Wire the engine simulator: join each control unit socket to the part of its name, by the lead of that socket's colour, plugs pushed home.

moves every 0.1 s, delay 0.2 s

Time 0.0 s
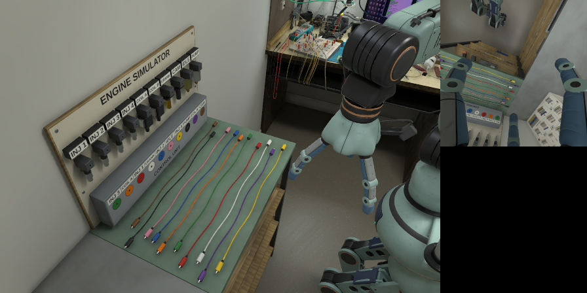C542 R553614353500600500444500417142t500418647i571541647m429541647e625554401

hold
B501502501
B502507504
B504513507
B507519510
B509525514
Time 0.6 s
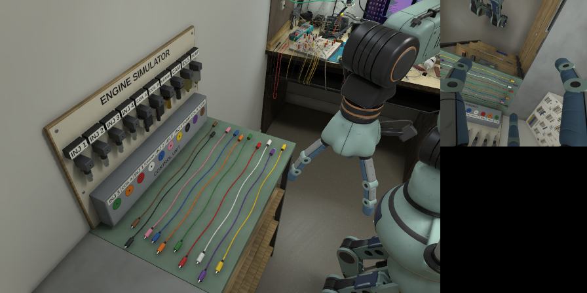C542 R552614352500600500444500417142t500418647i571541647m429541647e624554401

B510530516
B510533518
B510533518
B511533518
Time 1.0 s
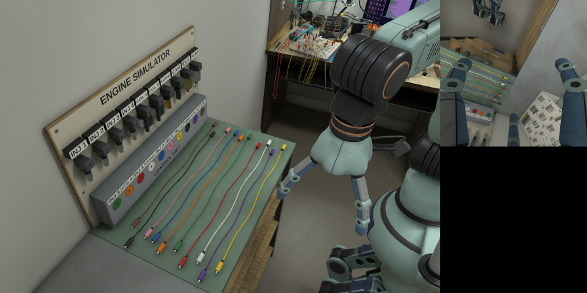C542 R545614340500600500448500415142t500418647i571541647m429541647e616554393

B510532518
B510530517
B508525514
B507520511
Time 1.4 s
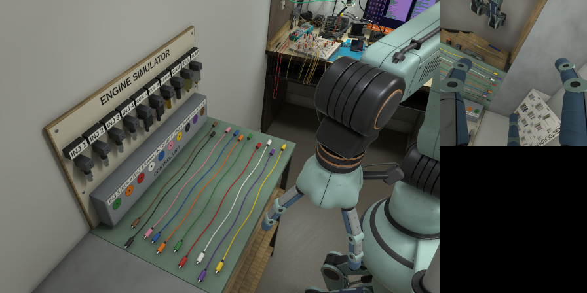C542 R536614325500600500453500412142t500418647i571541647m429541647e604554382

B505514508
B503509505
hold
hold
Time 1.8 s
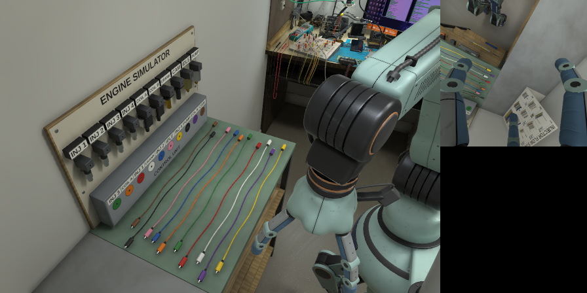C542 R532614316500600500456500410142t500418647i571541647m429541647e597554374

hold
hold
hold
hold
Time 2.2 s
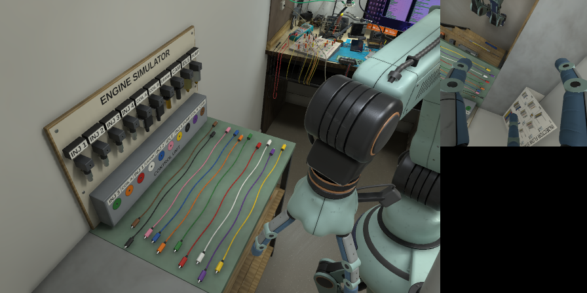C542 R532614316500600500456500410142t500418647i571541647m429541647e597554374

hold
hold
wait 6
R494501508498506499500t500503500i497498500m503498500
R487504517497513498500t500512500i490494500m510494500
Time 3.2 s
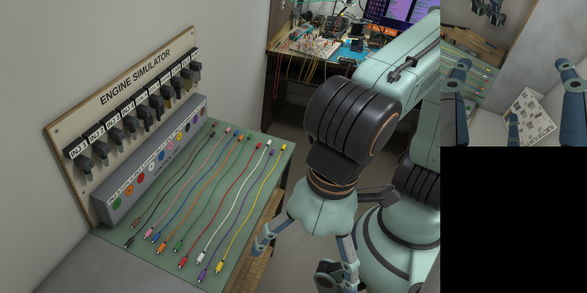C542 R532614316500600500456500410142t500418647i571541647m429541647e597554374

R484507521496517496500i490494500m510494500
R483510523495520495500t500510499i491495499m509495499
R484512522496520495500t500507499i491495499m509495499
R485514522496520495500t500505500i490495500m510495500
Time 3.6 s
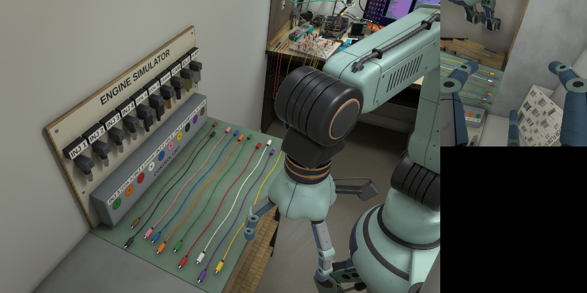C542 R527617323504600494438498421125t500429647i561535647m439535647e596554375

R486516520496520494500t500505500i489494500m511494500
R486517520496520494500t500506500i489494500m511494500
R486518519497519494500t500508500i490494500m510494500
R487519520497520493500t500509500i490494500m510494500
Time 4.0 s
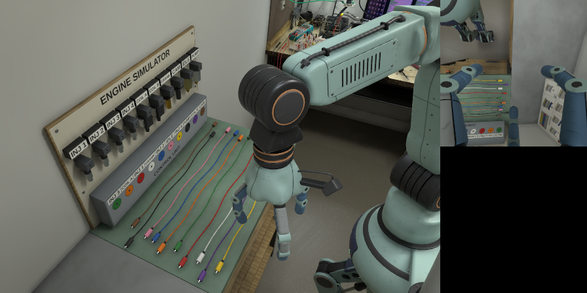C542 R520623332510598486417500444102t500437646i549529647m451529647e593555377

R487519519496520493500t500509500i490494500m510494500
R487519518496519493500t500509500i490494500m510494500
R488520518496519493500t500508500i490494500m510494500
R488521518496519493500t500512500i490494500m510494500
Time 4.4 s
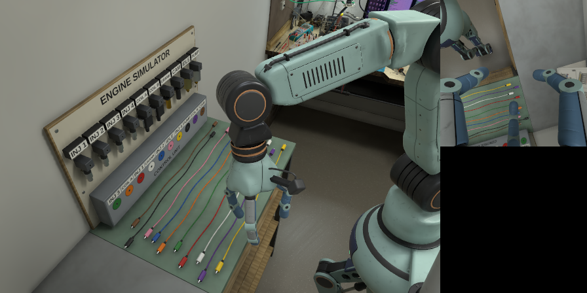C542 R514631340515596476405507471076t500448646i537522647m463522647e588557378

R488521518496519493500t500512500i490494500m510494500
R489522518496519492500t500512500i490494500m510494500
R489521517497519492500t500512500i489494500m511494500
R488522517497520492500t500512500i490494500m510494500
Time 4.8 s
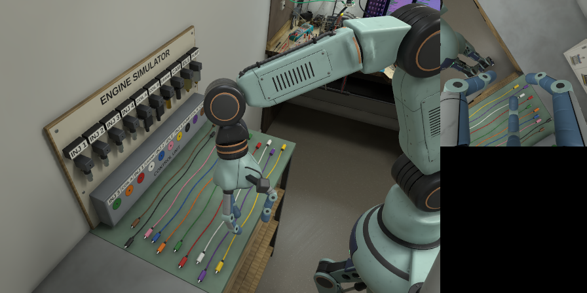C542 R509640347517592465402518499049t500461647i526515647m474515647e582559380

R489522517496519493500t500512500i495497500m505497500
R489523517496519493500t500512500i496498500m504498500
R489523517496518492500t500501500i496498499m504498499
R489523517496519492500t500503498i492495496m508495496
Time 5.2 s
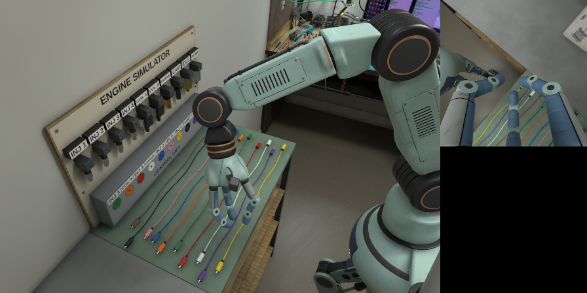C542 R504650355517588455408531526024t500476647i516509647m484509647e575563384

R489523517496519492500t500502499i498499499m502499499
R489524517496519492500t500506499i496498498m504498498
R489523516496518493500t500507499i496497498m504497498
R489523516496519492500
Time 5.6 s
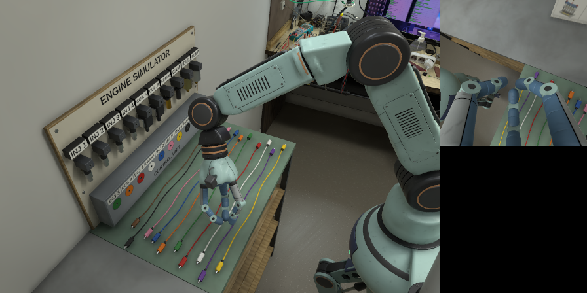C542 R499660362513583445424544548013t500481645i511506645m489506645e568568388

R488524517495519492500t500498501i503502502m497502502
R487525517495519492500t500498502i507504503m493504503
R488525517496518492500
R488525517496519492500
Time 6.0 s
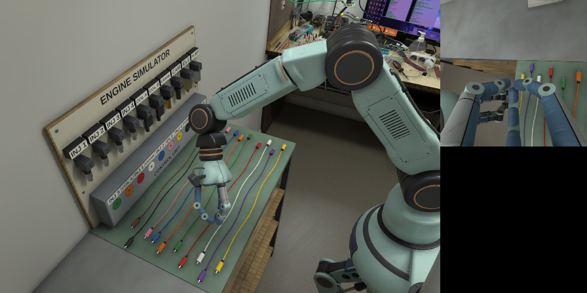C542 R493671369506577436447557563009t500484645i509505644m491505644e561574394

R487525516495519492500
R486526516495519492500
R485526517495519492500
R485526517495519493500
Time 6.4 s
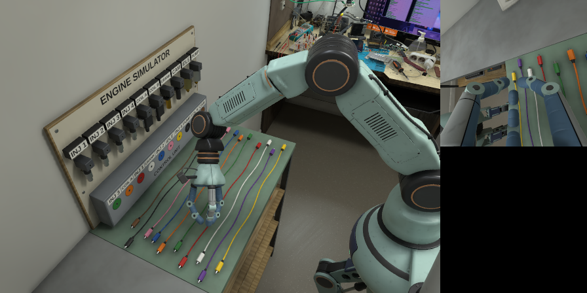C542 R487682376497572430475567570017t500484647i514508646m486508646e555581400

R483526517495518493500
R481526517495518493500
R482523516496517494500
R484519513496514496500
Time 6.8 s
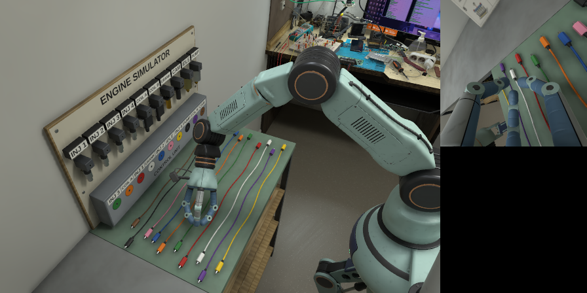C542 R479693383485567427503574567017t500484647i514508646m486508646e549591407

R487513509497510498500
R490508506499507499500
R495504503500504499500
hold
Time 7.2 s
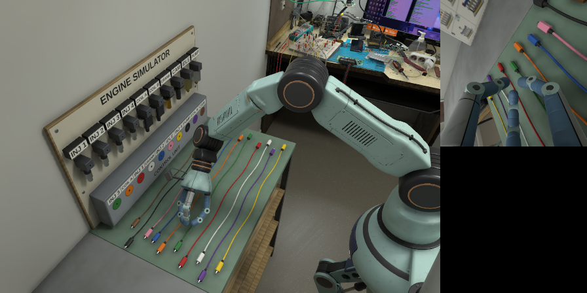C542 R472701389476564427520577561017t500484647i514508646m486508646e545599411

hold
R500504488500499500500
R500509477500498500500
R498511478
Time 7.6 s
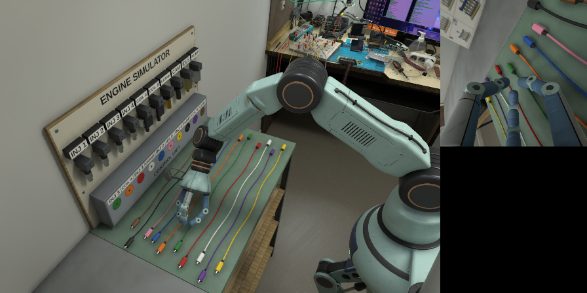C542 R471701389474565428522576561017t500484647i514508646m486508646e545600411

R495511484
R493510491
R493509496t500501500
R494510499t500504498i496498498m504498498
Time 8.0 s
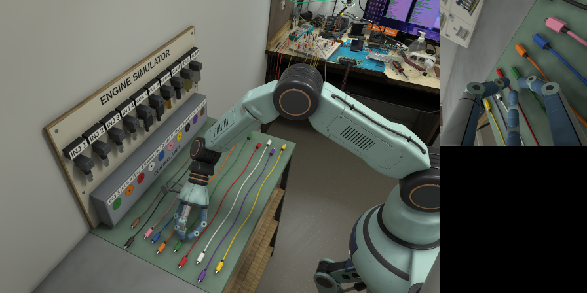C542 R470706380476565428521576561017t500484647i514508646m486508646e542602407

R496511501t500503500i497499500m503499500
R498507499t500502499i497499499m503499499
R499503496t500504498i495498498m505498498
R499503495t500506498i494499498m506499498
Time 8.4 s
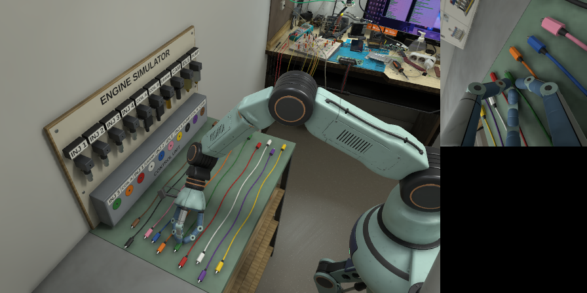C542 R468710380476564427521576561009t500487646i511505645m488505645e540606407

Rm505499498
Rt500502499i497500499m503500499
Rt500503499i497500499
hold
R500498499
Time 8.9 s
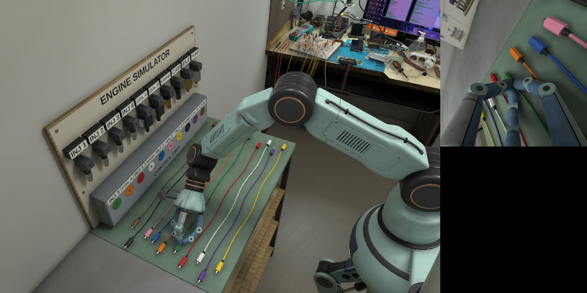C542 R467710378475564428521576561005t500489645i509503644m491503644e539607407

R500491499
R500489499
R501493500t500502499i496499499m504499499
Rt500503499i495498498m505498498
hold
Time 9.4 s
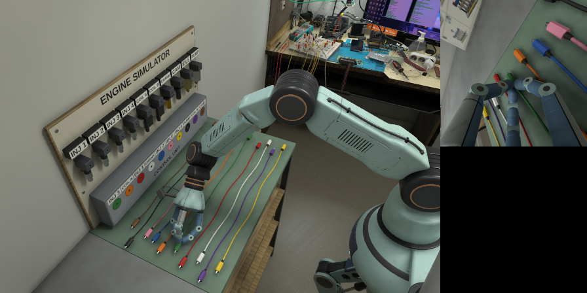C542 R467708378476565428521576561004t500491645i509504644m491504644e540604406

hold
R500495500t500501500m504499499
R500490500i496499498
R500487500502503499500i495498498m505498498
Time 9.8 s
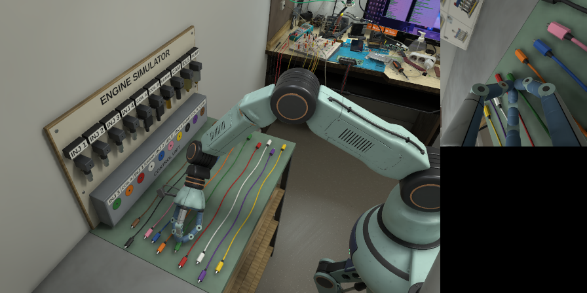C542 R468707378476565428521576561002t500492645i509504645m491504644e540604406

R499486500504508497500t500503498i494498497m506498497
R497482500507514495500
R496480499510519493500
R495482499510522493500t500502499
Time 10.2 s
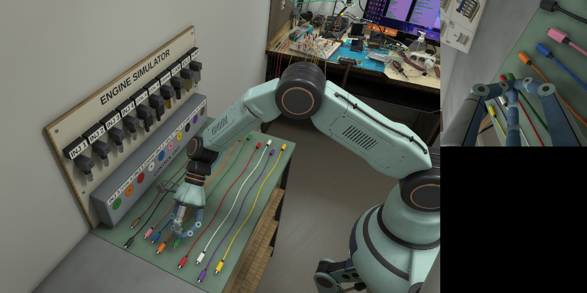C542 R467702378473567431526574562002t500492645i509504645m491504645e543598405

R493485500509523495500
R491487501508524497500
R490489501507525498500
R490491501506524500500
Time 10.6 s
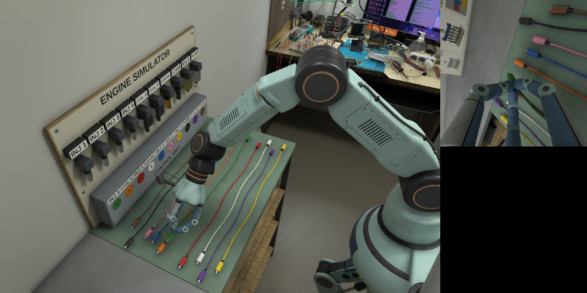C542 R465695379461578452552562559002t500493644i509504645m491504645e550585397

R488493502505524501500
R487494503503525503500
R486495503503525505500
R485497504502525506500
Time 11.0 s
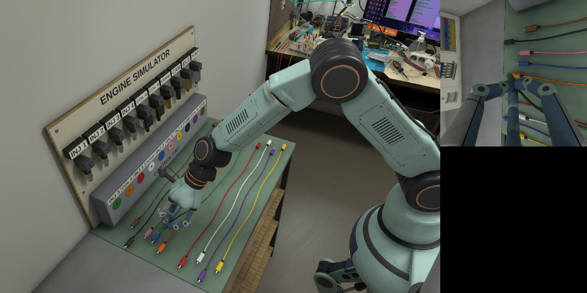C542 R459691380448582477572557540002t500493644i509504645m491504645e554579390

R484499504501524508500
R483500505501523510500
R480500506500523512500
R477501507499522513500
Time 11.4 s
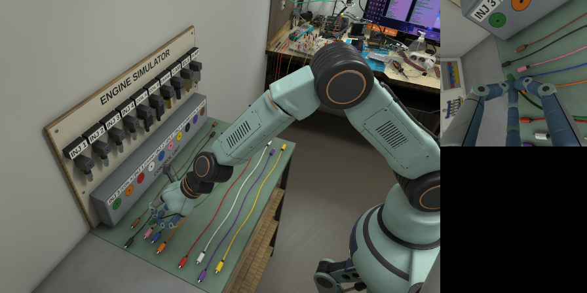C542 R452689383436577500576563513002t500493644i509504645m491504645e553579385

R476503509499521513500
R477504509498518513500
R480505508499514512500
R483505508499510509500
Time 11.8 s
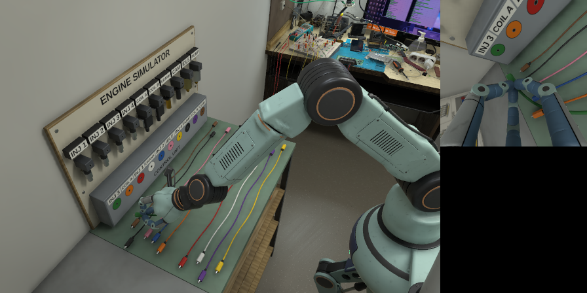C542 R442689387427564523564576488002t500493644i509504645m491504645e547586380

R488504506499506506500
R494502503
hold
R500500500500500501500
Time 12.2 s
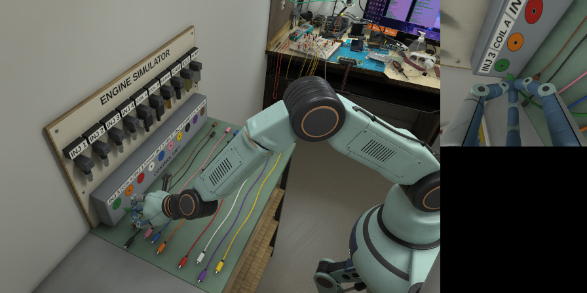C542 R435691390423555533550584477002t500493644i509504645m491504645e542593378

hold
hold
R497499502501502501500
R494499503502503502500
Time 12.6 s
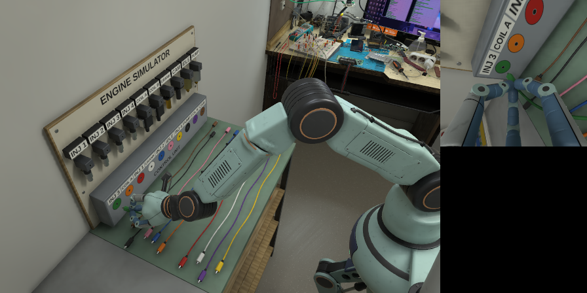C542 R434691391423554534548584476002t500493644i509504645m491504645e542594378

R492499503502504503500
R492498503502504504500
R493500502
R493502502
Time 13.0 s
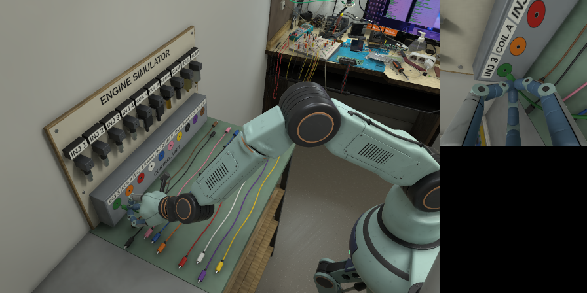C542 R432690392423551538545586476002t500493644i509504645m491504645e540596377

R493501503
R493498504t500501500i495498498m505498498
R494498504
hold
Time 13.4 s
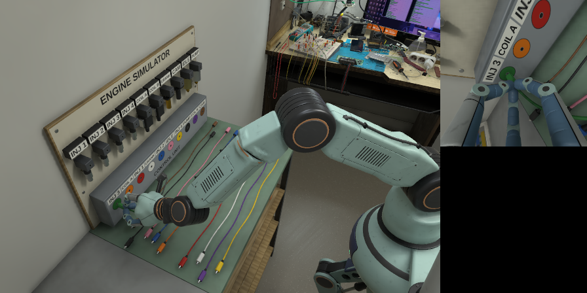C542 R429690393422549540543587476002t500493644i509504645m491505645e539599376

hold
hold
hold
hold
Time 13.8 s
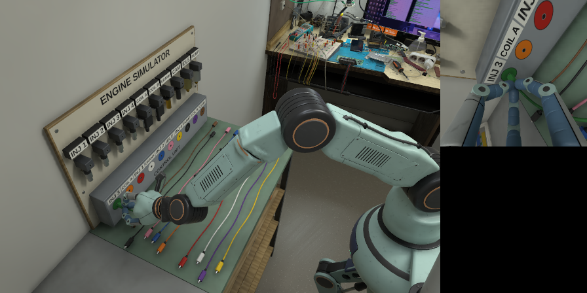C542 R429690393423549540543587476003t500493645i509505645m491506645e538599377

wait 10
R493499504
R490499506
R489499507
R489499506
hold
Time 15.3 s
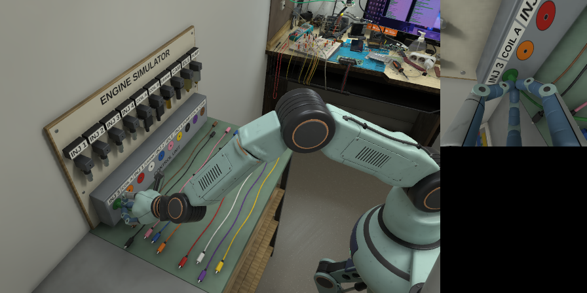C542 R427690394423549540543587476004t500494644i510507645m491507646e538599377

hold
R497501502
R502501500
R503501499
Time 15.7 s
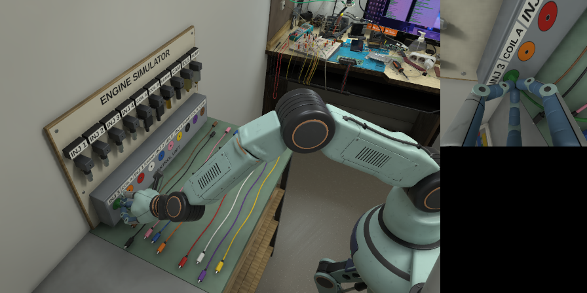C542 R427689394423550540543587476004t500494644i510507646m491507646e538600377

hold
Rt500499500i499500499m502499499
Ri499500500
hold
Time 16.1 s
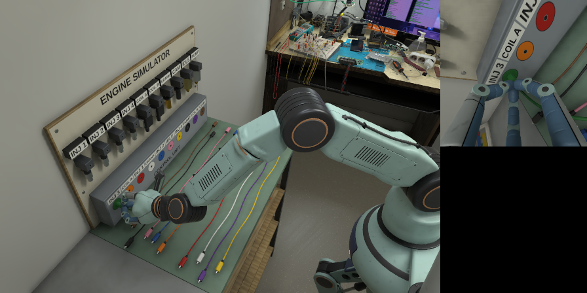C542 R428689393422549540543587476001t500492645i508504645m492504645e538599377

Rt500501502i499500502m497502502
Ri498499502
Rt500502501i500500501
Rt500500499i499500499m501500500
Rt500499500i500500499m501500500
R500500500t500495500i502502499m499501499
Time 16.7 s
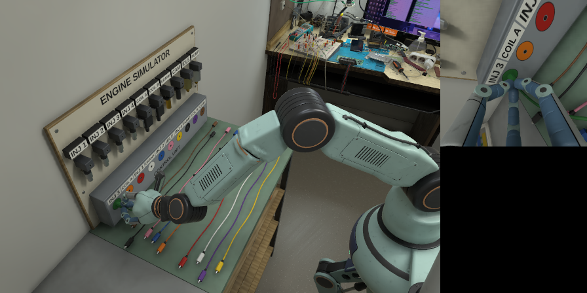C542 R428689393422549540543587476003t500493646i508505647m490506647e538599377

R501499500t500492501i505503500m496502500
R502498499t500492500i505504500
R504495498
R507490497m498501500
R514488499499503500500
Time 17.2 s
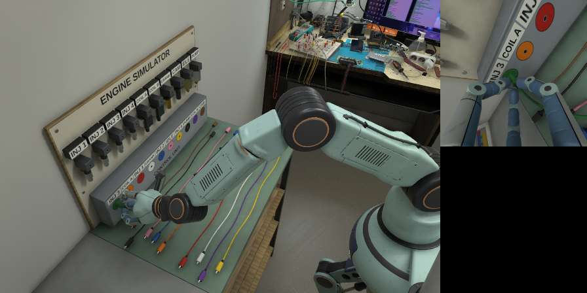C542 R429689393422549540543587476014t500485647i513508646m487508646e539598377

R521489504498508500500i501500500
R531492515497514499500
R542496528496519497500
R546500537496521497500
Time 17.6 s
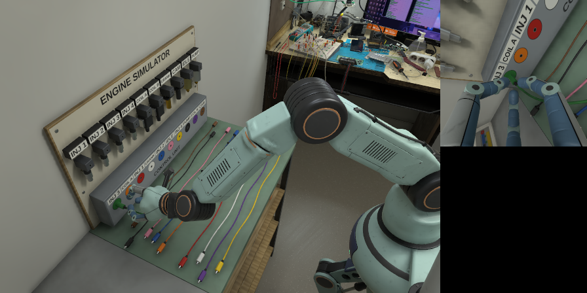C542 R436684394426550545540587471017t500483646i514508646m486508646e542593376

R547502541497523497500
R546504543498524497500
R545506544498524496500
R545507545498525496500
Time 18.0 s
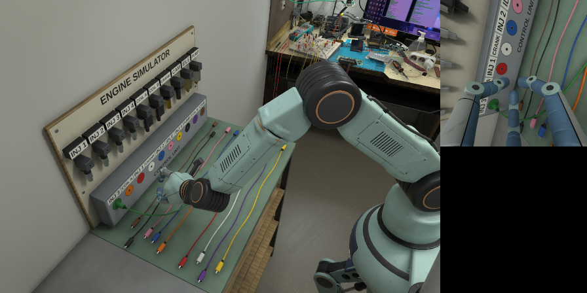C542 R457684411445555563532583454017t500483646i514508646m486508646e548585379

R543507544499525497500
R543509545499526497500
R542510545499527497500
R541511546499528498500
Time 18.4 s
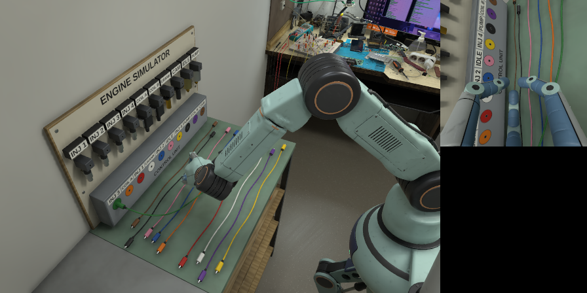C542 R477687431473559576516581443017t500483646i514508646m486508646e549584384

R539512545498529499500
R537513542498529499500
R535514540498528499500
R528514533499524500500
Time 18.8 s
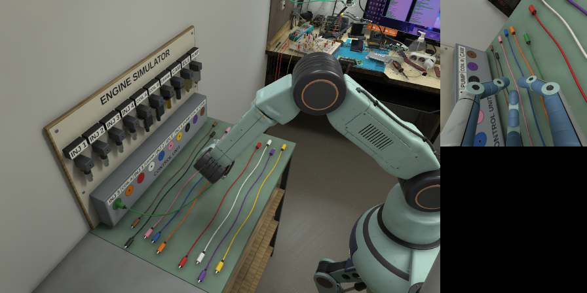C542 R495692451508562578492579439017t500483646i514508646m486508646e547588393

R521514525499521500500
R513512515498516500500
R507510509499511501500
R503506504500505501500
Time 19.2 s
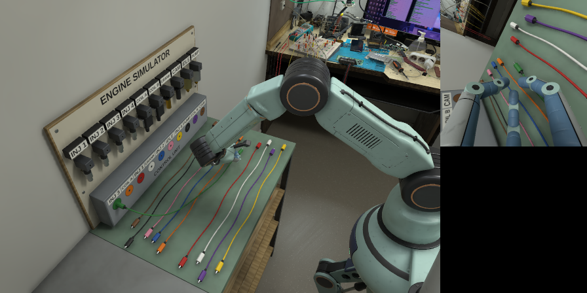C542 R507699464534563569472577443017t500483646i514508646m486508646e544596403

hold
hold
R500501500
R505506501500501500500
R511511502
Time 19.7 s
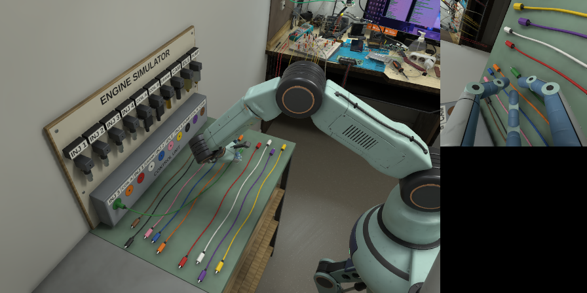C542 R509701465539564566467577445017t500483646i514508646m486508646e543599406

R510512507
R506511512
R502510511
R499509508
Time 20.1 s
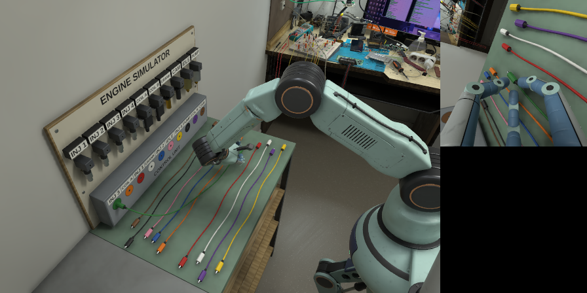C542 R512705467539564566467577445017t500483646i514508646m486508646e543600407

R497509505t500504499i495497498m505497498
R498511503t500503500i497498500m503498500
R500507502t500502499i497498499m503498499
R502504503t500505498i494498498m506498498
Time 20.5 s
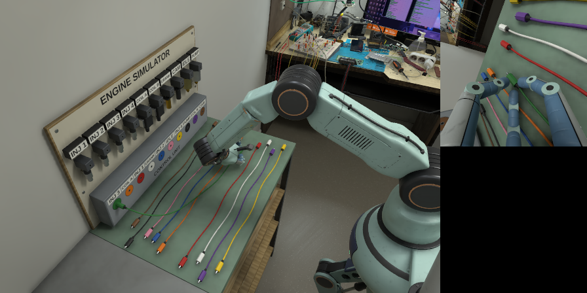C542 R512709471539564566467577445016t500484646i514508646m486508646e542604410

R503503503t500506498i493498497m507498497
Rt500504499i496500499m504500499
Rm504501499
Ri496500499
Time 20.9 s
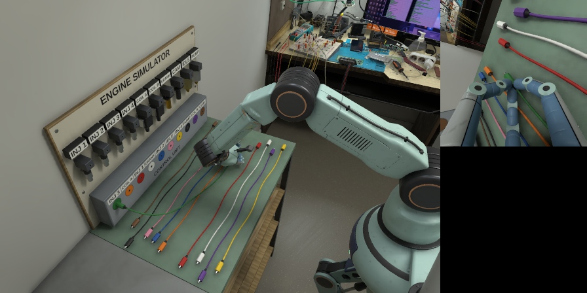C542 R512711471539564566467577445005t500489645i509503644m490503644e541605410

hold
R501501501
R501495501t500503499
R501489500m505500498
R501491500i496499498
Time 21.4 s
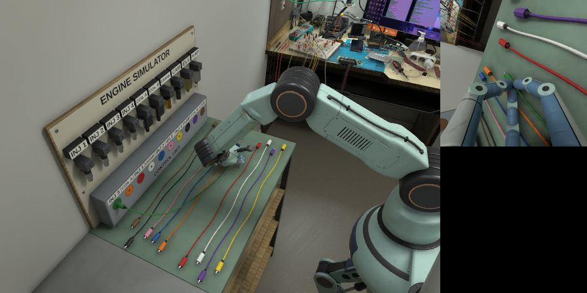C542 R512711472539564566467577445004t500489645i509504645m490503645e541605410

Ri496498498
hold
hold
R500494500
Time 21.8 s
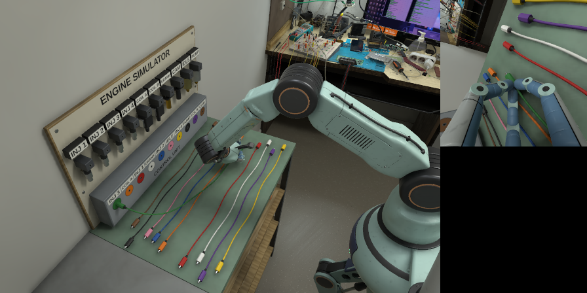C542 R513708472539564566467577445003t500491645i509504645m490504645e542603410

R499488499500499500500
R497481495499494499500
R493474490498487498500
R486468480497480498500
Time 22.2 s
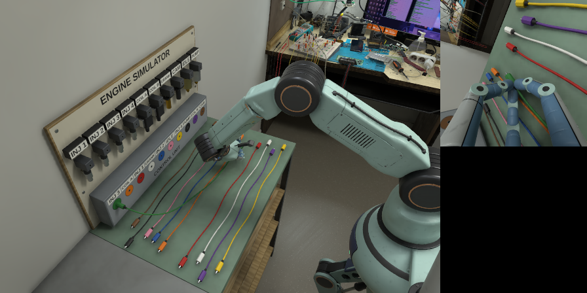C542 R512704471538564566468577444003t500491645i509504645m490504645e543601410

R480464472497475499500
R475463467497473499500
R473465465498473499500
R470466464499472500500
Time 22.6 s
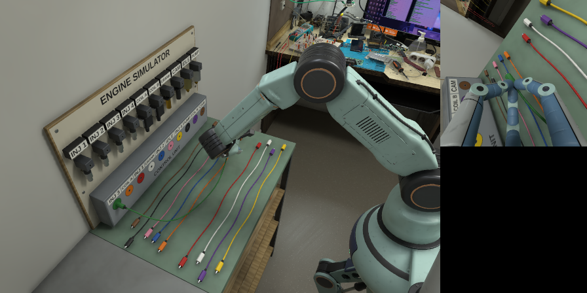C542 R505690462517566573490575434003t500491645i509504645m490504645e550587402

R469468463499472500500
R466467462500473500500
R464467462501473501500
R464470463502473501500
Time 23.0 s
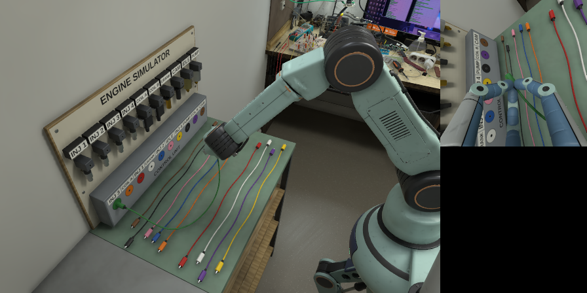C542 R490675445486567573519574435003t500491645i509504645m490504645e560574393

R463470464503473502500
R459470465505473502500
R458471467506475502500
R455473470506476502500
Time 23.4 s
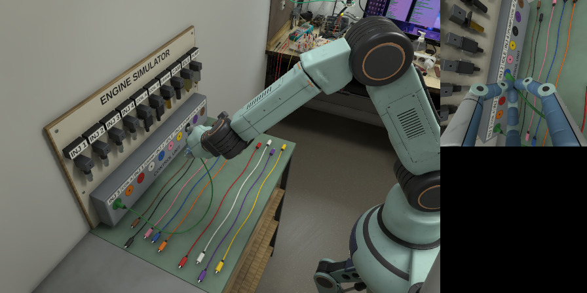C542 R473660428456564563541577451003t500491645i509504645m490504645e568567387

R453475474507477502500
R457481483507481502500
R464487492506485502500
R473493500505490502500
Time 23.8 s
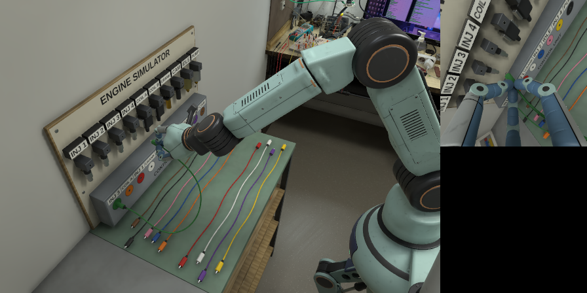C542 R453649415435556550553582477003t500491645i509504645m490504645e568567385

R481497504503495502500
R490499504502498501500
hold
hold
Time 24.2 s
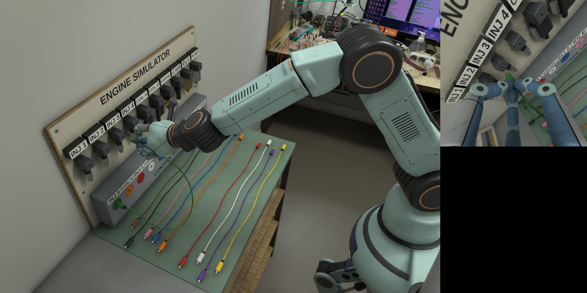C542 R442646414427552545553584489003t500491645i509504645m491504645e564570385

hold
hold
hold
hold
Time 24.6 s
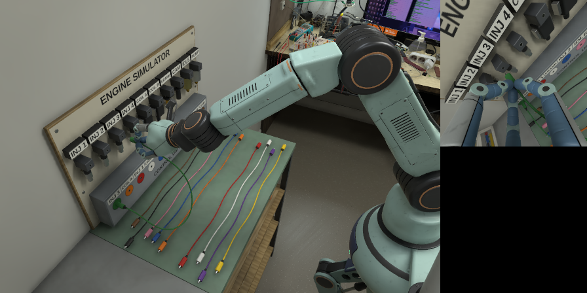C542 R442646414427552545553584489003t500491645i509504645m491504645e563571386

hold
hold
R496499502499500499500
R492498504498501497500
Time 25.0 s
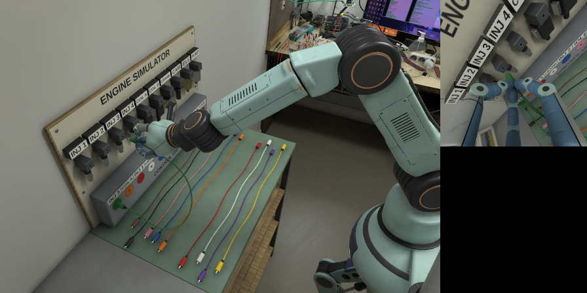C542 R442646414427552545553584489003t500491645i509504645m491504645e563571386

R491498505498502496500
R492498504498501496500
R493500502
R493502501
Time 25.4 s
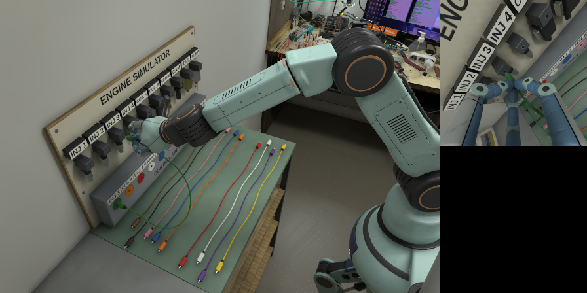C542 R439645416430556545557581486003t500491645i509504645m491504645e561572386

R493501502
R493498503
hold
Rt500501499i494497497m506497497
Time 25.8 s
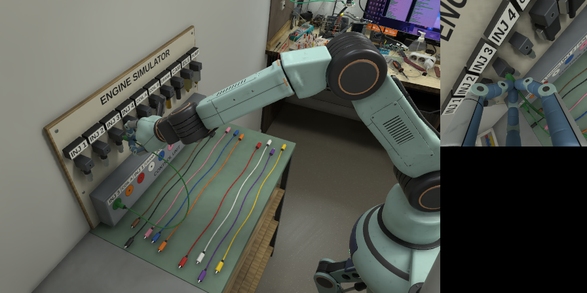C542 R436645417431557545558580486004t500492644i509505645m491505645e559574386

Rt500502499
hold
Rt500501500
Ri494496497
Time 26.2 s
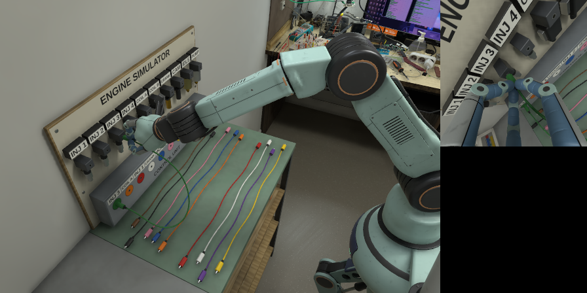C542 R436645417431557545558580486003t500493644i509505645m491505645e558575386

hold
Rm507496497
R494500503t500505498i489493494m512493494
R491500506t500507496i486492491m514492491
R490500506m515492491
R490500506
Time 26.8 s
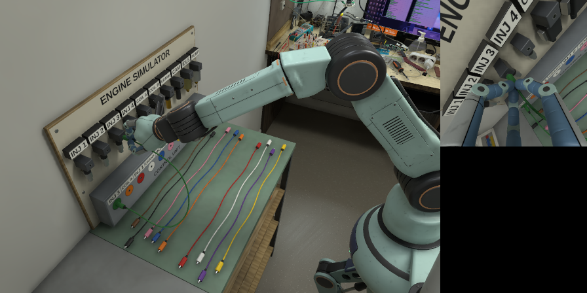C542 R436645417431557545558580486003t500493644i509506645m491505645e558575387

R492500505
R492500505
R496501502
R503501499
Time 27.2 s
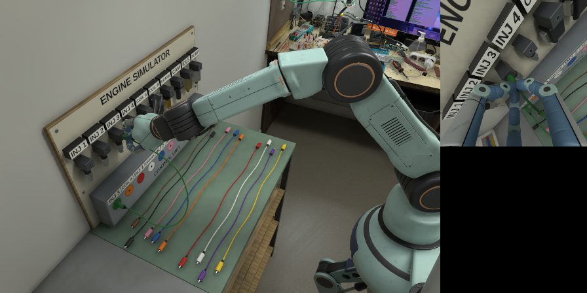C542 R434645418431558544558580486002t500497642i509507645m491507645e557576387

R504501499m514490491
hold
hold
hold
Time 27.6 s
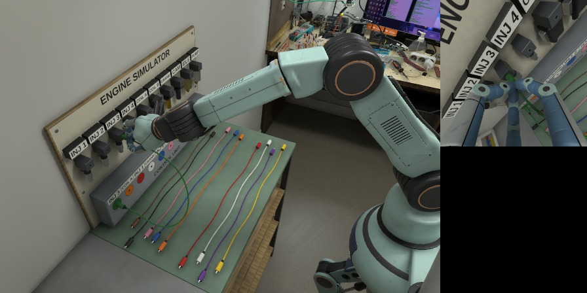C542 R435645418431557544558580486001t500496642i509505645m491505645e558575387

R501499499
hold
Rt500504498i487493492m514493491
R500500500t500499501i493497496m507497496
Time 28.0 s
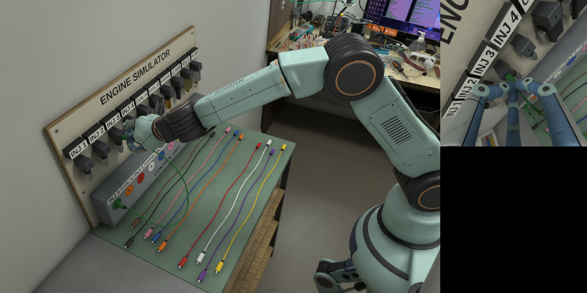C542 R435645418431557545558581486000t500495642i509504645m491504645e558575387

Rt500492503i502502500m499502500
R501499500t500489504i506504502m494504502
R502497498t500490503i506505502m494505501
R505492496
R509487496499501500500i502502501
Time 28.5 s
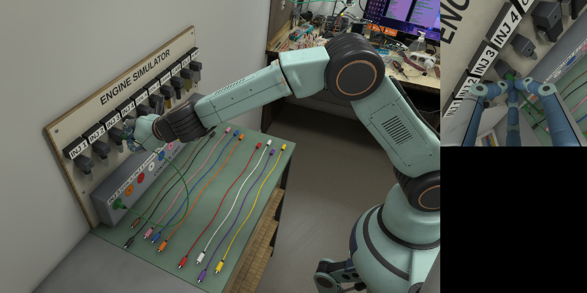C542 R435645417431557545557581486007t500489645i510505645m490505645e558575387

R512484500498503501500
R517487509497507502500
R524496525496512502500m501500500
R529507537496516500500
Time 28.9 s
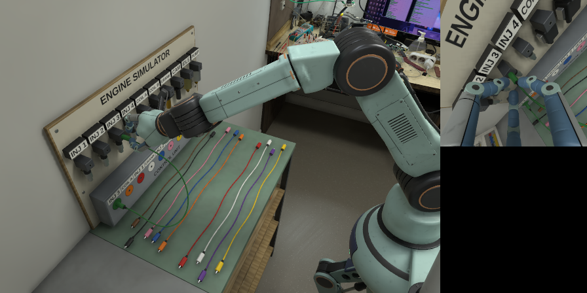C542 R439640416431557545557581484018t500483646i515509647m485509646e562571386

R530516544496518499500
R528524547496518499500
R527529549496518498500
R525530548497518498500
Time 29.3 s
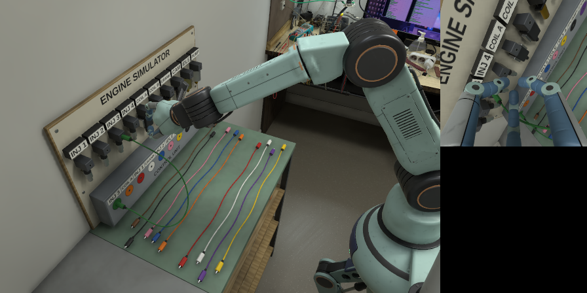C542 R451642431442559556550580467018t500483646i515509647m486509646e566569389

R524531547498518498500
R523532546498517498500
R523534547498517499500
R522534545499517499500
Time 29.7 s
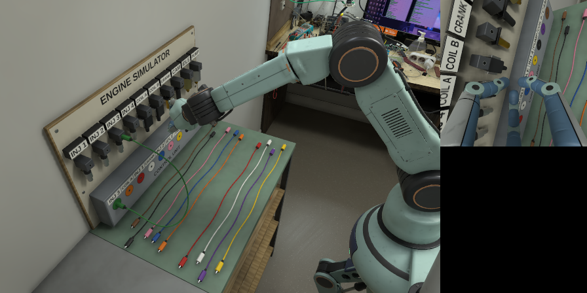C542 R463655453459564566541577451017t500483646i515509647m486509646e562573395

R521535544499517500500
R521536545499517500500
R521537545500517501500
R519537544501516502500
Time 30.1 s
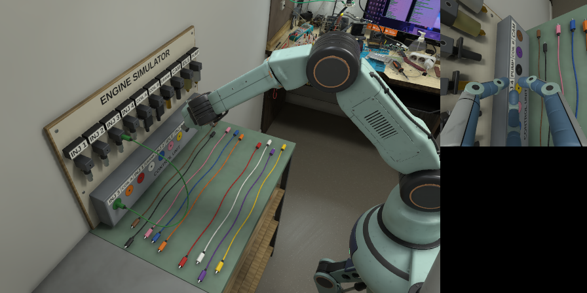C542 R473670473478566572527575440017t500483646i515509647m486508646e555582404

R519538542501516502500
R517538539501515502500
R514535533502513503500
R510527523502510503500
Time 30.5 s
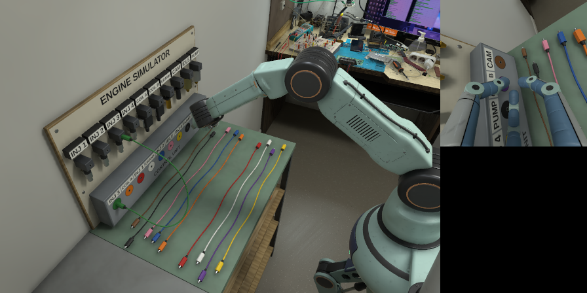C542 R482687493496566575509575435017t500483646i515509647m486509646e548596415

R506518512501507502500
R503511505501504501500
R501505501
R500501500
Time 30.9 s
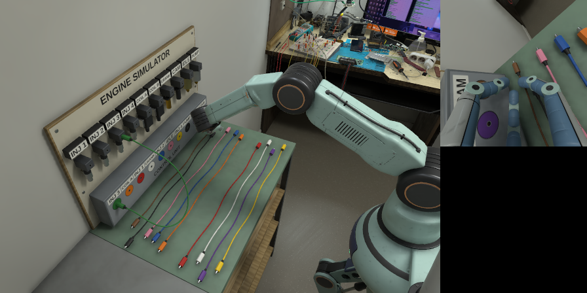C542 R487700505506565576496576435017t500483646i515509647m486509646e545609422

hold
hold
R500505509
R501511517500499500500
R502516520
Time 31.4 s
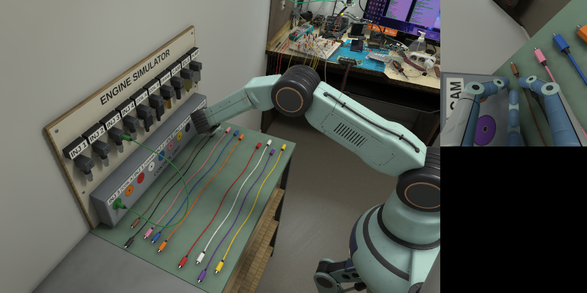C542 R487701505507564576495577436017t500483646i515509647m486509646e544610422

R501516519
R501516513
R501514505
R500508501
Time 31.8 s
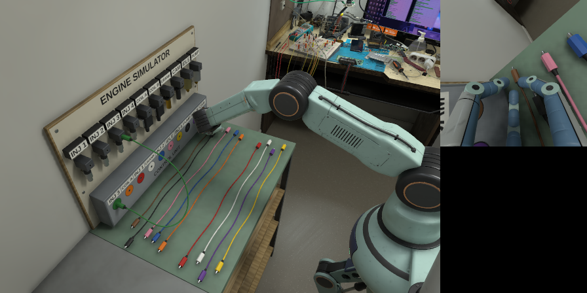C542 R488707513506564576495577436017t500483646i515509647m486509646e544618427

Rm499502501
Rt500504500i495500500m503501501
hold
Rt500504500m503501501
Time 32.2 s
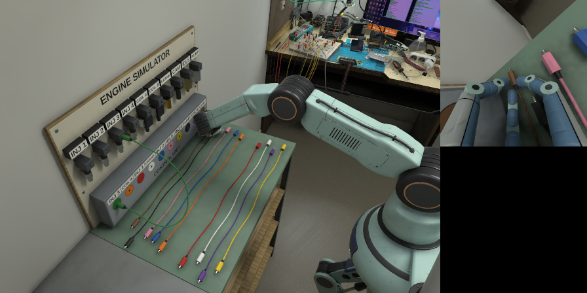C542 R488710514506564577495577436015t500483646i514505646m487505645e544621427

Rt500505500i500503501m499504501
hold
Rt500501499i498502500m502502500
Rt500503498i494499498m507499498
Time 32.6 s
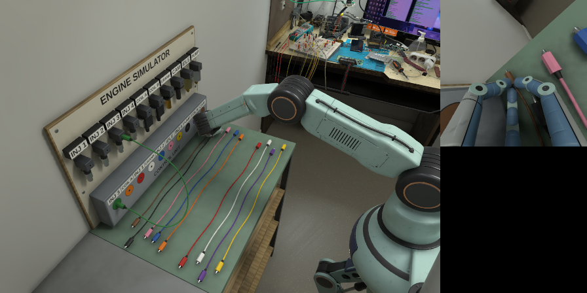C542 R488710514506564577495577436008t500488647i511503646m489503646e544621428

Rt500504497i493498497m508498497
R500498501
R500491500
R500489500
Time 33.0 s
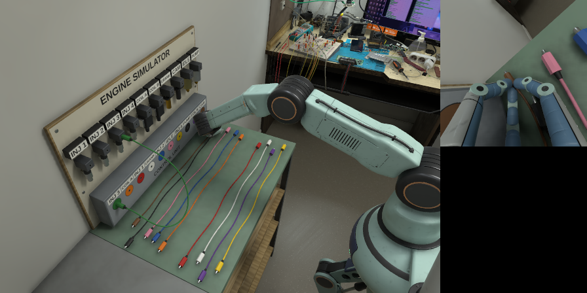C542 R488710514506564577495577436004t500489646i509503645m491503645e544621428

Rt500503499i494498497
R501499500t500504499i493498497m507498497
hold
hold
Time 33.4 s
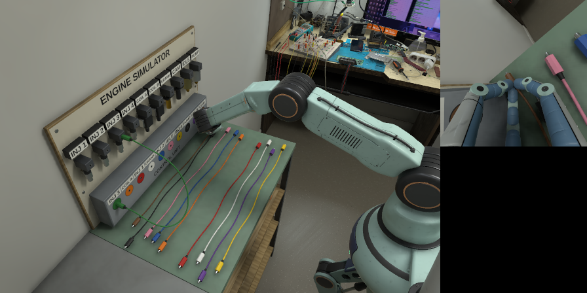C542 R488707514506564577496577436003t500491645i509504645m491504645e544618427

Ri492497496
hold
R500496500t500503498
R500491500
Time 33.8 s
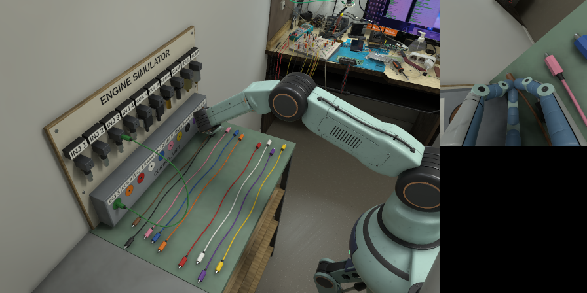C542 R488707514506564576495577436003t500492645i509504646m491504645e544618427

R502487499498497500500
R505484498496494499500
R516478495492487497500
R530472490489480495500
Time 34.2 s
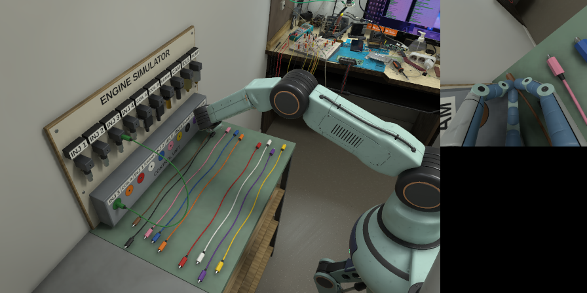C542 R488704514505565576497576435002t500492645i509504646m491504645e546615427

R542468485488476495500
R548471482489475496500
R549475482492474499500
R548479481495472501500
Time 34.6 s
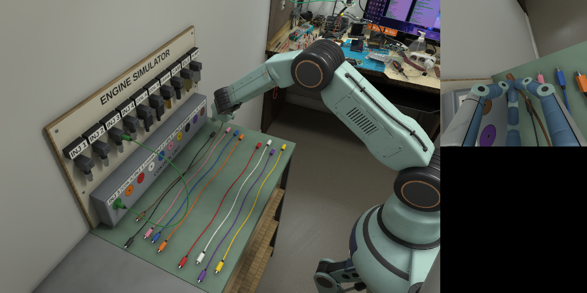C542 R500693510490575566520566428002t500492645i509504646m491504645e559592426

R537486484498475503500
R524492489501479505500
R514497492503480505500
R499502496506478507500
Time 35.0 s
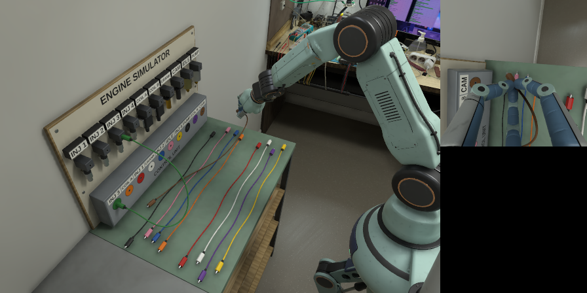C542 R518683502466578552547562437002t500492645i509504646m491504645e578573422

R482507502508477508500
R464513510510478509500
R450517515511480509500
R449516515510485508500
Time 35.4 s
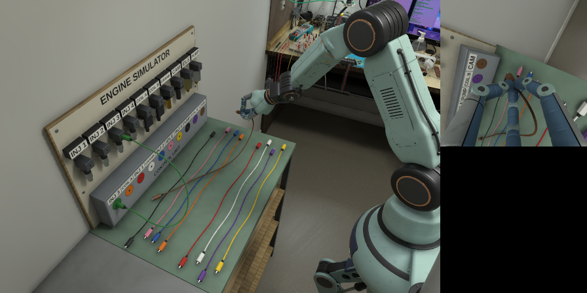C542 R517683500443570543557572460002t500492645i509504646m491504645e582573425

R457513513507490506500
R469509510505494504500
R478506506504496503500
R488503503
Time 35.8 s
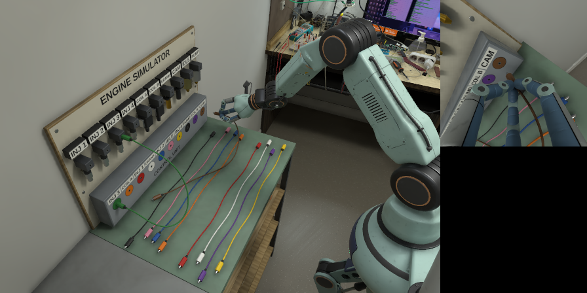C542 R497689506426557536555582484002t500492645i509504646m491504645e573587436

hold
R500501500500500501500
hold
hold
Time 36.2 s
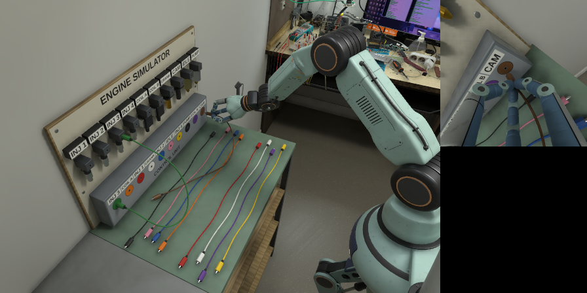C542 R490690508424554536554584488002t500492645i509504646m491504645e571592438

R498499501500502499500
R497497502500504499500
R496497502500505499500
R496498502500505500500
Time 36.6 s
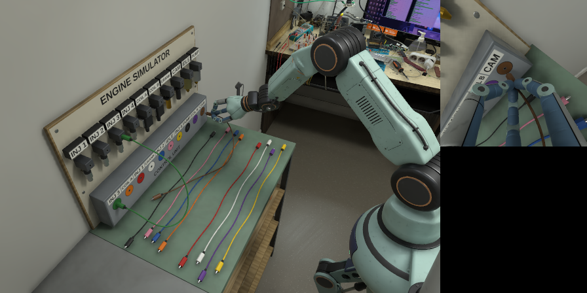C542 R490690508424554536553584488002t500492644i509504646m491504645e570592438

R495500501500503500500
R494501501
R493501503
R493499504
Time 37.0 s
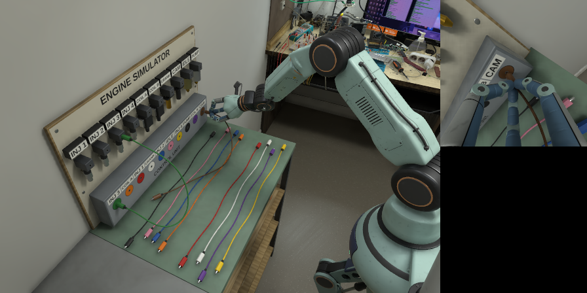C542 R488690509426554541553584484002t500493644i509504646m491504645e569592436

hold
R496498501500500500500
R497499501
Rm507496496
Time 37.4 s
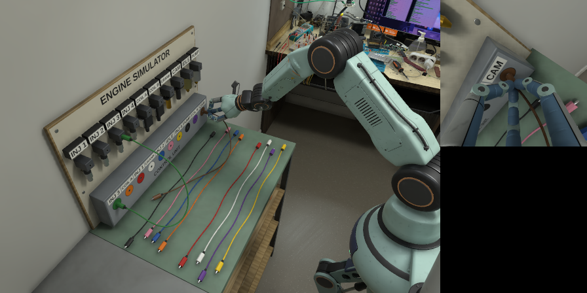C542 R487690510427554541553583484002t500493644i509504646m491505646e568593437

hold
hold
R494500503t500503499i490495495m509495495
R490500505t500507496i485492491m514492491
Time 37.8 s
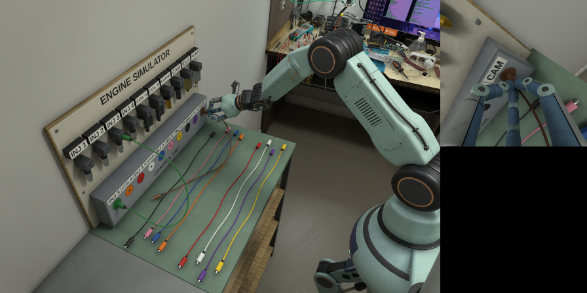C542 R487690510427555541553583484002t500493644i509505646m491505645e568592436

R489499505t500508496m515491491
R491498504t500506497m514491492
R491498504t500504498i487492492m513492493
R492499504t500504498i486491492m514491492
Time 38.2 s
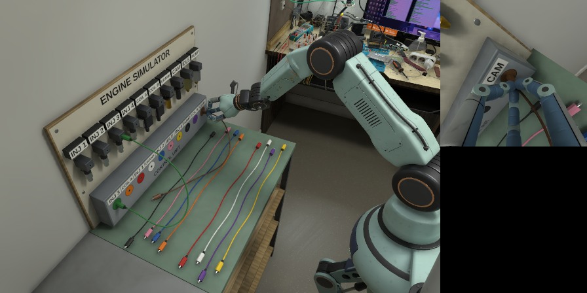C542 R485690511427555541554583484001t500495643i509505646m491506645e567593437

R497499501t500505497i485490490m515490491
R503500499
R503500499i484490490m515490490
hold
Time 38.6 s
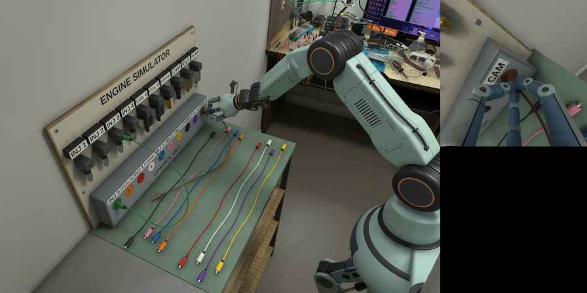C542 R485690510427555541554583484001t500496643i509506646m491506646e568593437

R501499499
hold
hold
Ri485492490m515493491
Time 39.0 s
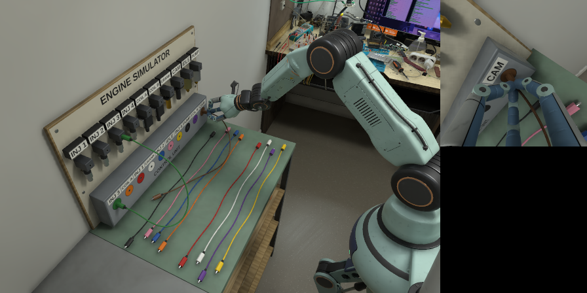C542 R486690510427554541553583484000t500495643i509504646m491504645e568593437

Rt500501499i491496494m509496495
R501500500t500493502i500501498m500501499
Rt500489503i505504500m495504501
Rt500490503i506505501m494505501
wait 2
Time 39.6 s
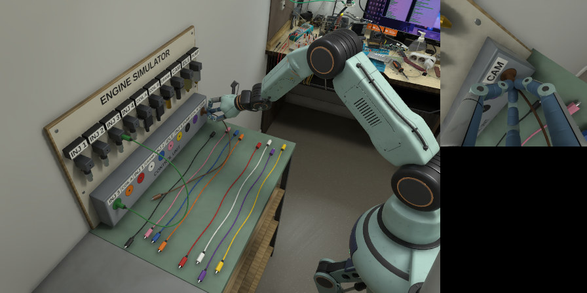C542 R486690510427554541553583484006t500489645i510504645m490505645e568593437

R501499499i501501500m499500500
R502496498
R505492496
R507487493
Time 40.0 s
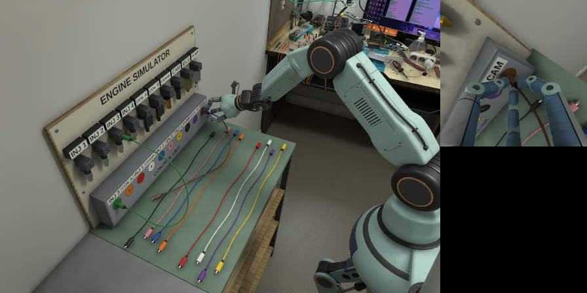C542 R486690510427554541553583484018t500484647i515508646m485509646e568593437

R507481489500498500500
R504478481500494500500
R497480467500490500500
R489487454499486499500
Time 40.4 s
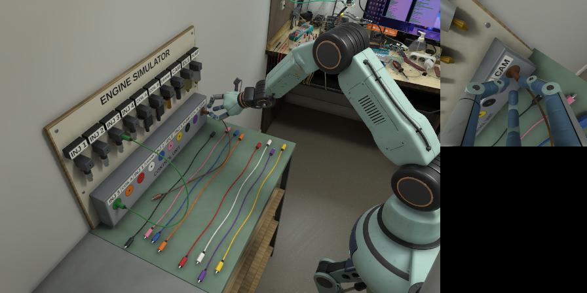C542 R489684507426554540553583485018t500483647i515509646m485508646e571587434

R482495447498484498500
R478502446497483498500
R476508446497483498500
R476511447497482498500
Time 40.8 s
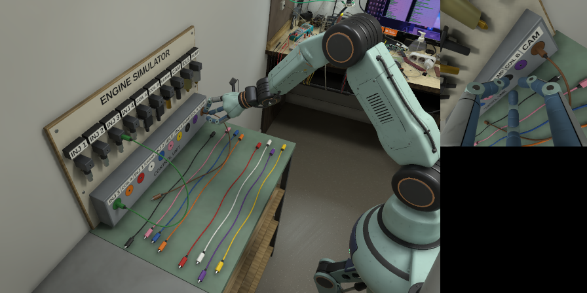C542 R485678488421556525556583495018t500483647i515509646m485508646e572580426

R475513447497482498500
R474515450497482498500
R473519449497482497500
R474521450498482497500
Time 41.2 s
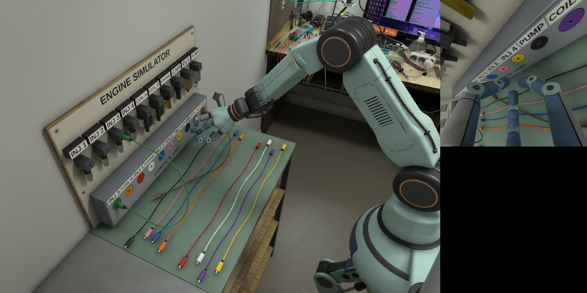C542 R475682464419559502559581506018t500483647i515509646m485508646e567581422

R474522451498481498500
R476523456498482498500
R480523465499486497500
R486520475499489498500
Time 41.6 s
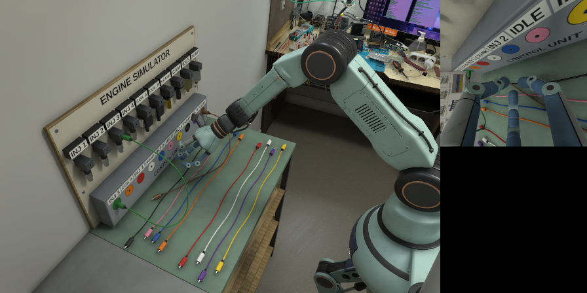C542 R463691440425562478558579521018t500483647i515509646m485508646e558588420

R493514487499493499500
R497509495500496499500
hold
hold
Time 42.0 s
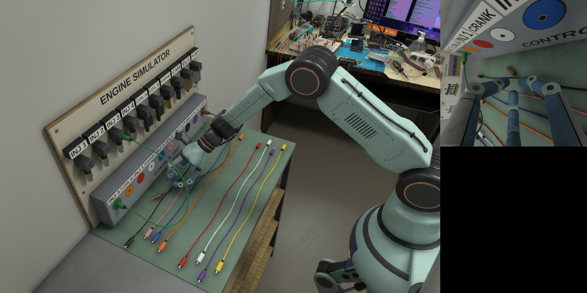C542 R457700428432564465557577530018t500483647i515509646m485508646e551597420

hold
hold
R488505500500495500500
R477510498500491500500
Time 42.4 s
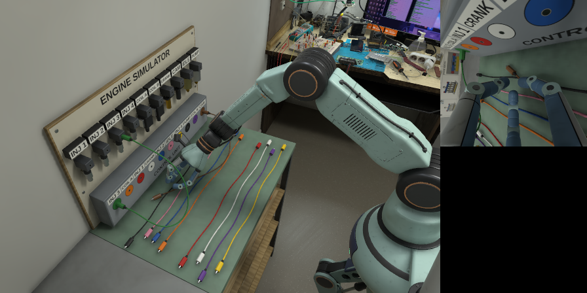C542 R457701428433564464557577531018t500483647i515509646m485508646e550598420

R478512495500494500500
R485511491
R494509490
R498508492t500501500
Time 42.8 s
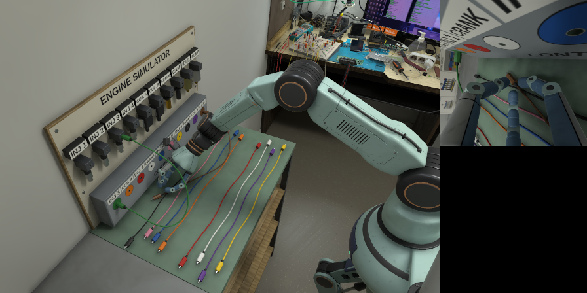C542 R449705426436565458554576536018t500483647i515509646m485508646e546606421

R500510495t500504498i496498498m504498498
R501511496t500503500i497498500m503499500
R500507497t500502499i497498499m503499499
R497504498t500504498i495498498m505499498
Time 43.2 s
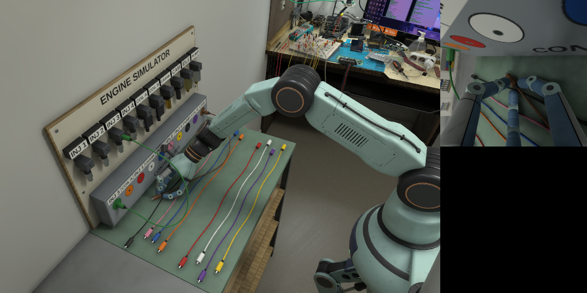C542 R448709423436564458554576536014t500486646i513508645m487506645e544609420

R496503499t500506497i494498497m506499498
Rt500504499i496500499m503500500
hold
hold
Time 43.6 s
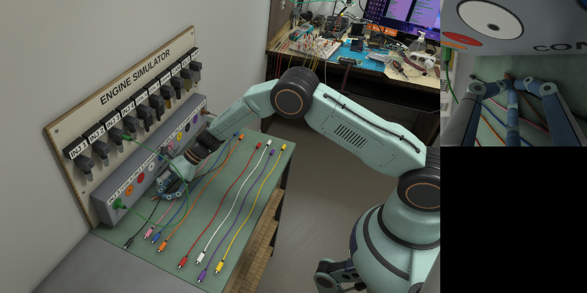C542 R447710422436564458554577536005t500488645i510504644m491503643e543610419

Ri497500499m503500499
R499501500t500504498
R499495500
R499489500
R500490500i496499499
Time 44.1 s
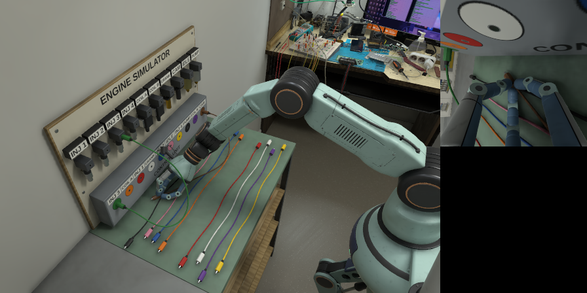C542 R447710422436564458554577536005t500489645i510504644m491504644e543610419

Rt500502499i495498498m504499498
hold
Rt500502499
R500499500
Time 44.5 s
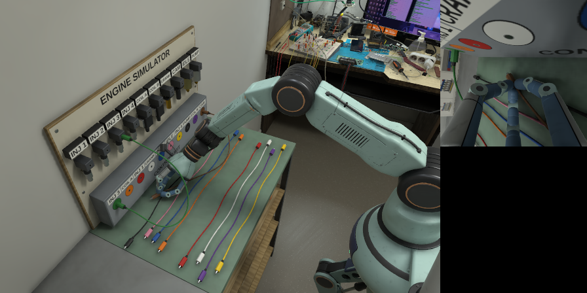C542 R447707422436564458554576535004t500491644i510505645m491504644e544608419

R500494500
R500489501
R504480505498504499500
R509472510497509499500
R517465518496513498500
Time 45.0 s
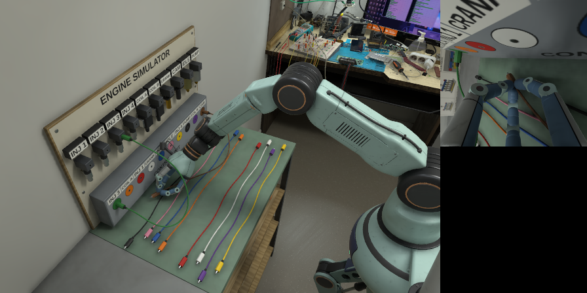C542 R447705422436564458554576536003t500491644i510505645m491504644e545606419

R524459527495517498500
R529458533494519498500
R530460536494520498500
R530462538495520499500
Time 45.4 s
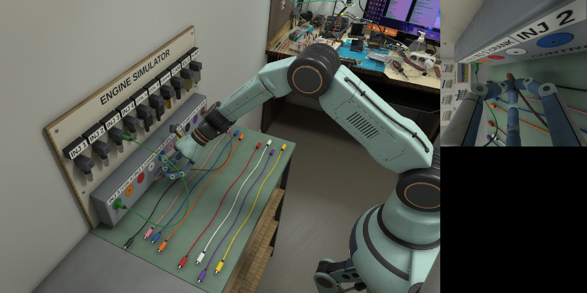C542 R454689431430564467561577519003t500491644i509505645m491504644e553592418

R529464538496520500500
R528464540496521501500
R527464542496521502500
R525465543496520503500
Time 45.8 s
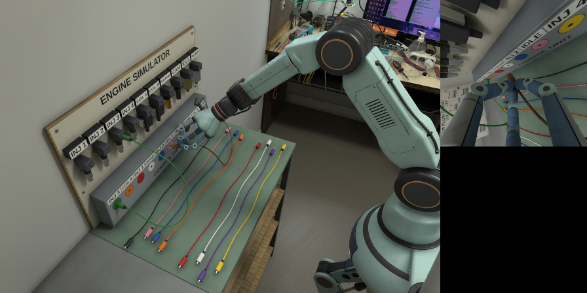C542 R467672448423562485564577494003t500491644i509505645m491504644e567577417

R522467543496520504500
R517467546496520506500
R511470546496519506500
R501478538497515505500
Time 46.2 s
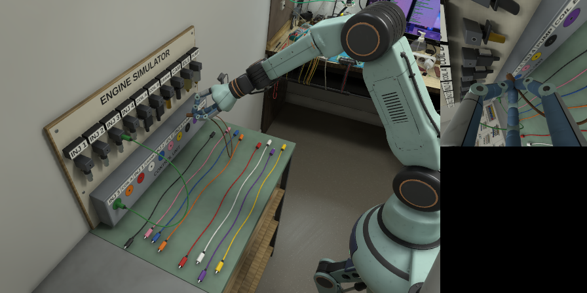C542 R478657467419558506554578470003t500492644i509505645m491504644e578569414

R493487527498510505500
R489494517499506504500
R489497511499503503500
R493499505
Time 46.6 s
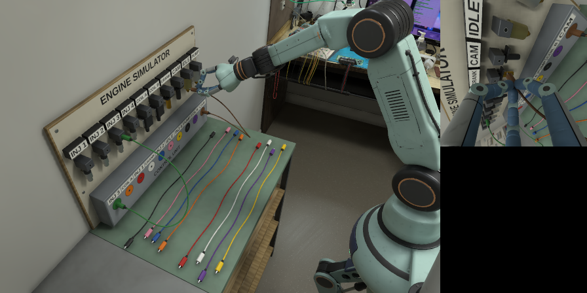C542 R479647484417552521539580455003t500492644i509505645m491504644e580569416

hold
hold
hold
hold
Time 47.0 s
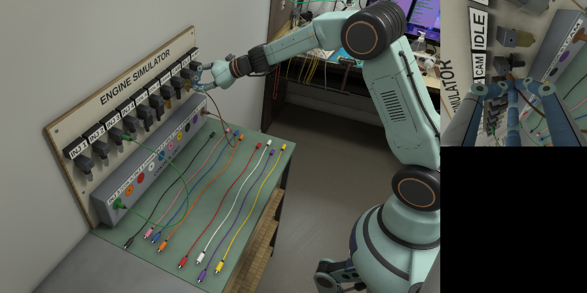C542 R476646488417550523536581453003t500492644i509505645m491504644e579570418

hold
hold
hold
hold
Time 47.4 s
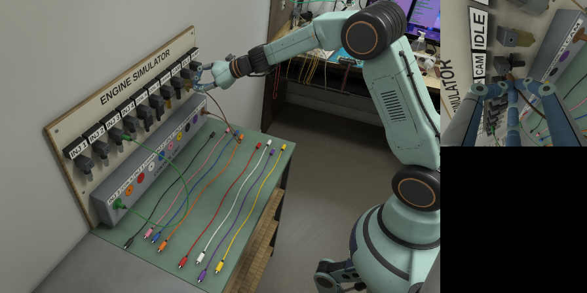C542 R476646487417550523536581453003t500492644i509505645m491504644e579570418

R497499503
R494498505500499500500
R493500504
R493502502
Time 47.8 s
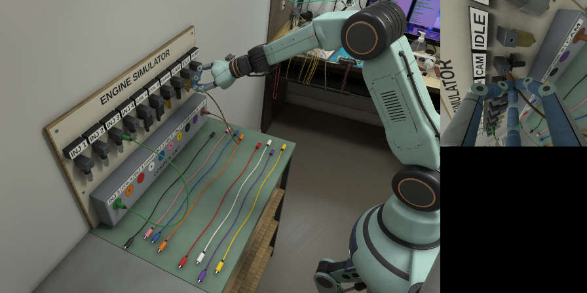C542 R476645488417550523536581453003t500492644i509505645m491504644e578571418

R493500502
R494498503
R495499503t500501500i496498498
R496500502i495497498
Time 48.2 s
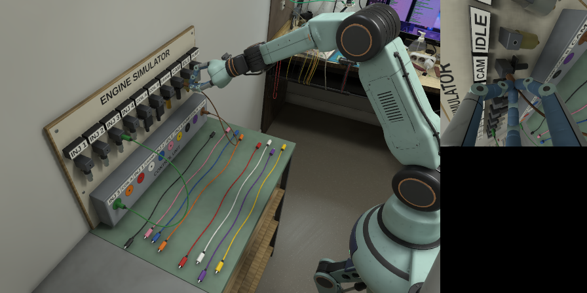C542 R473645489416550522536581453003t500492644i509505645m491505644e577572419

Rm505497498
hold
Rt500501500
Ri495496497
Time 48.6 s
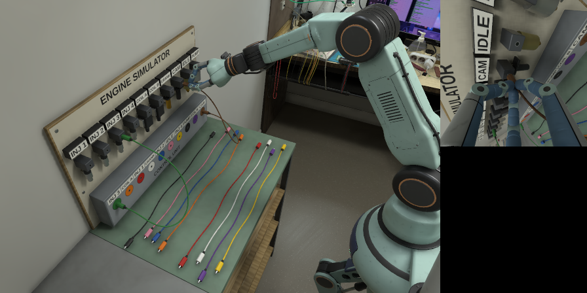C542 R472645489416550522536581453003t500493644i509506645m491505644e576573420

hold
Rm506497498
R495500503t500504498i491494495m509495495
R492500505t500507496i487492492m513492492
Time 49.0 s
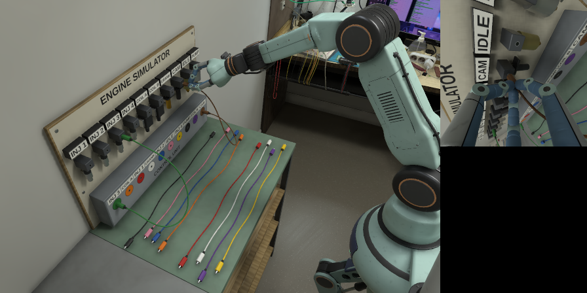C542 R472645489416550522536581453003t500493644i509506645m491505645e576573419

R490500506
R489500506i487491492m514492492
R490500505
Rt500501500i490492494m511492494
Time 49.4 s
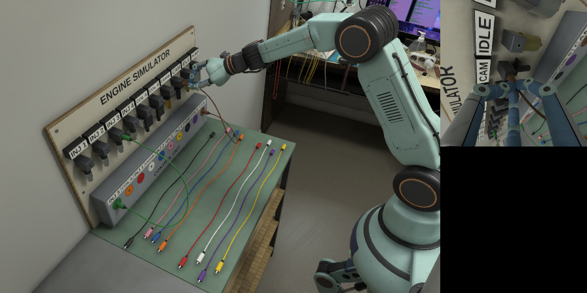C542 R471645490417551522536580453002t500496643i509506645m491506645e576574420

R494500503t500496502i495494497m505495497
R500501500i496495498m504495498
R503501498t500497502
hold
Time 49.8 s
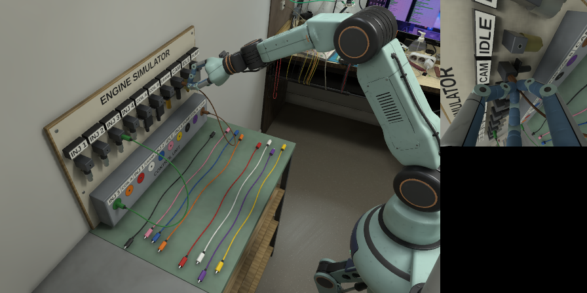C542 R471645491417551522537580453003t500496642i509508645m491508645e575574420

R501500499m505498498
Rt500501499i494497497m506497497
Rt500503499i493496497m507496497
Rt500501500i495498498m505498498
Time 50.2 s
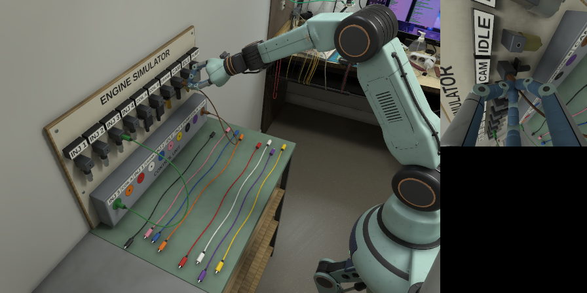C542 R472645490416550522536581453002t500493644i509505645m491505645e576573420

hold
Rt500499500i497499498m503499498
Rt500494501i501501500m499502500
Rt500491502i505503501m495504501
Rt500492502i505504501m494504501
hold
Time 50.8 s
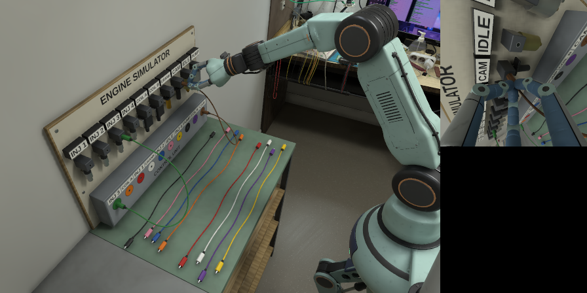C542 R472645490416550522536581453003t500492645i509505645m491504645e576573420

R501500500i502502501m498501501
R501499500t500499500
R502498500
R505494499
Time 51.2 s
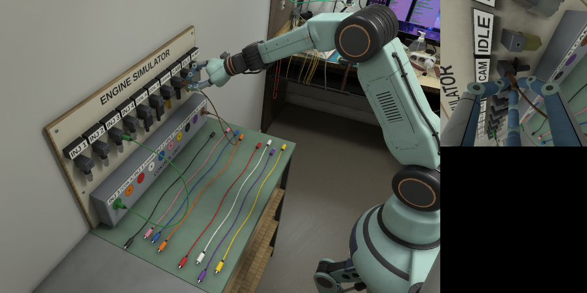C542 R472645490416550522536581453016t500484647i514508646m486508646e576573420

R509489498t500503500i497498500m504498500
R509485494503496499500t500505500i495497500m505497500
R507484488507491499500m505497500
R503491478509484498500m502499499
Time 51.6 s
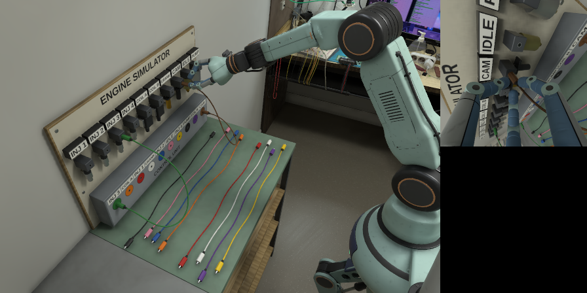C542 R474642489416550522536581453016t500484647i514508647m486508647e578571418

R498499467510479496500t500504498i495497497m506497497
R493508461510476495500t500502500i498499500m501499500
R490516458509474495500t500502500i497498499m503498499
R488522458507474495500t500504498i494496497m506497497
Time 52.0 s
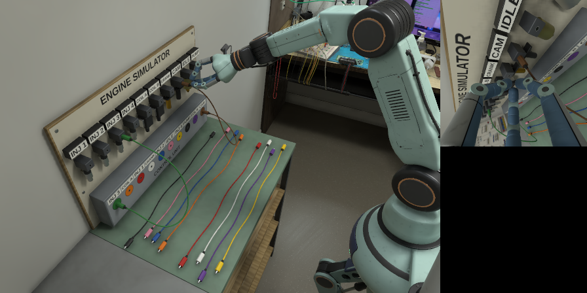C542 R476638479415551510547584474005t500489646i509505646m491505646e581568415

R486526457506474495500t500500501i500500501m499501500
R484529455505473496500i501501501
R483532454505473497500
R483534454505473498500
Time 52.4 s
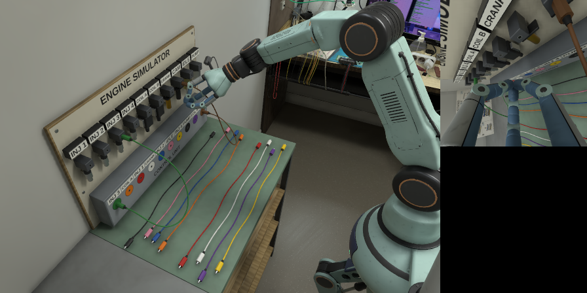C542 R471647460420558484558582505000t500491646i507504646m493504646e576571416

R482535454504474499500
R482536454503474499500
R481538454503475499500
R481539455502476500500
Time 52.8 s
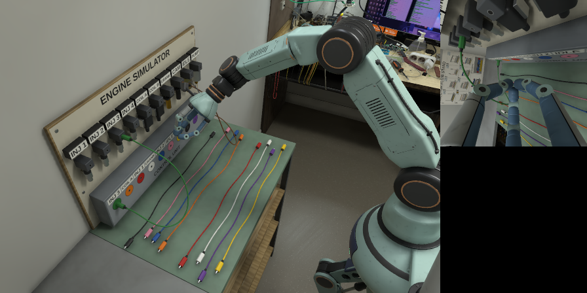C542 R464662439434562459552578534003t500490647i508505647m491505646e565580418

R482539456501478500500
R482541457500483500500
R483541459499488500500
R486537464499491499500
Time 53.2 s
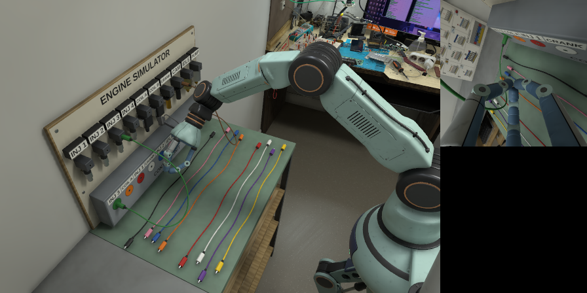C542 R456680418454565440536576554003t500490647i508505647m491505646e551596418

R489532473499495499500
R493524483499497499500
R496517491
R498509497
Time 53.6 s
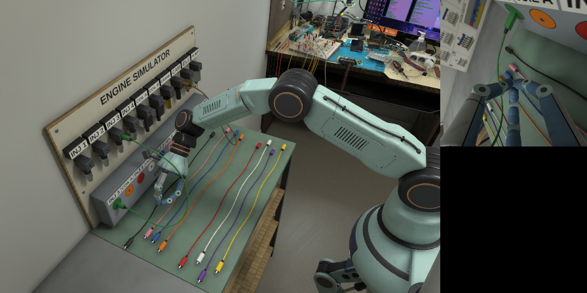C542 R450696402464565433529576558003t500490647i508505647m491505646e541610415

hold
hold
hold
hold
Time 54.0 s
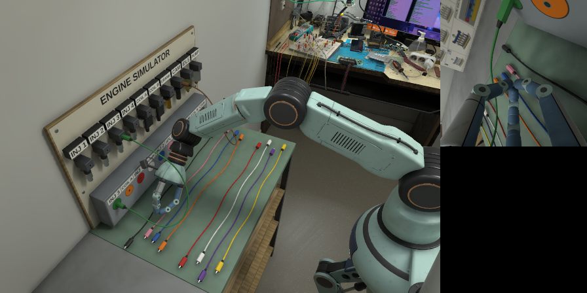C542 R449701399465565432529576558003t500490647i508505647m491505646e539614414

R489505493500499500500t500493500i506504500m494503501
R480509488
R485507491500499500500m495503500
R495503496i503501500
R499504493
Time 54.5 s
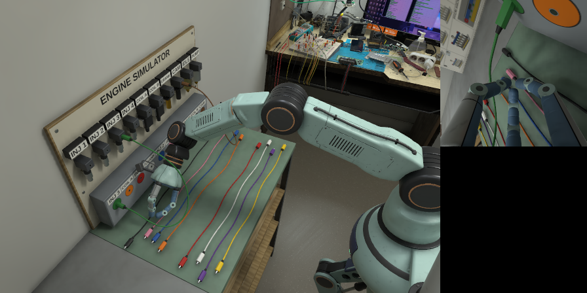C542 R445703396466565432529576558012t500485647i511507647m488507647e536619413

R499508488
R500510488
R503509491t500502499i499500500
R505510495t500505498i495497498m505497498
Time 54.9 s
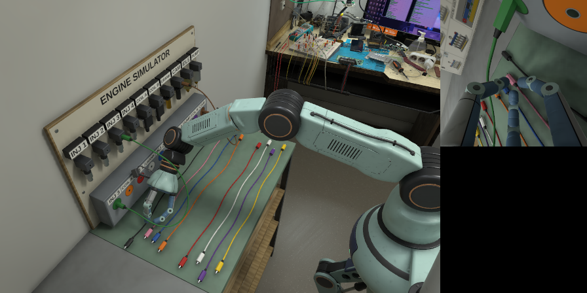C542 R444705393467565431528576558017t500483647i514508647m486508646e535621411

R505510497t500503500i497499500m503498500
R501508497t500502499i497498499m503498499
R497503496t500505498i494497497m505498497
Rt500500501i501502501m500502501
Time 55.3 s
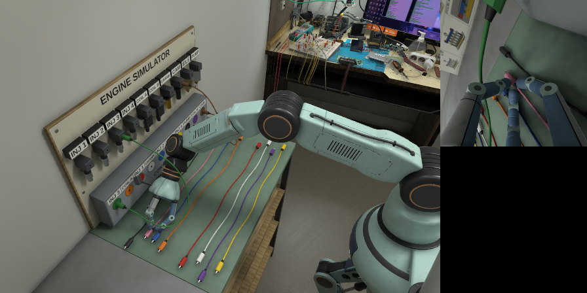C542 R445710390466564431528576558010t500487646i511506646m489506645e535621410

Rt500498501m499503502
R500502499t500499500i500501500m500502501
Rt500505498i494497498m505499498
Rt500506497i493497497m506498497
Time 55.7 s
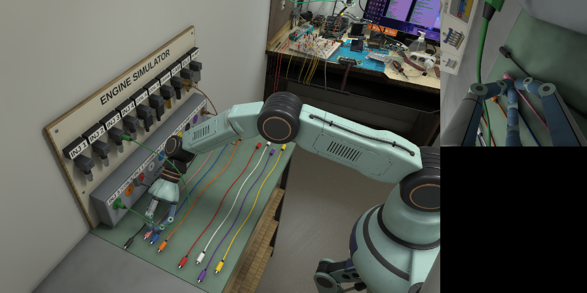C542 R445710389466565431528576558007t500488646i510505645m490504645e534622410

Rt500504498i494498498m505499498
Rt500503499i496498498
R499498499
R499491500
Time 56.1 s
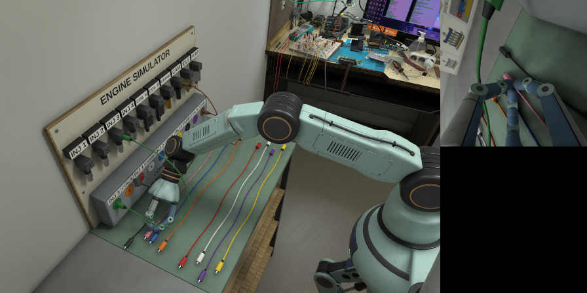C542 R445710389466565431528576558003t500490645i508504645m491503645e534622409

R499489500i495498498
Rt500502499
Rt500503499i494497497m506499498
hold
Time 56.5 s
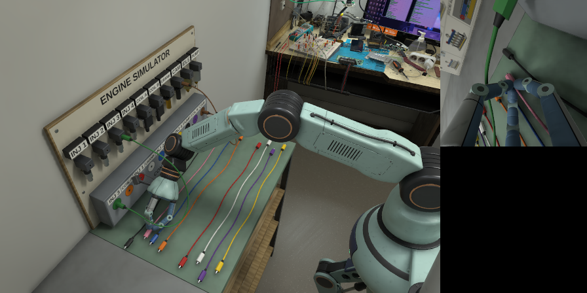C542 R444707389466565431528576558003t500491645i508504645m490503645e535620409

Ri494497497
Ri493497497m507498497
R500499500t500503499
R500495500
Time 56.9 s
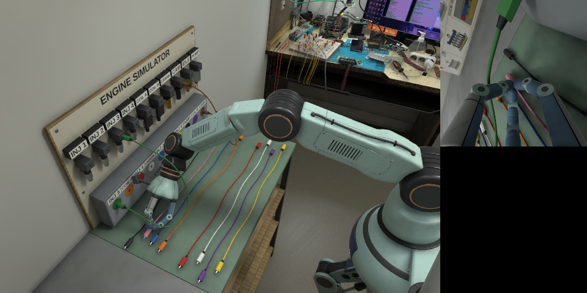C542 R444707389466565431528576558002t500492645i508504645m491503645e535620409

R500490500499501500500
R503485503496505500500
R506482508493510499500t500503498
R511481515490516498500
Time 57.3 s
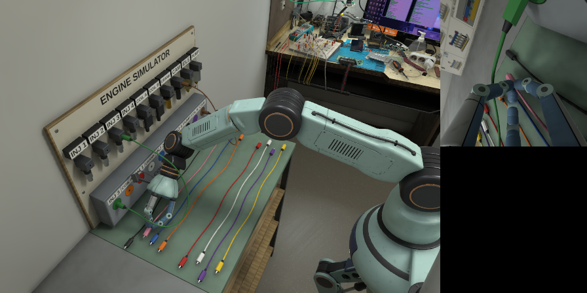C542 R444705389466564431528577557001t500493645i508504645m491503645e535618409

R516483522488521497500
R520485527488522497500
R521488530489523497500
R521490531490524496500
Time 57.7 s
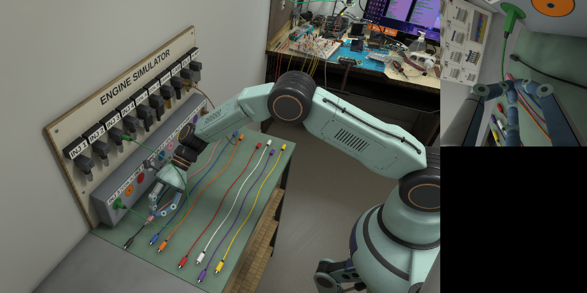C542 R448697396452555432542583538001t500493645i508504645m491503645e541607413

R521492532491524496500
R522493533492525496500
R521493535493525497500
R520495536494525497500
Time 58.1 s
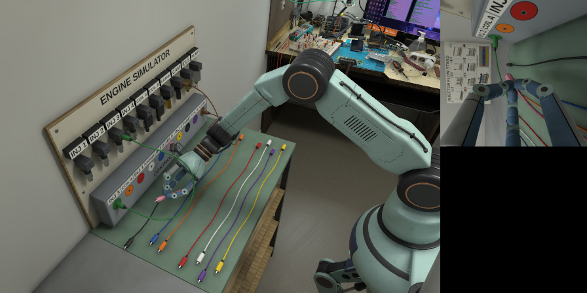C542 R457692410432549446554584507001t500493645i508504645m491503645e550596417

R519496537494526497500
R517497539495526497500
R515498540496525498500
R511500542496526499500
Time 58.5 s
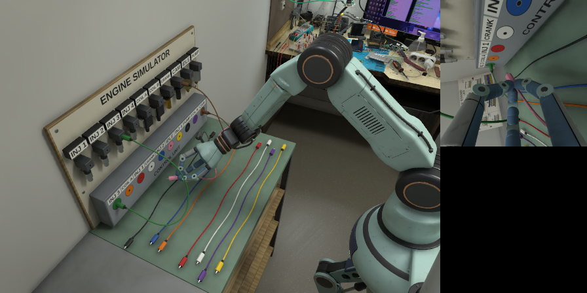C542 R466689427417548471555580476001t500493645i508504645m491503645e558587418

R506502544496526499500
R497502537497521500500
R490503528498516501500
R487504519499511502500
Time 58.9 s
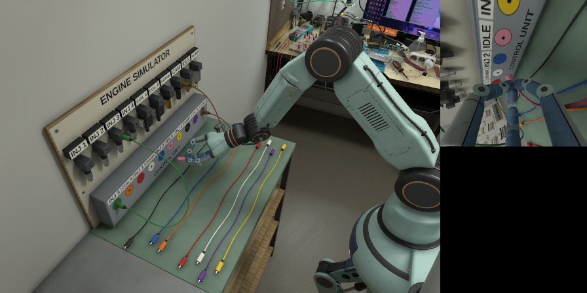C542 R470689447413549501542576451001t500493645i508504645m491503645e561584419

R488504511499507502500
R492502506
hold
R499500500501500500500
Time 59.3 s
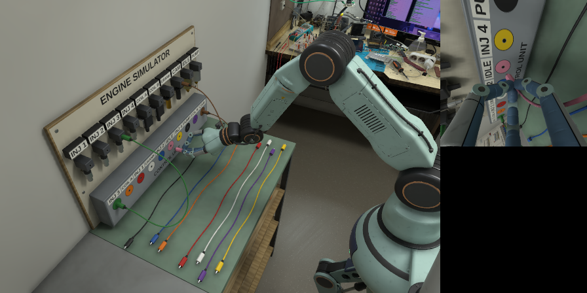C542 R466691456413547515531575442001t500493645i508504645m491503645e558588420

hold
hold
hold
hold
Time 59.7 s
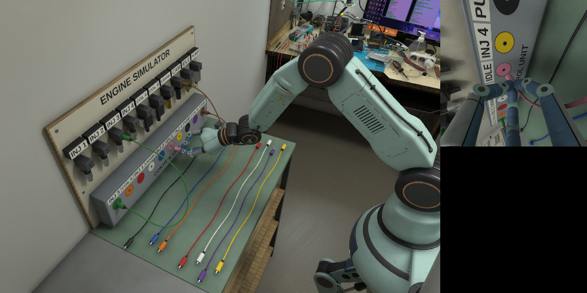C542 R465691457413547516530576442001t500493645i508504645m491503645e558588420

hold
hold
hold
hold
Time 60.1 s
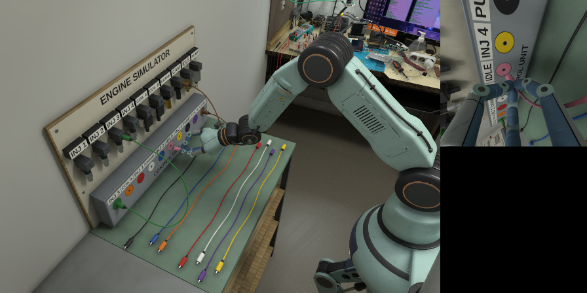C542 R465691457413547516530576442001t500493645i508504645m491503645e558588420

hold
hold
hold
hold
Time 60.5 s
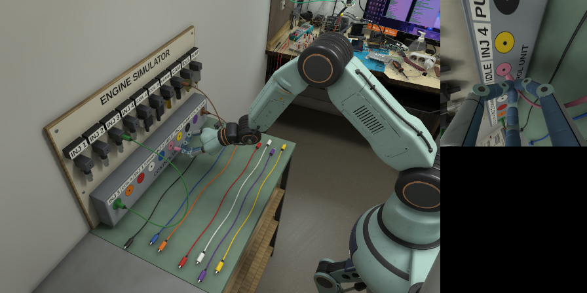C542 R465691457413547516530576442001t500493645i508504645m491503645e558588420

hold
R498499501500503501500
R497498502500506501500
R498498502501506501500
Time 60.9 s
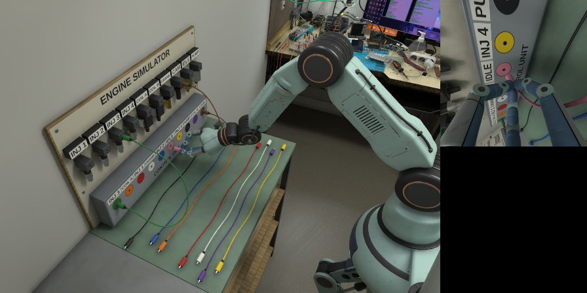C542 R465691457413547516530576442001t500493645i508504645m491503645e558588420

R498498502501506501500
R496500501501504501500
R493501500
R492500502
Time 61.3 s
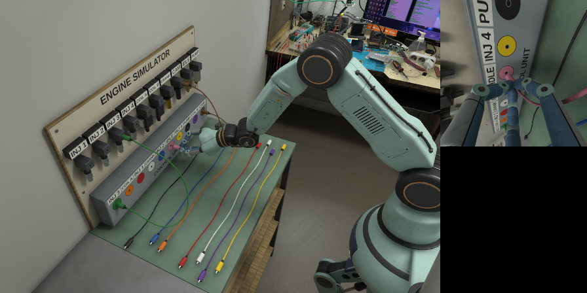C542 R464690458414545524524577440001t500493645i508504645m491503645e557588418

R493499505t500503499m507498497
R495499504t500502499i494497497m506498497
hold
hold
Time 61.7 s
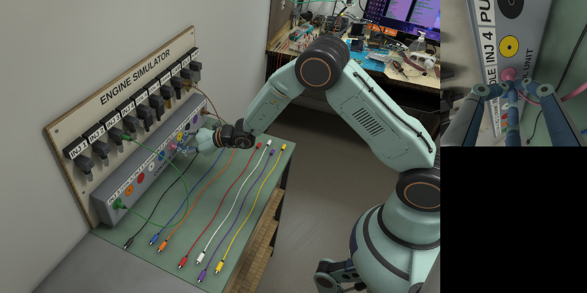C542 R462690459414545525523577441001t500493644i508504646m491504645e555589418

hold
hold
hold
R494499504
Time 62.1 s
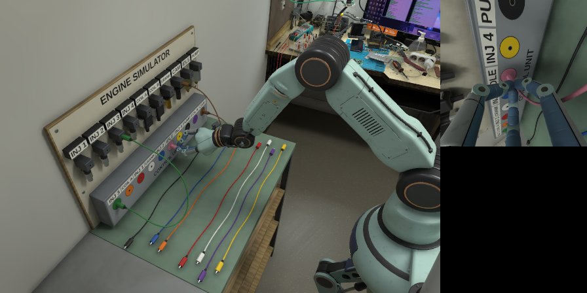C542 R461690459414545525523577441002t500493645i508504646m491505645e555589418

R491499507
R491500507
R491499506t500501500
Rt500501500
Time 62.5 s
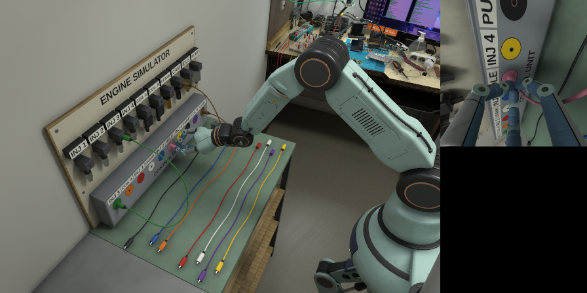C542 R460690460414545525523577441002t500494644i508505646m491506645e555590418

hold
R497501502
R502501499
R503501499
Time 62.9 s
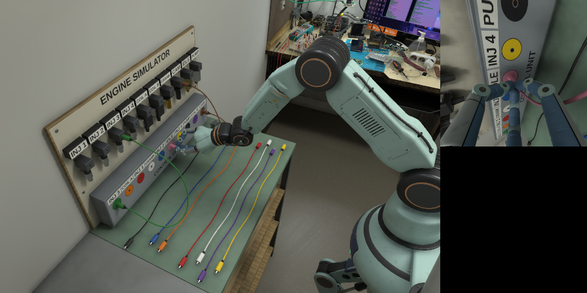C542 R460690460415545525523577440003t500494644i508506646m491507645e555590418

Rm506496497
hold
hold
R500500500t500502499i494497497m506497497
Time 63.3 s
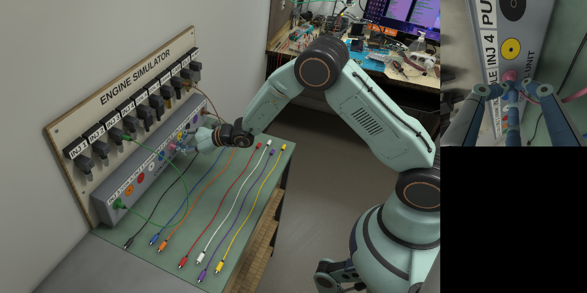C542 R461690459414545526523577441001t500493645i507504645m491505645e555590418

Rt500503498i493496496m507497496
Rt500502499i494497497m506497497
R501500500t500497500i499500499m501500499
Rt500492502i505503501m496503501
Rt500491502i507505501m494504502
Rm494505502
Rm496503501
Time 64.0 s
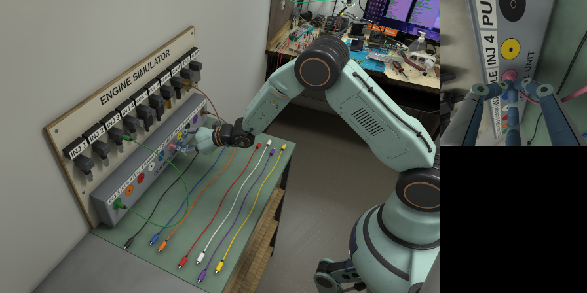C542 R461690459414545526522577441003t500490645i508504645m491504645e555590418

hold
hold
hold
R501499500
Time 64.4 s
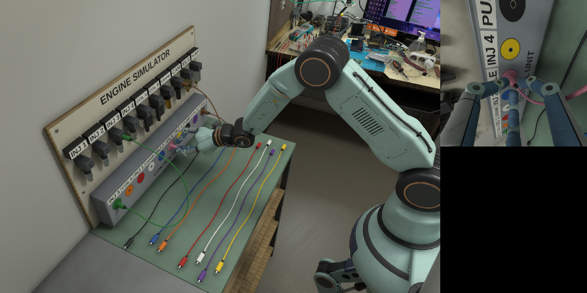C542 R461690459414545526522577441017t500483647i514508646m485509647e555589418

R505496500m501500500
R509491501
R517488498496502495500
R528489492490506487500
R531491493488510482500
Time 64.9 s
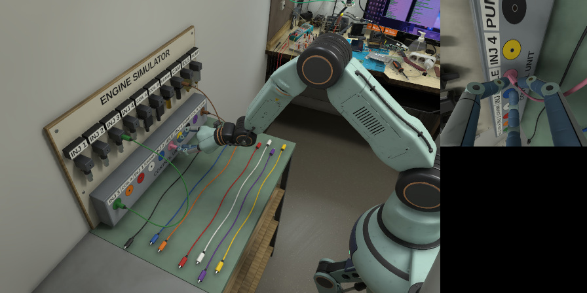C542 R463688460414544526522577441017t500483647i514508646m486509647e557587418

R526494498489513479500
R520497504491516478500
R514499509493518479500
R510501512496520480500
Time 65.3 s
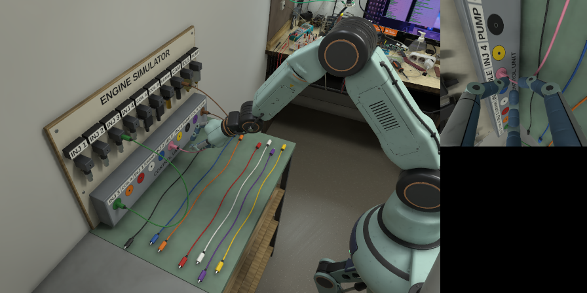C542 R476685458431567527530561426017t500483647i514508646m486509647e566576411

R507502514499521481500
R504503517502522482500
R502505516505523484500
R501506516508523486500
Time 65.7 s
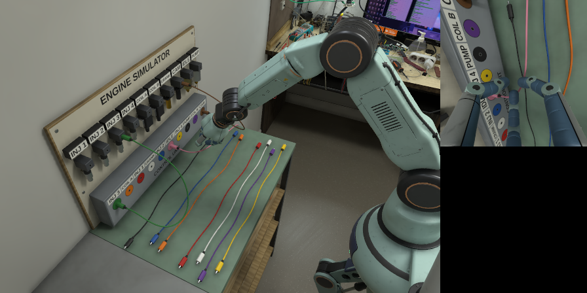C542 R482685463463585538522547415017t500483647i514508647m486509647e564576408

R499507517511524488500
R498509518513523490500
R498510518515522492500
R497511519517522494500
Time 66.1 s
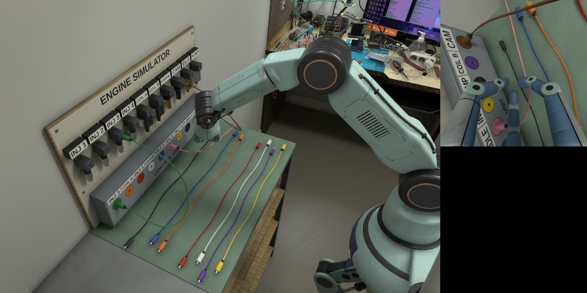C542 R484688471498585553503553415017t500483647i514508646m486509647e552588409

R496513521518522497500
R496516522515517499500
R496521523509510501500
R497521520504505502500
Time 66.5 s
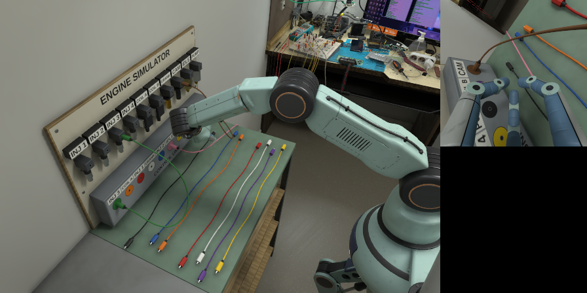C542 R483692480526569567482572433017t500483647i514508646m486509647e539609411

R499516512
R500509504
hold
hold
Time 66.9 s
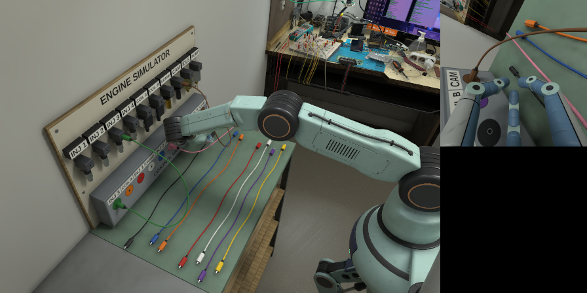C542 R482700488532564570474577441017t500483647i514508646m486509647e536624414

hold
R502506508500501500500
R505513516
R507517519
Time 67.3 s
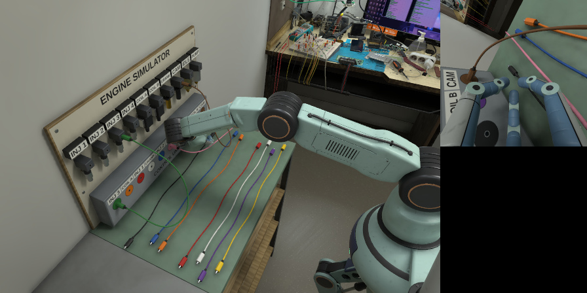C542 R482701488531564570474577441017t500483647i514508646m486509647e536625414

R508517518t500501500i499499500m500499500
R506516512t500504498i496497498m504497498
R502513505t500503500i497498500m502498500
R501508503t500503499i497498499m504498499
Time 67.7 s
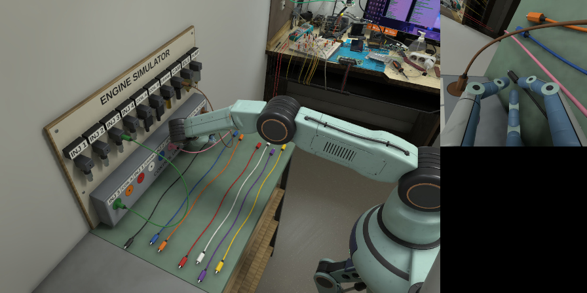C542 R485707496532564570473577442017t500484647i514508646m486509647e536631419

R502504504t500505498i494498497m506498497
Rt500506497i493499497m507498497
Rt500505498i495499498m505499498
Rt500503499i496500499m504500499
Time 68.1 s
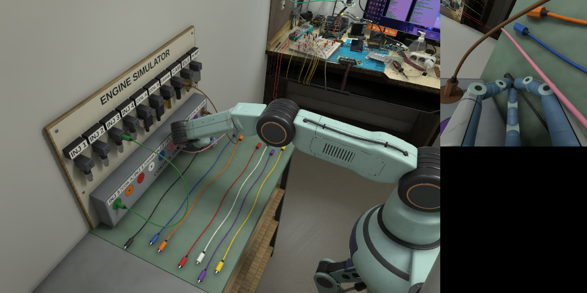C542 R486710497532564570473577442006t500488646i510503644m491503644e536634420

hold
R501501501
R501495501
R501489501
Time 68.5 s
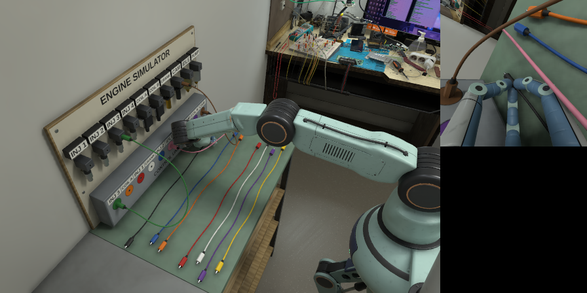C542 R486711497532564570473577442005t500489645i509503644m491503644e536634420

R500490500
Rt500502499
hold
hold
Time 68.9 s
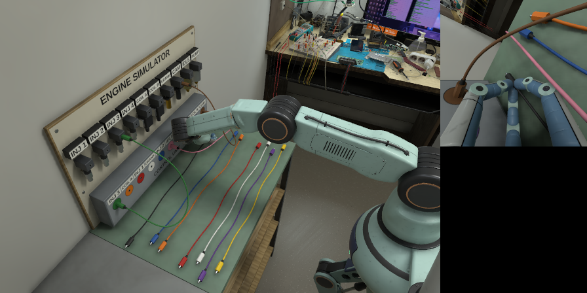C542 R486707498532564570473577442004t500490645i510504645m491504645e537631420

hold
hold
R500495500
R500488500
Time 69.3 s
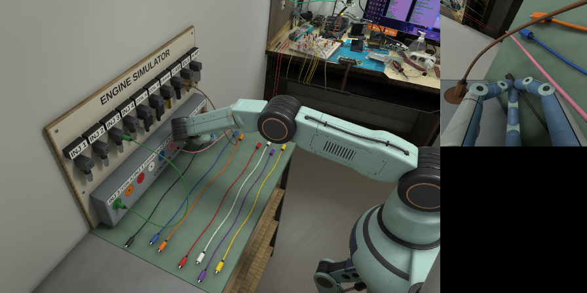C542 R486707498532564570473577442004t500491644i510504645m491504645e537631420

R500478499503496498500
R501471498507490494500
R502468495509485490500
R503470493510482488500
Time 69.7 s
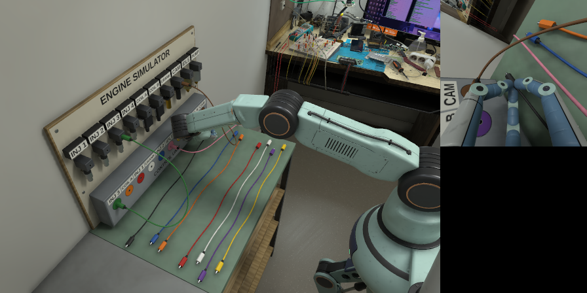C542 R486700498530561573478579443004t500491644i510504645m491504645e537626419

R504474492510480487500
R504479492509479487500
R504484491508478487500
R504488491506478488500
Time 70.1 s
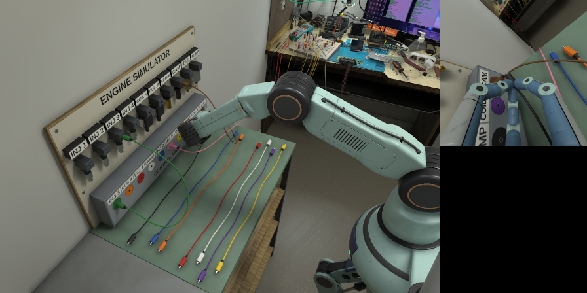C542 R487688495517544588508588454004t500491644i510504645m491504645e540610414

R504490491505477488500
R504492491505477488500
R504495490504477489500
R504497490502477489500
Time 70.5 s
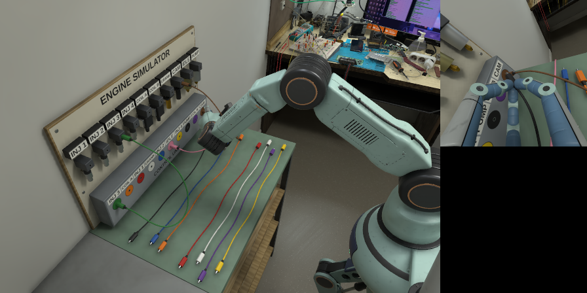C542 R488682491492535593539588471004t500491644i510504645m491504645e546597411

R504499489501476489500
R503500489501475490500
R501503488500475490500
R499506488500475490500
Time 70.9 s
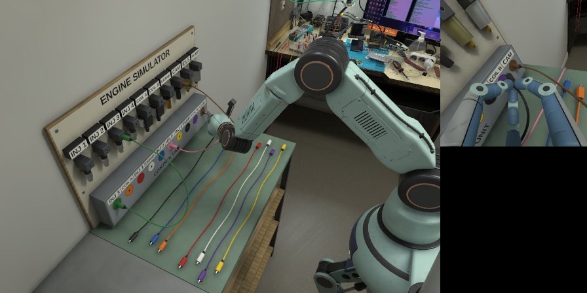C542 R489681486465535587559580492004t500491644i510504645m491504645e553588411

R495510489500477490500
R490514490500480491500
R483516495500487496500
R478515501500494500500
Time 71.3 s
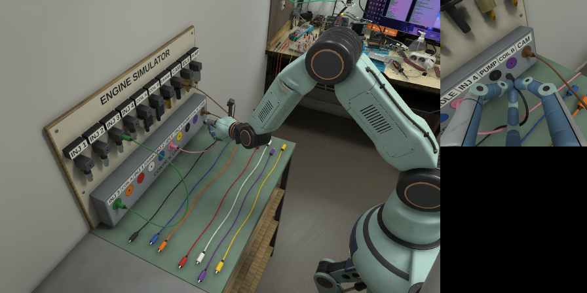C542 R487685480442542570570570516004t500491644i510504645m491504645e559583414

R479511504500498501500
R484507505501499502500
R492503504i495498498m505498498
Ri496499498m504499498
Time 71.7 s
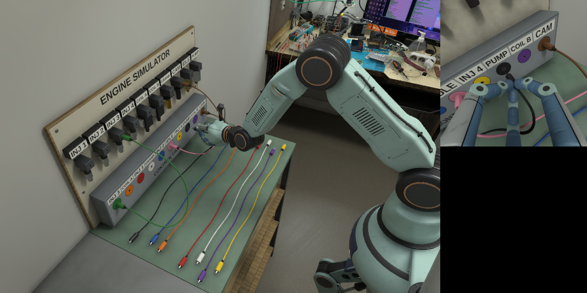C542 R478690481437542565569569522004t500491644i510504645m491504645e556588417

hold
hold
hold
hold
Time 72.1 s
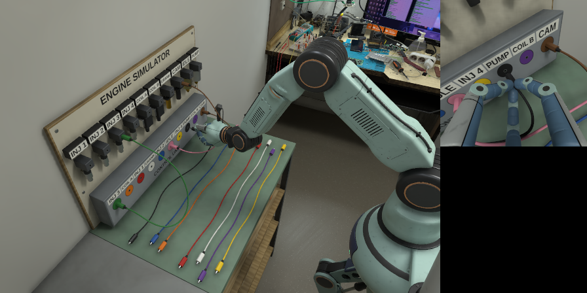C542 R477691481436541565568570523003t500491644i510504645m491504645e555590417

R496498501498502497500
R492497502497504494500
R492500502498503496500
R493502502
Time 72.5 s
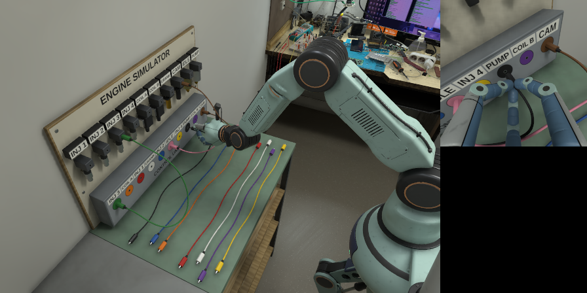C542 R476690482439544566571568520003t500491644i510504645m491504645e555590417

R494501503
R494499502
R495499501
Ri495498498m505498498
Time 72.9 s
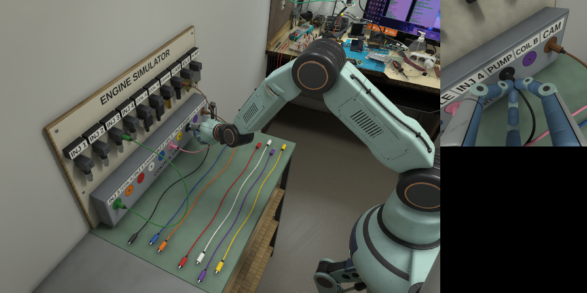C542 R473691483441546566573566518004t500492644i510505645m491505645e554591416

Rt500501500i494497498m506497498
hold
R497500502t500503499i492496496m508496496
R494499504t500504498i491495495m509495495
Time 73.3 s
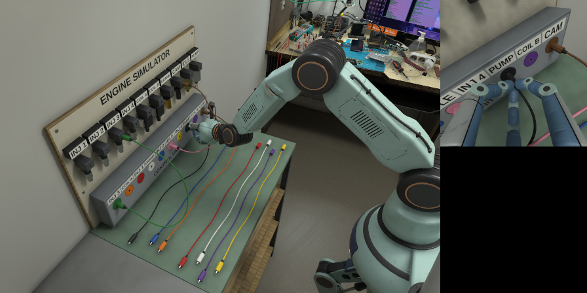C542 R473691482441547566573566518003t500492644i509505645m491505645e553591416

R491499506t500505498i489494494m511494494
R490499506i488493493m512493493
R492499505t500505497m513492492
R492498505t500505497i486491491m514491491
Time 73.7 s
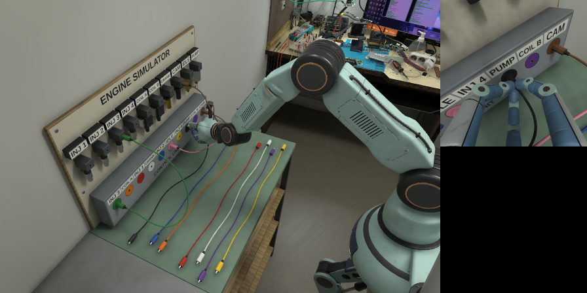C542 R472691483442547566573566518002t500495643i509506645m491506645e553592416

hold
R498499502
R503500499
R504500499
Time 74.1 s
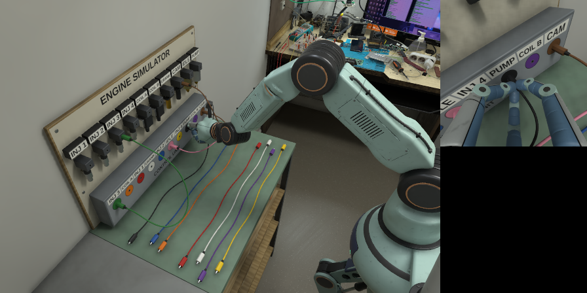C542 R472690483442547566573566517001t500496642i509507645m491507645e553592416

hold
hold
Rt500503499i489494494m512494493
Rt500499501i494498497m506497497
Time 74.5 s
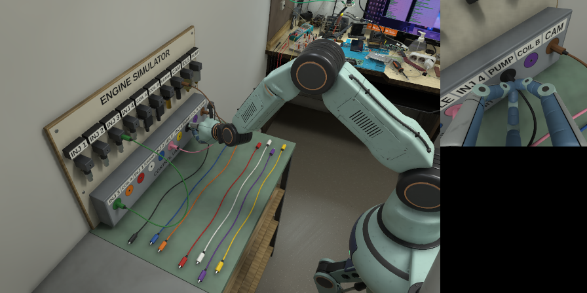C542 R472691483441546566573566518000t500496643i508504645m491504645e553591417

Rt500488504i506505502m494505502
Ri508506502m493506502
Rm493506502
Ri503502501m497502501
R500500499m500500499
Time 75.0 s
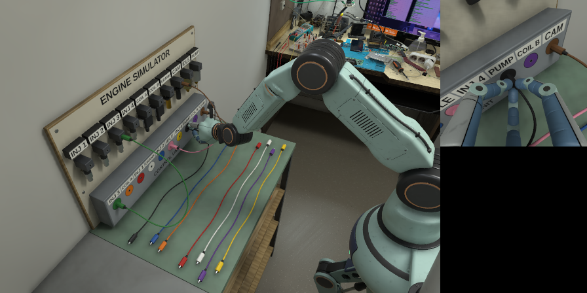C542 R473690483441546566572566518011t500487646i512507646m488507646e553591416

R501500498i499499500m501499499
R502498497
R503494494
R507491490
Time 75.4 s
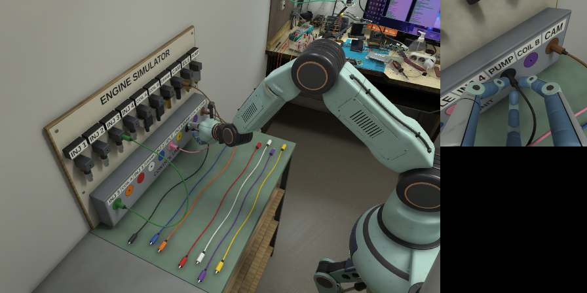C542 R473690483441546566572566518018t500484647i515509647m485509647e553591416

R517488486
R529487483
R540484480
R548482477500500498500
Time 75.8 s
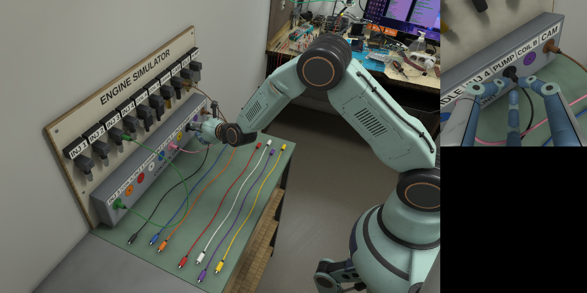C542 R477687479441546566572566518018t500484647i515508647m485509646e556586414

R557480475502496488500
R563479475505492479500
R561482481506489475500
R551488489506488474500
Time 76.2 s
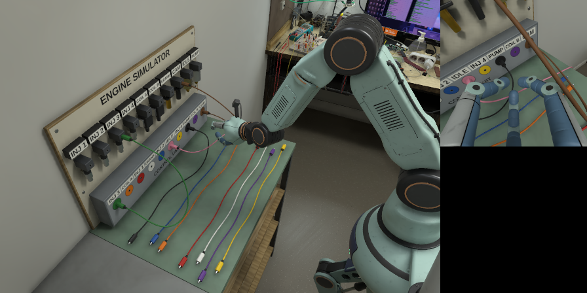C542 R498679469443549565576561521017t500484647i515508647m485509646e569572407

R543493497506488474500
R537496503506487475500
R533499508505485476500
R530501511503484476500
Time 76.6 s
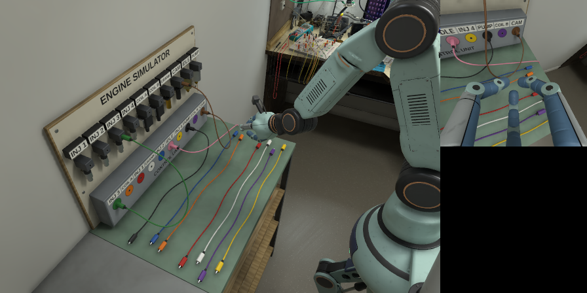C542 R522673463452563562587526541017t500484647i515508647m485509646e587559399

R526504514502484477500
R523506517502482478500
R520509520501480480500
R517511522500479481500
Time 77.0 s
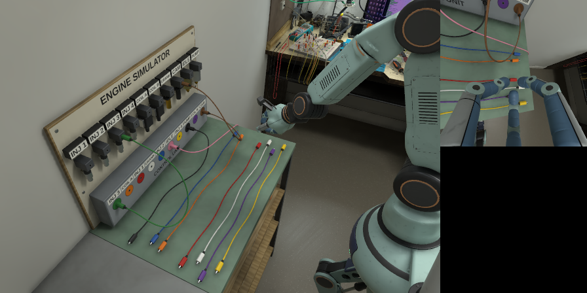C542 R535674467463574556578493562017t500484647i515508647m485509646e594557397

R515512524499479482500
R513513524498478484500
R511515526498477486500
R509516527498475488500
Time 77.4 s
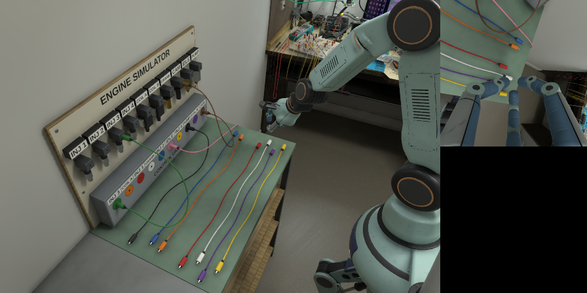C542 R543678476470584545550474582017t500484647i515508647m485509646e594558404

R507516527498474490500
R506517527498473491500
R504519528499472493500
R503519528499472496500
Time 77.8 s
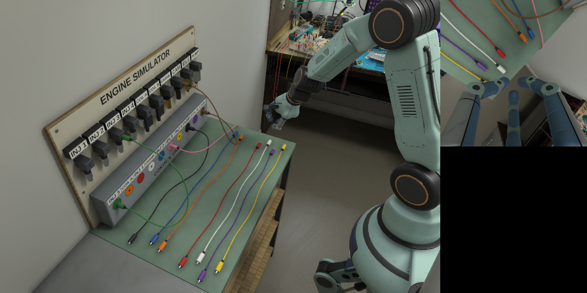C542 R547685488472591531511471595017t500484647i515508647m485509646e591564416

R502521528499472498500
R500521528500472500500
R498522527502472502500
R498523527503471503500
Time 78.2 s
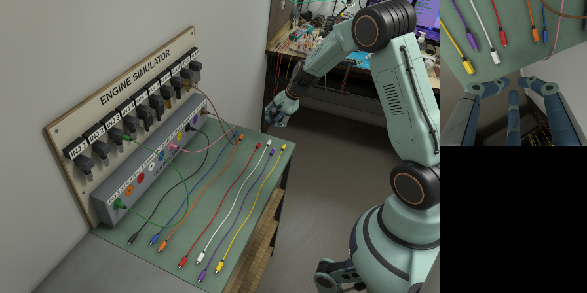C542 R548694500468593516468473591017t500484647i515508647m485509646e589574432

R497523526503472505500
R496524526504473506500
R494524524506474507500
R494525523507474508500
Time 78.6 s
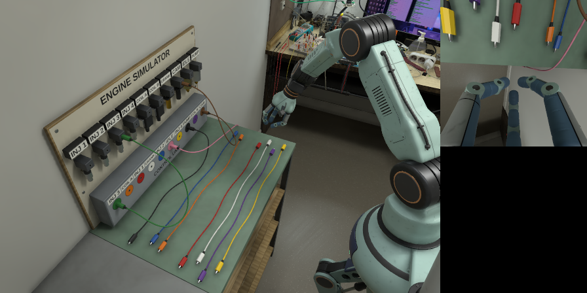C542 R547704511460591503434469569017t500484647i515508647m485509646e589589447

R492526522508474509500
R491528522510475510500
R490529520511476511500
R489529518511477511500
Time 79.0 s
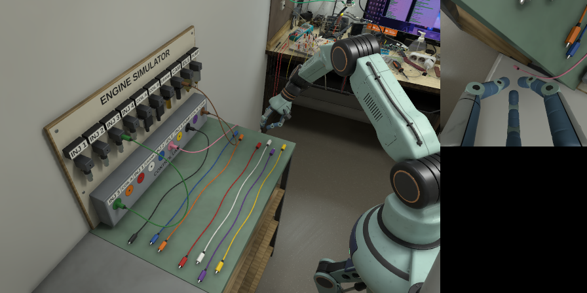C542 R543715521450586493417455534017t500484647i515508647m485509646e591607459

R489527514510480509500
R490524511509484508500
R491518508508489506500
R494513505506492504500
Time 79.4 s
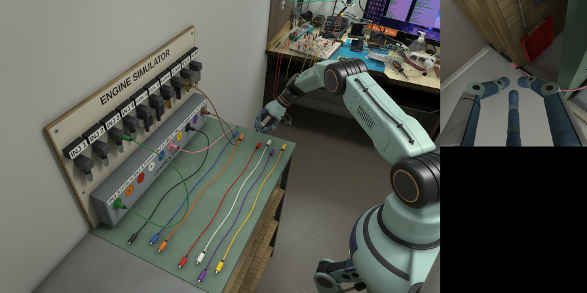C542 R539727529441580486420440498017t500484647i515508647m485509646e592629467

R497507502503496502500
hold
hold
R492508497501500500500
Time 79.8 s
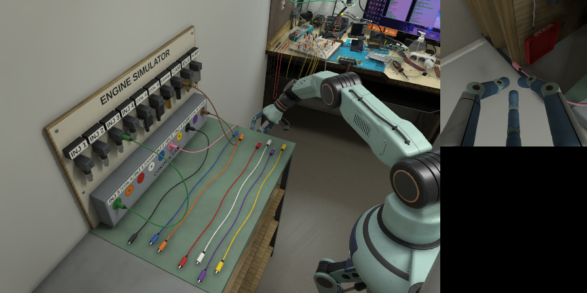C542 R536733531438577485425436482017t500484647i515508647m485509646e593640468

R485517494502500500500
R482521492502500499500
R482520492
R482516494501500500500
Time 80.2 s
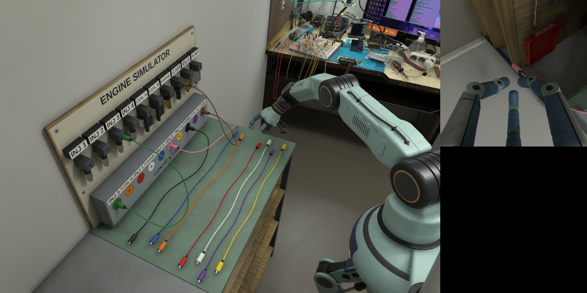C542 R532737530438577486425436481017t500484647i515508647m485509646e591642468

R484512496
R486508497
R490505498
R495503499
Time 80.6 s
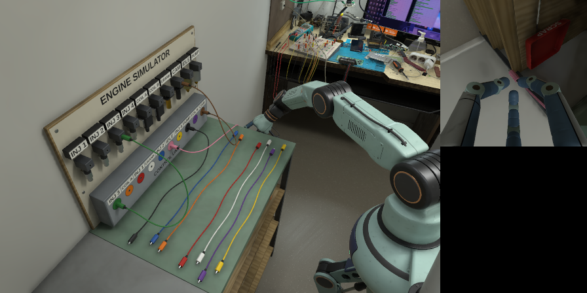C542 R525744527438578487425437480017t500484647i515508647m485509646e586648466

R498501500
hold
hold
R497501499
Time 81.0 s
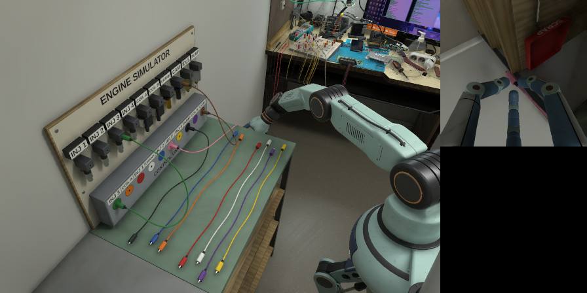C542 R522746526438577487425437480017t500484647i515508647m485509646e585650466

R495503499t500501500i499499500
R495503499t500504498i494497497m505497498
R498502500t500503500i497498500m503498500
Rt500502499i497498499m503498499
R500501500t500500501i500500501m500500501
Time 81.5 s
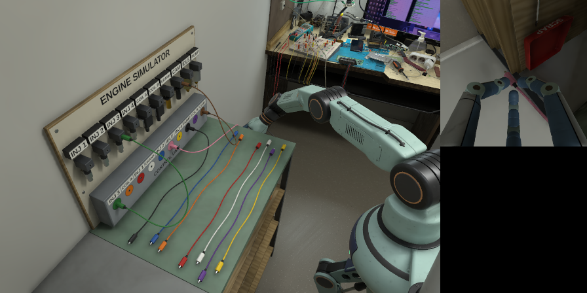C542 R520746526438577487425437480015t500485646i513507646m486508646e584651465

R500501500t500502499i497498499m503498499
Rt500503501i497498501m503499501
Rt500504501i497498501m503498501
Ri501501500m499501500
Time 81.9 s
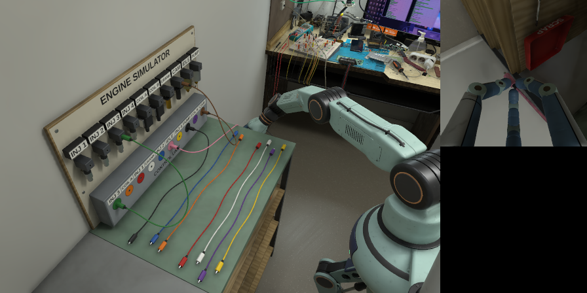C542 R520747526438577487425437480009t500487646i511506646m489506646e584652465

Rt500501499i497499499m502499499
Rt500505497i492496496m507496496
Rt500507496i489494495m511494495
hold
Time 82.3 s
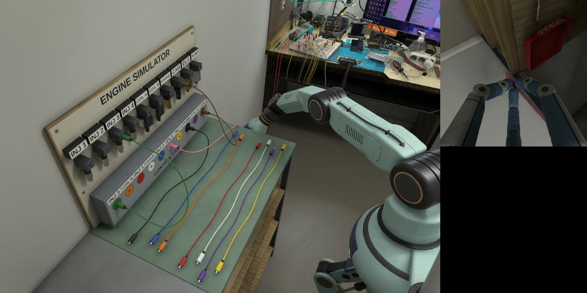C542 R520747526438577487425437480007t500490647i510506647m489506647e584652465

hold
hold
Ri490496495
hold
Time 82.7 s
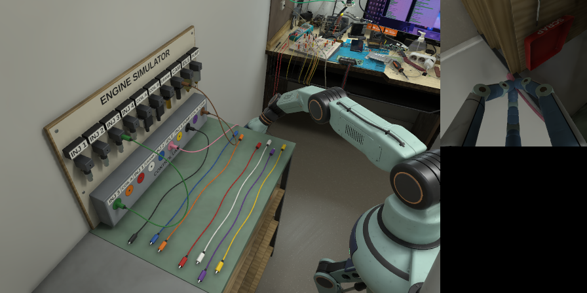C542 R520747526438577487425437480001t500493645i508503647m491504646e584652465

hold
R504483503500501500500
R507464506500502499500
R509452506501503499500
R510447504501503500500
R511445502
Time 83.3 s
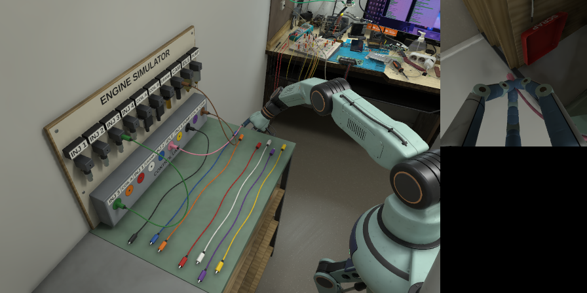C542 R522737528438578489424437482001t500493645i508503647m491504646e585644466

R511444501501501499500
R508445497505500495500
R506447494508498491500
R504452492511496487500
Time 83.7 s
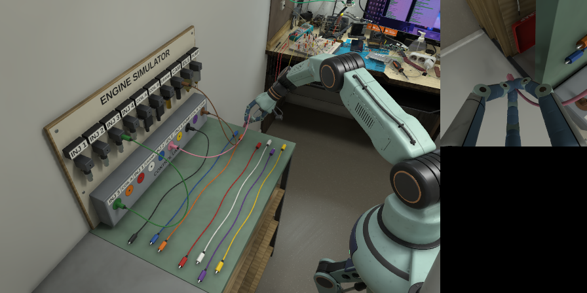C542 R527712529439579493423439482000t500494644i508502647m491503646e587621463

R502458491514494483500
R500463490516492482500
R499468490516492483500
R498471489517492483500
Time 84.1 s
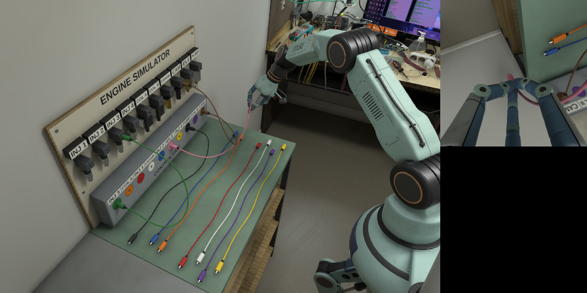C542 R529692526456590506414460467000t500494644i508502647m491503646e585598452

R497475489518491485500
R496477489518489486500
R496478489518488487500
R496479488518487489500
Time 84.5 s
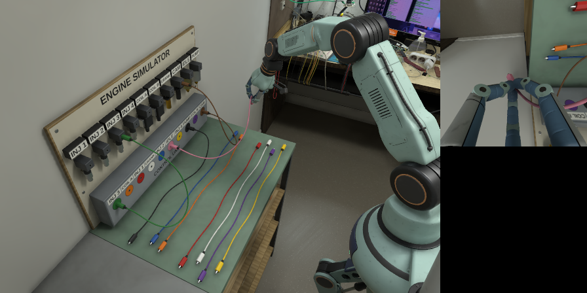C542 R529680521476593527414492449000t500494644i508502647m491503646e581584438

R496481488517487490500
R494482488517485492500
R493482488516483493500
R493482487515481495500
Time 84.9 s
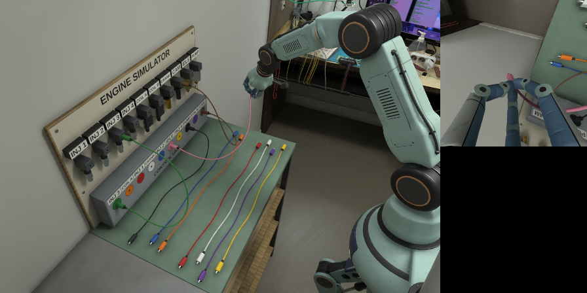C542 R528671517483586547427521435000t500494644i508502647m491503646e581574426

R492483488514480496500
R491485488512480497500
R489486488511479498500
R488487489512478498500
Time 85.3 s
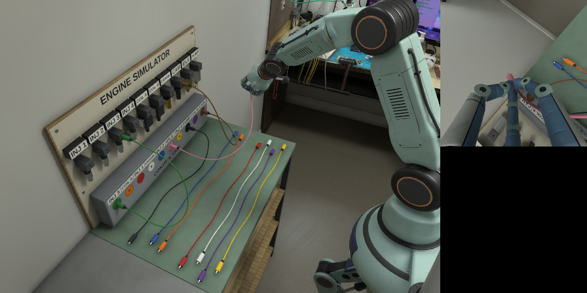C542 R524663512472576559450542424000t500494644i508502647m491503646e584568418

R487487489512479499500
R485488489512480499500
R484489490513480499500
R481490491514479499500
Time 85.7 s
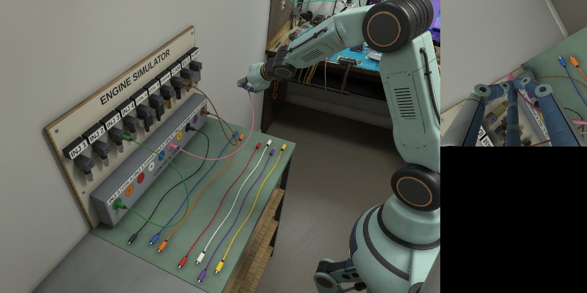C542 R518657507454566560477557421000t500494644i508502647m491503646e587564413

R479490493513480500500
R475490494512479501500
R473490495510478501500
R469491497509477501500
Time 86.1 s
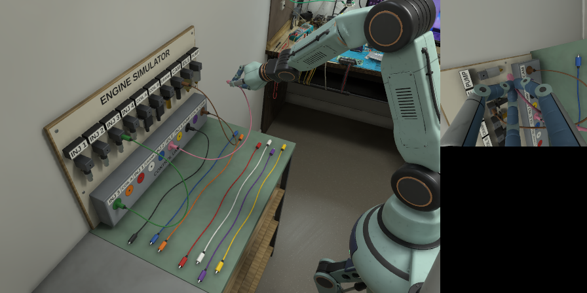C542 R508651503437554555502572431000t500494644i508502647m491503646e588564412

R466492499508477501500
R467494500506480501500
R470495502505484501500
R476496503504488501500
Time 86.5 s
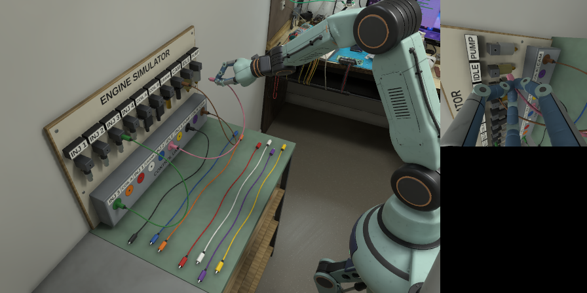C542 R494647501420547537522581445000t500494644i508502647m491503646e585567418

R483497502503492501500
R491498501
R498499500501499500500
hold
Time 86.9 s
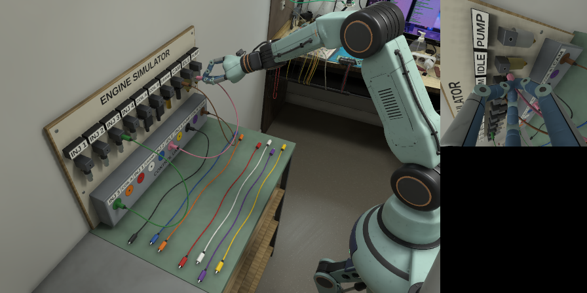C542 R484646501415545527530584454000t500494644i508502647m491503646e581573424

hold
R500500501
hold
R499500501500501502500
R497500502502502504500
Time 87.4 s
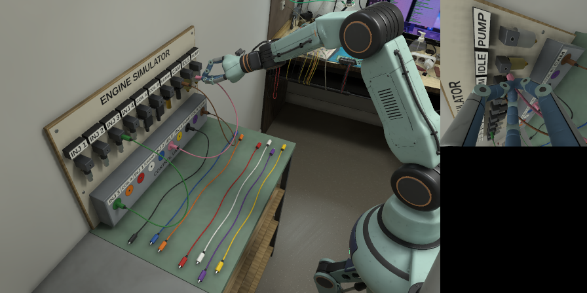C542 R484646501415545527530584455000t500494644i508502647m491503646e580573424

R497501503503503506500
R497502504503503506500
R496502504502503504500
R494502502501501502500
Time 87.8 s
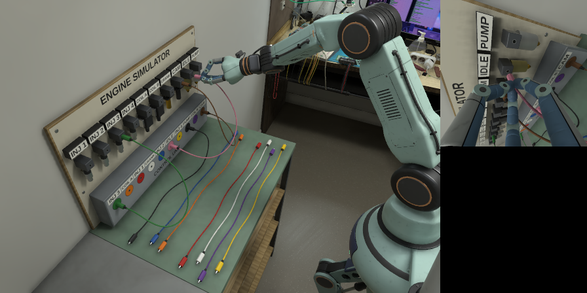C542 R483646502413539531523587456000t500494644i508502647m491503646e580574424

R493501501
R493499503
R493499503
R494500503
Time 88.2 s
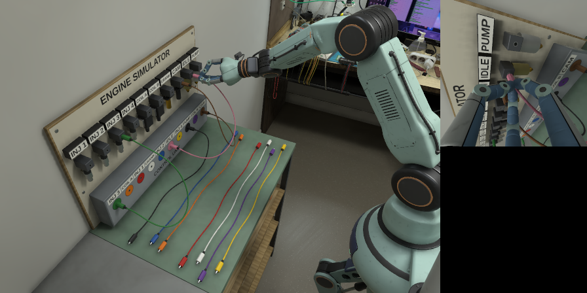C542 R481646503412536532520588457000t500495644i508503647m491504646e578575425

hold
hold
hold
R493500503t500505498i486494492m513493492
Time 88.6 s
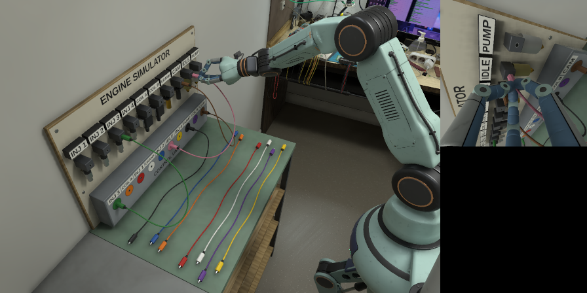C542 R481646504412536532520588457000t500496644i508503647m491505646e578575426

R491499504t500507496i483492489m517491489
R489499505
R489500505
R490501504
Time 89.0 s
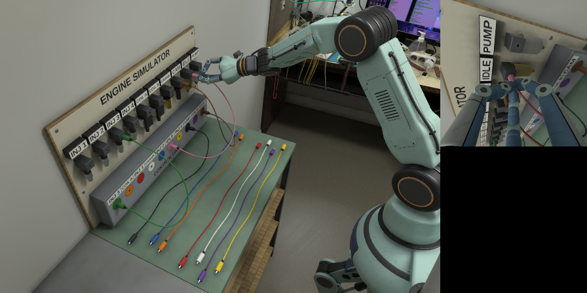C542 R480645504412536532520588457000t500497643i508504647m491505646e578576426

Ri482491489
R498500501
R503501498
R503501498
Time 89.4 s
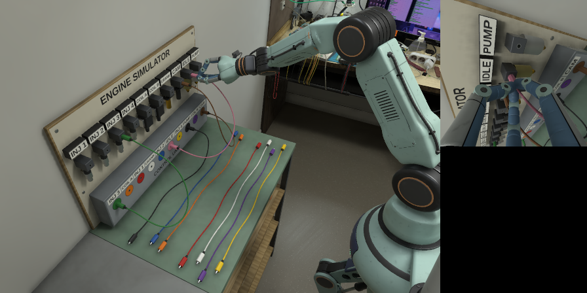C542 R480645504412536532521588457000t500497643i509504647m491506646e577576426

R503500498t500507496
hold
hold
hold
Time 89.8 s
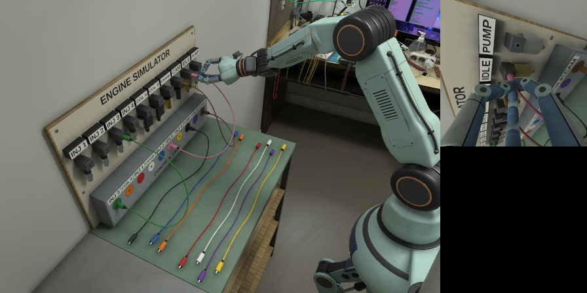C542 R480646504412536532520588457000t500496644i508502647m492503646e578575426

R501499499t500507496i483494489m515494491
Rt500500499i491498494m508498495
R502499499t500492501i501504498m499503499
R504497499t500488503i506507500m494506501
R508493499i506508501m494506501
R510488498t500501502i499502502m501501502
R508485493503497499500t500503499i495498499m504498499
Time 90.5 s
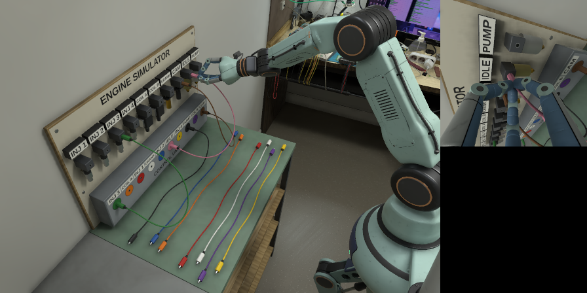C542 R481646504412536532520588457005t500489645i510504645m490505645e578575425

R504485484506493497500t500504500i497498500m503498500
R497492469508487495500t500503499i497498498m503498498
R490500455508482493500t500505498i495496497m506497497
R484510448508480491500t500501500i499499500m501499500
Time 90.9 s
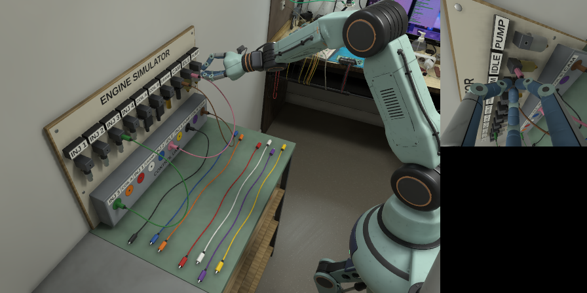C542 R484640500411536530524590462006t500489646i509506646m490506646e582571422

R481517447507479491500t500502499i496497498m504498498
R479523446505478492500t500498501i502501501m497501501
R479524449504479493500t500502499i498499499m502499499
R478526450504479494500t500505498i494497497m506497497
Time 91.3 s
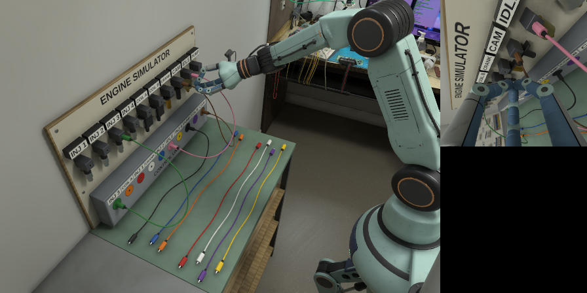C542 R478643478411544509543589483001t500491646i507504645m492504645e581569417

R478527450504479494500
R478528451504480494500t500501499i498499499m502499499
R478529452504480495500t500499501i500500501m499501501
R477530452504480496500t500501500i498499500m501499500
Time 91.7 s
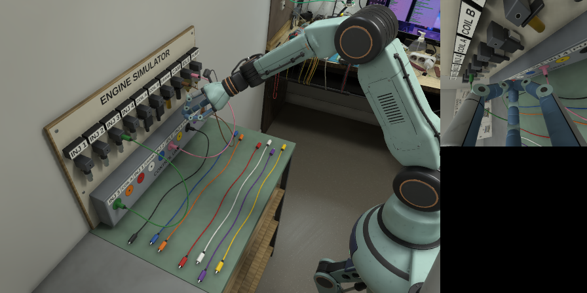C542 R469655455417553484553585505000t500492645i506504645m493504645e574573416

R476531452504480497500i498499499m502499499
R477531454504482497500t500499501i501501501m500501501
R477532452503482497500m499501501
R478532454503483498500
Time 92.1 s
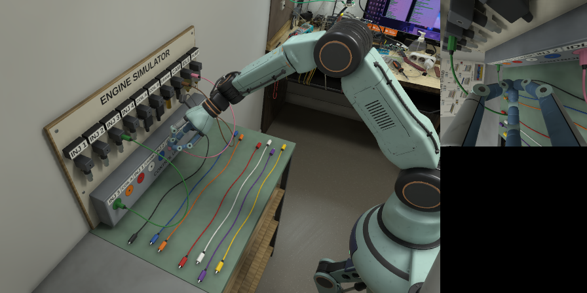C542 R459668433428560465554580527001t500491646i507504646m492504645e563580415

R477534454503484499500
R477535455501488499500
R479535457499491499500
R482533464498493500500
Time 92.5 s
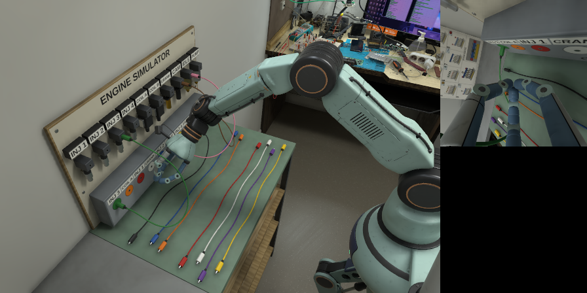C542 R449683411442565451547576544003t500490647i508505647m492505646e550593412

R486528472498495500500
R492520484
R496513492500499500500
R499506497
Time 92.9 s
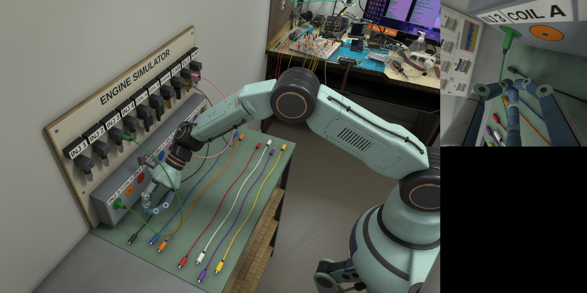C542 R441697395449564443543576548003t500490647i508505647m492505646e540606408

hold
hold
hold
hold
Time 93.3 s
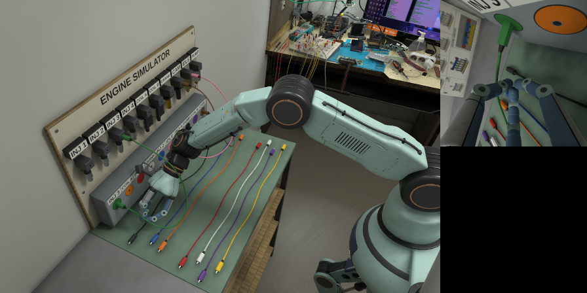C542 R440701393449564443542576549003t500490647i508505647m492505646e538609407

hold
hold
hold
hold
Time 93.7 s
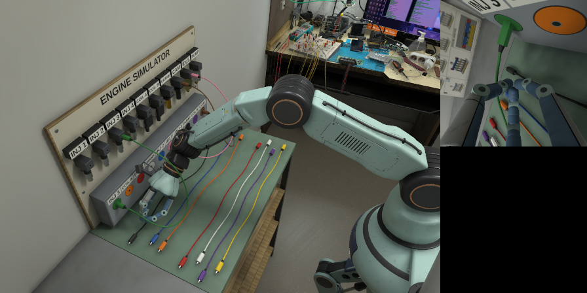C542 R441701393449564443542576549003t500490647i508505647m492505646e539609407

R500499500500502500500
R500498500500504500500
R501499499500505500500
R501500499500505500500
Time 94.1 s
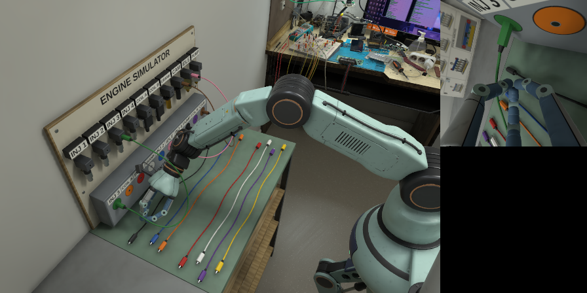C542 R440701393449564443543576548003t500490647i508505647m492505646e539608407

R501501499500504500500
R500501500500503500500
R500501500
hold
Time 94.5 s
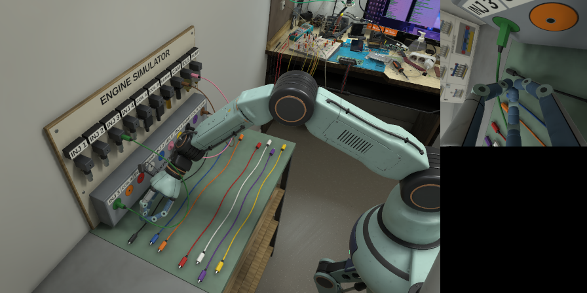C542 R441701393445564447546577545003t500490647i508505647m492505646e540605406

hold
R492506492t500495500i505503500m495503500
R486510486t500493500i506503500m494503500
R489508489
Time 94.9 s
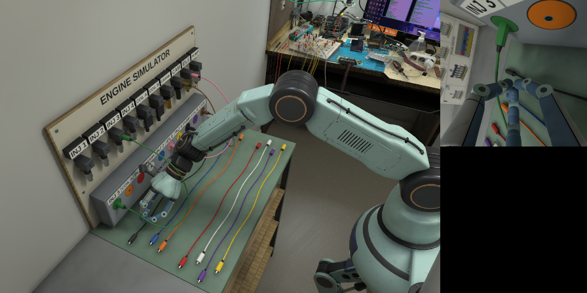C542 R440701392444564448547577544003t500490647i508505647m492505646e540605406

R496503495t500496500
R494507494
R489514490
R490517491t500499500
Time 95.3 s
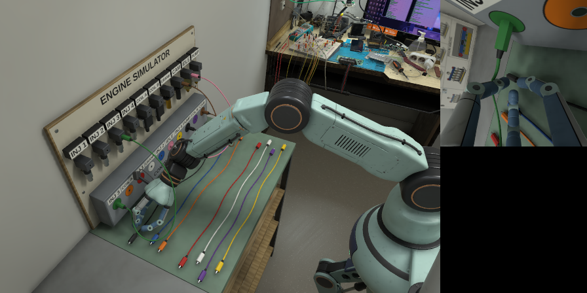C542 R436704388444564448547577544016t500483647i513508647m486508646e537609404

R495514495
R499508499
Ri501503501m499502501
Rm499504502
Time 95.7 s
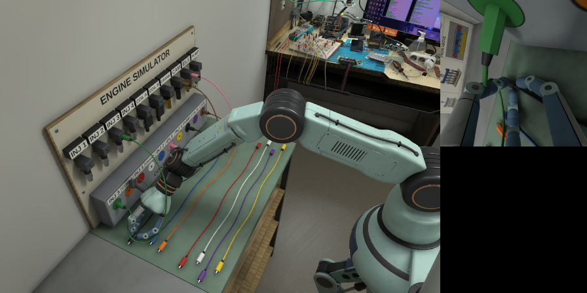C542 R433710385444564448547577544015t500482647i513505646m486506646e534615403

Rt500505500i496501501m503502501
Rm504501501
Rt500505500i496500501m504501501
Rt500505500i500503500m500503501
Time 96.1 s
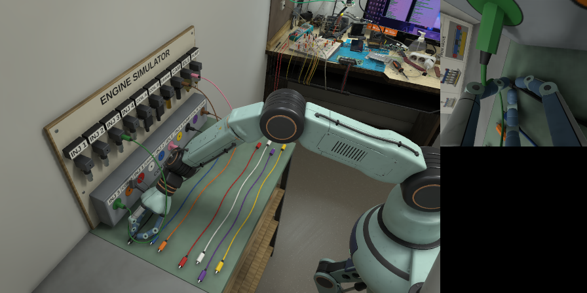C542 R433710385444564448547577544012t500485647i512504646m487504646e534616403

Rt500505500
Rt500502499i496501499m503501499
Rt500505497i492497497m508498497
Ri491497497
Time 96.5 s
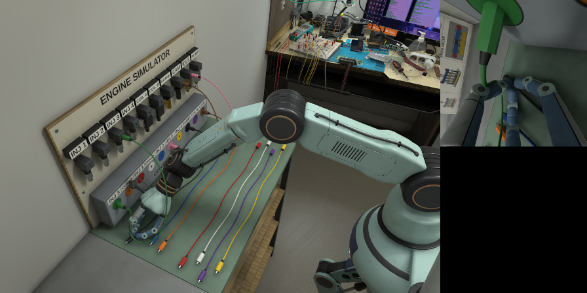C542 R433710385444564448546577544006t500489647i510504646m489504646e534616402

R500502500
R500496500
R500490500
R500490500t500504498
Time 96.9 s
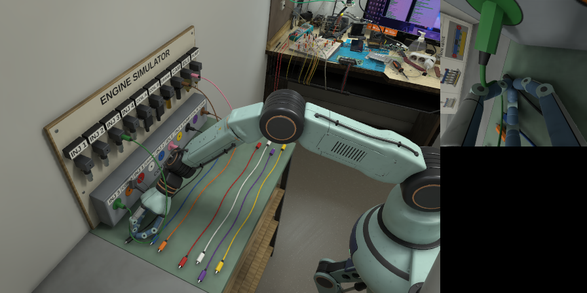C542 R433710385444564448547577544004t500489646i508503646m490503646e534616402

hold
hold
R500500501
hold
hold
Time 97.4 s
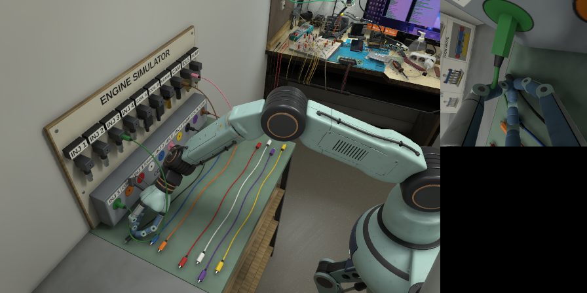C542 R433707385444564448547577544002t500492645i508503646m490503646e535614402

hold
R500500501
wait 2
R505496505
R510493510
R518491517
R525491524
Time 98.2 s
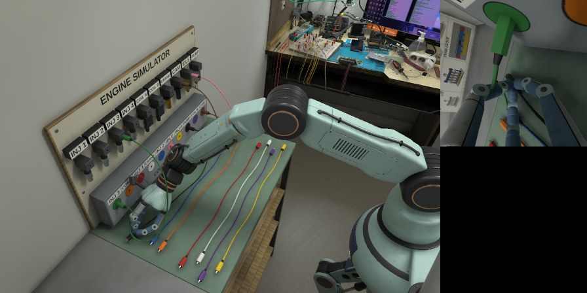C542 R435706386444564448547576544002t500492645i508503646m490503646e535613403

R530490529t500503498i492497496m509497496
R535489532t500504498
R537487534
R539484534500500499500
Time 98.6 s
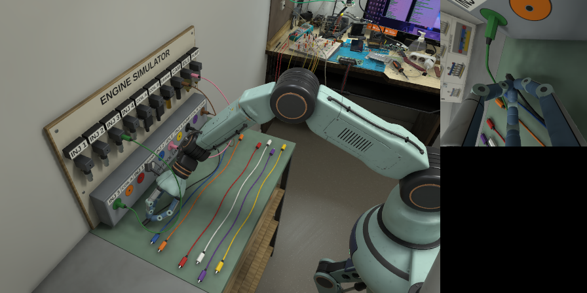C542 R446702397444564448547577544002t500492645i508503646m491503646e541605408

R540482532499503498500
R541480531499506497500
R543477533500508496500
R543476534500510497500
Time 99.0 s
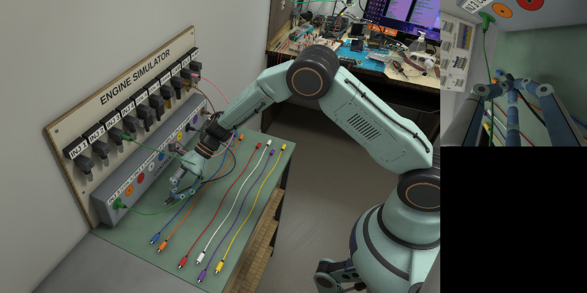C542 R463695412443565450549576542001t500492645i508503646m491503646e550594415

R545476537500512499500
R544473540500514500500
R539474540500516498500
R535475540500518498500
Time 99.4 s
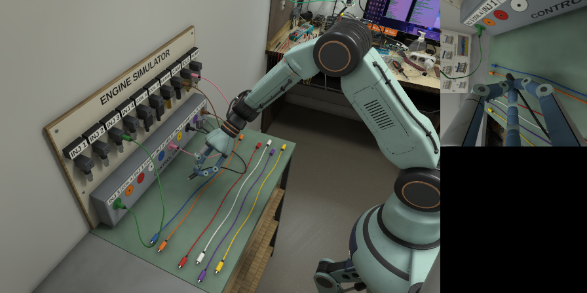C542 R482684428438568460559574533001t500492645i508503646m491503646e565580417

R534474542500520498500
R533474544501521499500
R530475545501522500500
R528474547501523500500
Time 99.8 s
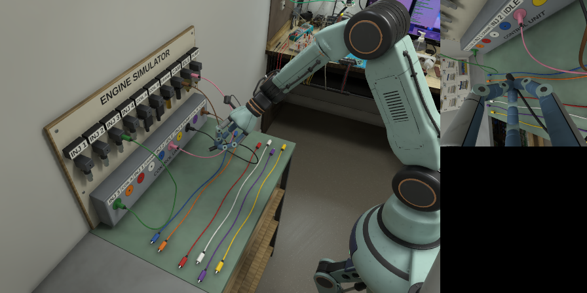C542 R497673447431569479568572514001t500492645i508503646m491503646e579569415

R523474549501523501500
R519475550501523502500
R514475552500523503500
R508475554500522504500
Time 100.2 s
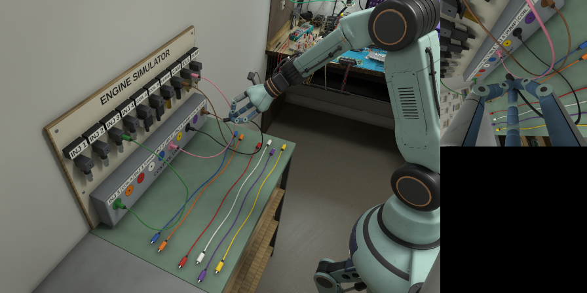C542 R509662469427568504568573492001t500492645i508503646m491503646e589563412

R498477554501520505500
R488480553501518506500
R477484552501515507500
R468487548501512508500
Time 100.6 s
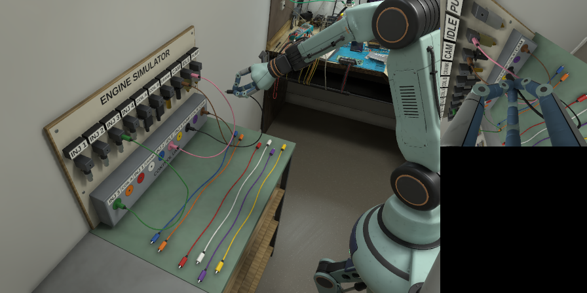C542 R511651493427563527557577471001t500492645i508503646m491503646e592562413

R465492537501508507500
R466496527502504505500i491496496
R473498516502501504500
R480499510
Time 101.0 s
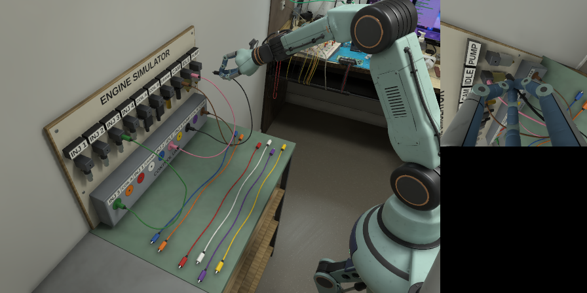C542 R498646512427556539544582464001t500492645i508503646m491503646e585569422

R489500505501500502500
hold
hold
hold
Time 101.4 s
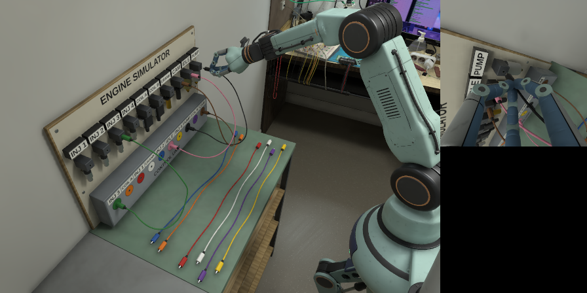C542 R491646516425553540541584465001t500492645i508503646m491503646e581574426

R499501500
hold
hold
R499497502500498500500
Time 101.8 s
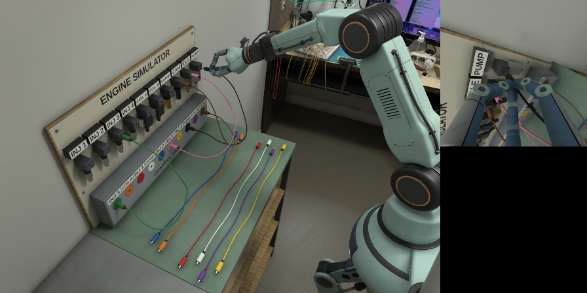C542 R491646516425552540540585465001t500492645i508503646m491503646e581574426

R498496505500496501500
R496499504500496501500
R494501502
R492500503
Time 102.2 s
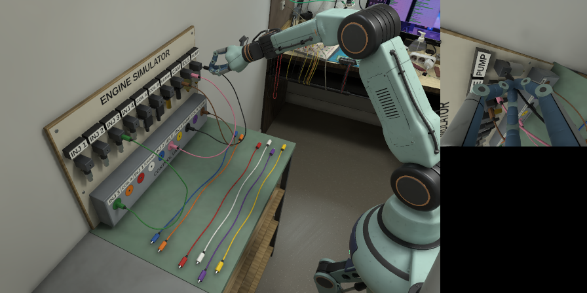C542 R490645517423552537541585467001t500492645i508503646m491503646e581575428

R492499504
Rt500502499i493497496m508498496
R496500502
hold
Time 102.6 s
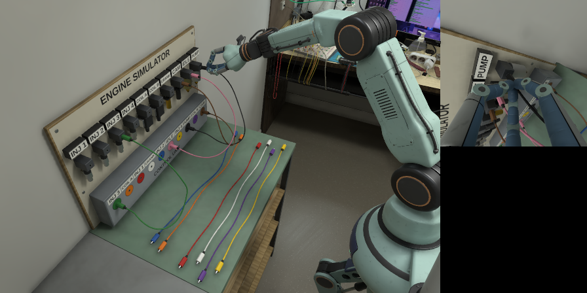C542 R488645518423552536541585467001t500493645i508503646m491504646e580577429

hold
hold
R492500504
R488500506
R488500505
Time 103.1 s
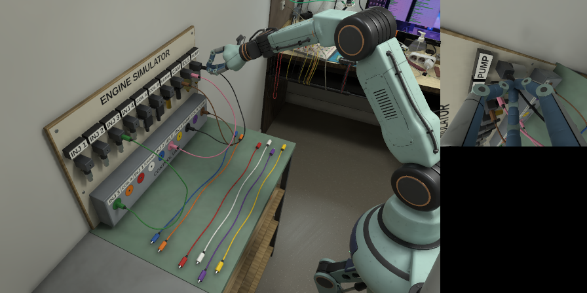C542 R487645518423552536542585467002t500493645i508504646m491505646e580577429

R489501504m507494496
R490500505
R492501504
R497502501
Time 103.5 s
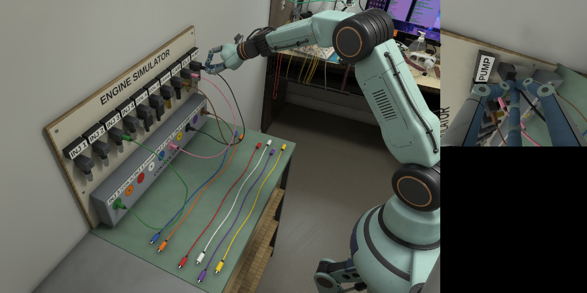C542 R486644519423552536542585467004t500494644i509507647m490509647e578579430

R502503499
R502501499
R501500499
hold
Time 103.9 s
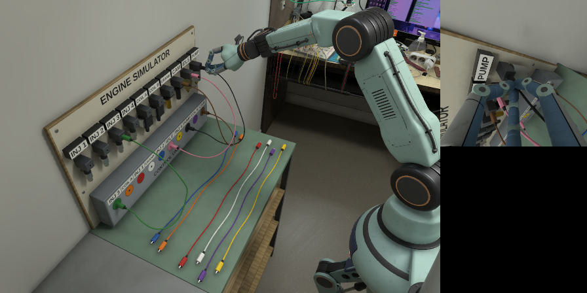C542 R486645519423552536542585467001t500494644i508504646m491505646e579578430

hold
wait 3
R501499500
hold
R501500500
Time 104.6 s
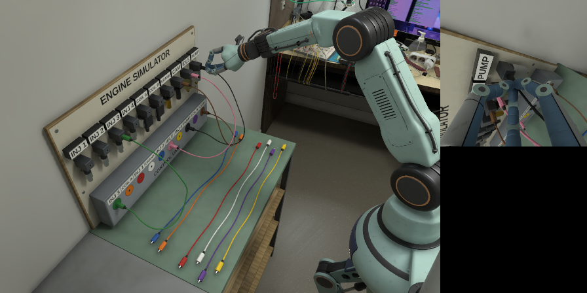C542 R486645518423552536541585467001t500493645i508503646m492504646e579578429

Rt500502499i493497496m507497497
Rt500501502i497499501m499502501
R501500500t500491502i507505501m493505501
Ri507505500
R501499499
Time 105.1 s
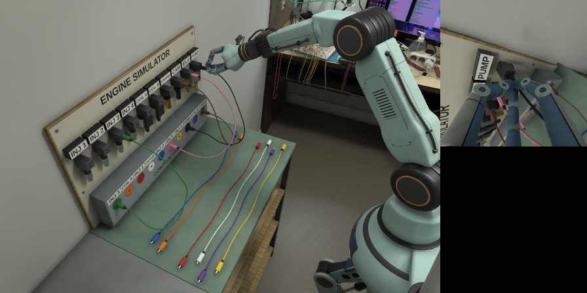C542 R487645518423552536541585467001t500492646i508504647m491504646e579577429

R502498499t500497500
R504495499
R507491498
R516490492498504500500
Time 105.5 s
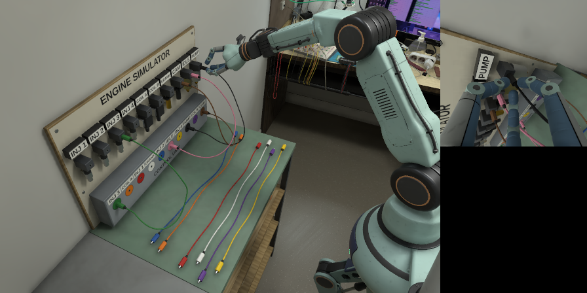C542 R488644518423552536541585467016t500484647i514508646m486508647e580577429

R528494484495511499500
R537501476492517498500
R542509471489521497500
R544518468487524497500
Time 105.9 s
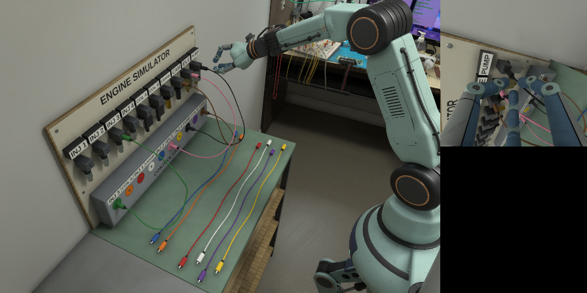C542 R497641514427554542538583459017t500484647i514508646m485508647e584571423

R542525467488525497500
R539531468490525496500
R537535468490525496500
R536539468492524496500
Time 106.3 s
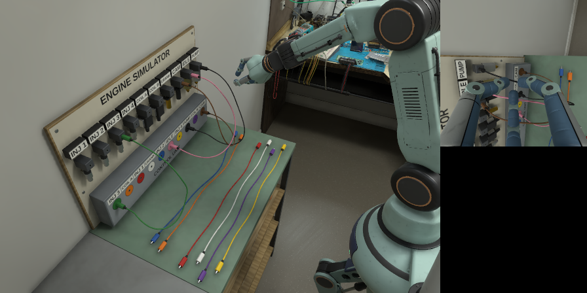C542 R516649500447565555521573434017t500484647i514508646m485508647e591561409

R535543468494524495500
R534546468496525494500
R533548469497524492500
R531549470499523491500
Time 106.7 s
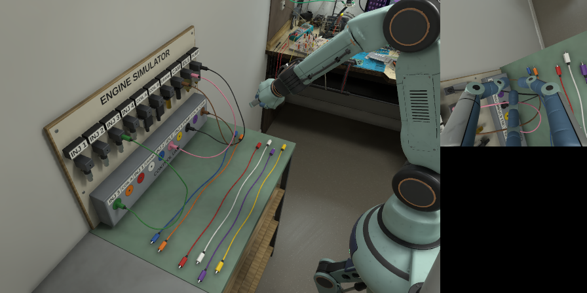C542 R532666487472573562498564424017t500484647i514508646m485508647e592559402

R529551471502522489500
R525548475505519488500
R519543479506516489500
R513534485507512491500
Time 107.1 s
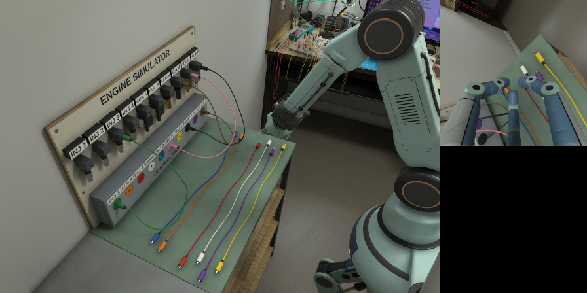C542 R547687474505574567482567428017t500484647i514508646m485508647e581564405

R507524492506508494500
R503514496504505497500
R501506499
R500502500501500499500
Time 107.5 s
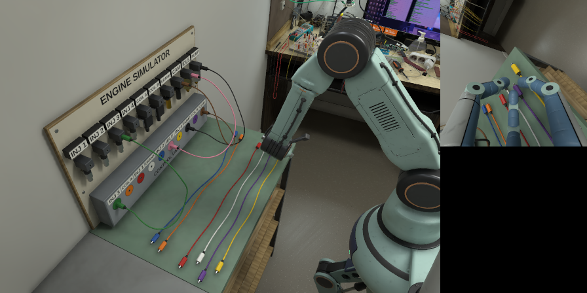C542 R552700469524565572479576438017t500484647i514508646m485508647e564576410

hold
hold
hold
hold
hold
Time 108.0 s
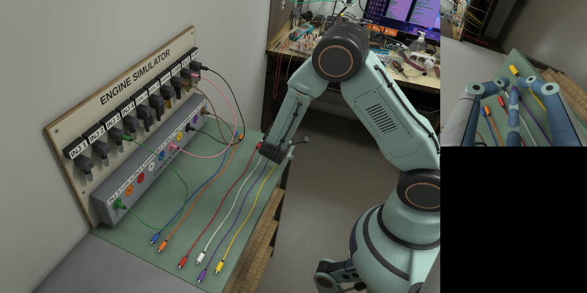C542 R552701469525564573479577440017t500484647i514508646m485508647e561579410

hold
R508506504
R515510509
R512511514
R505511516
R499510513
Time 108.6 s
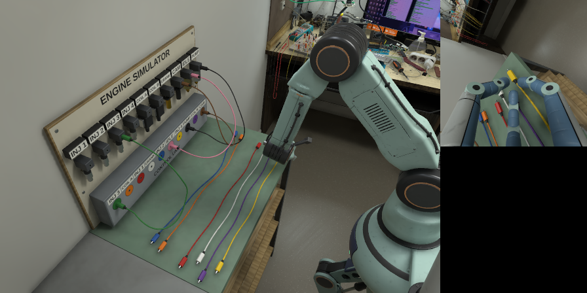C542 R556704472525564573479577439017t500484647i514508646m485508647e561580412

R495509508t500501500i499500500m501500500
R494510505t500504499i495497498m505497498
R496511504t500505498i494496497m506496497
R499507503t500506497i493496496m507496496
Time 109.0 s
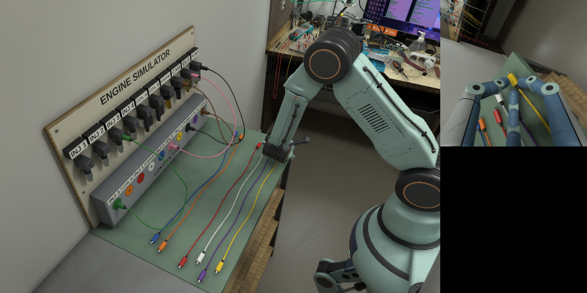C542 R555708477525564573479577439016t500484647i514508646m486508646e560584417

R502503503t500505498i494498498m505498498
Rt500502499i496500499m503500499
Ri497500500
Ri497500499
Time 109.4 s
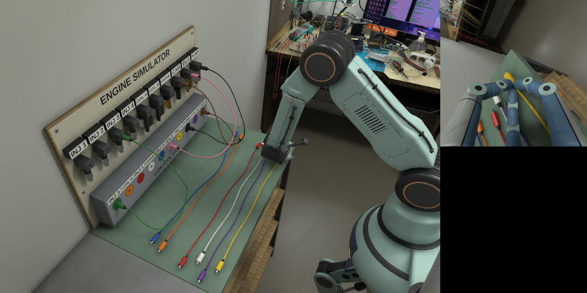C542 R555711478525564573479577440004t500489645i509503644m491503644e558587419

hold
R501500501
R501494500
R501488500
R500490500t500502500m504499499
Ri496499498m505499498
Rt500502499
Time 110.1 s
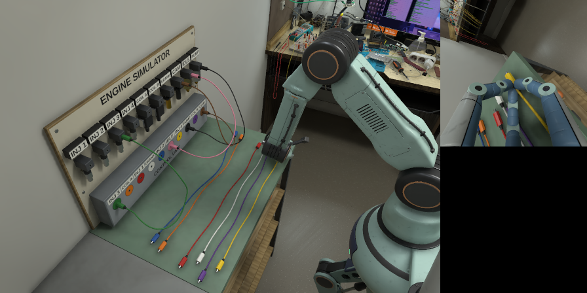C542 R556708478525564573479577439004t500490644i509504644m490504644e560585418

Rt500501500i497500499m503500499
R500499500
R500495500
R499489500
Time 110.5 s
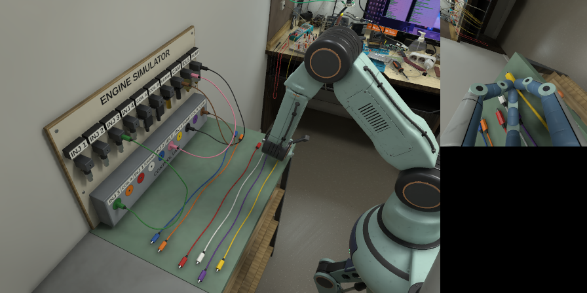C542 R556707478525564573479577439003t500491644i509504644m491504644e560584417

R491482504501495499500t500499501i498500500m502500500
R483476508502488498500
R485472507503482494500
R491469504503478490500
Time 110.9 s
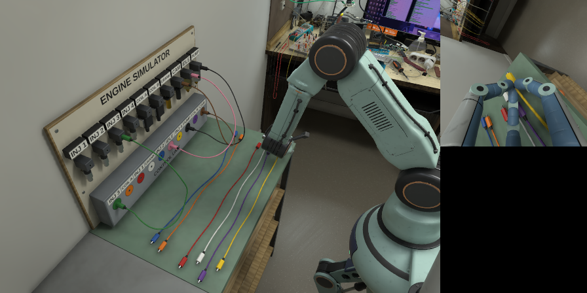C542 R554702479523563574481577439004t500491645i509505645m491505645e563581416

R495472499502477487500t500501500
R498476495502477486500
R498480493503477486500i497499499m503499499
R496483492503477486500
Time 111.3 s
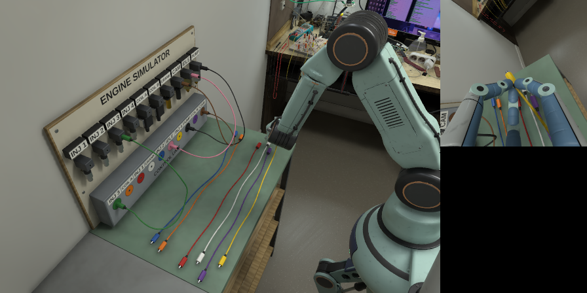C542 R549689480508559581511580441005t500490646i509505645m490505645e570572411

R492487491503477485500
R487490490504477486500
R479493490504477487500
R471497490505477487500t500502499i496498498m504499498
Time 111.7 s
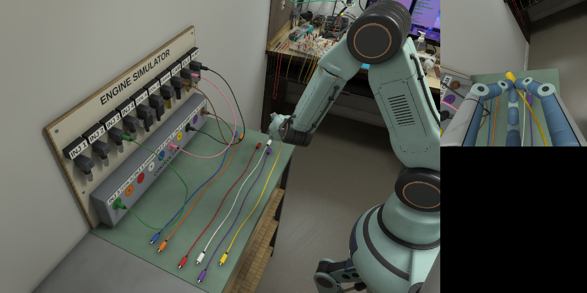C542 R546682477491555583548575455004t500491646i509505646m491505646e577566406

R460501490506477489500i495498498m505498498
R451504491505477491500i496498498m504499498
R443507493505478493500i495498498m505498498
R440510494506481495500t500502499
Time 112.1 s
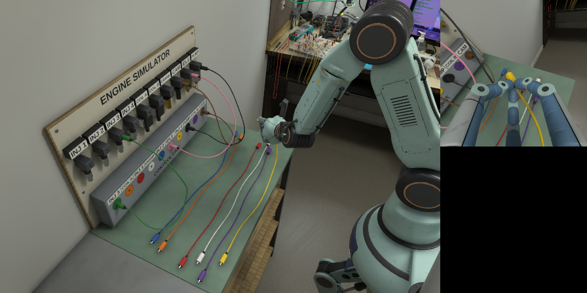C542 R533680472473552581573566483003t500492645i509504646m491504645e576566405

R439512496506484498500t500503499i494497497m506497497
R439512497505486500500t500504498i493497496m507497496
R439513498505488501500
R441513499505490502500
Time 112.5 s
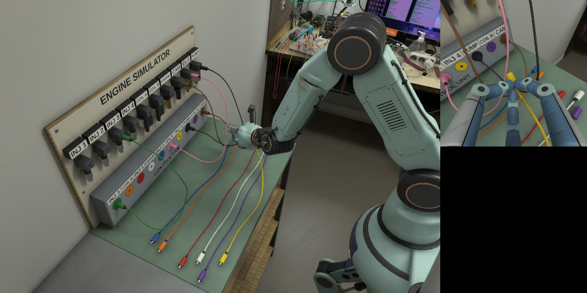C542 R506684469454548575580559510002t500492645i509504646m491504645e566574407

R447512500504492503500
R458510500503494503500
R470507501502496503500
R479505501501497503500
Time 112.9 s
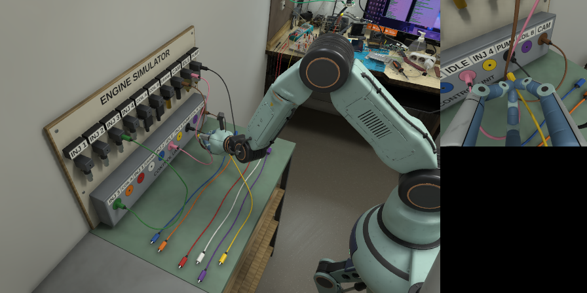C542 R481689468443542570576559527001t500493645i509504645m491503645e554586409

R489502500
hold
hold
hold
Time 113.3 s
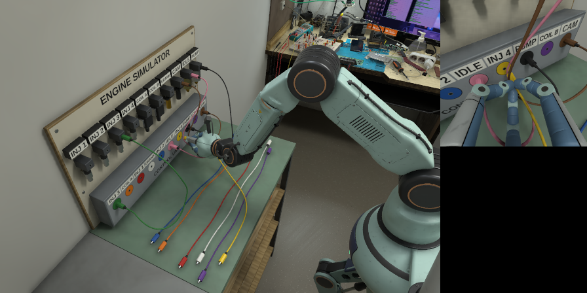C542 R471691468438539569573561531001t500493644i509504645m491503645e549592409

hold
hold
R499499501501498501500
R498499502501496502500
R497499502501495502500
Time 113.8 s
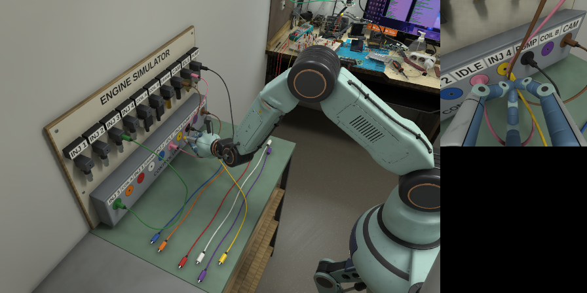C542 R471691468438538568573561532001t500493644i509504645m491503645e549591409

R497499502501496501500
R497501502500498501500
R495502502
R493501503
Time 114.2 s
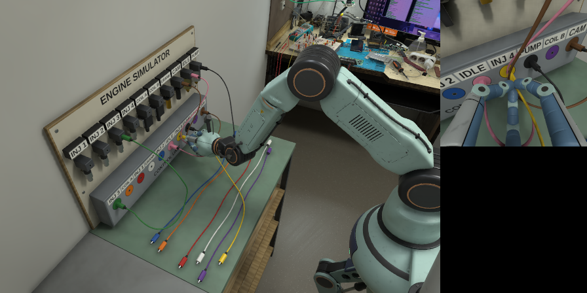C542 R469690469433536565569562537001t500493644i509504645m491503645e550592411

R492500502
R494499502t500501500i494498498m506498498
hold
hold
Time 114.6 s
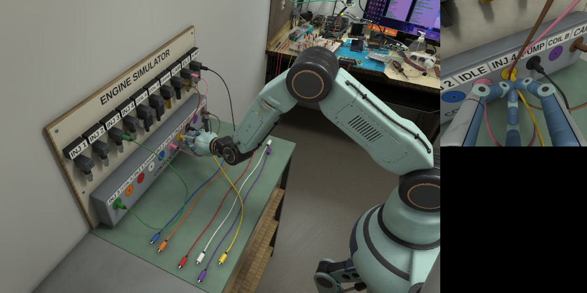C542 R467691470433536565569562537001t500494644i509505645m491504645e549593412

Ri494496497
hold
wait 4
R497500501
hold
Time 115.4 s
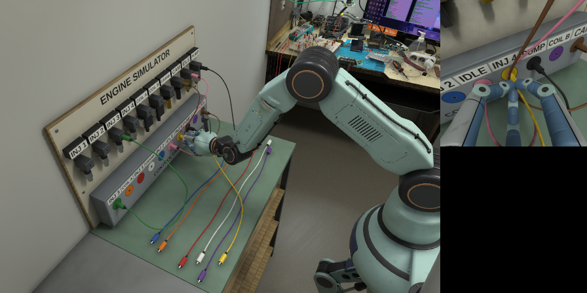C542 R467691470433536565569562537002t500494645i508506646m491504646e549593412

R494499502
R490498504
R488498505
R488499505
hold
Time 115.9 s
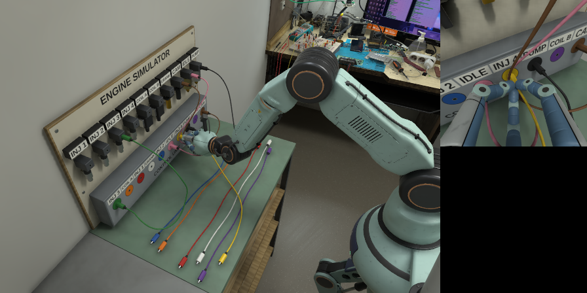C542 R466690470433536565569562537003t500494644i508507646m491506646e549594412

R490499505501499501500
R494499503
R501500500
R503500499
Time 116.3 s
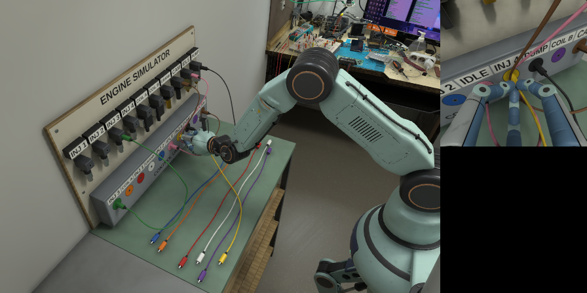C542 R466690470433537565569562537003t500494644i508508646m491507646e549594412

hold
Rt500501499m507497496
Rt500503499i492495496m508497496
Rt500504498i491495495m509496495
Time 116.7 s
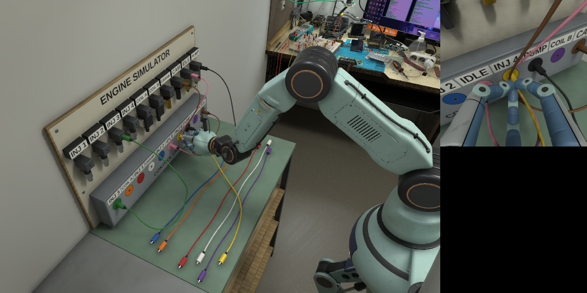C542 R466690470432536565569562537001t500494645i508505646m491504646e549593412

Ri490494494m510496495
Ri491495495m509496495
Rt500504498i490494494m510496494
Rt500502498i492495495m508497495
R501500500t500497500i498499498m502500498
R501500499t500491502i504503500m496504500
R501499498t500490502i507504501m494505501
R502497495m494504502
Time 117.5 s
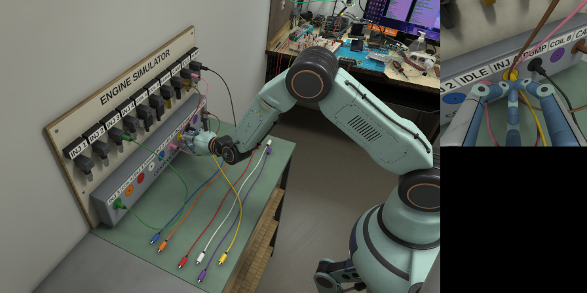C542 R467690470432536565569562538001t500492644i508504645m492504645e549593412

R504493490t500496501
R515488485
R529484482
R540480479
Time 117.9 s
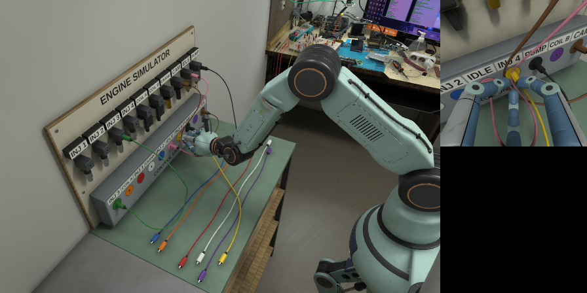C542 R468688466432535564569562538016t500484646i514508646m486508646e550591410

R547477476
R551476475
R552476473
R539483467499497493500
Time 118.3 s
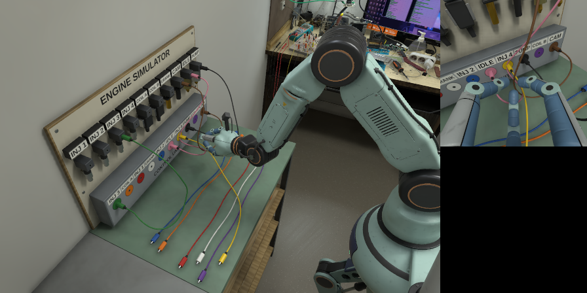C542 R487679457432535564568562538017t500483646i514508646m486508647e559579405

R519494459498493483500
R506503453497489478500
R502507453496486476500
R502509455493485477500
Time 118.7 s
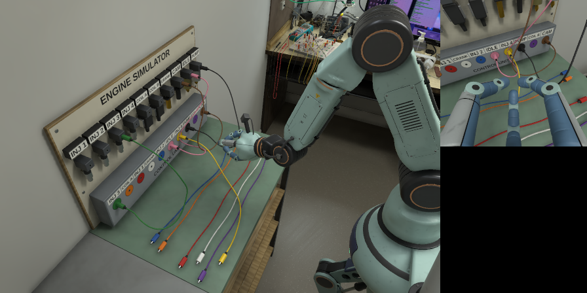C542 R501674441434547559575551542017t500483646i514508647m486508647e573566397

R502509456491483479500
R501510458489481481500
R501512460487480484500
R501512462485480486500
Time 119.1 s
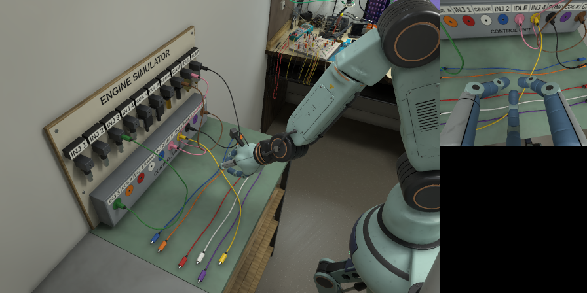C542 R502679421442572538576531557017t500483646i514508647m486508647e583560390

R502514463484479487500
R501514465483479489500
R501514467482480490500
R500514469481481493500
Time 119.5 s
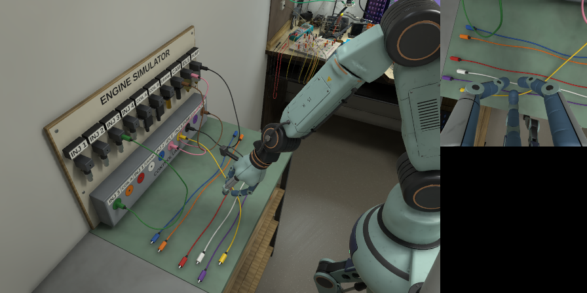C542 R504685403453588505563530572017t500483646i514508646m486508647e584559390

R501516471479481495500
R500518474477483499500
R500519477476485502500
R500518482477488504500
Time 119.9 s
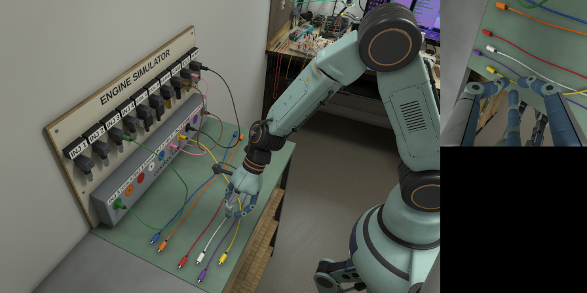C542 R505692388466588467545546577017t500483647i514508646m486508647e575564394

R501517487480492505500
R500514493485496505500
R500510497489498504500
R500506499493499502500
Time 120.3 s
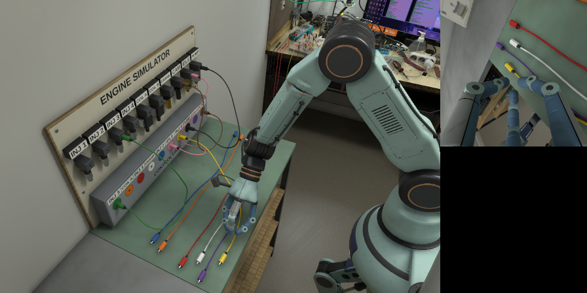C542 R505699380469571437530570565017t500483647i514508647m486508647e562576404

R501503500497500501500
hold
hold
R500501498
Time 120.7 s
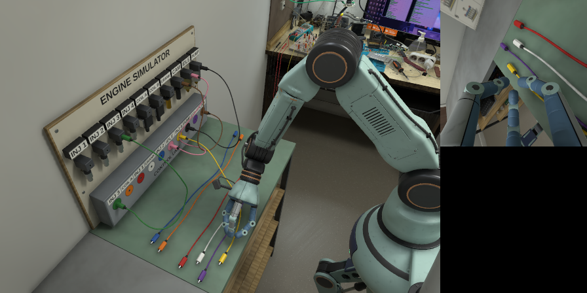C542 R505701379468564431527577559017t500483647i514508647m486508647e558581408

R498506489500496500500
R496511480500493500500
R494512481
R492511486
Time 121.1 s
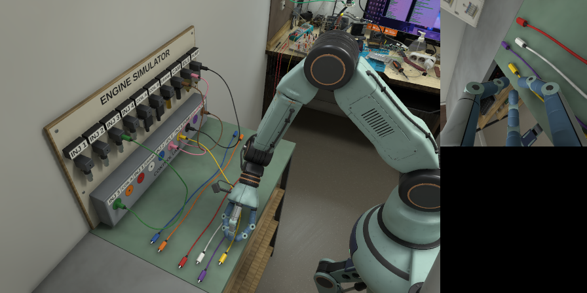C542 R505703376470564429525577559017t500483647i514508647m486508647e557582407

R493509492500500500500
R494509496t500501500i499500500m501499500
R494510500500500500500t500504499i495497498m505497498
R496511501t500503500i497499500m503499500
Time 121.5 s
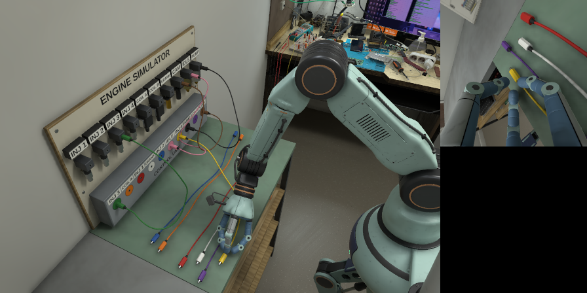C542 R502707370472564429523576560017t500483647i514508647m486508647e552587405

R497507498t500503499i496498498m504498498
R498503496t500505498i494498497m507497497
R499503496i495499498
R500502497t500504498i495499498
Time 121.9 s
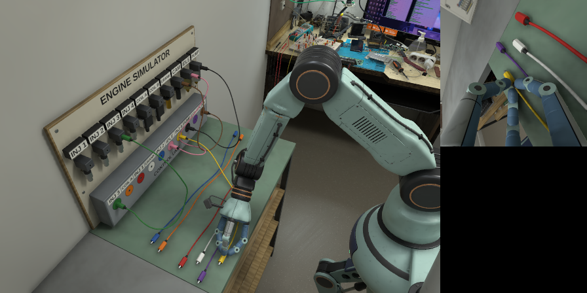C542 R500710370472564429523576560007t500487646i510504644m490505645e549590405

Rt500502499i497501499
hold
R500498499t500502499
R500491499
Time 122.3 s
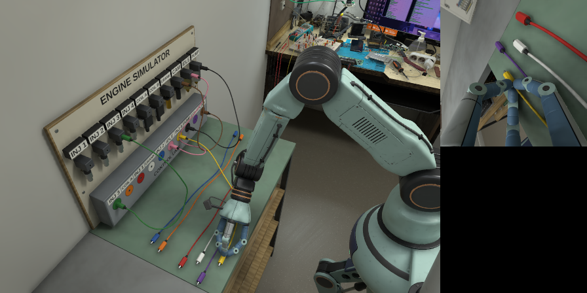C542 R500711369472565429523576560004t500489645i509503644m492503644e549590405

R500489499i496500499
R501493499t500502500i495499499
Ri495499498
Ri494499498m505498498
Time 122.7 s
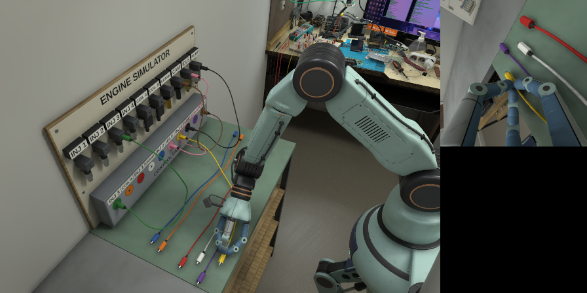C542 R500707369472565429523576560003t500490644i510503644m492504645e550588404

Rt500502499m506498497
R500503500
R500508500t500502499
R500509500t500501500i495499498m505498498
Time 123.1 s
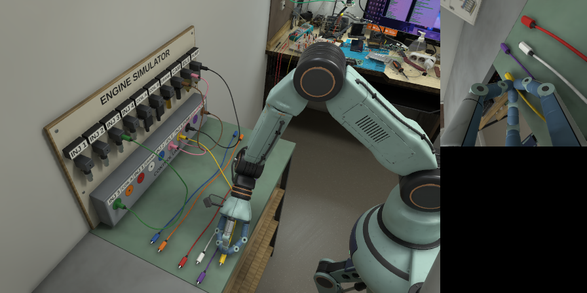C542 R500707369472564429523576560002t500491644i509503645m492504645e551587404

R500505501t500497501i499501500m501501500
R499501500t500493502i504504501m496504501
R499501499t500492502i505505501m494504501
R499502498t500498502i502503502m497502502
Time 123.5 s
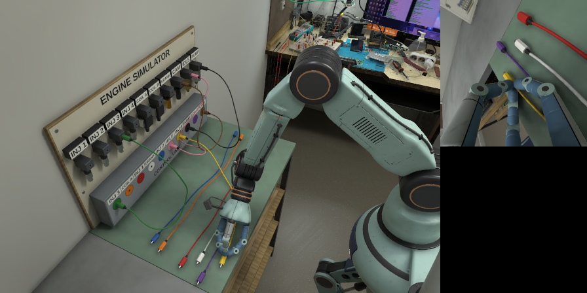C542 R500710369472564429523577560004t500490645i509503645m491504645e549589405

R500503498t500501501
R500503498t500502500i501503502m499502502
Ri501504502
Rt500506500i496500501m504500501
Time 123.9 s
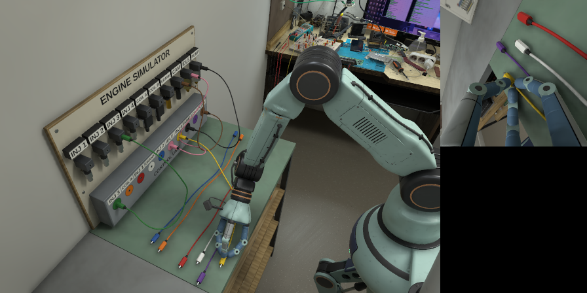C542 R500710369472564429523576560009t500486647i511504646m489504646e549590404

Rt500505500
Rt500505500i495500501m505500501
Rt500504498i496500498m504500498
Rt500508496i491497495m509497495
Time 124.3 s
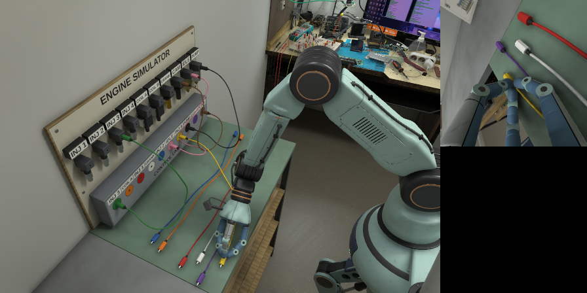C542 R500710369472564429523576560005t500489648i510503647m491503647e549590404

Rt500509496i490497495
R500498499m509497496
R500492499
R499490499
R500494500
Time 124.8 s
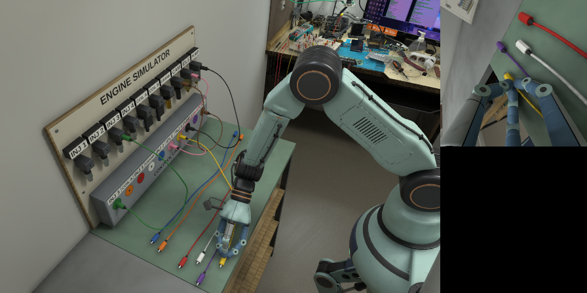C542 R500710368472564429523576560002t500492647i509504647m491504647e549589404

Rm510496495
Rt500506497i489495494m510495494
hold
R500497500
R500492500
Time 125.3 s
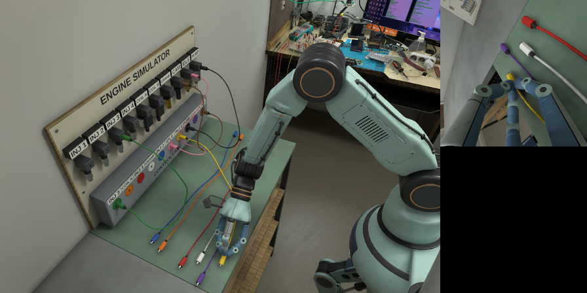C542 R500707368472564429523576560001t500494646i509504647m491504647e550587404

R500483502503502499500
R499473505508507498500
R497464510512513498500
R494458516514518499500
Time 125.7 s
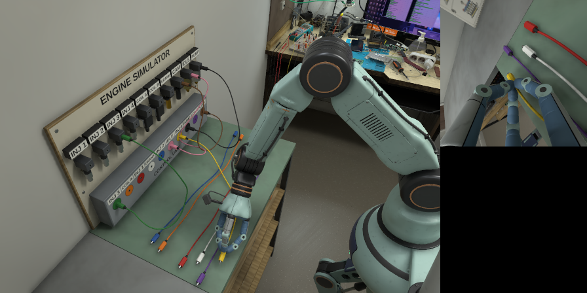C542 R500702369471567432526574562001t500494646i509504647m491504647e553584402

R491454523515522500500
R490456526514524501500
R488459528511525503500
R484460530510526505500
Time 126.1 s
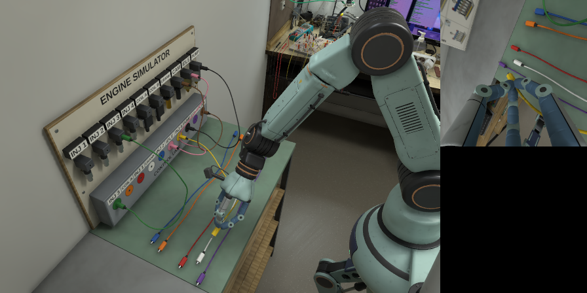C542 R496684378455579458545560566001t500494646i509504647m491504647e572566394

R482463530508526507500
R479465532507526508500
R476467533505526509500
R472469534504526509500
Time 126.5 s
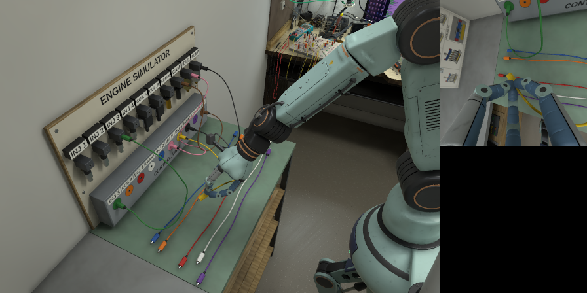C542 R489666392438578490564557551001t500494646i509504647m491504647e588557389

R469472535503525510500
R464474537502525512500
R458478537501524513500
R452483536501523514500
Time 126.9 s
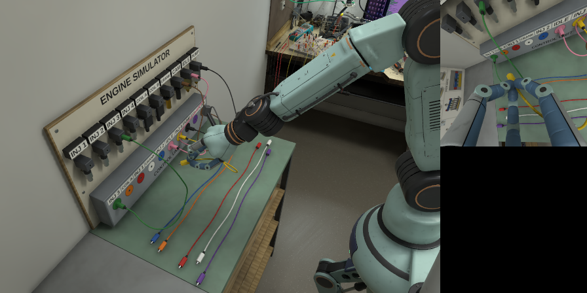C542 R476653409429568520570566527001t500494646i509504647m491504647e589557388

R452489533501520513500
R457496526501515510500
R467500519501510507500
R476502513501506505500
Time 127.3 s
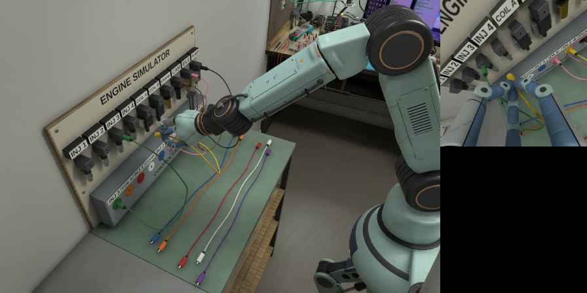C542 R456645424428554543562578506001t500494646i509504647m491504647e576563389

R485503508501503504500
R493502503
hold
hold
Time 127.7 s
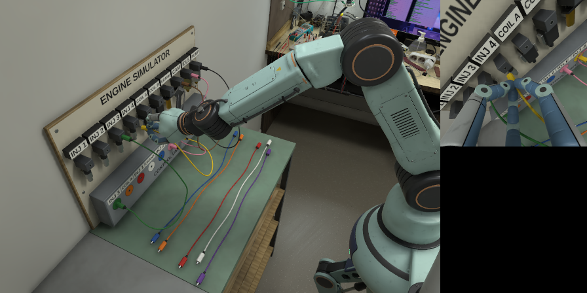C542 R447646429428549550557582502001t500494646i509504647m491504647e566569390

hold
R499500502502501503500
R497498503503502506500
R495500502502502505500
R494502502
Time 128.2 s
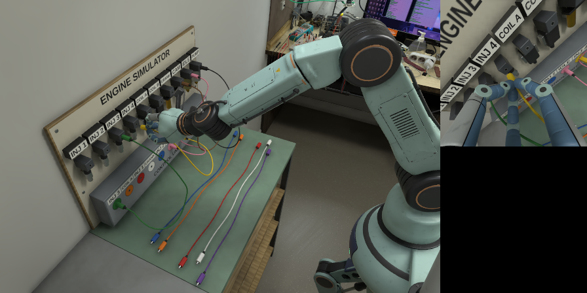C542 R447645430427546551555583502001t500494646i509504647m491504647e565570390

R493501503
R493499504
R494498503t500504498i491496495m509496496
hold
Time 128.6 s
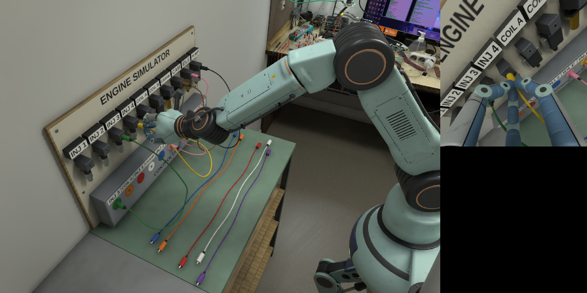C542 R445646431426542553551586503001t500494646i509504647m491504647e563571390

hold
Rt500504497i490494494m510494494
Ri489494494m511494494
hold
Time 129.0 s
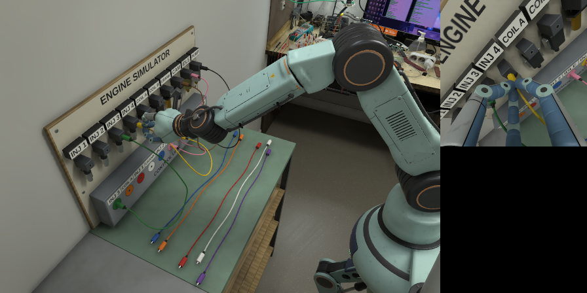C542 R444645431426543553552586503001t500495646i509505647m491505647e563572390

hold
R494499504
R491498506t500508496i485492491m515492491
R490499506t500509495i483490489m517491489
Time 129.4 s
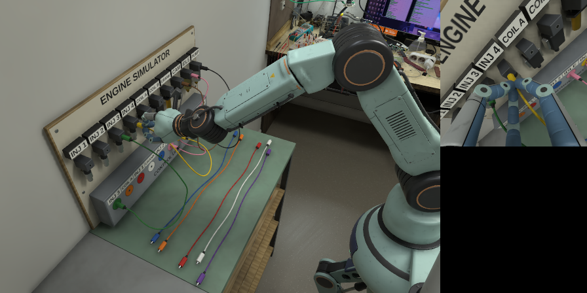C542 R444645431426543553552586503001t500495645i509505647m491505647e563572390

R489500506t500510495i482489489m518490489
Ri481489488m519489488
Rt500509495
R498501502
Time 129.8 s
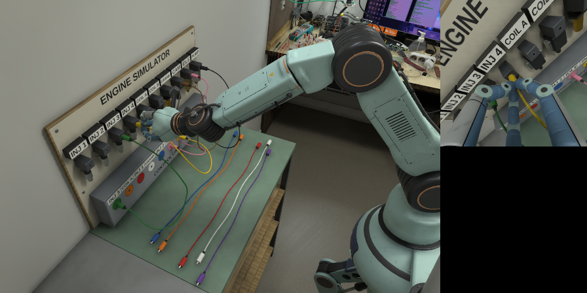C542 R443644432427543553552585503000t500497644i509506647m491506647e562573390

R504502500
R504501499
hold
Rt500507496i484492490m517492490
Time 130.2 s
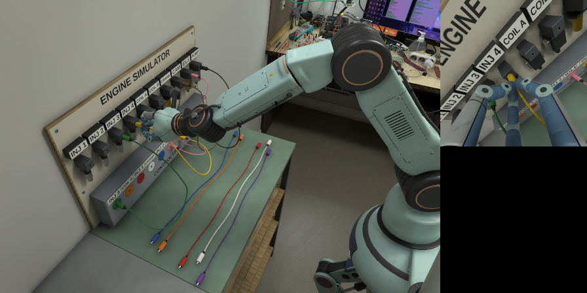C542 R443645432426543553552586503000t500497645i508504647m491504647e562572390

Rt500508495i482491489m518491489
Rt500509494i482490488m519491488
hold
Rt500508495i483492489m517492489
R501500500t500501499i491496494m509496494
Rt500492501i501502498m499502498
R502498499t500488502i506505500m495505500
R504495497i506506500m494506500
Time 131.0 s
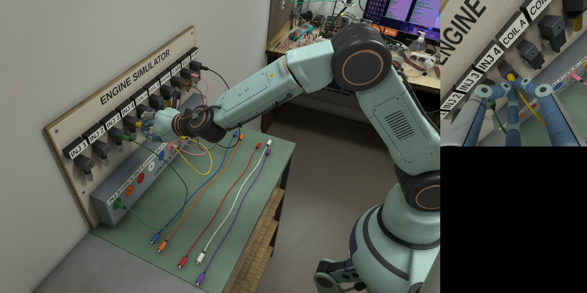C542 R443645432426542553551586503000t500495645i509503647m491503647e562572390

R506491494i505504501
R508490492500498498500m498502500
R512492491500494495500
R517497487500488492500m500499500
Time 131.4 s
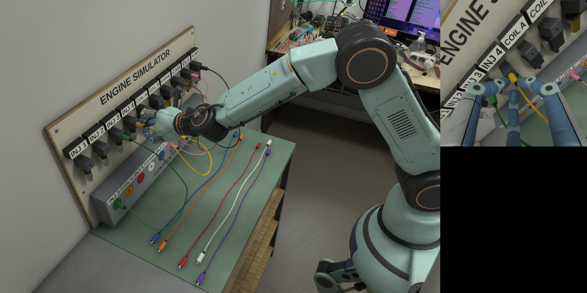C542 R445643430426542553551586503017t500484647i514508646m486508647e564570390

R522504481500482489500
R526510476501478487500
R527515473500477487500
R527520472499477487500
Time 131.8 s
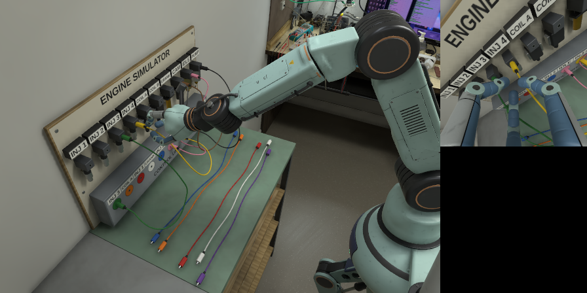C542 R452642424424551540559579513018t500483647i514509647m485508647e573565390

R526524472499476488500
R526528471498476489500
R526530472497476490500
R525533471496474491500
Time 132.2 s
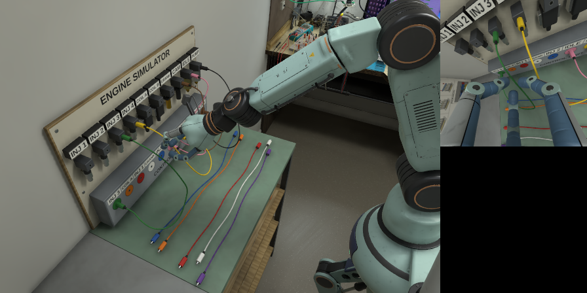C542 R464650411425565513565567536018t500483647i514509647m485508647e581560390

R524535472494475492500
R523538472492475493500
R522540473491476494500
R521544473489476495500
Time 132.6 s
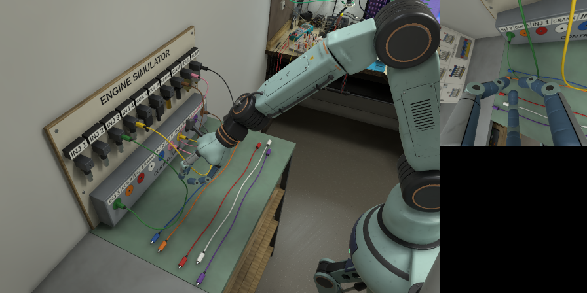C542 R475664397435574483556561556018t500483647i514509647m485508647e580561392

R520548475487477496500
R517549479486479497500
R511545486487484498500
R506535492490490499500
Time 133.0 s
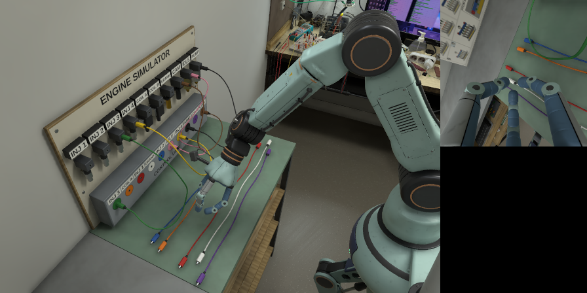C542 R485683385453574451539567563018t500483647i514509647m485508647e567570399

R504527496493494500500
R502517498496497500500
R501508500
hold
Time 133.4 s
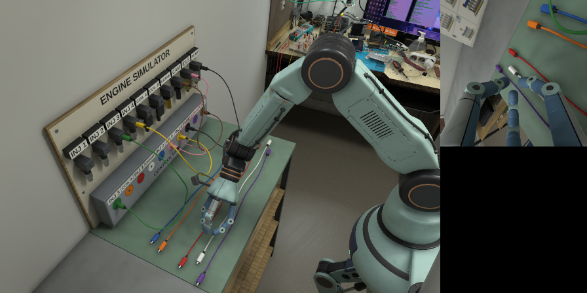C542 R489699380464565433530576558018t500483647i514509647m485508647e554584406

hold
R495505491500499500500
R491511483
R489515480500499500500
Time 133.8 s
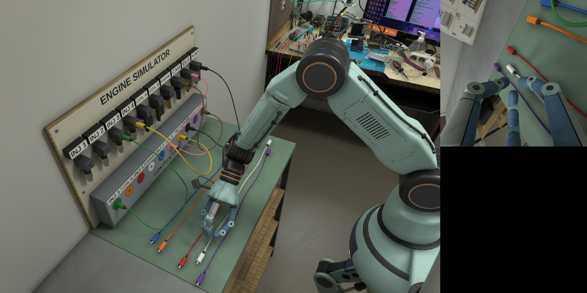C542 R489701380465564432529577557018t500483647i514509647m485508647e553586407

R491516483t500501500i499499500m501500500
R495516489t500504498i496497498m505498498
R498513495t500503500i497498500m503499500
R498508497t500503499i497498499m504498499
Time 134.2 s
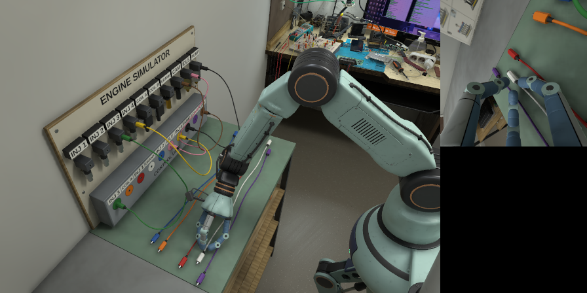C542 R485707372466564431528577558017t500484647i514509647m485508647e547591404

R498503497t500505498i494497497m506497497
R498502497t500506497i493498497m507498497
Rt500505498
Rt500502499i497500499m503501499
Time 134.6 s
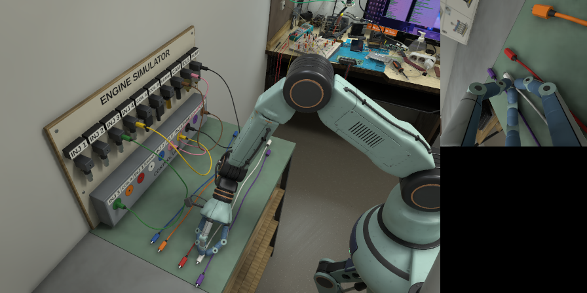C542 R485710370466564431529577558006t500488645i510504645m490503645e545594403

hold
Ri497499499
R500498499
R500491499
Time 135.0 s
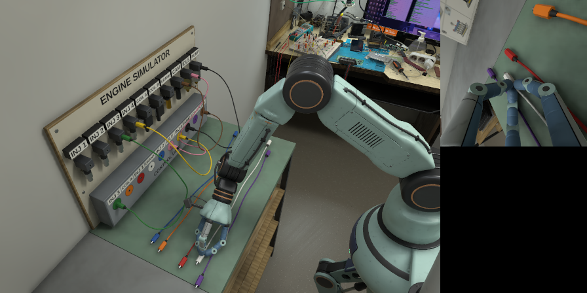C542 R484710370466564431529577558004t500490645i509504644m491503644e545594403

R499489500
R500494501t500502500i496498498m505499499
R500498501m505499498
Ri495498498
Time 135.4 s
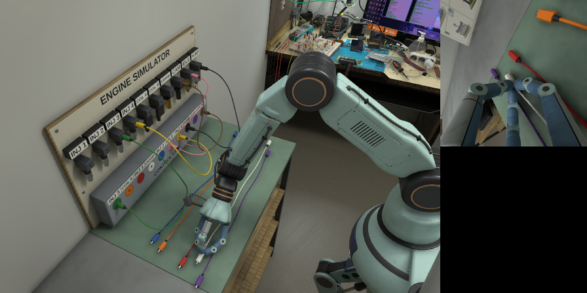C542 R484708369466564431528577558003t500491644i509504645m491503644e547592402

Rt500502499m505499498
Rt500503499
R500496500m506499498
R500491500i494498497
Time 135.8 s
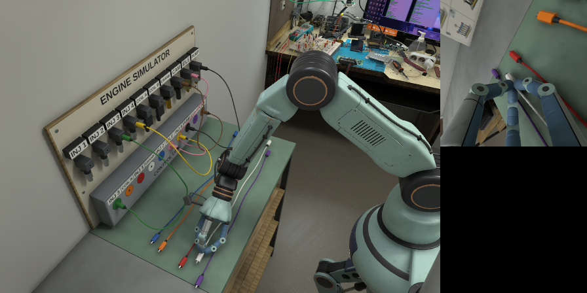C542 R484707370466564431528577558002t500492645i509504645m491503645e547591402

R501484502501501501500m506498497
R502478506501502502500i494497497
R503475515499507502500
R504475524497515500500
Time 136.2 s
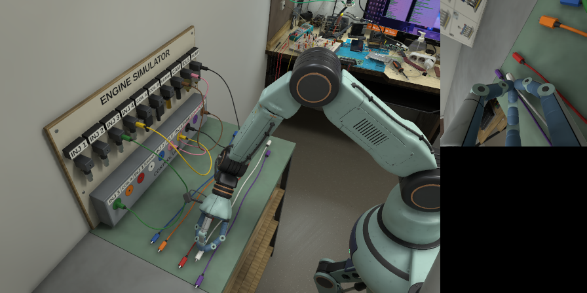C542 R484703370465564432528576558002t500493644i509504645m491503645e549588402

R503480527495521498500
R502486525493524498500
R501489524492525498500
R500491524492525497500
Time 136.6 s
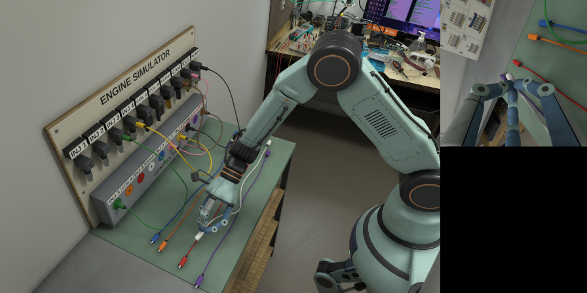C542 R485693379452562438539579548001t500492645i508504645m491503645e557580404

R498493524492525498500
R496494525493525498500
R494495526493525498500
R492496526493525499500
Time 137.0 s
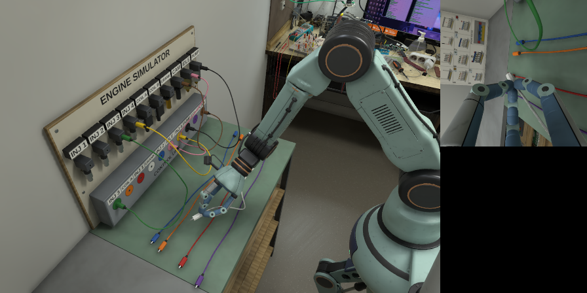C542 R485689390432557453555581519001t500492645i508504645m491503645e563576405

R489497528493526500500
R487498529493525500500
R482500530493525501500
R477502532493525502500
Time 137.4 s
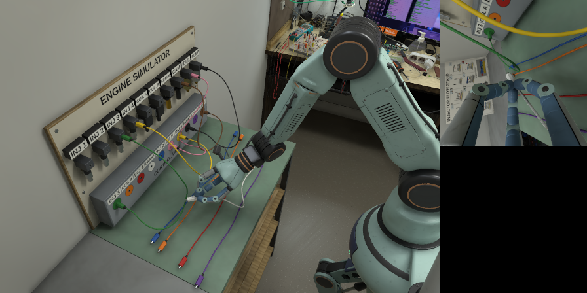C542 R481687403420554475558581488001t500492645i508504645m491503645e564574404

R470504533493525504500
R462506535492524505500
R462507531494519505500
R465507524496514505500
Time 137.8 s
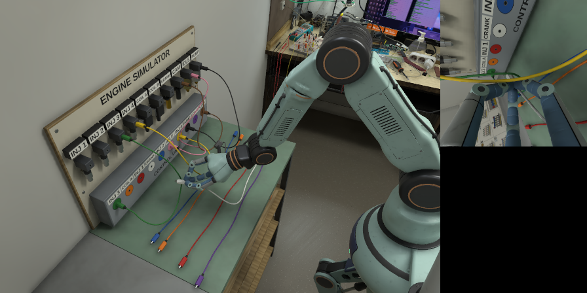C542 R470687418414550501545579458001t500492645i509504645m491503645e560578404

R472506516498509504500
R480505510499506503500
R488503506
R495501502500501501500
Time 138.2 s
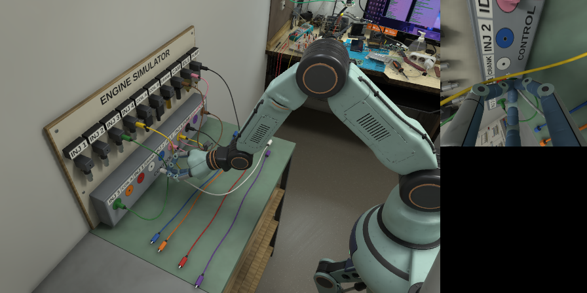C542 R455690429412545517529577444001t500492645i509504645m491503645e552587405

hold
hold
hold
hold
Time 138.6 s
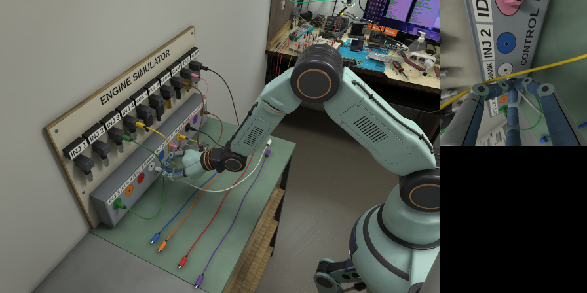C542 R452691431412544519526577442001t500493644i509504645m491503645e550589405

R498499503
R496498506
R494500504
R493501501
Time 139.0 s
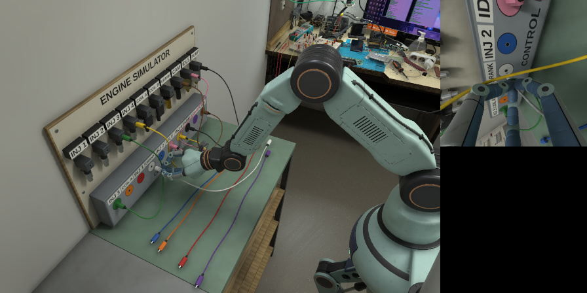C542 R452691432412544519526578443001t500493644i509504645m491503645e550589405

R493500502
R493499505
R495499504i495498498m505499498
R497499502500500500500t500501500
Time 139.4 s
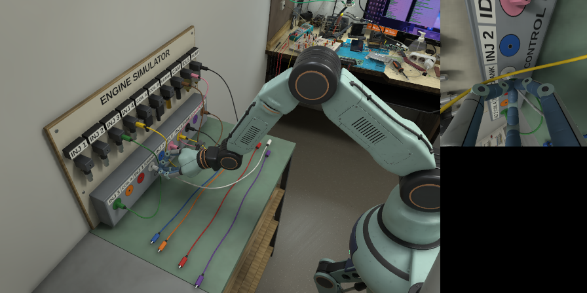C542 R449691433412544519526578443001t500493644i508504645m491504645e549590406

R497500502
hold
R497500502500500500500
hold
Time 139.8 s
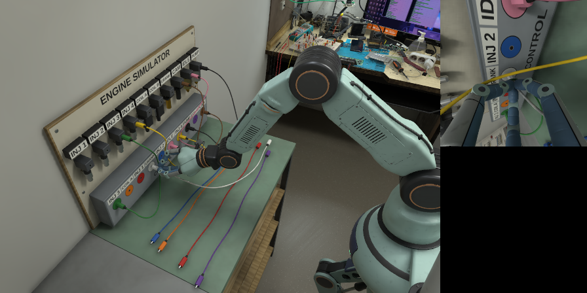C542 R449690433412544519527577443002t500493645i508505645m491505645e549590406

hold
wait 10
R499500501
R500500500
R500501500t500499500i498499499m503499499
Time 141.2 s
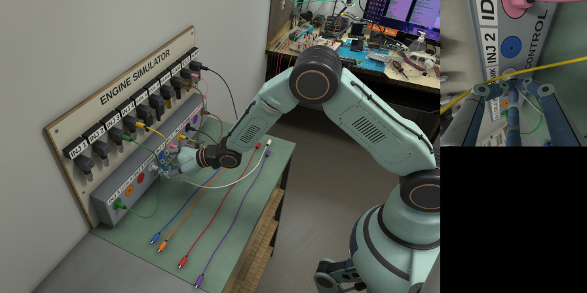C542 R449690433412545519527577443002t500493645i508505645m491505645e549590406

Rt500494501i502502500m498502500
Rt500491501i506504501m495504501
Rt500492502m494504502
hold
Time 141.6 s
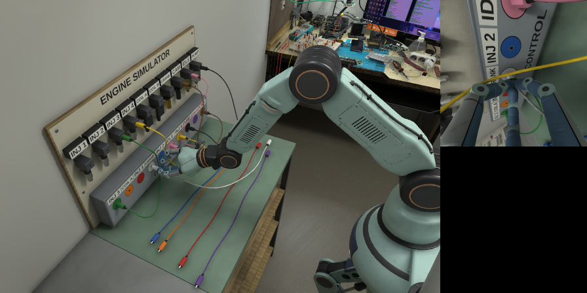C542 R449690433412544519527577443005t500490645i509505645m491505645e549590406

Rm498501501
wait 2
R501500499
R502501499t500503500i497498501m503498500
Rt500504499i496498499m505497498
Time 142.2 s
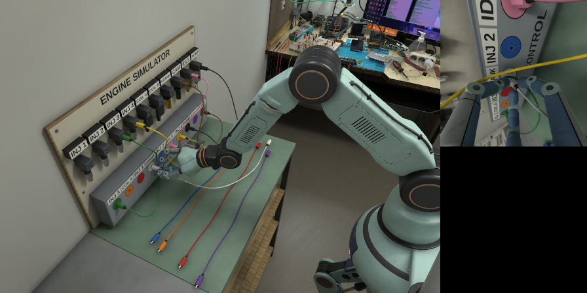C542 R449690433412544519527577443017t500484647i514508646m486508647e549590406

Rt500505500i497498500m504498500
R499500501t500505500i495497500m504498500
Rt500504500m503498500
Rt500505500i496498500m505497500
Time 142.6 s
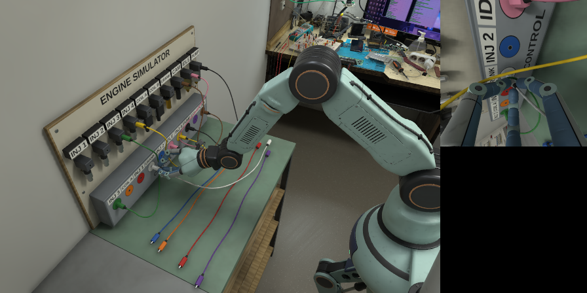C542 R449691433412544519527577443009t500487646i511507646m489506646e549590406

R499500500t500505500i499500500m501500500
R498500501t500505500i500500499m500500499
R498500501t500501499i497498498m504498498
Rt500503497i492495496m508495496
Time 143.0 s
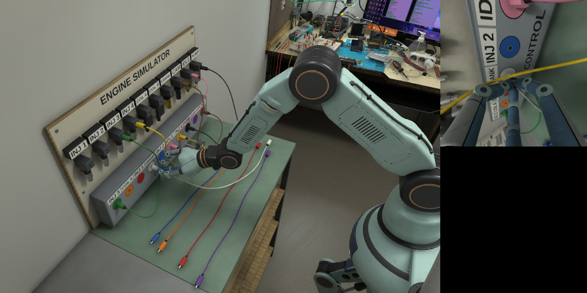C542 R449691433412544519527577443003t500493647i509505648m491505648e549590406

Rt500504497i490494495m510494495
hold
hold
R494499503
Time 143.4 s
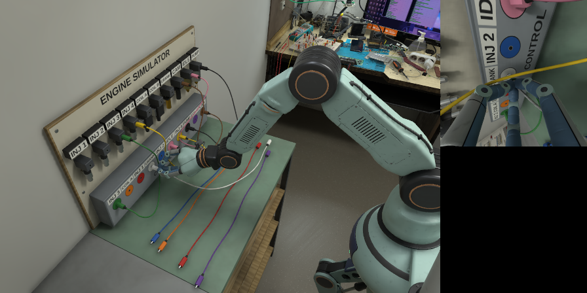C542 R449691433412544519527577443001t500495646i509504647m491505647e549590406

R490498505
R489497506
R491499505
R491499505
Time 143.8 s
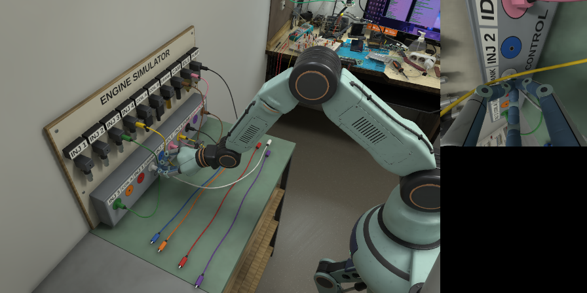C542 R448690434413545519527577443001t500495646i508505647m491505647e549591406

hold
R497500501
R502501498
R502501498
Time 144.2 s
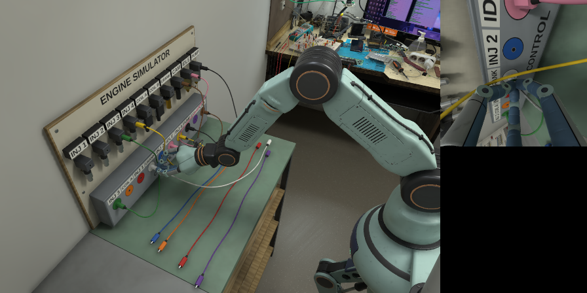C542 R448690434413545518528577442001t500496645i508507647m491507647e549591407

R502500499
hold
Rt500505497i491495495m509495495
Rt500504498i492496496m508496496
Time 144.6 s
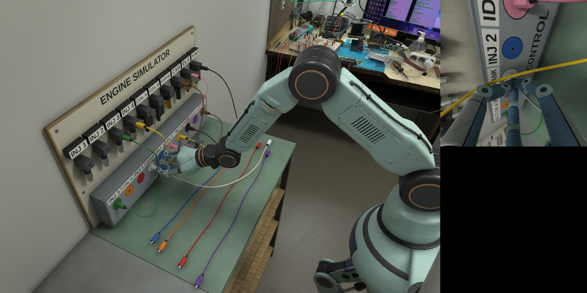C542 R448690434412544519527577443000t500495646i508504647m492504647e549590406

Rt500501499i496498497m504498497
R501500500t500494500i502502499m498501499
R502499500t500490501i506504500m494504500
R503498500t500490501i506504501m494504501
R507494501t500494501i505503501
R512489500t500497500
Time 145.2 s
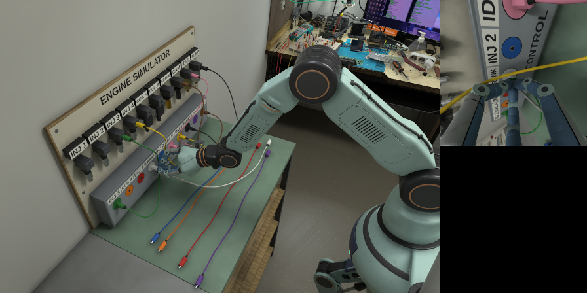C542 R449690433412544519527577443005t500490646i509505646m491505646e549590406

R520486493m499501500
R529485486
R536484481
R540483480
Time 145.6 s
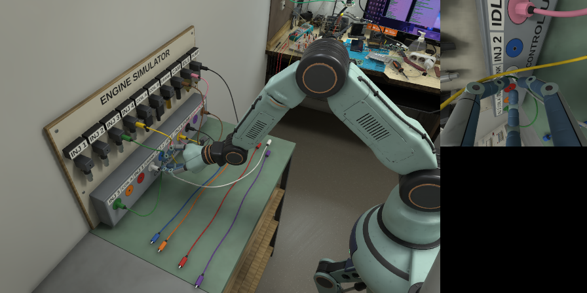C542 R455686433412544519527577443016t500484646i514508647m486508647e553585405

R543482478
R543483482498500499500
R542490503490503495500
R542499526482507490500
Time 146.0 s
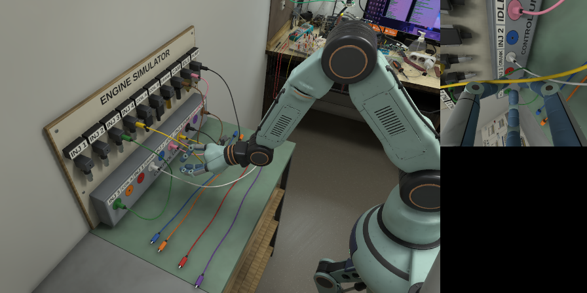C542 R472678424412544519527577443017t500483646i514508647m486508647e564573400

R542505537480510486500
R542507539482512483500
R541508537487515482500
R541510537491518480500
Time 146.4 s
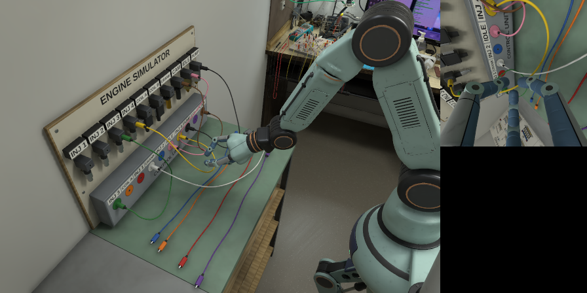C542 R491677431421559515529559425017t500483646i514508647m486508647e578565402

R539511536497520480500
R538512536502521480500
R536514532503521481500
R535515531504521481500
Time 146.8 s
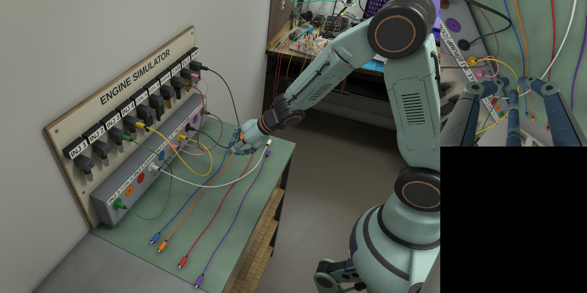C542 R510682448445580524521541411017t500483646i514508647m486508647e584561402

R533516530507521481500
R531516529511520482500
R529518526517517484500
R527520523521514487500
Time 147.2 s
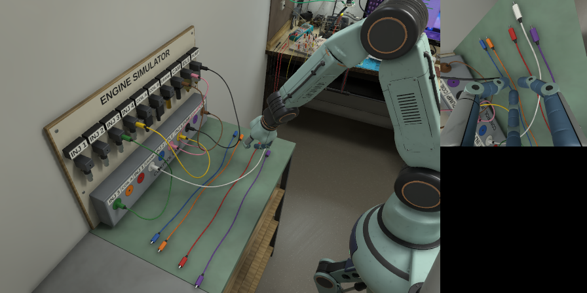C542 R527689462479589541504543410017t500483646i514508647m486508647e581564405

R520519518521510492500
R514518512519505496500
R509516506514501499500
R504512502509500501500
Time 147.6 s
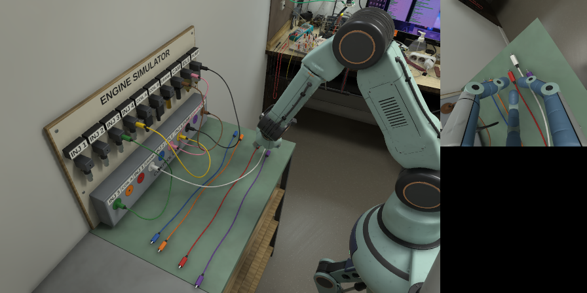C542 R539696474505576565495566425017t500483646i514508647m486508647e570572410

R501506501505500500500
hold
hold
hold
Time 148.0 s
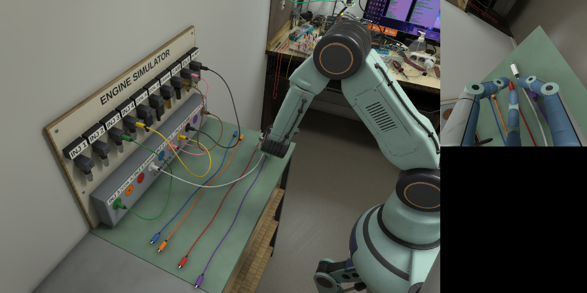C542 R541701476506565576495576436017t500483646i514508647m486508647e563579412

R506505505
R511510511500501500500
R508512515
R501511516
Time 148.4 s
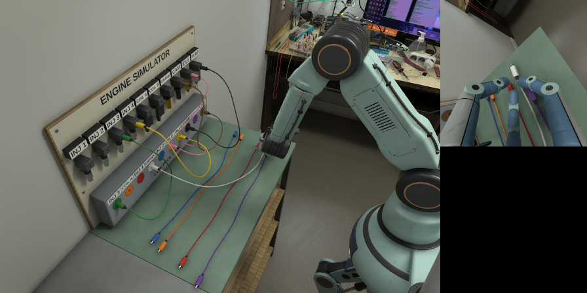C542 R543702477507564576495577436017t500483646i514508647m486508647e562580413

R496510513
R494509509
R494510506
R495510503
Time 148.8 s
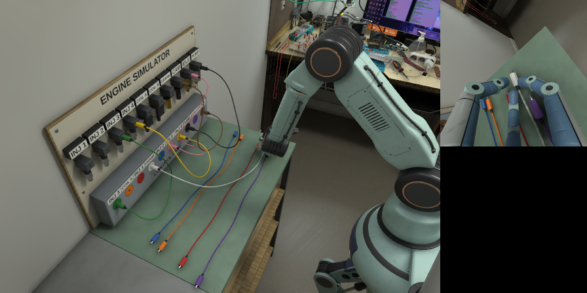C542 R543707484507564576495576436017t500483646i514508647m486508647e561584418

R498507501
R500504500
Rm498504501
Rt500505500i495501501m503501501
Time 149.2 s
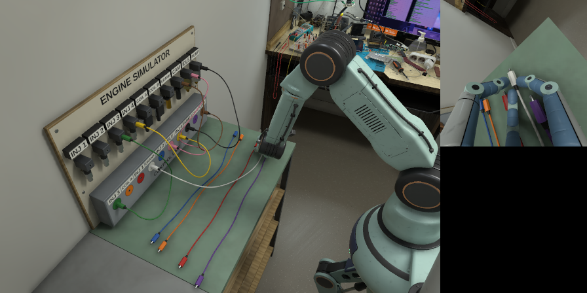C542 R542710485507564576495577436015t500483646i514505646m487505645e559587420

hold
Rt500505500
Rt500505500i500503500m499504501
Rt500501500i497502500m501503501
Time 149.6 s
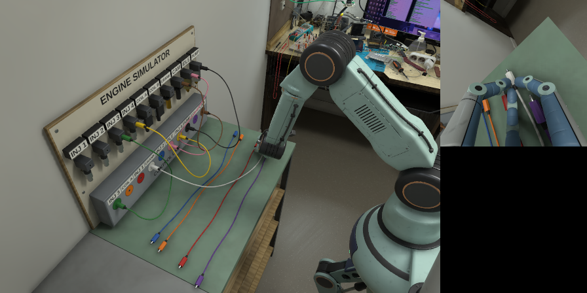C542 R542710485507564576495577436009t500487647i512503647m489504646e559588420

Rt500504498i493499497m506500498
Rt500505497i490498496m508498497
hold
R501498500
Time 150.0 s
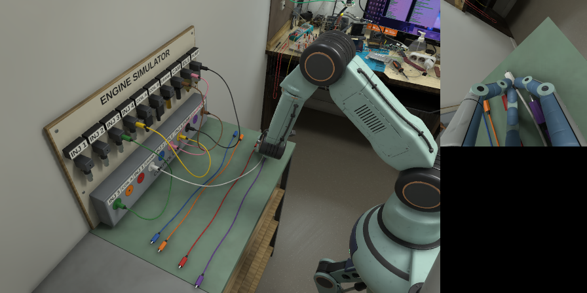C542 R542710485507564576495577436006t500489647i510503646m490503646e559588420

R501491500
R501489500
hold
hold
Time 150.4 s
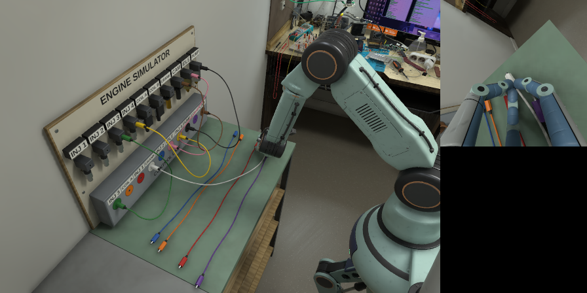C542 R542708485507564576494577436003t500491645i509504646m491504646e559586420

R500500500
hold
hold
R500494500
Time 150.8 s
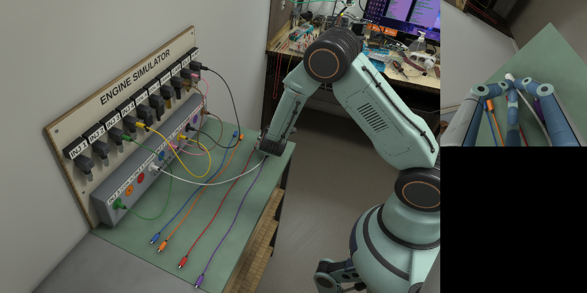C542 R542707485507564576495576436003t500491645i509504646m491504646e560585419

R499488500
R496480498497498500500
R491472497493495500500
R482464494490491502500
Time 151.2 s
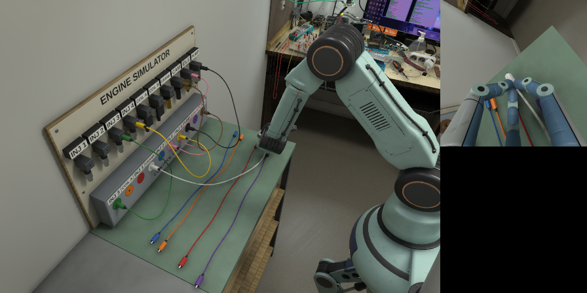C542 R542704484507565576495576435003t500491645i509504646m491504646e562583418

R474460491488487503500
R468458490489484504500
R467461490492482506500
R465463490494480507500
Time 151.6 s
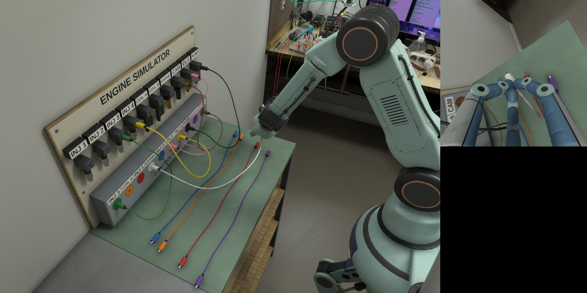C542 R532688481494576565504565424003t500491645i509504646m491504646e573570411

R464466490497479508500
R463467491499478509500
R463469491501478509500
R462470492502478509500
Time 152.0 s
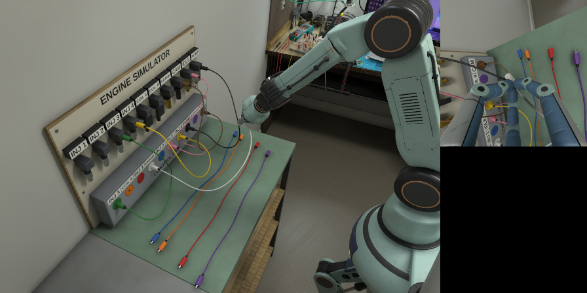C542 R516672476467578553521561424003t500491645i509504646m491504646e584562404

R461471493503478509500
R460472495504479510500
R458474497505479510500
R458477499507480510500
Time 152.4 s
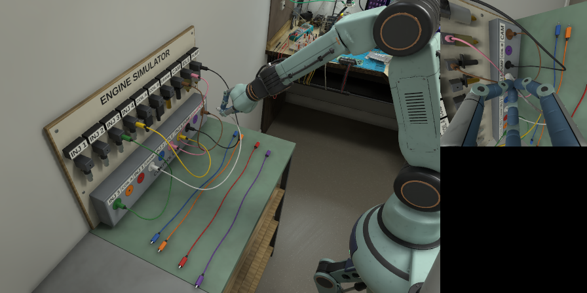C542 R498658472441570541536568436003t500491645i509504646m491504646e587560402

R458480501508481510500
R462485504509484510500
R468491506508488509500
R476496507506492507500
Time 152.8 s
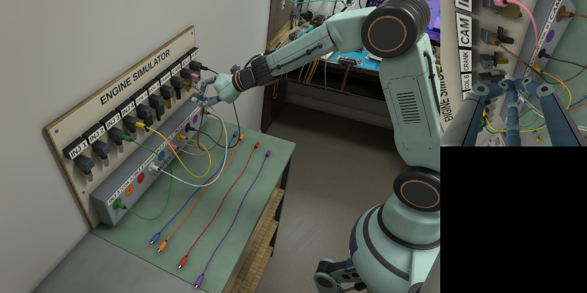C542 R479648471422556528541579455003t500491645i509504646m491504646e583563406

R484499507504495505500
R492500504
hold
hold
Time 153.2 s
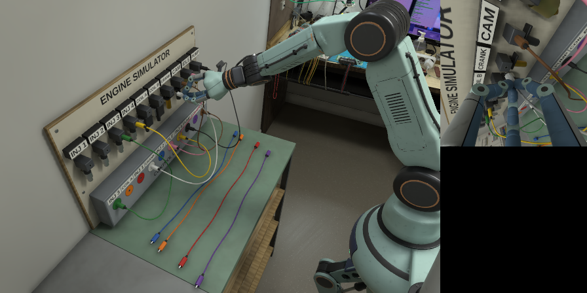C542 R469646473414546523538586466003t500491645i509504646m491504646e578568411

hold
hold
hold
R498499501498501497500
R497499503497503494500
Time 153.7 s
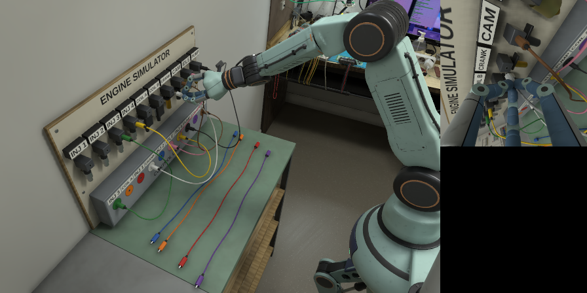C542 R469646473414546523537586466003t500491645i509504646m491504646e577568412

R496498503496504492500
R495498503496504492500
R494500502
R494502501
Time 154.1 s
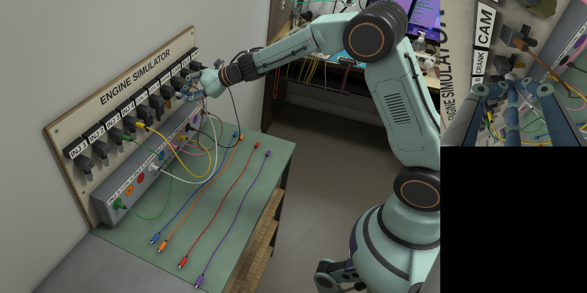C542 R468645474419554524543582461003t500491645i509504646m491504646e577568411

R494501503
R494499504
R495499503
hold
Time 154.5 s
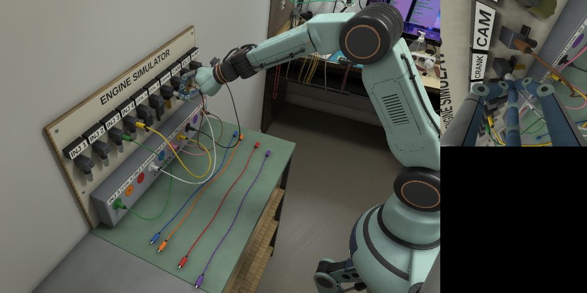C542 R466646475422557524545579459003t500492645i508504646m491504646e575570412

hold
hold
hold
hold
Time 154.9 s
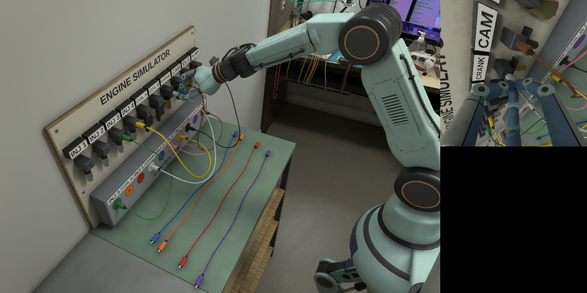C542 R466645475422557524545579459003t500492645i508505646m491505646e575570412

hold
R494499504
R491499506
R490500506
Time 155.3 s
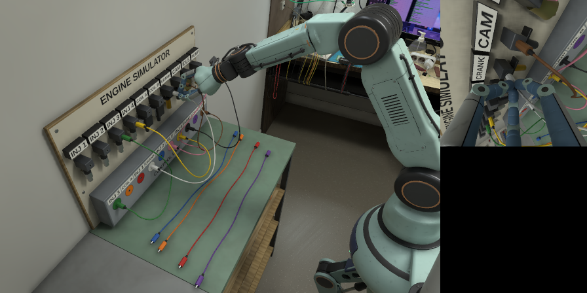C542 R466645475422557524545579459003t500492645i508505646m491505646e575570412

R489500505
hold
hold
R499501500
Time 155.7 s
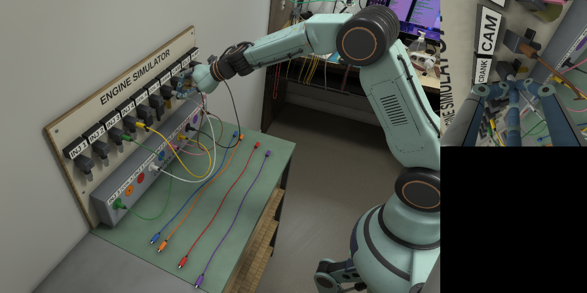C542 R464645477422557524545579459004t500493644i508508646m490508646e573571413

R504502498
R504502498
hold
hold
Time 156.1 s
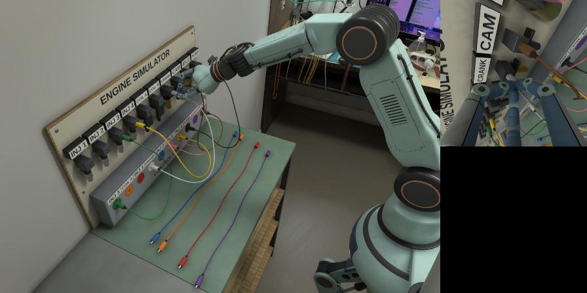C542 R464645476422557524545579459002t500493644i509505646m490505646e574570412

hold
Rt500502499i493497497m507498497
Ri494497497m506498497
Rt500501499i495498497m505499497
Rt500497501i499501499m501501499
R501500500t500493501i504504500m497504500
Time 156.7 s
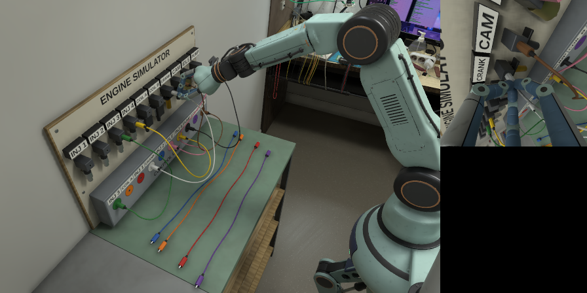C542 R465645476421557524545579459001t500492645i508503646m491503646e574570412

R502499500t500492502i506505501m495505501
R504496499i506505501m495505501
R507491498i504502501
R515487494501499499500
R526486486502497498500m500500501
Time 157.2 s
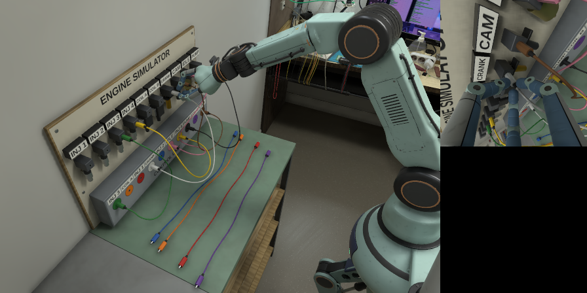C542 R466644476421557524545579459014t500485646i513508646m487508646e575570412

R535488474503494497500
R540491463504490496500
R539497454505486495500
R533506449506481494500
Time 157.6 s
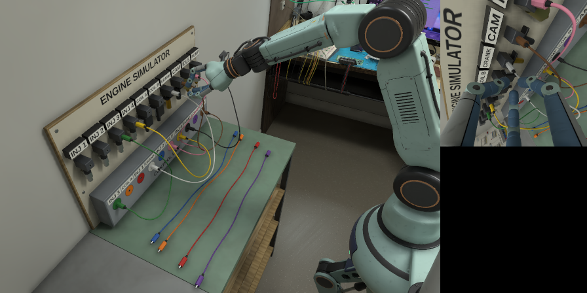C542 R476639470422558523548580463017t500484647i514508647m485509647e584563405

R524515446506477494500
R515523445505475495500
R507529444504473495500
R500533445503472496500
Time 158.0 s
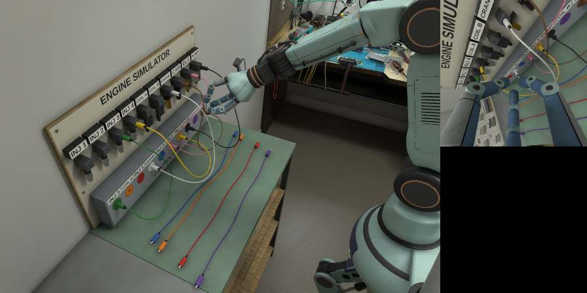C542 R491641448422562508561578485017t500484647i514508647m486509647e596556395

R494536449502473498500
R490538451501473499500
R486540452501473499500
R482542455500475500500
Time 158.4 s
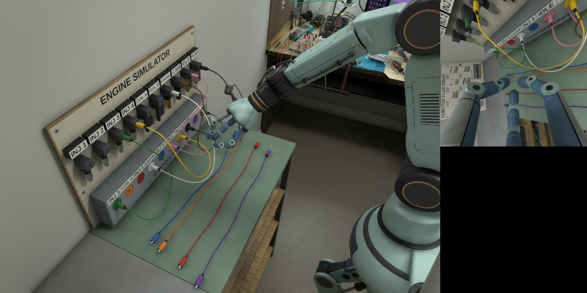C542 R492655423428566481565575516017t500484647i514508647m486509647e592557396

R479544457499477501500
R476544460498478502500
R472544464498482502500
R468546468498487500500
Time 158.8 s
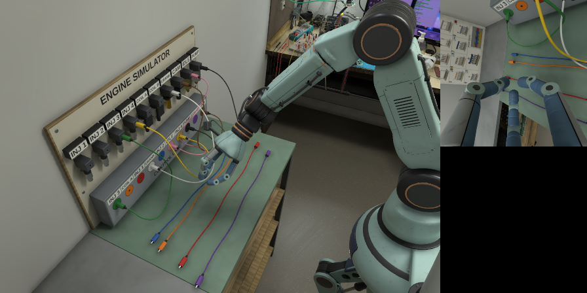C542 R485673402440567457554574539017t500484647i514508647m486509647e575567403

R467543476498491500500
R469537485499495501500
R474527494500498501500
R480517500500499502500
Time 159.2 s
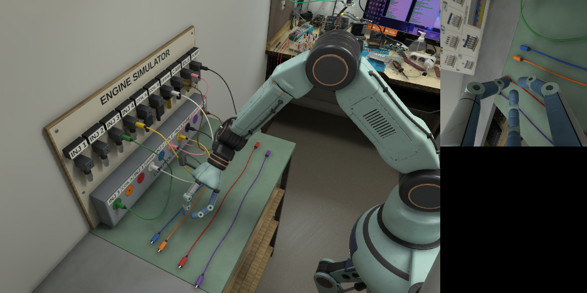C542 R473692388451565443544576548017t500484647i514508647m486509647e555583405

R487511502
R494505502
hold
hold
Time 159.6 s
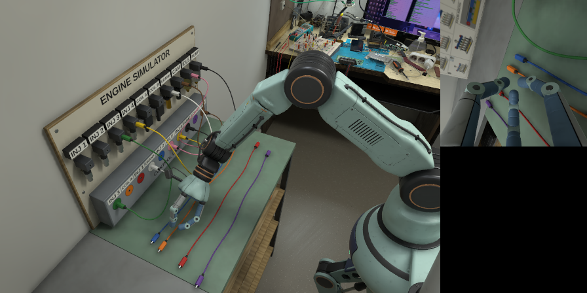C542 R464701387451564441541577549017t500484647i514508647m486509647e547594406

hold
R498505489
R495510479
R491512480
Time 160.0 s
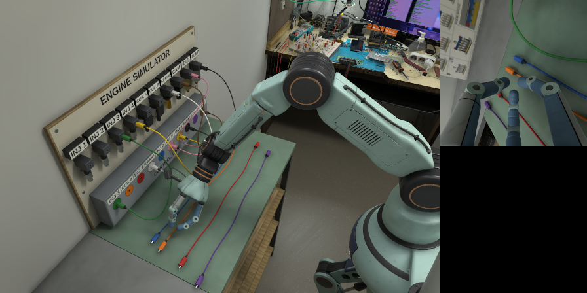C542 R463701387451564441541577549017t500484647i514508647m486509647e546594406

R488511488
R488510494
R489509499
R492509501
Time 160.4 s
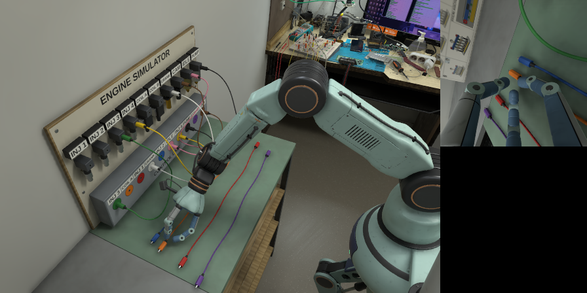C542 R460706379451564441541577549017t500484647i514508647m486509647e543598403

R495511501
R498507501
R501504500m500502500
Ri501503501m500504500
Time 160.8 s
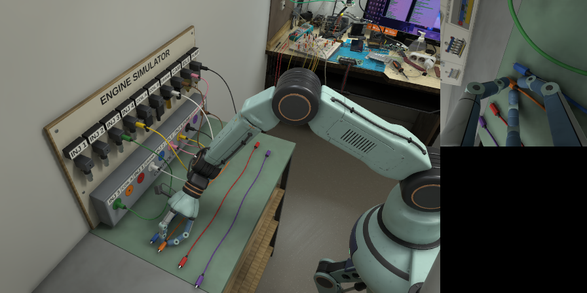C542 R456710379451564441541577549015t500484647i514506646m486506647e540603403

Ri501504501
Ri501505502m499506501
Rt500505500i496501501m504501501
hold
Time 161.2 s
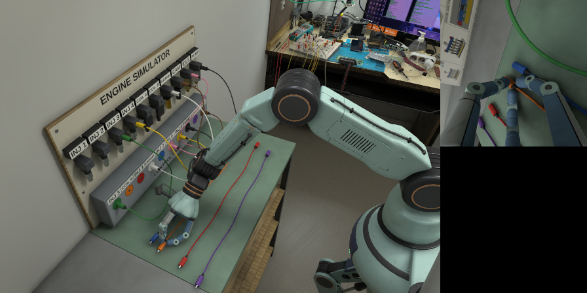C542 R456710379450564441541577549014t500484647i514505646m486505646e540603403

Rt500505500i496500501
Rt500505500i495500501m505500501
Rt500501499i497501500m501502500
Rt500505498i494500498m506499498
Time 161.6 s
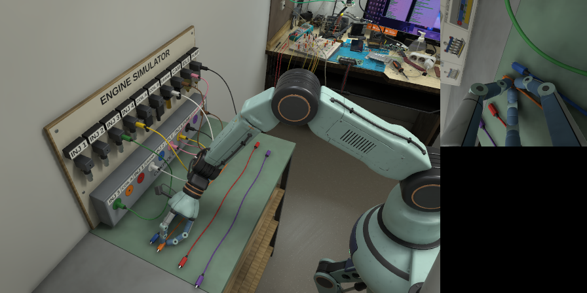C542 R456710379450564441541577549007t500488647i511504646m489504646e540603403

Rt500508496i491497495m509497495
Rm509497496
R501498500
R501491500
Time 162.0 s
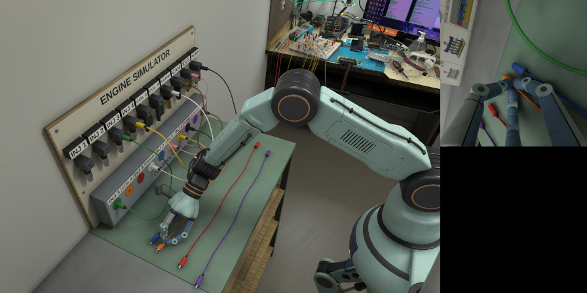C542 R456710379450564441541577549004t500490647i509503646m490503646e540603403

R501489499
hold
R500499500
hold
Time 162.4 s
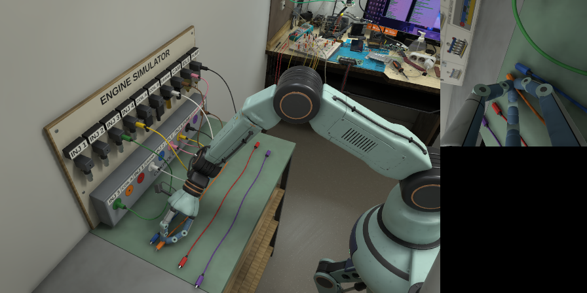C542 R456707379451564441541577549001t500493645i508503646m491504646e541600403

hold
R500494500
R500489498
R503490490501499499500
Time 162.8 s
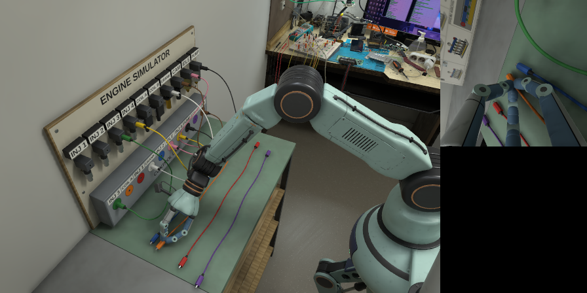C542 R456707379451564441541577549001t500493645i508503646m491504646e541600403

R505491478501498498500
R510489461501497497500
R515484447501495496500
R519482443502496495500
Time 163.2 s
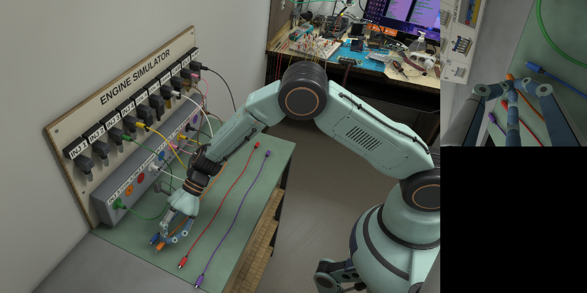C542 R458703374452565441542576550001t500493645i508503646m491504646e543596400

R521480444503497494500
R525477445504499494500
R529476449506503494500
R535473457508509494500
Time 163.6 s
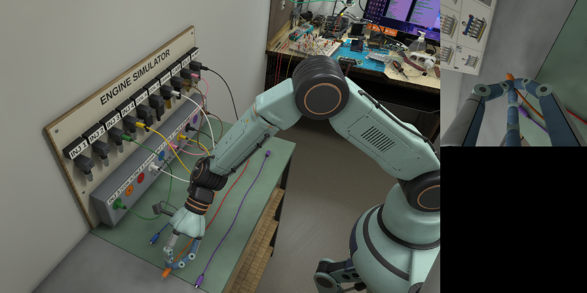C542 R466695350460570441544571555001t500493645i508503646m491504646e548586387

R538473469510515495500
R534476489509521498500
R525481509507524501500
R515488524506526502500
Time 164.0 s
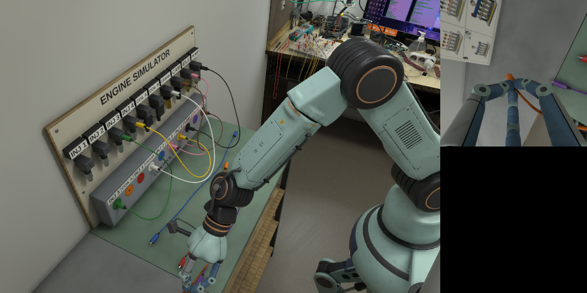C542 R481684332459580455557560556001t500493645i508503646m491504646e563571375

R506494533505526504500
R498499540504526505500
R490502546503527506500
R481506551503527507500
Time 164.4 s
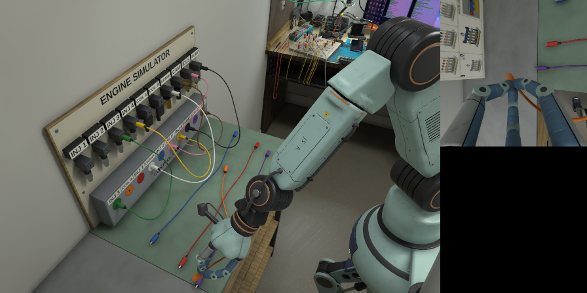C542 R488677341444581481573559535001t500493645i508503646m491504646e576562375

R474509553503525507500
R467511553502524508500
R463512551502522509500
R459514550502520510500t500505498i491497495m509496495
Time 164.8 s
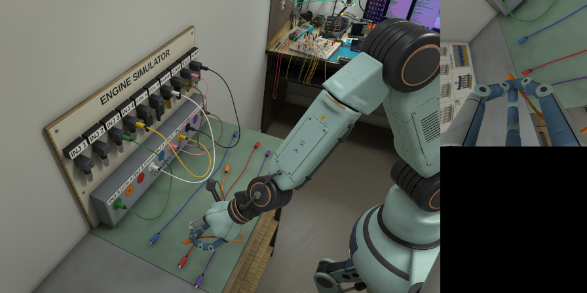C542 R480679363434574509575566508001t500493645i508503646m491504646e572564376

R457515547501517510500
R455516545501515510500
R453517542501513510500
R457515535501510510500
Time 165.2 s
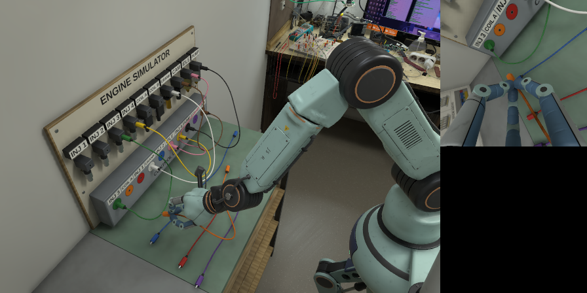C542 R462683385429564530564576488001t500493646i508503646m491504646e558574377

R465513528501508508500
R474510521500505506500
R481508515500503504500
R490505509501502502500
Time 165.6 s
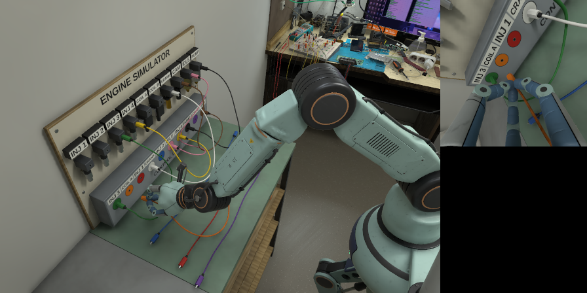C542 R444689400427554542550584479001t500493646i508503646m491504646e545588380

hold
R500500500500500501500
R500500500
hold
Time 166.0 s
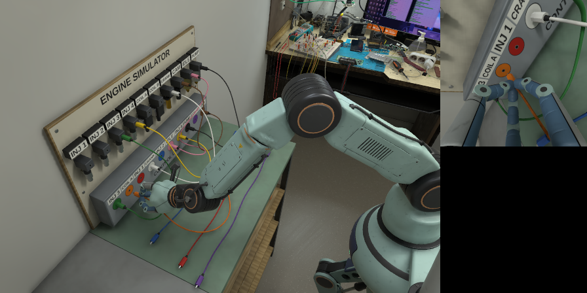C542 R439691404427551545546586477001t500494646i508503646m491504646e542593381

hold
hold
hold
R499500502501499502500
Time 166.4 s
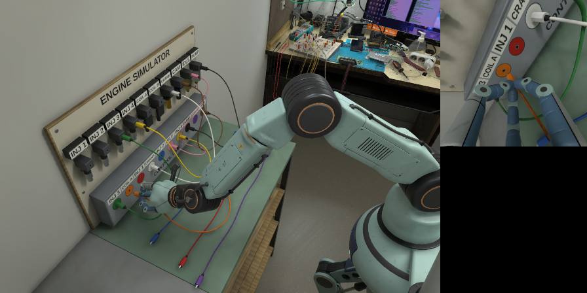C542 R439691404426551545546586477001t500494646i508503646m491504646e542593381

R498499503502498503500
R497498503502497504500
R497498502502497504500
R496501502
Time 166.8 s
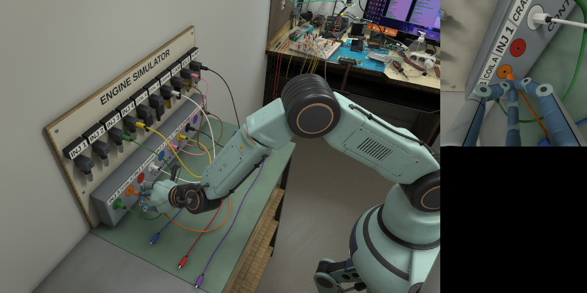C542 R438690405424548544544587479001t500494646i508503646m491504646e542594382

R494503501
R493501502
R493498504t500503498i492497496m508497496
R494498504
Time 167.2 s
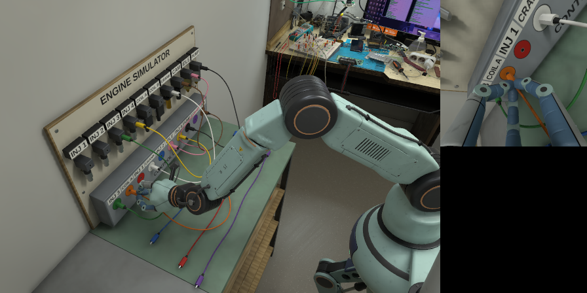C542 R436690406422545543541589482001t500494646i508503646m491504646e541595383

hold
hold
hold
hold
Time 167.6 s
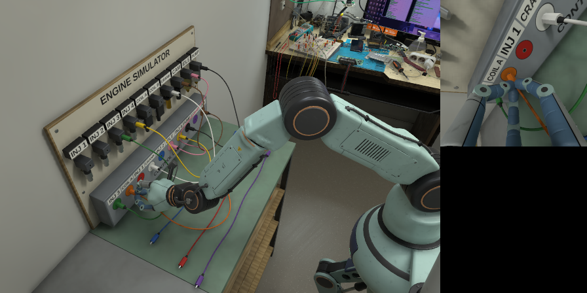C542 R435690406422545543542589482001t500494645i509505646m491505647e540596383

R493498505
R490497507
R489497507
R490499506t500503499i491494495m510494495
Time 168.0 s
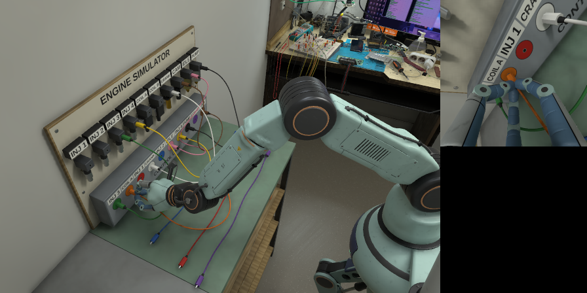C542 R435690406422545543542589482002t500495645i509506647m491506647e540596383

Rt500504498i489493494m511493494
hold
R498499502i488492493
R503500499t500504498i487491493m512491493
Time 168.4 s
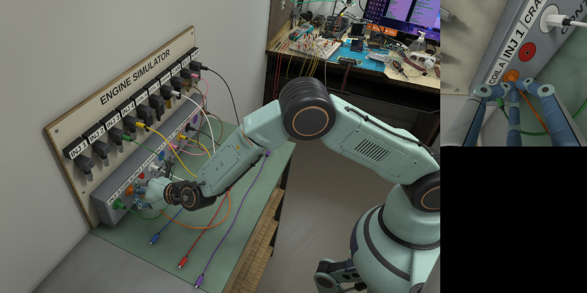C542 R434689407422546543542589482002t500496644i509507647m491507647e540597383

R503500499t500505497i486491492m514491492
Rt500506497i485491491m515492491
Rt500507496i485491490m516491490
R501499500t500508495i483491489m517491489
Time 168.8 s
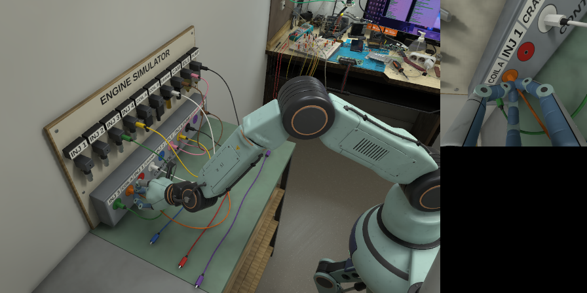C542 R434690407422545543541589482000t500496644i509505647m490505647e540596383

hold
Rt500503497i488494492m512494492
R502500500t500494501i498500497m503500497
R502499500t500488503i505504500m496503500
R503497499i506505500m495505500
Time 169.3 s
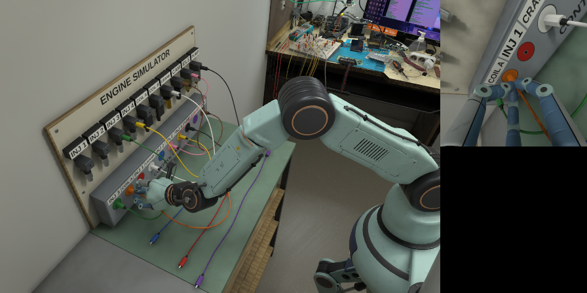C542 R434690407422545543541589482000t500496644i509504647m491504647e540596383

R506493497i506505501m494505501
R510489495i503502501m497502501
R519487490t500499500
R529486484
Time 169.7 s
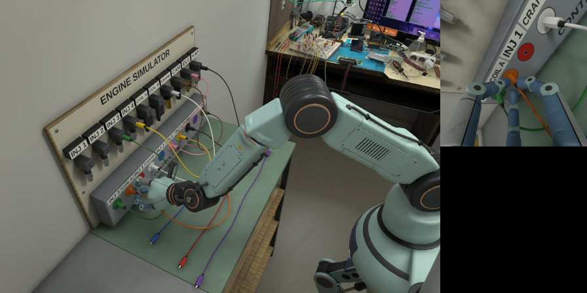C542 R436688406422545543541589482015t500485647i513508646m486508646e541594383

R540484479
R547483479500501500500
R546485491497505499500
R543489508495510498500
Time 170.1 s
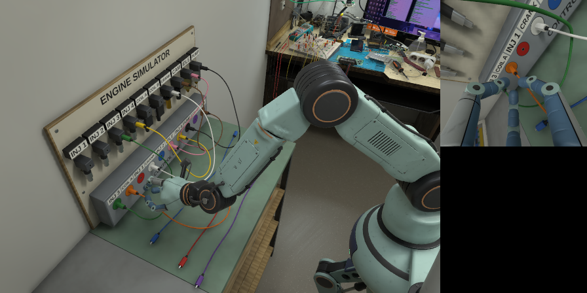C542 R448682400421545543541589482018t500484647i515509647m485509647e549584380

R543493525494515498500
R545497536494519498500
R545502541494520497500
R544507544494521497500
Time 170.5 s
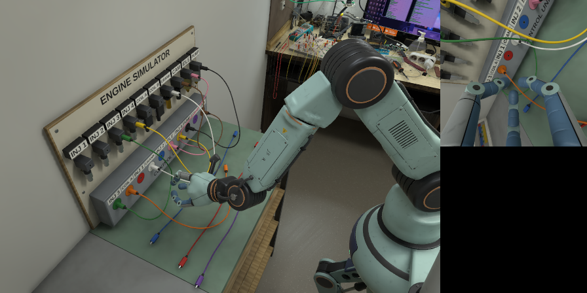C542 R468677403428549550539587471018t500484647i515509647m485508647e560573380

R541512545495522497500
R540516545496523497500
R537524543496524496500
R532531539496523496500
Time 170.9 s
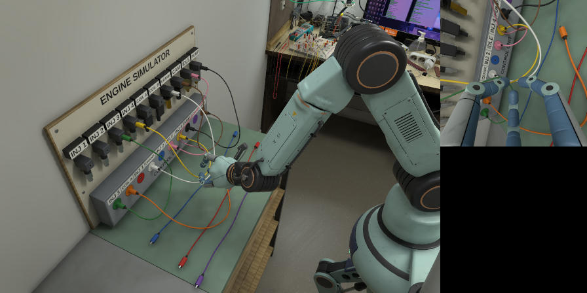C542 R488679422448556564530583453018t500484647i515509647m485508647e564570385

R524534531497518496500
R516533520498513496500
R508527509498508496500
R503519503499504497500
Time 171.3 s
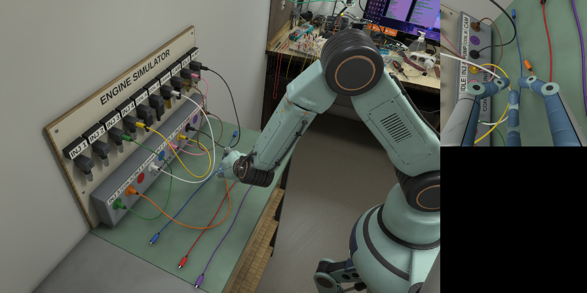C542 R502692439473562574518578440018t500484647i515509647m485508647e558576391

R501510501499502499500
R500504500
hold
hold
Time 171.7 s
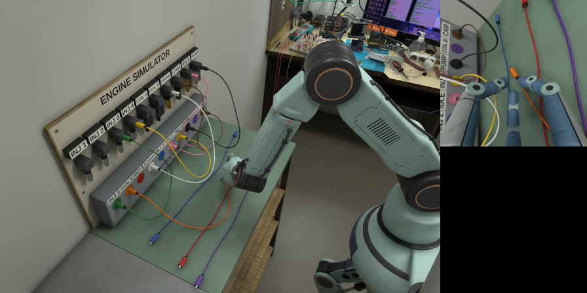C542 R505701441481564574516577438018t500484647i515509647m485508647e552582392

R495502502500505500500
R490505504500510500500
R487506505500511500500
R488506506501510500500
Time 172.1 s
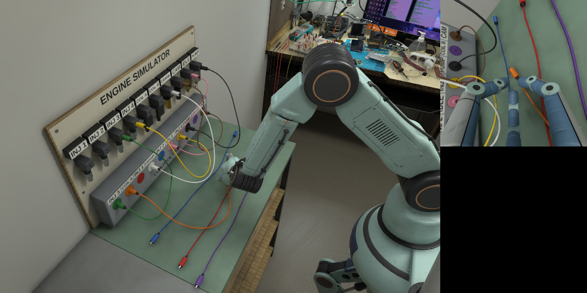C542 R503702442485565575512576437018t500484647i515509647m485508647e551583392

R495508509500506500500
R500510513
R503509511500500500500
R505509507t500501500i498499499m502499499
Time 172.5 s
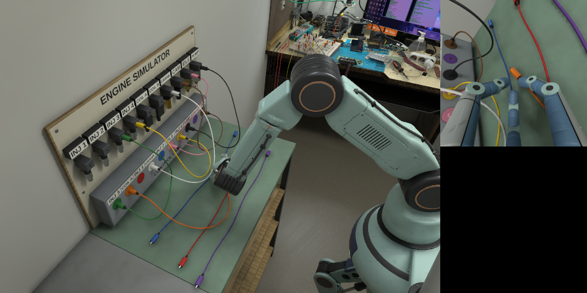C542 R500705445494565576505576436018t500484647i515509647m485508647e546589393

R505510502t500505498i494496497m506496497
R504510501t500503500i497498500m503498500
R501507502t500502499i497498499m504498499
R499503504t500498501i502502501m498502501
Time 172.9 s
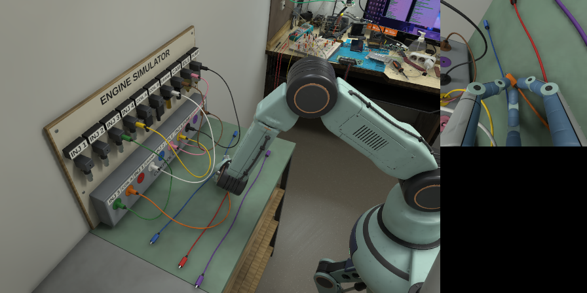C542 R502709448494564576505576436011t500486646i511507645m488506646e545592396

Rt500500501i501502501m499502501
R500502502t500499500
Rt500503498i497500499m503500499
Rt500506497i494498497m507498497
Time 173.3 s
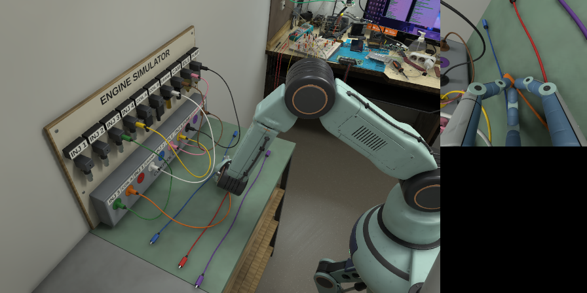C542 R502710449494564576505577436008t500486647i510504645m490504645e544593396

R500501501
R500494501t500503499i496499499m505499499
R500489500
R500491500t500503499i495498498m505498498
Rt500503499i493498497m506498497
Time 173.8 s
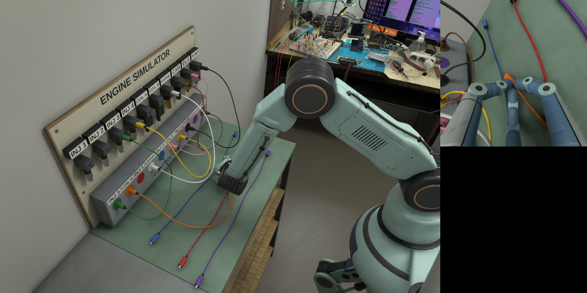C542 R502709449494564576505576436005t500489645i510504645m491504645e545592396

Rt500503499
Rm507498497
hold
R500498500t500502499
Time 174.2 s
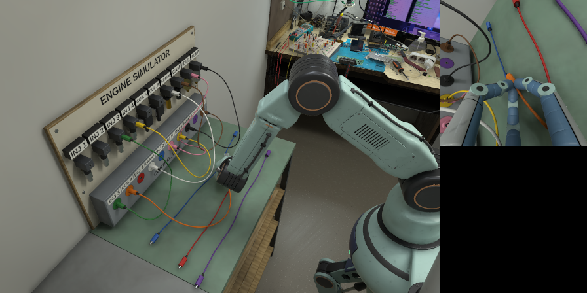C542 R502707449494565576505576436003t500491644i509504645m491504645e546590396

R500494500
R502487498500499499500
R509479493499495498500
R514470488499489497500
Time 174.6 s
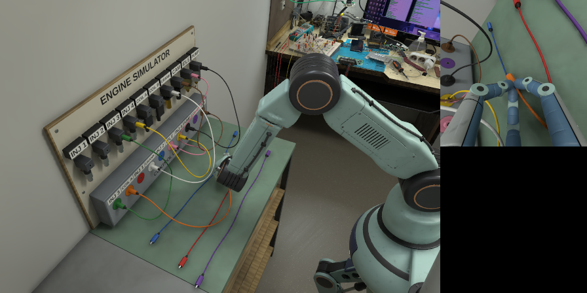C542 R502706449494564576505576436003t500491644i509504645m491504645e547589396

R509457485499482496500
R498448484500477497500
R486447487502475498500
R474449490503475499500
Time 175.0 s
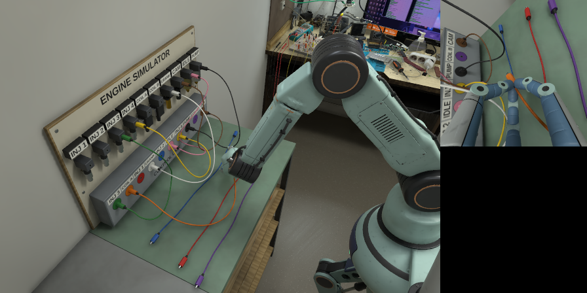C542 R505692444484566574519575437003t500492644i509504645m491504645e558576393

R465452493505475500500
R460456496507476500500
R457460498508478500500
R453463501509479500500
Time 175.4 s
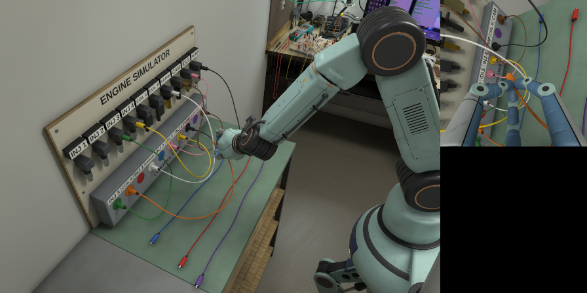C542 R494669439458563566542577453003t500492644i509504645m491504645e575563390

R450467505511480500500
R449472508512481500500
R454480509510485500500
R463488510508490500500
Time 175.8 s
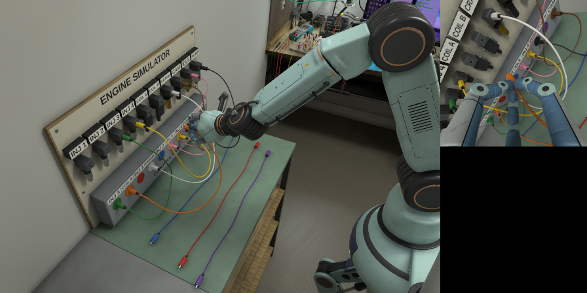C542 R474653439439555558554582480003t500492644i509504645m491504645e577563391

R474494510506494500500
R483498507503496500500
R492499503
hold
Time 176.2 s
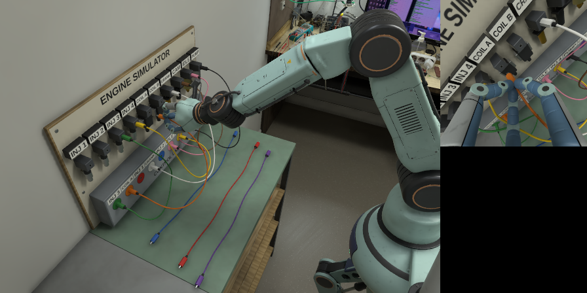C542 R457646443430548553557582500003t500492644i509504645m491504645e570567394

R500500500501500501500
hold
R500501500500500500500
hold
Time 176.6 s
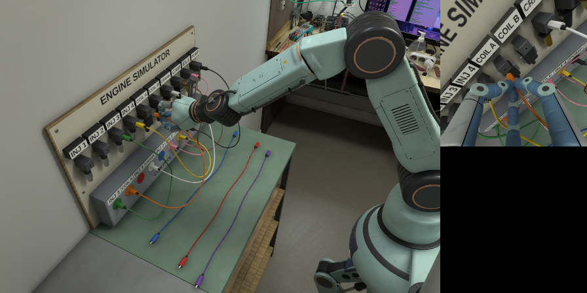C542 R455646444429547553556583502003t500492644i509504645m491504645e569568394

hold
hold
hold
R496498502499500499500
R493496504
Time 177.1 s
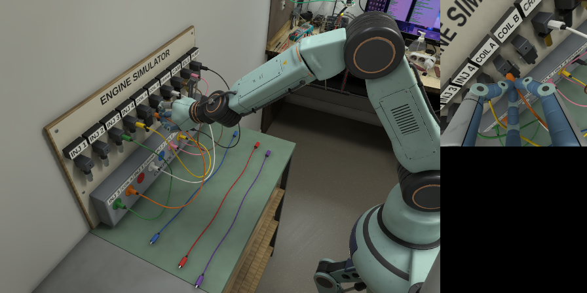C542 R455646444429547553556583502003t500492644i509504645m491504645e569568394

R493498504500500499500
R494501503
R493501502
R493499503
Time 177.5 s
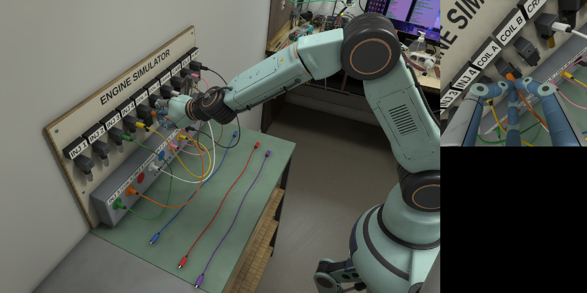C542 R452645445430549552558582501003t500492644i509504645m491504645e568569395

Ri493497497
R496500502
hold
hold
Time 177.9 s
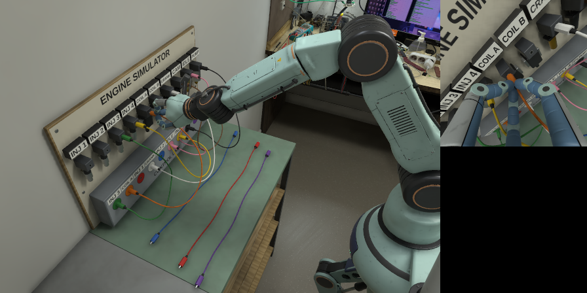C542 R451645445430549552558582501003t500492644i509505645m491504646e567570395

hold
hold
R493500503
R490500505t500505498i489494494m511494494
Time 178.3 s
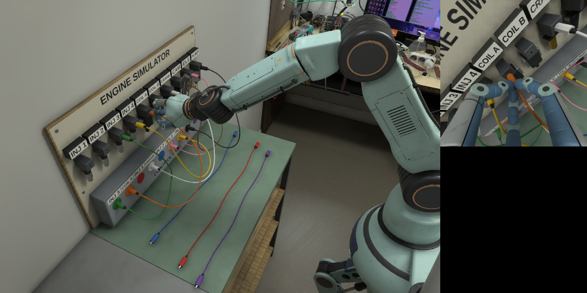C542 R451645445430549552558582501003t500492644i509505645m491504646e567570395

R489500505t500507497i486491492m514492491
R489501506i486490491m515491490
R490501505t500505497
R492500503i485490491
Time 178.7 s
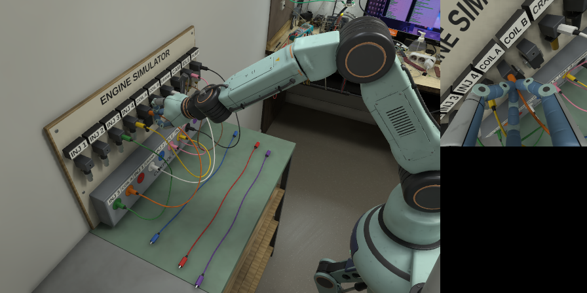C542 R449645446430549552558581501001t500495643i509507645m491505646e566571396

R498500501
R503501498
R503501498
hold
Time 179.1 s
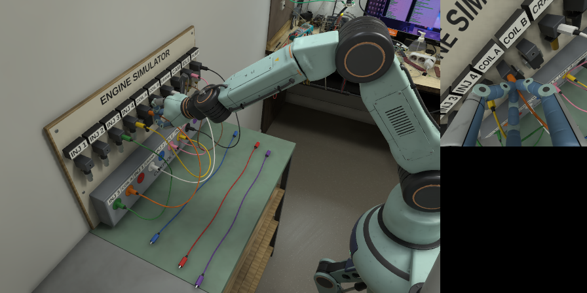C542 R450645446430549552558581501000t500496643i508506645m491505646e566571396

hold
R501500500i486493491
Rt500501499i491495494m511496494
R502499500t500494502i499500499m502501499
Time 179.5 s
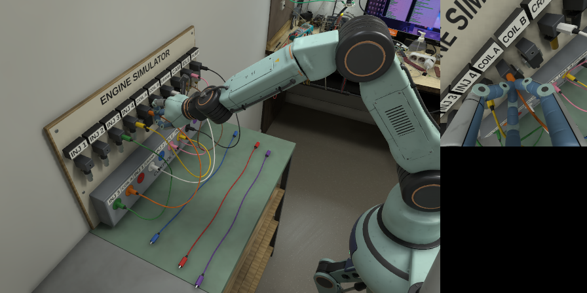C542 R450645446430549552558582501000t500495643i508504645m491503645e566570395

R503497498t500490503i505504501m496505501
R505493495t500490503i506505501m495506501
R509489491t500501502i503503501m499503501
R520492486499498497500t500503500i496498499m504498499
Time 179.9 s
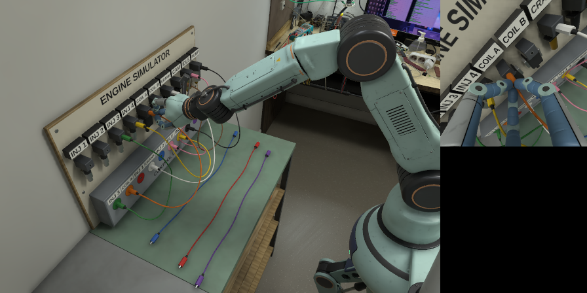C542 R451644445430548552558582502008t500488645i510505645m489505646e567570395

R532495479498495495500t500503500i497498500m503498500
R539500470496490493500t500502500i497498500m503498500
R540507462495486491500t500501500i501500500m500499500
R531517456495482490500t500504499i496498498m504497498
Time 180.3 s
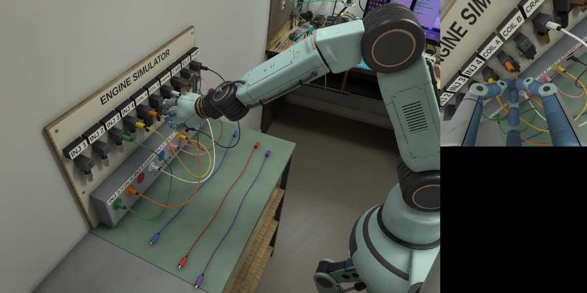C542 R461641438430553547561579503006t500489646i510506646m491506646e575564392

R520526452494479490500t500501500i499500500m501499500
R507534453493477491500t500503498i495497498m505497497
R497541455492476491500t500499501i500500502m499501501
R488545459491476492500t500502499i499499499m502499499
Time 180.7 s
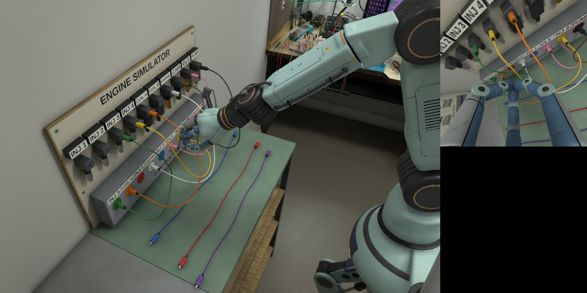C542 R473649418428566523569570516002t500491646i508505645m492504646e587558389

R483546463491476494500
R479548468491477496500t500501500i499499500m501500500
R476551472490478498500t500503499i495497498m505498498
R476553478490480501500t500501499i497498499m502499499
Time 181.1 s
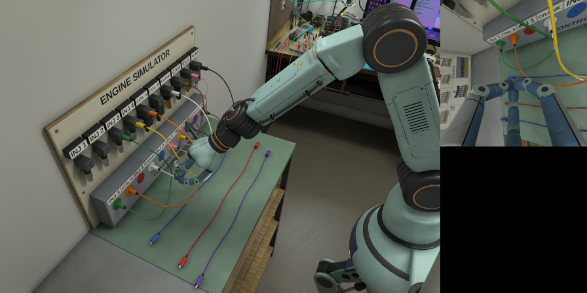C542 R468669399433574490568566533001t500492646i508504645m493504645e576563392

R478554484490482504500t500499501i501501501m499501501
R485547493491487505500
R492535501493492505500
R499523505495496503500
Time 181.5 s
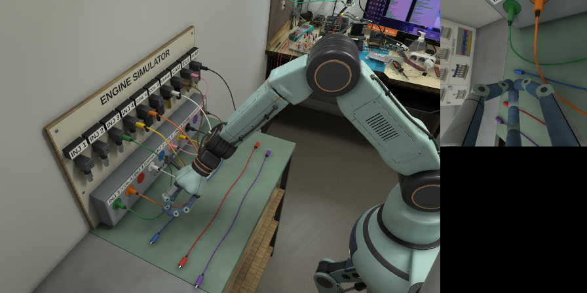C542 R459691390439570462556572541002t500491646i508504646m492504646e555581399

R502516507497498502500
R502509504498499501500
hold
hold
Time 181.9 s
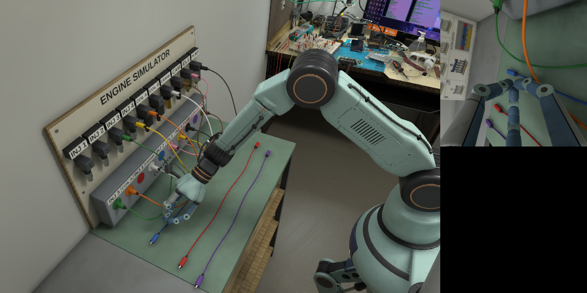C542 R458701391439564454551576539003t500491647i508505646m492505646e547591404

hold
hold
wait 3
R492505495500497500500t500495500i504502500m496502500
R484510490500495500500t500493500i506503500m494503500
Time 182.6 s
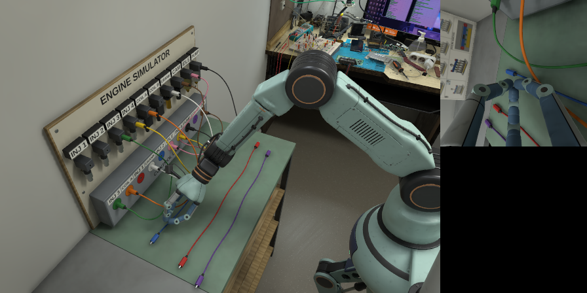C542 R458701391439564453551577539003t500491647i508505646m492505646e547592405

R488509492500496500500i506503500m494503500
R495504497
R494507495
R489514490
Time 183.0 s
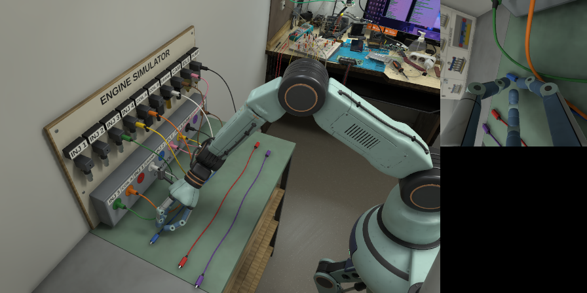C542 R453704388442564450549577542015t500484647i513508646m487508646e544597404

R490516492
R495514497
R499508499
hold
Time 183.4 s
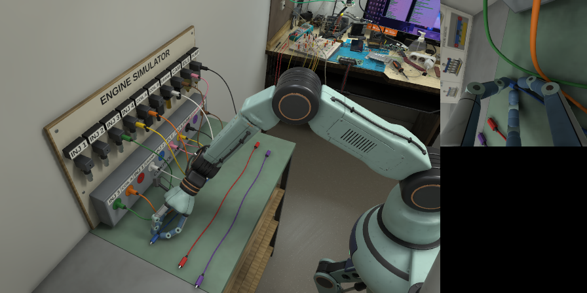C542 R450709385442564450549577542016t500484647i514507646m486508646e541602403

Rt500506500i497501501m504501501
hold
Rt500506500i496501501m504501501
Rt500502500i496501501m502502501
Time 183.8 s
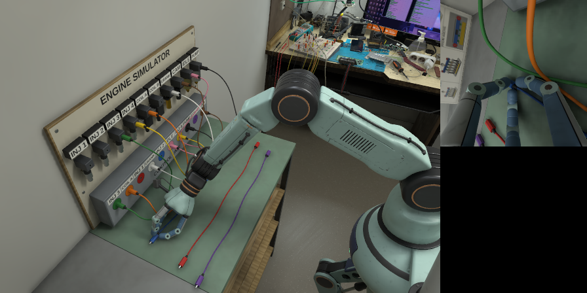C542 R450710385441564450549577541011t500487647i513504646m488504646e540603403

Rt500503499i498502500m502502500
Rt500507497i494499497m507499497
Rt500508496i493498496m508498496
hold
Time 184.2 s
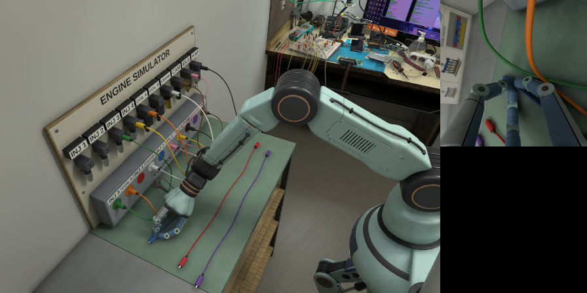C542 R450710385441564450549577541007t500489647i511504646m489504646e540603403

R500499500
R500492500
R500489500
hold
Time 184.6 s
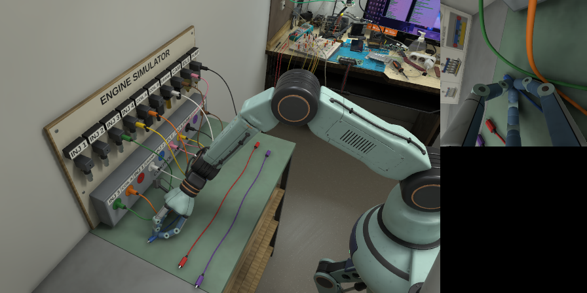C542 R450710385441564450549577541003t500492646i509504645m491505646e540603403

hold
R500500500
hold
R500497500
R500492500
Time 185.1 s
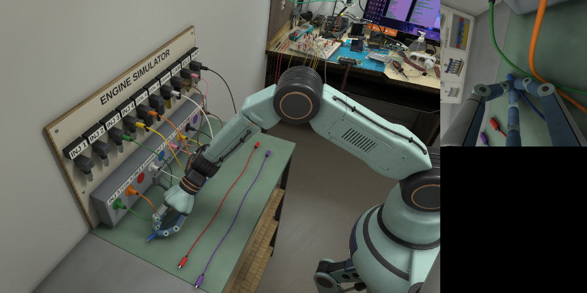C542 R450707385441564450549577541002t500493645i509504645m491505645e541601403

R505488489500499499500
R514487470500498496500
R521486455501497495500
R525484446501497495500
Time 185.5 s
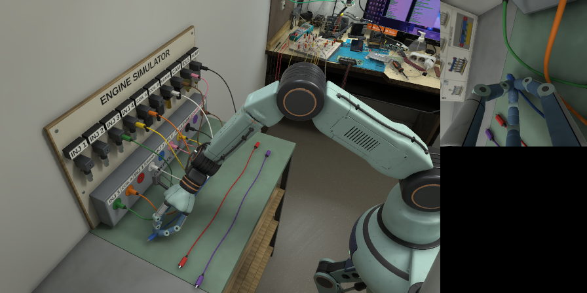C542 R452703382443565450549576542002t500493645i509504645m491505645e542598402

R526482445501497495500
R527482447502498495500
R528480447503499495500
R529477447504500496500
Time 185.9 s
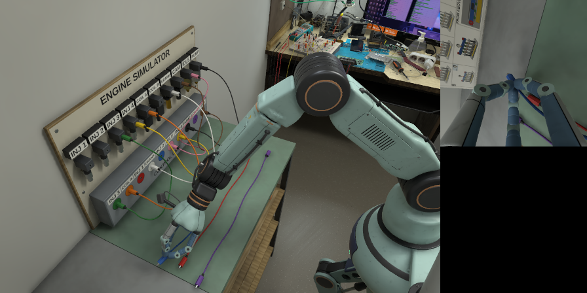C542 R463696359450570449553571545002t500493645i509504645m491505645e548587390

R529474450505503497500
R529471452507506498500
R529465457507511500500
R527460466507517502500
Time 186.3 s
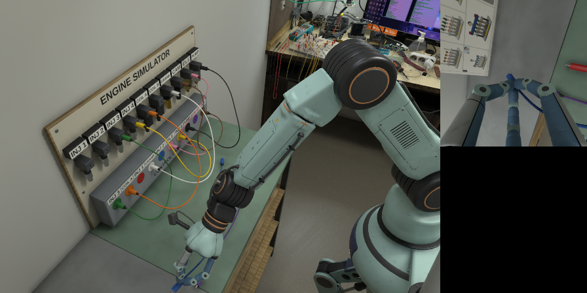C542 R476686336452576456558565548002t500493645i509504645m491505645e559574378

R521461483507521503500
R511464500505524506500
R499468515503525509500
R490472527502526509500
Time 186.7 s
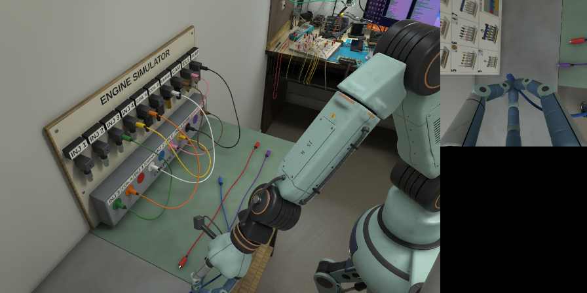C542 R486668325440577479568563537002t500493645i509504645m491505645e577562370

R482476537501526508500
R475477545501526508500
R470482549501523508500
R467485552500519507500
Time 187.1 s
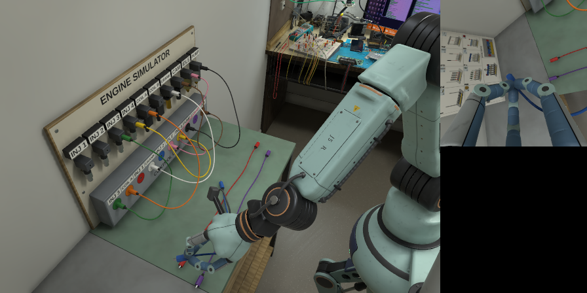C542 R480656339427568507568572511002t500493645i509504645m491505645e584559371

R464488552500515506500
R463491552500513505500
R462493550500512505500
R461495550500511505500
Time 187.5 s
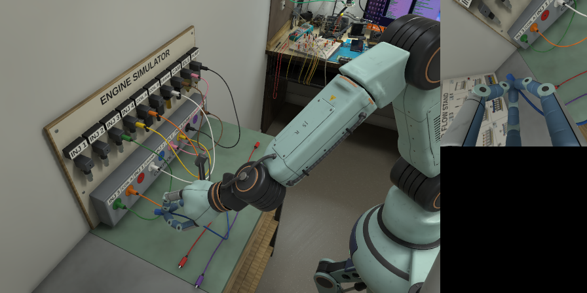C542 R466649362425561527562578493002t500493645i509504645m491505645e579561373

R460496550501511505500
R459498550501510506500
R461499546501509506500
R466500539501507505500
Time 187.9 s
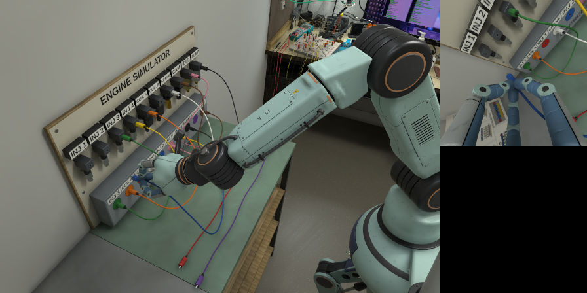C542 R449646384427556539554583483002t500493645i509504645m491505645e569566376

R474501530501505504500
R481501521500504503500
R488501513500502502500
hold
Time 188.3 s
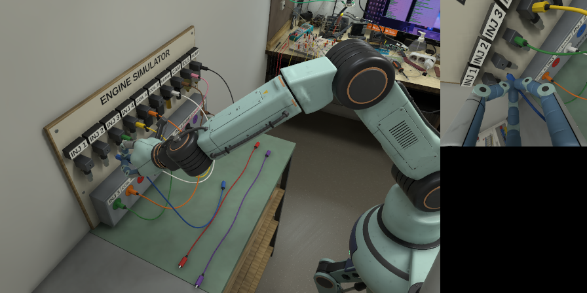C542 R435646399428551547546586478002t500493645i509504645m491505645e558574379

hold
R500500500
hold
hold
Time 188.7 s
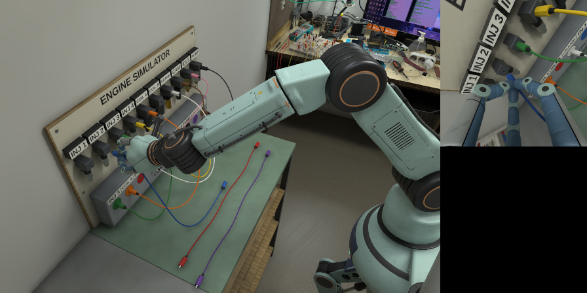C542 R433646401428550548545587478002t500493645i509504645m491505645e556576379

hold
R498497503499497499500
R495494505499494498500
R494496504
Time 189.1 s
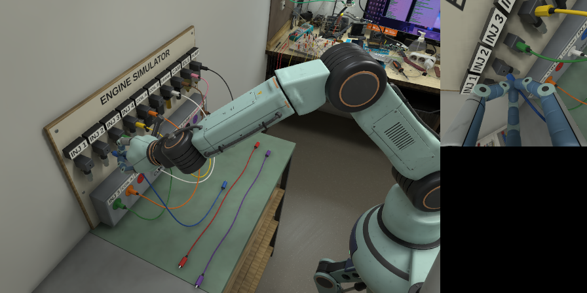C542 R433646401427550547545586478002t500493645i509504645m491505645e556576379

R494501503
R493501502
R493498503
R494498504500499500500
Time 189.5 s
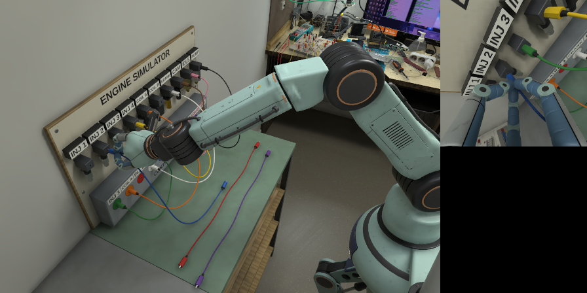C542 R430645403426552543548586480001t500493645i509504645m491505645e556577381

hold
hold
hold
hold
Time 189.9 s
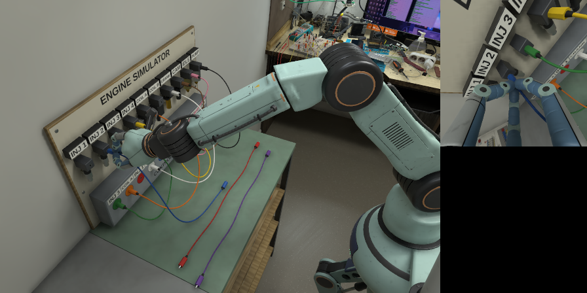C542 R430644403426552543548585480002t500494645i509505645m491506645e555577381

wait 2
R493501504
R489501506
R488501506
R488501507m506494497
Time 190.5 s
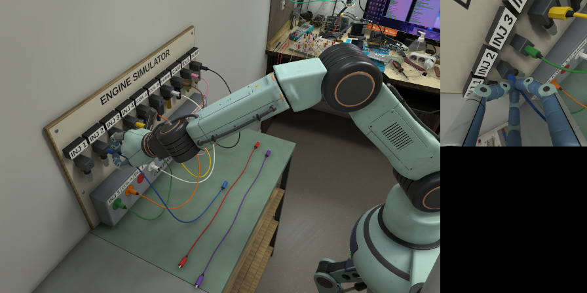C542 R429644403426552543548585480002t500495645i509506645m491507646e555578381

R490501506
R492501505t500501500
R498502502i493494497
R503503500
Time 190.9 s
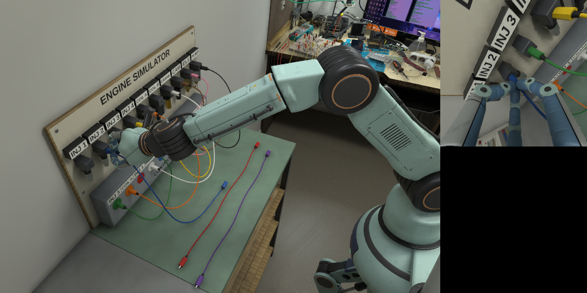C542 R428644404426552543549585480004t500496644i510508646m491508646e554579382

R503502499
Rt500499501i497498499m503498499
R501500500m503498499
Rt500502499i495497497m506496497
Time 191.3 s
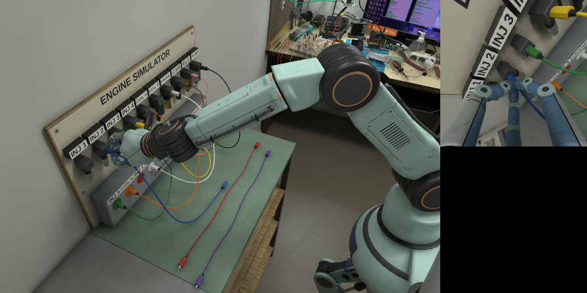C542 R429644404426552543548585480000t500495645i508505645m492505646e555578382

Rt500490501i505503501m495503501
Rt500489501i506504501m494504501
hold
Rm497502500
hold
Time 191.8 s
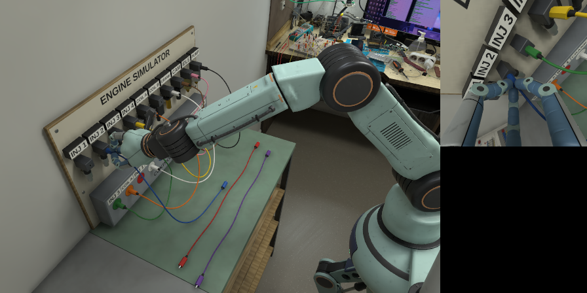C542 R429644404426552543548585480010t500487646i511506646m489506646e555578381

R501499500
R503498499
R505493497
R509488495499501500500
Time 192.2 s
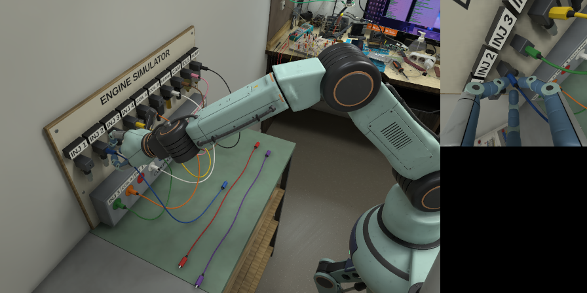C542 R429644404426552543548585480017t500483647i514508647m486508646e555578382

R520484492497503500500
R533485489495506501500
R545493492491512500500
R552505497489518498500
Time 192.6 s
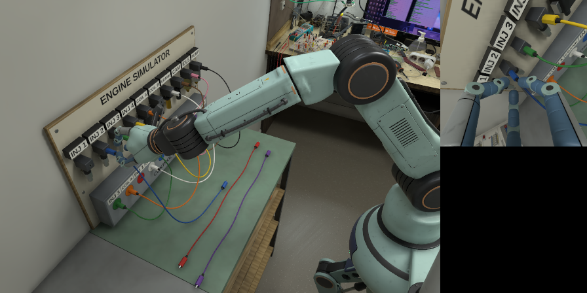C542 R436639401427552544547585476017t500483647i514509647m486508646e560573381

R552521504489522497500
R549533509490525496500
R544540513492527495500
R540545515494527494500
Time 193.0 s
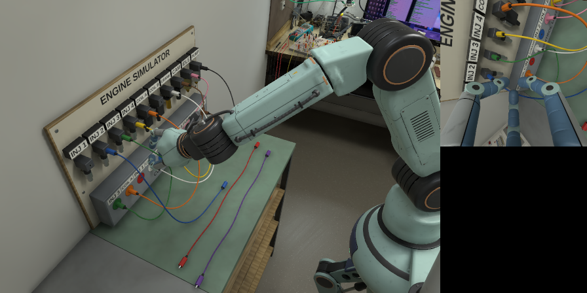C542 R458644401441561553538579451017t500483647i514509647m486508646e571565380

R537549517495527494500
R534550518497527494500
R530551519500528494500
R527552518501528494500
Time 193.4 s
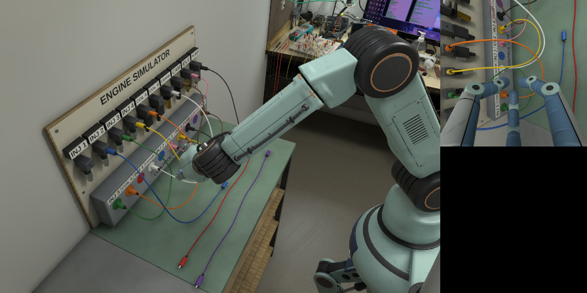C542 R476664408470570565520571433017t500483647i514509647m486508646e566568379

R525552517502527495500
R523551517504526496500
R517542514504522498500
R512535510504519499500
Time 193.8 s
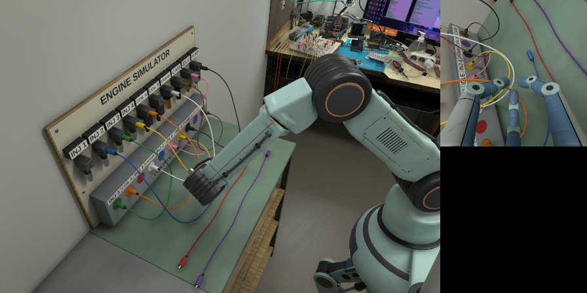C542 R489686416504569572496572431017t500483647i514509647m486508646e551581379

R507524506503514500500
R504516503502509500500
R501507501501504500500
hold
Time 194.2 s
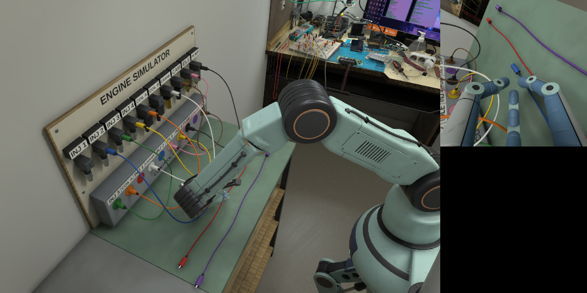C542 R494700420524565572480576438017t500483647i514509647m486508646e540596380

hold
hold
hold
R499505509500499500500
R500511518500497500500
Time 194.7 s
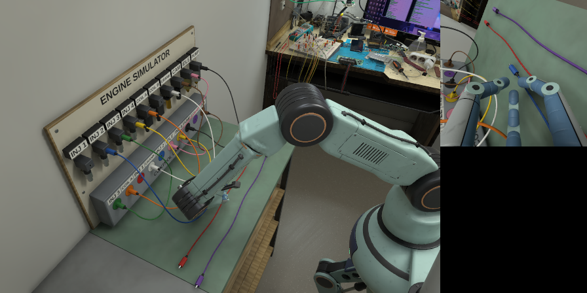C542 R494701420525565572479576439017t500483647i514509647m486508646e539598381

R503513519
R506511514
R507510508
R507509503t500501500i499499500
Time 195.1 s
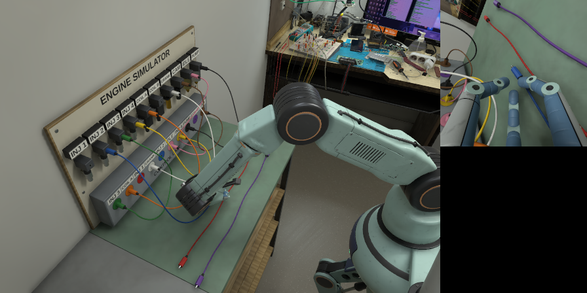C542 R495705427524564573480576439017t500483647i514509647m486508646e538600383

R505509501t500504499i495497498m505497498
R504510500t500503500i497498500m502498500
R503507502t500503499i496498499m504498499
R502504504t500505498i494498497m507497497
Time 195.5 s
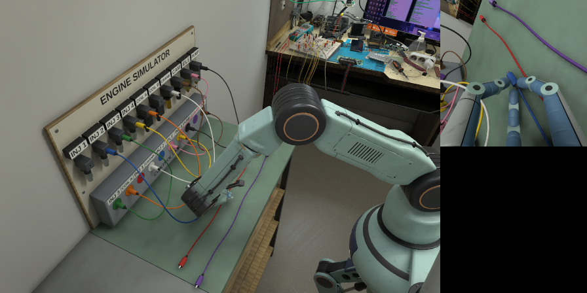C542 R498709428523564573480576439012t500485646i512506646m488507646e537601385

R501503504t500505497i494499497
Rt500504498i496500498m504500498
Rt500503499i496500499
hold
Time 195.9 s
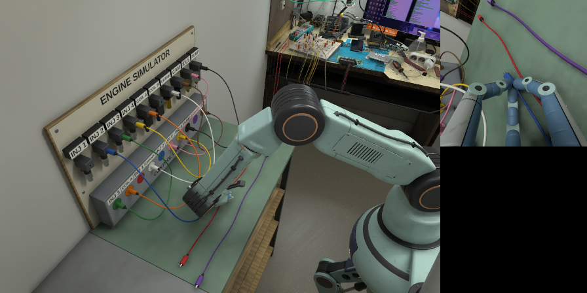C542 R498710429523565573480576439005t500489645i509503644m491503644e537602385

R500501501m504500499
R500495502
R500489502
R500491501t500502499i495499498m505499498
Rt500503499i494498497m506498497
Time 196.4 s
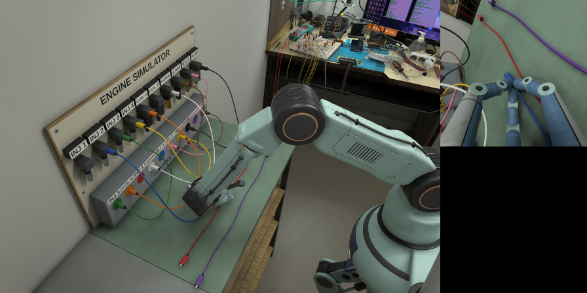C542 R498710430523565573480576439004t500490645i509503645m491504645e537601385

hold
hold
hold
hold
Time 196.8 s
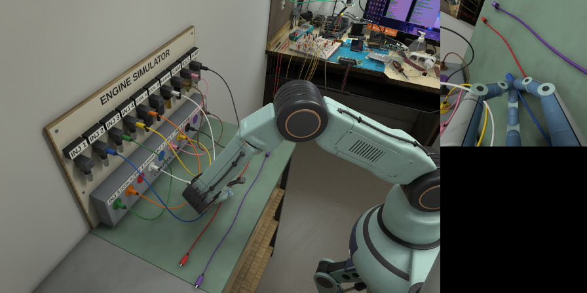C542 R498707430523565573480576439003t500491644i509504645m491504645e538600386

hold
R500494500
R501487500501499500500
R509474500502491498500
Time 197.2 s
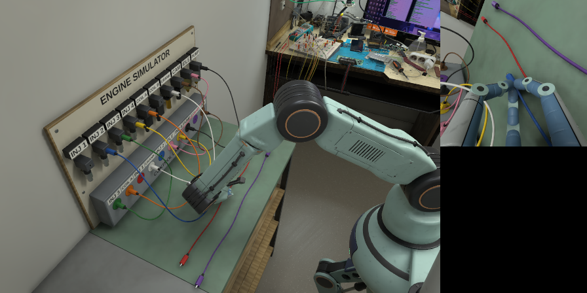C542 R498707430524564573480576439003t500492644i509504645m491504645e538600386

R516463500503483496500
R515463501504478495500
R508469502505475494500
R501476503505473493500
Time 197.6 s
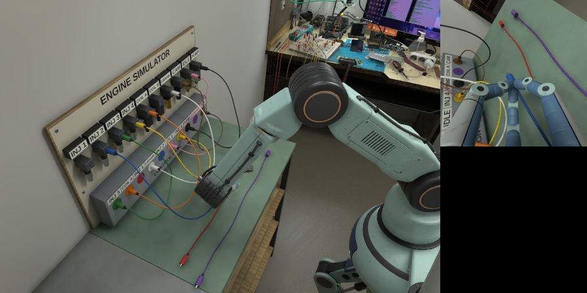C542 R502694430512561578494579439003t500492644i509504645m491504645e545589384

R496482504504474494500
R491486505504474494500
R486489506505474494500
R480494507506474494500
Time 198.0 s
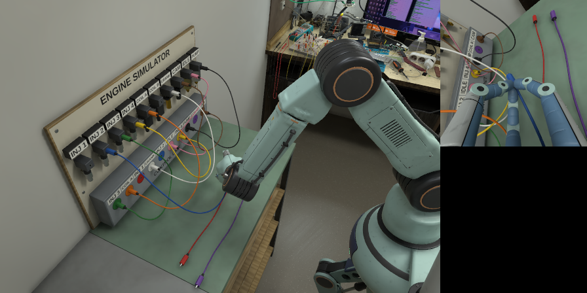C542 R501684432485556582525582449003t500492644i509504645m491504645e556577384

R475498508506473493500
R469502509506474493500
R463505511506474494500
R454510513507474494500
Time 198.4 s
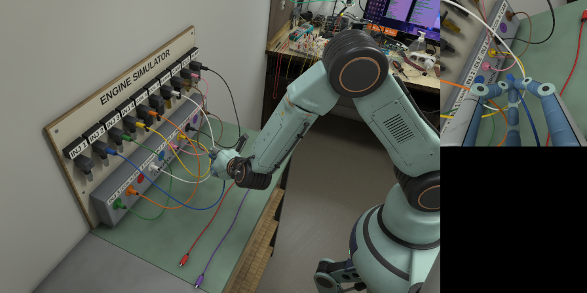C542 R491682435458552575550582472003t500492644i509504645m491504645e560574387

R448515515508476495500
R452516513507481497500
R460514511505486499500
R470510508503492500500
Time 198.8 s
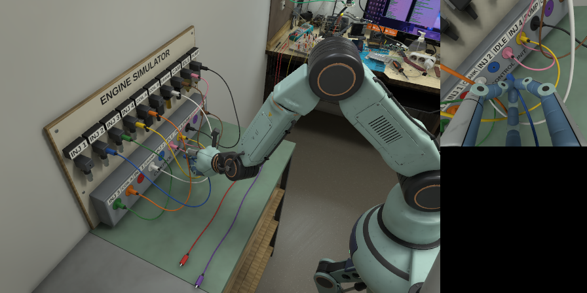C542 R470687440438549561563578501003t500492644i509504645m491504645e554580394

R479508506502495501500
R489504503
hold
hold
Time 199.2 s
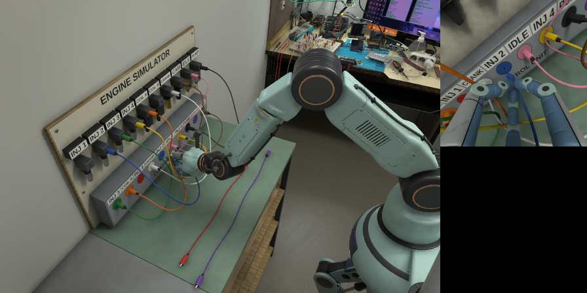C542 R458691443432547556563577513003t500492644i509504645m491504645e548588398

R500500500
hold
hold
R500500500501500500500
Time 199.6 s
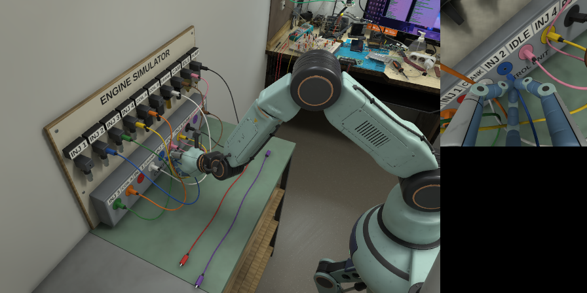C542 R458691443431546556562577512003t500492644i509504645m491504645e548589399

hold
R497499501501501501500
R494497503501503503500
R493498503
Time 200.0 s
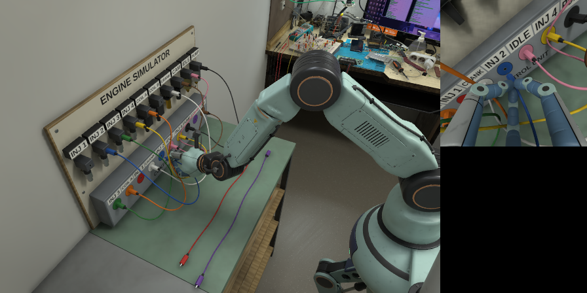C542 R458691443431546556562577513003t500492644i509504645m491504645e547589399

R493502503501501501500
R493502503
R493499503
R494498502i495499498m505498498
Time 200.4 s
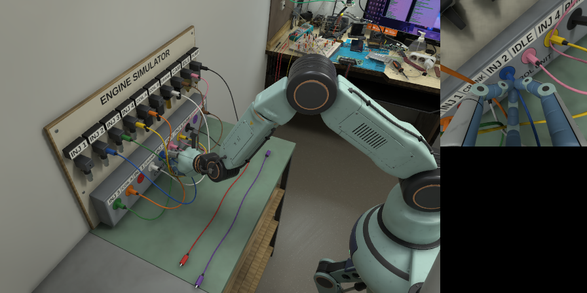C542 R455691444432543559560579512002t500492644i509504645m491504645e546591398

hold
hold
hold
hold
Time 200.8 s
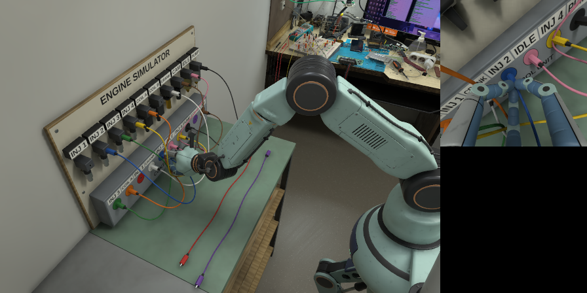C542 R454690444432543559561579512003t500493644i509505645m491505645e545592398

hold
hold
R493499505
R489499507
R489500506i494496497
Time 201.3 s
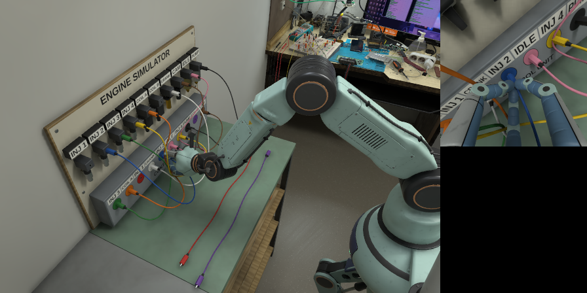C542 R454690444432543559561579512003t500493644i509505645m491505645e545592398

R491499505i495496498
R491499505t500499501
hold
R497501502
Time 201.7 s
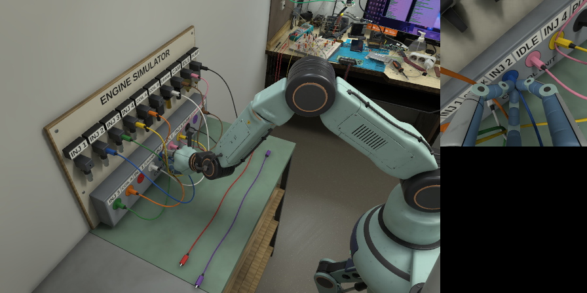C542 R452690445432544559561578512004t500493644i509508645m491507645e545593399

R503501499
R503501499
Rt500501499i494496497m506497497
Rt500502499i493496497m507497497
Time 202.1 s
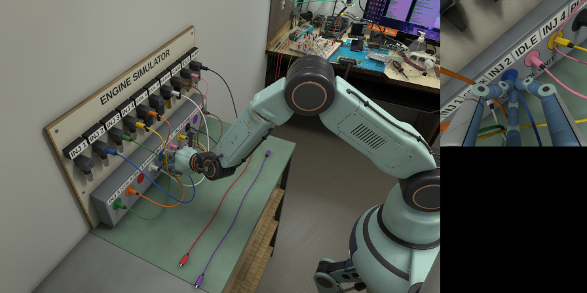C542 R453690445432543559561579512003t500492645i509505645m490505645e545592399

Rt500503499i492496496m509496496
Rm508497496
R500500500t500499500i496498497m505499497
R501500500t500494501i501501499m500502499
R502499499t500491502i505504501m496504501
R503498498i506504502m495504501
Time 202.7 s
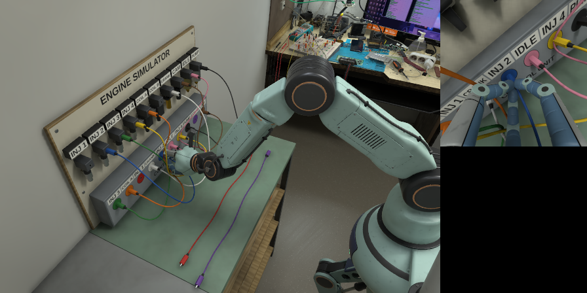C542 R453690445432543559560579513003t500492645i509504645m490504646e545592399

R504494495m495504501
R507490492m497502501
R520487491i501501500m499501500
R534485491
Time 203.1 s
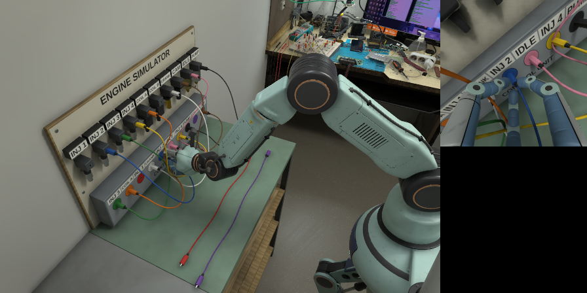C542 R455688443431543559560579513016t500484646i514508647m486508646e546591398

R543483490
R547483489
R550482488
R550483490499502500500
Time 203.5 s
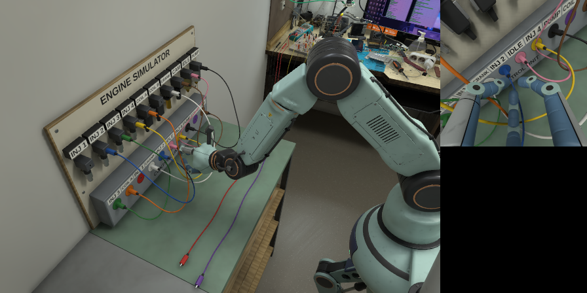C542 R470682439431543559560579513017t500484647i515508647m485508646e554581396

R543491501497508501500
R537500511494516501500
R535507517492522502500
R536510519492526503500
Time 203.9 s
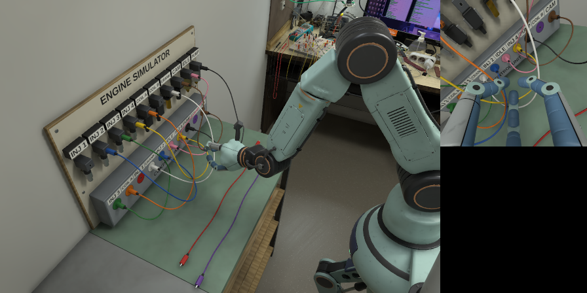C542 R491676438436544563560580505017t500484647i515509647m485508646e566570394

R536511518492527504500
R534513517493528505500
R532514517493528505500
R530514516494528505500
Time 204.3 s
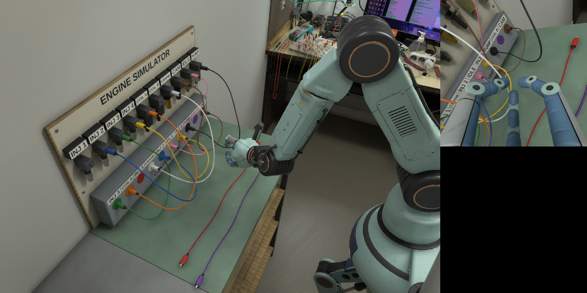C542 R507681446459550577551582474017t500484647i515509647m485508646e567569393

R528514515495528505500
R526515514495529506500
R524516513495529506500
R522516513496528506500
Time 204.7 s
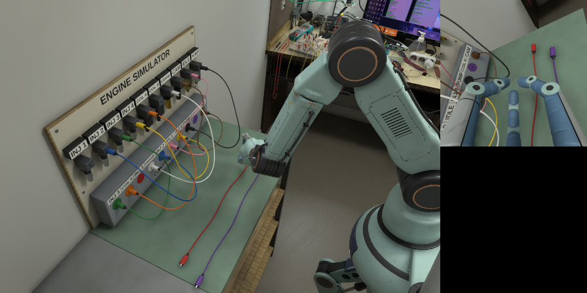C542 R521687453489555583528582449017t500484647i515509647m485508646e563573395

R520516512497527507500
R518517510497527507500
R514516508498523506500
R509514506498519505500
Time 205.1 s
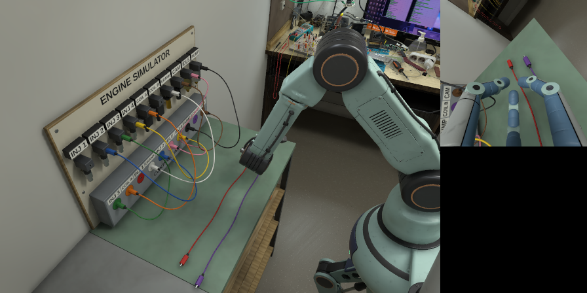C542 R531694459517560578495580440017t500484647i515509647m485508646e558578399

R505511504498514503500
R502508502499509502500
R501505500500505501500
hold
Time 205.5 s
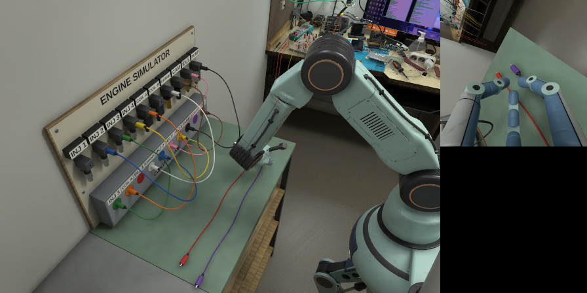C542 R535700461533564570474577441017t500484647i515509647m485508646e554583404

R500500500
hold
R502501501
R508505505500498500500
R515509509
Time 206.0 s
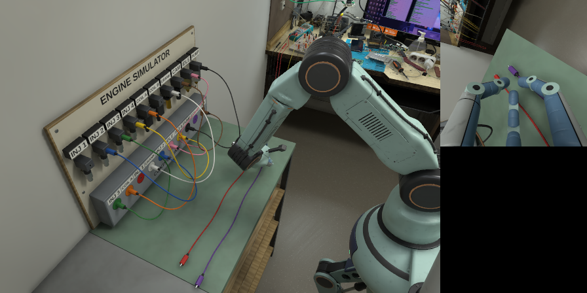C542 R535701461534564569472577442017t500484647i515509647m485508646e553585405

R513511513500498500500
R506511514
R501510512500500500500
R498509508i499500500
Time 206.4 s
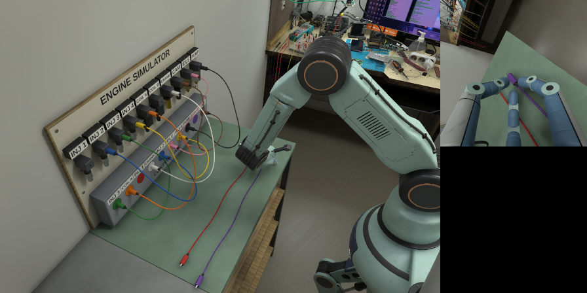C542 R540705465532564570474577442017t500484647i515509647m485508646e553586408

R497510504t500504499i495497498m504498499
R497511502t500503500i497498500m503498500
R499507503t500503499i497498499m503498499
R502503503t500505498i494497497m506498498
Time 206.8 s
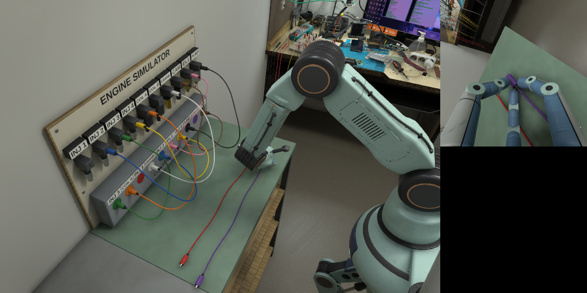C542 R539709468533564569473577442013t500486646i512507646m487507646e552589411

R502502503t500506497i493498497m506498497
Rt500504499i495499499m504500499
Ri496500499
Rt500503499
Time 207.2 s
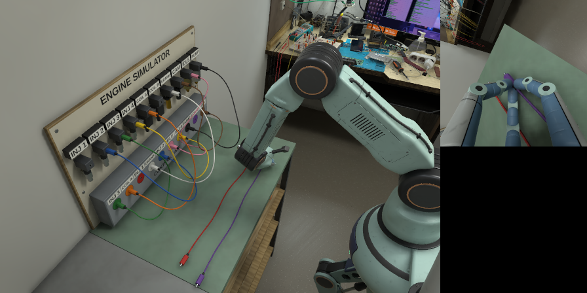C542 R540710469532564570473577442005t500489645i509503645m491503644e551591411

Ri496499498
R501500500m504500498
R501494500
R501489500
R501491500t500503499i495499498m505499498
Ri494498498m506498498
Rt500503499
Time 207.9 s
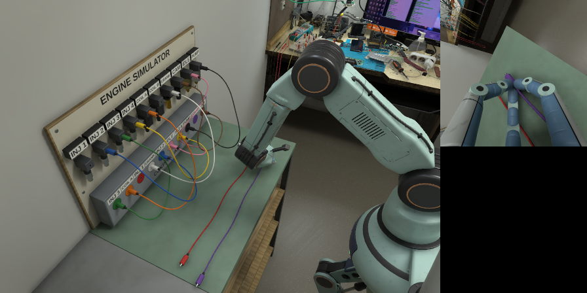C542 R540708469532564570473577442004t500490645i509504645m490504645e552589411

Ri495498498m505498498
R500499500
R500495500
R499487499499499501500
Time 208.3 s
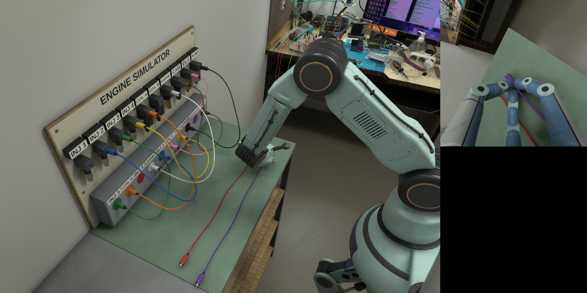C542 R540707469532564570473577442003t500492645i509504645m490504645e553588411

R497472496493495503500
R494459492487490505500
R492458491484486507500
R490464493484482507500
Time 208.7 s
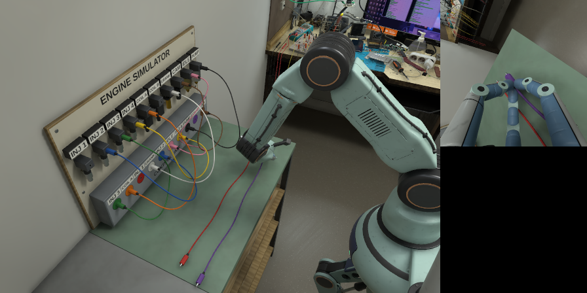C542 R539701468529568568474573437003t500492645i509504645m490504645e558581409

R488471495486479507500
R487477496488477508500
R485482498491476508500
R484486501495476508500
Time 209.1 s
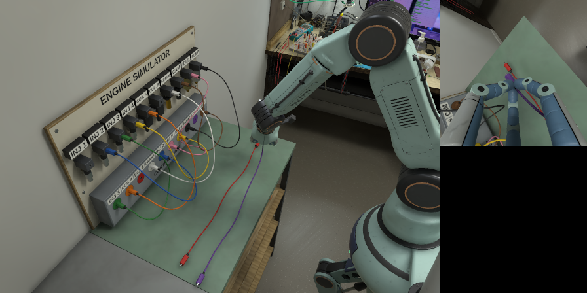C542 R534685465505584554487555417003t500492645i509504645m490504645e578565403

R483490503499475508500
R481493505502474508500
R480497508505475507500
R477500510506475507500
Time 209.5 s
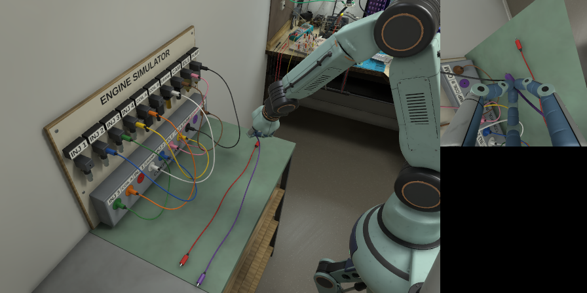C542 R526679464476587543513547413003t500492645i509504645m490504645e587560401

R474503513508476508500
R471505518510477509500
R467510525514478509500
R464514529516480509500
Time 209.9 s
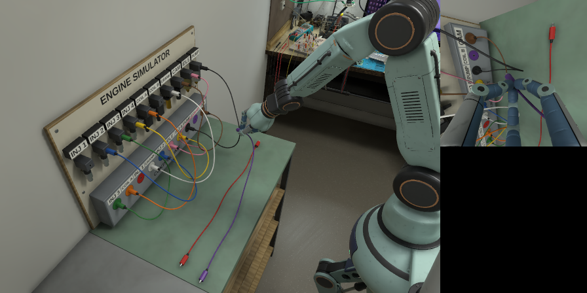C542 R515678468451579537538557427003t500492645i509504645m490504645e585562406

R462517534517484508500
R460520538518486508500
R466520535515490506500
R474517528511495505500
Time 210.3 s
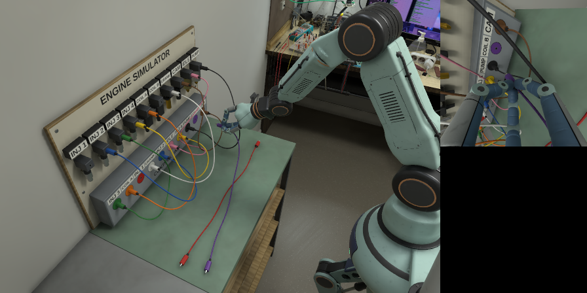C542 R499683480431564536548576456003t500492645i509504645m490504645e575573420

R481512520508497504500
R487508514506498503500
R493505507
hold
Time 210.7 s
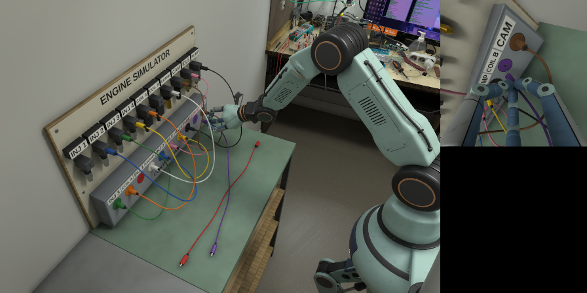C542 R486690493423551538545586476003t500492645i509504645m490504645e567587431

hold
hold
R498499500498500497500
R496498502496499493500
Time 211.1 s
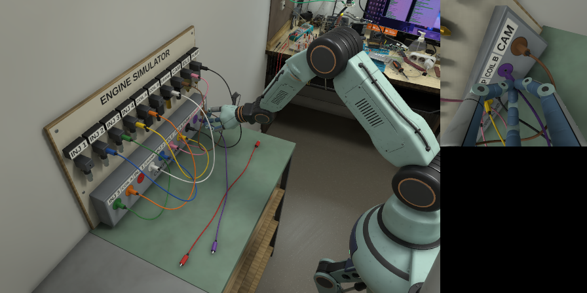C542 R484691495422549539544587478003t500492645i509504645m490504645e566590432

R496496503496499492500
R497497503496500492500
R495499502498500495500
R494501502
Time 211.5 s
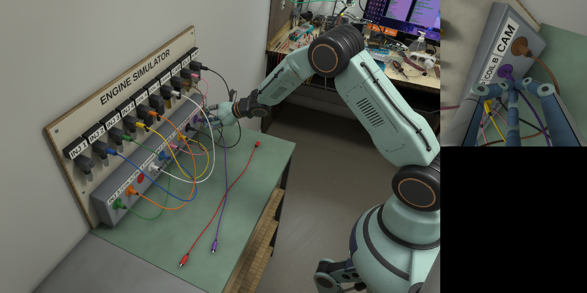C542 R483690496427558535552581474003t500492645i509504645m490504645e566588431

R494501503
R494498504
R495498503
Rt500502499i494497497m506497497
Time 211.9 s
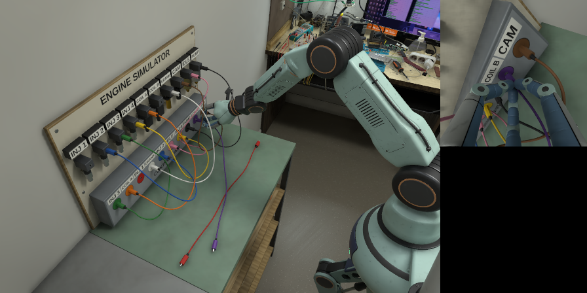C542 R481690497429561535555579473003t500492645i509505645m490505645e566589431

Rt500502499i493496497m507496497
hold
hold
hold
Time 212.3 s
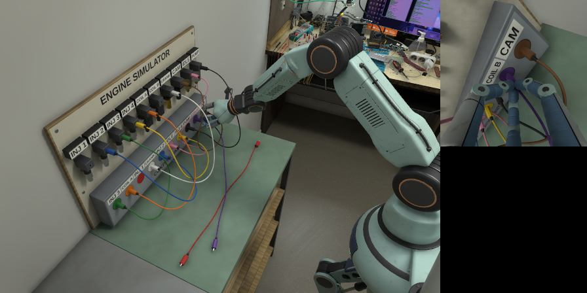C542 R481690497429561535555579473003t500493644i509506646m490506646e566589431

hold
R493501503t500503499i492494495m509495495
R489501505t500507496i487492491m514492491
R488500506t500508496i486491491m515491491
R488500505
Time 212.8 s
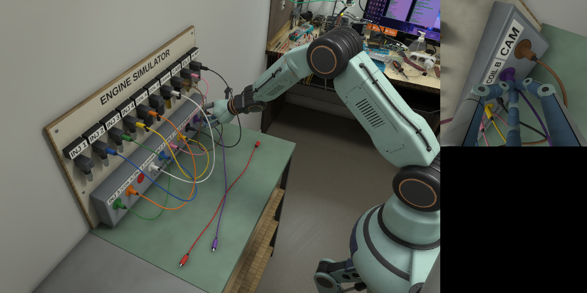C542 R480690497429561535555579473003t500494644i508506646m490506646e565590431

R491501504
hold
R498500501i485489491
R503500498
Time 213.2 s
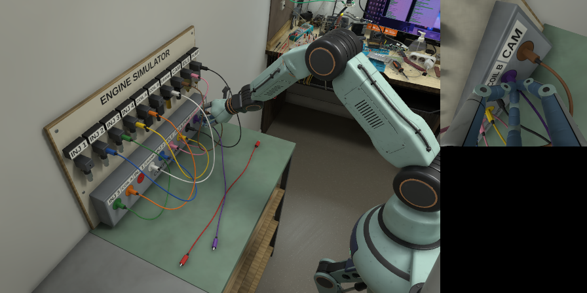C542 R479690498429561535555579473001t500497642i508507646m491507646e565591431

R503500498
Rm515491490
Rt500505497i484491489
hold
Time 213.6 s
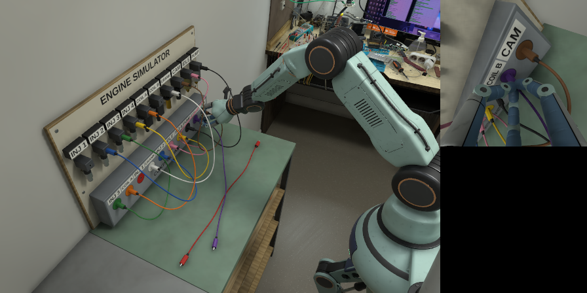C542 R479690498429561535555579473000t500497643i509505646m491505646e565590431

Ri484491490
R501500500t500501499i489494493m510495494
R501500500502500499500t500493502i498499497m501500498
R501499499503500498500t500488504i505503500m495503501
R502498498504500498500t500489503i506504501m494504501
R504493495505500497500t500493502m494504502
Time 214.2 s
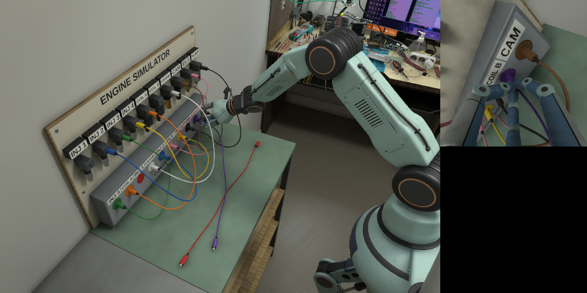C542 R480690498429560536555580475000t500495643i508504646m491504645e565590431

R506489490505500497500m497502501
R506490483
R507493478
R516493476
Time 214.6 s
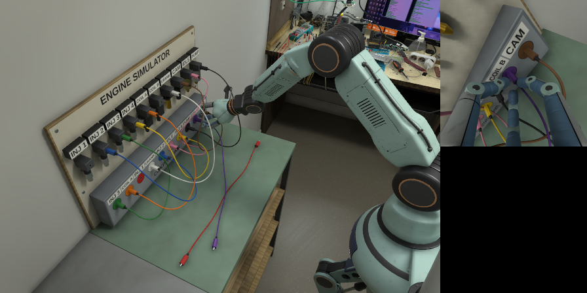C542 R481687495431561540558579480016t500484646i514508647m485508647e566586428

R526490475499500501500
R535487475498500501500
R540486474497500501500
R542486474496500502500
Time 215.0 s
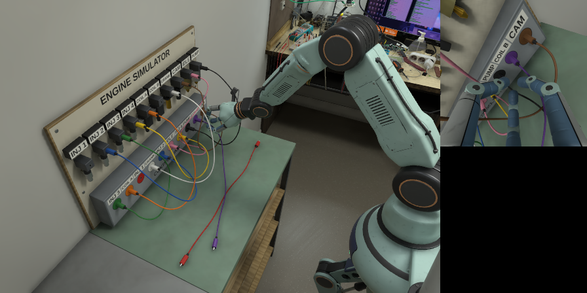C542 R489683485431560540558579480017t500484647i514508647m485508647e570578421

R541487471496498502500
R527493457499491501500
R515496440503483503500
R511499424503476505500
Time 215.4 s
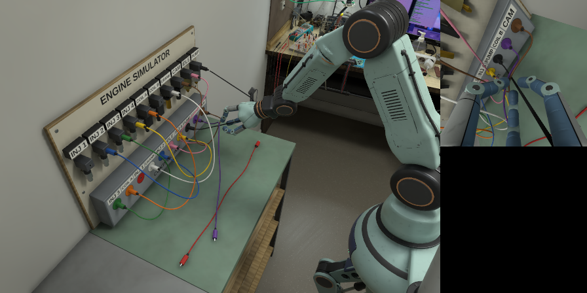C542 R503679475430563533559577476017t500484647i514508647m485508647e581568415

R507495495501500501500 B500500500
R510496506500508500500
Rm501500500
hold
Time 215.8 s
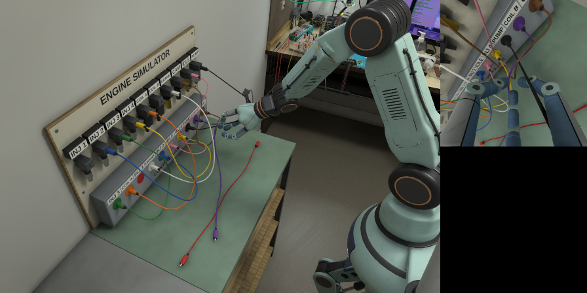C542 R501677474429566524565575487017t500484647i514508647m485508647e581568416

hold
hold
R508497490
R507497490
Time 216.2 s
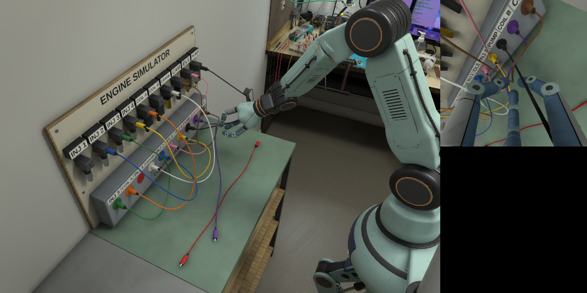C542 R501678470429567522565574484017t500484647i514508647m486508647e581568415

R507496491
R507496492
R506497492
R505497493
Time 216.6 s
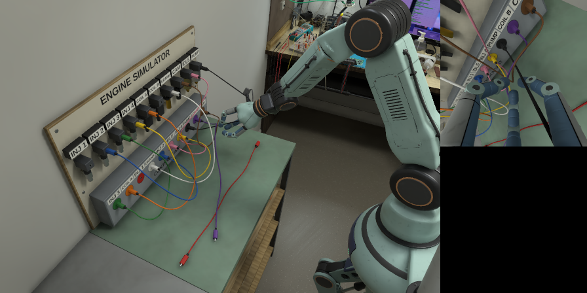C542 R501678470429567522565574484017t500484647i514508647m486508647e580568415

R505497494
hold
R504496495
R502497497504500503500
R499501501504494501500
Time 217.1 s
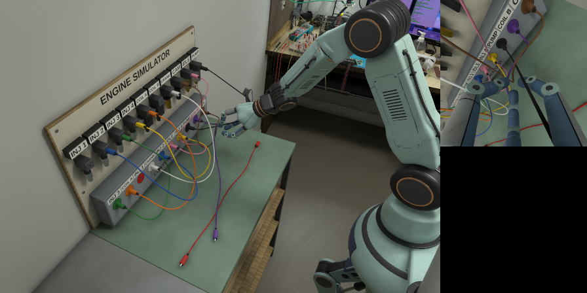C542 R501679470429567521565574484017t500484647i514508647m486508647e580568416

R496504505504489499500
R493505509504487498500
R492506509504485497500
R494506507504484496500
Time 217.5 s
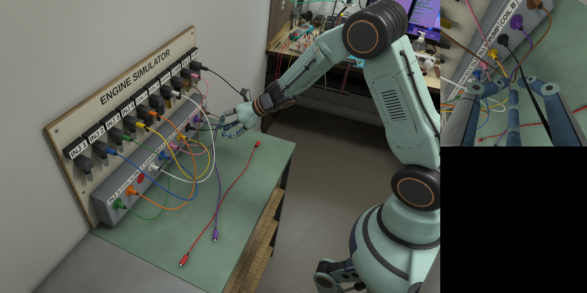C542 R500680471428568515568573493017t500484647i514508647m486508647e579570419

R497505505504483496500
R498504503503483496500
R499504501503483495500
R500503500503483495500
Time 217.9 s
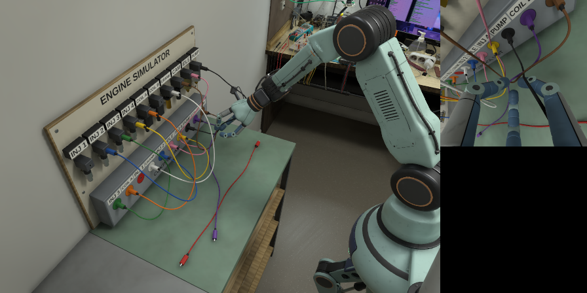C542 R497683473430572501571569515017t500484647i514508647m486508647e577575425

R500502499503483496500
R500502498503482497500
R501501497503482497500i501500500
R501500497504482497500
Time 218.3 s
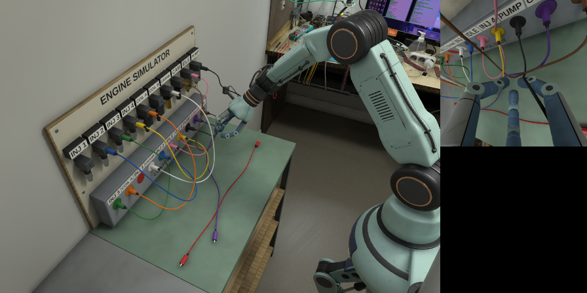C542 R497684473437577487569563536017t500484647i514508647m486508647e575579428

R501501498504482497500
R500501498504482497500
R500500498504483498500
R500500497504483498500
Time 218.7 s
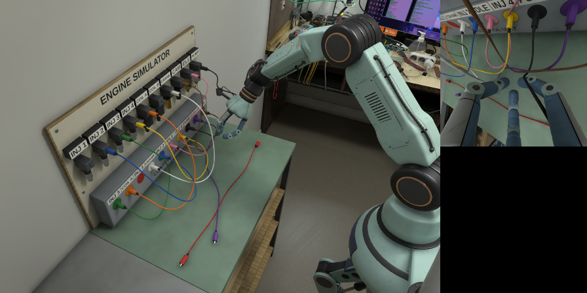C542 R498685471446581475559557558017t500484647i514509647m486508647e573582431

R500499498504484498500
R500500499502491498500
Ri500499500
R500500499500500500500
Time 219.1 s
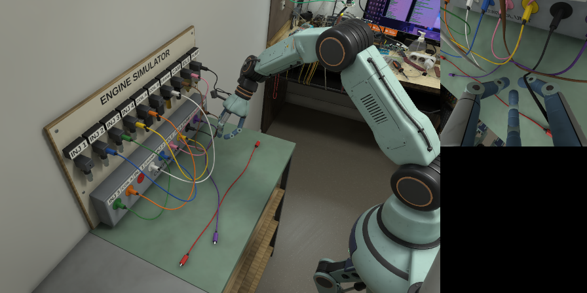C542 R498685470457584468543551574017t500484647i514509647m486508647e571586433

hold
R500499499t500492500i508504500m492504500
R502497498501500499500t500480500i521511499m482510500
R504495496502500498500t500469500i535519498m473516500
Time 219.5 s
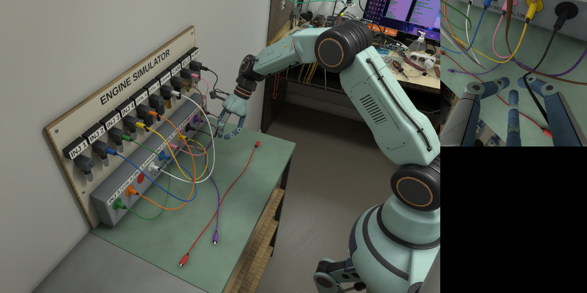C542 R498685470458585467542550576017t500484647i514508646m486508647e570586433

R506494495502500497500i534519496m478513500
R506494495502500497500i527515495
R505493495503500497500i516509496
R505494495502500497500i508504498
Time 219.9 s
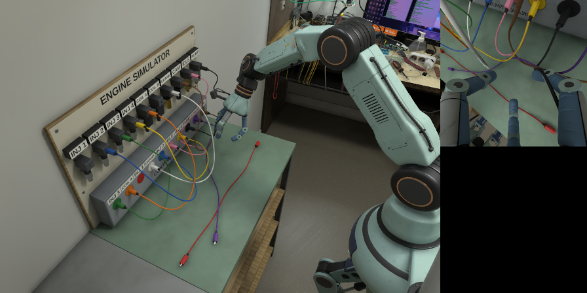C542 R500683468460586469543547577075t500455647i543524645m463521647e571583430

R506494495502500497500i493497503
R505494495502500497500i487493504
R504492496502500497500i486493504
R503492497502501497500
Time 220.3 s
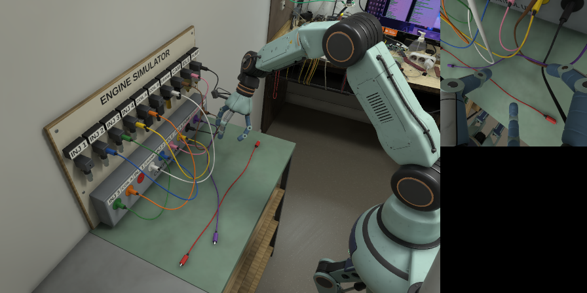C542 R503680466464589472545543578092t500451647i556532642m458524647e573579427

R503491498502502497500i494497501
R503490499502502498500
R503489499502502498500i493498501
R503489499502502497500i492498501
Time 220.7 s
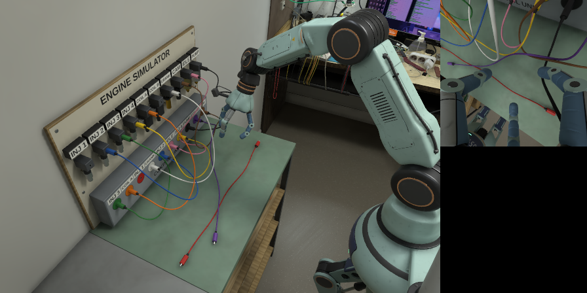C542 R504677465467591476548538579085t500451647i547526646m458524647e574576424

R503489500502502497500i495499500
R502489500502502497500
R503488499502503498500
R504489499502503499500i494501500
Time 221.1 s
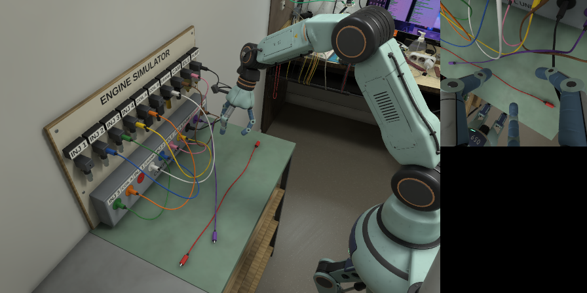C542 R505673465470593479552534579082t500451647i544523647m458524647e575574421

R504492500502502499500i495501500
R501498500i501501500
Ri503500500
hold
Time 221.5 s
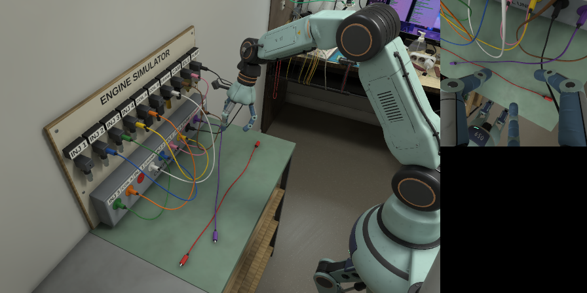C542 R506669464472594482554531578080t500451647i539524647m458524647e577572419

Ri502500500
hold
hold
hold
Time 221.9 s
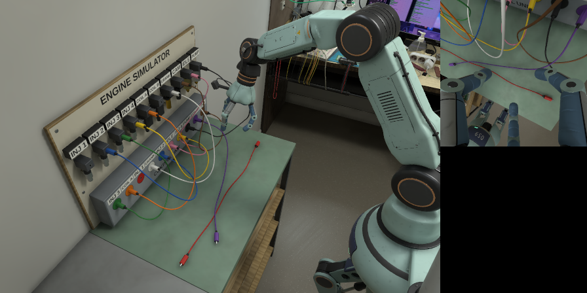C542 R506669464472594482555531578081t500451647i542524647m458524647e577572419

hold
hold
hold
hold
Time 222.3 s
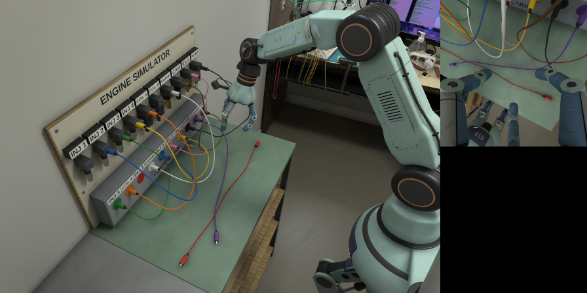C542 R506669464472594482555531578081t500451647i542524647m458524647e577572419

hold
R506500490498501502500t500508500i493496500m507496500
R512501479495501503500t500512500i490494500m510494500
R515502469492501504500t500512500i490494500m510494500
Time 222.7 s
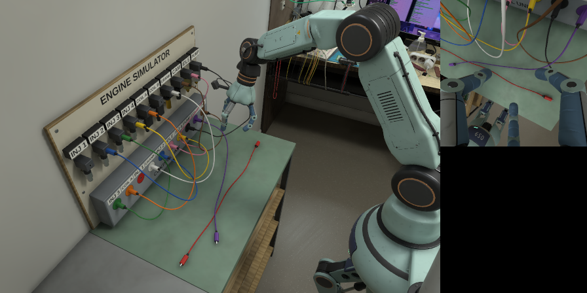C542 R506669464472594482555531578081t500451647i542524647m458524647e577572419

R514504463491499504500t500512500i489494500m511494500
R505504465493496503500t500512500i489494500m511494500
R494505468494492501500t500512500i489494500m511494500
R488508466493489501500t500513500i489494500m511494500
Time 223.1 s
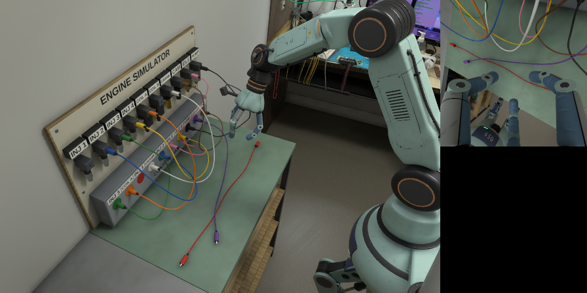C542 R512670452467590473553542574056t500465647i531518647m469518647e581567414

R486511463492488501500t500511500i490494500m510494500
R485514460492487501500t500504499i495497498m505497498
R486516461492487501500t500503500i496497500m504498500
R486518462491487502500t500503499i496498499m503498499
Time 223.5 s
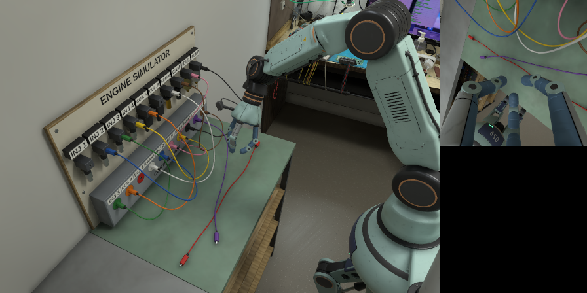C542 R508673436470586459541550576026t500480647i519511647m481511647e578568413

R486519464490487502500t500507498i493496497m507496497
R486521464490487502500t500501499i498499499m502499499
R487522465490488502500t500498501i501501501m499500501
R487524465489488502500
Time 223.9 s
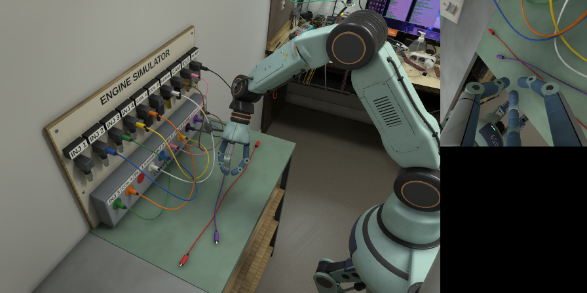C542 R502681418479579443525561576015t500485646i513508646m486508646e568575414

R488527467490489503500t500499501
R490526474491491503500
R493523482492494502500
R496518490494497501500
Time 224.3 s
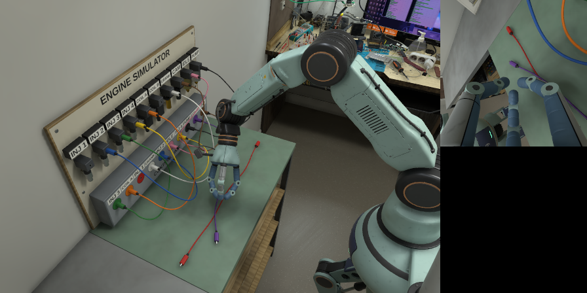C542 R497691402489569429509572569017t500483647i514508646m486508646e556586416

R499513495496498501500
R500506498
hold
R500500500
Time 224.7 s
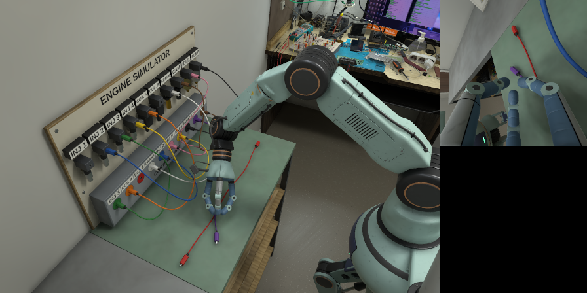C542 R495699396493562422503578562017t500484647i514508647m486508646e550596417

hold
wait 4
R502508491501501499500
R504515483502502497500
R501515482502502498500
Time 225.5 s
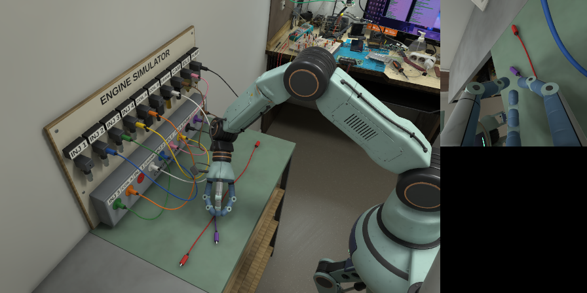C542 R495700396492562422503578562017t500484647i514508647m486508646e550596418

R497512485
R495510489
R495509493t500501500i499499500m501500500
R495510497t500504499i495497498m505498498
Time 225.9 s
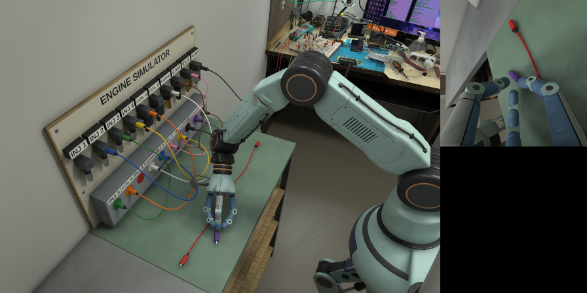C542 R495706388492564423506577564017t500484647i514508647m486508646e547597414

R496510499t500503500i498498500m503499500
R498507498t500503499i497498499m503498499
R501504497t500505498i494497497m506497497
R501503496t500500501i501503501m499502501
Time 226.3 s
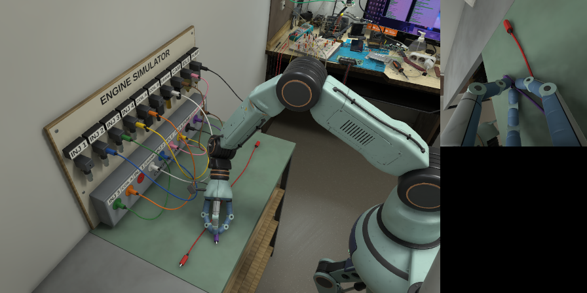C542 R493710387492564423506577564009t500487646i511505645m489505645e545601414

R501502497t500499501i502504502m498503502
Rt500501500i499502501m500502501
Rt500505497i494499498m505499498
hold
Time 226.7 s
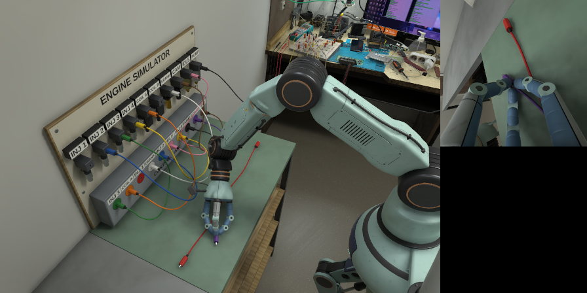C542 R493710387492564424506577564007t500487647i510504645m490504645e545601414

R500498499
R501491499
R501490499t500504499i494499498m505498498
R500494500t500503499i494498497m506498497
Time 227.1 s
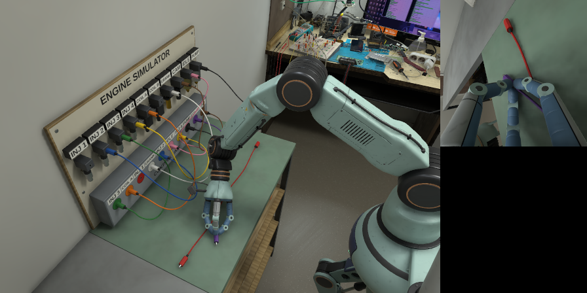C542 R493710386492564424506577564004t500490645i509503645m491504645e545600414

R500498500
Ri494498497m506497497
Rt500502499
R500497500
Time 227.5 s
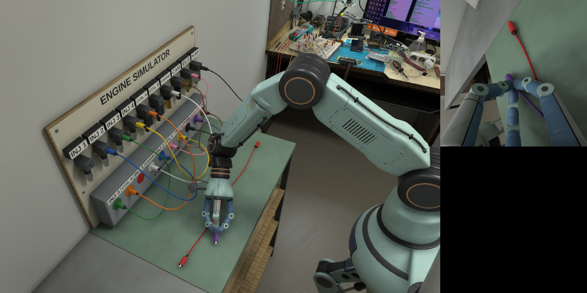C542 R493707386492564423506577564002t500492644i509503645m491504645e546598413

R500492500
R501486502500504499500
R503480506500510498500
R504474512500517497500
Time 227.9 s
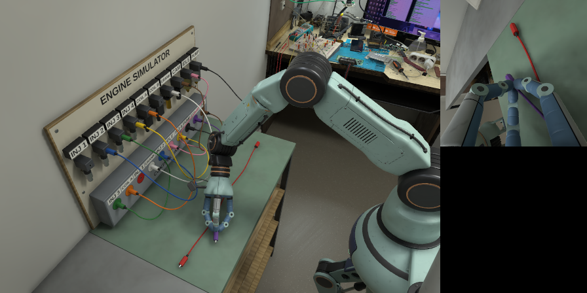C542 R493705386492564424507577564002t500492644i509503645m491504645e547597413

R504469517499522496500
R503467520498526495500
R503468522498527496500
R502469524498526496500
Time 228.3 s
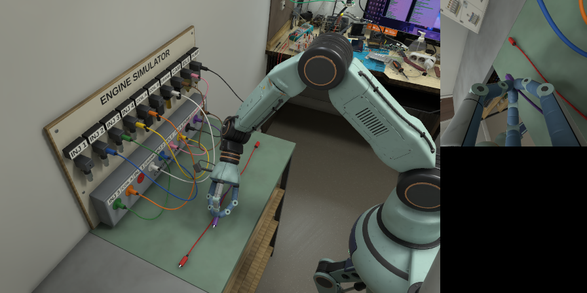C542 R494693392474564428528577558002t500492644i509503645m491504645e555586413

R501470525498527497500
R500471526497527498500
R499472527496526498500
R497472529496526499500
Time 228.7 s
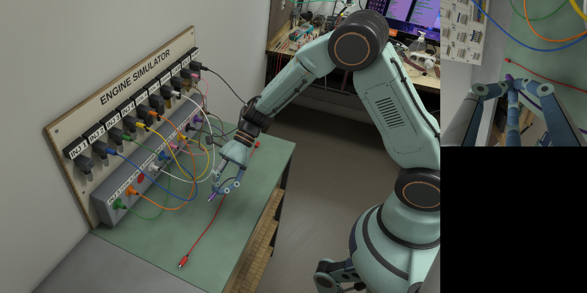C542 R494679404449564442553576538002t500492644i509503645m491504645e569573410

R496473529496527499500
R494474529495527500500
R492473532494526501500
R490474533492526502500
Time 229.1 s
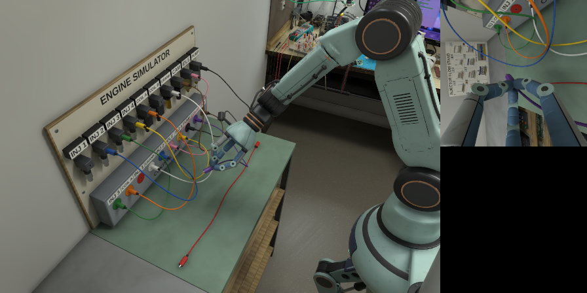C542 R492667417431561463564577508002t500492644i509503645m491504645e580564406

R488475535491526503500
R485477536491525504500
R481478537490525504500
R474480539489524505500
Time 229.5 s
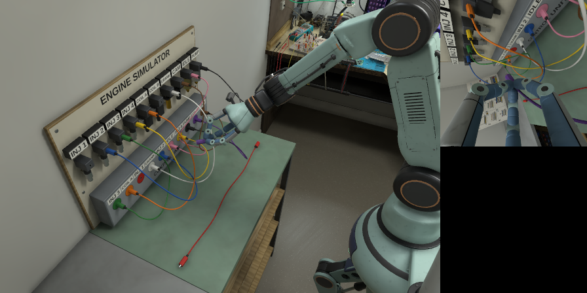C542 R487655433418556485557577474002t500492644i509503645m491504645e586561402

R467483541488524506500
R464488538489520506500
R466494529491514506500
R470498521493510505500
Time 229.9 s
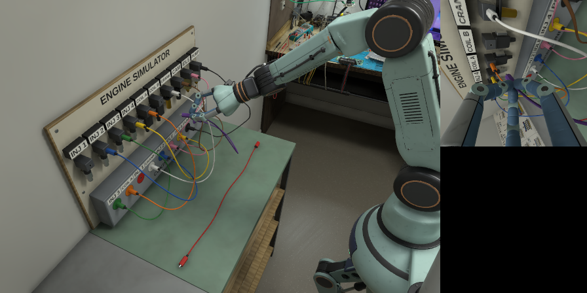C542 R475647450413549506537573443002t500492644i509503645m491504645e584562404

R477501514496506503500
R486501508499503502500
R494500503
hold
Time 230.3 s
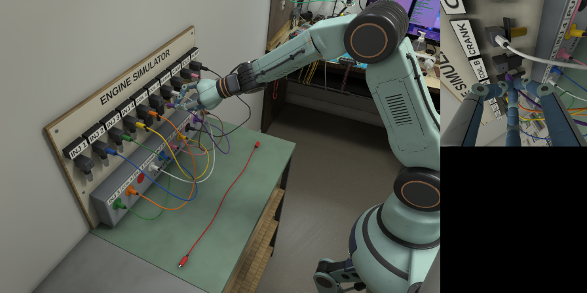C542 R463646459411545513525569432002t500492644i509503645m491504645e576567409

hold
hold
hold
R497500502500504500500
R495500504500507500500
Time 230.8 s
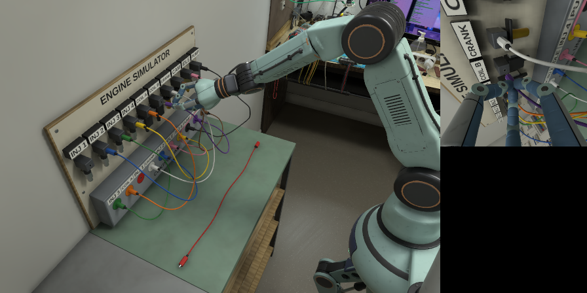C542 R462646460411544514524569432002t500492644i509503645m491504645e575568409

R494501502500505500500
R493501501
R492500502
R493499505
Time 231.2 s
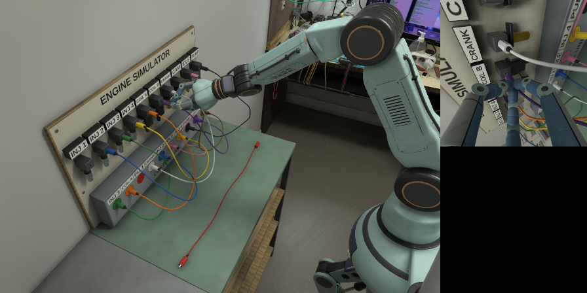C542 R461646461412544520519569431002t500492644i509503645m491504645e574569408

R494500504
hold
R496501502
hold
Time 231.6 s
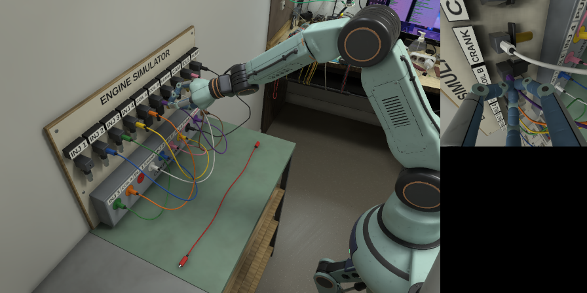C542 R459646461412544520519569430002t500493644i509504645m491505645e573570409

hold
hold
R492500504t500502499i492496496m508496496
R489500507t500506497i487493492m513493492
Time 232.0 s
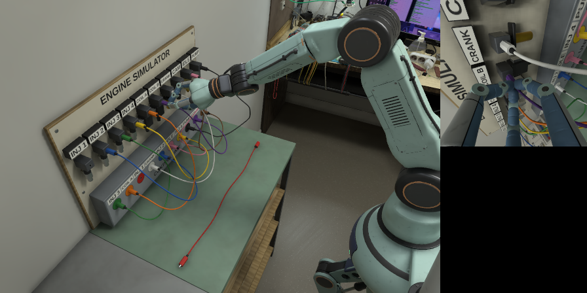C542 R459646461412544520519569430002t500493644i509504645m491505645e573570409

R489500507t500507497i486492492m514492492
R490501505
R490500505
Ri485491491m514490491
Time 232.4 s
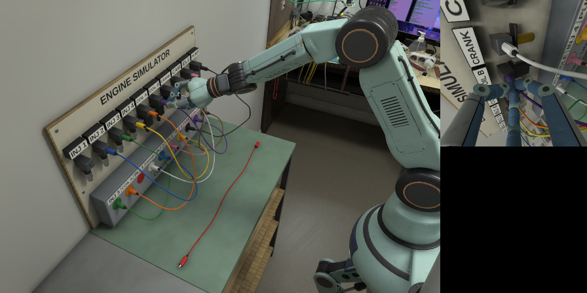C542 R458646462412544519519569430001t500496643i509506645m491507645e572571410

R496501502
R501502499
R502501499
hold
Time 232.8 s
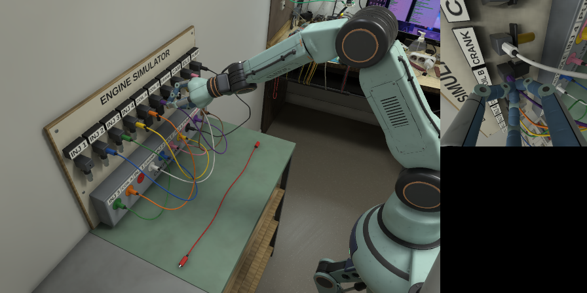C542 R458646462412544519519569431000t500496643i509505645m491506645e572570410

R500500500t500504498i487493493m513493493
Rt500502499i490495495m510495495
hold
R500500500t500499500i494498496m506497496
Rt500493502i500501499m500501499
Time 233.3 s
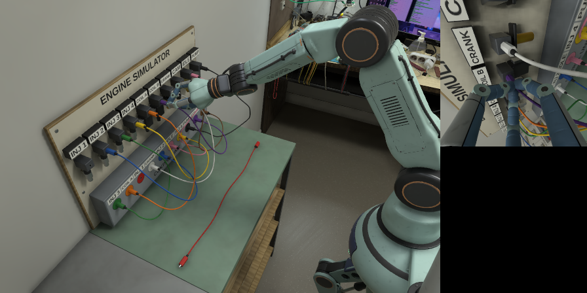C542 R458646462412544520519569431001t500495643i509504646m491505646e572570409

Rt500490503i505504501m495503501
Rt500491502i505505501m495504501
Ri505505502m495504502
R501500500t500498501i503502501m498502501
R502499500i501500500
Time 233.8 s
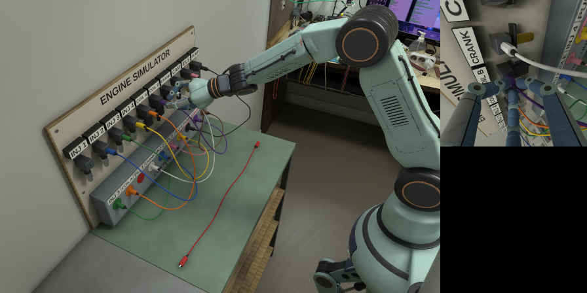C542 R458646462412544520519569431014t500485646i513507646m487507646e572570409

R503498500
R507495501
R512491501
R519486492503497499500
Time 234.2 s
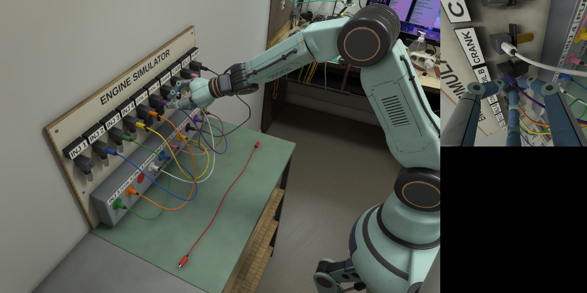C542 R459645462412544520519569431017t500484647i514508647m485509647e573569409

R526484480508493498500
R530491464511487496500
R529502453513482494500
R522514448513479493500
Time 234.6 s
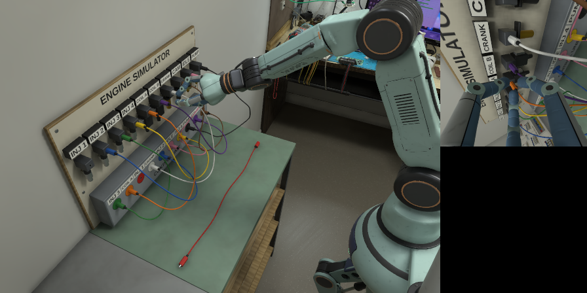C542 R469639456412544517525574438017t500484647i514508646m485509647e580564405

R516524446512477493500
R511530447511476493500
R507534447510475494500
R504537449509474495500
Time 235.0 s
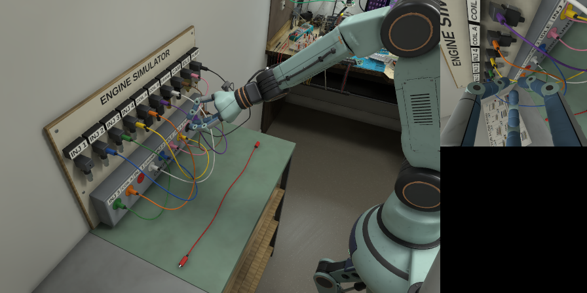C542 R478647433414551499548580465017t500484647i514508646m485509647e588559398

R502539451508474495500
R501541452507474496500
R499541453506473497500
R498543455506473498500
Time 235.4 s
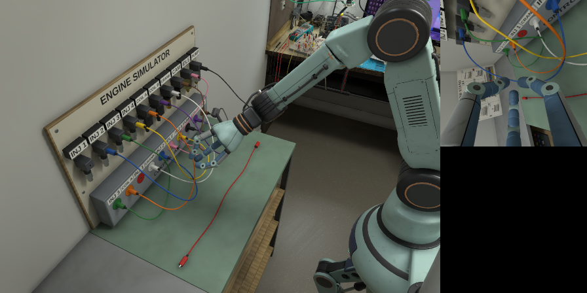C542 R480663410423559475561579498017t500484647i514508646m485509647e582562399

R497545456506473500500
R496544459505473501500
R496544461504473502500
R497538469503477503500
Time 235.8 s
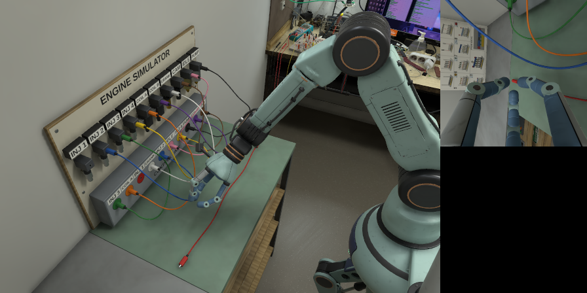C542 R480682390439563452557577530017t500484647i514508646m485509647e568570402

R497531478503483503500
R498523487502487503500
R499514494501491503500
R500507498
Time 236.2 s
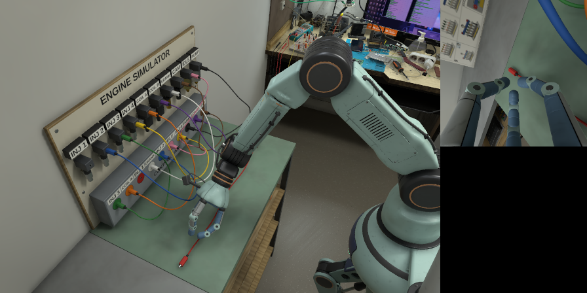C542 R479698377454564439541577550017t500484647i514508646m485509647e553584403

hold
hold
R495505492501502500500
R490511484501504500500
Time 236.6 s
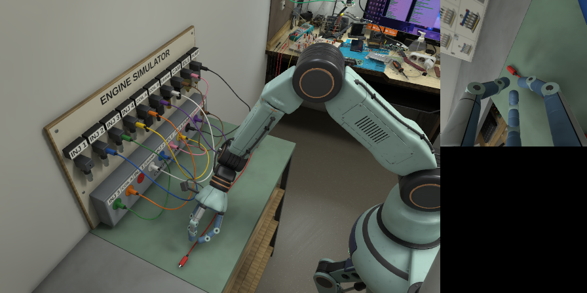C542 R479701376457564436536577553017t500484647i514508646m485509647e550587403

R488516481
R488517484t500501500i499500500m501499500
R492515491t500505498i496498498m505497498
R497513495t500503500i497499500m503498500
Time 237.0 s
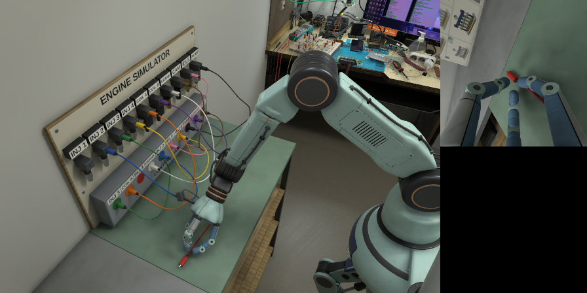C542 R475706369455564438538577552017t500484647i514508646m485509647e547590400

R499508497t500503499i497498499m504498498
R498503497t500505498i494497498m506497497
R498502497t500499501i501502502m499503502
Rt500498501i502504503
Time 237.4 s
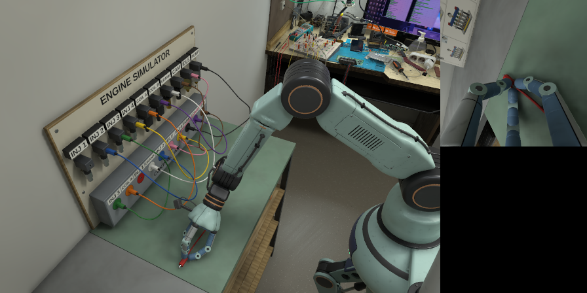C542 R473710367454564438538577552007t500488646i511504645m490504645e543595399

Rm497504503
Rt500501499i500503501m499503501
Rt500505498i496500498m504500498
Rt500508497i493498497m507498497
Rt500505498i494499497m506499497
R500500500i495499498m505499498
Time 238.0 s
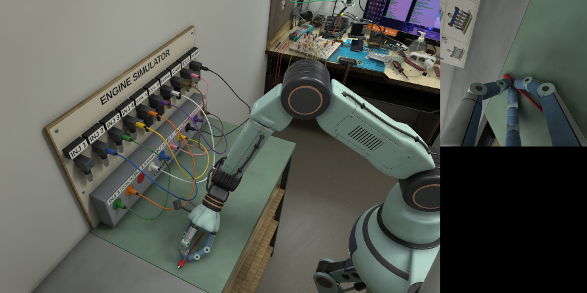C542 R473710367454564438538577552006t500488646i510504645m490504645e543595398

R500495500
R500489500
R500490500
Rt500503499i494498497m506498497
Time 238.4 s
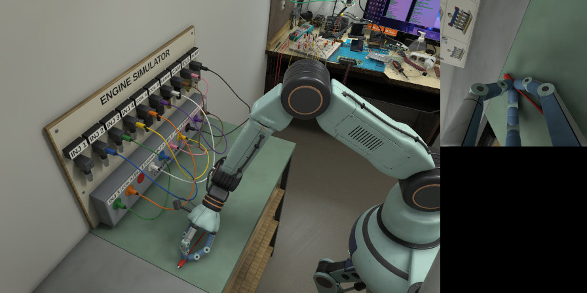C542 R473710366454564438538577552003t500491645i509504645m491504645e544594398

hold
hold
R500495500t500502499
R500489500t500503499i493498497m507497497
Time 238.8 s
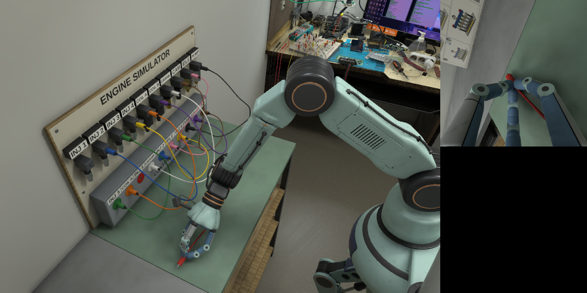C542 R473707366454564438538577552002t500492645i509504645m491504645e545592398

R502482498501501500500
R503474494502503500500
R505459489505507499500i493497497
R506445486508512499500
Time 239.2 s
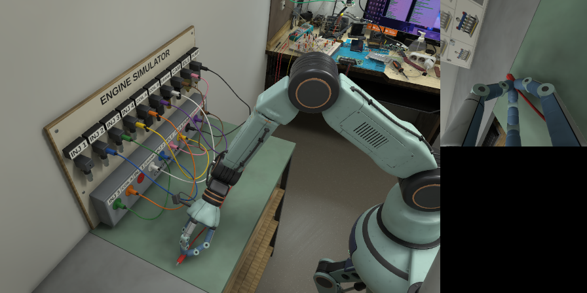C542 R473703366454565439538576552002t500493645i509504645m491504645e547589397

R506439486509518499500
R503443489508523499500
R498452493506526499500t500503498m508497496
R495460495505526500500
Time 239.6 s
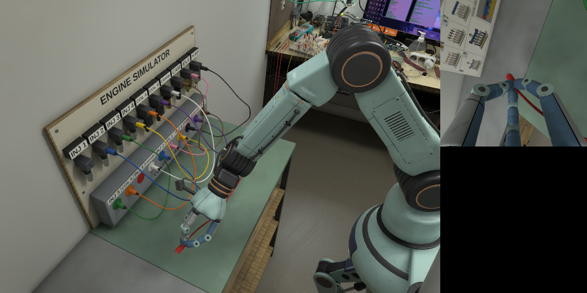C542 R475681361445570456549571551002t500493645i509503646m491504646e565570388

R494472498503521501500
R494482500501515501500
R494487501501513501500
R493487501501513502500
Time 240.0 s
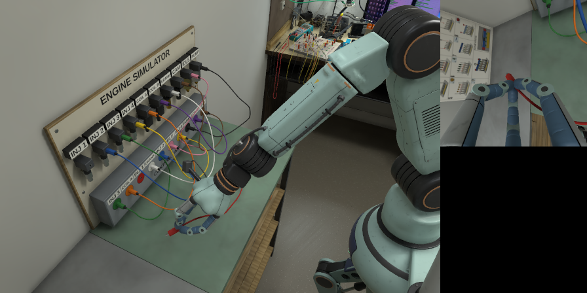C542 R473663360433573483565568535001t500493645i509503646m491504646e579560381

R490486502500516504500
R485483505500522505500
R479481509499526506500
R474483512499526507500
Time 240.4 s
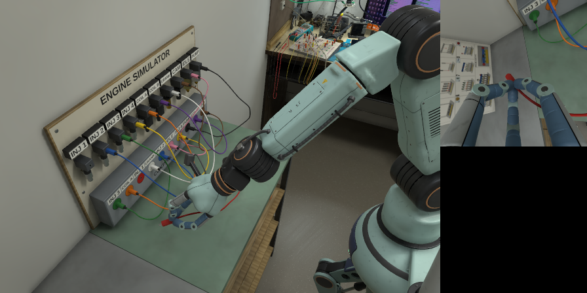C542 R470657361429570498569570521001t500493645i509503646m491504646e581560379

R466486517499525509500t500503499
R458488523498522509500
R452491528498516509500
R448494531499511509500
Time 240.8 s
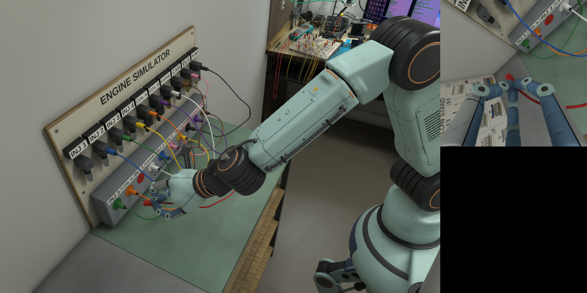C542 R458649367427563525563577493001t500493645i509503646m491504646e574563375

R451496530500508507500i492497496
R459499526500506506500
R469500519501503506500
R477500515501502505500
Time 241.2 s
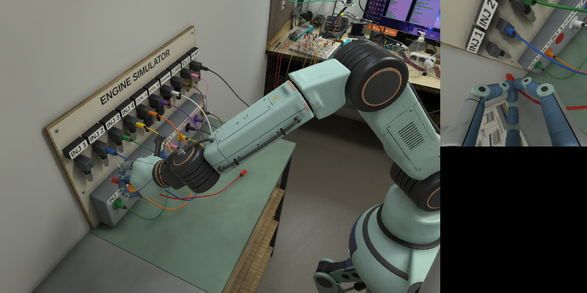C542 R437646380426555539551583479001t500493645i509503646m491504646e559574374

R487500509
R495500504
hold
hold
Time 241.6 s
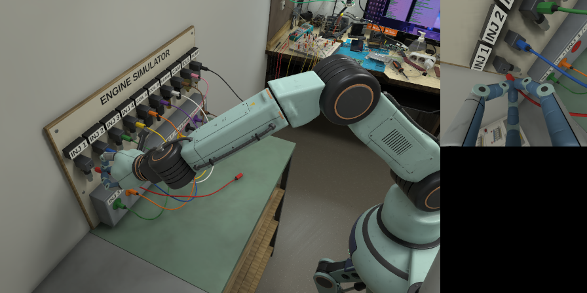C542 R426645387425551542545586478001t500493645i509503646m491504646e552580375

hold
hold
R498498501500502501500
R496496503
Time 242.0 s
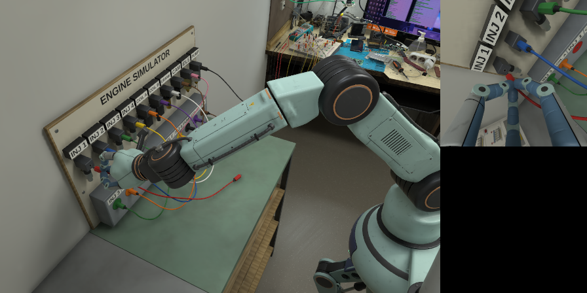C542 R426646387424550542545586478001t500493645i509503646m491504646e552580375

R495499503500501501500
R494501502
R493501502
R492499503
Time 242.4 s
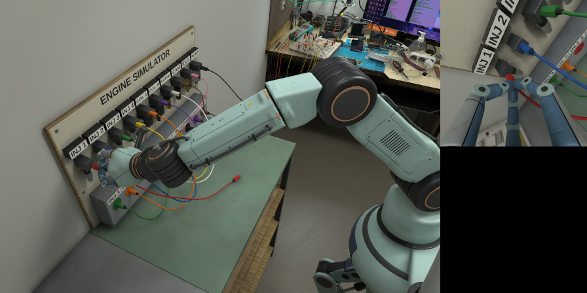C542 R425645388425549543544587477001t500493645i509503646m491504646e551581375

R494499503t500502499i494498497m506498497
R496499503
Rm506497497
hold
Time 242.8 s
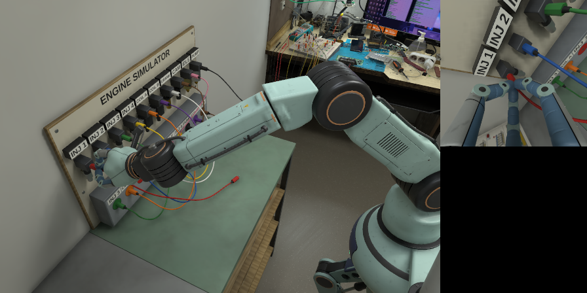C542 R423645389425549543544587477001t500493645i509504646m491505646e550583375

hold
R494500505
R490500507
R489500508
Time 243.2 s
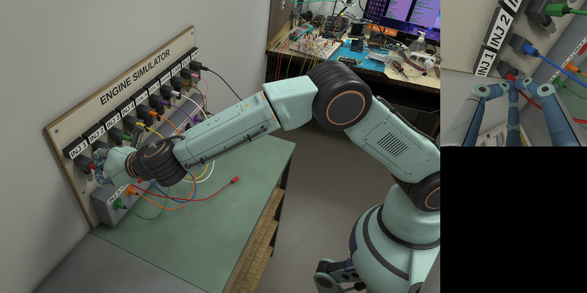C542 R422644389425550543544587477002t500493645i509505646m491505646e550583375

R490501507
R491501506
hold
R497502503
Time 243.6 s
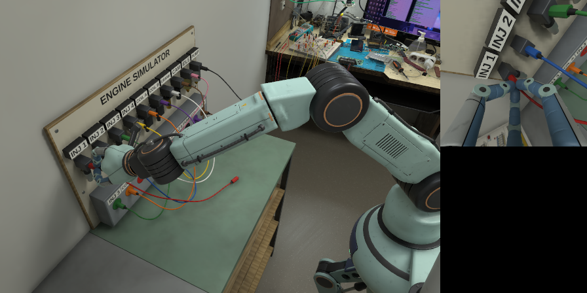C542 R421644390425550543544587477004t500495644i509508646m491508646e548584375

R503503500
R503502500
hold
hold
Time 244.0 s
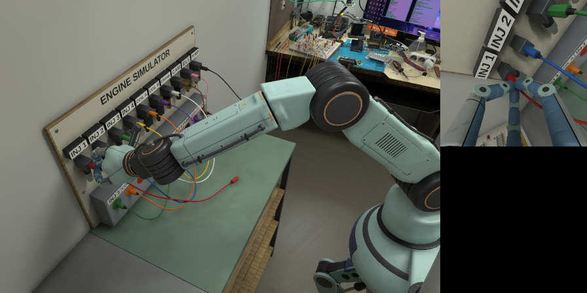C542 R421645390425550543544587477001t500494644i508505646m491506646e549583375

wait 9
Rt500501500
Rt500497501i499500499m503499498
R501500500t500492502i504503501m498502500
Rt500490502i506504501m495503501
Rt500493501m495504501
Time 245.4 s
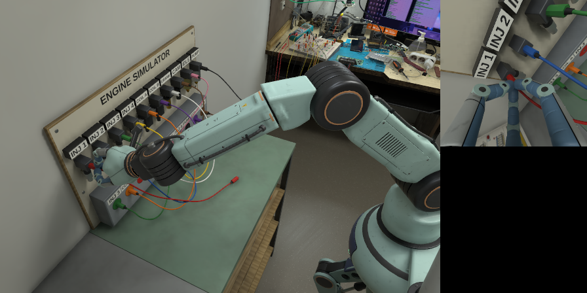C542 R422645390425549543544587477002t500493645i508504645m491505646e549583375

hold
Rm499501500
hold
hold
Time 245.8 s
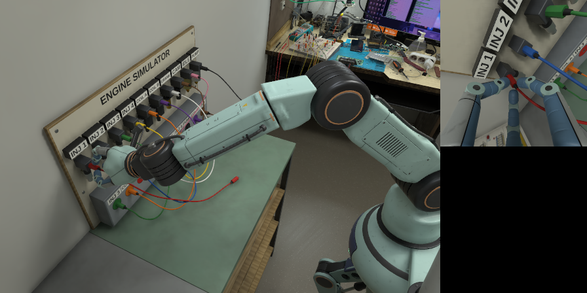C542 R422645390425549543543587477016t500484647i514508646m486508647e549583375

R501499499
R503496498
R506491497
R513489495499502500500
R528492492496505499500
R542497494493510497500
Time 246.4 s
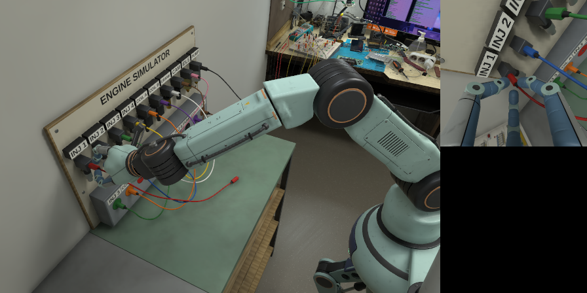C542 R423643389424549543543587477017t500484646i514508647m486508647e551582375

R552505502490516496500
R556513511489522496500
R554520519490525496500
R550525524491527496500
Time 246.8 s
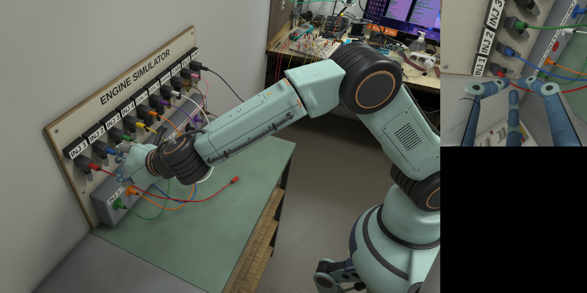C542 R441642387433556549541583462017t500484647i514508647m486508647e560573374

R546527527492528496500
R542529529494528496500
R539531530496528495500
R537533530497529495500
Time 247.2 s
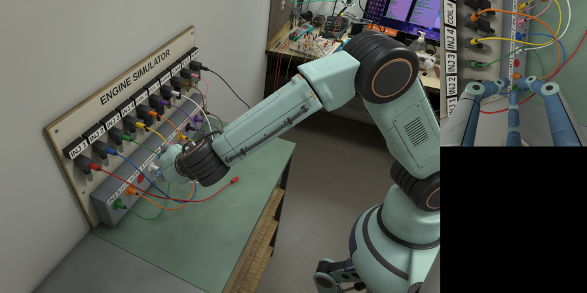C542 R464652398457566562525574437017t500484647i514508647m486508647e565569376

R534534529499529495500
R532536529500529495500
R529537528501528496500
R526538527502528496500
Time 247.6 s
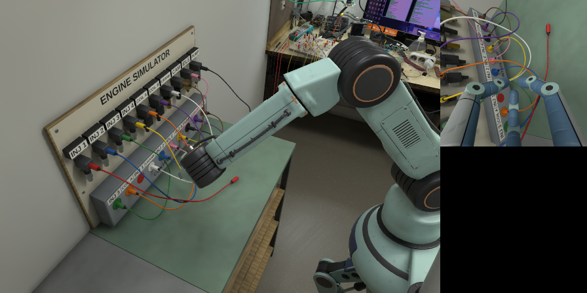C542 R481666411490571570500570429017t500484647i514508647m486508647e559574378

R524542526503528496500
R521543523503526496500
R515540517503522496500
R510534512503517497500
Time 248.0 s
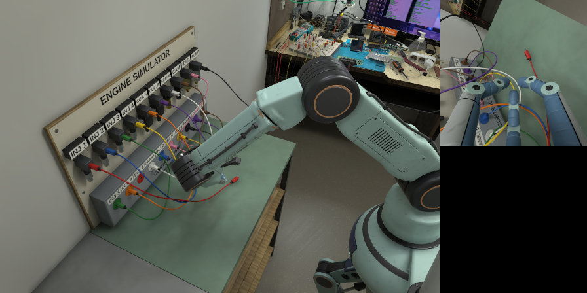C542 R494684423525569568474573436017t500484647i514508647m486508647e546587383

R505527507502511498500
R502518503501507499500
R500509501
R500502500
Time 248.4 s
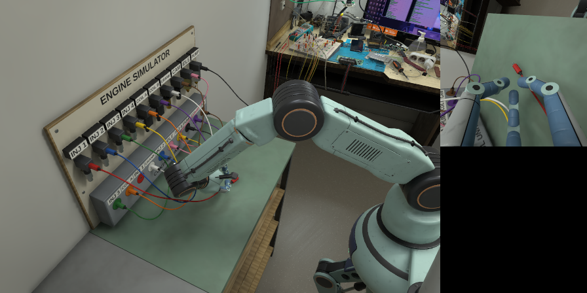C542 R499699429546564561462576448017t500484647i514508647m486508647e537602388

hold
hold
hold
hold
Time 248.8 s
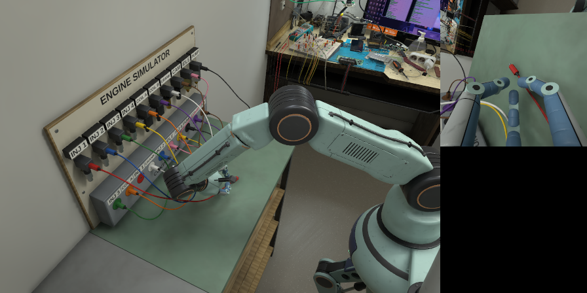C542 R500701429547564560461577449017t500484647i514508647m486508647e536605389

R499499499
hold
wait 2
R506505506500499500500
R512511512500498500500
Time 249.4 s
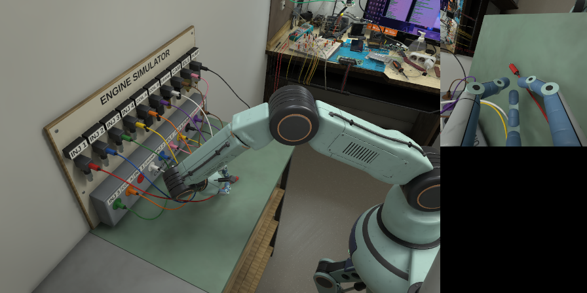C542 R499701429547564560461577449017t500484647i514508647m486508647e536604388

R513515514
R511516514t500501500i499500500m501499500
R507516510t500504499i495497498m505497498
R504513505t500503500i498499500m503498500
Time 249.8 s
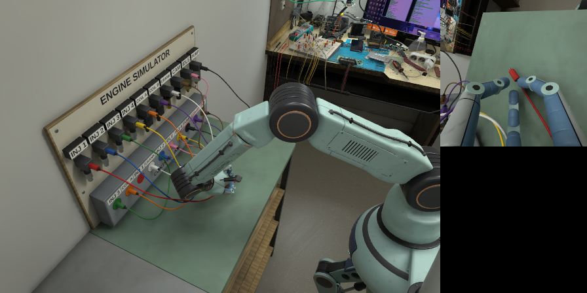C542 R504706434546564561462577448017t500484647i514508647m486508647e536604391

R503508503t500503499i497498498m504498498
R503503503t500505498i494497497m507497497
Rt500500501i501502502m499503502
Rt500499501i503503502m498503502
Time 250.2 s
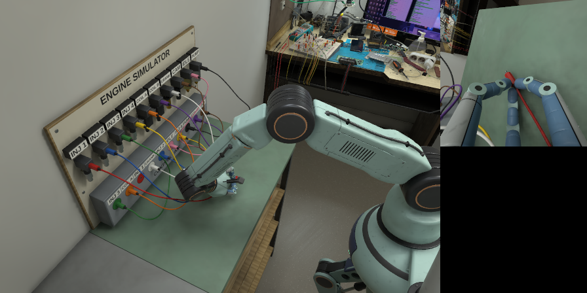C542 R505710436546564561462577449007t500487646i510504644m490504645e535607392

Rt500502499i498501500m503500499
Rt500505498i495499498m506499498
R500500500t500505498
R500494500m505499498
R500488500
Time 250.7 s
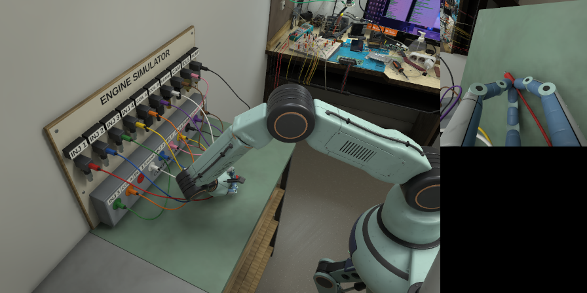C542 R506710436546564561462577448005t500489646i510504645m491503645e535606393

R500491500t500503499
R500497500t500503499i493498497m506498497
hold
Rt500502499i494498498m505498498
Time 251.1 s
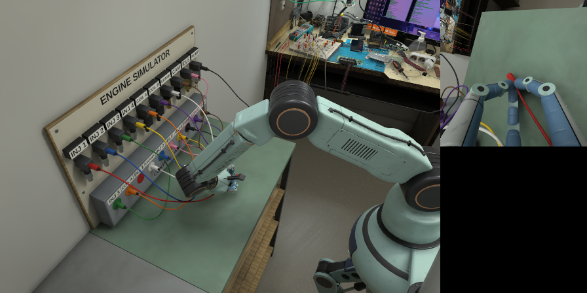C542 R506707436546564561462577448003t500492645i510504645m492504645e537604393

hold
hold
Rt500503499i493497497m507497497
hold
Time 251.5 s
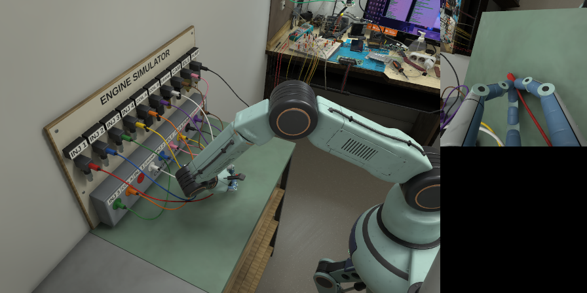C542 R506707436546564561462577448002t500492645i509504645m491504645e537604393

hold
R500494500t500503498i492497496m508497496
R500488499500499500500
R500483490500493499500
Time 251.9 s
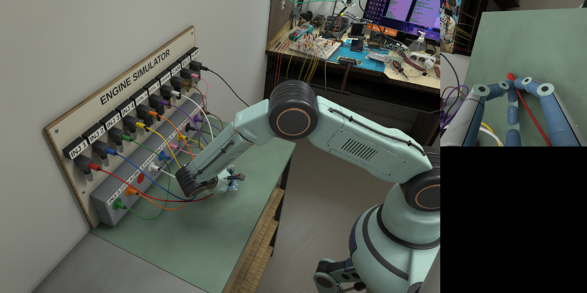C542 R506707436546564561462577448002t500493645i509504646m492503646e537604393

R500479480501486498500
R500475474501479496500
R499474472501475495500
R498476474501473495500
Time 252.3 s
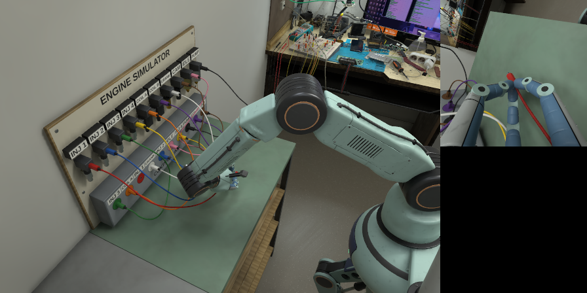C542 R506700432540563567469577445001t500493645i509504646m492503646e540597389

R498478477501473495500
R497482480502474494500
R495484481502473494500
R494486483502473494500
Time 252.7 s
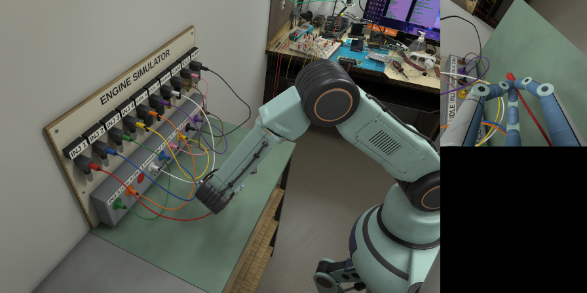C542 R504689421515560579498580440001t500493645i509504646m492503646e549584380

R494487484502473494500
R493488486502473494500
R491490488503473494500
R489492489503473493500
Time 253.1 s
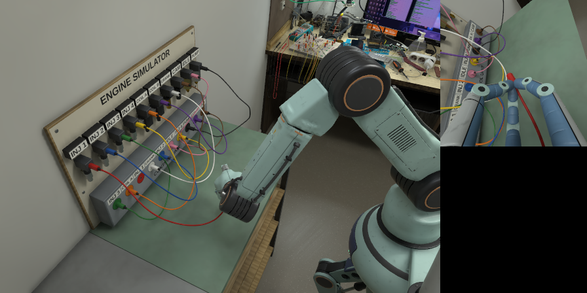C542 R501682414487557581530580448001t500493645i509504646m492503646e557575376

R487493490503474493500
R484495492504474494500
R481497494505473494500
R475500496506474493500
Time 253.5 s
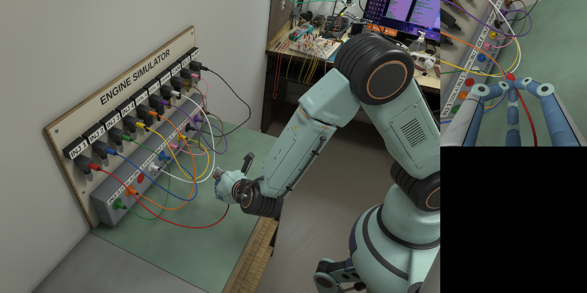C542 R496678408460556573555578470001t500493645i509504646m492503646e564570376

R468503499507475493500
R455509504507479495500
R446514510506486499500
R441518515503493502500
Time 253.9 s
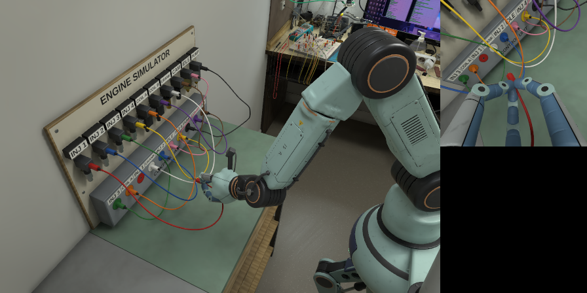C542 R484678406440555558569572503001t500493645i509504646m492503646e565569379

R443519518501500505500
R452517517501503507500t500503499
R461515515500503506500
R471511512500503505500
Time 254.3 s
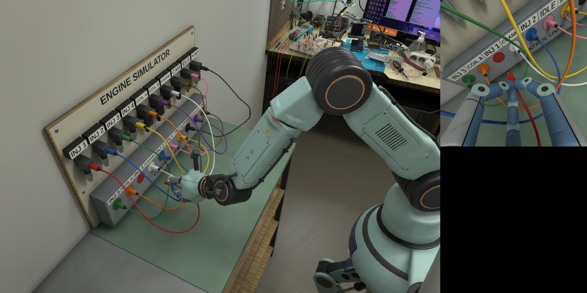C542 R459685411433551554567572515001t500493645i509504646m492503646e550582383

R480508509500502504500
R490504505
R497501502
hold
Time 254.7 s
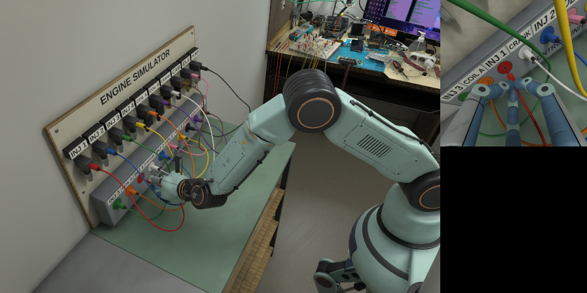C542 R446690416432547556563577513001t500493645i509504646m492503646e542593384

hold
hold
R497499501501500503500
R495498502502500505500
R494500502502500503500
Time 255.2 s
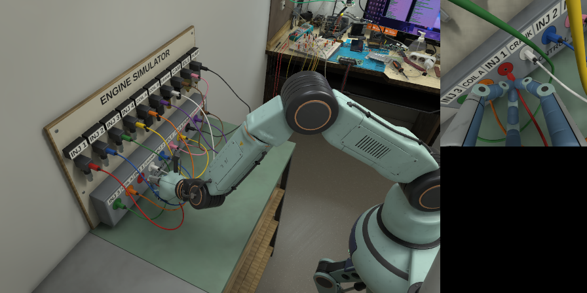C542 R445691417431546556562577513001t500493645i509504646m492503646e541594384

R494502502
R493501503
R492498504t500502499i494498497m506498497
hold
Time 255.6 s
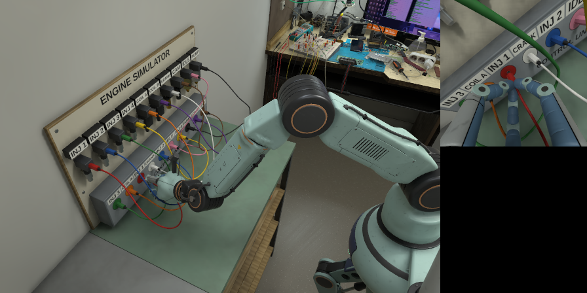C542 R442690417429542557559580515001t500493645i509504646m492503646e540596384

hold
Rm507497497
R496500502
hold
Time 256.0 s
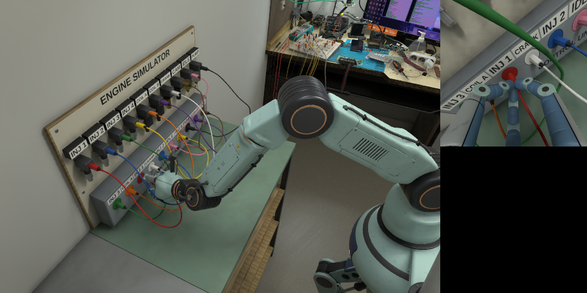C542 R441690418430542557559579515002t500493645i509505646m491504646e540596385

hold
hold
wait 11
R493500504
R489500507
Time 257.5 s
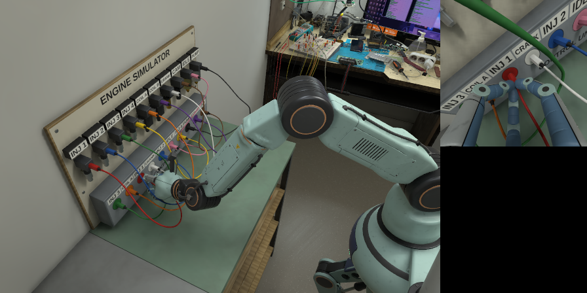C542 R441690418429542557559579515002t500494645i509505646m491505646e540597385

R489500507t500502499i493495496m508496496
R491500506t500501500i493496497m507496497
R490499505i493495497
R492500505
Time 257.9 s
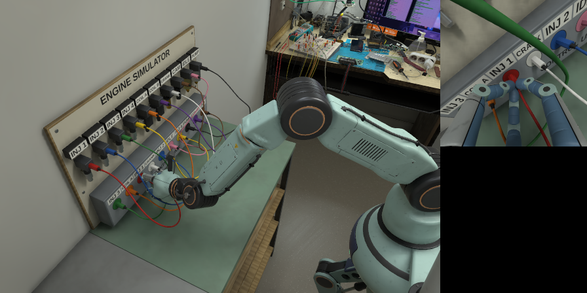C542 R439690419430542557559579515003t500494644i510507646m492506646e539598385

R497500502
R502501500
R503501500m507495496
R501500500t500502499
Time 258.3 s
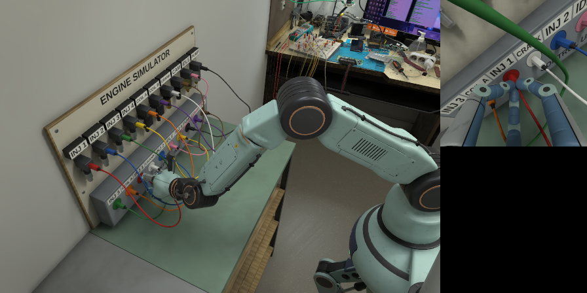C542 R440690419430542557559579515003t500494645i510507646m491506647e539597385

Ri492495495m509496495
Rt500504498i491495495m510495495
Ri490495495m510495494
Rt500501499i494497496m507497496
Rt500494501i500500499m500501499
Rt500490502i504503500m495504500
Rt500491502i505503501m494504500
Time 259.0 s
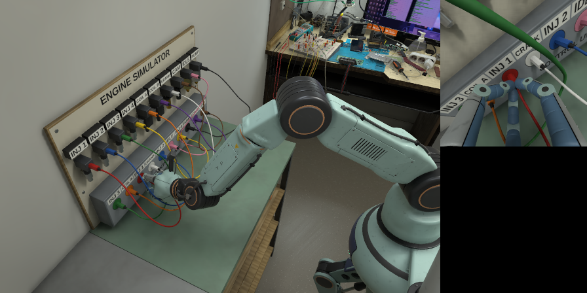C542 R440690419429542557559580515002t500494645i510505646m491504647e539597385

Ri505503501m495504501
Ri502501500m498502500
hold
hold
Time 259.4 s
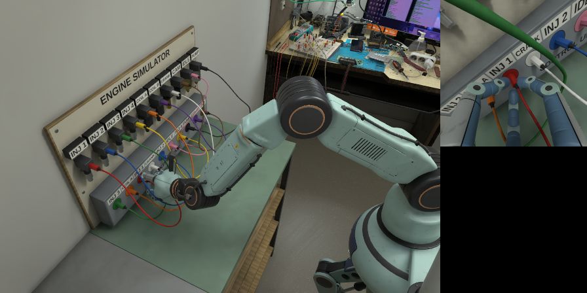C542 R440690419429542557559580515016t500484647i514508647m486508647e539597385

R501499499
R502498498
R503494495
R506489491
R516484489
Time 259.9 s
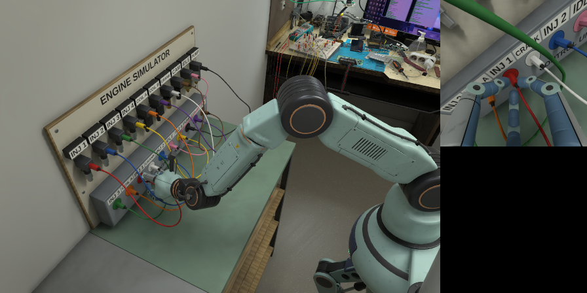C542 R441689418429542557559580515017t500484647i514508646m486509646e540596385

R527482489
R536478490
R541474490t500494500i505503501m495503501
R544472489t500486500i512507501m488507501
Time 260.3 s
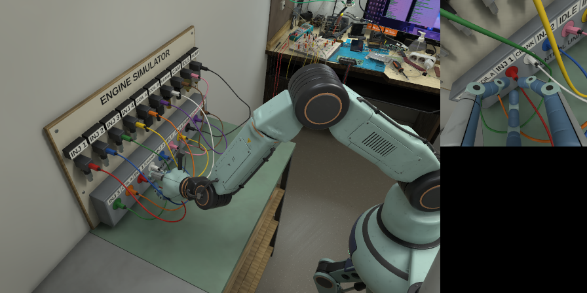C542 R450682413429541557559580515017t500484647i514508646m486509646e545589383

R545472489i512507500m489506500
R546473490
R547474491
R547476493
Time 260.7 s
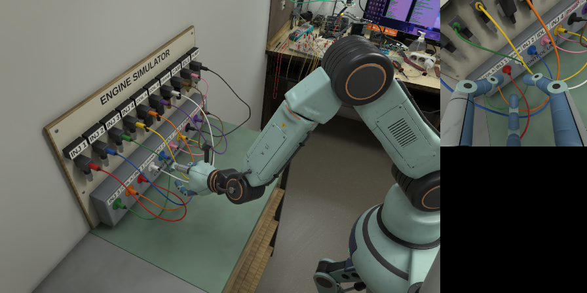C542 R469670409429541557558580515040t500471647i524514647m476514647e559574381

R548477493
R545480494
R539484496
R529489497
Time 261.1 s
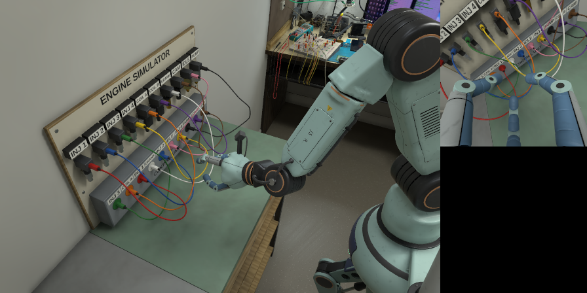C542 R490660405429541557558580515045t500470647i527515646m474515647e577561381

R518493498
R509496499
hold
hold
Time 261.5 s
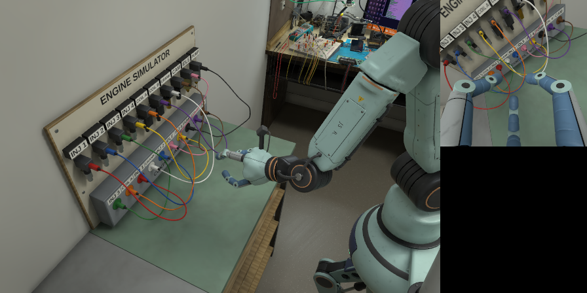C542 R502655404429541557559580515045t500470647i527515646m474515647e590556382

hold
R501495512498503500500t500513500i490494500m510494500
R503489527496507501500
R505484543494510501500t500509500i490494500m510494500
R505481554492511501500t500504500i495497500m505497500
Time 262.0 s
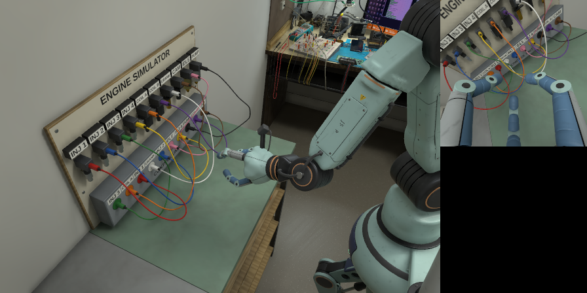C542 R502654406430542558559580513041t500473647i525514647m476514647e592555382

R505482560490512501500t500502499i498499499m502499499
R503484562490511501500t500506497i495497497m505497497
R502486562490510502500t500501500i498499500m501499500
R502487563490508502500m500500501
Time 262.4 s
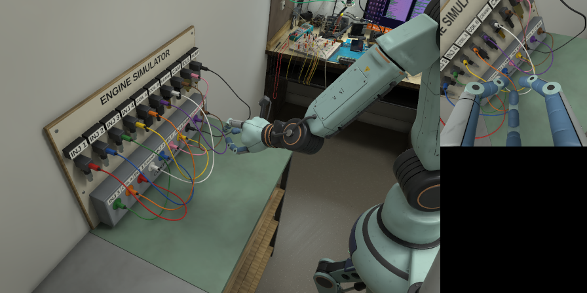C542 R504647429439549563558581493019t500483647i516509647m485509647e601553386

R501489563490506503500
R499491564490505504500
R497493565491502504500
R496494565491500505500
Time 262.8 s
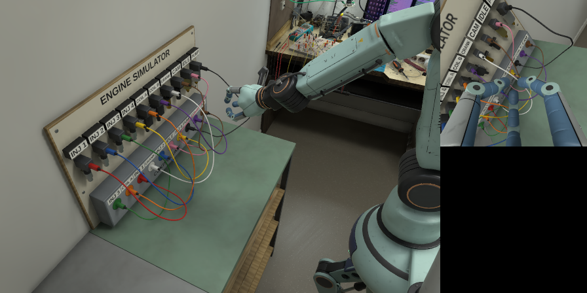C542 R505642457445557561554580474017t500484647i514508646m486508647e601553388

R494496565491498506500
R491497565492495507500
R486499563494493508500
R482501561495491510500
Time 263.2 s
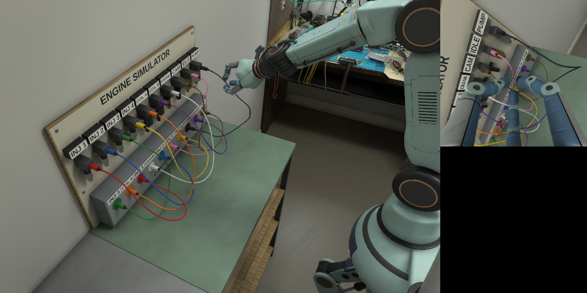C542 R503639485441561553548579462017t500484647i514508647m486508647e593557399

R480504551496489509500
R479506538498490508500
R481507524500492507500
R484506513500494505500
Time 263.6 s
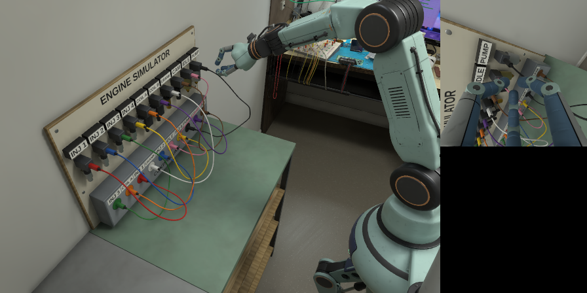C542 R496640510428557538544581461017t500484647i514508647m486508647e585568420

R491504506
R497502501500499501500
R499500499
hold
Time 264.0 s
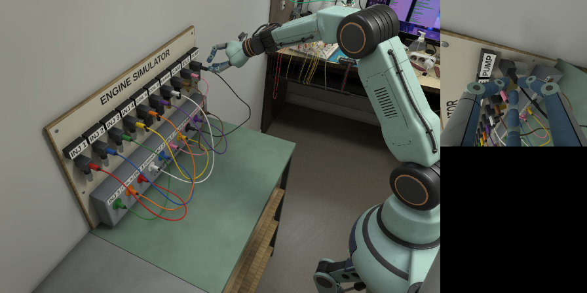C542 R489642518421553531542584464017t500484647i514508647m486508647e581576430

R499501500
R497503501
R495504501
R494505500
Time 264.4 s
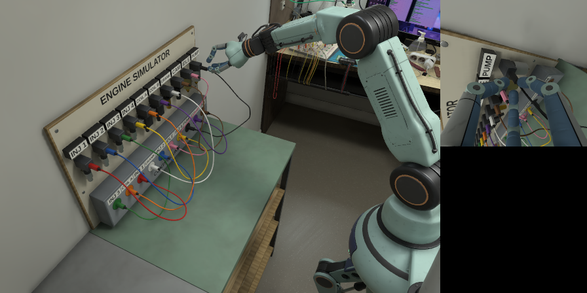C542 R489642518420552531541584464017t500484647i514508647m486508647e581576430

R495505500
R497505501
R498505501t500501500i499500500m501499500
Rt500505498i495497498m505497498
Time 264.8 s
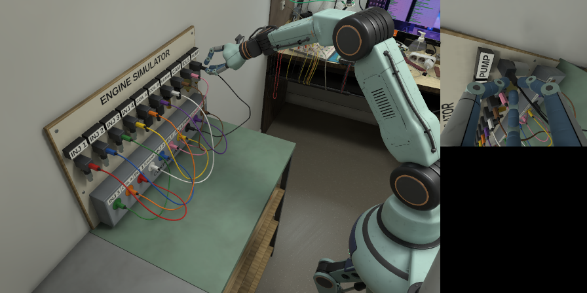C542 R487644518420552531541584464017t500484647i514508647m486508647e580578431

R499500500t500503500i498499500m503498500
Rt500505498i495497497m506497497
Rt500503501i498499501m502499501
Rt500504501i497498501m503498501
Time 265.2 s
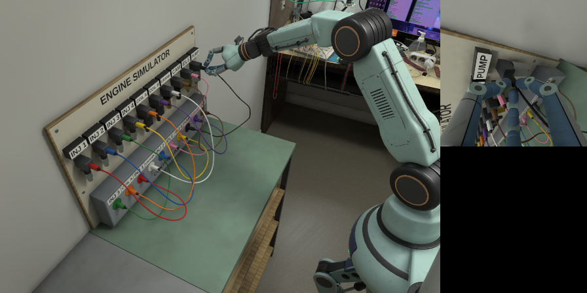C542 R486645518420552531541584464010t500487646i511507646m489506646e579579431

Rt500503501i502501501m500500501
Rt500505500m498501500
Rt500502499i496498499m503498499
Rt500505497i491495496m508495496
hold
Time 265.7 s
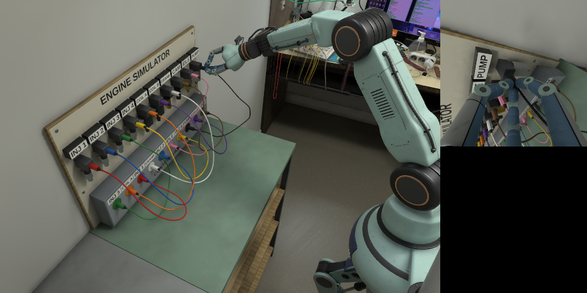C542 R486645518420552531541584464006t500492647i512506647m490505647e579579431

Ri492496496
hold
R501500500
R501500499
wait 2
R498500502
R495499504
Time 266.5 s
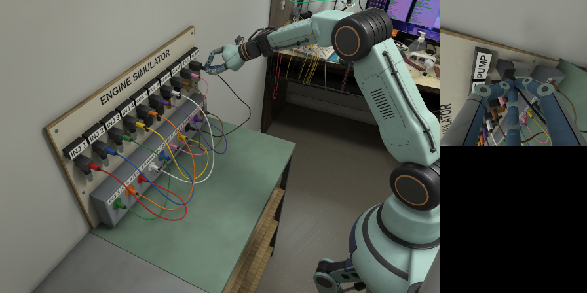C542 R486645518420552531541584464002t500493646i510505646m492504646e579579431

R493499505
R492500505
R491500505
R490501505
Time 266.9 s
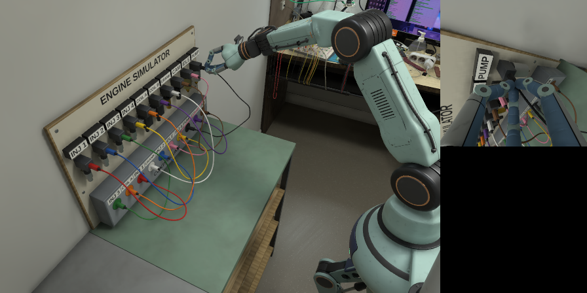C542 R486645518421552530542584464002t500494645i510506647m492505646e579580432

R489502505
R490502505
R496503502
R501504499
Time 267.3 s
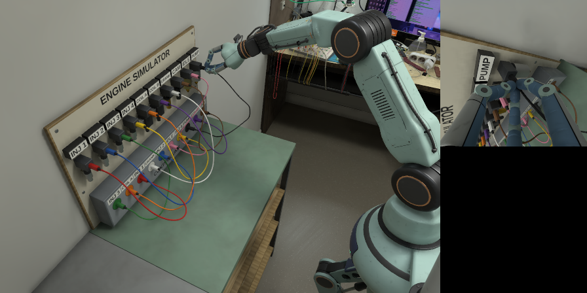C542 R485644519421553530542583464003t500496645i510508647m492508646e578580432

R501503499
R500501500
Rm507496497
hold
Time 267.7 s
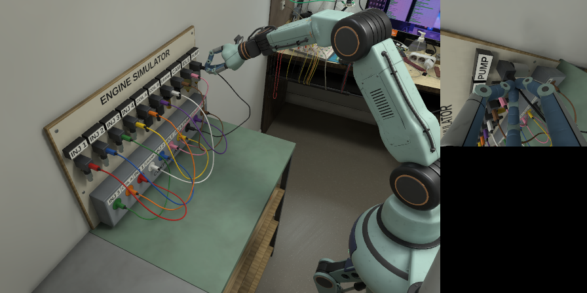C542 R486645518421552531541584464001t500494645i510505646m492505646e579579432

hold
R500500500t500500499i495498497m504498497
Rt500494500i500501499m498501499
R501499500t500490501i504504500m494504500
R503497499m494504501
R506492498i504504501
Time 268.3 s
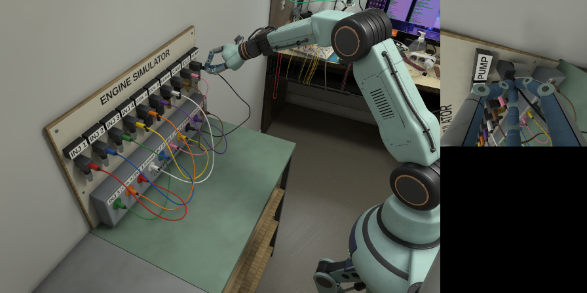C542 R486645518420552531541584464004t500491645i510505646m491505645e579579432

R510489494i502501501
R517494476499500501500i501500500
R524501457497501501500
R524514449497501501500
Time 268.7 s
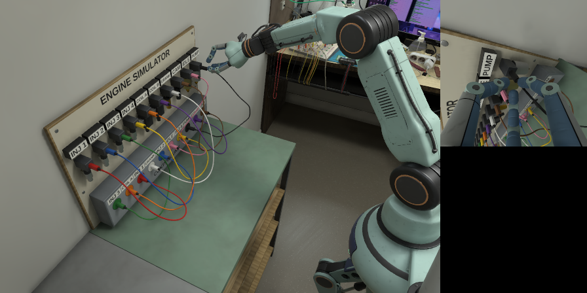C542 R490642516420552531541584464017t500484646i514508647m486508647e581576430

R520528449497501500500
R513540453497501499500
R505547458498501498500
R495551466499500497500
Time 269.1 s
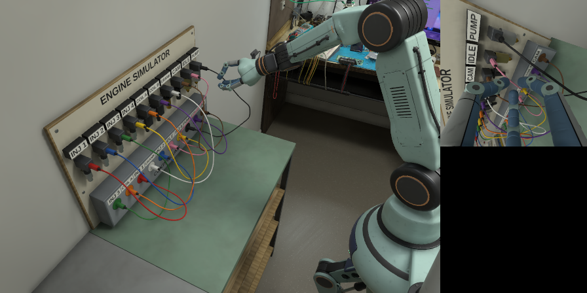C542 R500650494420552530539583460017t500484646i514508647m486508647e587566418

R485554473500499496500
R472551485503499496500
R463546495505499497500
R461535503505498499500
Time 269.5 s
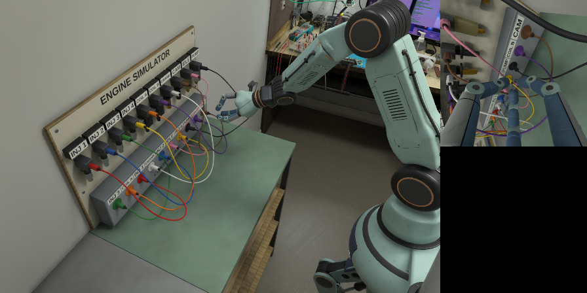C542 R496673480423556530543581460017t500484646i514508647m486508647e580569418

R464522508505498501500
R473512509504499502500
R481506508503500502500
R490502505
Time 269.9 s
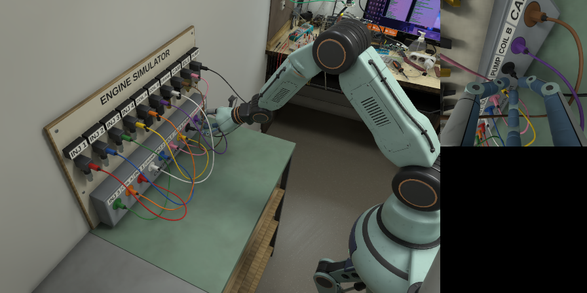C542 R480687482423554532544583467017t500484646i514508647m486508647e567582424

hold
hold
hold
R497503503
R493506505
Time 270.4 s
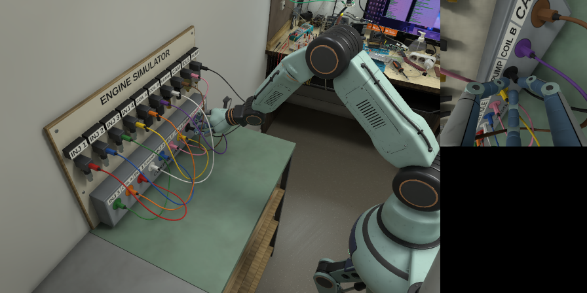C542 R476688483422553534543584468017t500484646i514508647m486508647e563586426

R494507504
R497505501t500501500i499500500m501500500
R499502500t500503499i495498498m505497498
Rt500503500i497499500m503499500
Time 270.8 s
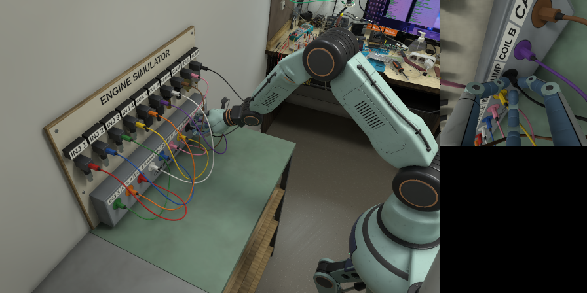C542 R474690485422553534543584468017t500484646i514508647m486508647e562589427

Rt500502499i497498498m504498498
Rt500503501i498498501m502499501
Rt500503501i497498501m503498501
Rt500503501
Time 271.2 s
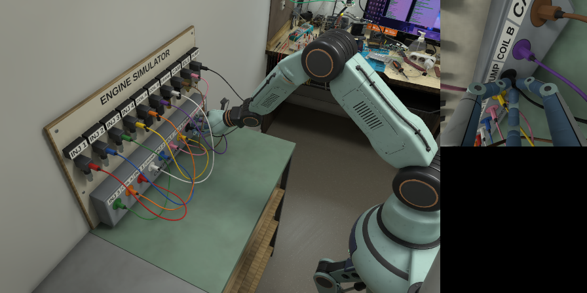C542 R474690485422553534543584468009t500487646i511506645m490506646e562589427

Rt500505500i500501500m499500500
Rt500505500
Rt500505499
R499501500t500501499i499499499m502499499
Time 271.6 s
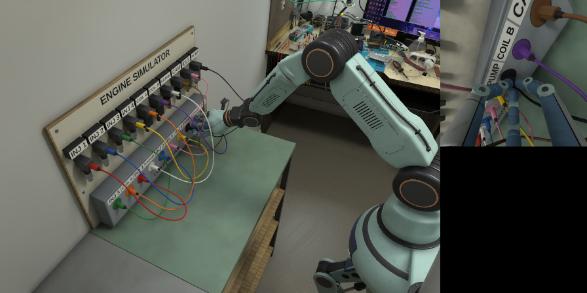C542 R474690485422553534543584468005t500491647i510506647m490506647e562589427

Rt500503498i494496497m506497497
R499500500t500504497i492495496m508495496
Ri493496497m507496497
Rt500505497i493496496m508496496
Ri492495496m508495496
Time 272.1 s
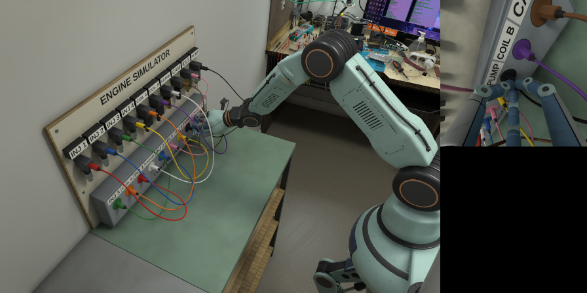C542 R473690485422553534543584468002t500494645i509505646m491505646e562589427

R499500501
Rt500506497i489494494m511494494
R498499501t500507496i488493493m512493492
R496498502t500508496m513493492
R494498503i486492491m514492491
R492498504t500508495m515491490
R491499504t500508495i485490490m516490489
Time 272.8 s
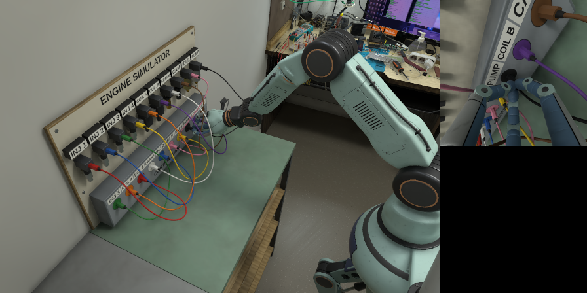C542 R473690485422553533543584468000t500496645i509505646m491505646e562589427

R491499504m517490489
R491499504
R494500502
R500501499
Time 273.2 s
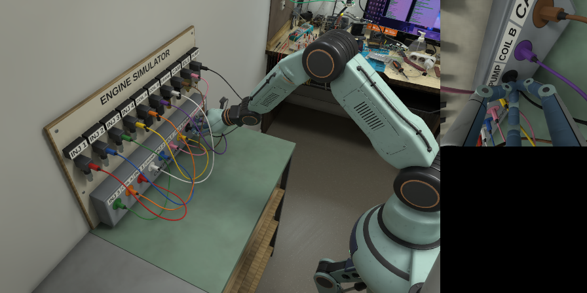C542 R473690485422554533544584468000t500498644i508507646m490506647e561589427

R503501498
hold
hold
Rt500504498i490494494m512494493
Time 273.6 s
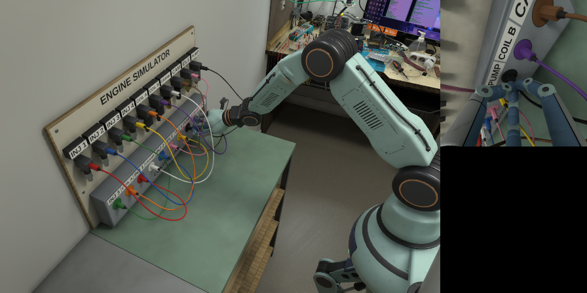C542 R473690485422553533543584468000t500497644i508505646m491505646e562589427

Rt500506497i488493493m513493492
Rt500504498i490494494m512494493
Rt500497500i496498497m505498496
Rt500490502i503502500m497502500
Rt500488502i506503501m494504501
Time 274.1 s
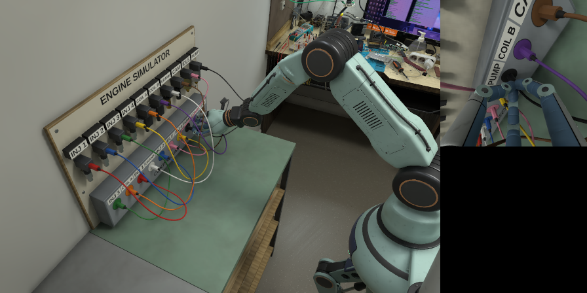C542 R474690485422552534543584468000t500497644i508505646m491505646e562589427

hold
hold
R499500500
Ri501501500
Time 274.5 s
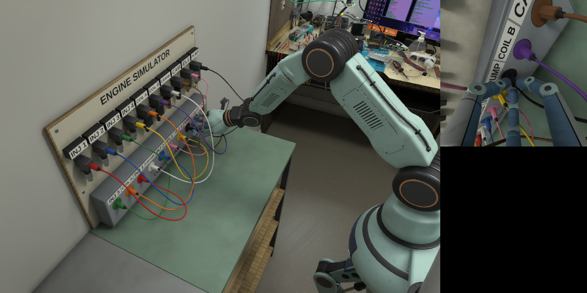C542 R474690485422553534543584468013t500485646i513507646m487507647e562589427

R500500499
R502499499
R503494499
R504489499
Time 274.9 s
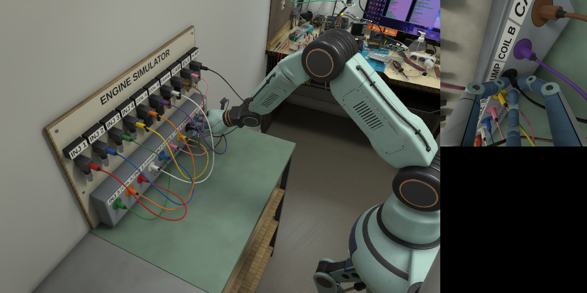C542 R473690485422553534543584468017t500484646i514508646m485508647e562589427

R503486496499500501500t500496500i503502500m497502499
R499486491497500504500
R495489486495500506500
R492495483494501506500m499501500
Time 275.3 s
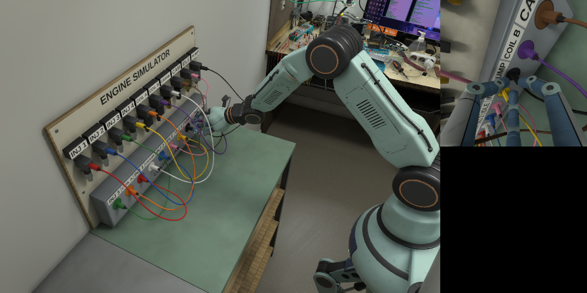C542 R475686484421552533542585468018t500483646i515509646m485508647e564586425

R491502482494501506500
R493509483494501507500
R494512486495500506500
R495512490497500504500m500500501
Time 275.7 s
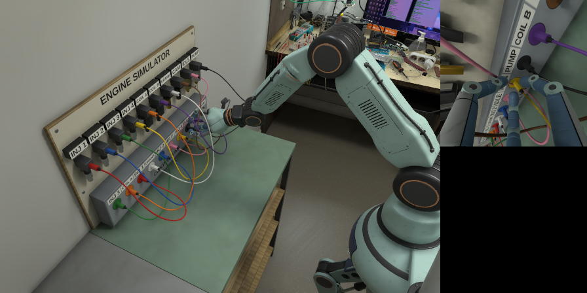C542 R472683476417548530534585460024t500480646i517510646m483510646e563584423

R498508494498500503500
hold
R500501500
Rm499500500
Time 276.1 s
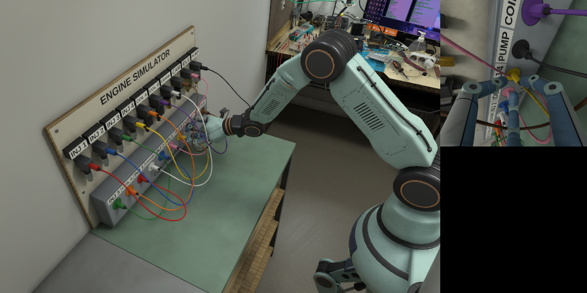C542 R470688472414543528528585455024t500480646i517510646m483510647e560588424

hold
hold
R495505501
R489510503t500501500i499499500m501500500
R488510504t500503499i496498498m505498498
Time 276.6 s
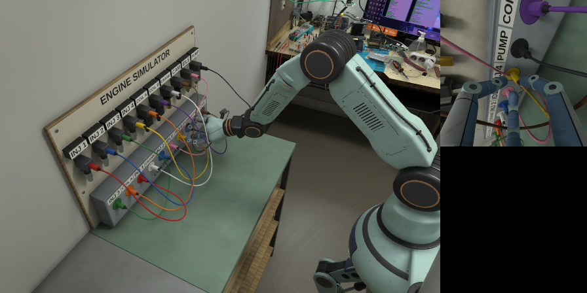C542 R470688472414543527528585455024t500480646i517510646m483509647e560588424

R491507503t500501500i499499500m501500500
R494503501
Rm498502501
Rm498502501
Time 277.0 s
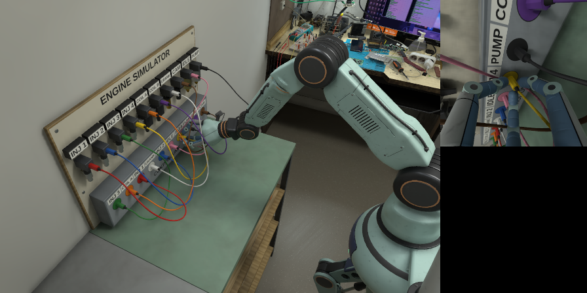C542 R465691473414543527528585455019t500482646i515509645m486508646e557593425

Rt500503500i498499500m502500500
Rt500505500i496498500m504498500
hold
Rt500505500i496498500m504498500
Rt500505500i501500500m504498500
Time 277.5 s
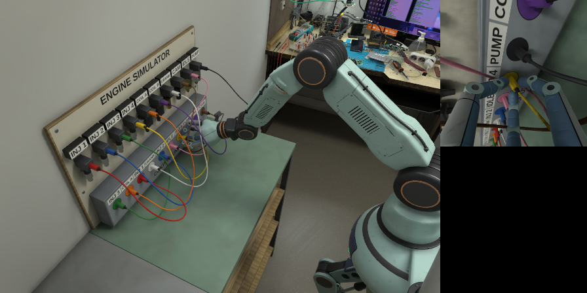C542 R465692473414543527528585455017t500484646i515508646m486508646e557593425

Rt500503500i501500500m500501500
Rt500510495i486492493m513493493
Rt500519488i473485483m525486482
Rt500522486i471483479m528484479
hold
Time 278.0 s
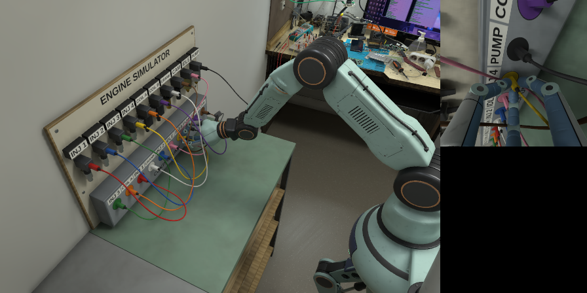C542 R465692473414543527528585455011t500488647i514508647m489506647e557593425

hold
R502501499t500522486i470483477m528484477
R504501498t500525483i467481472m532483472
R506501497t500528480i463479467m535481467
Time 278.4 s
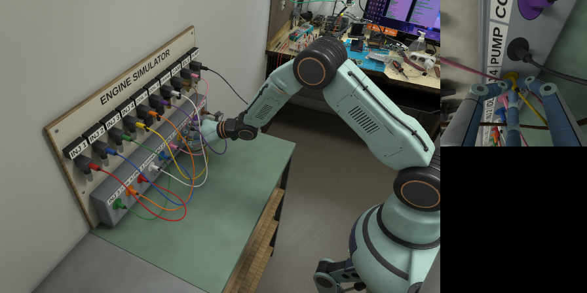C542 R465692473414543527528585455007t500490646i512507646m490505646e557593425

R508501497t500531476i461478461m538479461
R509501496t500532475i459478459m539479459
R508501496
R505499497
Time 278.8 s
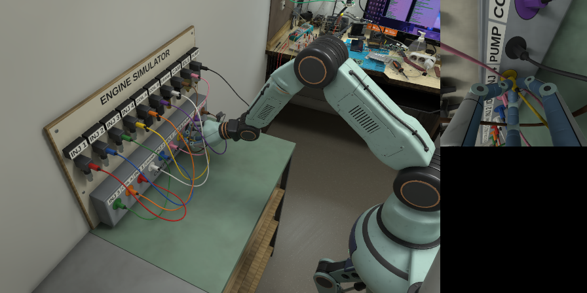C542 R467692472414543528528585455006t500491645i512507646m491504646e557592425

R504499498
R502499499
hold
R500500500
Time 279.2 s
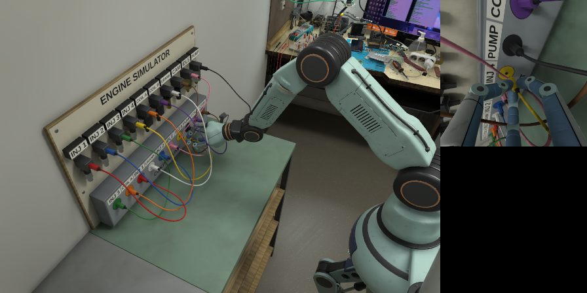C542 R469692471414543528528585455006t500491645i512507646m491504646e558591425

hold
R500500500499501500500t500530477i461477461m538479461
R500499499497506498500t500529478i462478463m537480463
R501499498494511496500t500529479i462478464m536480464
R501499497492514495500t500528479i463478465m536480465
R500498498491515495500t500528480i463479466m535481466
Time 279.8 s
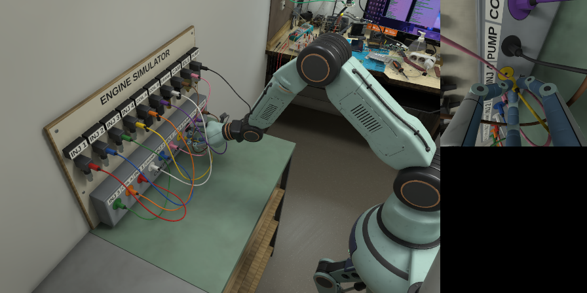C542 R469692471416545530527584452006t500491645i512507646m491504646e558590423

R500498498491514496500t500527480
R501498498491514496500i463479467m535481467
R501498498491515496500
R500499498491514497500
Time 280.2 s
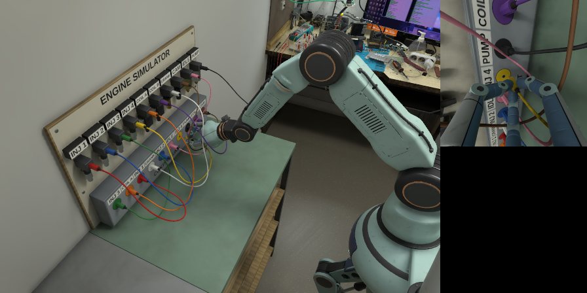C542 R470691470426554540521575437006t500491645i512507646m491505646e558586418

R500499499495509499500
hold
R500500500
hold
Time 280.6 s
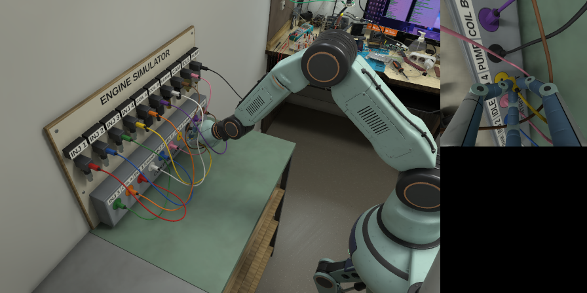C542 R471691469436562546511566426006t500491645i512507646m491505646e557584414

R500500500500499500500t500527481i464479468m534481468
R500500501503494500500
R500501502507488501500
R499502502509486503500
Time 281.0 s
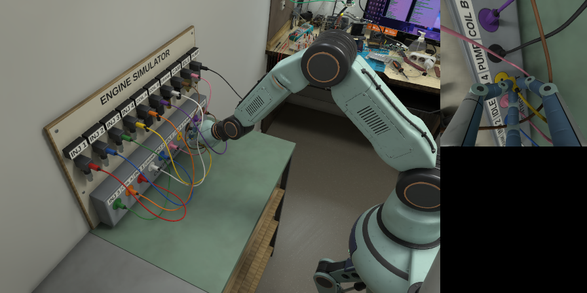C542 R471691469436562546511566426006t500491645i512507646m491504646e557584414

R499502502509486504500
R500502502508485504500
R500502502508486504500
R498502502508486505500
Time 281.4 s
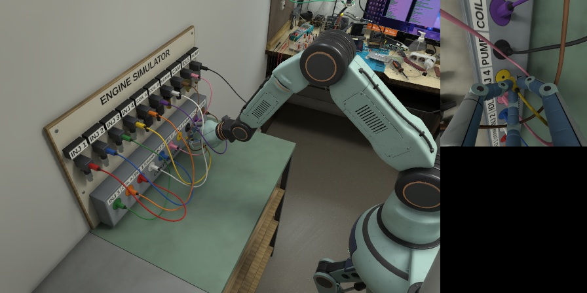C542 R470691470426554540522575438006t500491645i512507646m491504646e558586418

R497502503508487505500
R498501502505492504500
hold
hold
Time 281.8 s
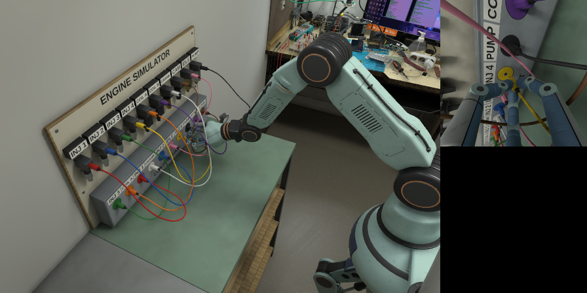C542 R469692471415545529528584453006t500491645i512507646m491504646e558590424

R497499499501502502500
R495499499502504504500
R495500500502504503500
R496501502
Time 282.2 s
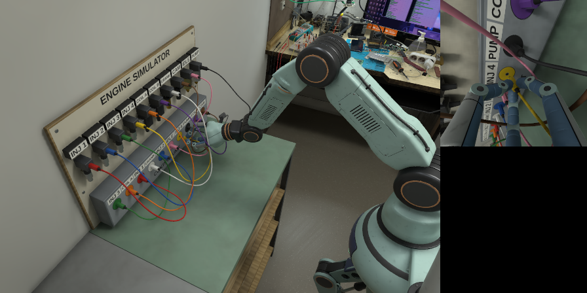C542 R468692471414542529526585455006t500491645i512507646m491504646e558592424

hold
R499500500
hold
hold
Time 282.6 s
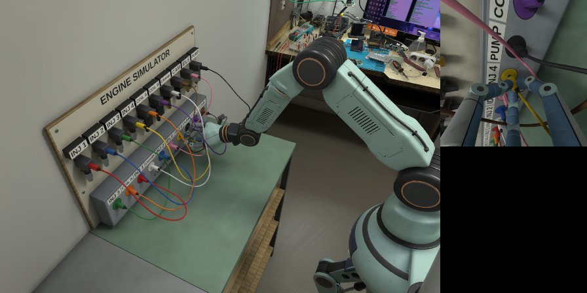C542 R467692472414539532522587456006t500491645i512507646m491504646e556593424

hold
R499500501t500529479i462478464m537480464
R497500502t500531476i460477460m538479460
R495501503
R494500503
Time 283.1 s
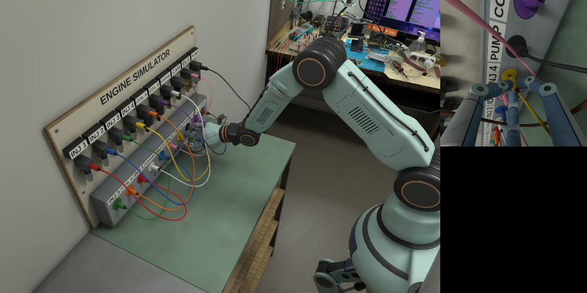C542 R466691472414539532522587456006t500491645i512507646m491504646e556593424

R493500504
R491500504
R491499505
R491500505
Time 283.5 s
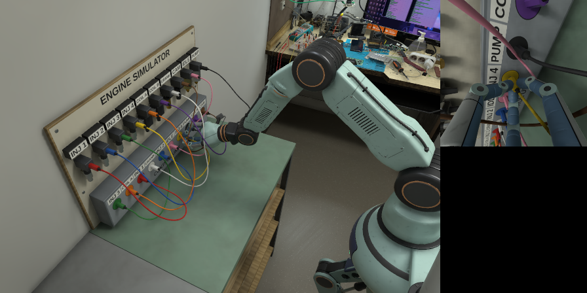C542 R465692472414539532523587456006t500492644i512507646m491505645e555594424

R493500504
hold
R498500501
R502500498
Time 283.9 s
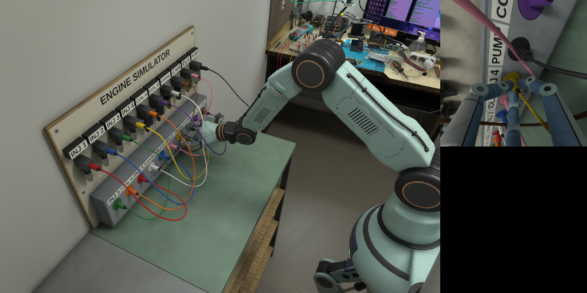C542 R464691473414539532523587456006t500492644i512508646m491505645e555594424

R503500498
hold
R502500499
hold
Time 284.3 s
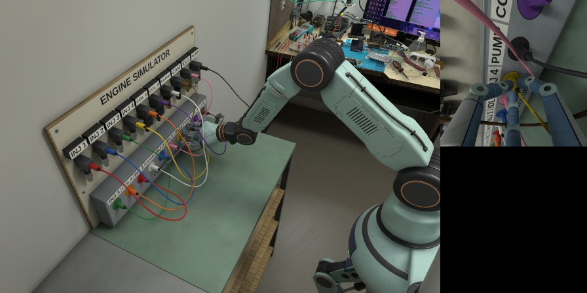C542 R464691473414539532522587456006t500491644i512507646m491504645e555594424

Rt500530477
Rt500522485i468481473m530484474
Rt500504496i487493491m510495492
Rt500491502i503502500m494504501
Rt500489502i505504500m492506501
Rt500489502i506504500m492507501
Rt500495501i504503501m493506501
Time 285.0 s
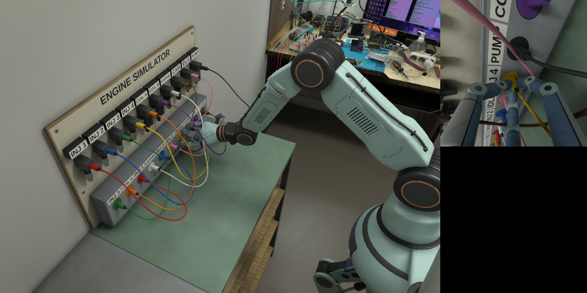C542 R464692473414539532522587456010t500488645i513507646m489505645e555594424

Ri501501501m495505501
Rt500502500m496503501
R502499499
R505498497t500501500
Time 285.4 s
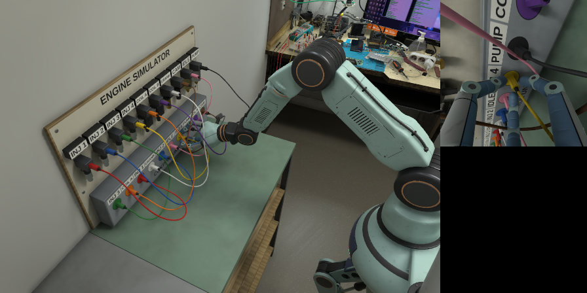C542 R465691472414539532522587456027t500479647i518511647m481511646e556594424

R510498495m500501500
R515497493m501500500
R520495493
R523493494m501499500
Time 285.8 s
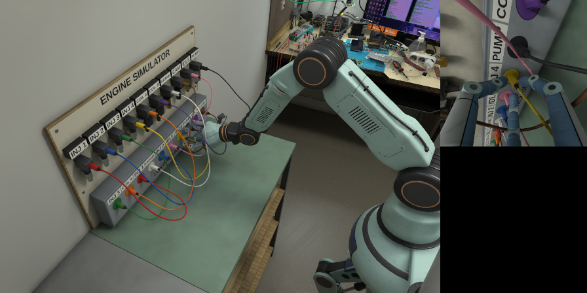C542 R467691471414539532522587456026t500480647i517510647m480512647e557592424

R525492496m501499500
R526490497m501499500
R525488499m501499500
R522489500m501499500
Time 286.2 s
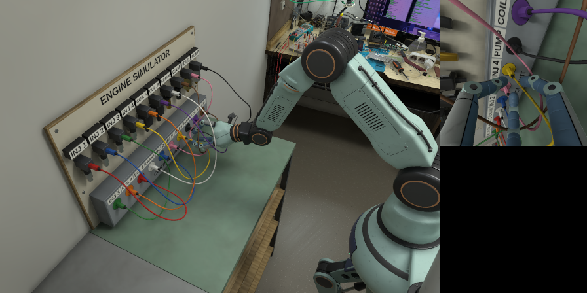C542 R477688469414539533522587456025t500480647i517510647m481511647e561586423

R514493500
hold
hold
R499500500
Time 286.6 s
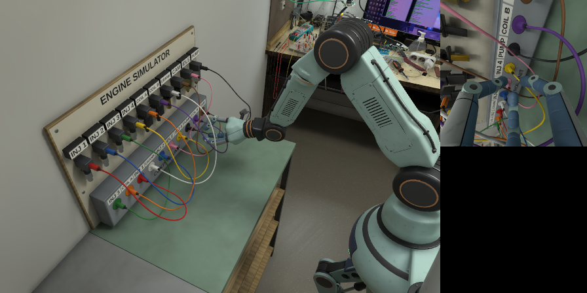C542 R486683468414539533522587456024t500480647i517510647m482510647e567581422

R501499500
R509494500
R517488500
R523484499
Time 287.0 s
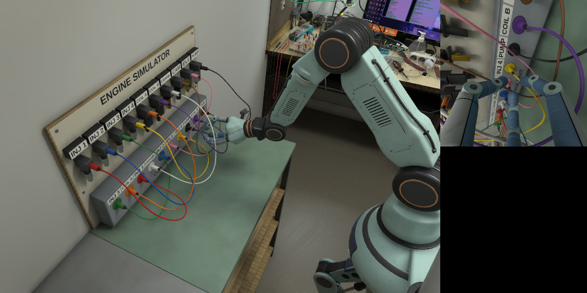C542 R487683468414539532522587456024t500480647i517510647m482510647e567581422

R527481498t500498500i502501500m499501500
R531477497
R533474495t500495500i504502500m496502500
R537471492
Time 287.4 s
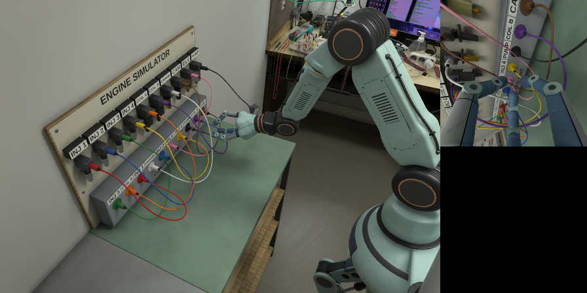C542 R496677468414539533522587456025t500480647i518511647m482510647e574574420

R537471489t500495500i504502500m495503500
R536471487t500496500i504502500
R533473487t500495500i505503500m495503500
R527477489
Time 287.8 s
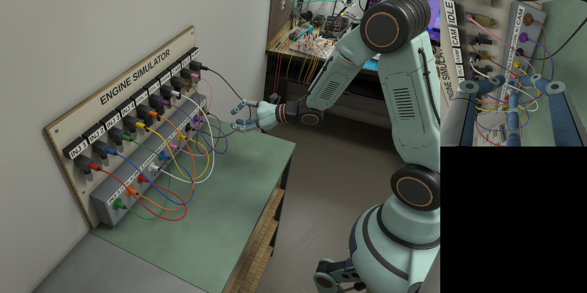C542 R512664465414539533522587456034t500475647i521512647m479512647e588563411

R520483491
R511491495
hold
hold
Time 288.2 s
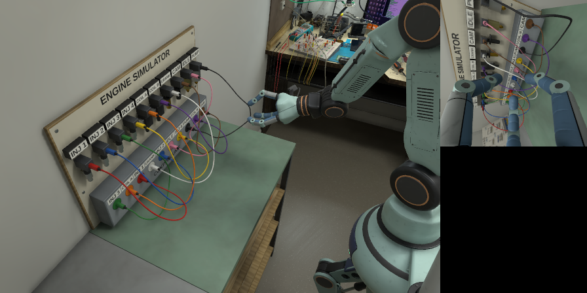C542 R525654460414539533522587456044t500470647i526515647m474515647e599556399

hold
R493493494499499500500t500501499i498499499m502499499
R485485488497499500500t500505499i493496498m506497498
R476480482496499500500t500504500i496498500m504498500
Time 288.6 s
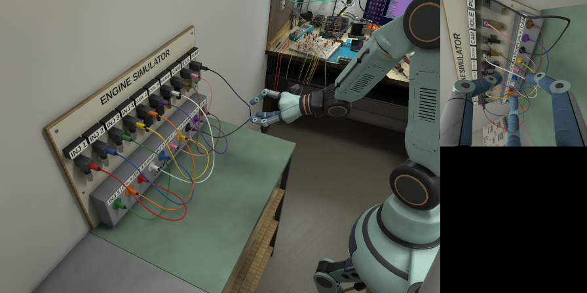C542 R525654460414539533522587456045t500470647i526515647m474515647e600555398

R470479479495498501500t500502499i497498499m502498499
R464480479494498501500t500503501i498499501m502499501
R459480479494498500500t500504501i497498501m503498501
R457483479494498500500t500503501i497498501
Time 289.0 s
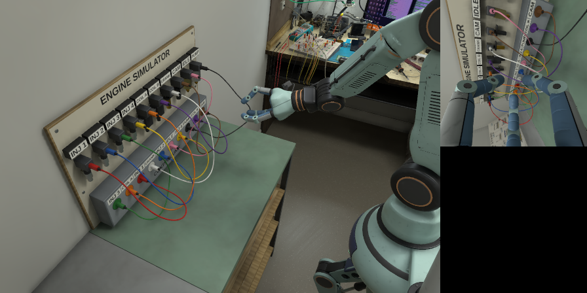C542 R516646452413540529523584451036t500474646i522513646m478513646e603553391

R456486481494498500500t500505500i496497500m504498500
R454490483494498500500t500506500i495497500m505497500
R453492484494498501500m505497500
R452495485494498501500t500502499i497498499m503498499
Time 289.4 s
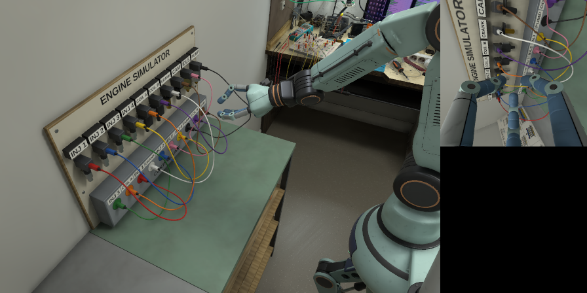C542 R497638443413543523524579444028t500478647i519511647m481511647e602553389

R452498487495498501500t500506498i492496497m507496497
R451502490495498501500t500501500i499500500m501499500
R454505493495498500500m500500501
R458507495
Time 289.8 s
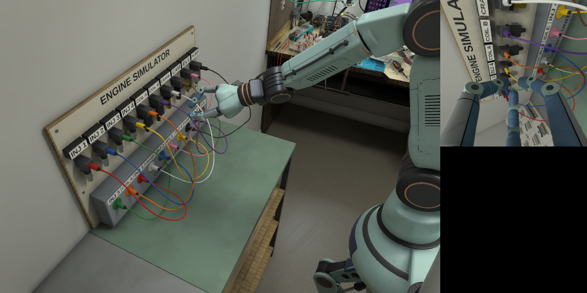C542 R476636436412544516525574438016t500483646i514508646m486508646e592556393

R463509497499499501500
R469509499
R474509501
R481508502
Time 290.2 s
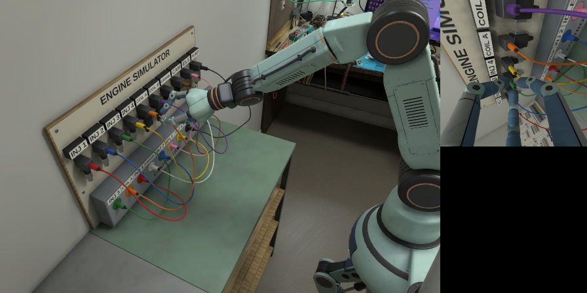C542 R457639433411545512527571435016t500484647i514508647m486508647e579563397

R486507502
R493503502
R498501501
hold
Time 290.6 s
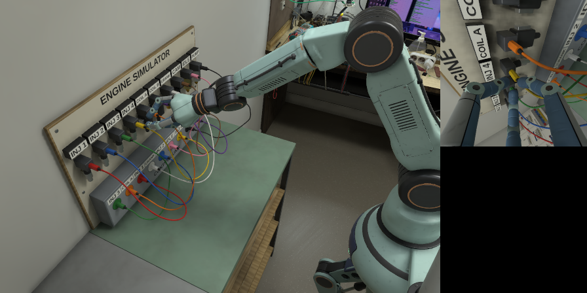C542 R447642433411544512527571435016t500484647i514508647m486508647e571568399

hold
R498502500
R495504500
R494505501
R494505501
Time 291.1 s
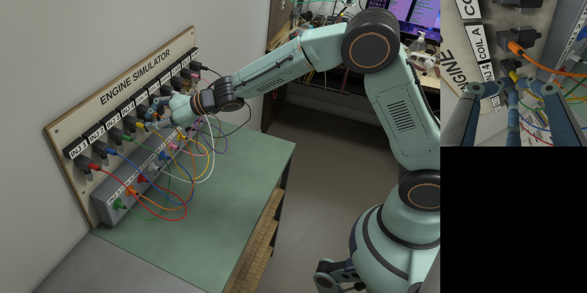C542 R447643433411544512526571435016t500484647i514508647m486508647e570568400

R496505500
R498504499t500501500i499499500m501500500
R498501499t500504499i495497498m505497498
Rt500503500i498498500m502499500
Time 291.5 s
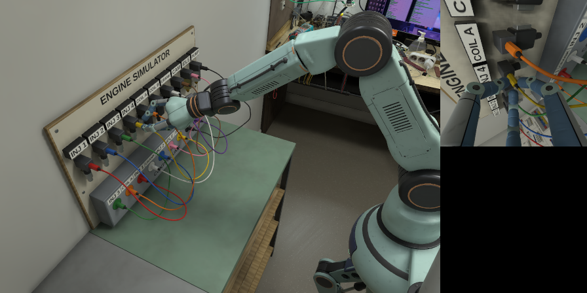C542 R444645434411544512527571435016t500484647i514508647m486508647e568570400

Rt500503499i496498498m504498498
R500500500t500503501i497498501m502499501
Rt500504501m503498501
Rt500504501i501501501
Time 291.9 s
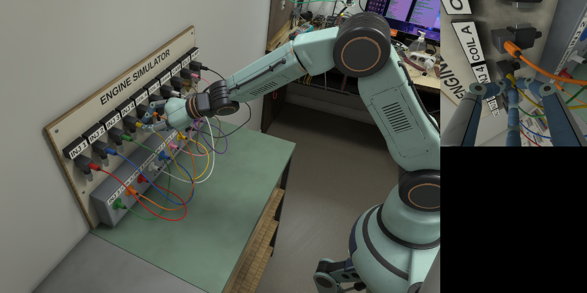C542 R444646433411544512526571435010t500487646i511506646m489506646e567570400

Rt500506500m499500500
Rt500506499
Rt500506500
Rt500503498i495497498m505497498
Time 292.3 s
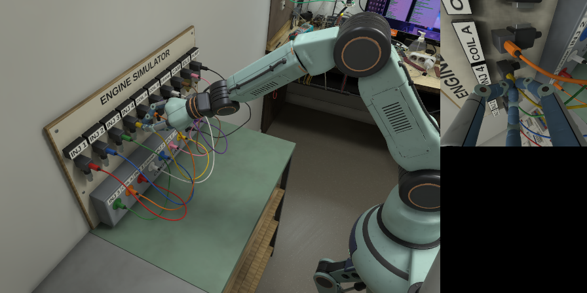C542 R444646433411544512526571435005t500492647i511506647m491505647e567570400

Rt500505496i491495496m509495496
Rt500504496
Rt500505497m508496496
hold
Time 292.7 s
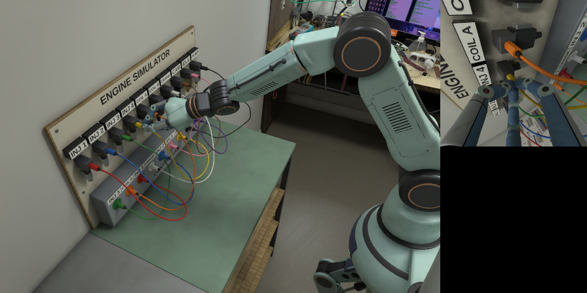C542 R444646433411544512526571435001t500495646i509505646m492504646e567570400

Rt500504498i494497497m507497497
R500500500t500498500i499500499m502500499
R500501499t500491500i504503500m496503500
Rt500490500i505504500m494504500
R500501499t500495500i502502501m497502501
hold
R499500500t500504500i497498500m503498500
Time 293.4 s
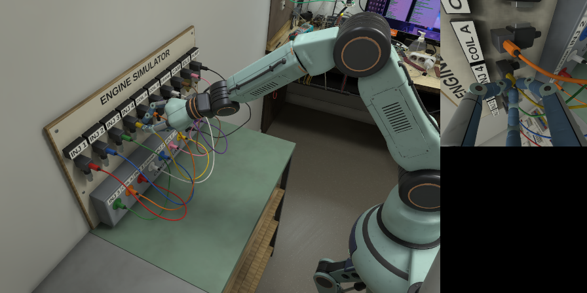C542 R444646433411544512526571435012t500486646i512507646m488507646e567570400

Rt500504500i496497500m505497500
R499500501t500504500i496497500
Rt500504500i500501500m504497500
Rt500504500i501501499m500500499
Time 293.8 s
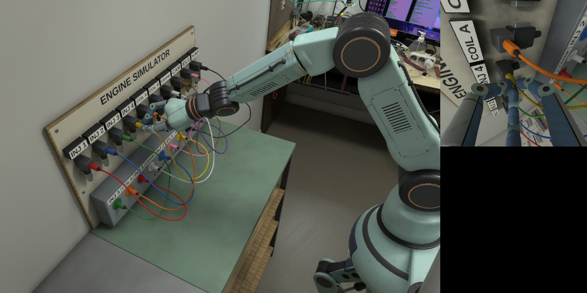C542 R444646433411544512527571435006t500489646i511506647m491505647e567570400

Rt500504500
Rt500500499i498499499m503498499
Rt500502498i493496497m507496497
Rt500504497i491495496m510494495
R499499501m509495495
R497498503
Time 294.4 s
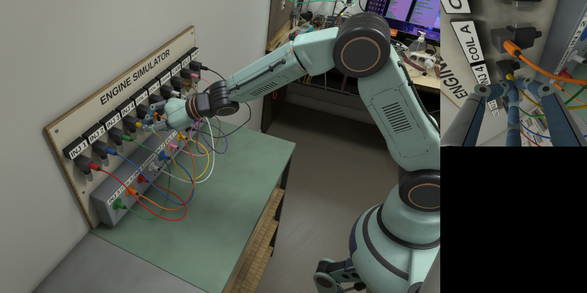C542 R444646433411544512526571435003t500493646i510505646m492505647e567570400

R495498504
R493499504
R492500505i492495496m509494495
R491500505i493495496m508494496
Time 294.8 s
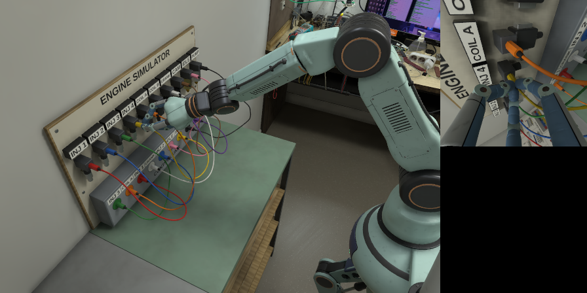C542 R443645434411544512527571435002t500494645i510506646m492506647e567571401

R491500505500501500500
R492501505
R497502502
R503502499
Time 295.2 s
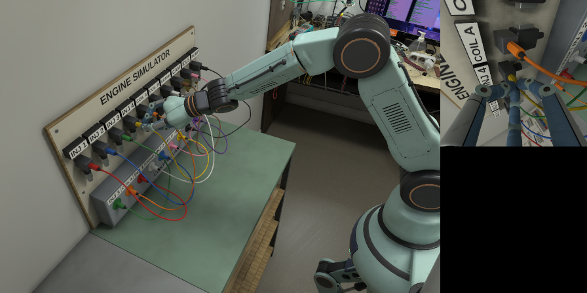C542 R443645434411545512527571435003t500496644i510508646m493508647e566571401

R503502499
hold
hold
hold
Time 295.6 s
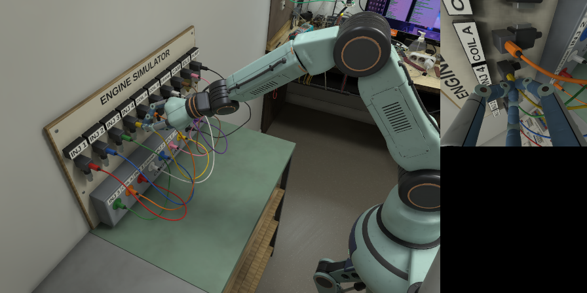C542 R444645434411544513526571435001t500494645i509504646m491505647e567570400

Rt500501500i495498498m507496496
Rt500497500i499500499m502499497
Rt500491501i503503500m496503499
Rt500490502i505504501m495504500
Rt500493501i505504501m494504500
hold
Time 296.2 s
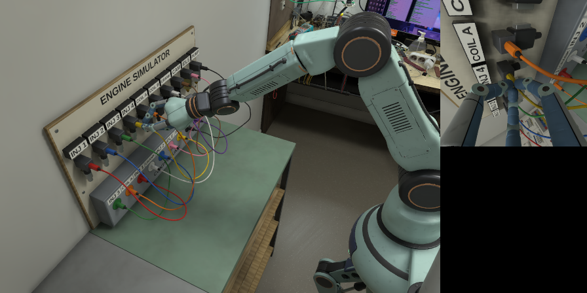C542 R444645434411544513526571435007t500489646i510505645m490505646e567570400

Rt500499500m498501500
hold
R502497500
R506493501m501500500
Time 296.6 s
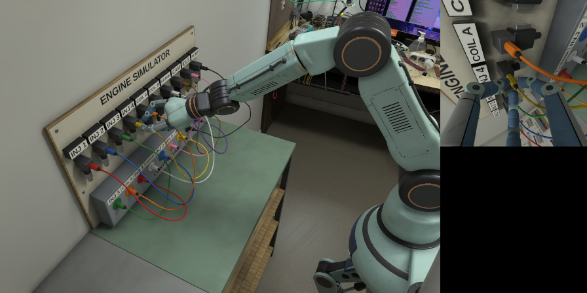C542 R444646434411544513526571435017t500484646i514508646m485508646e567570400

R506489498
R503486492
R498486483
R492488475
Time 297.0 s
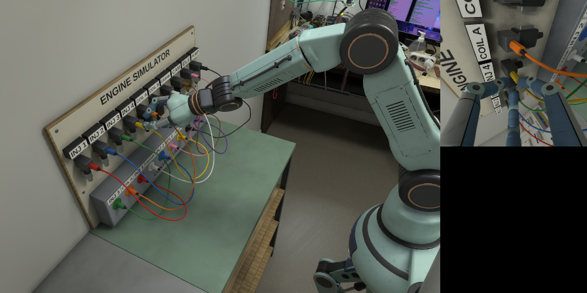C542 R446642433411544513526571435017t500484647i514508646m486508646e570568400

R487496472
R485508474
R486515481
R489517491
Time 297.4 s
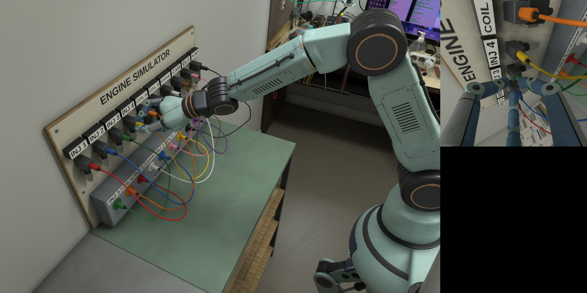C542 R442639422411544513526571435017t500484647i514508646m486508646e571567396

R494513498
hold
hold
hold
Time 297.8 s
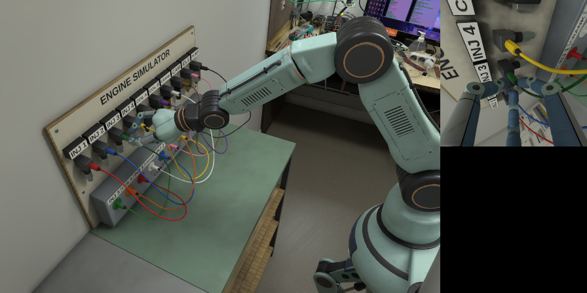C542 R438645419411545513526571435017t500484647i514508646m486508646e565570395

hold
R498503501
R496504501t500501500i499499500m501499500
R496503501t500504498i496498498m504497498
Rt500505500i496498500m503498500
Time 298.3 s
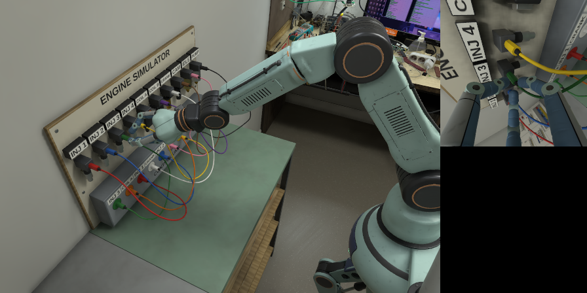C542 R438645419411544513526571435017t500484647i514508646m486508646e565571395

R499500500m503498500
R499499501t500503501i498499501m502499501
Rt500504500i496498500m503498500
R500500500t500505500i501500500m504498500
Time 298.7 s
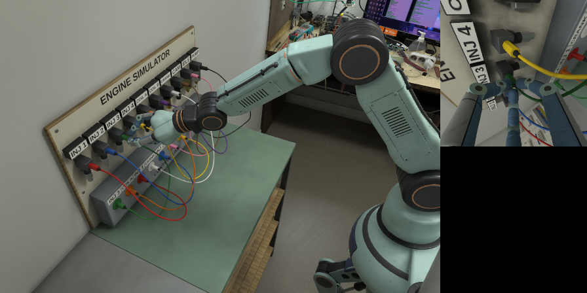C542 R437646419411544513526571435009t500488646i511507646m489506646e564572395

Rt500505500i501500500m500501500
Rt500503500i499499500m501500500
Rt500502498i493497497m505497497
R498500501t500504497i491495496m507495496
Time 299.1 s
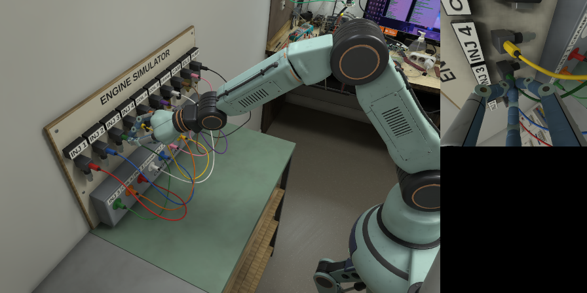C542 R436646419411544513526571435005t500493647i511506647m491505647e564572395

R497499501t500505497m508495496
R495498502i492496496
R493499504t500505497i491495495m509495495
R492499505t500505497i490494494
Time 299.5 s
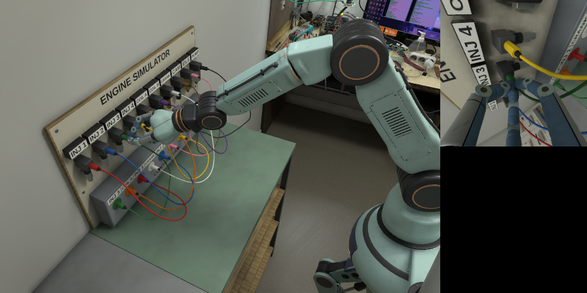C542 R436646419411545513527571435002t500494646i510505646m491505646e563572395

R491499505t500503498i492494496m508495496
Ri492494496
hold
R497501501
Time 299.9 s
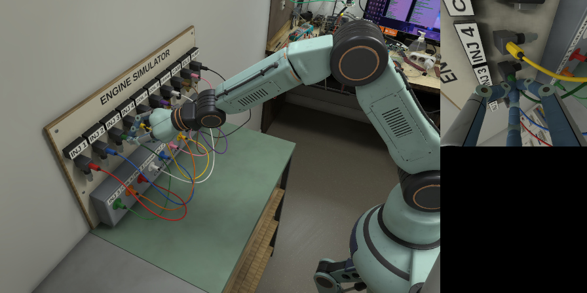C542 R436645420412545512527571435002t500496644i510507646m491507646e563572396

R502501498
R503501498
Rt500503499i491495496
hold
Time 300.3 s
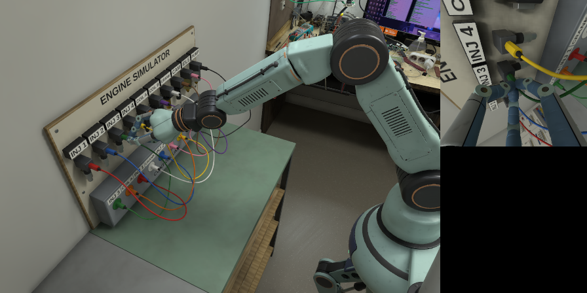C542 R436645419411545513527571435001t500495645i509505646m491505647e564572395

Ri492496496
Rt500503499i493496496m507496496
Rt500500499i496498497m504498497
Rt500493501i501501499m499501499
Rt500490501i505504500m495504500
Rt500490501i505504500
Rm495503501
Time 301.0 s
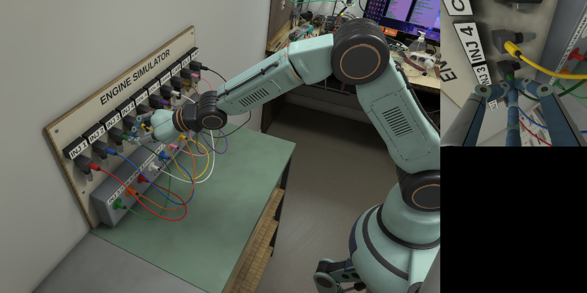C542 R437645419411544513526571435002t500493645i509504646m491504646e564571395

Rt500498500
hold
R501499500
R505496501
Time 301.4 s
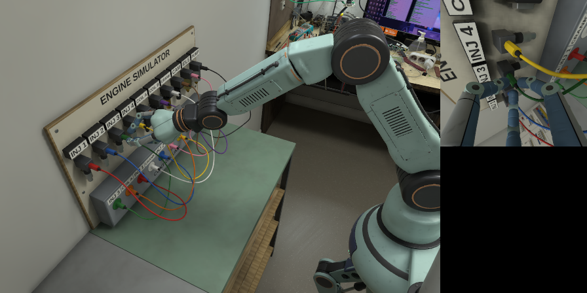C542 R437645419411544513526571435017t500483646i514508646m486508647e564571395

R509491501t500498500i502501500m499501499
R514484498m499501499
R519479495t500496500i504502500m497502500
R526475491
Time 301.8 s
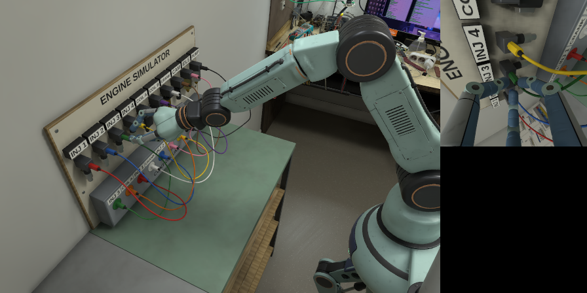C542 R439643419411544513526571435018t500483646i515509646m485508646e566570395

R533474489t500495500i504503500m495503500
R538475489m496502500
R542477490t500495500i504503500m495503500
R545480491
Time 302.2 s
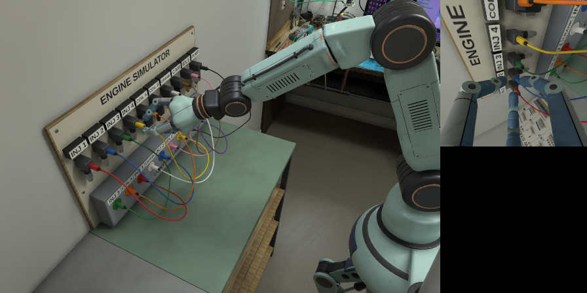C542 R452632416411544513526571435027t500478646i519511646m481511646e579562392

R545484493t500495500i505502500m496503500
R541488494t500497500
R534491495m498501500
R519496497
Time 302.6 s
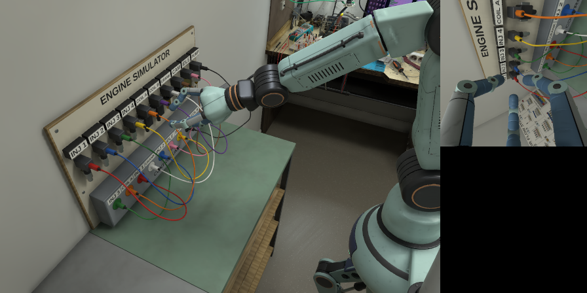C542 R472623412411544513526571435038t500473646i523513646m477514646e599554387

hold
hold
R499500500
hold
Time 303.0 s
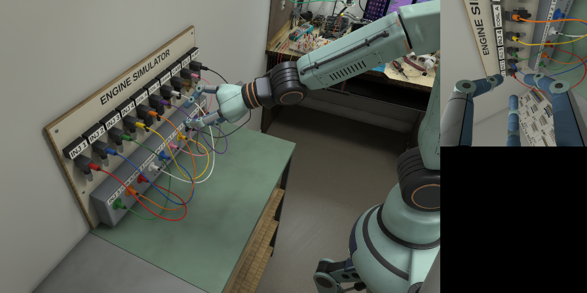C542 R479622411411544513526571435041t500472646i525514646m476514646e608552385

hold
hold
hold
hold
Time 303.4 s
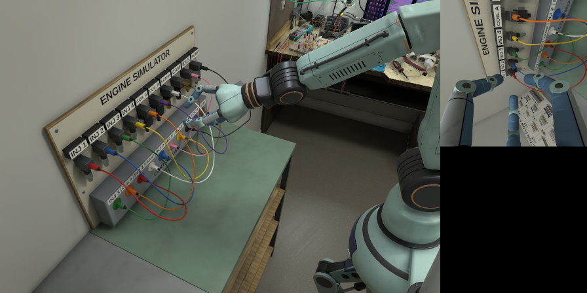C542 R479622411411544513526571435041t500472646i525514646m476514646e608552385

hold
hold
hold
hold
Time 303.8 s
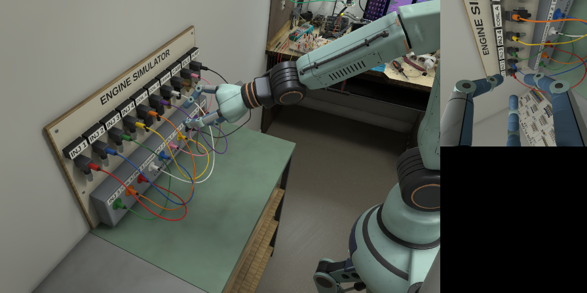C542 R479622411411544513526571435041t500472646i525514646m476514646e608552385

hold
hold
hold
hold
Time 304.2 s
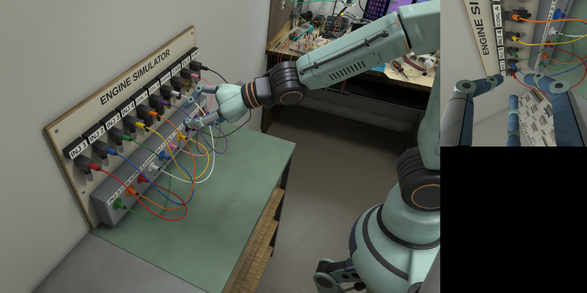C542 R479622411411544513526571435041t500472646i525514646m476514646e608552385

done
